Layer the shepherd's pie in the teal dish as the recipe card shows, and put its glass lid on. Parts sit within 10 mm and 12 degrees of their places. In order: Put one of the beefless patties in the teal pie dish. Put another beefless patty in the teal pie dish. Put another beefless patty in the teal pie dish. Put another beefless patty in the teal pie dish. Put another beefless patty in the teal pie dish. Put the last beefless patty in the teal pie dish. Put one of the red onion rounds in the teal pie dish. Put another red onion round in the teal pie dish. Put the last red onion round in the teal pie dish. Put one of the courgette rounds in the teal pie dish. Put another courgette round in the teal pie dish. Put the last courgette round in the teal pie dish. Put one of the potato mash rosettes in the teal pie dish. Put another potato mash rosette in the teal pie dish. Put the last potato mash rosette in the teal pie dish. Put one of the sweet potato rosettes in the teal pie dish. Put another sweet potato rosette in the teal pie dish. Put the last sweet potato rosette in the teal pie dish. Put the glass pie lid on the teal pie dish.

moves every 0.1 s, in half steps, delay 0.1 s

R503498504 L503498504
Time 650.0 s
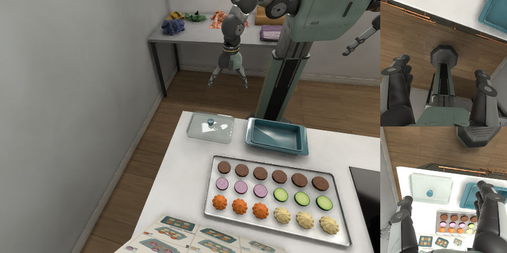C550 R530627414500600500600500494126t500425645i523574647m500574647r477574647e528530486 L659602415500600501400500506126t500576645i523426647m500426647r477426647e731517441

R504480502
R504452502
R504450502
R503474504
L504500502
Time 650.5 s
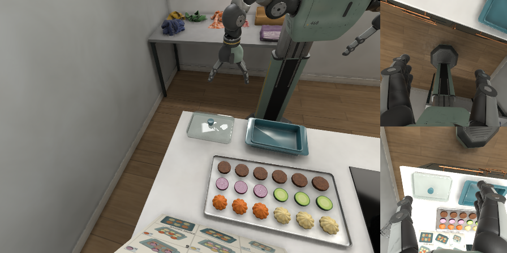C550 R530619414500600500600500494126t500425645i523574647m500574647r477574647e531527487 L659602416500600501400500506126t500576645i523426647m500426647r477426647e731517441

hold
hold
hold
R504496504 L503498504
R506494505
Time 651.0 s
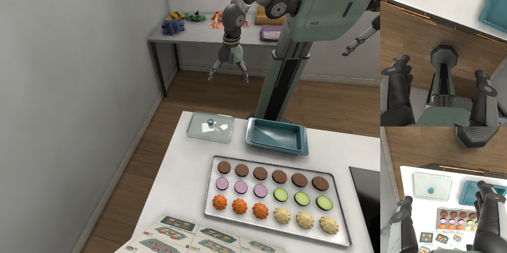C550 R530619414500600500600500494126t500425645i523574647m500574647r477574647e531527487 L659602415500600501400500506126t500576645i523426647m500426647r477426647e731517441

hold
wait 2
Lt500500499i500503500m500503500r500503500
Lt500499499i500514504m500514504r500514504
Li500521505m500521505r500521505
Lt500496500i500521504m500521504r500521504
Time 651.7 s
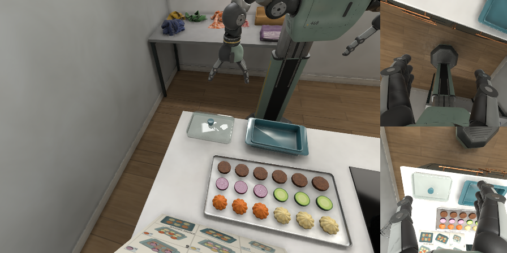C550 R530619414500600500600500494126t500425645i523574647m500574647r477574647e531527488 L659602415500600501400500506124t500575644i523434649m500434649r477434649e731517441

Lt500494501i500521503m500516502r500521503
Lt500493501i500521501m500511500r500521501
Lt500492501i500521500m500509499r500521500
Lt500492501i500521499m500508499r500521499
Lt500490501i500520497m500507499r500520497
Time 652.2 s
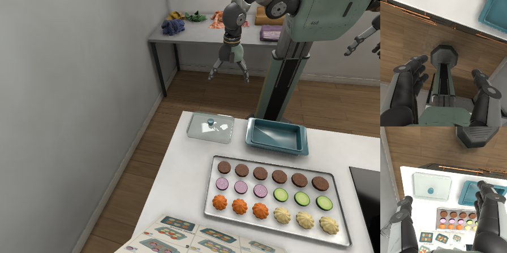C550 R530619414500600500600500494126t500425645i523574647m500574647r477574647e531527488 L659602415500600501400500506093t500567646i523466652m500456651r477466652e731517441

Lt500488500i500520496m500507498r500520496
Lt500487499i500520494m500506498r500520494
Lt500489499i500519493m500506498r500519493
Li500518492m500505498r500518492
Li500517491r500517491
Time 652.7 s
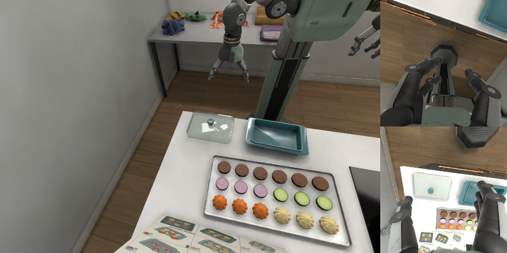C550 R530619414500600500600500494126t500425645i523574647m500574647r477574647e531527488 L659602415500600501400500506068t500551645i523496645m500466648r477496645e731517441

L504498504i500513492r500513492
Li500509493r500509493
Li500506494r500506494
Li500504494r500504494
Li500503494r500503494
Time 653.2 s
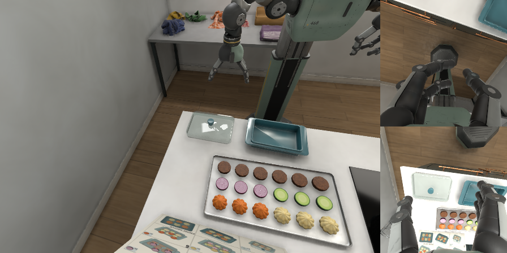C550 R530619414500600500600500494126t500425645i523574647m500574647r477574647e531527488 L659602416500600501400500506063t500550645i523512634m500469647r477512634e731517441

Li500503495r500503495
Li500503494r500503494 B501498499
Li500502494r500502494 B504493497
R501498503 Li500502494r500502494 B509484493
Li500502494r500502494 B514476490
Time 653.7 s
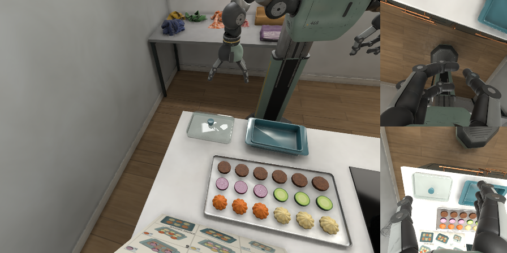C550 R528618414500600500600500493126t500425645i523574647m500574647r477574647e527527487 L658601415500600500400500507063t500550645i523517624m500469647r477517624e726517439

Li500502494r500502494 B518468487
Li500501494r500501494 B521461484
Li500501494r500501494 B524455481
Li500501495r500501495 B528449478
Li500501496r500501496 B530445476
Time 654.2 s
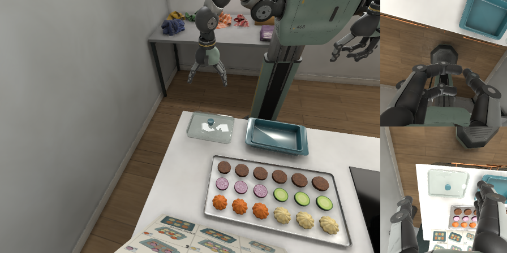C550 R500619412500600500599500487126t500425645i523574647m500574647r477574647e502527485 L630602405500600501401500513063t500550645i523519615m500469647r477519615e698517424

Li500500498r500500498 B531443476
B532440475
B533439474
B532441475
B532442475
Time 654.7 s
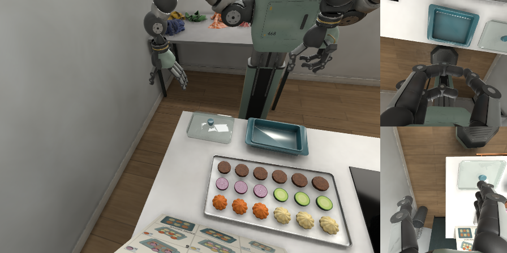C550 R457619413501600500597499478126t500425645i523574647m500574647r477574647e466527486 L585602394501600501403501522063t500550645i523520612m500469647r477520612e655517406

L507498504 B530444476
B528449478
B525455481
B522459483
B518467486
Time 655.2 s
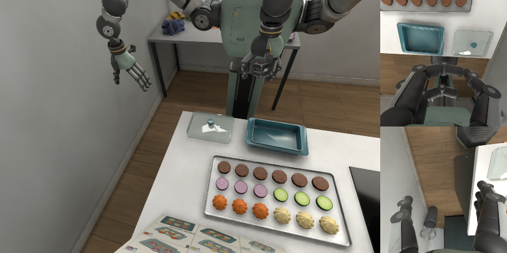C550 R419619417501600500595499470126t500425645i523574647m500574647r477574647e436527489 L545602387501600501405501530063t500550645i523519612m500469647r477519612e618517394

B514474489
B510482492
B506490495
hold
hold
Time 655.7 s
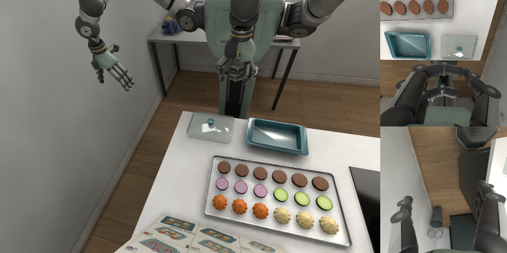C550 R405619420501600500594499467126t500425645i523574647m500574647r477574647e426527491 L530602386501600500406501534063t500550645i523519612m500469647r477519612e606517390

hold
hold
hold
L511514487500494500500
L529530470500486500500
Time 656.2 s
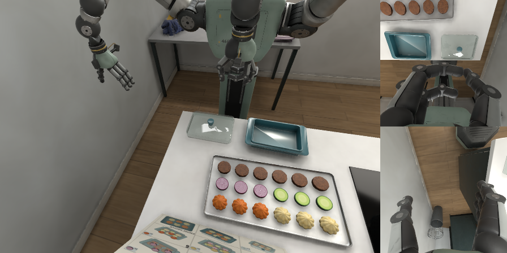C550 R405619420501600500594500467126t500425645i523574647m500574647r477574647e426527490 L530602385501600500406500533063t500550645i523519612m500469647r477519612e607518390

L545546451498478499500
L555558438499470497500
L559566431499466497500
L561572427499466497500
L561570427499466497500
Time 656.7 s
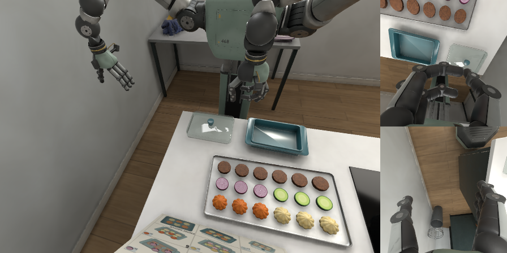C550 R406619420500600500594500467126t500425645i523574647m500574647r477574647e426527490 L543617370502600501400502508063t500550645i523519612m500469647r477519612e615528381

L563572424499464497500e529542474
L563570427498466499500
L563570428498466499500
L562572426499466497500
L562572426499466497500
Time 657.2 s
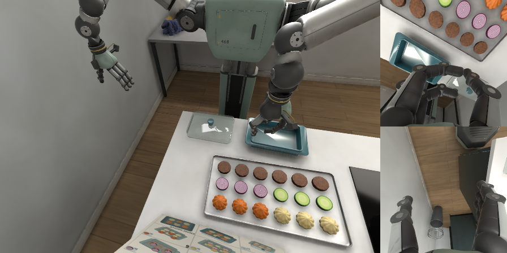C550 R405619420501600500594500467126t500425645i523574647m500574647r477574647e426527491 L559637349504600502403504475063t500550645i523519612m500469647r477519612e622540374

L560568429499466497500
L555564434499468497500
L544550448499476497500e505548480
L531534464498484499500e505540485
L517516484498492499500
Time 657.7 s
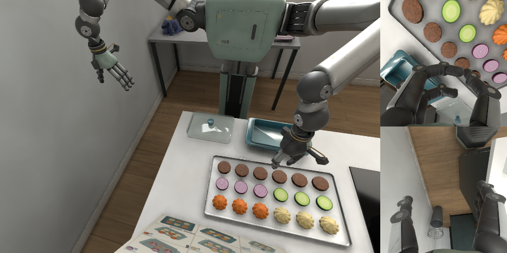C550 R405619420501600500594500467126t500425645i523574647m500574647r477574647e426527491 L573654331506600504414507450063t500550645i523519612m500469647r477519612e625553369

L508504497
hold
hold
hold
hold
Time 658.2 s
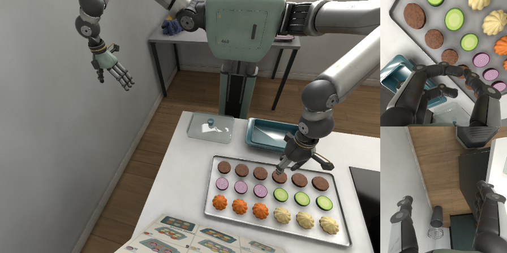C550 R405619420501600500594500467126t500425645i523574647m500574647r477574647e426527491 L574655330506600504415507448063t500550645i523519612m500469647r477519612e625553369

hold
L497528501499498502500
L496560500e490542484
L498578499e494562481
L500578500
L502558501497500501500
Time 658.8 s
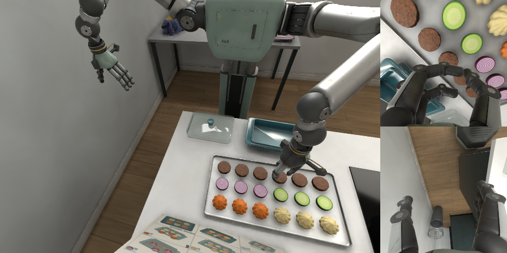C550 R405619420501600500594500467126t500425645i523574647m500574647r477574647e426527491 L573669329505600504415507447063t500550645i523519612m500469647r477519612e623564365

L501532503e503528495
L503514504
hold
hold
hold
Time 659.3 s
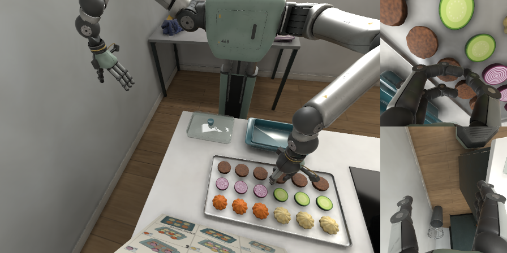C550 R405619420501600500594500467126t500425645i523574647m500574647r477574647e426527491 L573675329505600503415506447063t500550645i523519612m500469647r477519612e624568365

hold
hold
Lt500491500m500509501
Lm500508501
Lt500493500m500508501
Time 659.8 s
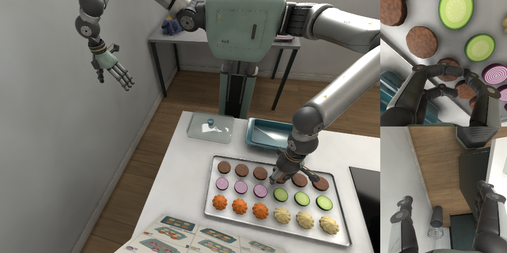C550 R405619420501600500594500467126t500425645i523574647m500574647r477574647e426527491 L573675329505600503415506447053t500544645i523519612m500474648r477519612e624568365

Lm500510500
Lt500496500m500510500
Lt500494499m500511498
Lt500492499m500510498
Lt500490498
Lt500488498
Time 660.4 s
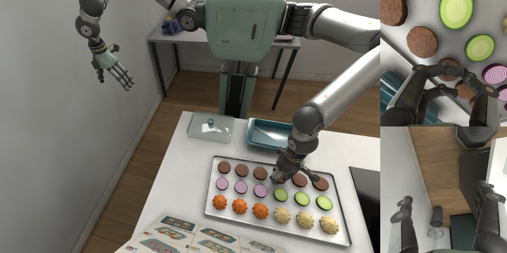C550 R405619420501600500594500467126t500425645i523574647m500574647r477574647e426527491 L573675329505600503415506447047t500542645i523519612m500477649r477519612e624568365

Lt500487498
hold
hold
L504492502
L504484502
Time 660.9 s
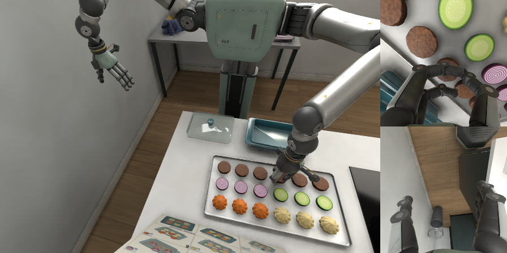C550 R405619420501600500594500467126t500425645i523574647m500574647r477574647e426527491 L573675329505600503415506447047t500540644i523519612m500475650r477519612e624568365

L502474501499494502500
L501464503500484500500
L503446508500458500500
L504436513502432501500
L512440526502422501500
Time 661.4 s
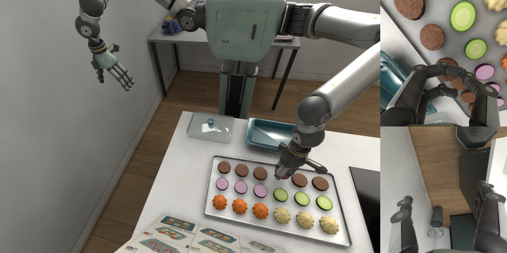C550 R405619420501600500594500467126t500425645i523574647m500574647r477574647e426527491 L574664330504600504435506425047t500539644i523519612m500475650r477519612e628564366

L517448542500418500500e538472519
L523466556500418500500e545476522
L525480562500420500500e552496521
L527490567502416501500e553496524
L525494566502418501500e547492526
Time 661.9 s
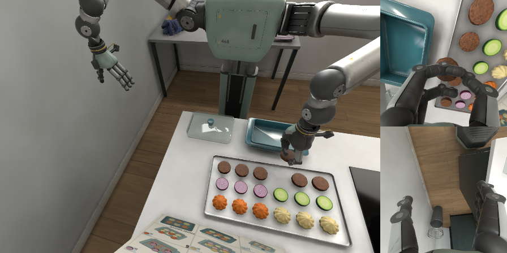C550 R405619420501600500594500467126t500425645i523574647m500574647r477574647e426527491 L579655345500600505506505400047t500539644i523519612m500475650r477519612e642560373

L524498568502418501500e552508526
L524498568500418500500e552516526
L524498563500422500500e546514525
L522498560502428501500e538514523
L518498549502442501500e530512520
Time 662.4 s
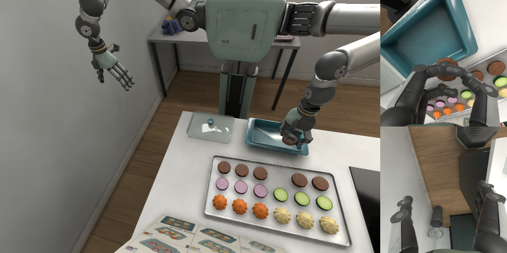C550 R406619420501600500594500467126t500425645i523574647m500574647r477574647e426527490 L585655362496600504571505430047t500539644i523519612m500475650r477519612e656563380

L513500536500458500500e522510513
R502498501 L506500519500476500500e511506505
hold
hold
hold
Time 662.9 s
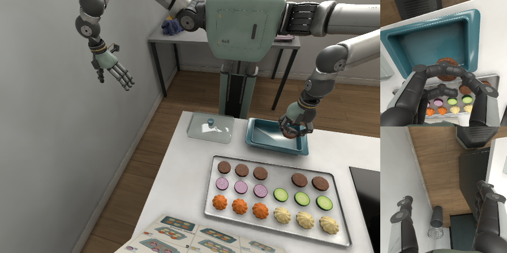C550 R406619420501600500594500467126t500425645i523574647m500574647r477574647e426527490 L587655367495600503584505446047t500539644i523519612m500475650r477519612e659564382

hold
L500528504
L498560504
L499576502503500499500
L502576501e480526481
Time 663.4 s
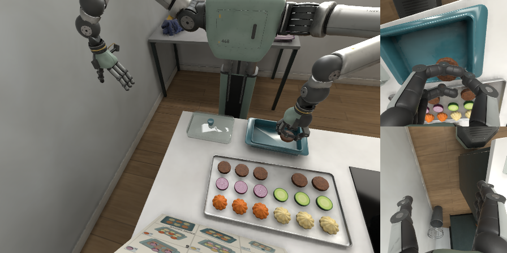C550 R406619420501600500594500467126t500425645i523574647m500574647r477574647e426527490 L586666367496600504584506446047t500539644i523519612m500475650r477519612e657569380

L504554502
L504530502
L501510503
hold
L502498501
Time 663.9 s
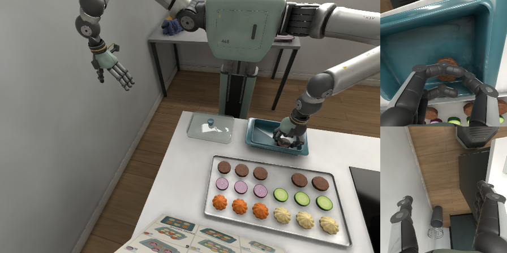C550 R406619420500600500594500467126t500425645i523574647m500574647r477574647e426527490 L587674367496600504584506446047t500539644i523519612m500475650r477519612e655571378

hold
Lt500510500m500495500
Lt500517500m500492500
Lt500523498m500490500
Lt500511499m500495499
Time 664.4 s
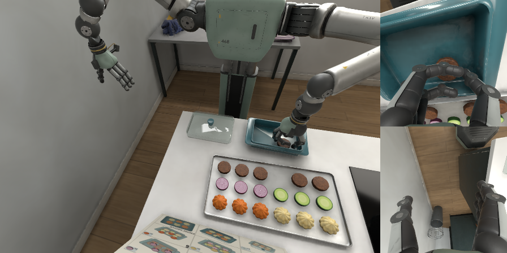C550 R406619420501600500594500467126t500425645i523574647m500574647r477574647e426527490 L587674367496600504584506446065t500551644i523519612m500468650r477519612e655571378

Lt500501500m500500498
Lt500492501m500503498
Lt500487501m500503499
Lt500490501
Lt500498500m500500499
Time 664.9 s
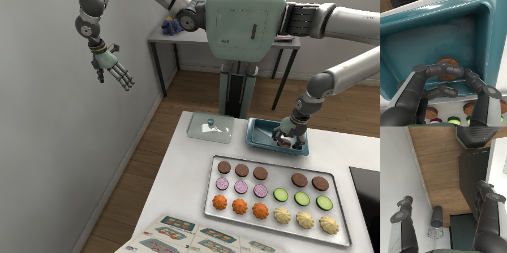C550 R406619420500600500594500467126t500425645i523574647m500574647r477574647e426527490 L587674367496600504584506446058t500545645i523519612m500469648r477519612e655571378

Lt500503500
Lt500504500
hold
Lt500502500
L501498503497500496500
L498496504490500484500
L493492505480502468500
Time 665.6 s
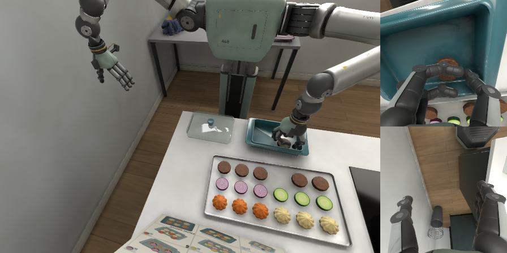C550 R406619420500600500594500467126t500425645i523574647m500574647r477574647e426527490 L587674367498600502584503446062t500548645i523519612m500469647r477519612e652570376

L493490505473502455500
L494488504469500451500e326470440
L497490501470500454500e317464458
L506492496474500462500e342468481
L518494491485500477500e410476497
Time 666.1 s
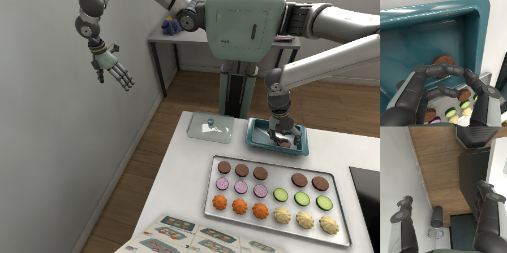C550 R405619420501600500594500467126t500425645i523574647m500574647r477574647e426527490 L586672366537590478576457451062t500549645i523519612m500469647r477519612e610562364

L524498487e478482505
L523500489e504484504
L518498491e504486504
hold
hold
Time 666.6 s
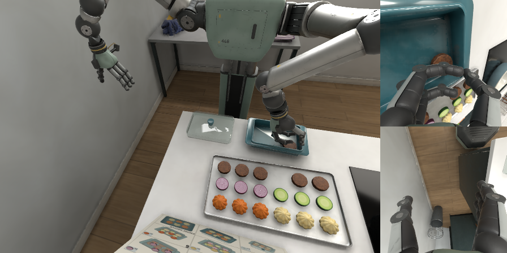C550 R406619420500600500594500467126t500425645i523574647m500574647r477574647e426527490 L591671364543587474573450453062t500549645i523519612m500469647r477519612e608558365

hold
hold
L504478500e497472510
L503454499501502503500e501442521
L488434492504508509500e533432528
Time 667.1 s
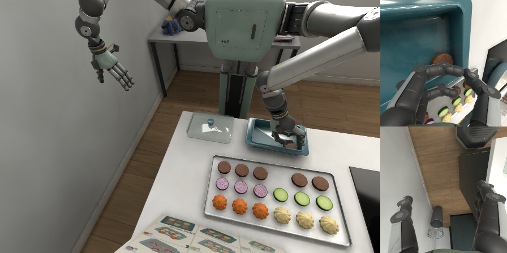C550 R405619420501600500594500467126t500425645i523574647m500574647r477574647e426527490 L591668363542587474573450453062t500549645i523519612m500469647r477519612e608551367

L471426477510516516500e565442530
L446448455517522524500e571470524
L425476436523526529500e556506508
L415492429526530529500e534526495
L415496429527530527500e508526488
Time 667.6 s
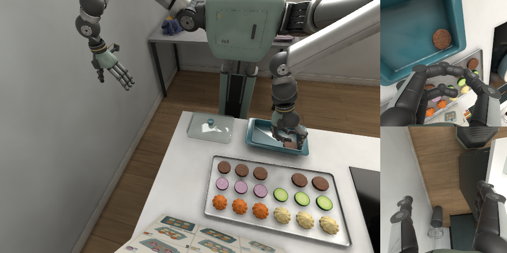C550 R406619420501600500594500467126t500425645i523574647m500574647r477574647e426527490 L576655352520596482570473434062t500549645i523519612m500469647r477519612e623546371

L415498429527530527500e488534483
L422498437526526524500e474534480
L437498451520522519500
L455498464513516513500
L479498483508508506500
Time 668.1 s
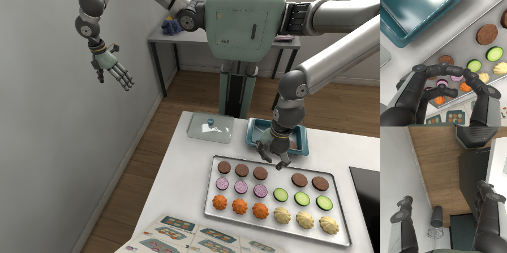C550 R405619420501600500594500467126t500425645i523574647m500574647r477574647e426527491 L555655336498600503554503416062t500549645i523519612m500469647r477519612e616553367

hold
L504498502499500502500
hold
hold
hold
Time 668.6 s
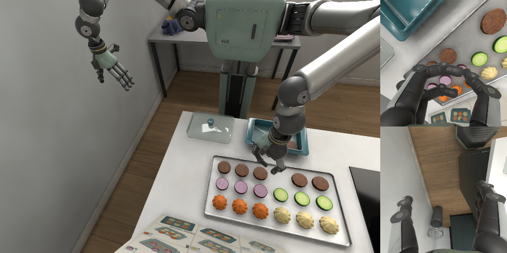C550 R406619420501600500594500467126t500425645i523574647m500574647r477574647e426527491 L553655334496600505552507415062t500549645i523519612m500469647r477519612e616553367

L501530503
L503564504e493554483
L504580502e489564481
L504578500498498499500
L504558502
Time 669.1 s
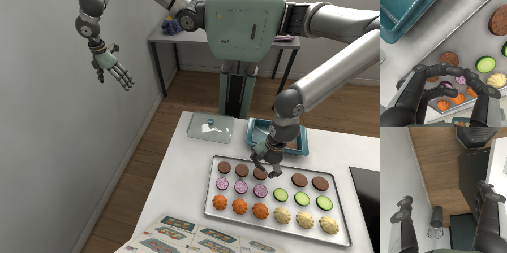C550 R405619420501600500594500467126t500425645i523574647m500574647r477574647e426527491 L553669334496600505552506415062t500549645i523519612m500469647r477519612e614564364

L503534504
hold
L504502502500500500500
hold
L502500501
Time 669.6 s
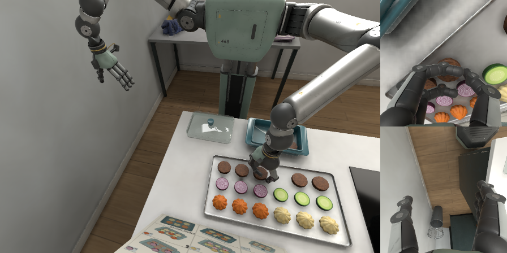C550 R405619420501600500594500467126t500425645i523574647m500574647r477574647e426527491 L553676335497600505552506415062t500549645i523519612m500469647r477519612e613567363

Lt500501500
hold
Lt500499500m500509501
Lt500488500m500508501
Lt500487500m500509501
Lm500510500
Lm500511499
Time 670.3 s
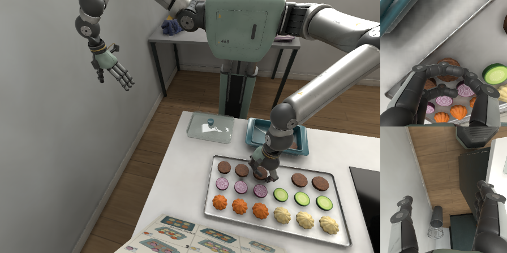C550 R405619420501600500594500467126t500425645i523574647m500574647r477574647e426527491 L553676334497600505553506415050t500542645i523519612m500475649r477519612e613567363

Lt500494499m500512498
hold
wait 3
L504486502
L504470502500498500500
L503454504500490500500
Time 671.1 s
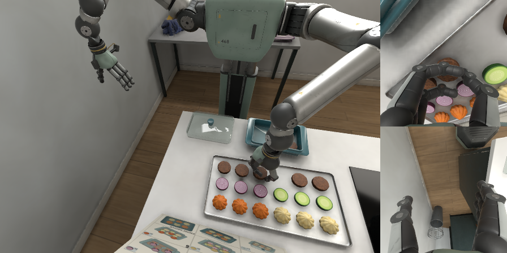C550 R405619420501600500594500467126t500425645i523574647m500574647r477574647e426527491 L553674334497600505553506415048t500542645i523519612m500477649r477519612e614565363

L507440508500480500500
L527426531500466500500
L549424558500454500500
L572448580500446500500e592480530
L582476592500446500500e597496535
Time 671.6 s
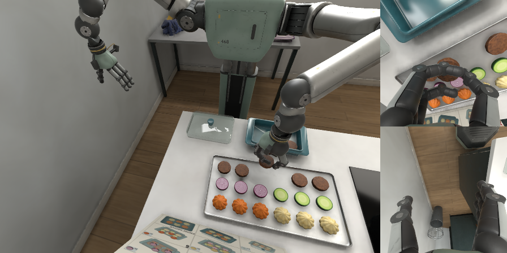C550 R405619420501600500594499467126t500425645i523574647m500574647r477574647e426527491 L560657343495600503575505434048t500542645i523519612m500477649r477519612e631558369

L586492601503446499500e601510539
L583498597503448499500e595518543
L579502593503448499500e589520546
L573502590503452499500e579522548
L560500572501462498500e560516541
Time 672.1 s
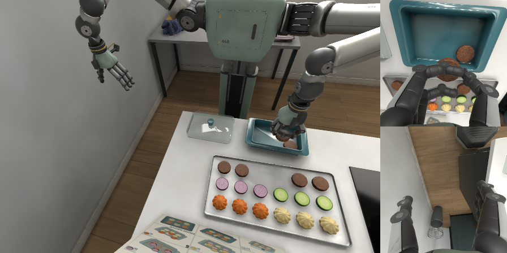C550 R406619420501600500594500467126t500425645i523574647m500574647r477574647e426527490 L582655369495600501598505479048t500542645i523519612m500477649r477519612e657562382

L542498550500474500500
L521498526502486501500
L506500510
hold
L500500500501500498500
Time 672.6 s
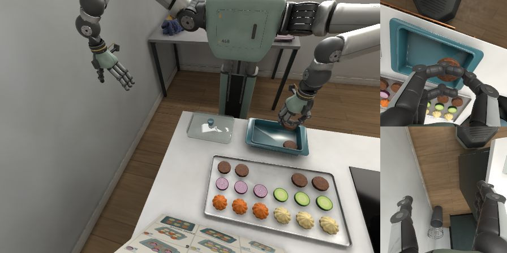C550 R406619420501600500594500467126t500425645i523574647m500574647r477574647e426527490 L590655378494600501600506496048t500542645i523519612m500477649r477519612e664565387

L501498503
hold
hold
hold
hold
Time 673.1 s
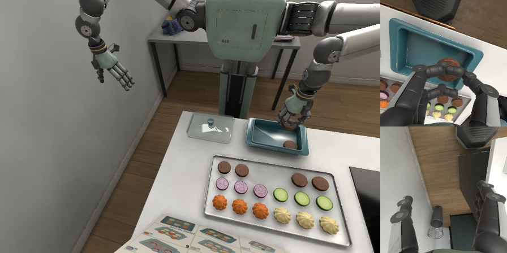C550 R406619420500600500594500467126t500425645i523574647m500574647r477574647e426527490 L590655378495600501600505496048t500542645i523519612m500477649r477519612e663564386

hold
hold
L499500502
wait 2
L502498501
hold
L501514503
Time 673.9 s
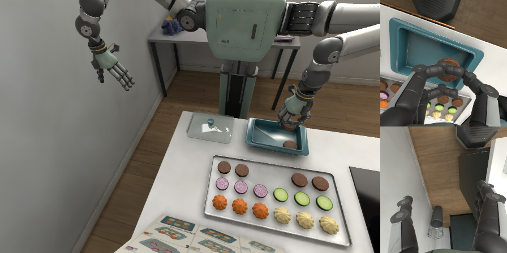C550 R406619420501600500594500467126t500425645i523574647m500574647r477574647e426527490 L589655377495600501600505496048t500542645i523519612m500477649r477519612e663564386

L500544504
L500568504
L504578502
L505566503
L505540503
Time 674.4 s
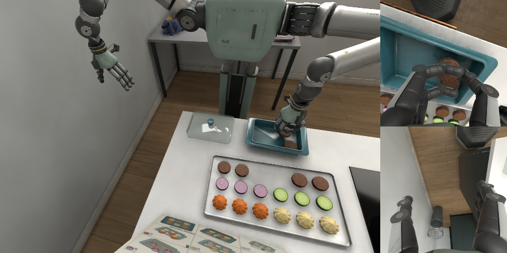C550 R406619420501600500594500467126t500425645i523574647m500574647r477574647e426527490 L590672378495600501600505496048t500542645i523519612m500477649r477519612e661572382

L502518501
Le493496496
hold
L501496503
hold
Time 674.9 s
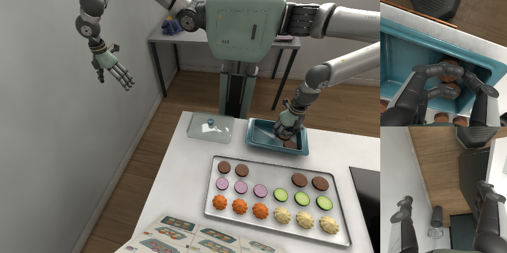C550 R406619420501600500594500467126t500425645i523574647m500574647r477574647e426527490 L590674378495600501600505496048t500542645i523519612m500477649r477519612e660572382

Lt500511500m500491500
Lt500517499m500489500
Lt500521498
Lt500507499m500495499
Lt500496500m500500498
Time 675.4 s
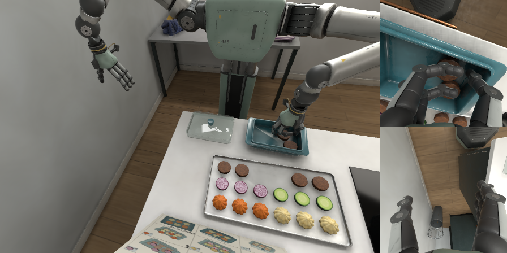C550 R406619420501600500594500467126t500425645i523574647m500574647r477574647e426527490 L590674378495600501600505496073t500557644i523519612m500467649r477519612e660572382

Lt500487501m500502499
L502500501t500487501m500502499
Lt500494500m500501499
Lt500501500
hold
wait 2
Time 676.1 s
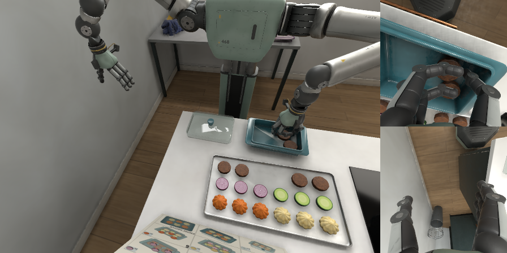C550 R406619420501600500594500467126t500425645i523574647m500574647r477574647e426527490 L590674378495600501600505496061t500548645i523519612m500469647r477519612e660572382

L499494502498500481500
L495490502497500461500
L488488501497500447500
L490488502498500441500e308470429
L499490502498500445500e320470457
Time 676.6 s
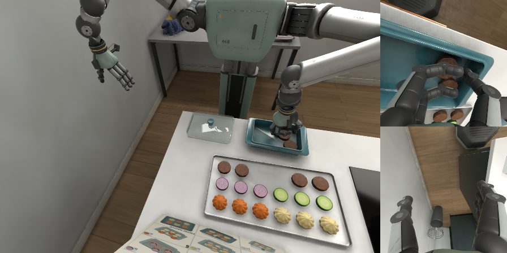C550 R405619419500600500594500467126t500425645i523574647m500574647r477574647e426527490 L589672378530595500595470496062t500549645i523519612m500469647r477519612e628565366

L511492501498500454500e348466482
L523494503498500472500e414474497
L529496501e480482504
L527500500e504484504
L521500499e504482504
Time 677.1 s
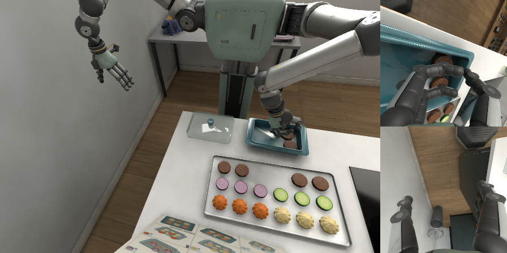C550 R406619420500600500594500467126t500425645i523574647m500574647r477574647e426527491 L594671378550586498586450496062t500549645i523519612m500469647r477519612e609559365

L509500500
hold
hold
hold
hold
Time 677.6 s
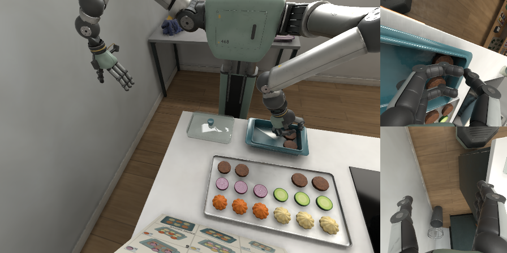C550 R405619420501600500594499467126t500425645i523574647m500574647r477574647e426527490 L595671378550586498586450496062t500549645i523519612m500469647r477519612e609557365

hold
L504500502
L506500501
hold
hold
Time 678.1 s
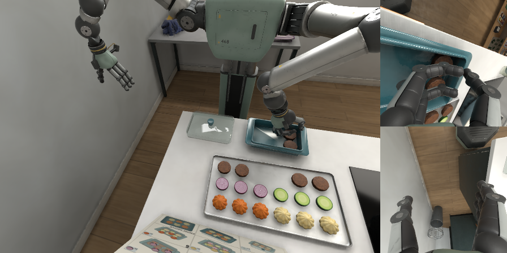C550 R405619420501600500594500467126t500425645i523574647m500574647r477574647e426527490 L596671378550587498586450496062t500549645i523519612m500469647r477519612e609557365

hold
L501476503e496468509
L501450498499502502500e498440521
L499430479501518512500e535426533
L498426454504536520500
L495452421508550529500
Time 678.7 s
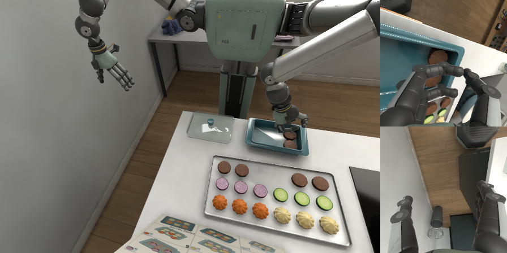C550 R405619420501600500594499467126t500425645i523574647m500574647r477574647e426527490 L595660374545589494588455488062t500549645i523519612m500469647r477519612e617543371

L490478390512560535500e626510529
L490494377515562537500e610528526
L488498376517562533500e581538516
L486496377519564529500e552556499
L486498388521560526500e520562483
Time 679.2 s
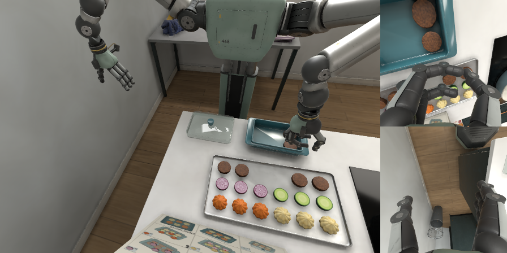C550 R406619420500600500594500467126t500425645i523574647m500574647r477574647e426527490 L591655343510599493576488436062t500549645i523519612m500469647r477519612e643551377

L491500415520546519500e487540478
L493500438516534512500e470526476
L495498469506518505500
L499498493501506503500
hold
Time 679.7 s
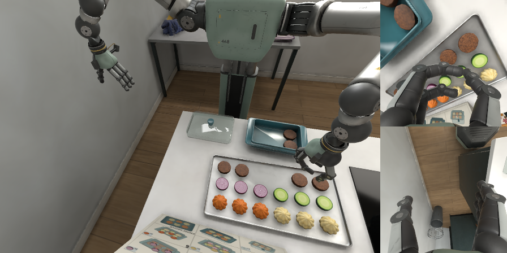C550 R405619419501600500594500467126t500425645i523574647m500574647r477574647e426527491 L588655326497600505553506415062t500549645i523519612m500469647r477519612e640557373

hold
hold
hold
hold
hold
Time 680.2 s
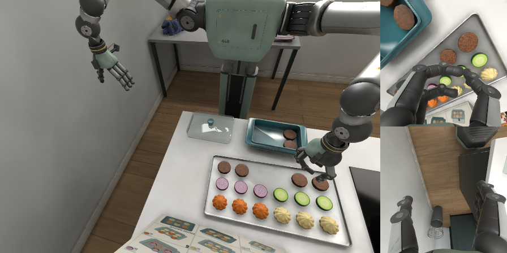C550 R406619420501600500594500467126t500425645i523574647m500574647r477574647e426527490 L588655326496600505552506415062t500549645i523519612m500469647r477519612e640557373

L500498504
L498498504
hold
hold
hold
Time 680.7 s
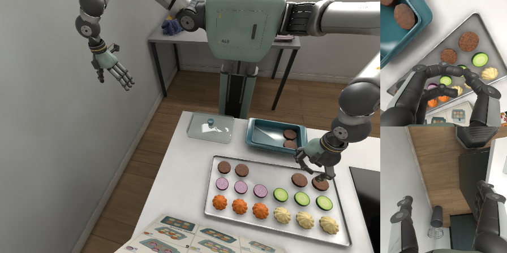C550 R406619420501600500594500467126t500425645i523574647m500574647r477574647e426527490 L587655326496600505552506415062t500549645i523519612m500469647r477519612e639557372

L502530501
L502560501e496546485
L502576501e493554483
L504578500e492554485
L504558502498502499500e496548489
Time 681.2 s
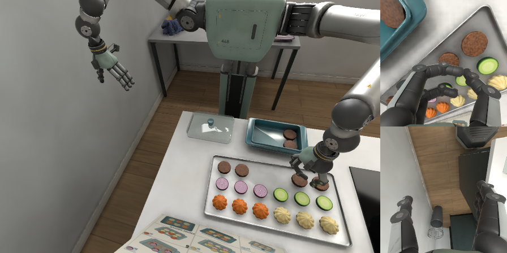C550 R406619420501600500594500467126t500425645i523574647m500574647r477574647e426527490 L588671326497600506552507415062t500549645i523519612m500469647r477519612e638567369

L501530503
L501512503
hold
hold
hold
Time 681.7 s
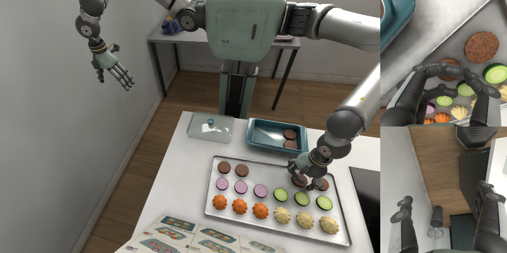C550 R406619420501600500594500467126t500425645i523574647m500574647r477574647e426527491 L588675326497600505552506415062t500549645i523519612m500469647r477519612e639571369

Lt500492500m500510500
Lm500508501
Lm500508501
Lm500509500
Lt500494500m500509500
Lt500492499m500510499
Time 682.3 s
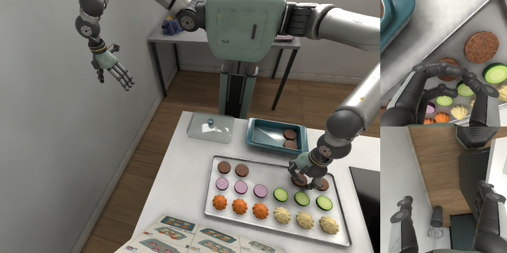C550 R406619420501600500594500467126t500425645i523574647m500574647r477574647e426527491 L588675326497600505552506415049t500544645i523519612m500477649r477519612e639571369

Lt500490499
Lt500488498
Lt500487498
Lt500486498m500510498
hold
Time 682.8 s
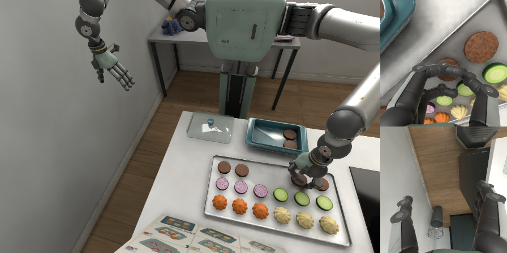C550 R406619420501600500594500467126t500425645i523574647m500574647r477574647e426527490 L588675326497600505552506415047t500541645i523519612m500476650r477519612e639571369

hold
L501494503
L501486503
L501474503500504500500
L501462503500514500500
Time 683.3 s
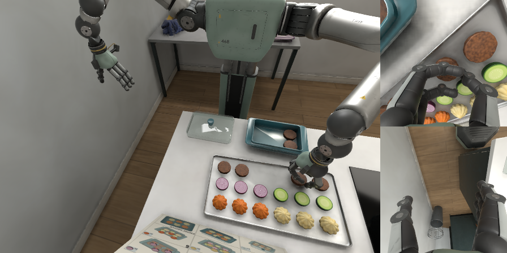C550 R406619420501600500594500467126t500425645i523574647m500574647r477574647e426527490 L588673326497600505552506414047t500538644i523519612m500474650r477519612e639569369

L498448508500540500500
L496438513500564500500
L490438529500574500500
L485448544500576500500
L480464557500576500500e494464508
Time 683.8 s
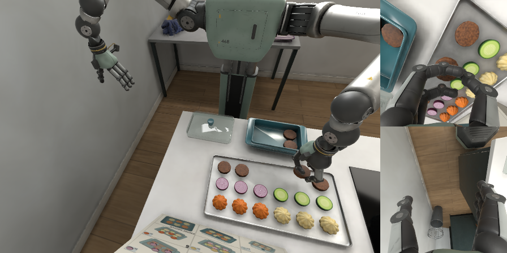C550 R406619420501600500594500467126t500425645i523574647m500574647r477574647e426527491 L586659330499600506505506400047t500538644i523519612m500474650r477519612e640560372

L477480564501574498500
L476488566500574500500
L477494569500576500500
L477498569502576501500
L477498569502574501500
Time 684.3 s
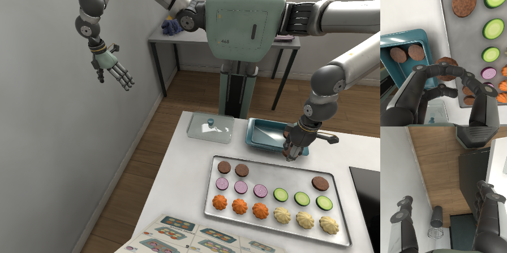C550 R406619420501600500594500467126t500425645i523574647m500574647r477574647e426527490 L580655348504600504438506422047t500538644i523519612m500474650r477519612e639555373

L477498569500574500500e485482499
L478498567500574500500e479480498
L479498565500572500500e477484497
L479500561502566501500e478488496
L485500548502552501500
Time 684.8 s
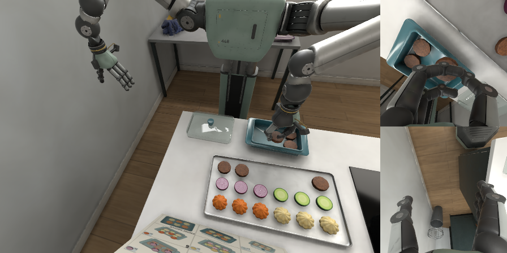C550 R405619420501600500594500467126t500425645i523574647m500574647r477574647e426527490 L573655366506600501402506480047t500538644i523519612m500474650r477519612e635550373

L491498536500538500500
L497498519500518500500
hold
hold
L502500501
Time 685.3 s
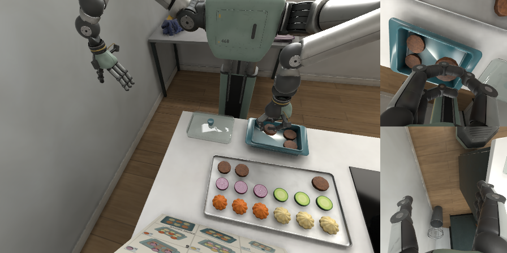C550 R406619420501600500594500467126t500425645i523574647m500574647r477574647e426527490 L571655372506600500400506504047t500538644i523519612m500474650r477519612e633549373

hold
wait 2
L502528501
L504558500499502502500
L504576500
L501574498
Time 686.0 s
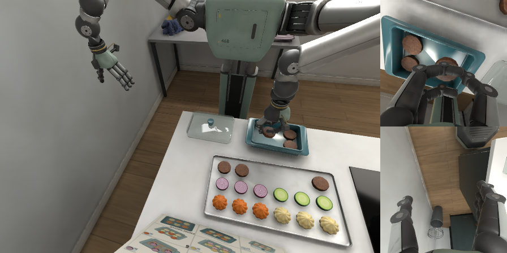C550 R405619420501600500594500467126t500425645i523574647m500574647r477574647e426527490 L571663372505600500400505504047t500538644i523519612m500474650r477519612e631556369

L501554503e490548484
L501528503e500538491
L503512504
hold
hold
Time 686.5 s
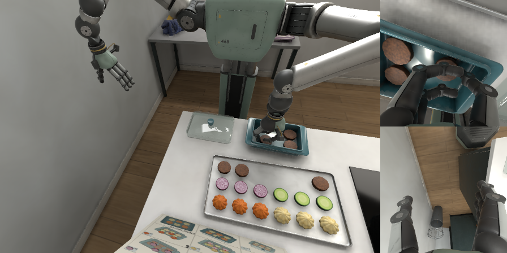C550 R406619420501600500594500467126t500425645i523574647m500574647r477574647e426527490 L571674371505600500400505504047t500538644i523519612m500474650r477519612e630563367

hold
Lt500511500m500498500
Lt500520499m500496500
Lt500526498m500495500
Lt500514499m500496499
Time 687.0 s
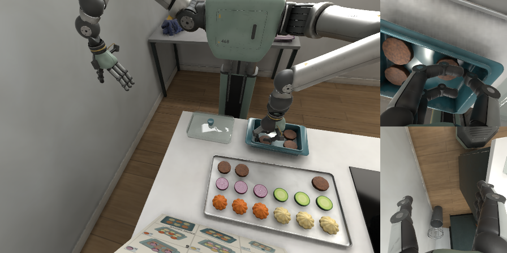C550 R405619420501600500594500467126t500425645i523574647m500574647r477574647e426527490 L571674371505600500400505504064t500552644i523519612m500471651r477519612e630563367

Lt500502500m500499498
Lt500492501
Lt500485500m500501499
Lt500484500
Lt500495500m500500499
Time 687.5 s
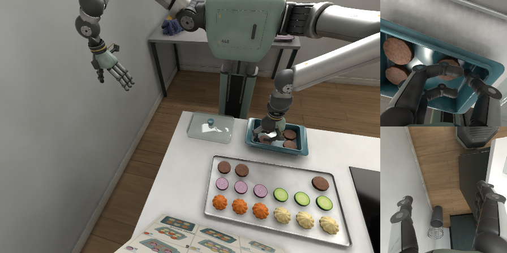C550 R405619420501600500594500467126t500425645i523574647m500574647r477574647e426527490 L571674371505600500400505504057t500545645i523519612m500470649r477519612e630563367

Lt500503501m500499499
Lm500499499
Lt500505500m500499499
L502498501501500503500m500499499
L504496502502500519500
L508492502501500538500e623546545
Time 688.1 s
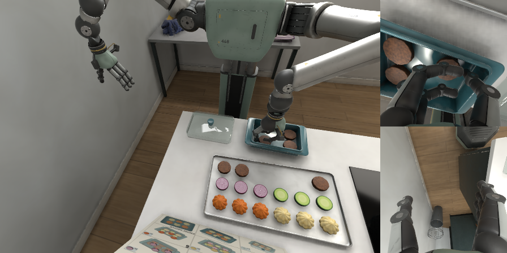C550 R405619420501600500594500467126t500425645i523574647m500574647r477574647e426527490 L571674371503600500400503505061t500549645i523519612m500469647r477519612e635564369

L513492502501500552500e659568575
L514492503503500557500e653560596
L504492502502500555500e618552595
L493494501501500547500e582542579
L482496500502500528500
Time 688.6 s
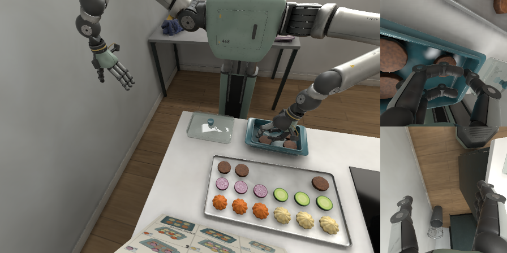C550 R406618420500600500594500467126t500425645i523574647m500574647r477574647e426527490 L571672372457590502410457504062t500549645i523519612m500469647r477519612e670579391

L477498502
L479500503499500502500
L486500502
L494498504
hold
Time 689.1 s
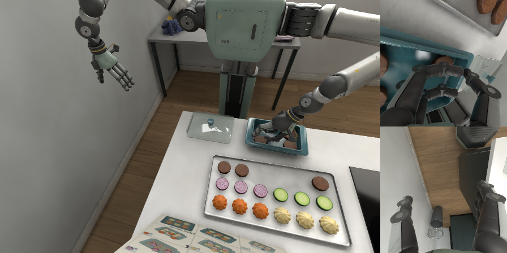C550 R405619420501600500594500467126t500425645i523574647m500574647r477574647e426527490 L566672372450587502413450504062t500549645i523519612m500469647r477519612e669579390

hold
hold
L502478501
L498454499501498498500
L491434491500490491500
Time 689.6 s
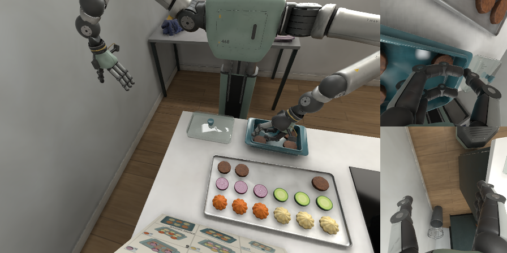C550 R406619420501600500594500467126t500425645i523574647m500574647r477574647e426527490 L566668372450587502414450504062t500549645i523519612m500469647r477519612e670578391

L479426479500482482500
L457446452504472470500
L437474429505464462500e351426399
L426490416506462461500e325434408
L426494416508460462500e316450430
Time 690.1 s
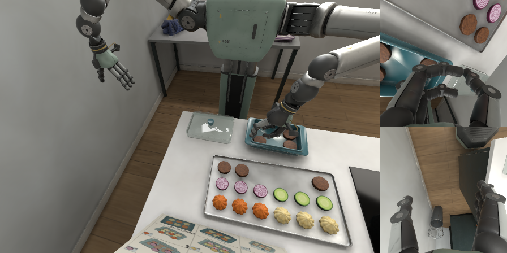C550 R406619420500600500594500467126t500425645i523574647m500574647r477574647e426527490 L556656359472596495406472481062t500549645i523519612m500469647r477519612e641562372

L430496420512460463500
L439496429512464468500
L453498446510472476500
L467498459506480483500e390492501
L484498479503490490500
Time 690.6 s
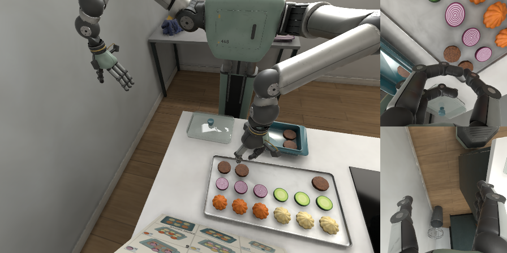C550 R405619420501600500594500467126t500425645i523574647m500574647r477574647e426527491 L540656340503600502413503450062t500549645i523519612m500469647r477519612e601558365

hold
hold
hold
hold
hold
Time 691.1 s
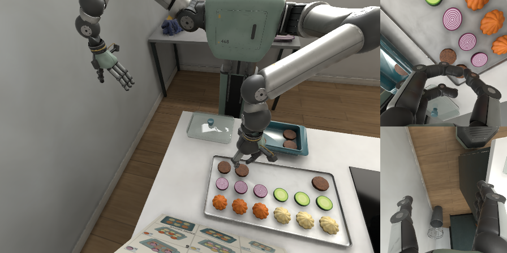C550 R406619420500600500594500467126t500425645i523574647m500574647r477574647e426527491 L538655338506600503415506448062t500549645i523519612m500469647r477519612e598557365

L503530499
L504562500
L506578501499500502500
L504578500
L504556500
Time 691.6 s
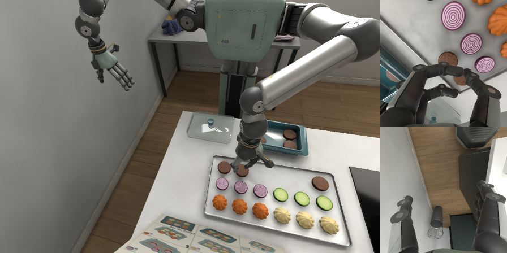C550 R405619420501600500594500467126t500425645i523574647m500574647r477574647e426527491 L538669338505600503415506448062t500549645i523519612m500469647r477519612e597566363

L503534504
L503514504
hold
L502498501
hold
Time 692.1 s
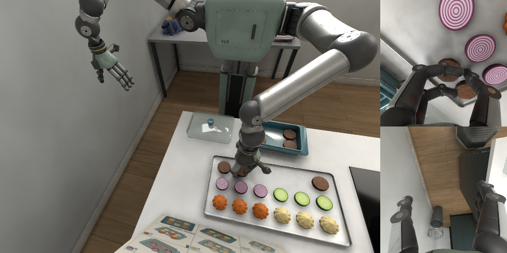C550 R405619420501600500594500467126t500425645i523574647m500574647r477574647e426527491 L539676338505600503415506448062t500549645i523519612m500469647r477519612e596569363

Lt500492500m500508500
Lm500508501
Lm500508501
Lm500509500
Lt500496500m500509500
Lt500494500m500510500
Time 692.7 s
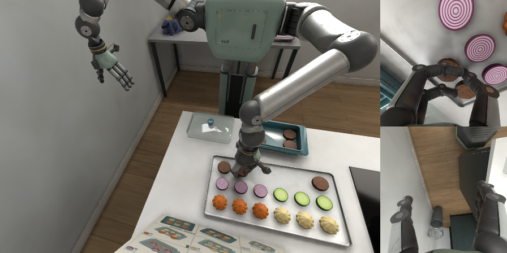C550 R405619420501600500594500467126t500425645i523574647m500574647r477574647e426527491 L539675338505600503415506448049t500543645i523519612m500477648r477519612e596569363

Lt500491499m500510499
Lt500489499
Lt500487499
Lt500487498
hold
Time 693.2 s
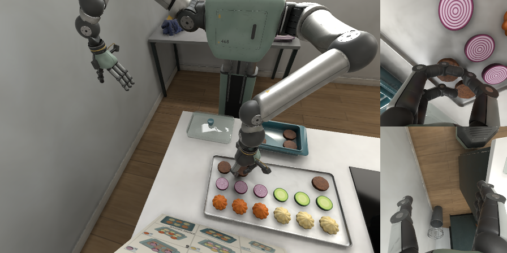C550 R405619420501600500594500467126t500425645i523574647m500574647r477574647e426527491 L538675338505600503415506448047t500541645i523519612m500476650r477519612e596569363

hold
hold
L504488502
L505472503500502500500
L504452504500512500500
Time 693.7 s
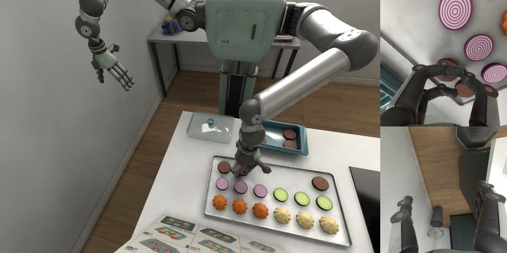C550 R405619420501600500594500467126t500425645i523574647m500574647r477574647e426527491 L538673338505600503415506448047t500539644i523519612m500475650r477519612e597567363

L508438511500524500500
L528426534500540500500
L551424559502554501500
L571450582502560501500e579448517
L582478596500560500500e582464519
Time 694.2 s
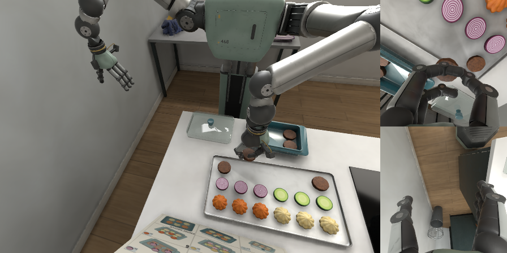C550 R405619420501600500594499467126t500425645i523574647m500574647r477574647e426527491 L548656349505600501401505486047t500539644i523519612m500474650r477519612e610553366

L584494605500562500500e584478520
L583498602503560499500e577488520
L579500597503558499500e570492521
L573500592503554499500e564496520
L561500575503544499500e549500518
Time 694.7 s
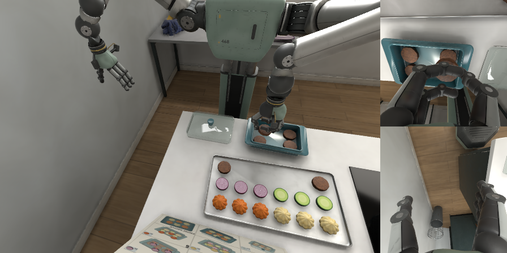C550 R405619420501600500594499467126t500425645i523574647m500574647r477574647e426527490 L570655376505600498409505541047t500539644i523519612m500474650r477519612e632549372

L543500553500530500500
L523500529500516500500
hold
L502498501
hold
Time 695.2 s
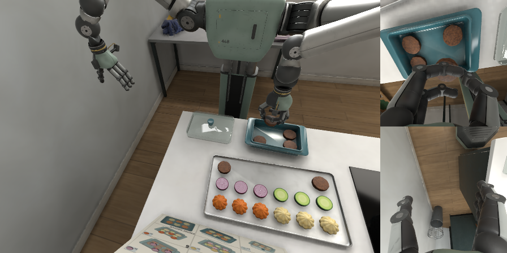C550 R406619420501600500594500467126t500425645i523574647m500574647r477574647e426527490 L575655383504600497416505553047t500539644i523519612m500474650r477519612e637550374

hold
hold
L500530500
L498560499
L498576499501502498500
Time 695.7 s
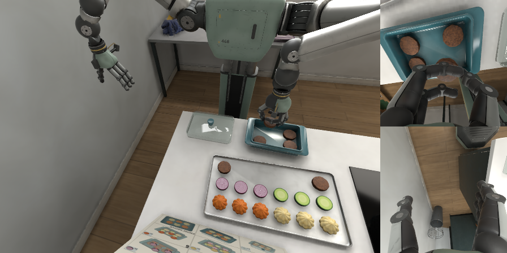C550 R406619420501600500594500467126t500425645i523574647m500574647r477574647e426527490 L575661383505600498416505553047t500539644i523519612m500474650r477519612e635554372

L497576501
L499554502e489550481
L501530503e503540490
L503510504
hold
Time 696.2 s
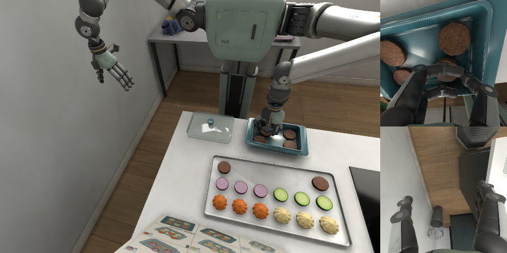C550 R406619420501600500594500467126t500425645i523574647m500574647r477574647e426527490 L574674383505600498416505554047t500539644i523519612m500474650r477519612e631565367

hold
hold
Lt500511500m500495500
Lt500520499m500492500
Lt500526497m500490500
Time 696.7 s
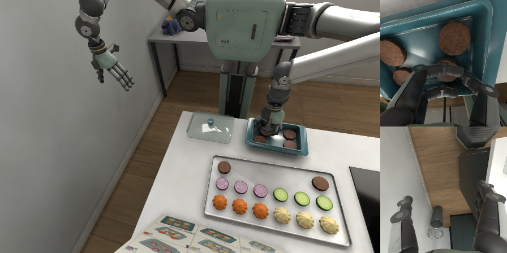C550 R405619420501600500594500467126t500425645i523574647m500574647r477574647e426527490 L574674383505600498416505554057t500546645i523519612m500471650r477519612e631564367

Lt500513499m500495499
Lt500502500m500501499
Lt500492502
Lt500485501m500503499
Lt500486501
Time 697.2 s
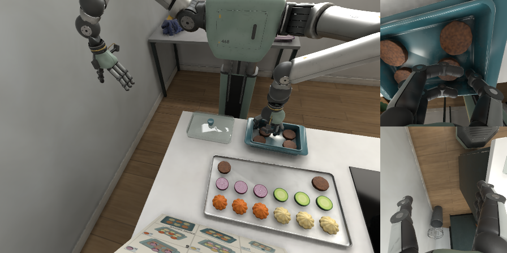C550 R406619420501600500594500467126t500425645i523574647m500574647r477574647e426527490 L574674383505600498416505554064t500551645i523519612m500469649r477519612e631564367

L502500501t500495500m500501499
Lt500502500m500500499
Lt500505500m500499499
Lm500499499
L504498502501500503500m500499499
L504496500510500516500
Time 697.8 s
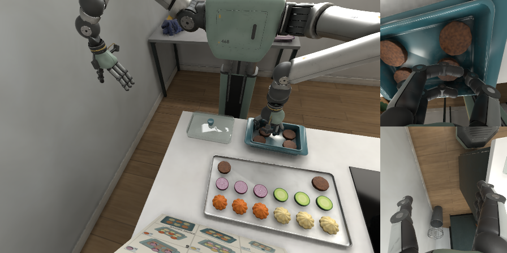C550 R405619420501600500594500467126t500425645i523574647m500574647r477574647e426527490 L574674383504600498416505554061t500548645i523519612m500469647r477519612e632565368

L507492499522500533500e627544550
L513490497528500543500e651560573
L513492497530498548500e631552583
L504492502528498547500
L496492504525500539500
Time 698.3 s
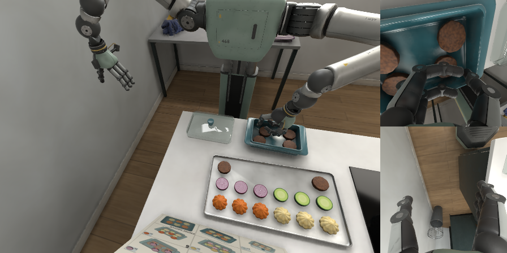C550 R406618420500600500594500467126t500425645i523574647m500574647r477574647e426527490 L575672383467592522422461549062t500549645i523519612m500469647r477519612e665577385

L487496509515500523500
L480498513
L482498513
L487498512
hold
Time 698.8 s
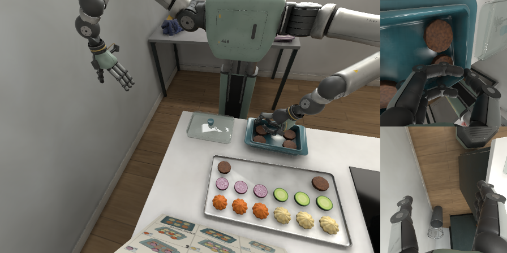C550 R405619420501600500594500467126t500425645i523574647m500574647r477574647e426527490 L571671385458587528427450546062t500549645i523519612m500469647r477519612e667579387

hold
hold
hold
L501476503
L503452499498498499500
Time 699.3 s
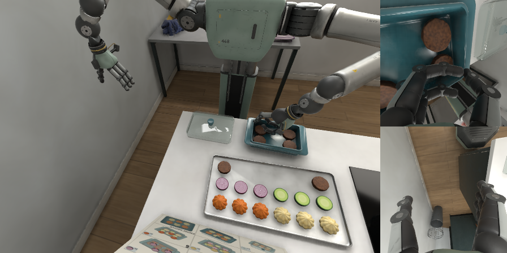C550 R406619420501600500594500467126t500425645i523574647m500574647r477574647e426527490 L571669385458587528427450546062t500549645i523519612m500469647r477519612e667578388

L512434486496488494500
L523428467493474487500
L539448439491462482500
L552476414491454478500
L559492400494452477500e489480495
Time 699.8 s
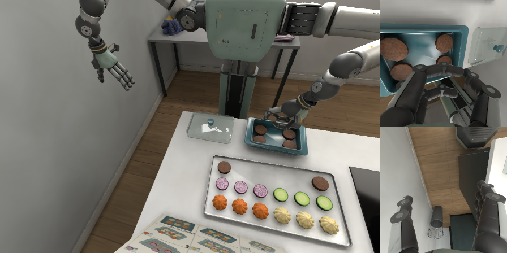C550 R406619420501600500594500467126t500425645i523574647m500574647r477574647e426527490 L579656372464593511411463527062t500549645i523519612m500469647r477519612e672574393

L559498400495452475500
L559498400495452473500
L558498402498450472500
L558498402502452474500
L559498400504452473500
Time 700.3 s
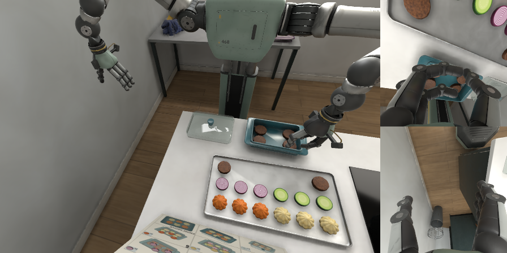C550 R406619420500600500594500467126t500425645i523574647m500574647r477574647e426527490 L595655344485599498402485484062t500549645i523519612m500469647r477519612e665569386

L555500402506452474500e432470448
L549500410507456477500e426462452
L543498427505464480500e431472459
L529498450503476486500e448488470
L516498477501488494500
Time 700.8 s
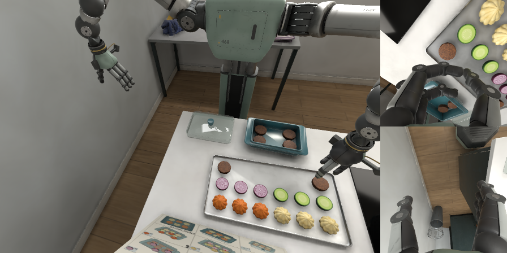C550 R406619420501600500594500467126t500425645i523574647m500574647r477574647e426527490 L607655322504600503414505449062t500549645i523519612m500469647r477519612e648562376

L507498495499496497500
hold
hold
hold
hold
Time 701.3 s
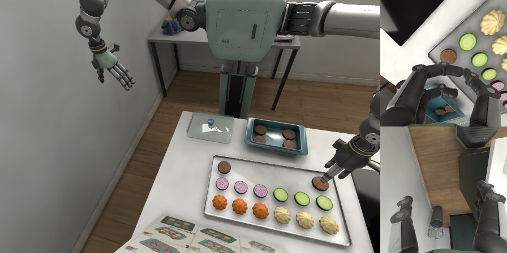C550 R406619420500600500594500467126t500425645i523574647m500574647r477574647e426527490 L608655321506600503415506448062t500549645i523519612m500469647r477519612e647562375

hold
L501530503
L502562501
L502580501
L500576500499500502500
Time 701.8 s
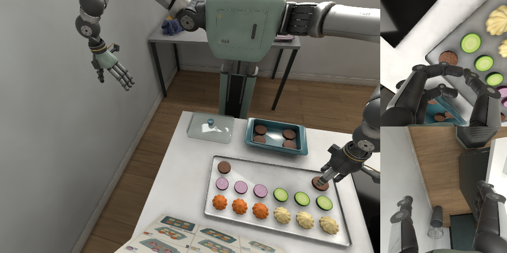C550 R406619420500600500594500467126t500425645i523574647m500574647r477574647e426527490 L608667321506600503415506448062t500549645i523519612m500469647r477519612e646567373

L502558501
L501532503
L500514504
hold
Lt500501500
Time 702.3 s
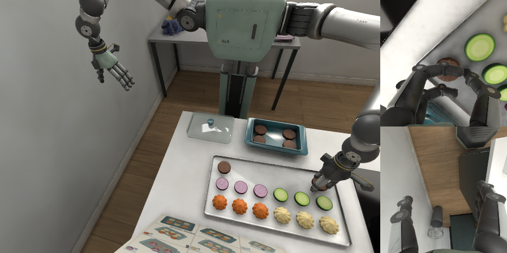C550 R406619420500600500594500467126t500425645i523574647m500574647r477574647e426527491 L608676321505600502415505448062t500549645i523519612m500469647r477519612e646572372

Lt500502500
Lt500500499m500508500
Lt500491500m500508501
Lt500487500m500508501
Lt500488500m500509500
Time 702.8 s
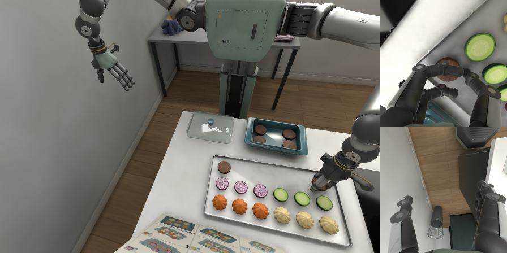C550 R406619420501600500594500467126t500425645i523574647m500574647r477574647e426527490 L608676321505600502415505448051t500544645i523519612m500475648r477519612e646572372

Lm500510499
Lt500494499m500511498
Lm500511498
L502500501
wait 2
L502486501
L501472503500502500500
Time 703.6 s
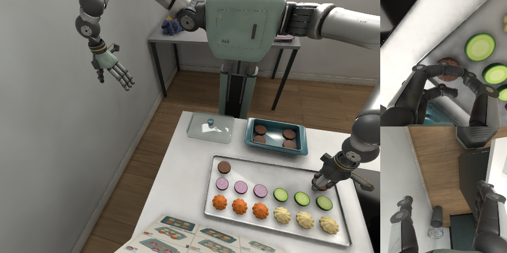C550 R406619420501600500594500467126t500425645i523574647m500574647r477574647e426527490 L608675321505600503415506448048t500542645i523519612m500477649r477519612e646571372

L500456504500512500500
L497442510500524500500
L488428530502542501500e511460514
L476422557502558501500e520454523
L467444584500566500500e527464527
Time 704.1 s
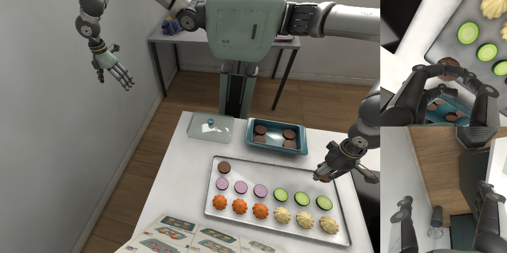C550 R406619420501600500594500467126t500425645i523574647m500574647r477574647e426527491 L605659327505600501403505476048t500542645i523519612m500477649r477519612e650562376

L460472603500568500500
L459490609502566501500
L455496612502568501500
L456498610502568501500
L457500608503566499500
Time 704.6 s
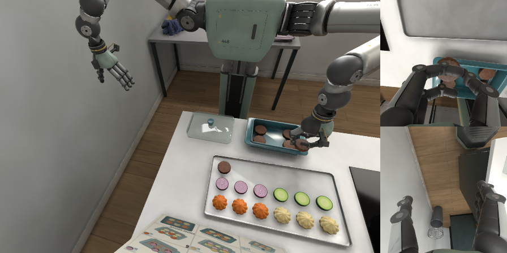C550 R406619420501600500594500467126t500425645i523574647m500574647r477574647e426527490 L594655356505600498408505539048t500542645i523519612m500477649r477519612e656560381

L458500606503562499500
L462500599502558501500e472482488
L470498579502548501500
L479498556502534501500
L490500529502518501500
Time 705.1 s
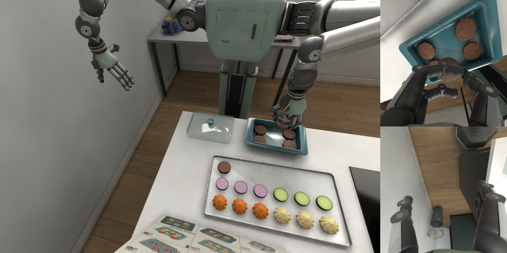C550 R405619420501600500594500467126t500425645i523574647m500574647r477574647e426527490 L585655379504600496438506578048t500542645i523519612m500477649r477519612e650556378

L497500510
hold
hold
hold
L502530501
L500562500
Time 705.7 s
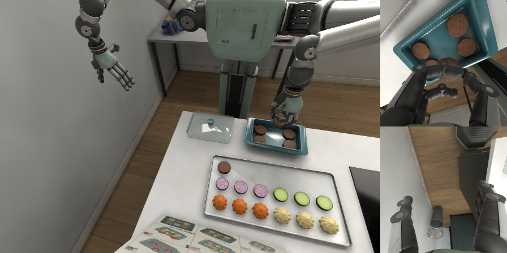C550 R406619420501600500594500467126t500425645i523574647m500574647r477574647e426527490 L584655380504600496440505580048t500542645i523519612m500477649r477519612e649557377

L499578502499498502500
L501576503499498502500
L501556503e483528485
L500530504
hold
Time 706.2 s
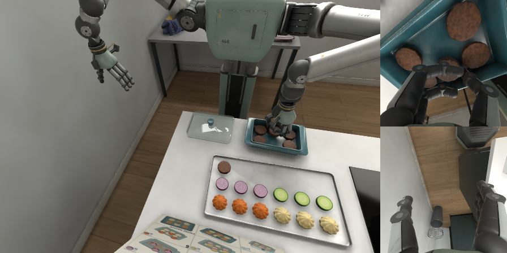C550 R406619420500600500594500467126t500425645i523574647m500574647r477574647e426527490 L584674380503600497439505579048t500542645i523519612m500477649r477519612e644566372

L503502504
hold
hold
hold
hold
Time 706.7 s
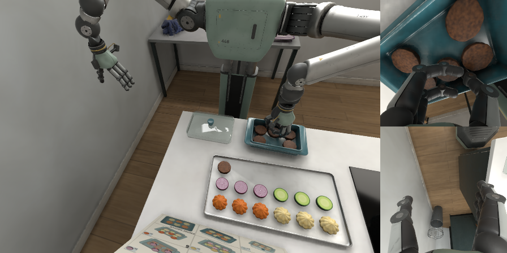C550 R406619420501600500594500467126t500425645i523574647m500574647r477574647e426527490 L584675380503600496439505579048t500542645i523519612m500477649r477519612e645567372

Lt500506500m500490500
Lt500509500
Lt500511500m500490500
Lt500504500m500493499
Lt500501500m500498500
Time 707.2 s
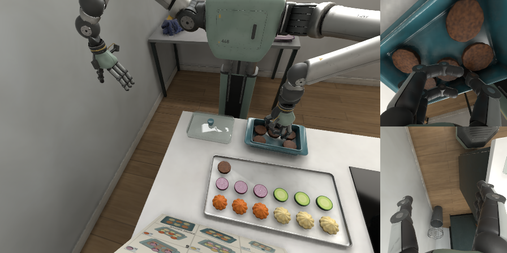C550 R406619420501600500594500467126t500425645i523574647m500574647r477574647e426527490 L584675380503600496439505579065t500549645i523519612m500467649r477519612e645567372

Lt500496500m500501500
Lt500493499m500502500
Lt500491499
Lt500491499
Lt500499500m500501499
Lt500503501m500500499
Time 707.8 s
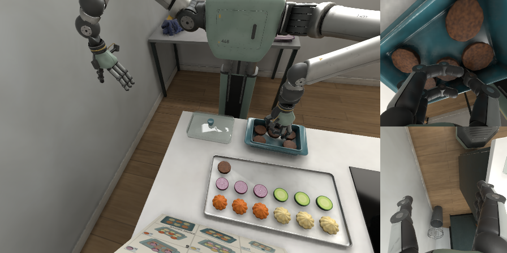C550 R406619420501600500594500467126t500425645i523574647m500574647r477574647e426527490 L584675380503600496439505579055t500541644i523519612m500467648r477519612e645567372

Lt500505501m500500499
L501494503
L501476503
L498452499500496500500t500502500
L487428494500482500500m500499499
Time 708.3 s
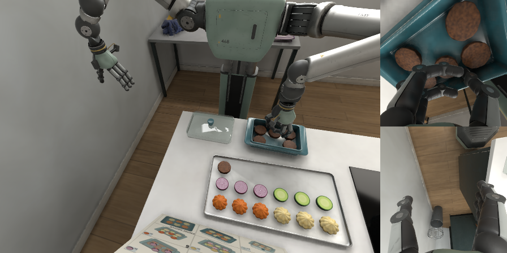C550 R406619420501600500594500467126t500425645i523574647m500574647r477574647e426527490 L583669380503600496438505578059t500545645i523519612m500468647r477519612e646564374

L472414484500464500500
L442436464500450500500
L413466446500442500500e410468471
L397486438501436498500e388480464
L393494436500434500500e391496468
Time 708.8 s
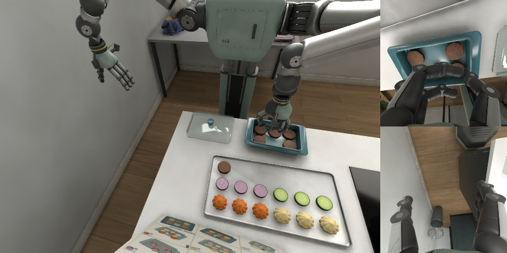C550 R406619420500600500594500467126t500425645i523574647m500574647r477574647e426527490 L565656369505600498409505541061t500546645i523519612m500467646r477519612e629554370

L399500438499436502500e396508475
L399498438497436501500e392500484
L401498439498436499500e387496493
L402498438497438501500e392508497
L405500439497440501500e399522501
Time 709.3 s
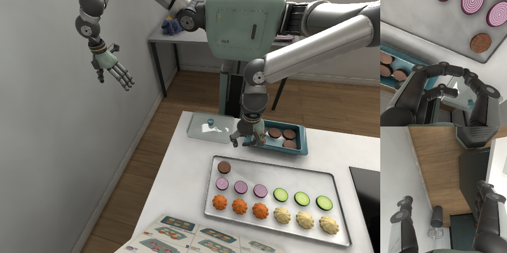C550 R405619420500600500594500467126t500425645i523574647m500574647r477574647e426527491 L537656352506600501402506482061t500546645i523519612m500467646r477519612e600555366

L410500442499442502500
L429498454499456502500
L454498471499470502500e436508513
L478498487497482501500e462502510
L496496496
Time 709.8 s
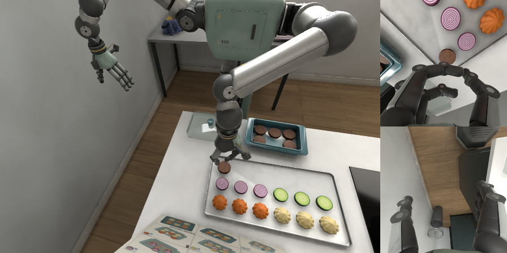C550 R405619420501600500594500467126t500425645i523574647m500574647r477574647e426527491 L519656341506600503415506447061t500546645i523519612m500467646r477519612e580559368

hold
L504498500
hold
hold
hold
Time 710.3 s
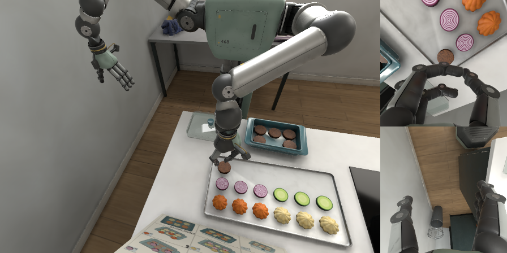C550 R405619420501600500594500467126t500425645i523574647m500574647r477574647e426527491 L519656341505600503415506447061t500546645i523519612m500467646r477519612e581559368

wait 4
L504498500
hold
hold
hold
L508530506
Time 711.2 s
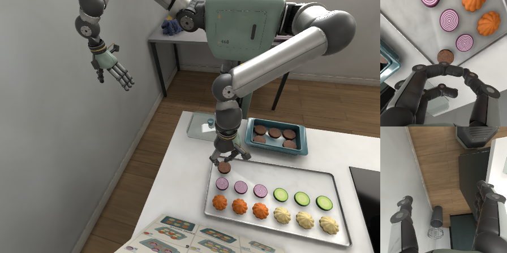C550 R405619420501600500594500467126t500425645i523574647m500574647r477574647e426527491 L520656341505600503415506448061t500546645i523519612m500467646r477519612e581559368

L510562507
L508576506
L505578503500500500500
L505558503
L504532502
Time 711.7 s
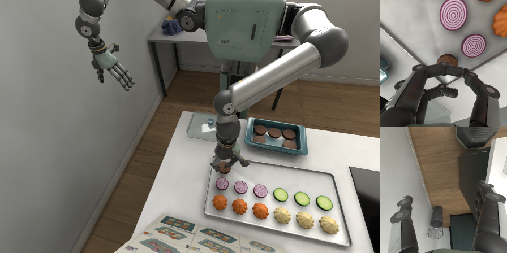C550 R405619420501600500594500467126t500425645i523574647m500574647r477574647e426527491 L521673342506600503415507448061t500546645i523519612m500467646r477519612e580569366

L503512504
hold
hold
hold
hold
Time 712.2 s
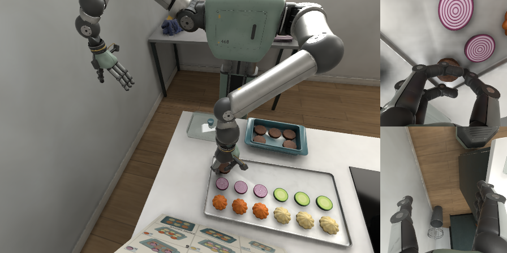C550 R405619420501600500594500467126t500425645i523574647m500574647r477574647e426527491 L521676342505600503415506448061t500546645i523519612m500467646r477519612e580571366

hold
Lm500508501
Lt500487500
Lt500490500m500508501
Lt500490500m500510500
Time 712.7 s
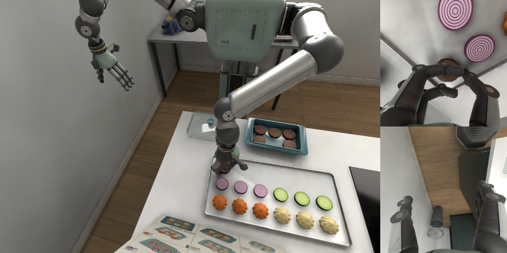C550 R405619420501600500594500467126t500425645i523574647m500574647r477574647e426527491 L521676342505600503415506448050t500540645i523519612m500473648r477519612e580571366

Lt500490499m500510500
Lt500489498m500511499
Lt500488497
Lt500488497
Lt500488497
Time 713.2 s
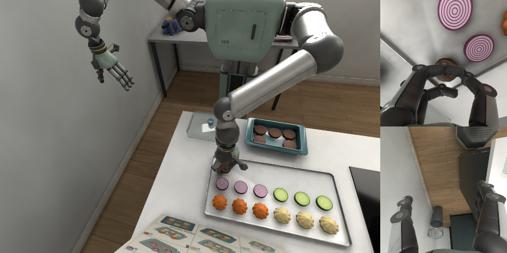C550 R405619420501600500594500467126t500425645i523574647m500574647r477574647e426527491 L521675342505600503415506448046t500537645i523519612m500473649r477519612e579570366

hold
L504502502
hold
L504500502
L504488502
L504474502
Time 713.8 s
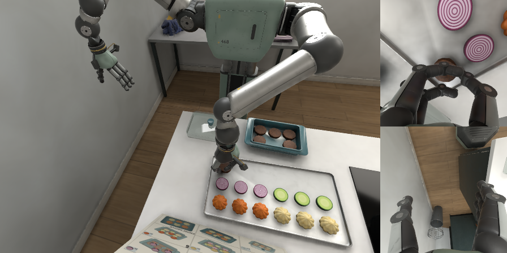C550 R405619420501600500594500467126t500425645i523574647m500574647r477574647e426527491 L521675342506600503415506448046t500536644i523519612m500472650r477519612e579570366

L504458502500502500500
L511444505502504501500
L530428515502508501500
L558422527500510500500
L584444537500510500500
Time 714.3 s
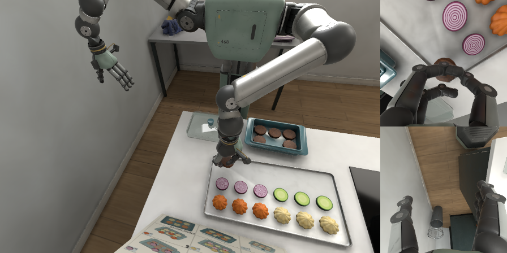C550 R405619420501600500594499467126t500425645i523574647m500574647r477574647e426527491 L525661344505600503413506451046t500535644i523519612m500471650r477519612e589559366

L604472547500512500500e602468497
L609492550502512501500e604480503
L607496549502510501500
L608498552502510501500
L607498551501512498500
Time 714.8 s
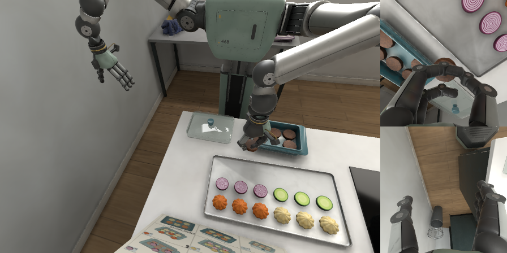C550 R406619420501600500594499467126t500425645i523574647m500574647r477574647e426527491 L552655356505600502408505461046t500535644i523519612m500471650r477519612e619554367

L605500550501512498500
L594500545502510501500
L576500536502508501500
L556500526501506498500e544500520
L530500515
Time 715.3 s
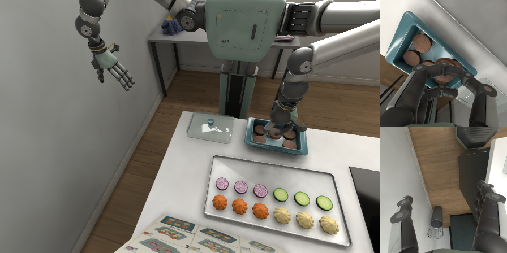C550 R406619420501600500594500467126t500425645i523574647m500574647r477574647e426527490 L577655367504600502405505469046t500535644i523519612m500471650r477519612e642555374

L509498504
hold
hold
hold
hold
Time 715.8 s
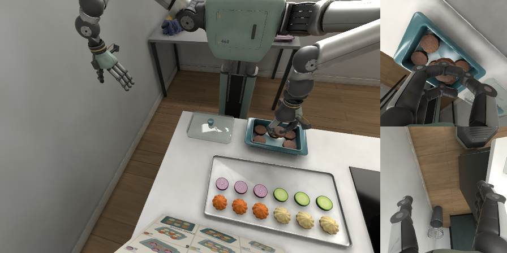C550 R405619420501600500594500467126t500425645i523574647m500574647r477574647e426527490 L579655368505600502405506470046t500535644i523519612m500471650r477519612e643555375

L502528501
L502560501
L500578500
L500578500
L500554500497500501500
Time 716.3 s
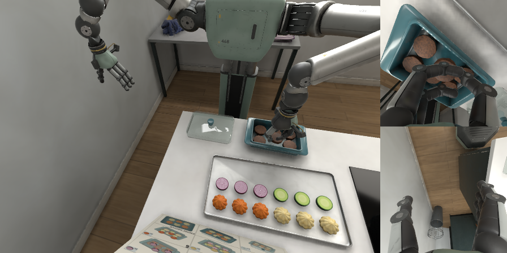C550 R405619420501600500594500467126t500425645i523574647m500574647r477574647e426527490 L579671368506600503405506470046t500535644i523519612m500471650r477519612e639563371

L501528503
L501510503
L502502501
hold
hold
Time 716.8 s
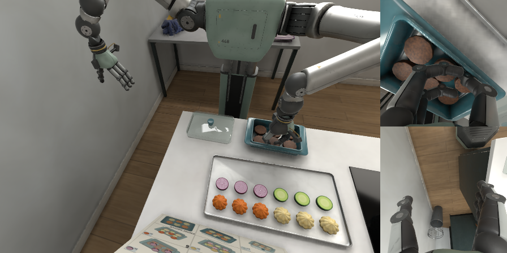C550 R406619420501600500594500467126t500425645i523574647m500574647r477574647e426527490 L578674368505600501405505470046t500535644i523519612m500471650r477519612e638566370

hold
Lt500509500m500498500
Lt500516500m500496500
L502500501t500523499m500495500
Lt500525498m500497500
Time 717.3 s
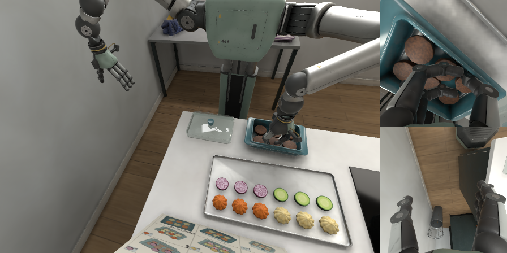C550 R406619420501600500594500467126t500425645i523574647m500574647r477574647e426527490 L579674368505600501405505470059t500545644i523519612m500468650r477519612e639566370

Lt500520497m500501500
Lt500508498
Lt500493500
Lt500477501
Lt500473499m500501500
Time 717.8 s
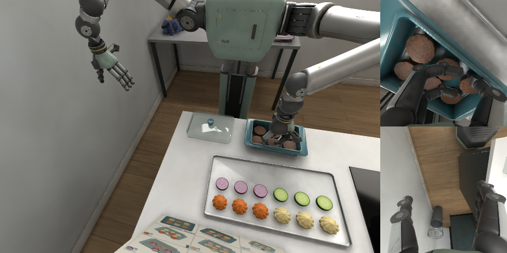C550 R406619420501600500594500467126t500425645i523574647m500574647r477574647e426527490 L578675368505600501405505470065t500551643i523519612m500469650r477519612e639566370

Lt500476500
Lt500497501m500499498
Lt500509502m500498498
Lt500520502m500496498
Lt500516501m500499498
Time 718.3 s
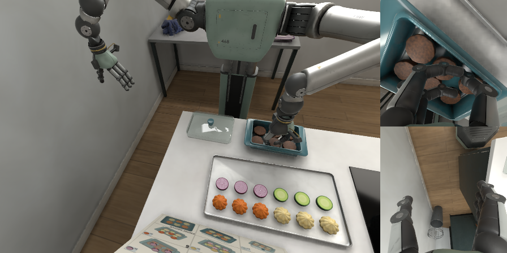C550 R406619420501600500594500467126t500425645i523574647m500574647r477574647e426527490 L578675368505600501405505470058t500542645i523519612m500467648r477519612e639566370

Lt500506500m500501499
L499500502t500498499m500502499
hold
Lt500497500
hold
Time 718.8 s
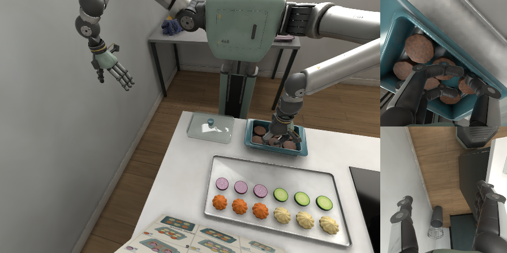C550 R406619420501600500594500467126t500425645i523574647m500574647r477574647e426527490 L578675368505600501405505470062t500547645i523519612m500467647r477519612e638566370

hold
L504476502e506482505
L502450501500502500500e506468510
L495424488500518500500e504456513
L486418471500538500500e495454511
L470436438500556500500e469458500
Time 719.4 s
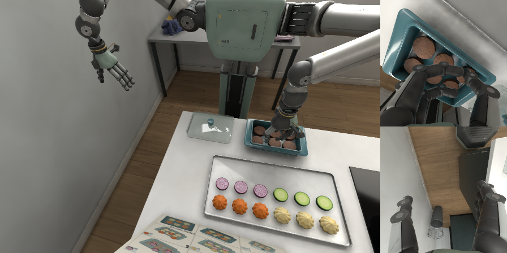C550 R406619420501600500594500467126t500425645i523574647m500574647r477574647e426527490 L577661365505600500402505483061t500546645i523519612m500467647r477519612e639557372

L456466409501566498500e440470486
L449486392501570498500e426484479
L449496392498570499500e423492480
L450498395497570501500e419496482
L451498397497568501500
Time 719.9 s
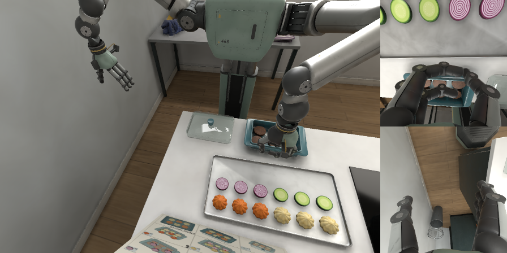C550 R405619419501600500594500467126t500425645i523574647m500574647r477574647e426527490 L563656337505600498411506546061t500546645i523519612m500467647r477519612e621552368

L452498398497568501500
L459498408497562501500
L468498426497550501500
L476498445497536501500
L488500474497518501500
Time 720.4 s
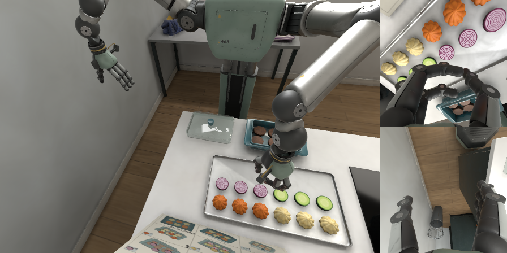C550 R405619420501600500594500467126t500425645i523574647m500574647r477574647e426527491 L552656314503600495445506583061t500546645i523519612m500467647r477519612e602554366

L500498496498506499500
hold
L504498502
hold
hold
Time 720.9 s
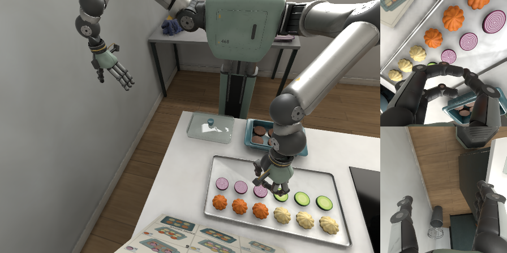C550 R406619420501600500594500467126t500425645i523574647m500574647r477574647e426527491 L551656313503600494448507585061t500546645i523519612m500467647r477519612e600554366

hold
hold
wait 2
L504498502
L505498503
hold
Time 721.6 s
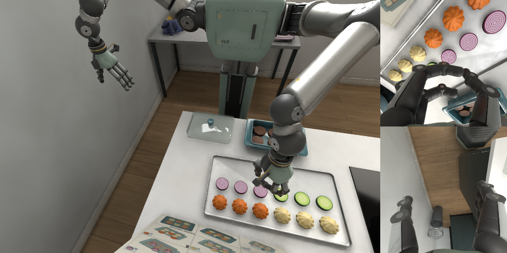C550 R405619420501600500594500467126t500425645i523574647m500574647r477574647e426527491 L552656313503600494448507585061t500546645i523519612m500467647r477519612e601554366

hold
hold
L501530503
L499562502
L499582502499500502500
L502580501
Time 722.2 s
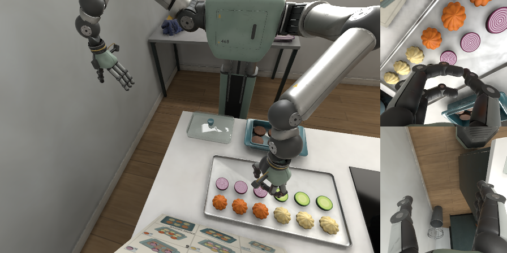C550 R405619420501600500594500467126t500425645i523574647m500574647r477574647e426527491 L551665313503600494447507585061t500546645i523519612m500467647r477519612e599561364

L504560502
L503532504
L503512504
L503506504
hold
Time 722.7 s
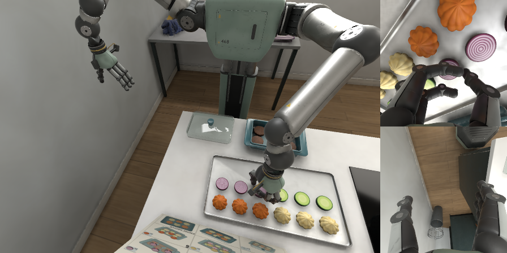C550 R405619420501600500594500467126t500425645i523574647m500574647r477574647e426527491 L551676313502600494447506585061t500546645i523519612m500467647r477519612e598566363

hold
Lm500510500
Lt500496500m500507502
Lt500488500m500507502
Lm500508501
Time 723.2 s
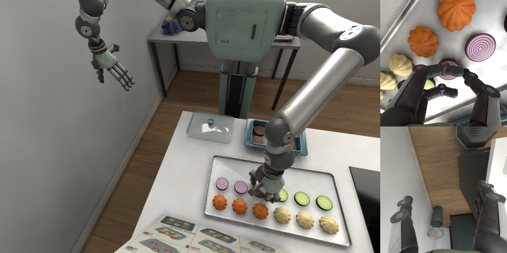C550 R405619420501600500594500467126t500425645i523574647m500574647r477574647e426527490 L551676313502600494447506585054t500545645i523519612m500474648r477519612e598566363

Lt500489500m500511499
Lm500511498
Lm500513497
Lm500511498
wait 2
L504492500
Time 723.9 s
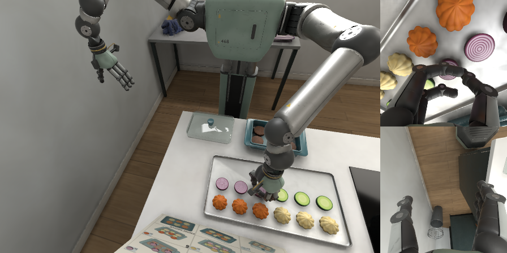C550 R405619420501600500594500467126t500425645i523574647m500574647r477574647e426527490 L551676313502600494447506585043t500540645i523519612m500480649r477519612e598566363

L504476500
L503454504498502499500t500492500m500510497
L504436513t500491500
L513422542500502500500t500491499
L522422573t500490499
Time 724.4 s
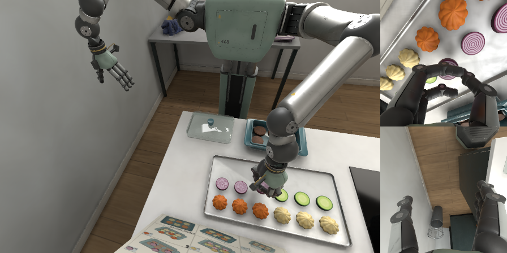C550 R405619420501600500594500467126t500425645i523574647m500574647r477574647e426527491 L552663317502600494449507586043t500539646i523519612m500479649r477519612e603557365

L531446600500502500500
L536476616503504499500t500490499
L537494623503504499500e559478516
L536500625503504499500e552482517
L535502627e548488515
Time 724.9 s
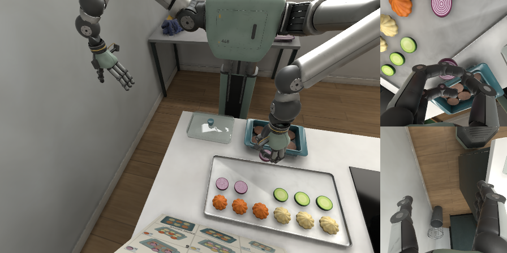C550 R406619420501600500594500467126t500425645i523574647m500574647r477574647e426527490 L561656347502600494451507587042t500538646i523519612m500478649r477519612e622547370

L536500625503502499500e540494513
L534500620503504499500
L531500612e530516502
L527500589e521520497
L521502562
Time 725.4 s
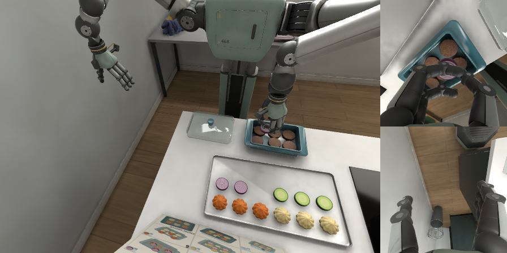C550 R406619420501600500594500467126t500425645i523574647m500574647r477574647e426527490 L569656377502600494453506588042t500538646i523519612m500478649r477519612e631549372

L510500534500502500500
L503500513
L501500503503500499500
hold
hold
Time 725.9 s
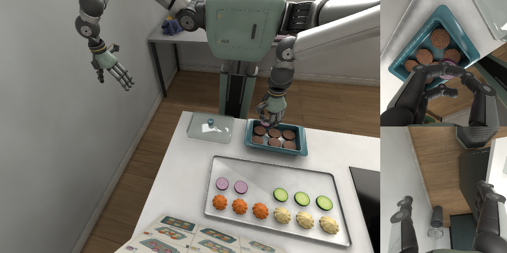C550 R405619420501600500594500467126t500425645i523574647m500574647r477574647e426527490 L570656382503600495454506589042t500538646i523519612m500478649r477519612e631549372

L501520498
L498544495499498502500
L497558496
L498558499501498503500
L501542503e500546487
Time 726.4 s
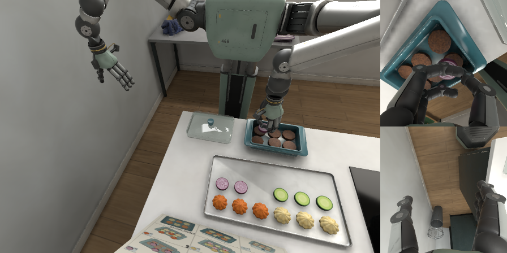C550 R405619420501600500594500467126t500425645i523574647m500574647r477574647e426527490 L569668381502600496453505588042t500538646i523519612m500478649r477519612e628557368

L503520504e504536493
L503508504e502520496
hold
hold
hold
hold
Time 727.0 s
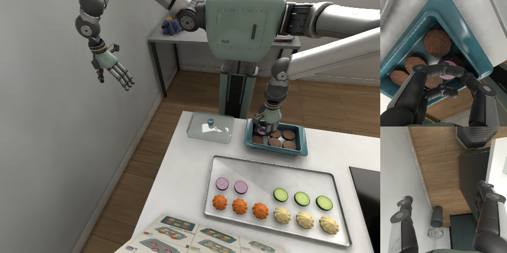C550 R406619420501600500594500467126t500425645i523574647m500574647r477574647e426527490 L569671381502600496452505588042t500538646i523519612m500478649r477519612e629562367

hold
Lt500518499m500497500
Lt500526498m500495500
Lt500526497m500494500
Lt500513498m500497499
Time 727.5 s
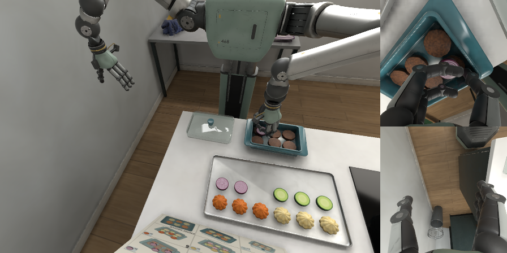C550 R406619420501600500594500467126t500425645i523574647m500574647r477574647e426527490 L569671381502600495452505588064t500556645i523519612m500474649r477519612e629562367

Lt500497500
Lt500489500m500501499
Lt500482500
Lt500490500m500501499
Lt500498500m500500499
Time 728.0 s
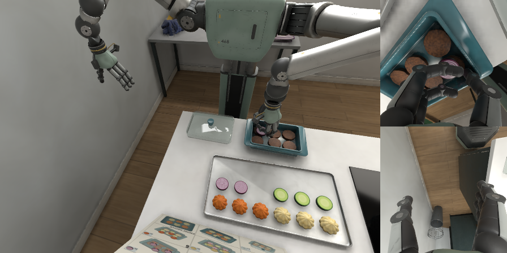C550 R405619420501600500594500467126t500425645i523574647m500574647r477574647e426527490 L569671381502600496452505588053t500545645i523519612m500474648r477519612e629562367

Lt500504500
Lm500499499
hold
L504498502504500502500
L504498500520500510500
L505496498537500521500
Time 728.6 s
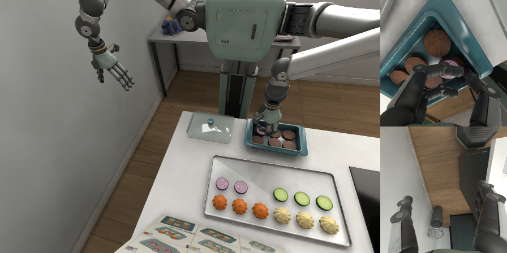C550 R405619420501600500594500467126t500425645i523574647m500574647r477574647e426527490 L569671381500600499453501588057t500549645i523519612m500474647r477519612e634563369

L505496498547500528500
L504496502548500529500
L498498508533500519500
L495498515514500507500
L493498514505500503500
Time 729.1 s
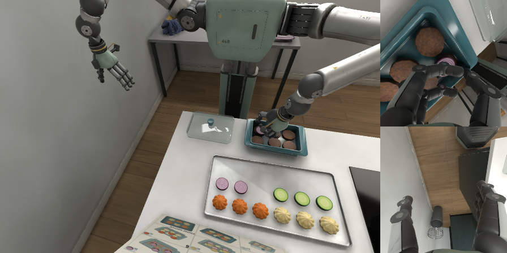C550 R406619420500600500594500467126t500425645i523574647m500574647r477574647e426527490 L569670383481592534456461581057t500549645i523519612m500474647r477519612e648570374

hold
hold
hold
hold
hold
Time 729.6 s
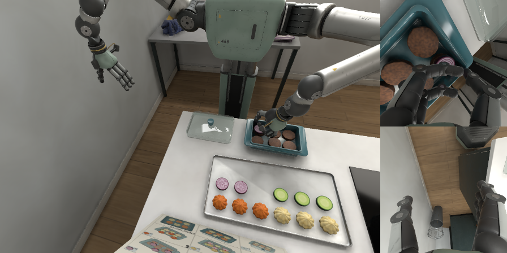C550 R406619420501600500594500467126t500425645i523574647m500574647r477574647e426527490 L568670384480592535457460581057t500549645i523519612m500474647r477519612e648570374

hold
L500500500
hold
hold
L501498503
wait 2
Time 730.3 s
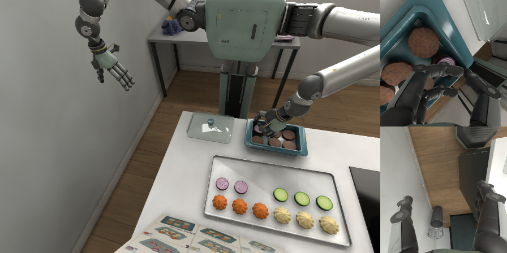C550 R406619420501600500594500467126t500425645i523574647m500574647r477574647e426527490 L568670384480592535457460581057t500549645i523519612m500474647r477519612e648570374

L502494501
L502490501
L502488501
L501486503
L501484503
L502484501
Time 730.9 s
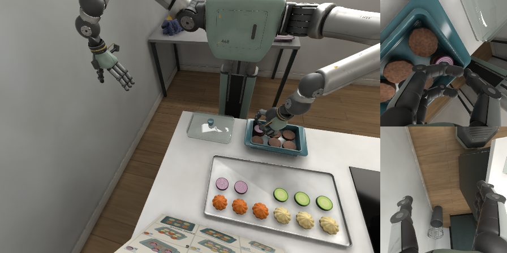C550 R406619420501600500594500467126t500425645i523574647m500574647r477574647e426527490 L568667384480592535457460581057t500549645i523519612m500474647r477519612e649569374

L502484501
L503484504498496499500
L503484504498490499500
L501484503496472498500
L503484504494444495500e535498524
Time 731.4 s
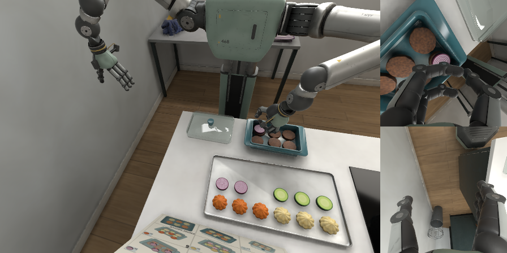C550 R405619420501600500594500467126t500425645i523574647m500574647r477574647e426527490 L568663384479592532451461578057t500549645i523519612m500474647r477519612e652568377

L504484504491426491500
L504484504491422491500
L502484501494422490500
L500484500496422489500
L502486501497422487500e479476488
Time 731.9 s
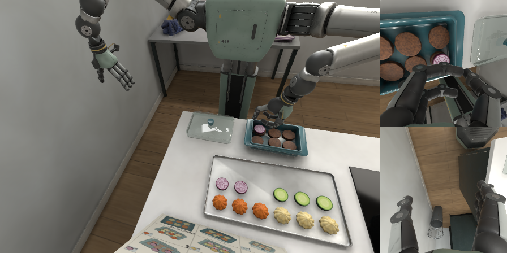C550 R406619420500600500594500467126t500425645i523574647m500574647r477574647e426527490 L568659383473596508409472530057t500549645i523519612m500474647r477519612e658567381

L503486499497422487500e465468480
L504486497500422487500e454468475
L503486495504420488500e450470475
L504488493505420489500e446470478
L506490492507420490500e449476481
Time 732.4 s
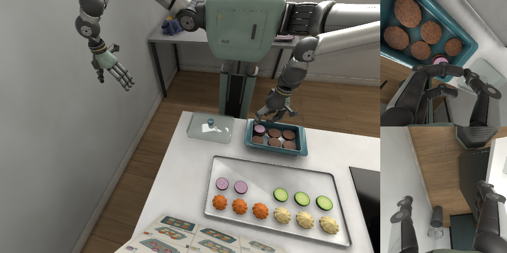C550 R406619420501600500594500467126t500425645i523574647m500574647r477574647e426527490 L569655382485599492410483459057t500549645i523519612m500474647r477519612e646559375

L507492490507420490500e459480484
L507494490509420491500e464486487
L507494490513420493500e478492491
L508496488513420496500e491498496
L509496487513420497500e498502499
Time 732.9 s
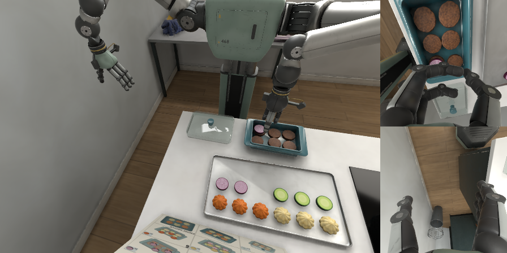C550 R405619420501600500594500467126t500425645i523574647m500574647r477574647e426527490 L570654379499600496462496408057t500549645i523519612m500474647r477519612e639556373

L511496487512422499500
L511498487513422500500
L511498487513422502500
L511498487511420505500
L512500490510420507500e540518518
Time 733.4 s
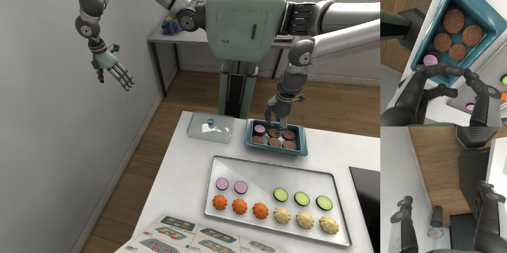C550 R405619420501600500594500467126t500425645i523574647m500574647r477574647e426527490 L573653375498600507535507407057t500549645i523519612m500474647r477519612e646560375

L512500490512422508500e541516521
L513498488509424509500
L511498487508420511500
L512498490505422512500
L512500490503422513500
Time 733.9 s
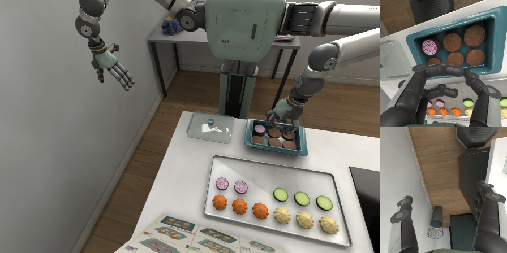C550 R406619420501600500594500467126t500425645i523574647m500574647r477574647e426527490 L575653371483598509588519456057t500549645i523519612m500474647r477519612e659566382

L511500492502420514500
L511498492500424513500e542518537
L508498493498426513500e536514531
L507498495498436513500e527514527
L506500496497452510500
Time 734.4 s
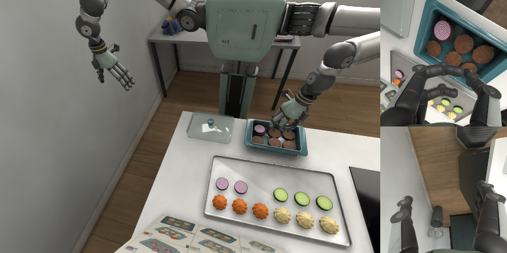C550 R406619420501600500594500467126t500425645i523574647m500574647r477574647e426527490 L577653368470595492592531525057t500549645i523519612m500474647r477519612e670572391

L504500497498470504500
L500498500499488502500
L500498500
hold
hold
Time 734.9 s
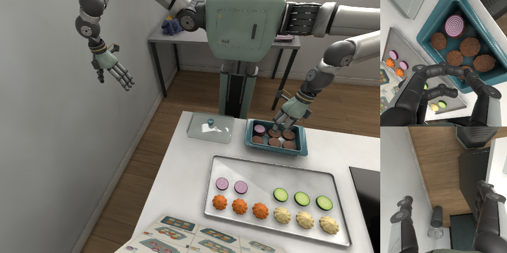C550 R406619420501600500594500467126t500425645i523574647m500574647r477574647e426527490 L577653367469594485585534541057t500549645i523519612m500474647r477519612e671573392

hold
L502518501
L501538498500498500500
L501548498
L501552498
L502552501
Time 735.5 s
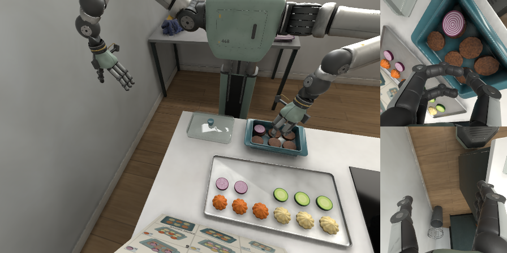C550 R406619420501600500594500467126t500425645i523574647m500574647r477574647e426527490 L577662367469594485584534541057t500549645i523519612m500474647r477519612e670576391

L501548503500498500500
L501534503
L501520503
L497508501
L494500499
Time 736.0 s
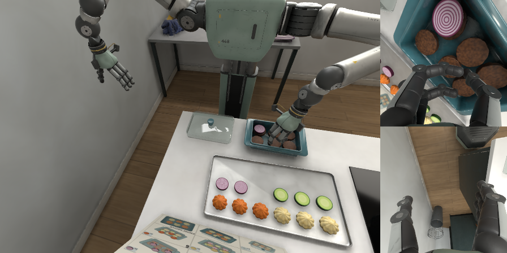C550 R406619420500600500594500467126t500425645i523574647m500574647r477574647e426527490 L577671367470594485584534542057t500549645i523519612m500474647r477519612e668579389

L493500496
L491500496t500501501
L491500496
L492500498e489492490
L496502500t500499501
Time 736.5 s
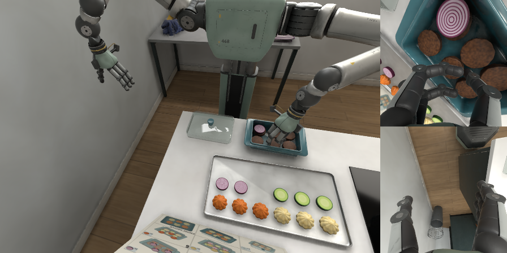C550 R406619420501600500594500467126t500425645i523574647m500574647r477574647e426527490 L575671366470594485584533542060t500551645i523519612m500474647r477519612e666578386

Lt500497500
Lt500496500
Lt500495500
Lt500496500
hold
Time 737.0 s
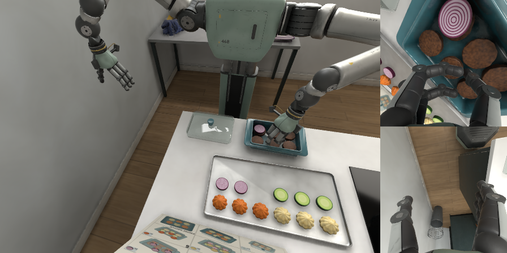C550 R406619420501600500594500467126t500425645i523574647m500574647r477574647e426527490 L575671365470594485584533542057t500548645i523519612m500474647r477519612e665577386

Lt500499500
Lt500501500
L501498503t500504500
L504494502t500506500
L503474504503502495500t500507499
L501438503510502480500t500502500
L497418501516500468500t500498500
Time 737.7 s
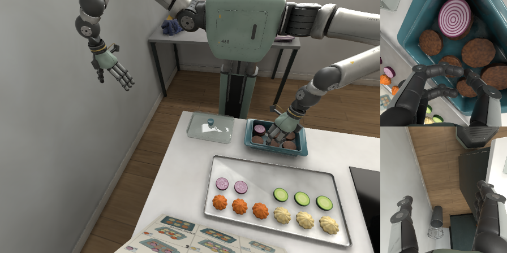C550 R406619420500600500594500467126t500425645i523574647m500574647r477574647e426527490 L575668366473595488586530542061t500553645i523519612m500474647r477519612e662573384

L494422499519498458500e391416437
L494444499517498462500t500497500e395420450
L498470499509500478500
hold
hold
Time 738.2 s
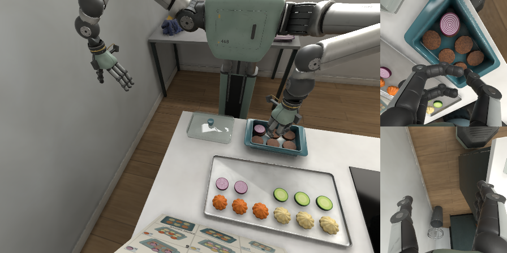C550 R405619420501600500594499467126t500425645i523574647m500574647r477574647e426527490 L574654365500600499590500545059t500550645i523519612m500474647r477519612e645559374

hold
hold
hold
hold
hold
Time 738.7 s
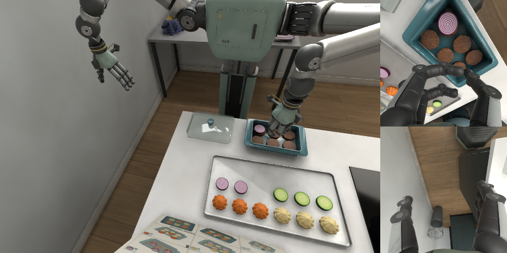C550 R406619420501600500594500467126t500425645i523574647m500574647r477574647e426527490 L575654365500600499590500544058t500550645i523519612m500474647r477519612e644559374

L498498504501514498500e490486497
L495498502502532496500e475472496
L488498501503550495500
L484498501501564494500
L481498502500574491500e453480486
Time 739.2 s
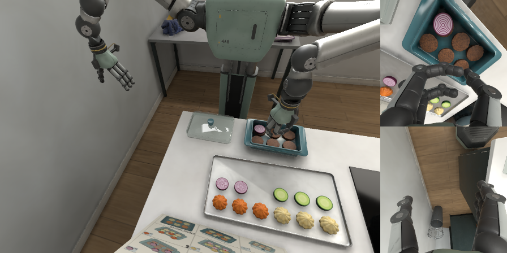C550 R406619420500600500594500467126t500425645i523574647m500574647r477574647e426527490 L573653366503600500599497517058t500550645i523519612m500474647r477519612e638555373

L481498502500576491500e450478488
L481498502497578492500e451480491
L482498504497578492500e457484492
L482498504495578493500e462484495
L481500502495580493500e466486496
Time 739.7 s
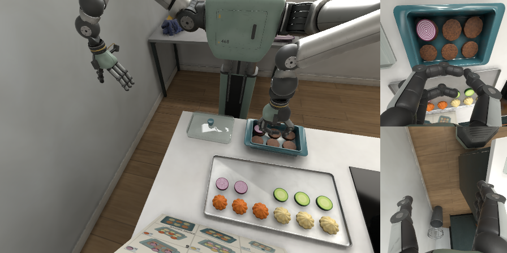C550 R405619420501600500594500467126t500425645i523574647m500574647r477574647e426527490 L567653366509599494584489447058t500550645i523519612m500474647r477519612e626549371

L483498503494580495500e473488500
L483498503491578496500
L483498503491576496500
L483500503490580497500
L486498502491576500500
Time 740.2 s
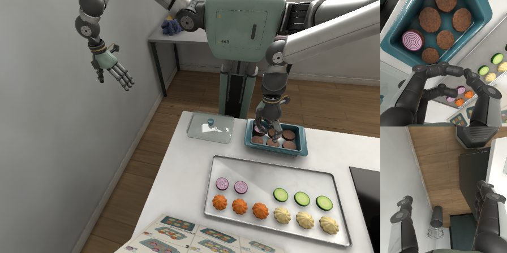C550 R405619420501600500594500467126t500425645i523574647m500574647r477574647e426527490 L562653366505598481525481405058t500550645i523519612m500474647r477519612e622547371

L487498503491568500500
L490498502493556501500
L495500502496540500500
L499500502497520501500
hold
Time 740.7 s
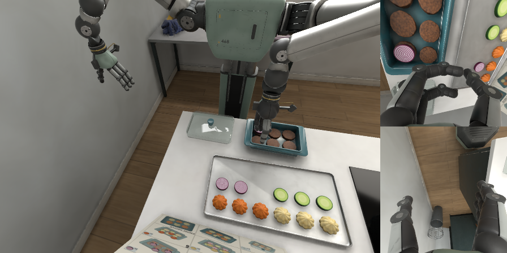C550 R406619420501600500594500467126t500425645i523574647m500574647r477574647e426527490 L558653366493597476475475407058t500550645i523519612m500474647r477519612e627548371

L502498501500500500500
hold
hold
L503518504
L504538504
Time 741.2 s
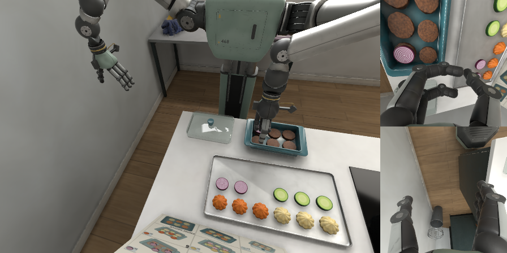C550 R405619420501600500594500467126t500425645i523574647m500574647r477574647e426527490 L558653366493597475474474407058t500550645i523519612m500474647r477519612e626549371

L505550503
L504550502
L504550502
L504550502
L503538504
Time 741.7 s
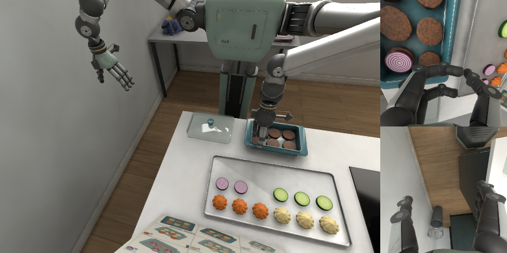C550 R405619420501600500594500467126t500425645i523574647m500574647r477574647e426527490 L558667366493597476474475407058t500550645i523519612m500474647r477519612e623559366

L501520503
hold
L503504499m500498501
L505502498m500497502
L510502498m500495503
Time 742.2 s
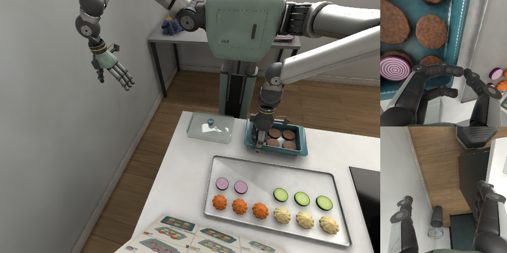C550 R406619420501600500594500467126t500425645i523574647m500574647r477574647e426527490 L558671366493597476474475407057t500550645i523519612m500475646r477519612e623561366

L513502497
L513504496m500493502
L512504499m500492502e512512499
L509504500m500490502
Lm500489502
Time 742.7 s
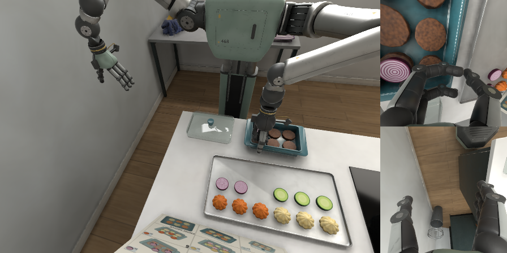C550 R405619420501600500594500467126t500425645i523574647m500574647r477574647e426527490 L560671366493597476474475407057t500550645i523519612m500475647r477519612e625562366

Lm500488501
Lm500487501
Lm500486501
Lm500487502
L507500504498502499500m500490502
L509492504501502498500m500493502
L508460502511500496500m500496502
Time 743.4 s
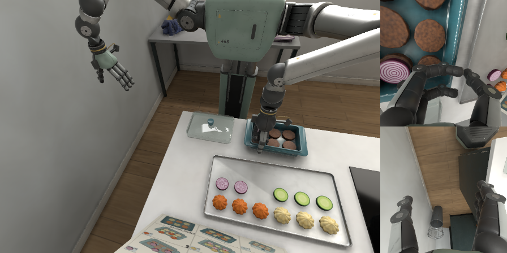C550 R405619420501600500594500467126t500425645i523574647m500574647r477574647e426527490 L560671365493597475474474407061t500550645i523519612m500471646r477519612e626561366

L503426499523500494500m500501502
L501418498531500491500m500505500
L501432498534500490500m500506499
L500460500523500494500
L500486500
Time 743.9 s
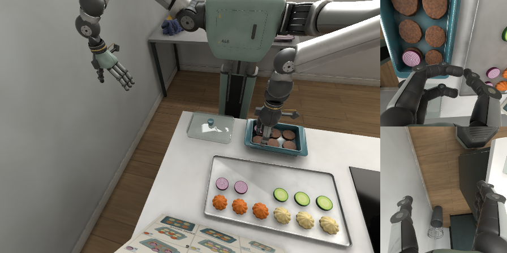C550 R406619420501600500594500467126t500425645i523574647m500574647r477574647e426527490 L561654365500600498473498404060t500550645i523519612m500472647r477519612e629553370

hold
hold
hold
hold
L489500481500490500500e479496496
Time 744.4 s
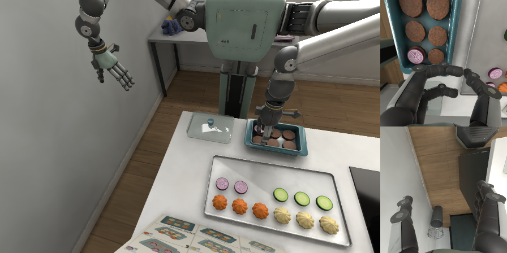C550 R406619420501600500594500467126t500425645i523574647m500574647r477574647e426527490 L561654365500600500473500404059t500550645i523519612m500473647r477519612e629553370

L472502457502476501500
L454502430503462499500
L441504412504452500500
L435504403504446502500
L431504396503442504500e410524484
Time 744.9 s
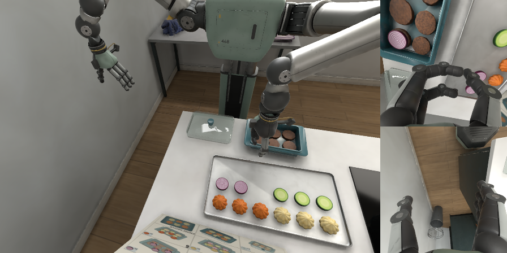C550 R405619420500600500594500467126t500425645i523574647m500574647r477574647e426527490 L549655348500600503504503400059t500550645i523519612m500473647r477519612e613556366

L435504398501444503500e404522490
L442504406501448503500
L453502428501458503500
L466500447501470503500
L485500472499484502500
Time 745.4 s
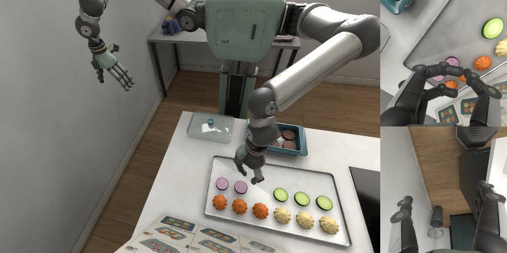C550 R405619420501600500594500467126t500425645i523574647m500574647r477574647e426527491 L532656324497600505548506413059t500550645i523519612m500473647r477519612e591563365

hold
hold
hold
hold
hold
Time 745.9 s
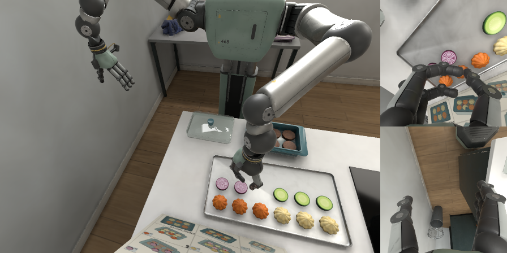C550 R406619420501600500594500467126t500425645i523574647m500574647r477574647e426527491 L531656322496600505552506415059t500550645i523519612m500473647r477519612e590563365

L500528500
L500560500
L502578501
L504576500498500499500
L504558502
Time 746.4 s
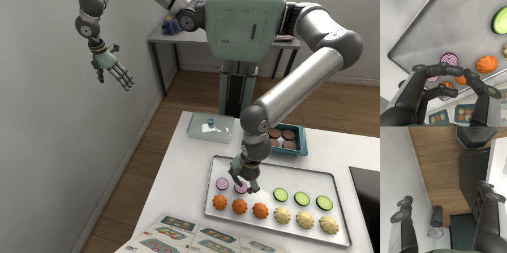C550 R405619420501600500594500467126t500425645i523574647m500574647r477574647e426527491 L531669322496600505552506415059t500550645i523519612m500473647r477519612e588572363

L503532504
L503512504
hold
hold
Lt500498501
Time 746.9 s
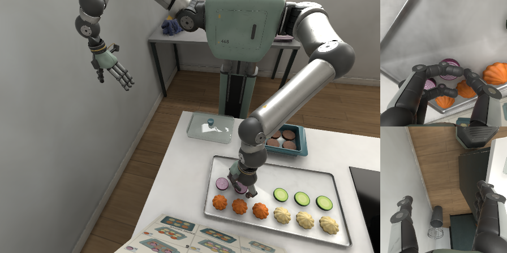C550 R405619420501600500594500467126t500425645i523574647m500574647r477574647e426527491 L531676322497600504552505415059t500550645i523519612m500473647r477519612e587575363

Lt500497501m500509500
Lt500489500m500507502
Lt500485500m500507502
Lt500486499m500509500
Lm500511499
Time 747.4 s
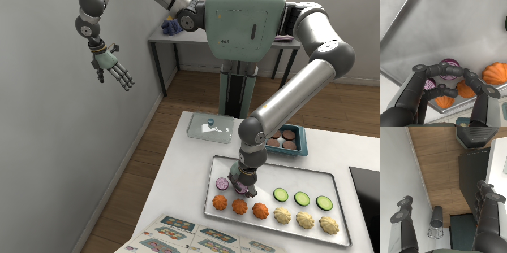C550 R405619420501600500594500467126t500425645i523574647m500574647r477574647e426527491 L531676321497600504552505415045t500543645i523519612m500480649r477519612e587575363

Lm500512498
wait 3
Lm500510498
hold
hold
L504490502
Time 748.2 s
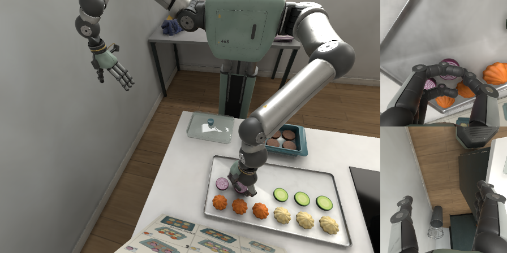C550 R405619420501600500594500467126t500425645i523574647m500574647r477574647e426527490 L531676322496600504552506415043t500542645i523519612m500481650r477519612e587575363

L504476502
L503456504500490500500
L507440508500478500500
L529424523500462500500
L552422544500448500500e583452499
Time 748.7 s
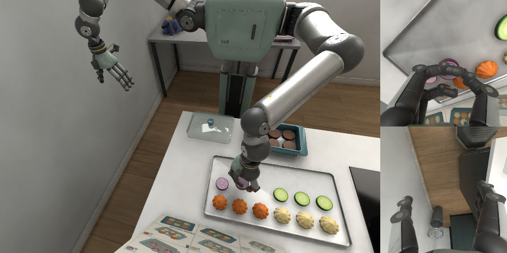C550 R405619420501600500594499467126t500425645i523574647m500574647r477574647e426527491 L533663324496600504565505425043t500541645i523519612m500481650r477519612e594568363

L574446562500442500500e603452504
L590474576500442500500e616474509
L596490581500440500500e621496513
L593498578502440501500e607492522
L594500580503440499500e598490528
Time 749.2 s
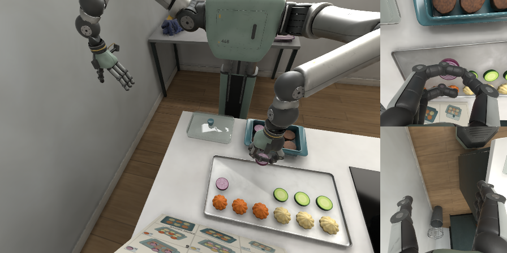C550 R406619420501600500594500467126t500425645i523574647m500574647r477574647e426527491 L556655343495600500596505471043t500541645i523519612m500481650r477519612e626561367

L591500581503442499500e596504532
L593500582503442499500e598514537
L594500580502440501500e595506547
L591500577502442501500e588500553
L581498571502448501500e577508552
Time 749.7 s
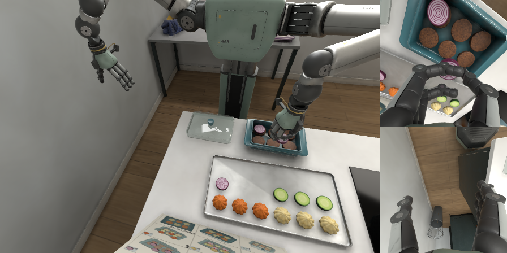C550 R406619420501600500594500467126t500425645i523574647m500574647r477574647e426527490 L581655364495600498596506526043t500541645i523519612m500481650r477519612e653562379

L565500557503458499500
L547500541503470499500
L523500521501486498500
L507500508501496498500
hold
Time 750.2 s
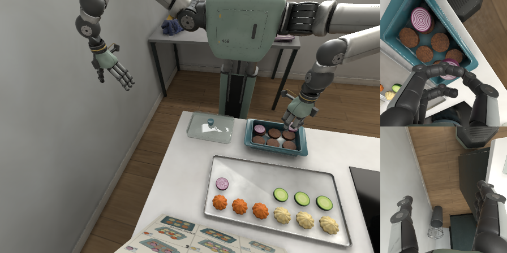C550 R406619420501600500594500467126t500425645i523574647m500574647r477574647e426527490 L591656373496600498588505547043t500541645i523519612m500481650r477519612e664565387

hold
hold
L498522504
L496546504
L498560504500498500500
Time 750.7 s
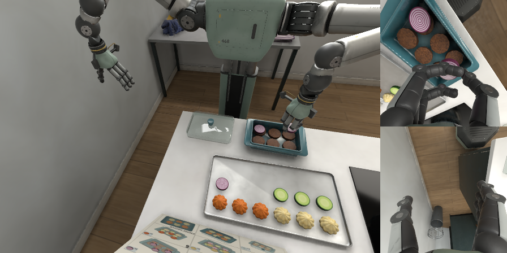C550 R406619420500600500594500467126t500425645i523574647m500574647r477574647e426527490 L591661374496600498588504548043t500541645i523519612m500481650r477519612e662567385

L501560503
L503546504
L503524504e494506495
L503508504
hold
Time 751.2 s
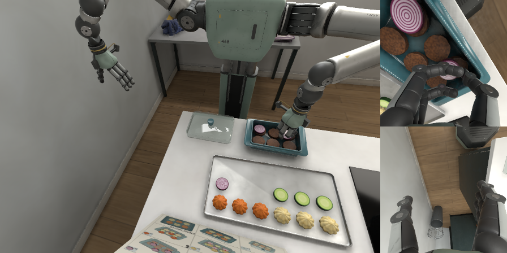C550 R406619420500600500594500467126t500425645i523574647m500574647r477574647e426527490 L591671374496600498587504548043t500541645i523519612m500481650r477519612e661571383

hold
hold
Lt500510500m500496500
Lt500517499m500493500
Lt500523497m500490500
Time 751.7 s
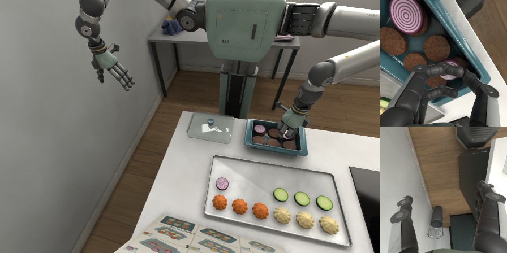C550 R406619420501600500594500467126t500425645i523574647m500574647r477574647e426527490 L591671374496600498587504548052t500548645i523519612m500479650r477519612e661571383

Lt500510499m500494499
Lt500498500m500498498
Lt500489501
Lm500501498
Lt500494501
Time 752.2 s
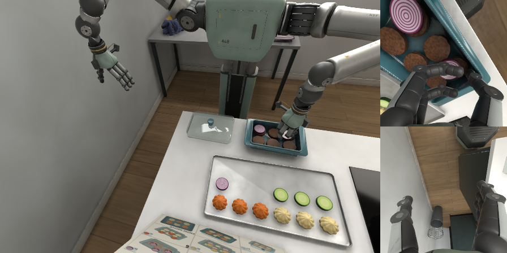C550 R406619420501600500594500467126t500425645i523574647m500574647r477574647e426527490 L591671374496600498587504548060t500551645i523519612m500474648r477519612e661571383

hold
Lm500500499
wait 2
L498496499512500481500t500501500
L496494498522500460500
L495494497528502449500e343456420
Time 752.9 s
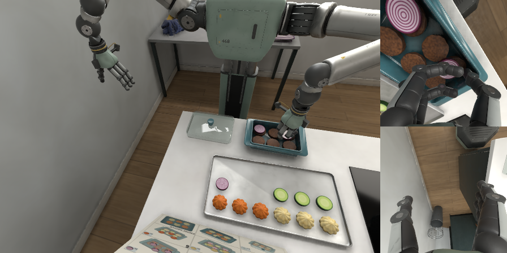C550 R406618420500600500594500467126t500425645i523574647m500574647r477574647e426527490 L591670374510599506587488548057t500549645i523519612m500474647r477519612e649567375

L499496502527500451500e342450441
L510494507517500466500e392460471
L519494512507500486500e461478494
L520498510
hold
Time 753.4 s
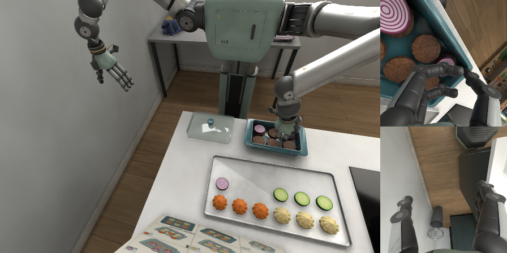C550 R405619420501600500594500467126t500425645i523574647m500574647r477574647e426527491 L593670375535592519580460544057t500549645i523519612m500474647r477519612e627559367

hold
hold
hold
L501498503
hold
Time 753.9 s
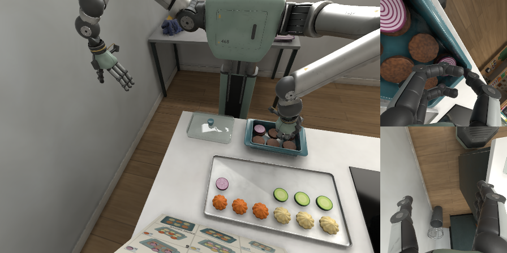C550 R405619420501600500594500467126t500425645i523574647m500574647r477574647e426527490 L593670375535592520580460544057t500549645i523519612m500474647r477519612e627559367

L503498504
hold
hold
hold
L502474501
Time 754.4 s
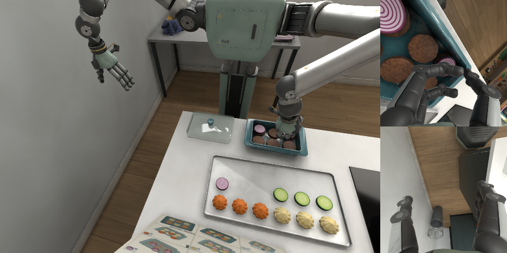C550 R405619420501600500594500467126t500425645i523574647m500574647r477574647e426527490 L593670375535592519581460544057t500549645i523519612m500474647r477519612e627559367

L498450499e505466512
L474440485497500505500e488444516
L445444466495498511500e473446513
L419462446491498513500e459470502
L402482433490498515500e445492490
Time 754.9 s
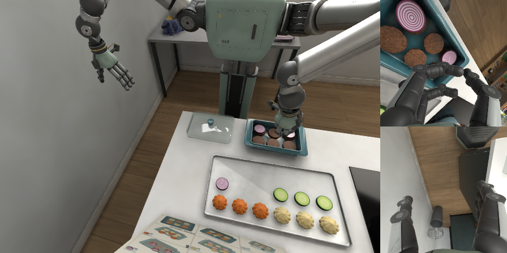C550 R406619420500600500594500467126t500425645i523574647m500574647r477574647e426527490 L582657368528595516583468546057t500549645i523519612m500474647r477519612e623548370

L396496430492498516500e436504486
L398500431492498516500e435508488
L402500433490498515500e439518488
L402498433489498517500e439524488
L400498432489498517500
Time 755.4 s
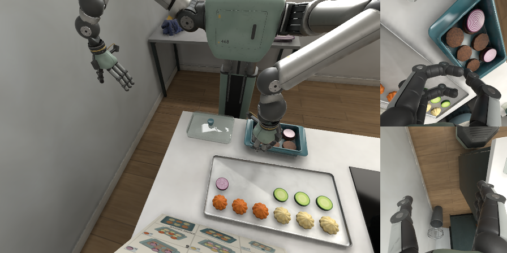C550 R405619420501600500594500467126t500425645i523574647m500574647r477574647e426527491 L553656349514599509585483550057t500549645i523519612m500474647r477519612e606551367

L402498433490498515500
L399500434488498514500
L399500434488498516500
L403500434490498515500
L414498439491500513500e422526513
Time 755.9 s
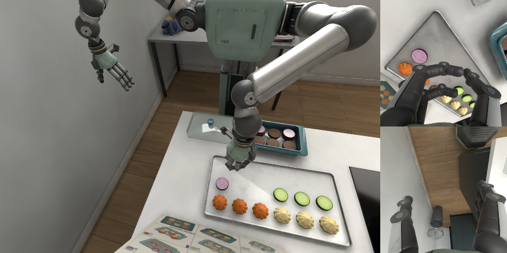C550 R405619420501600500594500467126t500425645i523574647m500574647r477574647e426527491 L525656330501600501585499552057t500549645i523519612m500474647r477519612e585558367

L432498453492500512500e437522514
L452498467493498510500e454518511
L477500484e475514505
L496498496
hold
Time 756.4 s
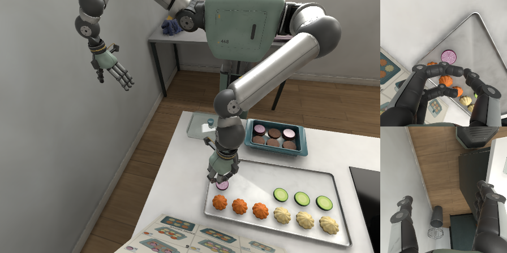C550 R405619420501600500594500467126t500425645i523574647m500574647r477574647e426527491 L512656322494600497585507553057t500549645i523519612m500474647r477519612e575561369

hold
hold
hold
hold
hold
L506500501
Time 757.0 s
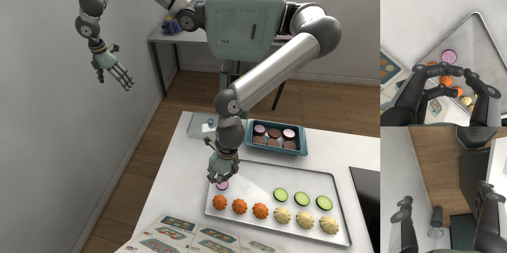C550 R405619420501600500594500467126t500425645i523574647m500574647r477574647e426527491 L512656322494600496585507553057t500549645i523519612m500474647r477519612e575561369

hold
L506498501
hold
L504498502
L503504504
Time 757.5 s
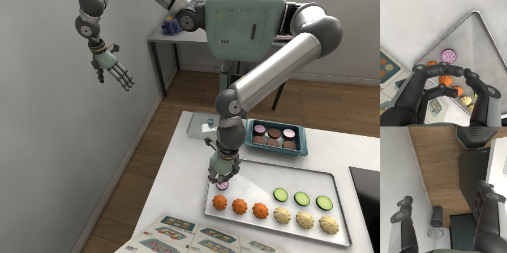C550 R405619420501600500594500467126t500425645i523574647m500574647r477574647e426527491 L513656322494600496585507553057t500549645i523519612m500474647r477519612e575561369

L501530503
L501558503497500501500
L501574503
L501574503
L503560504
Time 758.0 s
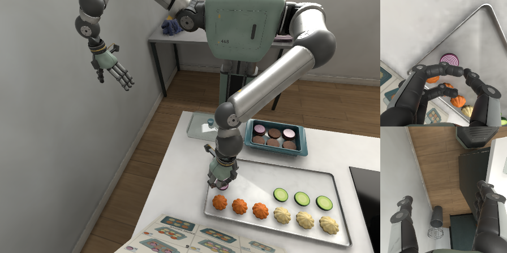C550 R405619420501600500594500467126t500425645i523574647m500574647r477574647e426527491 L513672322494600496585507552057t500549645i523519612m500474647r477519612e574571368

L504532502
L504512502
hold
hold
hold
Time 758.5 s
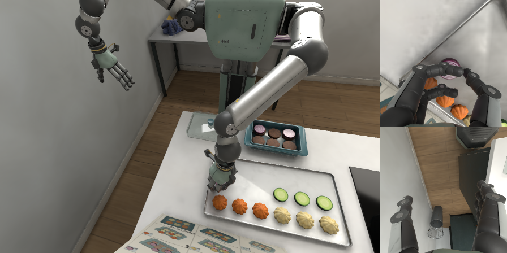C550 R405619420501600500594500467126t500425645i523574647m500574647r477574647e426527491 L512676322494600496585507552057t500549645i523519612m500474647r477519612e573574368

Lt500498500m500509500
Lt500490500m500506502
Lt500486500m500506502
Lm500508501
Lm500510499
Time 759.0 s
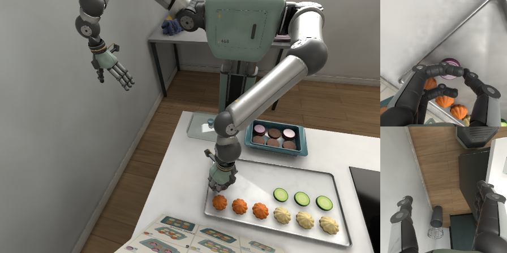C550 R406619420501600500594500467126t500425645i523574647m500574647r477574647e426527490 L513676322495600496585507553046t500544645i523519612m500480649r477519612e573574368

Lm500512498
Lm500511497
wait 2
L502492501
L501478503499502502500
L503456504499512502500t500491499
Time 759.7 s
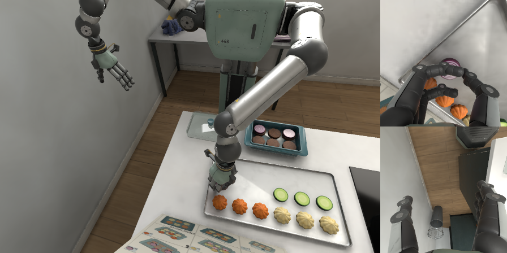C550 R405619420501600500594500467126t500425645i523574647m500574647r477574647e426527490 L513675322495600496585507552043t500543645i523519612m500482649r477519612e573573368

L510438507499522502500t500490499
L531426522500538500500t500489499m500510497
L554422540500552500500m500511497
L577444556500558500500
L594472567501558498500t500489499m500512496e596444501
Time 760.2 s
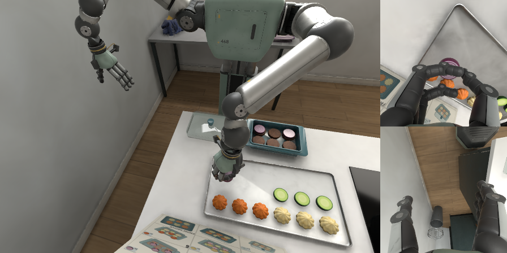C550 R405619420501600500594499467126t500425645i523574647m500574647r477574647e426527491 L520658328493600497597508521043t500541645i523519612m500481650r477519612e590556366

L597494571501558498500e598470500
L598500573501558498500e600488501
L598502573501558498500
L599500574501560498500e598500511
L598500573501558498500e591508514
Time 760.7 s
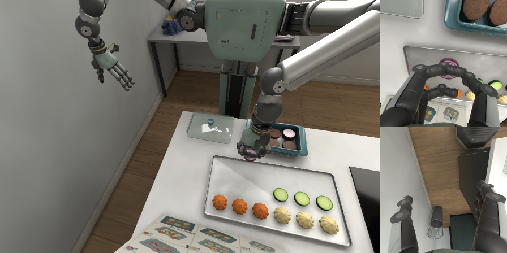C550 R405619420501600500594499467126t500425645i523574647m500574647r477574647e426527491 L546656347493600500594507466042t500540645i523519612m500480650r477519612e619551368

L597502571501556498500e594520518
L595502570502556496500e592520521
L585500562501552498500e576510527
L570500553501542498500
L548500537501528498500
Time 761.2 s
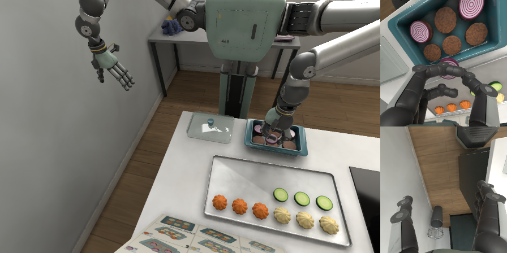C550 R406619420501600500594500467126t500425645i523574647m500574647r477574647e426527490 L571656365495600503565506424042t500540645i523519612m500480650r477519612e643554375

L526500520501516498500
L508500506
hold
hold
hold
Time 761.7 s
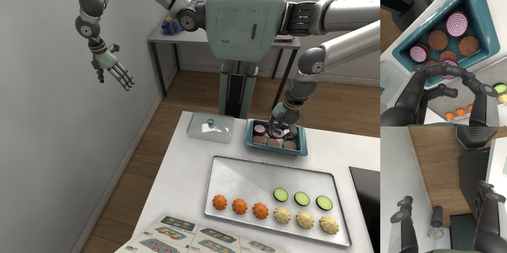C550 R405619420501600500594500467126t500425645i523574647m500574647r477574647e426527490 L576657369496600504557506418042t500540645i523519612m500480650r477519612e646554377

hold
L501520503e494520490
L499544502501498498500e487538480
L500556500e484542479
L503556499
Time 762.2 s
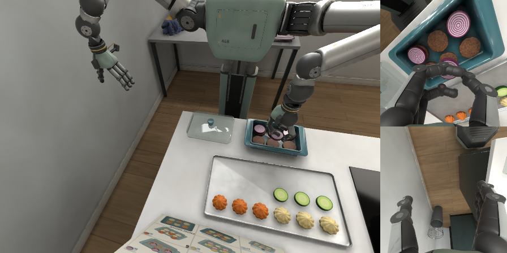C550 R406619420501600500594500467126t500425645i523574647m500574647r477574647e426527490 L575663369497600505558506419042t500540645i523519612m500480650r477519612e644560373

L504540500498498499500
L504522502
L501508503500500500500
hold
hold
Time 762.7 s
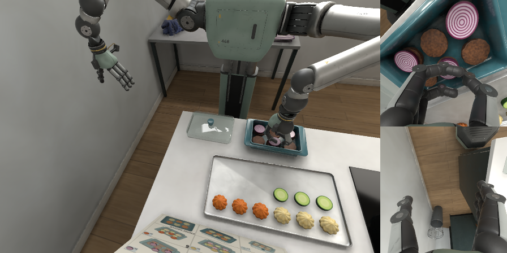C550 R406619420501600500594500467126t500425645i523574647m500574647r477574647e426527490 L576671369498600505559505419042t500540645i523519612m500480650r477519612e642564372

hold
hold
hold
L499498502
hold
hold
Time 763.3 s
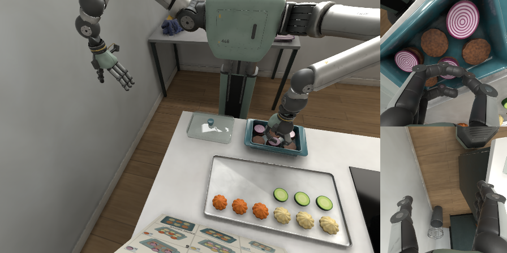C550 R406619420501600500594500467126t500425645i523574647m500574647r477574647e426527490 L575671369498600505559505419042t500540645i523519612m500480650r477519612e642564372

hold
Lt500511500m500490500
Lt500517499
Lt500522498m500490500
Lt500507499m500494499
Lt500496500m500499498
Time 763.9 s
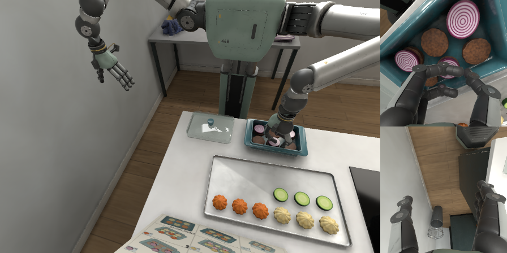C550 R406619420501600500594500467126t500425645i523574647m500574647r477574647e426527490 L575671369498600505559505419066t500554645i523519612m500471650r477519612e642564372

Lt500487500m500501499
Lt500481499
Lt500491500m500501499
Lt500500501m500500499
Lt500505501
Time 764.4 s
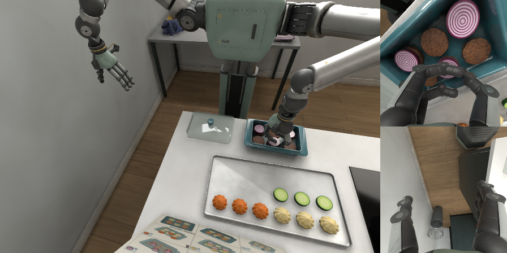C550 R406619420501600500594500467126t500425645i523574647m500574647r477574647e426527490 L575671368498600505559505419051t500540645i523519612m500471648r477519612e642564372

Lt500505500m500499499
hold
L502496501
L502474501
L500450496
L496438467500502500500
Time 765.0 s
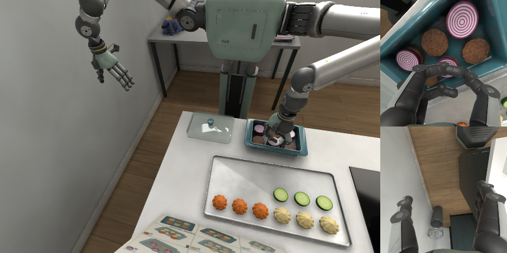C550 R406619420501600500594500467126t500425645i523574647m500574647r477574647e426527490 L575667368497600504559505419057t500546645i523519612m500471647r477519612e643561373

L493438434500504500500e487464504
L486458402500504500500e468474493
L484482380499506502500e451490482
L483496373e443500476
L484498371499504502500e428502473
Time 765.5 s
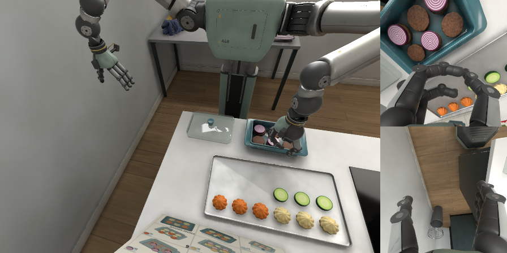C550 R406619420501600500594500467126t500425645i523574647m500574647r477574647e426527490 L572657344497600505555506417057t500546645i523519612m500471647r477519612e634556371

L484498380499504502500
L486498390497504501500
L487498413497504501500
L492498436
L498498468
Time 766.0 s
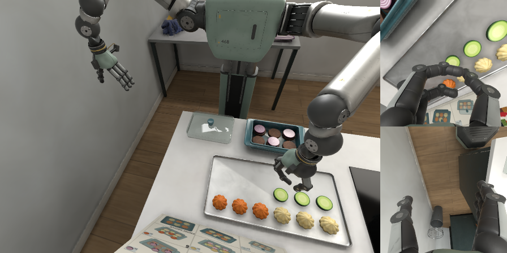C550 R405619420500600500594500467126t500425645i523574647m500574647r477574647e426527491 L567656315496600505552507415057t500546645i523519612m500471647r477519612e615559365

hold
hold
hold
hold
hold
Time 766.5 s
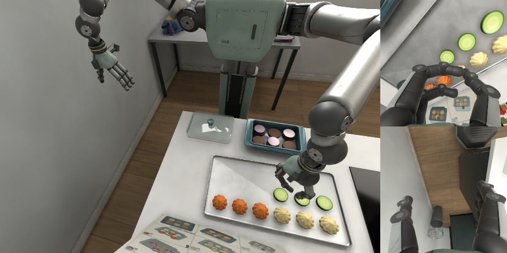C550 R406619420501600500594500467126t500425645i523574647m500574647r477574647e426527491 L567656312496600505552506415057t500546645i523519612m500471647r477519612e615559365

L499530502
L498562504e491550487
L500580504
L504578502500500500500
L504558502
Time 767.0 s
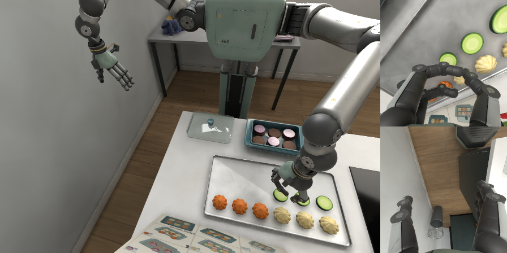C550 R405619420501600500594500467126t500425645i523574647m500574647r477574647e426527491 L566670312496600505552506415057t500546645i523519612m500471647r477519612e613569363

L503534504
L501512503
L503504504
hold
Lt500499501
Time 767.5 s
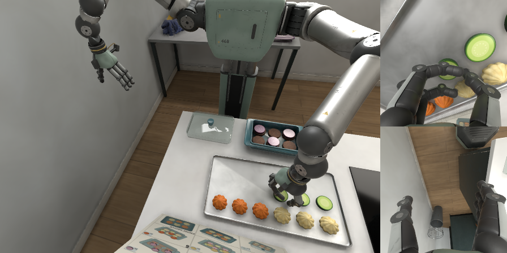C550 R405619420501600500594500467126t500425645i523574647m500574647r477574647e426527491 L566676312496600504552506415058t500546645i523519612m500471647r477519612e613572362

Lt500501501m500508500
Lt500492500m500508501
Lt500487500m500508501
Lm500509500
Lm500510499
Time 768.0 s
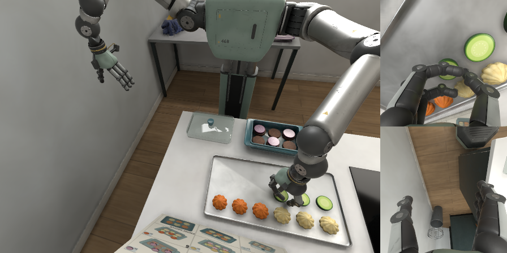C550 R405619420501600500594500467126t500425645i523574647m500574647r477574647e426527490 L566676312496600504552505415046t500542645i523519612m500478648r477519612e613572362

Lm500511499
Lm500511498
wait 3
L503492504
L502474505
L503452504t500491500
L505436512500502500500t500490499
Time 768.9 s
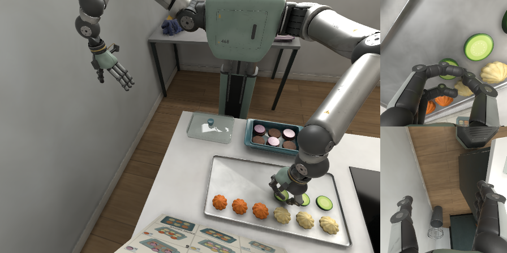C550 R405619420501600500594500467126t500425645i523574647m500574647r477574647e426527491 L566672312496600505552506415044t500540646i523519612m500479649r477519612e614569363

L518424540
L531424573503502499500
L544448600503504499500
L551476617
L555492623503502499500
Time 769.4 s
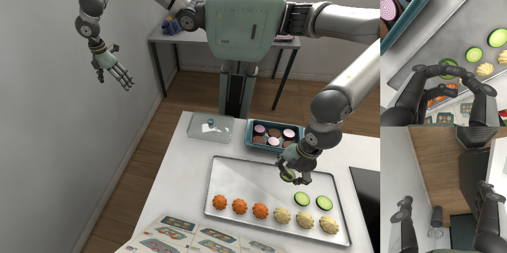C550 R405619420501600500594499467126t500425645i523574647m500574647r477574647e426527491 L573656330497600505550506414044t500539646i523519612m500478650r477519612e635560370

L552498624503504499500e583500539
L550500619
L545498612
L538498590502502501500
L527500563
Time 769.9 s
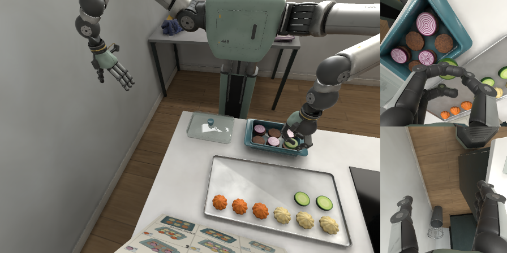C550 R406619420501600500594500467126t500425645i523574647m500574647r477574647e426527490 L586655361497600505548506412044t500539646i523519612m500478650r477519612e656562381

L514500534
hold
hold
L499500502501500498500
hold
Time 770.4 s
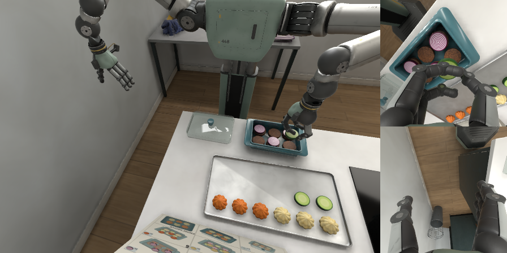C550 R406619420501600500594500467126t500425645i523574647m500574647r477574647e426527490 L589655366497600506548507412044t500539646i523519612m500478650r477519612e658563382

hold
hold
hold
L504522504
L506548505
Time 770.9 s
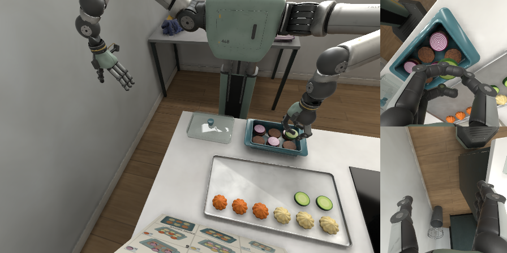C550 R406619420501600500594500467126t500425645i523574647m500574647r477574647e426527490 L589656367498600506548506412044t500539646i523519612m500478650r477519612e658564382

L504562504497500501500e494520490
L504562502
L504544502
L504524502
L502508501
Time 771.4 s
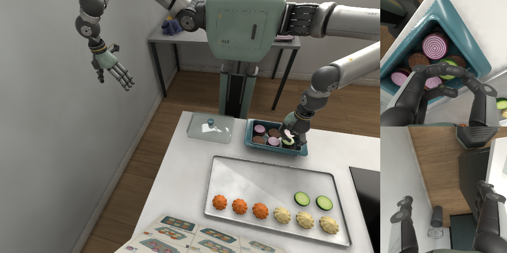C550 R406619420501600500594500467126t500425645i523574647m500574647r477574647e426527490 L590670367498600505547506412044t500539646i523519612m500478650r477519612e657569380

hold
hold
Lt500510500m500498500
Lt500522498m500496500
Lt500526497m500495500
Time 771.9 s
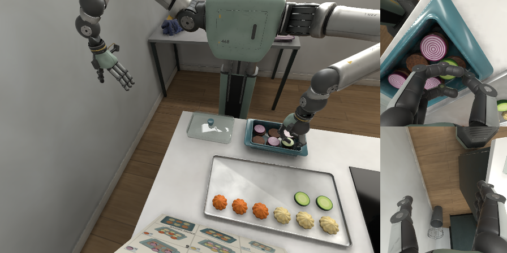C550 R406619420501600500594500467126t500425645i523574647m500574647r477574647e426527490 L590671367497600505548506412052t500546646i523519612m500477650r477519612e657569380

Lt500517498m500497500
Lt500499500m500499499
Lt500491500m500501498
Lt500483500
L502500501t500489500m500500499
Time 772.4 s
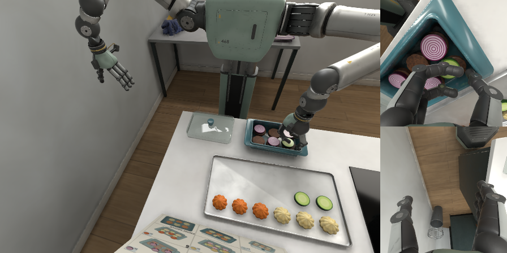C550 R406619420501600500594500467126t500425645i523574647m500574647r477574647e426527490 L590671367497600505547506412058t500551645i523519612m500475648r477519612e657569380

Lt500497500m500499499
Lt500503500
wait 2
L500496504479500488500
L499494506460500478500
L496494507449500472500
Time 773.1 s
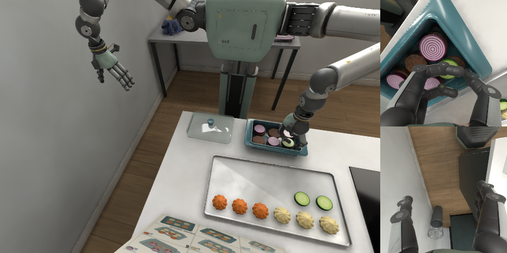C550 R406619420500600500594500467126t500425645i523574647m500574647r477574647e426527490 L590671367503600495548494412057t500549645i523519612m500474647r477519612e651567376

L496496503451500473500e374476439
L499496493468500484500
L505496489486500493500e455484487
L511498492495500497500e481488497
hold
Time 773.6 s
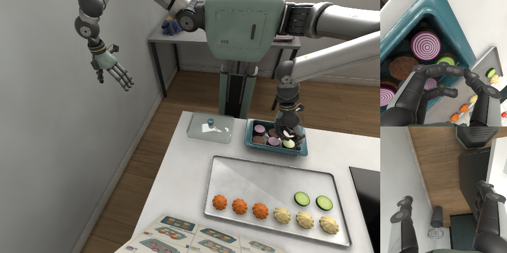C550 R405619420501600500594499467126t500425645i523574647m500574647r477574647e426527490 L590669365519592466544461419057t500549645i523519612m500474647r477519612e632562368

L504500502
hold
hold
hold
L501480503e497474505
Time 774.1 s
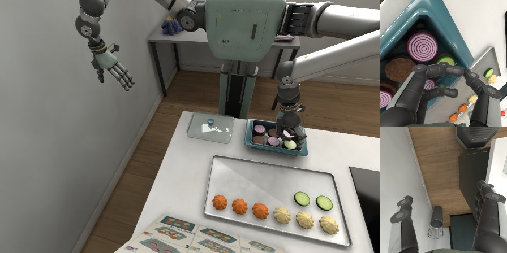C550 R405619420501600500594500467126t500425645i523574647m500574647r477574647e426527490 L590670365519592465544461419057t500549645i523519612m500474647r477519612e632562368

L503458499502504501500e507450517
L502442479507526504500e564456541
L502442456513548504500e619492557
L503460435517558506500
L503482421519560503500
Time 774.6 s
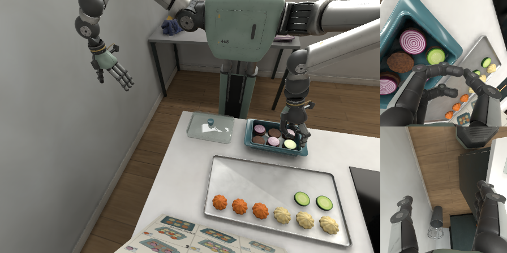C550 R405619420501600500594499467126t500425645i523574647m500574647r477574647e426527490 L590658358508595469524468408057t500549645i523519612m500474647r477519612e651557379

L500494411520564501500
L495496402521572497500
L494496396521578495500
L494496392521580493500
L496498395519576489500e410500448
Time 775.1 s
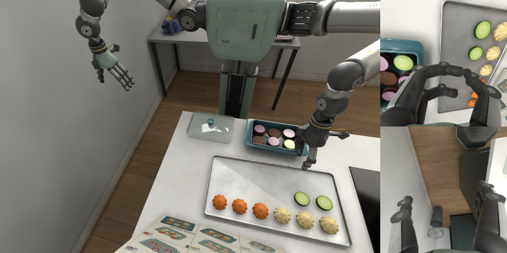C550 R406619420500600500594500467126t500425645i523574647m500574647r477574647e426527490 L589656332495599489462488408057t500549645i523519612m500474647r477519612e648559377

L496500400516576486500e389504445
L496500413513566487500
L495496435508550488500
L496496458504534493500
L502496483
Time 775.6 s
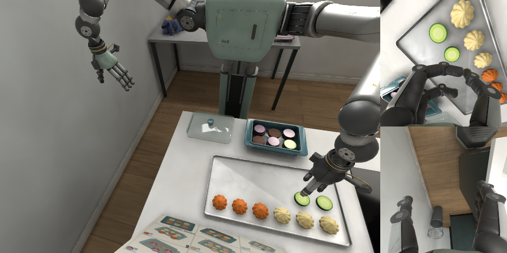C550 R405619419500600500594500467126t500425645i523574647m500574647r477574647e426527491 L587657309504600503417505445057t500549645i523519612m500474647r477519612e622559366

hold
L505498503498500499500
hold
hold
hold
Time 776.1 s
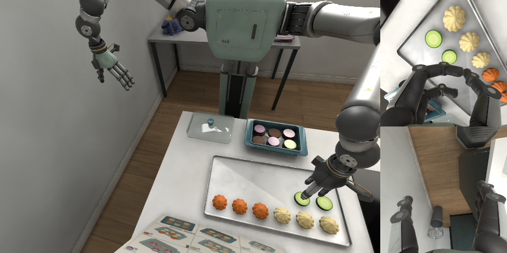C550 R406619420500600500594500467126t500425645i523574647m500574647r477574647e426527491 L587656308505600503415506448057t500549645i523519612m500474647r477519612e622559366

hold
L501498503
hold
L501502503
L502526501
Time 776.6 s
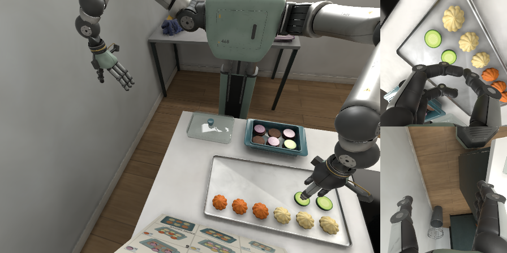C550 R406619420501600500594500467126t500425645i523574647m500574647r477574647e426527491 L587656308505600503415506448057t500549645i523519612m500474647r477519612e622559366

L502554501
L502572501e495552488
L502578501e495558488
L502560501e497548492
L501534503
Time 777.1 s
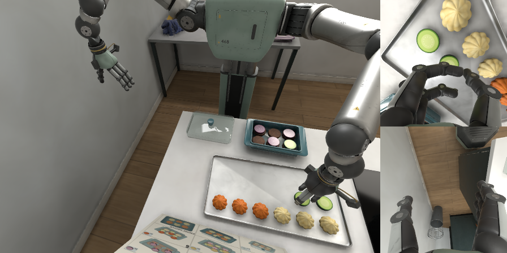C550 R406619420501600500594500467126t500425645i523574647m500574647r477574647e426527491 L587673308505600503415506448057t500549645i523519612m500474647r477519612e620571363

L503514504
hold
Lt500501501
Lt500501501
Lt500500501m500506500
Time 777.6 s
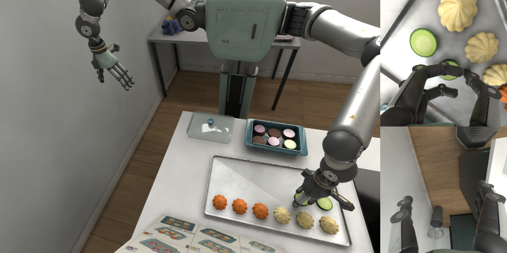C550 R406619420501600500594500467126t500425645i523574647m500574647r477574647e426527490 L587676308504600502415505447057t500549645i523519612m500474647r477519612e621572363

Lt500492500m500507502
Lt500487500m500507502
Lm500508500
Lm500511499
Lm500512497
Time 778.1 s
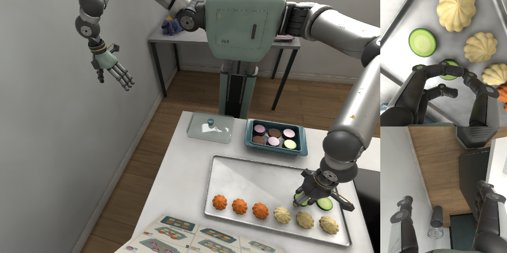C550 R405619420501600500594500467126t500425645i523574647m500574647r477574647e426527491 L587676308504600502415505447044t500543645i523519612m500481649r477519612e621572363

Lt500493499
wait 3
L503490504
L503474504
L502454505
L498438513500502500500
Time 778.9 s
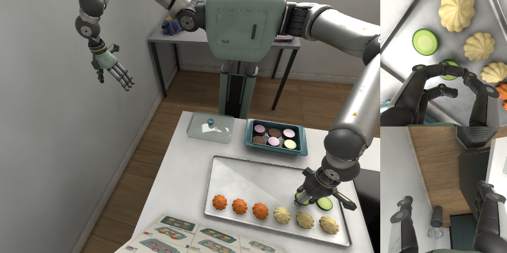C550 R406619420501600500594500467126t500425645i523574647m500574647r477574647e426527491 L587671308505600503415506448044t500543645i523519612m500482649r477519612e622569364

L490426538
L482422567500502500500
L474444597500502500500
L470476615502502501500
L467492620502502501500e526478515
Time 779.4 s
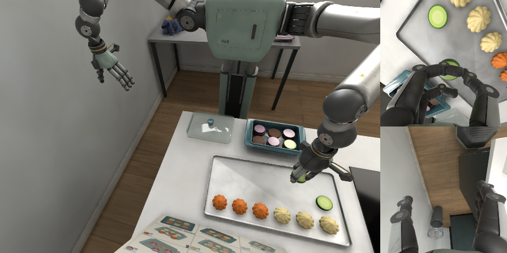C550 R406619420501600500594500467126t500425645i523574647m500574647r477574647e426527491 L581656328505600502414505449044t500543645i523519612m500482649r477519612e633560369

L466498622502504501500e513472513
L465500623
L465500623503502499500
L467500615
L471500608502502501500
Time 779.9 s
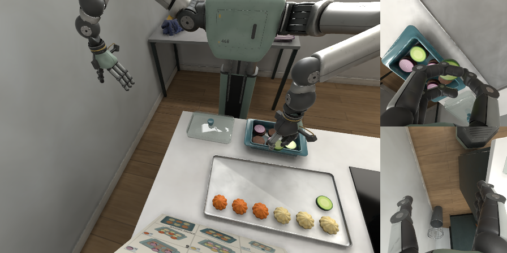C550 R406619420501600500594500467126t500425645i523574647m500574647r477574647e426527490 L572655360505600502413506451044t500543645i523519612m500482649r477519612e635556371

L477500587e482494496
L485500562e479492496
L492500534
hold
hold
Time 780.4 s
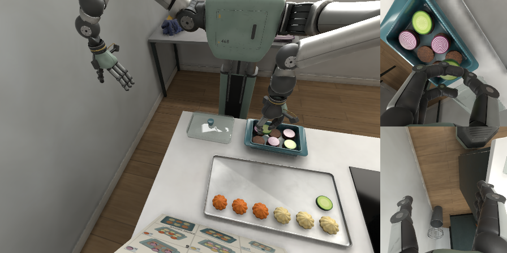C550 R405619420501600500594500467126t500425645i523574647m500574647r477574647e426527490 L568655374505600503413506452044t500543645i523519612m500482649r477519612e632555370

hold
hold
hold
L500522504500502500500
L498548504
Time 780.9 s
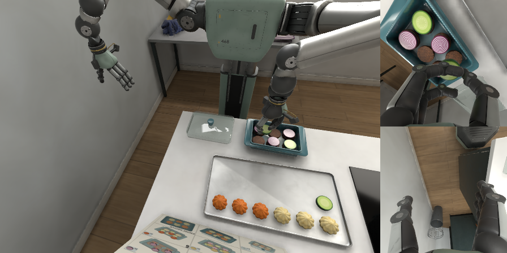C550 R406619420501600500594500467126t500425645i523574647m500574647r477574647e426527490 L568657374505600503412506452044t500543645i523519612m500482649r477519612e632556370

L497562501
L498562499
L502544501
L502524501499500502500
hold
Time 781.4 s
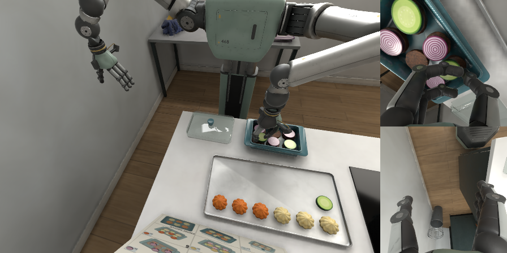C550 R405619420501600500594500467126t500425645i523574647m500574647r477574647e426527490 L567671374505600503412506453044t500543645i523519612m500482649r477519612e628564366

hold
hold
L502500501
hold
hold
Lt500511500m500491500
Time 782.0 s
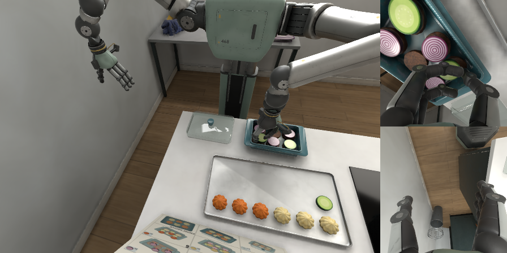C550 R405619420501600500594500467126t500425645i523574647m500574647r477574647e426527490 L567671374505600503412506453044t500543645i523519612m500482649r477519612e629565366

Lt500517499
Lt500522498m500491500
Lt500507499m500495499
Lt500496500m500499498
Lt500486500m500501499
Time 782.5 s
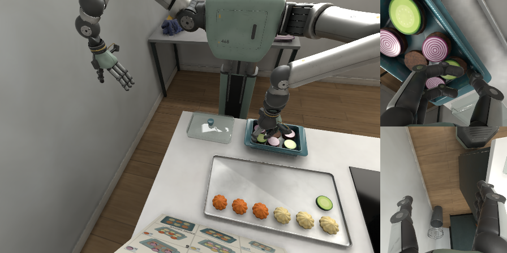C550 R406619420501600500594500467126t500425645i523574647m500574647r477574647e426527490 L567671374505600503412506453068t500558644i523519612m500473649r477519612e629565366

Lt500488500m500502499
Lt500494500m500501499
Lt500500501
hold
Lt500502500
hold
L503498504498500504500
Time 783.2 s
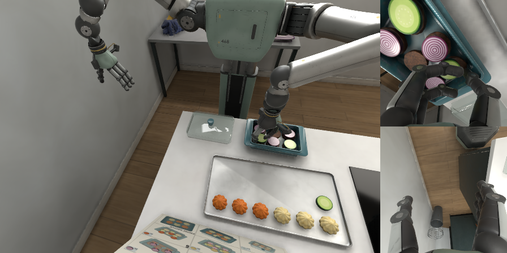C550 R405619420501600500594500467126t500425645i523574647m500574647r477574647e426527490 L567671374505600503412506453057t500549645i523519612m500474647r477519612e629565366

L505498503490500520500
L507496504479500538500
L507496504473500549500
L502496501473500549500e632548570
L495496493481500533500
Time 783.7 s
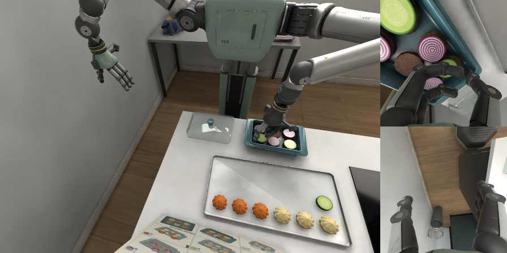C550 R406618420501600500594500467126t500425645i523574647m500574647r477574647e426527490 L567670374472595486416469455058t500550645i523519612m500474647r477519612e655572378

L487496489490500515500
L486500493497500505500
hold
hold
hold
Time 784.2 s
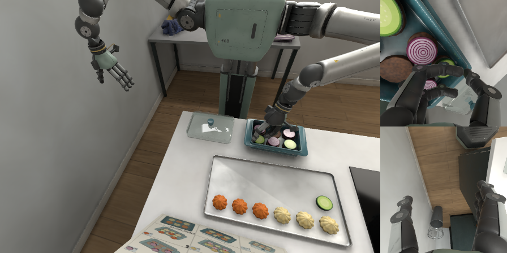C550 R405619420501600500594499467126t500425645i523574647m500574647r477574647e426527490 L564670372466592482419461456058t500550645i523519612m500474647r477519612e658574380

R504496504
hold
L502486501
L500464500
L509446487502500496500
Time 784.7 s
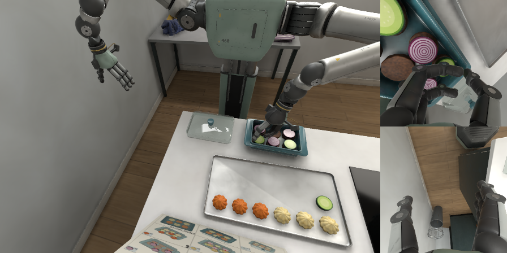C550 R406619420501600500594500467126t500425645i523574647m500574647r477574647e426527490 L565666372466592482419461456058t500550645i523519612m500474647r477519612e659573381

L525438463504498491500
L541448436507498486500
L553474412510498485500e497476505
L561490396511498483500
L561496396509498482500
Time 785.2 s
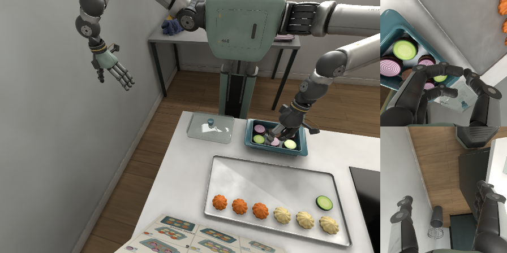C550 R406619420501600500594500467126t500425645i523574647m500574647r477574647e426527490 L576656353477597488416474453058t500550645i523519612m500474647r477519612e660566383

L562498394509496482500
L562500397509496482500
L561498401508498484500e451484469
L562498397506498483500e437480464
L562498397506498483500
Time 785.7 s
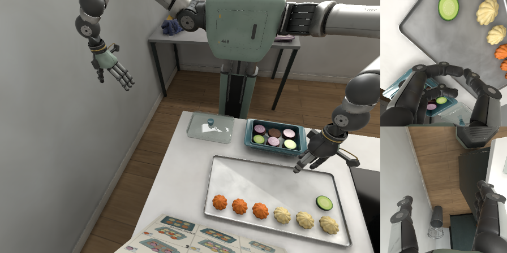C550 R406619420500600500594500467126t500425645i523574647m500574647r477574647e426527490 L593656324493600497414492449058t500550645i523519612m500474647r477519612e649562376

L561498401508498484500
L551498416507498486500
L538500436504498487500
L525498463
L511498487
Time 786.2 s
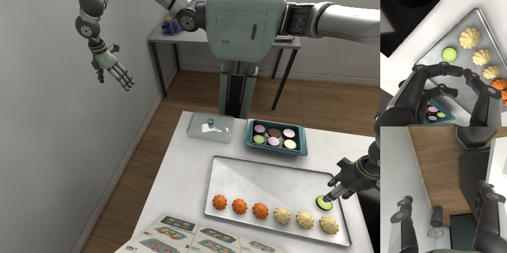C550 R405619419500600500594500467126t500425645i523574647m500574647r477574647e426527491 L605656304504600503415505448058t500550645i523519612m500474647r477519612e631562368

L504498500
hold
hold
hold
hold
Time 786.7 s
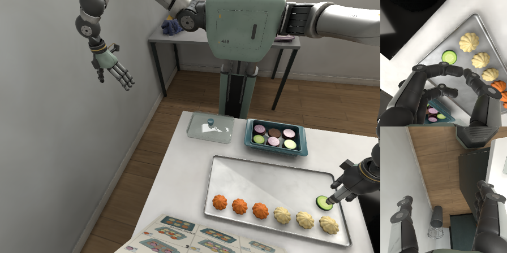C550 R406619420501600500594500467126t500425645i523574647m500574647r477574647e426527491 L605656304504600502415505448058t500550645i523519612m500474647r477519612e631562368

hold
hold
L502498505
hold
hold
hold
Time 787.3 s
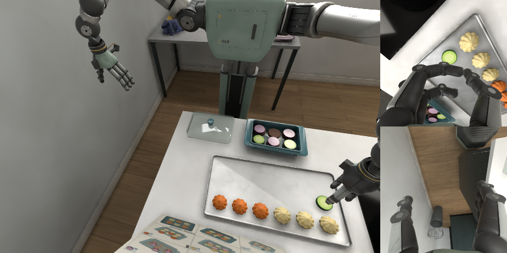C550 R406619420500600500594500467126t500425645i523574647m500574647r477574647e426527491 L605656304504600502415505448058t500550645i523519612m500474647r477519612e631562368

L499528502
L496560503501500498500
L499578502
L500576500500498500500
L501558503
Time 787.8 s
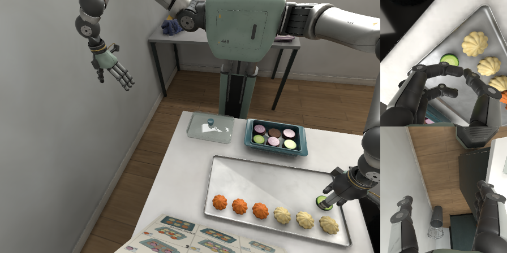C550 R406619420501600500594500467126t500425645i523574647m500574647r477574647e426527491 L604672304505600503415506447058t500550645i523519612m500474647r477519612e628571365

L503532504e496528496
L503512504e499522497
Le496510498
Lt500499501
L501502503t500498501
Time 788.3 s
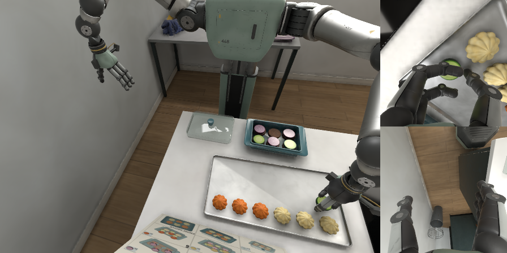C550 R406619420501600500594500467126t500425645i523574647m500574647r477574647e426527491 L605676304504600503415505447058t500550645i523519612m500474647r477519612e629574365

Lt500496501m500509500
Lt500489500m500506502
Lt500485500m500506502
Lt500486499m500508500
Lm500510499
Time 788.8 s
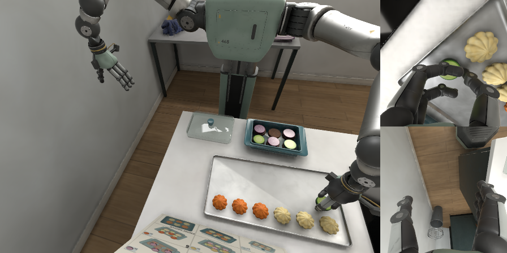C550 R405619420501600500594500467126t500425645i523574647m500574647r477574647e426527491 L604676304504600502415505447045t500542645i523519612m500479649r477519612e629574365

Lm500512498
hold
hold
hold
hold
L503490504
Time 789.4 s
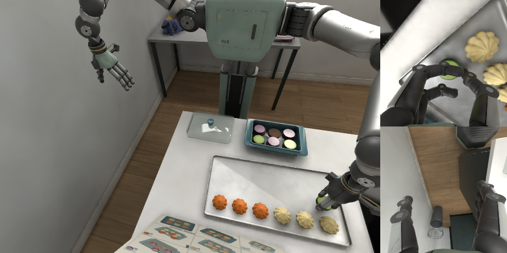C550 R405619420501600500594500467126t500425645i523574647m500574647r477574647e426527491 L604676304505600503415505447044t500542645i523519612m500481649r477519612e629574365

L503476504501502498500
L501456503500510500500
L499442511500522500500
L492424534500538500500
L484422564502552501500
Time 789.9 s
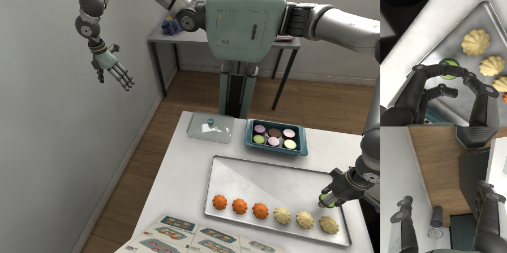C550 R406619420500600500594500467126t500425645i523574647m500574647r477574647e426527491 L604666305506600502409506458044t500542645i523519612m500480650r477519612e633566368

L476444589502558501500
L472474606502558501500
L470490615502558501500
L467496615502558501500
L466498617502558501500e530492520
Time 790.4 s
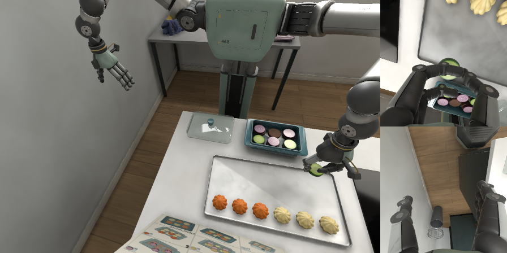C550 R406619420501600500594500467126t500425645i523574647m500574647r477574647e426527490 L597655331506600499401506511044t500542645i523519612m500480650r477519612e648559376

L468500618502558501500e519488516
L468500618502560501500
L467498615503558499500
L470498610503556499500
L472500600502550501500
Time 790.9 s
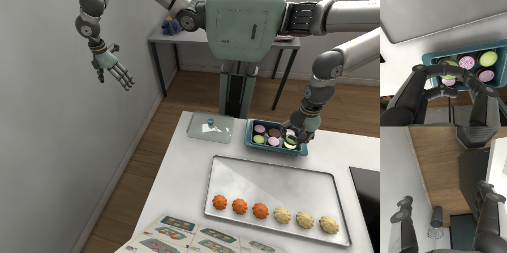C550 R406619420501600500594500467126t500425645i523574647m500574647r477574647e426527490 L588655363505600497421506562044t500542645i523519612m500480650r477519612e651557379

L477500582502542501500
L485500562502530501500
L493498532502516501500
L499498511
hold
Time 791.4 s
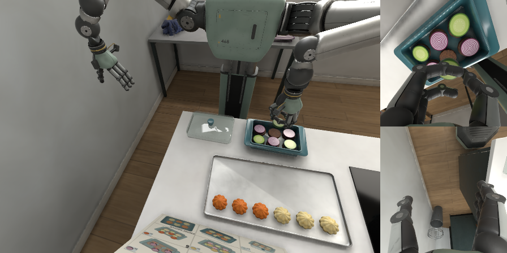C550 R405619420501600500594500467126t500425645i523574647m500574647r477574647e426527490 L583655379504600496443505582044t500542645i523519612m500480650r477519612e648555378

L502500501
hold
hold
L500524500e491506491
L501550498e484520483
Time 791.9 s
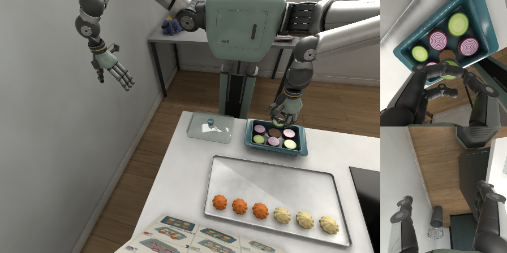C550 R406619420501600500594500467126t500425645i523574647m500574647r477574647e426527490 L583656379504600497442505582044t500542645i523519612m500480650r477519612e647556377

L501562498
L500562500499498502500
L501544503
L503524504
hold
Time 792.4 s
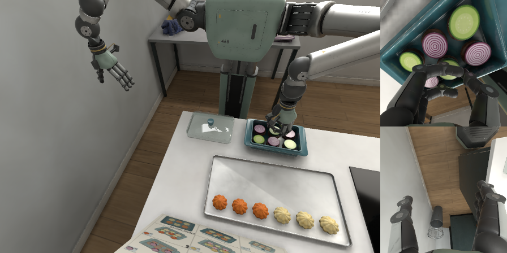C550 R406619420501600500594500467126t500425645i523574647m500574647r477574647e426527490 L583670378503600497442505581044t500542645i523519612m500480650r477519612e644564373

L501502503
hold
hold
hold
hold
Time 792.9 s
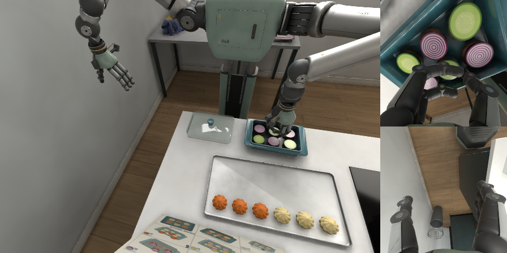C550 R405619420501600500594500467126t500425645i523574647m500574647r477574647e426527490 L583671379503600497442505581044t500542645i523519612m500480650r477519612e644564373

Lt500506500m500490500
Lt500509500
Lt500511500
Lt500504500m500494499
Lt500498500m500498498
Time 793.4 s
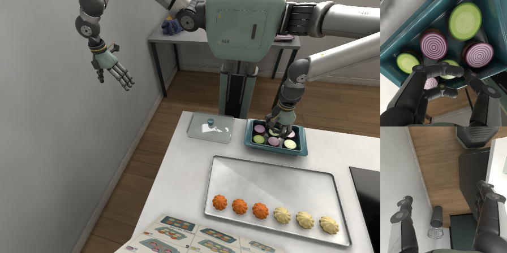C550 R406619420501600500594500467126t500425645i523574647m500574647r477574647e426527490 L583671379503600497442505581062t500551645i523519612m500471650r477519612e644564373

Lt500496500
Lt500496500m500501498
hold
Lm500500499
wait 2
L501460503502500501500
L501426503503500504500
L504426502504500504500e532462529
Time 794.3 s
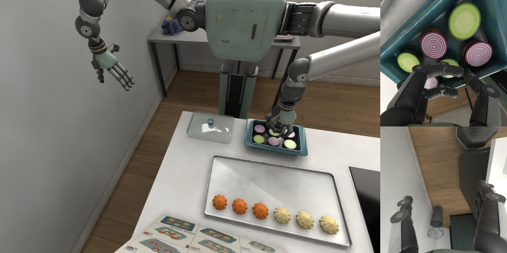C550 R405619420501600500594500467126t500425645i523574647m500574647r477574647e426527490 L582665379502600497442504581058t500546645i523519612m500471647r477519612e648560376

L504446502505500503500
L502470501504500502500
L500490500
hold
hold
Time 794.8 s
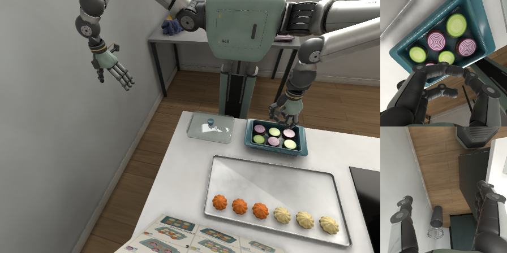C550 R406619420501600500594500467126t500425645i523574647m500574647r477574647e426527490 L583656379500600500442500581058t500546645i523519612m500471647r477519612e651557379

Li500500501r500500501
Lt500504501i500492513m500494501r500492513
Lt500514502i500454536m500479503r500454536
Lt500524501i500410532m500467502r500410532
Lt500525499i500392504m500467499r500392504
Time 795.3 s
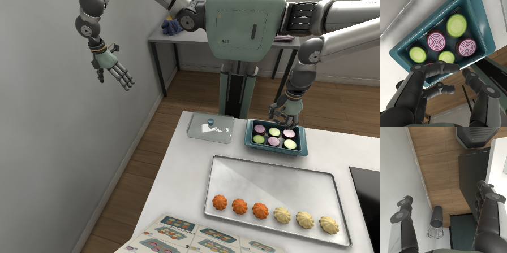C550 R406619420501600500594500467126t500425645i523574647m500574647r477574647e426527490 L583656379500600500442500581078t500554646i523498639m500458650r477498639e651557379

Lt500518498i500419484m500474496r500419484
Lt500508499
Lt500504499i500484488r500484488
hold
L501498498t500500499m500502500
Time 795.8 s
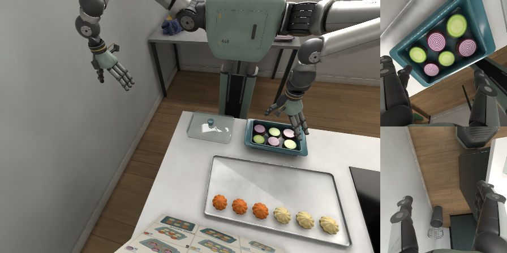C550 R406619420501600500594500467126t500425645i523574647m500574647r477574647e426527490 L583656379500600500442500581126t500574645i523400631m500427647r477400631e651557379

L497498479500490500500t500496499m500506500
L491500455499476502500t500492500m500509500
L485500428499462502500t500490500m500510500
L480500405499452502500t500489500m500510500
L477500394497446501500t500491500m500510500e458496477
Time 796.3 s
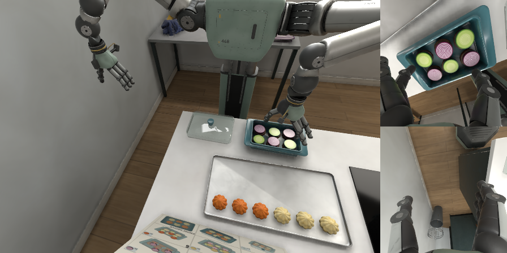C550 R406619420500600500594500467126t500425645i523574647m500574647r477574647e426527490 L580656366500600500426500567111t500566645i523398629m500438647r477398629e647557376

L476500387497442501500t500493500m500511500e448496474
L477498386497442501500t500494500m500511500
L476498387497440501500t500494500m500512500
L475498389497442501500t500493499m500511500
L477498386496442498500t500492499m500505500
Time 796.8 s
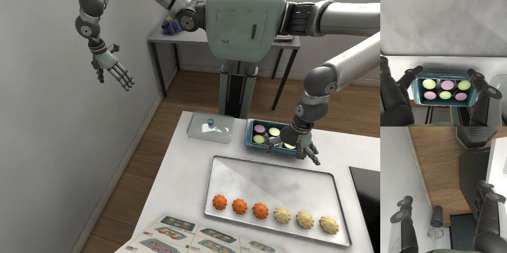C550 R406619420500600500594500467126t500425645i523574647m500574647r477574647e426527491 L573656335500600499402500518084t500556646i523398629m500454647r477398629e632559369

L477500386496442498500t500491500m500504500
L474498386496440500500t500491500
L477498393496444500500t500495500m500501500e392524480
L479500398498448499500t500495500i500502502m500514498r500502502e374524489
L484498420498460499500t500502500i500499500m500501500r500499500e386528497
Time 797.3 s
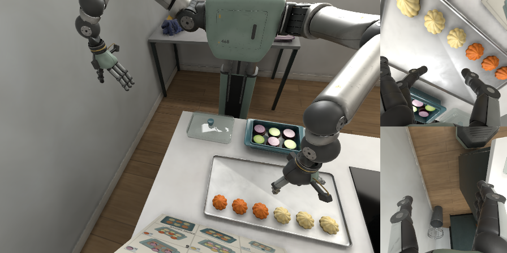C550 R405619420500600500594500467126t500425645i523574647m500574647r477574647e426527491 L566656304502600498406501465069t500546645i523398629m500459647r477398629e604564363

L487496440496470500500t500499500
L496496471496484500500m500496501
L502498492t500496500m500497500
L506498501
hold
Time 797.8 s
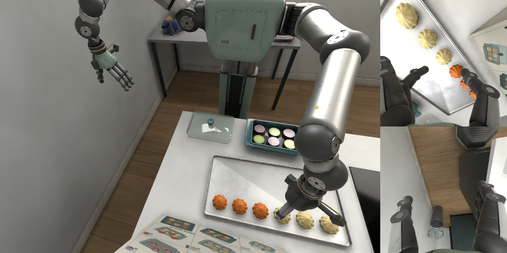C550 R405619420501600500594500467126t500425645i523574647m500574647r477574647e426527491 L563656293502600497415500448066t500544645i523398630m500461647r477398630e592569363

hold
hold
L501530503
L503562504
L504580504
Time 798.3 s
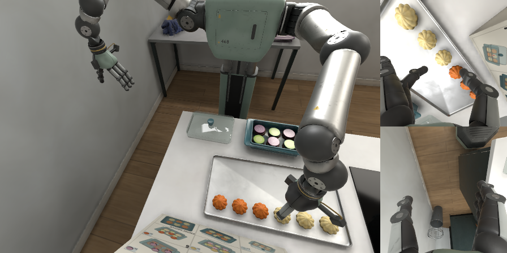C550 R405619420501600500594500467126t500425645i523574647m500574647r477574647e426527491 L563661293502600497415501448065t500542645i523399630m500460647r477399630e591573363

L504578502498500499500
L504560502
L503532504
L503512504
hold
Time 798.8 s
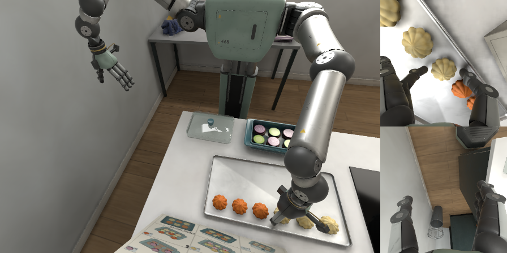C550 R405619420501600500594500467126t500425645i523574647m500574647r477574647e426527491 L563676293503600497415501448065t500542645i523399630m500460647r477399630e590581363

hold
hold
Lt500498500m500502500
Lt500495500m500505500
Lt500492500m500509500
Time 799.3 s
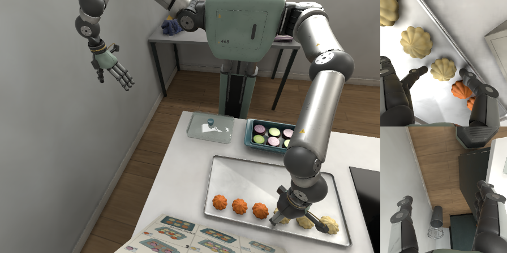C550 R405619420501600500594500467126t500425645i523574647m500574647r477574647e426527491 L563676293503600497415500448063t500541645i523399630m500461646r477399630e590581363

Lt500489500m500511500
Lt500497500i500499499m500504500r500499499
Lt500493499i500501501m500509499r500501501
Lt500491498i500505504m500513497r500505504
Li500507506r500507506
Lt500489498i500507506m500513497r500507506
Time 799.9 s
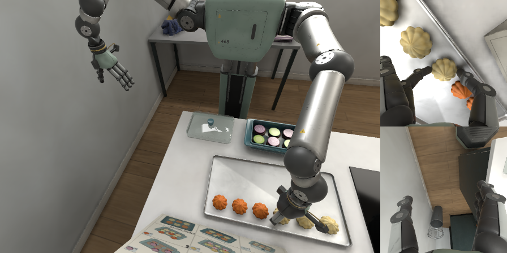C550 R405619420501600500594500467126t500425645i523574647m500574647r477574647e426527491 L563676293502600496415500448049t500535645i523403634m500469646r477403634e590581363

Li500506505r500506505
Li500506504r500506504
hold
hold
L504486504i500504502r500504502
L504470504501498498500i500505503r500505503
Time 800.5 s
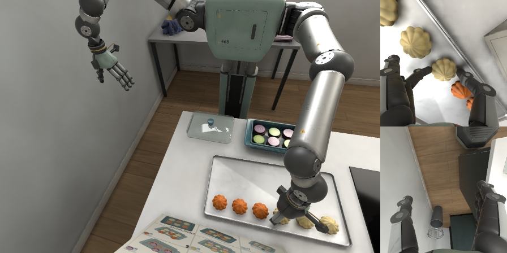C550 R405619420501600500594500467126t500425645i523574647m500574647r477574647e426527491 L563675293503600497415501448048t500535645i523412640m500469646r477412640e590580363

L504448506501488498500
L504434515501476498500i500505503r500505503
L505430547501462498500
L507428580503452499500
L509446598503450499500e583448503
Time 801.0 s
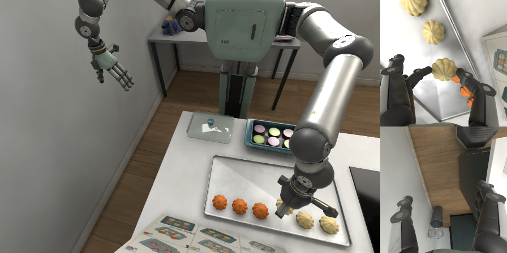C550 R405619420501600500594499467126t500425645i523574647m500574647r477574647e426527491 L563659302505600498431502427048t500535645i523418644m500469646r477418644e601568362

L508474609504448497500e573458510
L507492620504448497500e563460513
L507498629505446498500e560470514
L507500638504442500500e556470517
L509500639506440501500e553484515
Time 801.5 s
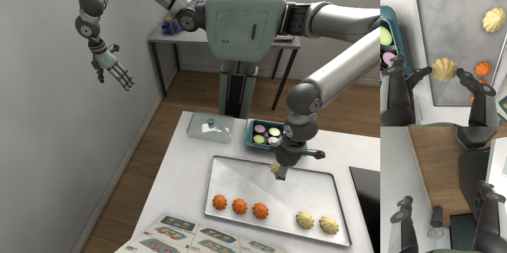C550 R405619420501600500594499467126t500425645i523574647m500574647r477574647e426527491 L565656335506600503476504403048t500535645i523418644m500469646r477418644e621557366

L510500637506440501500e547498512
L509500639506440501500e542494514
L508500636506442501500e536496513
L507500629506444501500e536506509
L506500613505452503500e528510507
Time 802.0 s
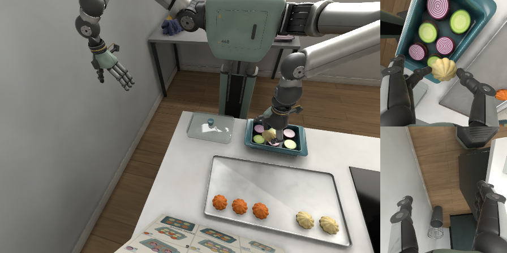C550 R406619420501600500594500467126t500425645i523574647m500574647r477574647e426527490 L567655371502600508530507405048t500535645i523418644m500469646r477418644e634556370

L506500590505462503500
L505500558504476500500
L502500528
L501500507502498501500
L502500501502500501500
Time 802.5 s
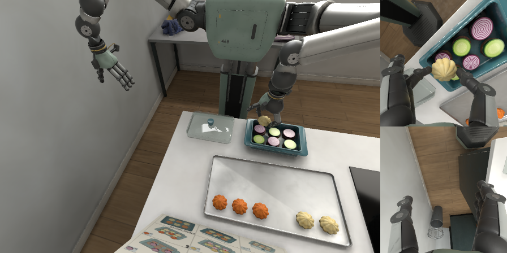C550 R405619420501600500594500467126t500425645i523574647m500574647r477574647e426527490 L567655384500599511548509413048t500535645i523418644m500469646r477418644e636557371

hold
hold
L504518497
L504540496
L503554499499500502500
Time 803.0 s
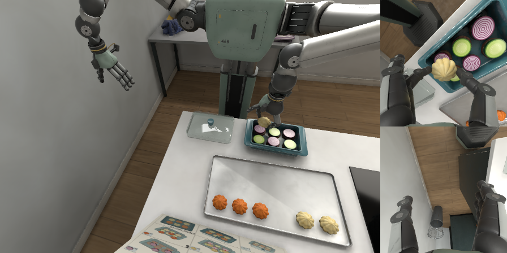C550 R405619420501600500594500467126t500425645i523574647m500574647r477574647e426527490 L568660384500599511548510413048t500535645i523418644m500469646r477418644e636560370

L501554503
L501540503
L501522503
L503506504
hold
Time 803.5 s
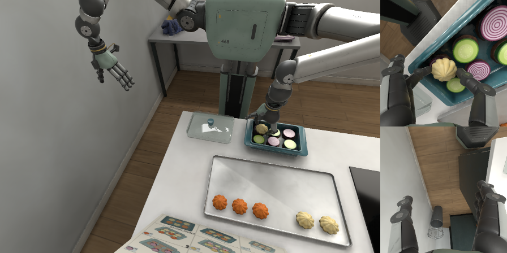C550 R405619420501600500594500467126t500425645i523574647m500574647r477574647e426527490 L567669384499599511548510413048t500535645i523418644m500469646r477418644e634566368

hold
hold
L502500501
hold
hold
L502500501
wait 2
Lt500493499m500510498
Lt500498500m500503500
Lt500501500m500499500
hold
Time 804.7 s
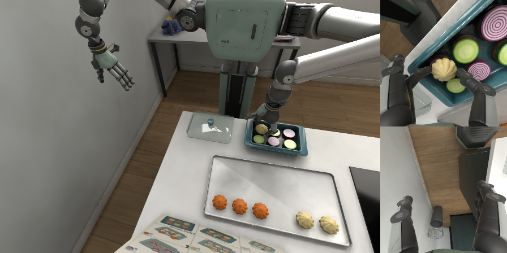C550 R405619420501600500594500467126t500425645i523574647m500574647r477574647e426527490 L567669384499599511548510413050t500535645i523418644m500468647r477418644e634566368

Lt500501500
Lt500501500m500499500
Lt500501500
Lt500501500
hold
Li500492495r500492495
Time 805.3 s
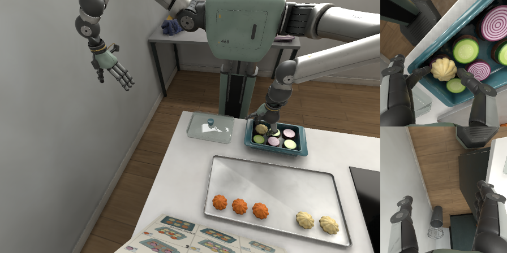C550 R405619420501600500594500467126t500425645i523574647m500574647r477574647e426527490 L567669384499599511548510413053t500537645i523418644m500466646r477418644e634566368

Lt500499500i500488493r500488493
L504496502505498503500t500499500i500488492m500499500r500488492e512496504
L504494500512498508500i500489492r500489492e521500511
L502492501515500510500i500492493r500492493
L499492506515500510500i500493494r500493494
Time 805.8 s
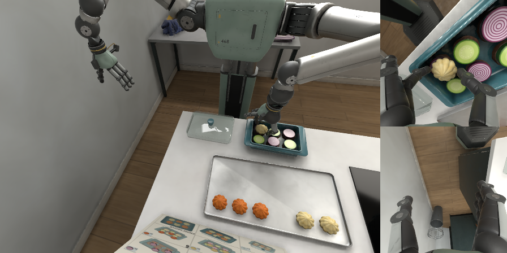C550 R405619420501600500594500467126t500425645i523574647m500574647r477574647e426527490 L568669384496599517548517414053t500536645i523404635m500465646r477404635e639566370

L496494509510500507500
L495498511505500503500
L497498510
hold
hold
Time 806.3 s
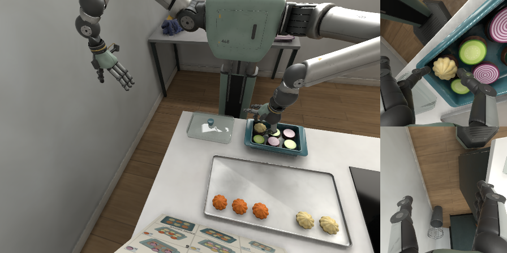C550 R405619420501600500594500467126t500425645i523574647m500574647r477574647e426527490 L566668386492597523547524415053t500536645i523399630m500465646r477399630e640567370

hold
L503476499500504500500t500502500m500498500
L504454493498510499500t500505500m500495500
L507450459496526498500i500499499r500499499
L512456421495542497500
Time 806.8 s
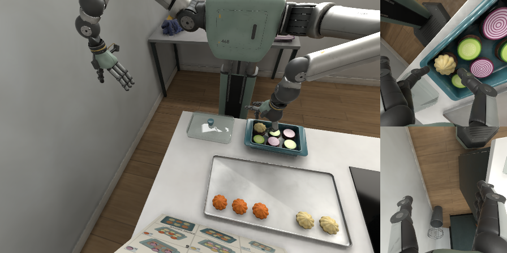C550 R406619420501600500594500467126t500425645i523574647m500574647r477574647e426527490 L567660382495597523539523411060t500539645i523399630m500462646r477399630e640563371

L514472395493550496500i500499499r500499499e463466493
L519488382492554498500e455470491
L520498378492554498500t500501500e452476489
L521500381489554499500e450484488
L520498383488554501500e452488489
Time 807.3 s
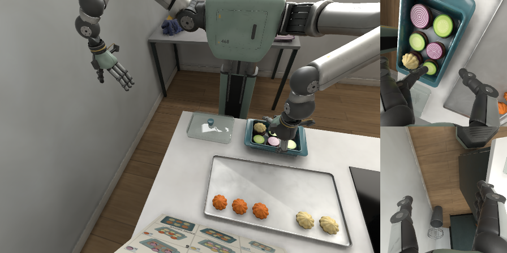C550 R405619420501600500594500467126t500425645i523574647m500574647r477574647e426527490 L572657350505599516491516402063t500541645i523398629m500461646r477398629e629556369

L520498383488554501500e451490491
L520500378490554502500e447496489
L520500378490554502500
L521500377489554504500e453520486
L522500379490554506500e455534482
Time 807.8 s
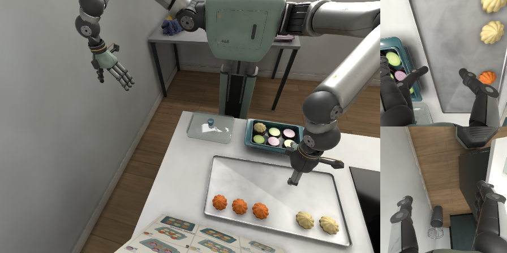C550 R405619420501600500594500467126t500425645i523574647m500574647r477574647e426527491 L576656316508600505444508417063t500541645i523398629m500461646r477398629e617556366

L524502385491552504500e448540483
L522502393491550504500e437550482
L514502418494538504500e442554487
L512500441496528504500e445548490
L507500472496516503500e464532496
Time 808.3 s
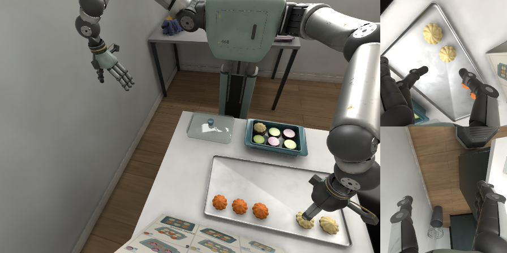C550 R405619420500600500594500467126t500425645i523574647m500574647r477574647e426527491 L581657290503600498416501445063t500541645i523398629m500461646r477398629e603567363

L504500493e485512499
Le491506500
hold
hold
hold
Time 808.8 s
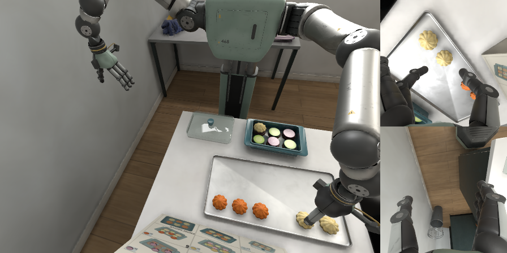C550 R406619420501600500594500467126t500425645i523574647m500574647r477574647e426527491 L581657289503600496415501448063t500541645i523398629m500461646r477398629e602568362

hold
hold
hold
hold
L504498506
L504496506
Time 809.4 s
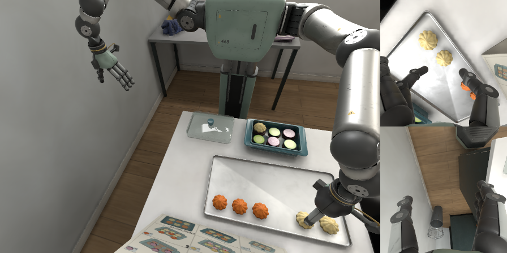C550 R405619420501600500594500467126t500425645i523574647m500574647r477574647e426527491 L581657289503600496415501448063t500541645i523398629m500461646r477398629e602568362

hold
hold
hold
L501530503
L499560502
L498578504
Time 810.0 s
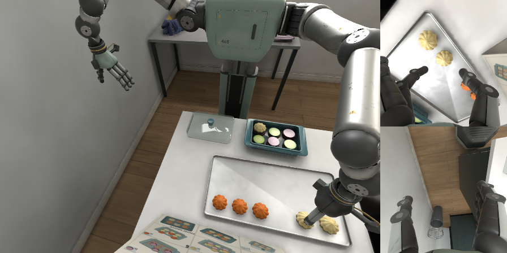C550 R405619420501600500594500467126t500425645i523574647m500574647r477574647e426527491 L581661289503600497415501447063t500541645i523398629m500461646r477398629e602572362

L501578503e480564495
L503558504e483554498
L504532502e485532499
L503512504
hold
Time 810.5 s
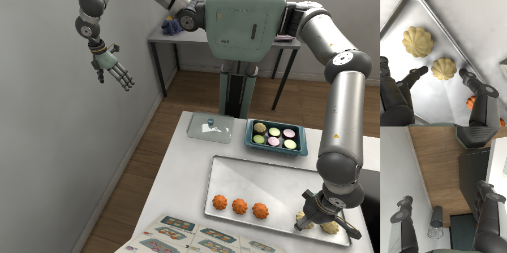C550 R405619420501600500594500467126t500425645i523574647m500574647r477574647e426527491 L580676289503600496415501448063t500541645i523398629m500460646r477398629e600581361

hold
hold
L503500504t500498500m500502500
Lt500495500m500505500
Lt500491500m500509500
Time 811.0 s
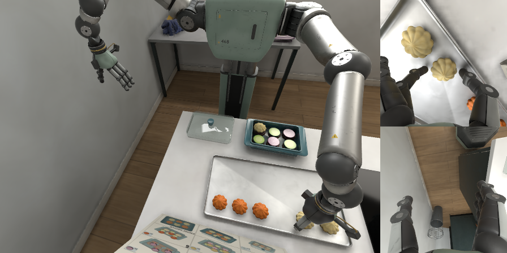C550 R405619420501600500594500467126t500425645i523574647m500574647r477574647e426527491 L580676289503600496415500448061t500540645i523398629m500461646r477398629e600581361

Lt500493500m500507500
Lt500496500i500501501m500505500r500501501
Lt500493499i500503503m500510498r500503503
Lt500491498i500506505m500513497r500506505
Li500506505r500506505
Lt500490499i500506505m500513498r500506505
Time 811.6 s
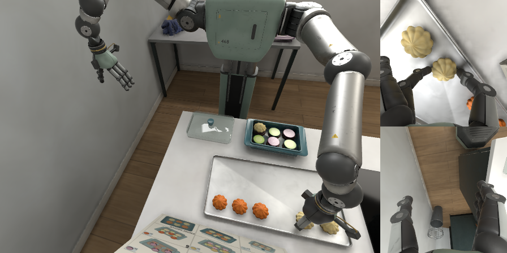C550 R405619420501600500594500467126t500425645i523574647m500574647r477574647e426527491 L580676289503600496415500448049t500535645i523402633m500468646r477402633e600581361

Li500506505r500506505
Li500507505r500507505
L504498504i500507504r500507504
L503486504i500507504r500507504
L503470504i500507504r500507504
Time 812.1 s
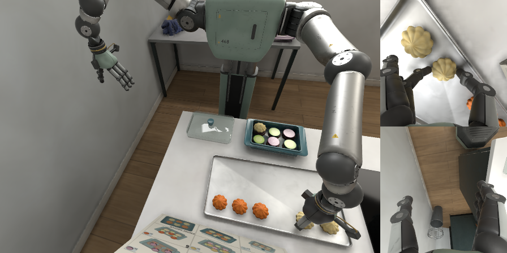C550 R405619420501600500594500467126t500425645i523574647m500574647r477574647e426527491 L580676289503600496415500447049t500535645i523412640m500468646r477412640e600581361

L501450507t500491498i500507504r500507504
L504438515501500498500
L508432542502502496500i500505502r500505502
L511430568
L517444591503502499500i500503501r500503501
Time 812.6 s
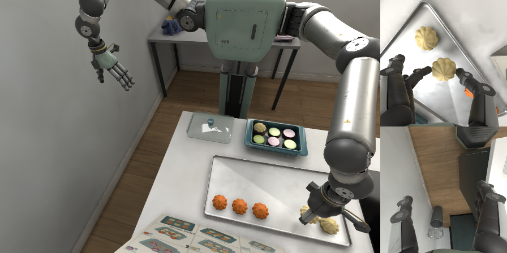C550 R405619420501600500594499467126t500425645i523574647m500574647r477574647e426527491 L581661295505600497414502448049t500534645i523420644m500468647r477420644e613567363

L520472608504502497500
L520492617504502497500
L519496623504502497500e577474529
L520498631504502497500e567474531
L521500633504502497500e561486530
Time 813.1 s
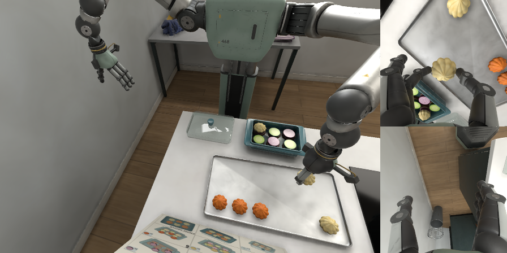C550 R406619420501600500594500467126t500425645i523574647m500574647r477574647e426527491 L586655325507600498414505450049t500534645i523422645m500468647r477422645e637559371

L522502636504500496500e557494529
L522500631504500496500e540482527
L521500629505502498500e536484527
L519500623505502498500e534496521
L518500612504502497500e526504515
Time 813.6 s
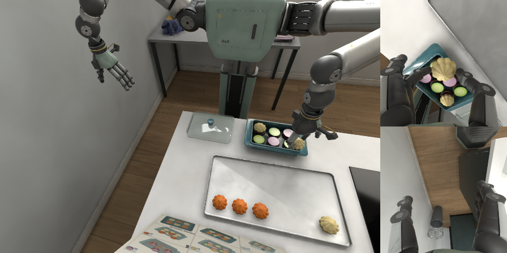C550 R406619420501600500594500467126t500425645i523574647m500574647r477574647e426527490 L592656360510600500413508451049t500534645i523422645m500468647r477422645e651556379

L515500586504500497500e513502509
L509500554
L505500527503500499500
hold
hold
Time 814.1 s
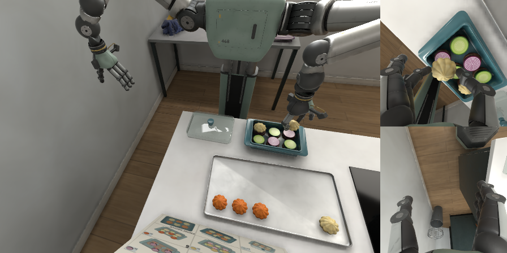C550 R406619420501600500594500467126t500425645i523574647m500574647r477574647e426527490 L594656377511599501413510452049t500534645i523422645m500468647r477422645e653557381

hold
hold
hold
hold
L500498500
hold
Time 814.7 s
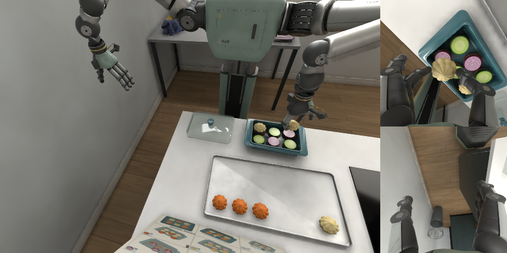C550 R406619420501600500594500467126t500425645i523574647m500574647r477574647e426527490 L594656376511599501413511452049t500534645i523422645m500468647r477422645e653556381

L500500500
hold
hold
L499518497
L498540495
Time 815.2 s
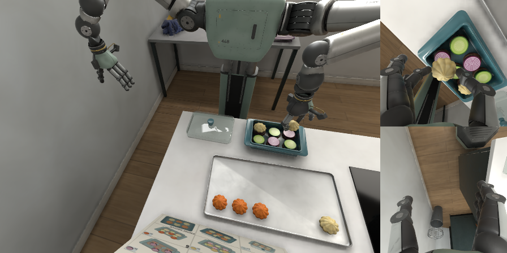C550 R406619420501600500594500467126t500425645i523574647m500574647r477574647e426527490 L594657376511599501413511452049t500534645i523422645m500468647r477422645e652557380

L501552498500502500500
L504552502
L505538503
L505520503497500501500
L503506504
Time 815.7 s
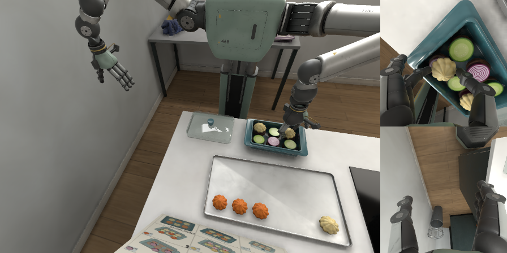C550 R406619420501600500594500467126t500425645i523574647m500574647r477574647e426527490 L594669375512599501413511453049t500534645i523422645m500468647r477422645e651563377

L501502503499500502500
hold
hold
hold
hold
Lt500495499m500508498
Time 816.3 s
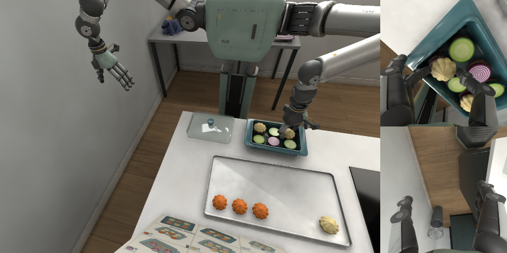C550 R406619420501600500594500467126t500425645i523574647m500574647r477574647e426527490 L594669375511599501413510453049t500534645i523422645m500468647r477422645e651564377

L501498503t500499500m500501500
Lt500501500m500499500
hold
Lt500501500m500499500
Lt500501500
Lt500502500
Lt500501500
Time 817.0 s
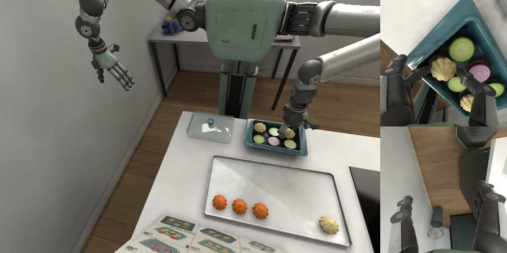C550 R406619420501600500594500467126t500425645i523574647m500574647r477574647e426527490 L594669375511599501413510453053t500536645i523422645m500465647r477422645e651564377

hold
Li500488494r500488494
Li500483491r500483491
L502498501502500496500i500484490r500484490
L502496501504500491500i500488492r500489492
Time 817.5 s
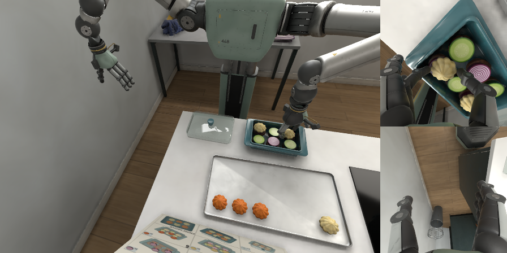C550 R406619420501600500594500467126t500425645i523574647m500574647r477574647e426527490 L594669375511599501413510453053t500537645i523409638m500465647r477409638e650563376

L501492503507500486500i500495496e457482479
L503492504508498484500e453480479
L506492505507498486500i500496497
L512496508504500491500i500496497
L513498509i500497497
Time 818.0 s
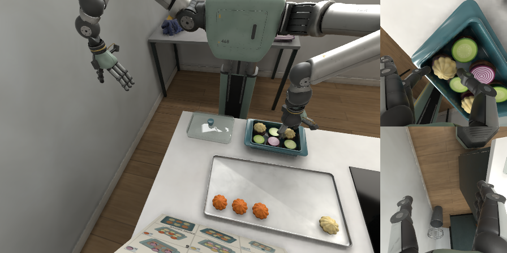C550 R405619420501600500594500467126t500425645i523574647m500574647r477574647e426527490 L595667376523597507415524453054t500537645i523401633m500465647r477405636e641560372

hold
Li500497497
Li500498498
Li500498498
L502488501t500503500m500497500
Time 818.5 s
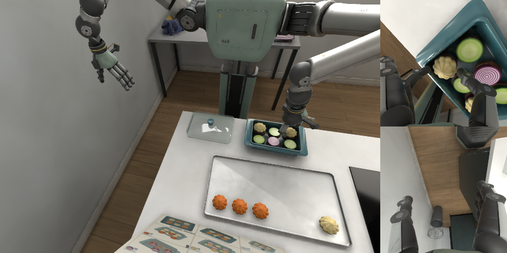C550 R406619420501600500594500467126t500425645i523574647m500574647r477574647e426527490 L596667377524597508415524453054t500537645i523402633m500465647r477405636e642560373

L503464499t500505500m500495500
L503450477498500504500i500495495m500495500e506456519
L503452435496502504500i500494495e508454520
L504464397495502506500e503474513
L504484375495502506500i500497497e494494499
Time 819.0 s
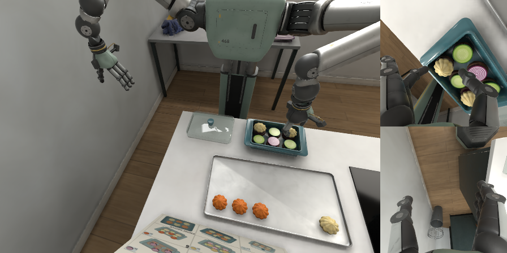C550 R406619420501600500594500467126t500425645i523574647m500574647r477574647e426527490 L596658367521598505414521453063t500541645i523401632m500461647r477405636e644552377

L504496366492502507500i500498498e483504489
L507500365492502507500e479516483
L507500369492502507500
L506498371492502507500i500499499
L505498369490502506500
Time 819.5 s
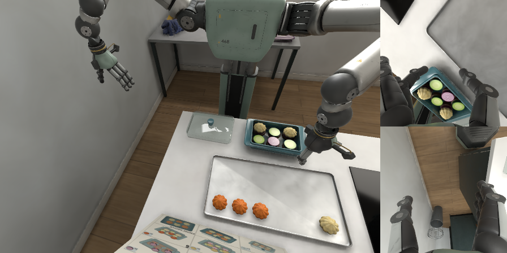C550 R406619420500600500594500467126t500425645i523574647m500574647r477574647e426527491 L597657330515599500412513454063t500541645i523398630m500460647r477405636e638555372

L504500366490502506500
L505500369492502507500
L503500372492502507500e425550467
L502502394492502507500
L504502419493502505500
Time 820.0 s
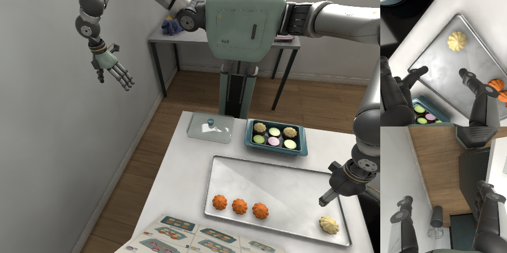C550 R405619420500600500594500467126t500425645i523574647m500574647r477574647e426527491 L598657295508600494411504455063t500541645i523398629m500460647r477405636e620564364

L502498447
L501500480
L501500498
hold
hold
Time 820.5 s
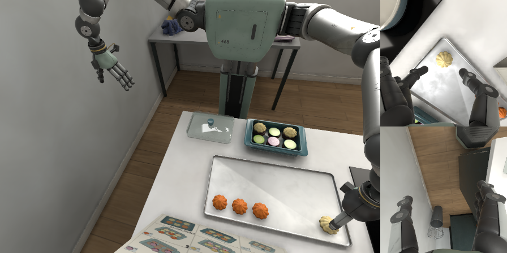C550 R405619420501600500594500467126t500425645i523574647m500574647r477574647e426527491 L598657285506599491410502455063t500541645i523398629m500460647r477405636e612568363

hold
hold
hold
hold
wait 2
L502498505
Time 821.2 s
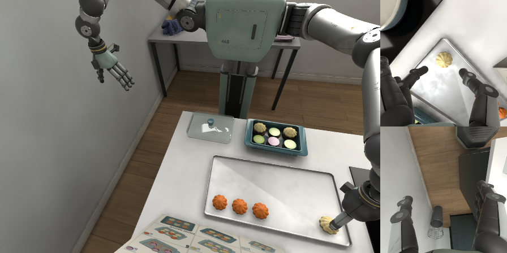C550 R406619420501600500594500467126t500425645i523574647m500574647r477574647e426527491 L598657285506599491411502455063t500541645i523398629m500460647r477405636e612568363

hold
hold
hold
L500528504499500502500
L500560504e499548493
L501578503e489564490
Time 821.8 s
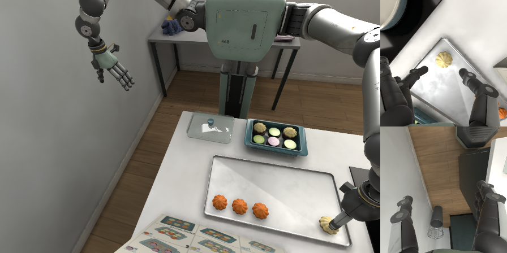C550 R405619420501600500594500467126t500425645i523574647m500574647r477574647e426527491 L598661285506599491410501455063t500541645i523398629m500460647r477405636e613572362

L502576501e484558492
L501556503e487540494
Re497496492 L502530505e492526498
L500510504497500501500
hold
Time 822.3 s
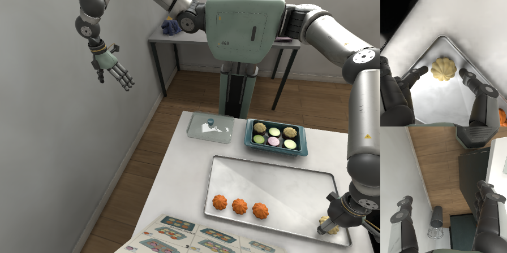C550 R405618420500600500594500467126t500425645i523574647m500574647r477574647e426527491 L598676285505599491410501455063t500541645i523398629m500460647r477405636e612581362

hold
hold
Lt500498500m500502500r500492493
Lt500495500m500505500
Lt500492500m500509500
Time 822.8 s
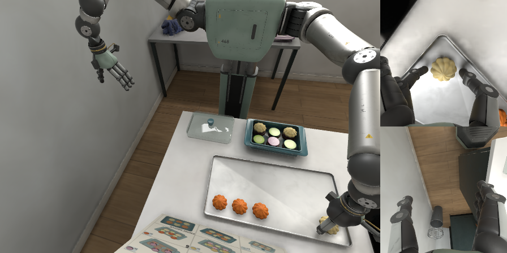C550 R405619420501600500594500467126t500425645i523574647m500574647r477574647e426527491 L598676285505599490411500455063t500541645i523398629m500461647r477403634e612581362

Lt500489500m500511500
Lt500496500i500501501m500505500r500497497
Lt500493499i500505504m500510498r500500499
Lt500491498i500506505m500513497r500504503
Li500506505r500505504
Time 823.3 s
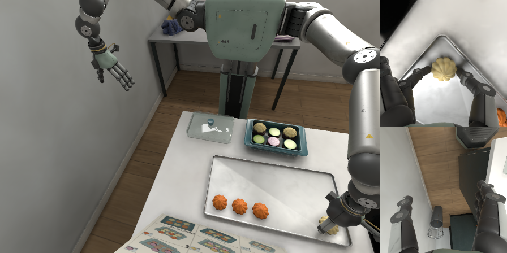C550 R405619420501600500594500467126t500425645i523574647m500574647r477574647e426527491 L597676285505599490411500455049t500535645i523400631m500468646r477403634e612581362

Lt500490498i500506505m500513497r500505503
Li500506505r500504503
Li500507505
L501500503i500507504r500503502
L501488503
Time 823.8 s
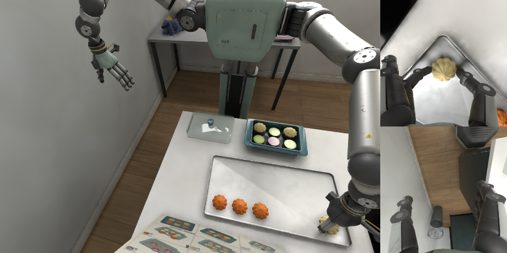C550 R406619420501600500594500467126t500425645i523574647m500574647r477574647e426527491 L598676285506599490411501455048t500534645i523409639m500468646r477408638e612581362

L501472503i500506503
L503454504500508500500i500507504
L500438513500522500500
L492426543501538498500i500506503e558448513
L484424572501548498500e578436523
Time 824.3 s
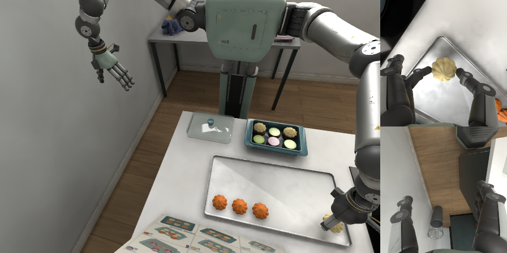C550 R405619420501600500594500467126t500425645i523574647m500574647r477574647e426527491 L597665287505599490406501466048t500534645i523419644m500468646r477414642e620571363

L480446595501552498500
L475476613502554496500
L472494620502554496500
L468498623502554496500
L468500623502554496500
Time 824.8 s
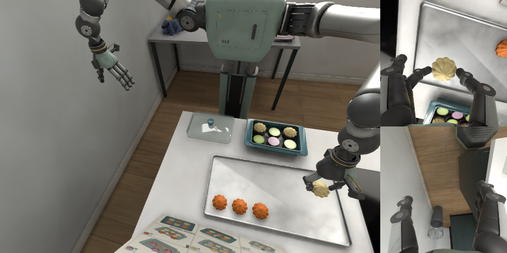C550 R406619420501600500594500467126t500425645i523574647m500574647r477574647e426527491 L590656314502599488401504515048t500534645i523421645m500468646r477414642e641561372

L467498624502556496500e530486520
L467498629502558496500
L469500625501556498500
L472500620501554498500
L473500612499550497500
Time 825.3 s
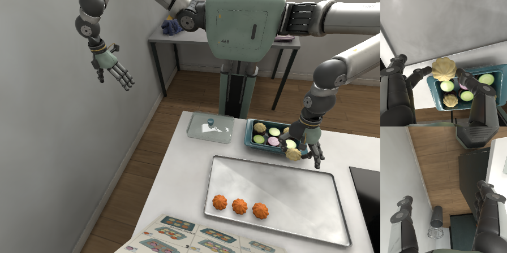C550 R406619420501600500594500467126t500425645i523574647m500574647r477574647e426527490 L581656348499599487423508563048t500534645i523421645m500468646r477414642e649559377

L478500594499542497500e490488497
L483500570501532498500
L491498540502518501500
L499500515
hold
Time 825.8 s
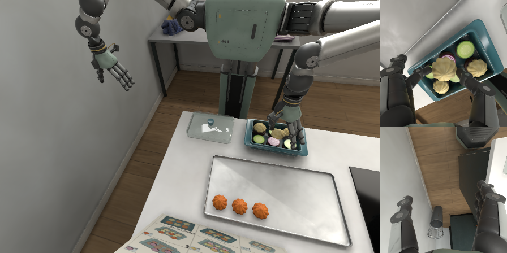C550 R405619420501600500594500467126t500425645i523574647m500574647r477574647e426527490 L577656367496599486445509583048t500534645i523421645m500468646r477414642e648557377

hold
hold
hold
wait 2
L500498500
hold
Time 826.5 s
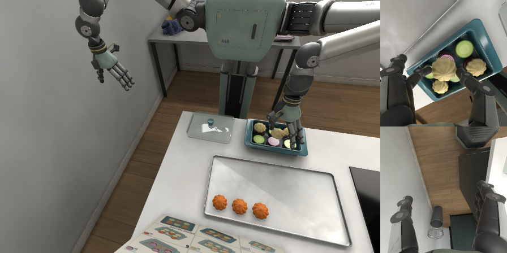C550 R406619420501600500594500467126t500425645i523574647m500574647r477574647e426527490 L577656367496599487444509583048t500534645i523421645m500468646r477414642e648557377

hold
L502520505
L501540507
L503552504498502499500
L504552500
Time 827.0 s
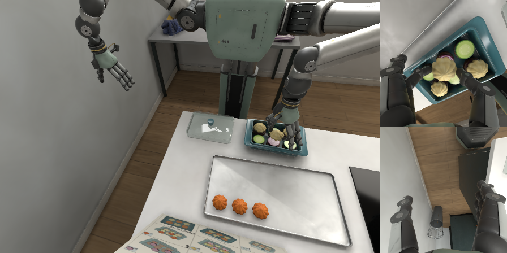C550 R406619420501600500594500467126t500425645i523574647m500574647r477574647e426527490 L576662367496599487445509583048t500534645i523421645m500468646r477414642e646561374

L504536500
L504520500500500500500
L502508501
hold
hold
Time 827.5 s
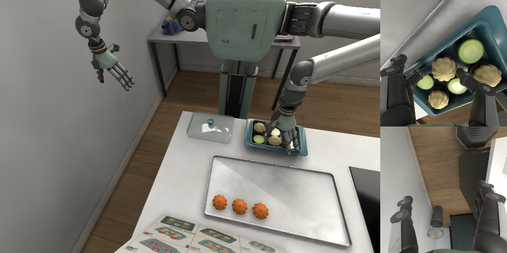C550 R406619420500600500594500467126t500425645i523574647m500574647r477574647e426527490 L577669367497599486445510583048t500534645i523421645m500468646r477413641e645565373

L502500501
Lt500493499i500501500m500510498
Lt500498500m500504500r500499500
Lt500501500i500499500m500499500
Li500499500
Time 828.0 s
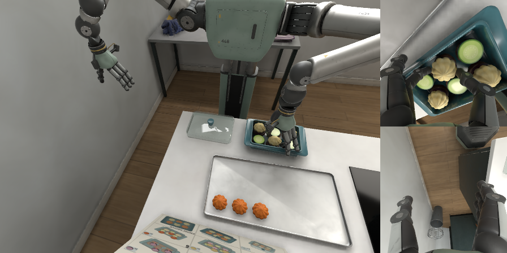C550 R406619420501600500594500467126t500425645i523574647m500574647r477574647e426527490 L577669367497599486445510583049t500534645i523422645m500467647r477412641e645565373

Lt500501500r500498499
Lt500501500m500499500r500501501
Lt500502500m500498500
Lt500503500r500502501
Lt500502500m500499500
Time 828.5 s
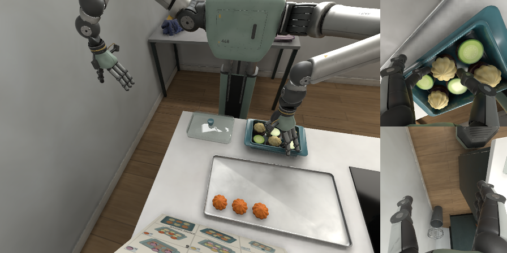C550 R406619420501600500594500467126t500425645i523574647m500574647r477574647e426527490 L577669367497599486445510583053t500536645i523421645m500465646r477412641e645565373

Lt500501500
hold
hold
L502474501502494501500t500503500i500496498m500496500r500498499
L496450494502486501500t500504500i500487492m500495500r500492495e503468508
L482442460502466501500i500482489r500487491e476460499
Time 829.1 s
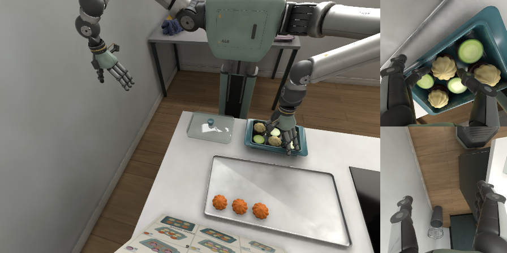C550 R406619420501600500594500467126t500425645i523574647m500574647r477574647e426527490 L577665366497599487443509581057t500538645i523419644m500463646r477415642e645561374

L466450425504446502500i500485490r500491494
L453468396504434502500i500488491r500490492
L449488383504432502500i500493494r500492493
L448496380503432504500i500495496r500494495
L446498379502430505500e407512472
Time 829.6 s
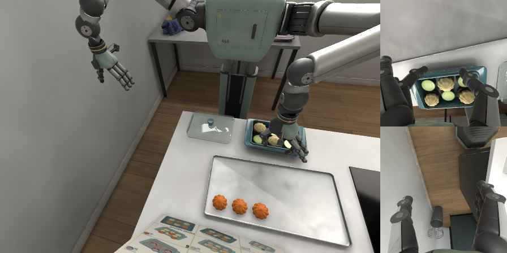C550 R405619420500600500594500467126t500425645i523574647m500574647r477574647e426527490 L566657342502599490409506540063t500541645i523400631m500460646r477400631e628559368

L448498380500430504500r500498498e396516475
L451498384500432504500e386518481
L455500397498440504500e386516490
L461498407498446504500r500498498e383518497
L469498420496454503500r500497497
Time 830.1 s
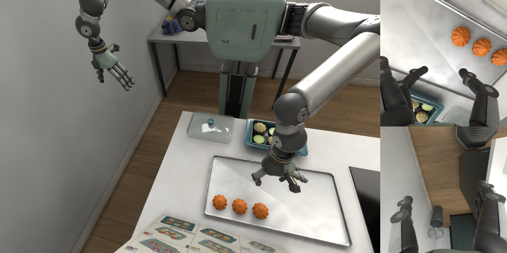C550 R405619420500600500594500467126t500425645i523574647m500574647r477574647e426527491 L551657311504600495402503479063t500541645i523398629m500460646r477400631e598562364

L474498431496462503500
L483498454496474503500
L493496479497488501500
hold
hold
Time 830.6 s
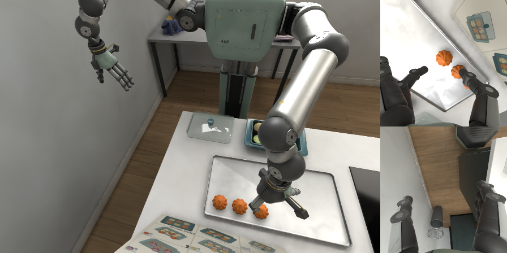C550 R405619420501600500594500467126t500425645i523574647m500574647r477574647e426527491 L545657297504600495411501455063t500541645i523398629m500460646r477399631e580570366

hold
hold
hold
hold
hold
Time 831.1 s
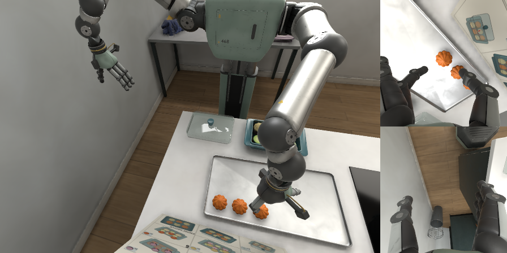C550 R405619420501600500594500467126t500425645i523574647m500574647r477574647e426527491 L546657297504600494411501455063t500541645i523398629m500460646r477399631e581570365

L505498507
hold
hold
L505500503
hold
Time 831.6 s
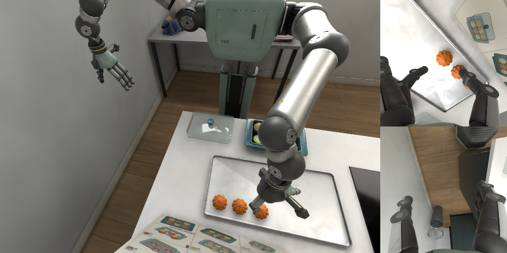C550 R405619420501600500594500467126t500425645i523574647m500574647r477574647e426527491 L546657298504600494411501455063t500541645i523398629m500460646r477399631e582569365

L504502504
L503526504
L502554501
L502574501
L502578501
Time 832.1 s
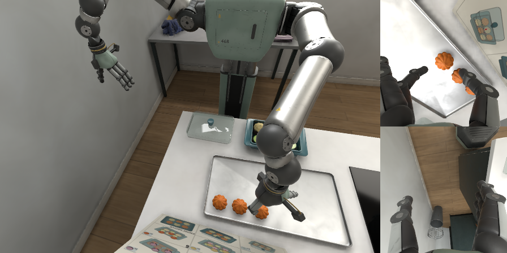C550 R405619420501600500594500467126t500425645i523574647m500574647r477574647e426527491 L546667298504600494411501455063t500541645i523398629m500460646r477399631e580576365

L503562504497500501500
L503534504
L504514504
hold
hold
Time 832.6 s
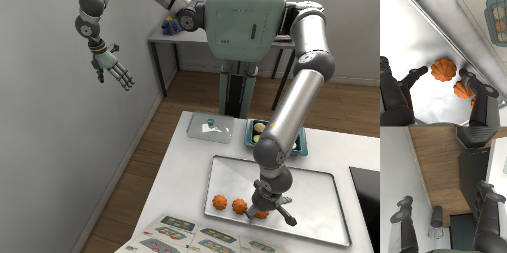C550 R405619420501600500594500467126t500425645i523574647m500574647r477574647e426527491 L545676298504600493411500455063t500541645i523398629m500460646r477399631e579582365

hold
Lt500499500m500501500r500498498
Lt500495500m500505500
Lt500492500m500509500
Lt500489500m500512500
Lt500496500i500501501m500505500r500498498
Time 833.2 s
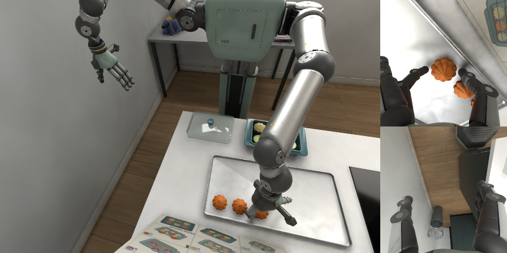C550 R405619420501600500594500467126t500425645i523574647m500574647r477574647e426527491 L545676297504600493411500455055t500537645i523398629m500465646r477400632e580582365

Lt500493499i500505504m500509499r500501500
Lt500492499i500506505m500513498r500504503
Li500506505r500506504
Lt500490498i500506505m500514497r500504503
Li500507505r500502502
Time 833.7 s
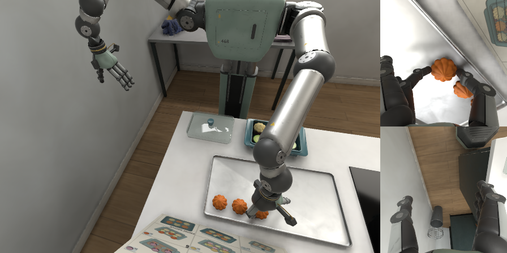C550 R405619420501600500594500467126t500425645i523574647m500574647r477574647e426527491 L545676297504600493411500455049t500535645i523404634m500468646r477409639e580582365

Li500507505
Li500507504r500500499
L505490503i500507504r500501500
L505476503500502500500i500506504r500503502
L504456504500510500500i500507504r500507504
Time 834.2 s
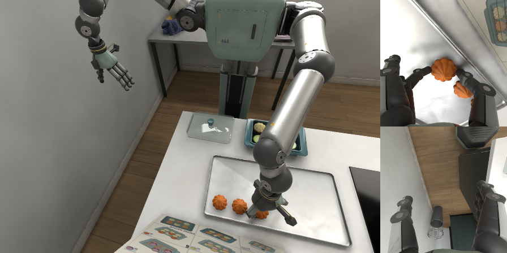C550 R405619420501600500594500467126t500425645i523574647m500574647r477574647e426527491 L546675297504600493411500455048t500534645i523414641m500468646r477412640e580580365

L506442510501520498500
L520430528501534498500i500502501r500503502
L536424549503548499500i500501500r500502501
L554442571503554499500e614440496
L565468590502558496500i500501500r500501500e626466503
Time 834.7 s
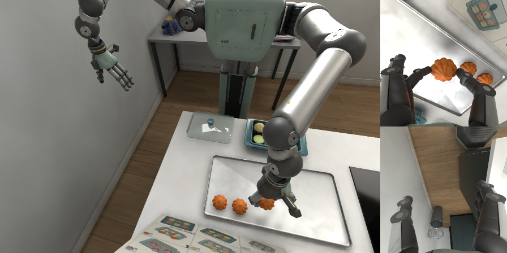C550 R405619420501600500594499467126t500425645i523574647m500574647r477574647e426527491 L550658304503600493401502484048t500534645i523419644m500468646r477418644e600563364

L571486600502560496500i500502501r500501500
L572494603502560496500
L571500605502560496500i500502501r500503501
L573500605502562496500
L570500602500558496500
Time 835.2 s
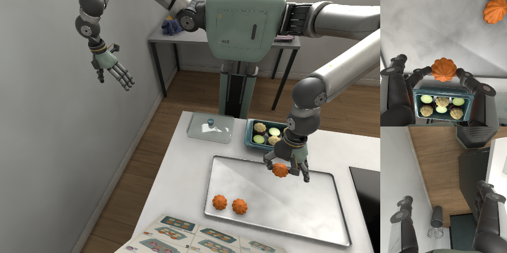C550 R406619420501600500594499467126t500425645i523574647m500574647r477574647e426527491 L569656331502600491408505540048t500534645i523422645m500468646r477420644e633557370

L573500605500560496500e591496541
L570500602500558496500e590500545
L565500593499554497500e584516546
L556500580501546498500
L541500561501534498500
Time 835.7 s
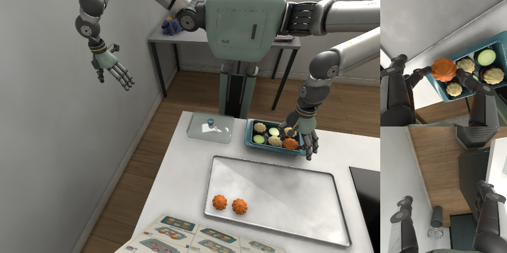C550 R406619420501600500594499467126t500425645i523574647m500574647r477574647e426527490 L588656358499599489442509581048t500534645i523422645m500468646r477422645e657560383

L523500534501520498500
hold
hold
hold
L501498503
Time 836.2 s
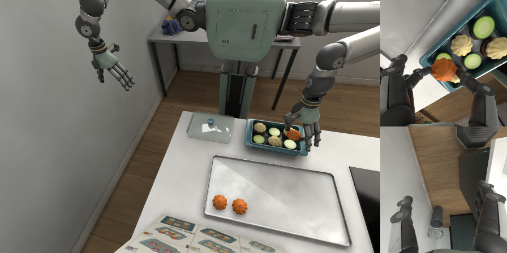C550 R406619420501600500594500467126t500425645i523574647m500574647r477574647e426527490 L592656363499599489453509588048t500534645i523422645m500468646r477422645e661561385

hold
hold
hold
hold
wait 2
L500498500
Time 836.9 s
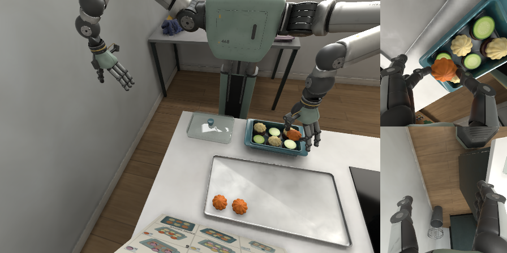C550 R406619420501600500594500467126t500425645i523574647m500574647r477574647e426527490 L592656364499599489453509588048t500534645i523422645m500468646r477422645e661561385

hold
hold
L497520505
L496540507
L498552504
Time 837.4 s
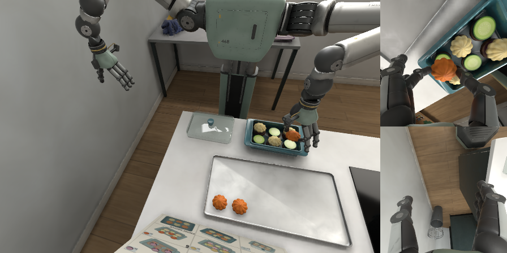C550 R406619420501600500594500467126t500425645i523574647m500574647r477574647e426527490 L591660364499599489453509588048t500534645i523422645m500468646r477422645e659563383

L500552500
L503540499
L503520499497500501500
L503508504
hold
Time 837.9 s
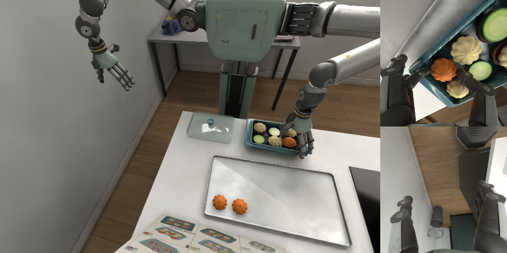C550 R406619420500600500594500467126t500425645i523574647m500574647r477574647e426527490 L591669363499599489453509588048t500534645i523422645m500468646r477422645e658567381

L501498503
hold
Lt500493499m500510498r500501500
Lt500498500m500503500r500501500
Lt500501500m500499500r500499500
Lr500499500
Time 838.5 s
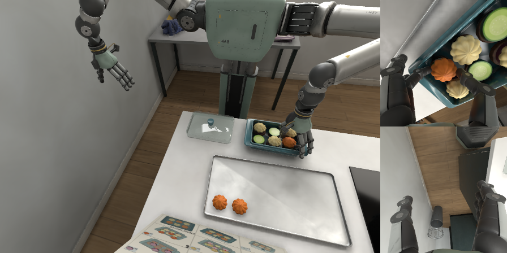C550 R406619420501600500594500467126t500425645i523574647m500574647r477574647e426527490 L591669364498599489453509588050t500535645i523422645m500467647r477422645e658567381

Lt500501500
Lt500501500m500499500
hold
hold
L501496503493500496500i500494497r500495497
L501494503487498494500i500486492r500486492
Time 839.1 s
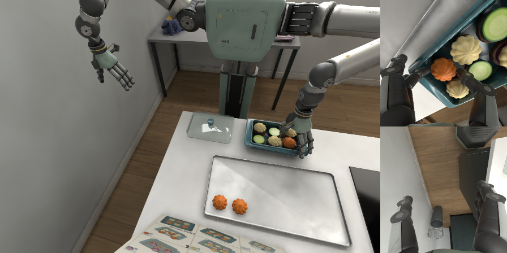C550 R406619420501600500594500467126t500425645i523574647m500574647r477574647e426527490 L591669363499599488453510587053t500536645i523422645m500466647r477421645e657566381

L501494498484498492500i500484490r500486492
L502494496484500492500i500487491r500487492
L505496494489500495500i500490493r500491493e479486489
L506498492495500497500i500494496e491490496
L505498494e498498499
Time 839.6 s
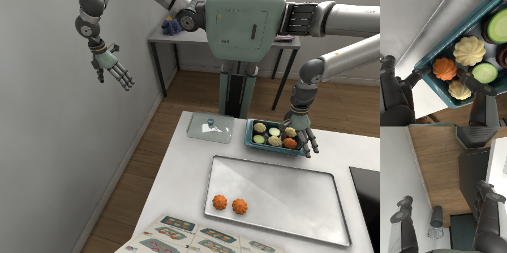C550 R405619420501600500594500467126t500425645i523574647m500574647r477574647e426527490 L591668362505597476453523585053t500536645i523403633m500466647r477404634e653564378

Lr500498499e496502498
hold
hold
L500474500500494500500t500502500m500498500
L494452495502486501500t500505500i500499499m500494500
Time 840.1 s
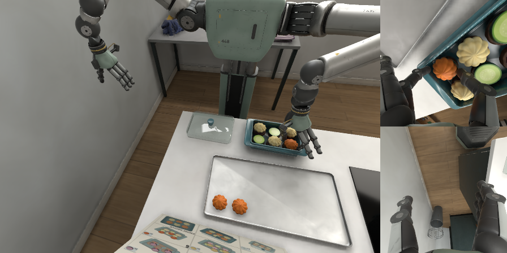C550 R406619420501600500594500467126t500425645i523574647m500574647r477574647e426527490 L592667361505597476453524585053t500536645i523401632m500466647r477401632e653563378

L468446471503468504500i500498498r500498498
L440456446504450506500i500497498m500496500r500497498
L419474426504440509500
L409490414504436509500i500498498r500498498e394488456
L406496411502434510500
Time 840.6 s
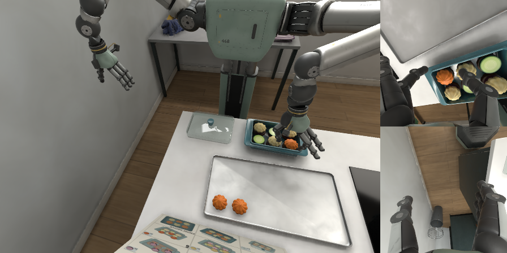C550 R406619420500600500594500467126t500425645i523574647m500574647r477574647e426527490 L577657348509598482421518559063t500541645i523398630m500460647r477398630e634556370

L409496414499436511500
L410498417496436512500e394510476
L412498416496436512500e380502485
L411496413495436511500
L411496413493436510500
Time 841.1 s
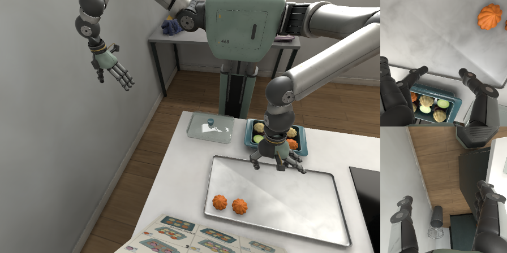C550 R406619420500600500594500467126t500425645i523574647m500574647r477574647e426527491 L551657324509599488400509501063t500541645i523398629m500460647r477398629e602558365

L418500421494440508500
L427502428495446506500e360538522
L439500438493454505500e366542531
L456494454493466505500e388550536
L477494475494480504500e428540527
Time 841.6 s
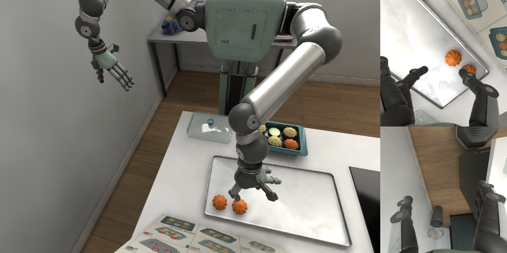C550 R405619420501600500594500467126t500425645i523574647m500574647r477574647e426527491 L530657304509599489412503452063t500541645i523398629m500460647r477398629e568570370

L494494490e472516511
hold
hold
hold
hold
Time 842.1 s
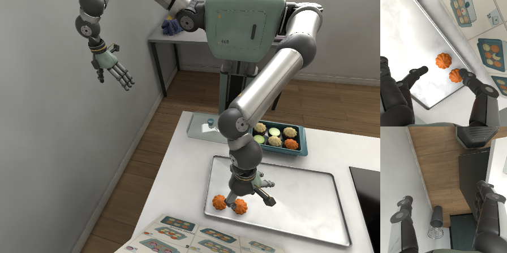C550 R406619420500600500594500467126t500425645i523574647m500574647r477574647e426527491 L528657302509599487415501447063t500541645i523398629m500460647r477398629e566571371

hold
hold
L506498505
L508498506
L508498506
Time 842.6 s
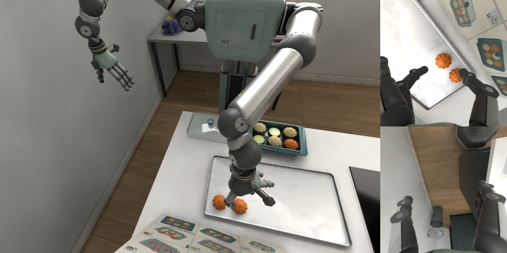C550 R405619420501600500594500467126t500425645i523574647m500574647r477574647e426527491 L528656302509599487415501447063t500541645i523398629m500460647r477398629e566571371

hold
hold
L504530504
L502562505502500501500
L503578504
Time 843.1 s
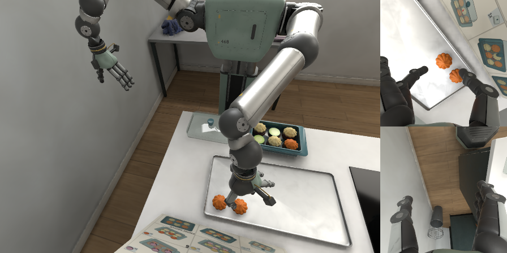C550 R405619420501600500594500467126t500425645i523574647m500574647r477574647e426527491 L528661302509599488415501447063t500541645i523398629m500460647r477398629e566575371

L503578504
L504558504
L504532504
L504512504499500502500
L504502504
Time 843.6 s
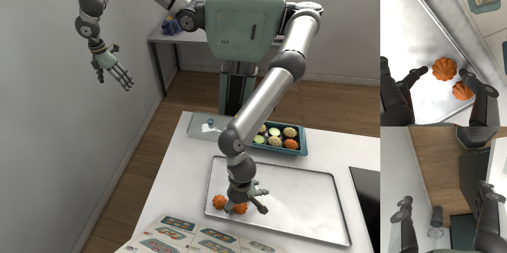C550 R405619420501600500594500467126t500425645i523574647m500574647r477574647e426527491 L528676302509599488415501447063t500541645i523398629m500460647r477398629e564584371

hold
Lt500501500
Lt500499500m500502500
Lt500495500m500505500
Lt500492500m500509500
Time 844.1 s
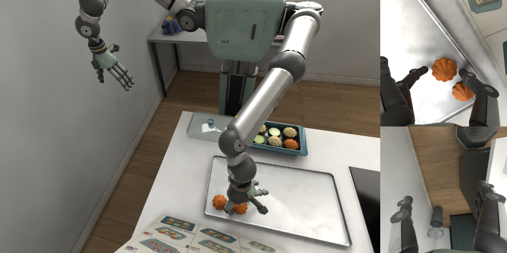C550 R405619420501600500594500467126t500425645i523574647m500574647r477574647e426527491 L528676302508599488415501447062t500540645i523398629m500461646r477398629e564584371

Lm500507500
Lt500496500i500501501m500505500r500501501
Lt500492499i500504503m500510498r500504504
Lt500490499i500506505m500514498r500506505
Li500506505m500512498r500506505
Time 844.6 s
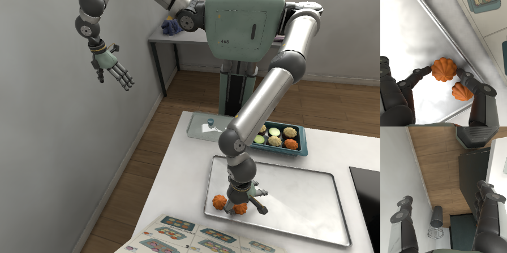C550 R405619420501600500594500467126t500425645i523574647m500574647r477574647e426527491 L528676302508599488415500448049t500535645i523401632m500469646r477400632e564584371

Lt500490499i500506505m500512498r500506505
Lt500490498i500506505r500506505
Li500507504r500507505
Li500507504
L506494505i500507504
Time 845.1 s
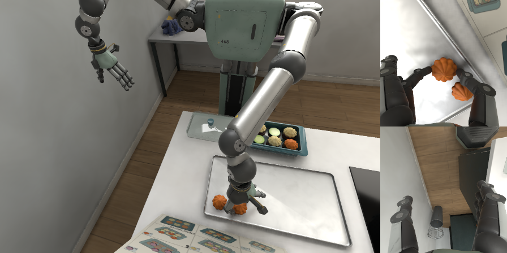C550 R405619420501600500594500467126t500425645i523574647m500574647r477574647e426527491 L528676302508599488415500448048t500535645i523411639m500469646r477410639e564584371

L506484505i500507504r500504502
L506470505500494500500i500506503m500513497r500505503
L506458505500482500500i500506503r500505503
L508444511501458498500i500505503r500505502
L510434521501436498500e463490524
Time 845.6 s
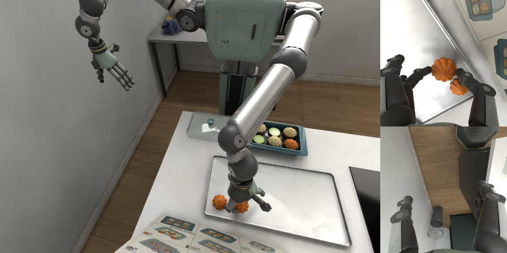C550 R406619420501600500594500467126t500425645i523574647m500574647r477574647e426527491 L529668302511599490425501434048t500534645i523419643m500469646r477417643e561581373

L516436535501426498500e498450504
L530450551503422499500i500502501r500504502e533436487
L540470563503422499500e555444478
L542484568503424499500e565456477
L541490570504424500500e568460480
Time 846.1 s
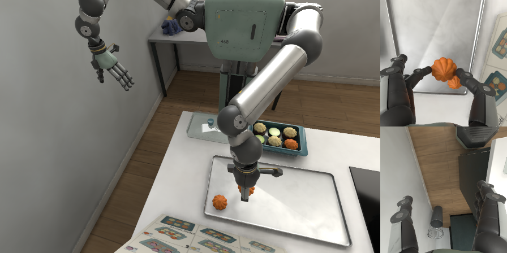C550 R406619420501600500594500467126t500425645i523574647m500574647r477574647e426527491 L535656315515599501487503401048t500534645i523422645m500469646r477422645e573566369

L537494570504424502500e568460485
L538498572502422501500e574470486
L539498571504424500500e578484487
L539498569504422502500e580486491
L538500568504424502500e586494494
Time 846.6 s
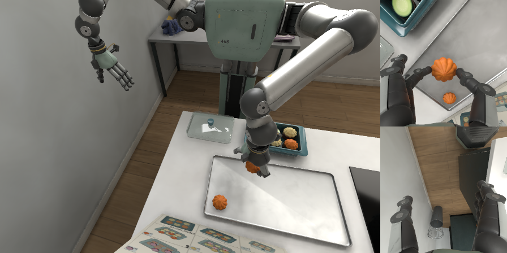C550 R405619420501600500594499467126t500425645i523574647m500574647r477574647e426527491 L544656334510599512556505417048t500534645i523422645m500469646r477422645e596557365

L539500569504422502500e592506495
L539498569501422503500
L539498571501422503500
L539498571503422504500
L539498569501422503500
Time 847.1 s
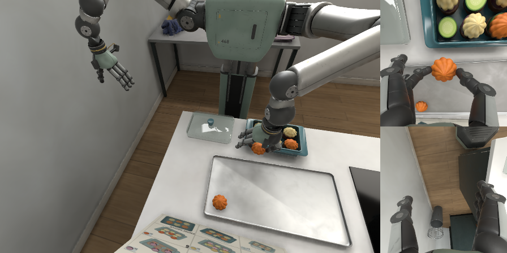C550 R405619420501600500594499467126t500425645i523574647m500574647r477574647e426527491 L554656353497599516597507476048t500534645i523422645m500469646r477422645e623561366

L538498568501424503500e586520520
L534500566501428503500e573516523
L533498563501430503500e568516525
L527498549502444501500
L520498537502460501500
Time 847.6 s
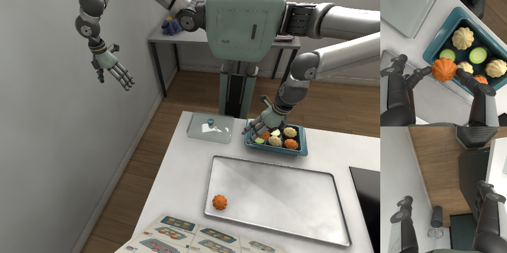C550 R406619420501600500594500467126t500425645i523574647m500574647r477574647e426527490 L563655369487599510592509539048t500534645i523422645m500469646r477422645e644566372

L511500519500480500500
L504500506500494500500
hold
hold
hold
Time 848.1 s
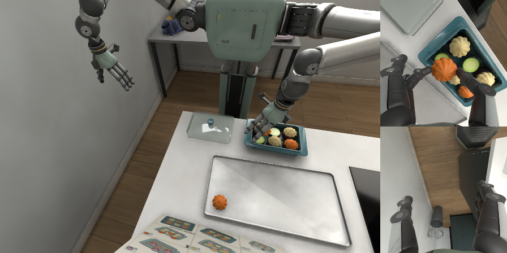C550 R405619420501600500594500467126t500425645i523574647m500574647r477574647e426527490 L564656372486599509588509547048t500534645i523422645m500469646r477422645e646567373

hold
hold
L500498500
hold
L500498500
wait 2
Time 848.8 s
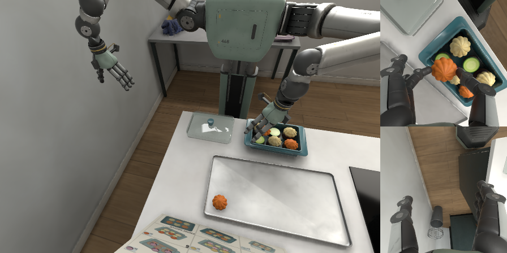C550 R405619420501600500594500467126t500425645i523574647m500574647r477574647e426527490 L564655371486599509588509547048t500534645i523422645m500469646r477422645e645567373

L504520504
L505542507
L503554504
L498552499499498502500
L499538502
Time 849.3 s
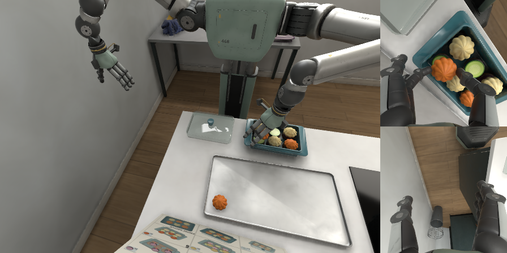C550 R406619420501600500594500467126t500425645i523574647m500574647r477574647e426527490 L564666372486599509587509548048t500534645i523422645m500469646r477422645e644572371

L499520502e497506496
L502506501e496498498
hold
L501500503
hold
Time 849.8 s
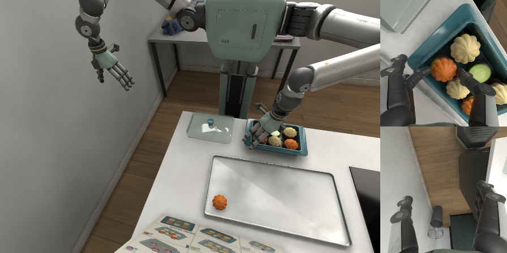C550 R406619420501600500594500467126t500425645i523574647m500574647r477574647e426527490 L563669372485599508587509548048t500534645i523422645m500469646r477422645e644573371

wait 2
Lt500495500m500507499
Lt500499500m500501500
Lt500501500m500499500
hold
Lt500501500m500499500
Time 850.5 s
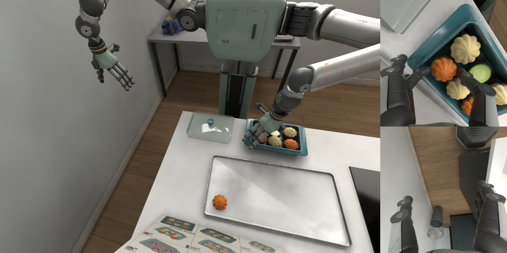C550 R406619420501600500594500467126t500425645i523574647m500574647r477574647e426527490 L563669372485599508587509548051t500536645i523422645m500467647r477422645e644573371

Lt500501500
Lt500501500
Lt500501500
Li500493497m500499500r500493496
Li500486492r500486492
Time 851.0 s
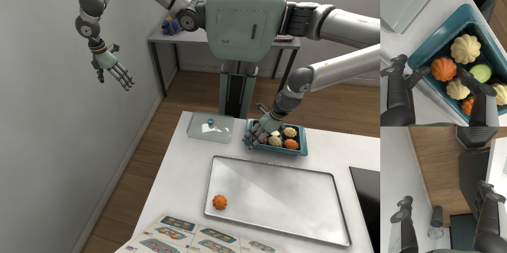C550 R406619420501600500594500467126t500425645i523574647m500574647r477574647e426527490 L563669372485599508587509548052t500536645i523421645m500466647r477421645e644573371

Li500481488r500484490
L502498501498500504500i500484489r500487491
L504496502495500511500i500489492r500490493
L504494500493498514500i500494495
L501492498490496515500r500496497
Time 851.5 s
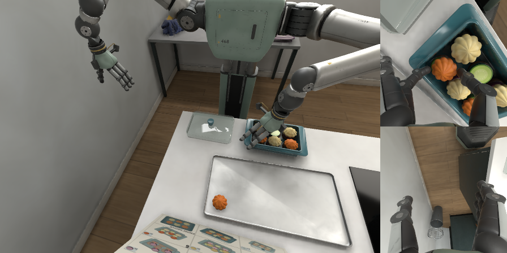C550 R405619420501600500594500467126t500425645i523574647m500574647r477574647e426527490 L563669372479598505586516548053t500537645i523400631m500466647r477402633e649574374

L497492496491498513500i500498498r500496497
L494496495496500509500
L494498495
hold
hold
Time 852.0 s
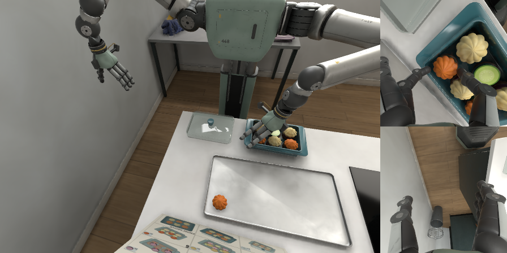C550 R406619420501600500594500467126t500425645i523574647m500574647r477574647e426527490 L562668370472596501584524548053t500537645i523398629m500466647r477398630e652576376

hold
hold
L498456504501498471500
L495416502499496444500e355406441
L491432500497496456500
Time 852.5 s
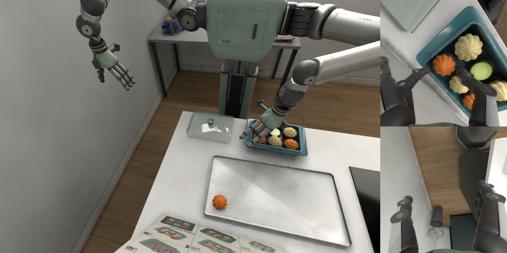C550 R406618420500600500594500467126t500425645i523574647m500574647r477574647e426527490 L562659370491600501587507549054t500537645i523398629m500466647r477398630e638566369

L495470502498498481500
Lr500499499
hold
Li500499500
L502500501
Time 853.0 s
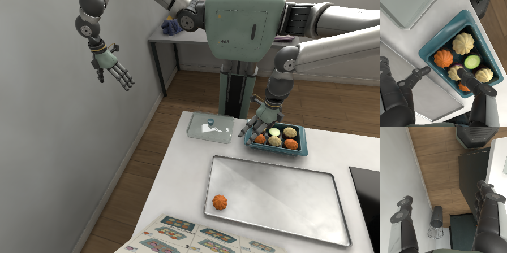C550 R406618420500600500594500467126t500425645i523574647m500574647r477574647e426527491 L562656370499600500587501550054t500537645i523397629m500466647r477397629e632562368

hold
L497500501
Li500499499
hold
hold
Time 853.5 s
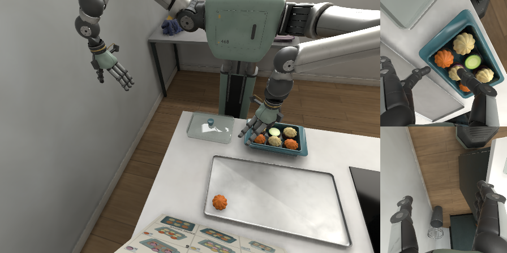C550 R405619420501600500594500467126t500425645i523574647m500574647r477574647e426527491 L561656370499600500587500550054t500537645i523399631m500466647r477397629e632563368

B500500496
B501499483
B503497465
B505495453
B505495451
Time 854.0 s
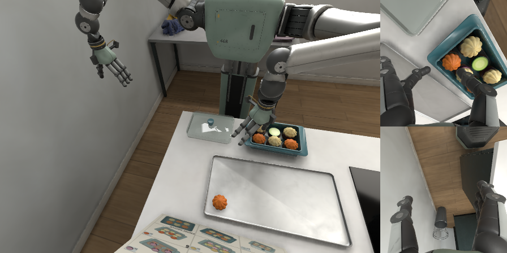C550 R399618433500600500591500458126t500425645i523574647m500574647r477574647e426527501 L550656369499600500591501542054t500537645i523399631m500466647r477397629e620563361

B503495459
B501497477
hold
L512500499500500500500
L508500497
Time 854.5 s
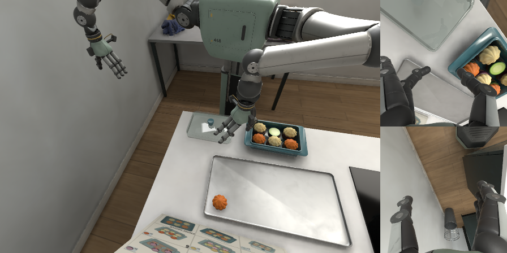C550 R394619446501600500587499451126t500425645i523574647m500574647r477574647e426527512 L539656370500600500594500534054t500537645i523399631m500466647r477397629e608563356

hold
hold
hold
hold
hold
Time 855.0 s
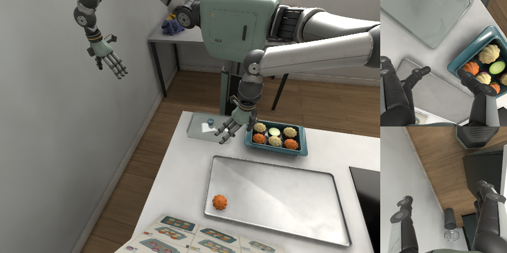C550 R393619445501600500587499451126t500425645i523574647m500574647r477574647e426527511 L539656370500600500594500534054t500537645i523399631m500466647r477397629e608562356

hold
L502500496500502500500m500499500
L491500478500514500500t500504500m500496500e487482503
L480500454500530500500t500505500m500495500e474462507
L467498423499548502500e465460507
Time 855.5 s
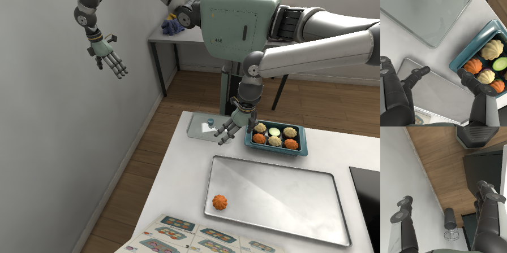C550 R394619445501600500587500451126t500425645i523574647m500574647r477574647e426527511 L537656365500600501597500524058t500539645i523399631m500463647r477397629e605558356

L457498398499564502500m500497500e453476504
L454498386499570502500e445500497
L452500378497576501500
L451502379497576501500
L448500376499578502500
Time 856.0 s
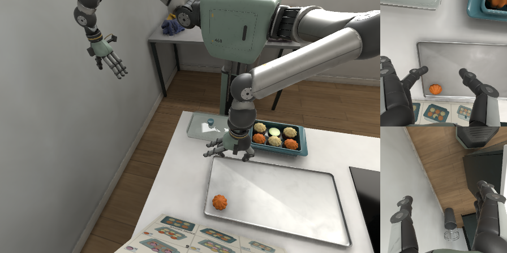C550 R394619445500600500587500451126t500425645i523574647m500574647r477574647e426527511 L523656333500600501591501459063t500541645i523399631m500460647r477397629e589556357

L452498382499574502500
L456498391497570501500
L466498416497554501500e403546514
L476498441497538501500e421552514
L491502469497520501500
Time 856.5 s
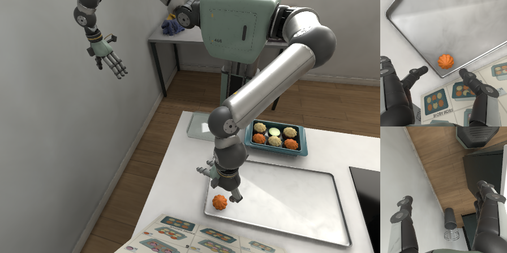C550 R393619445501600500587500451126t500425645i523574647m500574647r477574647e426527512 L512657307499600501555502417064t500541645i523399631m500460647r477397629e564565360

hold
L504498502499502502500
hold
hold
L504500502
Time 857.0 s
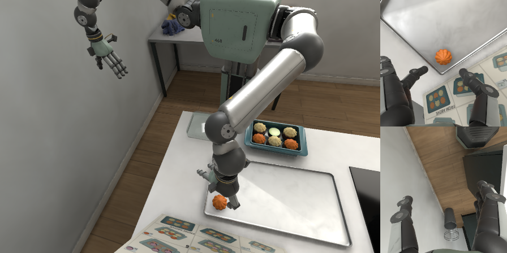C550 R394619445501600500587500451126t500425645i523574647m500574647r477574647e426527512 L511656306498600501552502415064t500541645i523399631m500460647r477397629e563565361

hold
hold
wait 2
L504498504
L506496505
hold
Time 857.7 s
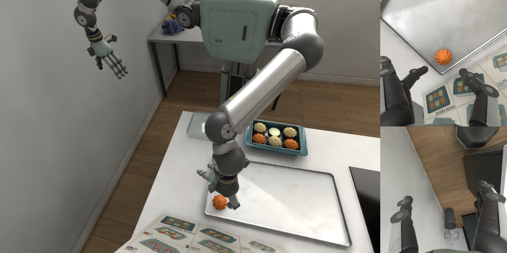C550 R394619445501600500587500451126t500425645i523574647m500574647r477574647e426527512 L511656306498600501552501415064t500541645i523399631m500460647r477397629e563565360

hold
L504500502
hold
L502516501
L500544500
L499570502
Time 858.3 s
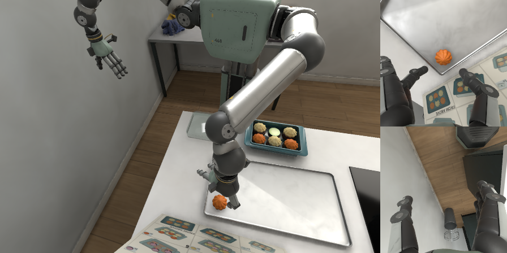C550 R394619445501600500587500451126t500425645i523574647m500574647r477574647e426527512 L511659306498600501552501415064t500541645i523399631m500460647r477397629e562568360

L500582500e478572500
L502568501498500499500e479562503
L504548502
L504522502
hold
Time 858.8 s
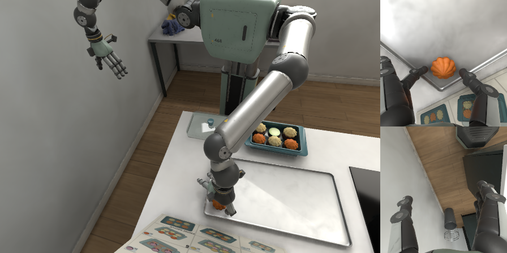C550 R394619445501600500587500451126t500425645i523574647m500574647r477574647e426527512 L511676306499600501552501415064t500541645i523399631m500460646r477397629e559580360

hold
hold
hold
Lt500497500m500503500
Lt500493500m500507500
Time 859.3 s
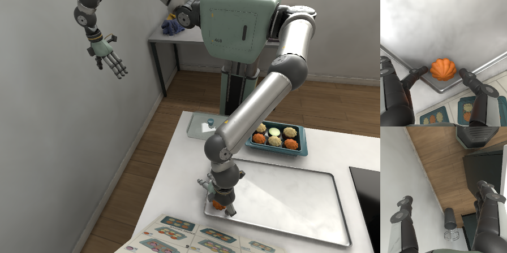C550 R394619445501600500587500451126t500425645i523574647m500574647r477574647e426527511 L511676306499600501552501415063t500541645i523399631m500460646r477397629e559580360

Lt500490500m500511500
Lt500498500i500499499m500503500r500501501
Lt500494499i500501500m500508499r500503503
L503502504t500491499i500504503m500512498r500506505
Li500506505m500513498r500506505
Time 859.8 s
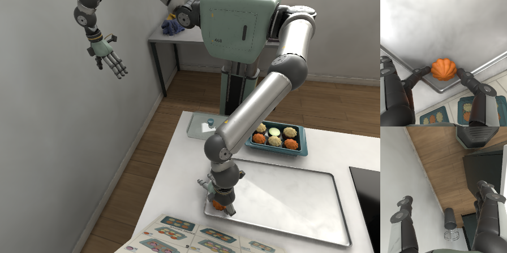C550 R394619445501600500587500451126t500425645i523574647m500574647r477574647e426527511 L511676306499600500552501415050t500535644i523403634m500468646r477399631e559580360

Lt500490499i500506504m500513498r500506505
Li500504503r500506505
Li500503502r500506505
Li500505503r500507505
L503494504i500503502r500504503
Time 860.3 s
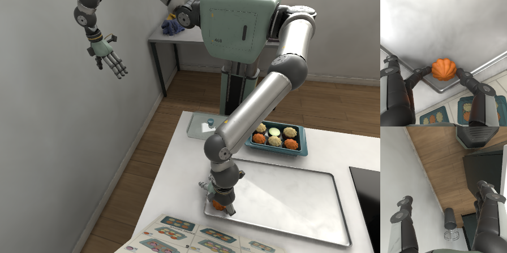C550 R394619445501600500587500451126t500425645i523574647m500574647r477574647e426527511 L511676306499600500553500415048t500534645i523410639m500468646r477409638e559580360

L503480504i500504502
L509446509i500504502m500513497r500501501
L516402521500498500500
L531400545i500504502
L548438573
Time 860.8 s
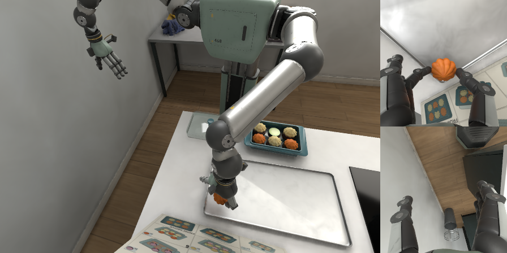C550 R393619445501600500587499451126t500425645i523574647m500574647r477574647e426527512 L513660310499600500553500415048t500534645i523416642m500468646r477411640e570567358

L556468584503498499500i500504502
L548484573
L537494556501498498500e550484498
L520500532i500502501
hold
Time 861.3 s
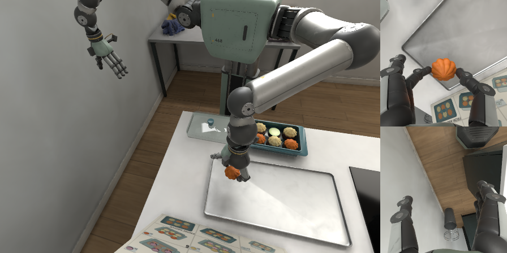C550 R394619445501600500587500451126t500425645i523574647m500574647r477574647e426527511 L524656327500600500554500416048t500534645i523420644m500468646r477411640e589561355

hold
hold
hold
hold
hold
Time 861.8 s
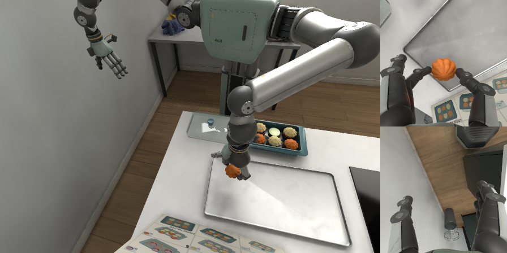C550 R394619445501600500587500451126t500425645i523574647m500574647r477574647e426527511 L524656327500600500554500416048t500534645i523421645m500468646r477411640e589561355

L502500501
hold
hold
hold
B500500505
B499499518
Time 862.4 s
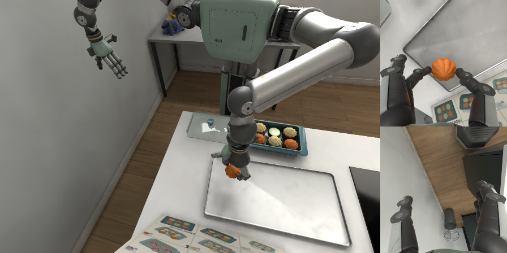C550 R394619444501600500588499452126t500425645i523574647m500574647r477574647e426527511 L525656327500600500555500416048t500534645i523421645m500468646r477411640e590561356

B497498536
B495497551
B495497558
B496498556
B496498550
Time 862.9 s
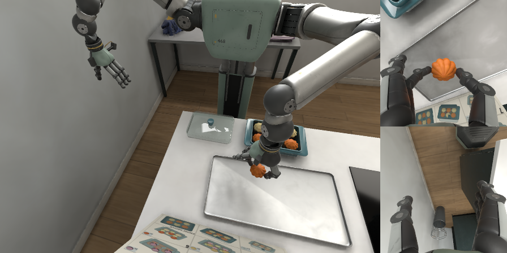C550 R404619419500600500595500468126t500425645i523574647m500574647r477574647e423527490 L554656327500600500569500428048t500534645i523421645m500468646r477411640e612561367

B497498536
B499499517
hold
hold
hold
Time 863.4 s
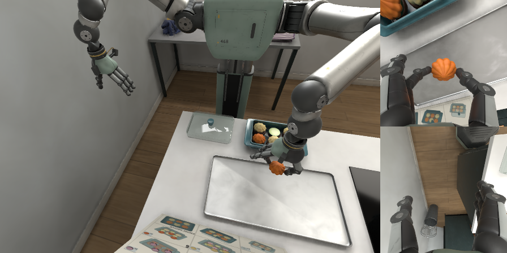C550 R408619410501600500597500475126t500425645i523574647m500574647r477574647e423527482 L563656328500600500573500432048t500534645i523421645m500468646r477411640e620561372

hold
hold
L508498515500502500500
L511498528502504501500
L516498544501506503500
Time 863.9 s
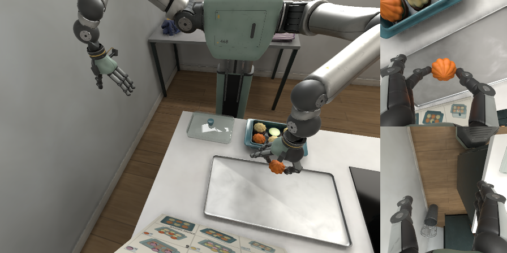C550 R408619410501600500597500475126t500425645i523574647m500574647r477574647e423527482 L564656331500600501572501431048t500534645i523421645m500468646r477411640e622561372

L524498559501506503500
L534498584503510504500
L539498606504514504500e574500526
L542498617506516505500e576500531
L543498620507516504500e569504532
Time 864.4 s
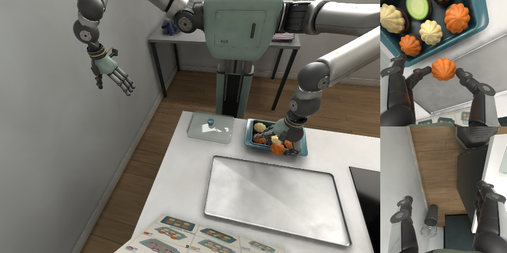C550 R408619410501600500597499475126t500425645i523574647m500574647r477574647e423527482 L573656355497600503564505424048t500534645i523421645m500468646r477411640e641561379

L542500613507514504500e560508532
L539500602507512504500e555508532
L531500582505510503500
L522498563504508502500
L511498532
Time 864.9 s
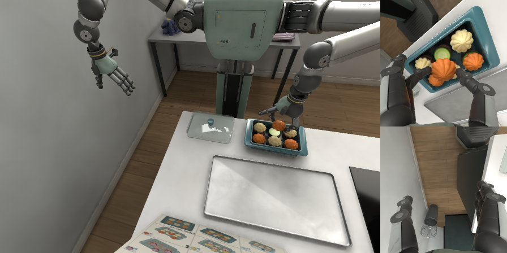C550 R408619410501600500597500475126t500425645i523574647m500574647r477574647e423527482 L582656380494600507556509417048t500534645i523421645m500468646r477411640e655563387

L504500511503502499500
hold
hold
hold
hold
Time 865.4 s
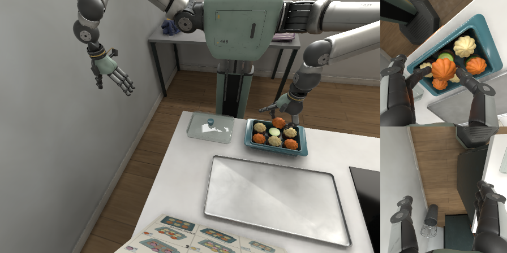C550 R408619410501600500597500475126t500425645i523574647m500574647r477574647e423527482 L582656381495599509555510417048t500534645i523421645m500468646r477411640e655563387

L502518501
L501540498
L498552499
L498552504
L500536504
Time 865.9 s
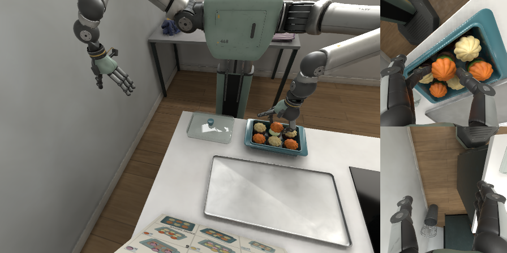C550 R408619410501600500597500474126t500425645i523574647m500574647r477574647e423527482 L582666380495599509555510417048t500534645i523421645m500468646r477411640e653568384

L502518505
L500506504
hold
hold
hold
hold
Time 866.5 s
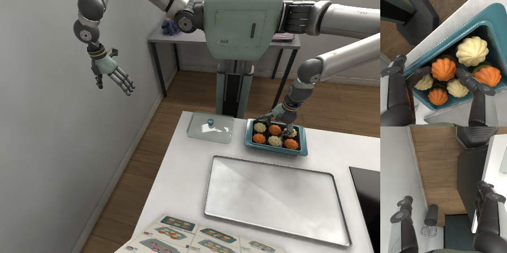C550 R408619410501600500597500474126t500425645i523574647m500574647r477574647e423527482 L581669381495599509555510417048t500534645i523421645m500468646r477411640e653570384

Lt500493499i500501500m500510499
Lt500498500m500503500
Lt500501500i500499500m500499500
Li500499500
Lt500501500
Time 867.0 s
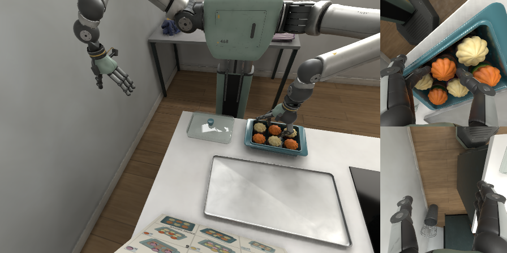C550 R408619410501600500597500475126t500425645i523574647m500574647r477574647e423527482 L581669381495599509555510417052t500535645i523420645m500466647r477411640e653570384

Lt500501500m500499500
Lt500502500m500498500
Lt500502500
Li500493496r500495497
Li500487492r500493495
Li500483489r500491493
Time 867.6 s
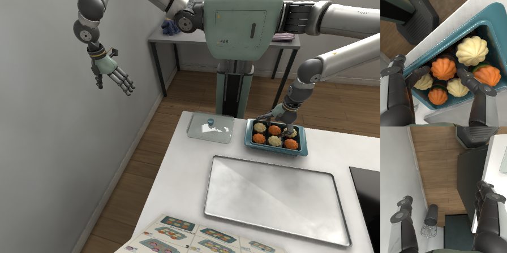C550 R408619410501600500597500474126t500425645i523574647m500574647r477574647e423527482 L581669381495599509555510417055t500537645i523415642m500464646r477408638e653570384

Li500487491
Li500489492r500493494
L502496501t500498500i500492494m500502500r500493494
L501478503t500495500m500505500e501482503
L498454504498500499500t500492499i500499499m500512498r500496496
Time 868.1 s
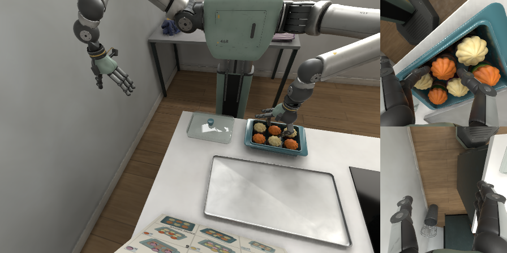C550 R408619410500600500597500474126t500425645i523574647m500574647r477574647e423527482 L581667381495599509555510417052t500536645i523398630m500466647r477401632e653568384

L486428506t500499500i500499499m500501500r500497497
L465418512496502498500t500497500i500499499m500503500
L431434517496504498500t500501500i500498498m500497501e431436477
L402462522496504498500e393434464
L390482523497502496500e375456460
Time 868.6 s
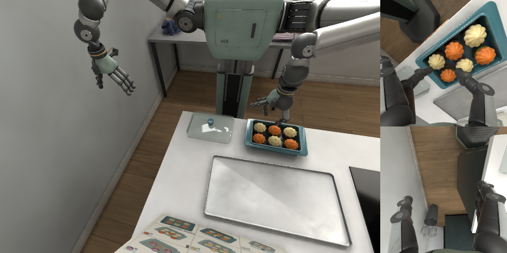C550 R408619410500600500597500474126t500425645i523574647m500574647r477574647e423527482 L567650384496600505553506416045t500533645i523399631m500470646r477401633e639554381

L385492525496504498500e371478463
L386498526e370488473
L386500528496502500500
L388498527496504500500
L388498527496504500500
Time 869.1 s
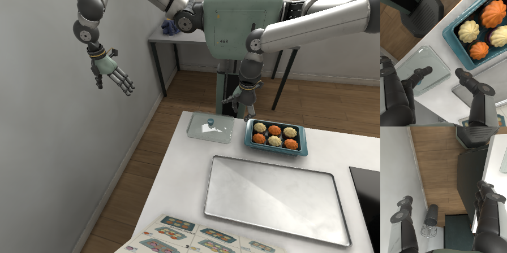C550 R408619410500600500597500474126t500425645i523574647m500574647r477574647e423527482 L535650391499600502551502414046t500533645i523399631m500469647r477401633e603550374

L394498525496502500500
L401498524497502501500e392502520
L423498520497502501500e418498522
L446498513497502501500
L474498507
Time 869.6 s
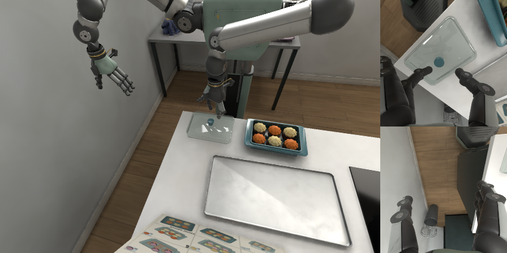C550 R408619410501600500597500474126t500425645i523574647m500574647r477574647e423527482 L511650396500600499549499413046t500533645i523399631m500469647r477401633e578550378

hold
hold
L504498502
hold
hold
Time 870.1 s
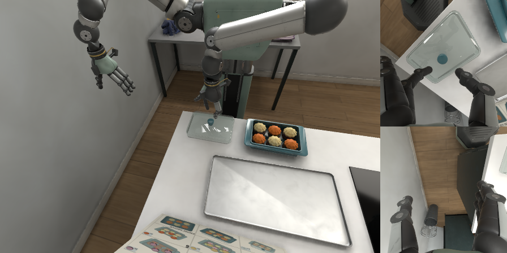C550 R408619410500600500597500475126t500425645i523574647m500574647r477574647e423527482 L510650396500600499549500413046t500533645i523399631m500469647r477401633e577550379

hold
hold
hold
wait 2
L504500500
hold
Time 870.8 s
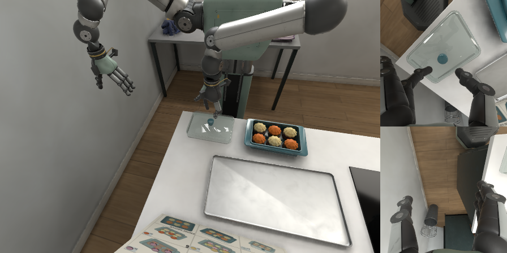C550 R408619410501600500597500475126t500425645i523574647m500574647r477574647e423527482 L510650396500600499549500413046t500533645i523399631m500469647r477401633e577550379

hold
L502498501
hold
L501512503
L500538504
L499560506500502500500
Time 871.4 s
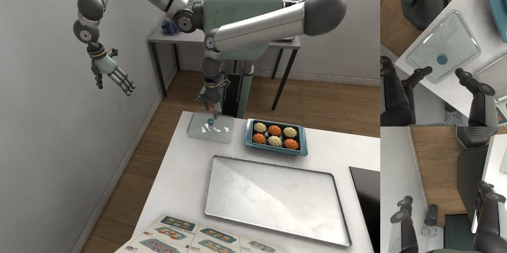C550 R408619410501600500597500475126t500425645i523574647m500574647r477574647e423527482 L510654396500600499549499413046t500533645i523399631m500469647r477401633e576553378

L502570505
L504560502
L504540502
L502520501
hold
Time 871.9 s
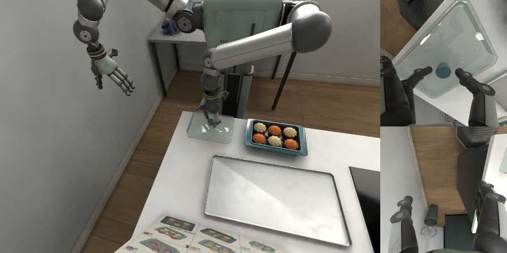C550 R408619410501600500597500475126t500425645i523574647m500574647r477574647e423527482 L510667397500600500548500413046t500533645i523399631m500469647r477401633e573561376

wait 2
L504498502
hold
Lt500497500i500498498m500503500
Lt500493500m500507500
Lt500490500m500510500
Lt500489500m500510500
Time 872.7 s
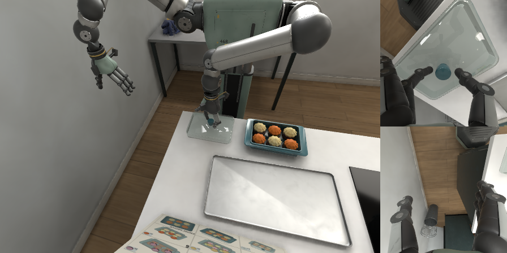C550 R408619410501600500597500474126t500425645i523574647m500574647r477574647e423527482 L510667397500600499548500413039t500530645i523400631m500473647r477401633e573561376

Lt500495499i500498498m500508498r500497497
Lt500490496i500501501m500518493r500500499
Lt500483493i500504503m500528487r500503502
Lt500481493i500506505m500529487r500504503
Lt500480493i500507505m500530487r500504503
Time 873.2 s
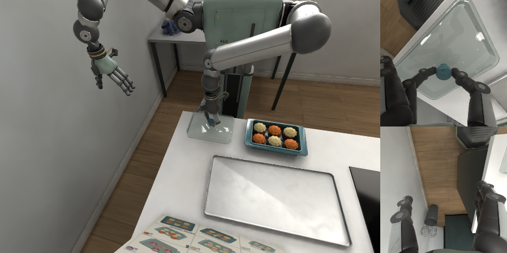C550 R408619410501600500597500474126t500425645i523574647m500574647r477574647e423527482 L510667397500600499548500412026t500523644i523403634m500479646r477406636e573562376

Li500507505r500502502
Li500506504r500501501
Li500506504
hold
L502488501i500504503r500501501
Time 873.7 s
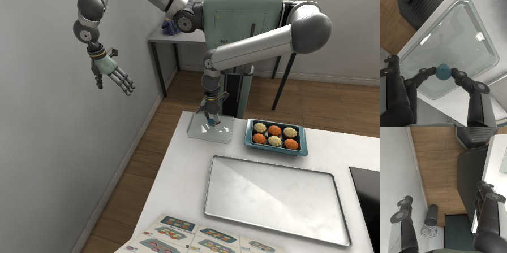C550 R408619410501600500597500475126t500425645i523574647m500574647r477574647e423527482 L510667397500600499548500413025t500522644i523412640m500479646r477410640e573562376

L502470501e498476508
L504446502i500501500m500530486
L505420503i500497498
L529416496
L567422486
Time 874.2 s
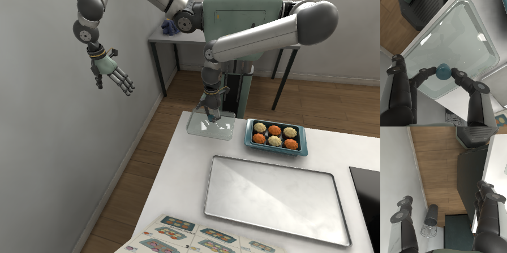C550 R408619410501600500597500475126t500425645i523574647m500574647r477574647e423527482 L510655396500600499548500412025t500522644i523415643m500479646r477411640e578552378

L600448478
L616472473503500499500e614482487
L622488469e620492493
L622494471502500501500e624500502
L623498472e627506510
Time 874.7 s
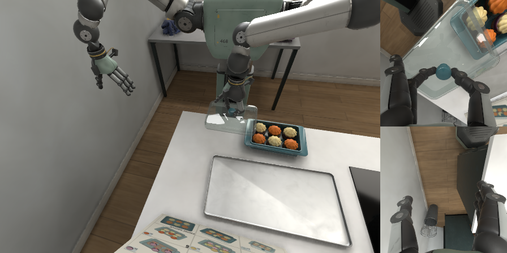C550 R408619410501600500597500475126t500425645i523574647m500574647r477574647e423527482 L539646389500600500548501412025t500522644i523413641m500480646r477411640e611547375

L621496473503502499500e627508519
L621496473e622512529
L623496472503500499500e623518539
L614496474e609516545
L597498479e585500549
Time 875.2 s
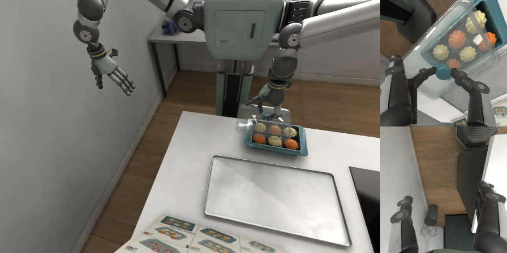C550 R408619410501600500597499475126t500425645i523574647m500574647r477574647e423527482 L572646381499600503548503412025t500522644i523413641m500480646r477411640e645551385

L578496483e564498543
L557494488500500500500e546502534
L535496493
hold
hold
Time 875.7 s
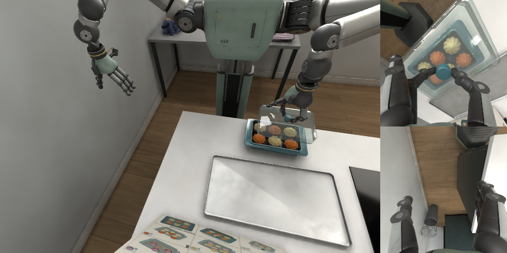C550 R408619410501600500597500474126t500425645i523574647m500574647r477574647e423527482 L588646377498600503548503412025t500522644i523413641m500480646r477411640e657552393

hold
hold
hold
hold
hold
hold
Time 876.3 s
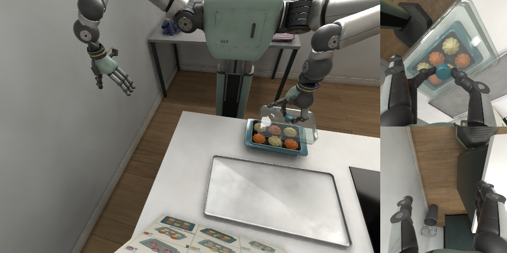C550 R408619410500600500597500475126t500425645i523574647m500574647r477574647e423527482 L588646377499600503548503412025t500522644i523413641m500480646r477411640e657552393

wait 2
L484500496
L467506490
L462514488498500499500
L468520488498498499500
L480524495498498499500
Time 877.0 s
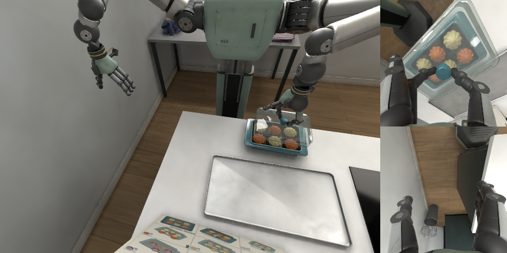C550 R408619410500600500597500474126t500425645i523574647m500574647r477574647e423527482 L581649375499600502548502412025t500522644i523413641m500480646r477411640e649552387

L494522499
L501522503
L503520504
L503516504
L502514501
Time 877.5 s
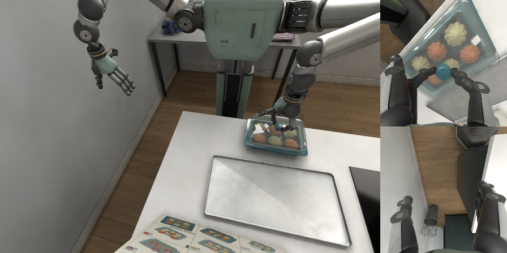C550 R408619410500600500597500475126t500425645i523574647m500574647r477574647e423527482 L579656374500600502549502413025t500522644i523413641m500480646r477411640e646555384

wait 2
L501498503
hold
L501500503t500485495i500499499m500523491
Lt500495499i500499500m500508498
Lt500501500m500499500
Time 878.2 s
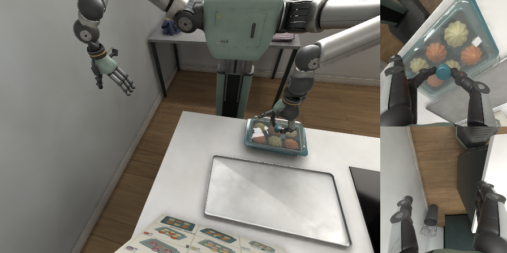C550 R408619410500600500597500475126t500425645i523574647m500574647r477574647e423527482 L579658374500600502549502413025t500522644i523414642m500479646r477411640e646556383

Li500499499
Lt500501500
Li500501501m500499500
Lt500502500i500502502m500497500
Lt500507500i500495497m500493500r500496497
Lt500509500i500491494m500493500r500493495
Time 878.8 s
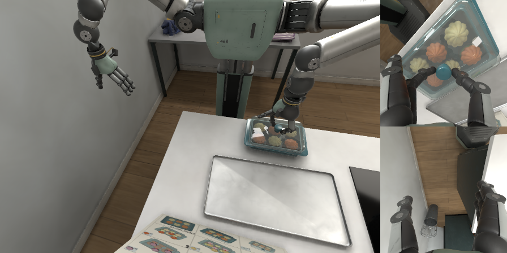C550 R408619410501600500597500474126t500425645i523574647m500574647r477574647e423527482 L579658374500600502549502413032t500525645i523414642m500476647r477411640e646556383

Lt500506500i500489492r500493494
Li500494495m500498500r500492494
Lt500501500i500496497
Lt500499500i500496496
Lr500496497
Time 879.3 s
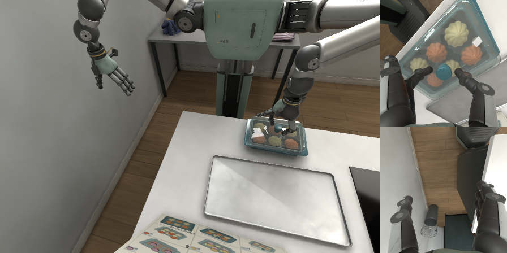C550 R408619410501600500597500474126t500425645i523574647m500574647r477574647e423527482 L579658374500600502549502413044t500532645i523406636m500470647r477402634e646556383

Lr500496496
Li500495496
hold
L504490502t500502500i500496497m500498500
L504446502497500501500t500506500i500496497m500495500e507468517
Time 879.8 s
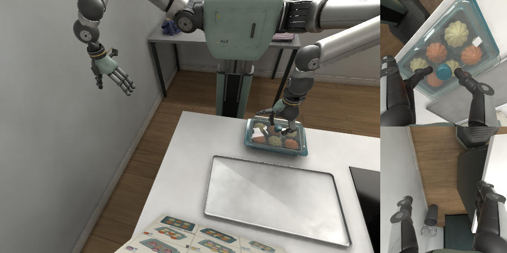C550 R408619410501600500597500474126t500425645i523574647m500574647r477574647e423527482 L579658374500600502549502413044t500531645i523402634m500470647r477398630e646556384

L501396503t500509500i500496496m500491500e513446531
L500376504498500499500t500511500m500489500e509430540
L502380505498500499500t500509500i500496496m500491500e503426544
L503424504i500496496e498450530
L502476501i500496496
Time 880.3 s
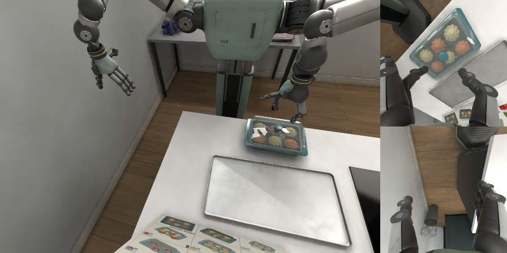C550 R408619410501600500597500475126t500425645i523574647m500574647r477574647e423527482 L579631374499600499549499413066t500542645i523402633m500459647r477398629e649540394

hold
hold
hold
Li500496496
hold
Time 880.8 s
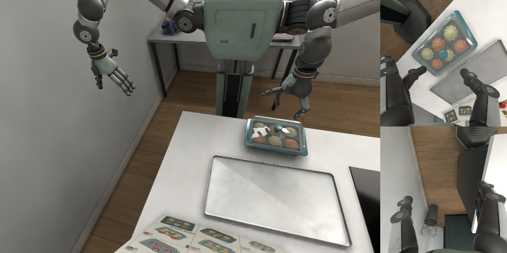C550 R408619410500600500597500475126t500425645i523574647m500574647r477574647e423527482 L579630374500600500549500413069t500544645i523402633m500457647r477398629e649539394

hold
Li500494494
hold
hold
Li500496496
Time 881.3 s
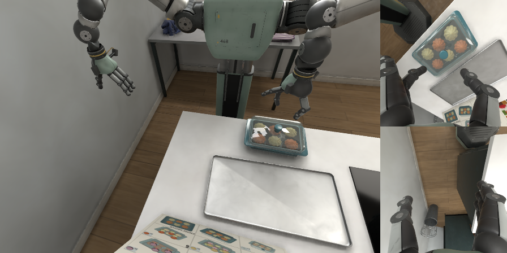C550 R408619410501600500597500474126t500425645i523574647m500574647r477574647e423527482 L579630374500600500549500413069t500544645i523401632m500457647r477398629e649539394

hold
hold
hold
hold
Li500496496
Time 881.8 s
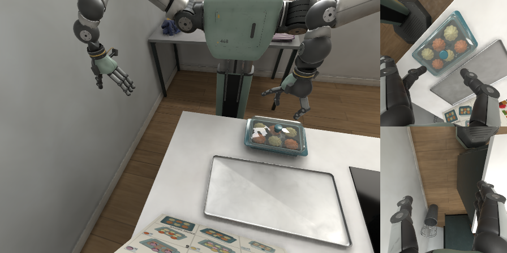C550 R408619410501600500597500474126t500425645i523574647m500574647r477574647e423527482 L579630374500600500549500413069t500544645i523402633m500457647r477398629e649539394

hold
hold
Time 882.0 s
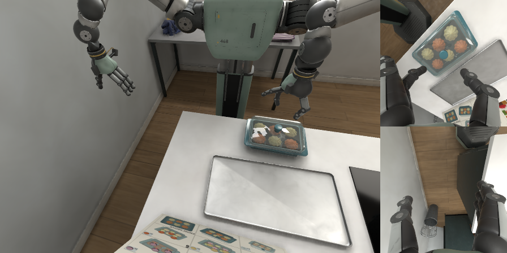C550 R408619410501600500597500475126t500425645i523574647m500574647r477574647e423527482 L579630374500600500549500413069t500544645i523402633m500457647r477398629e649539394

hold
Li500496496
hold
hold
hold
Li500496496
hold
hold
hold
Li500496496
hold
hold
hold
Li500496496
hold
hold
hold
Li500496497
hold
hold
Li500496496
hold
Li500496497
Li500498498
Li500496497
hold
Li500499499
hold
Li500499499
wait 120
done
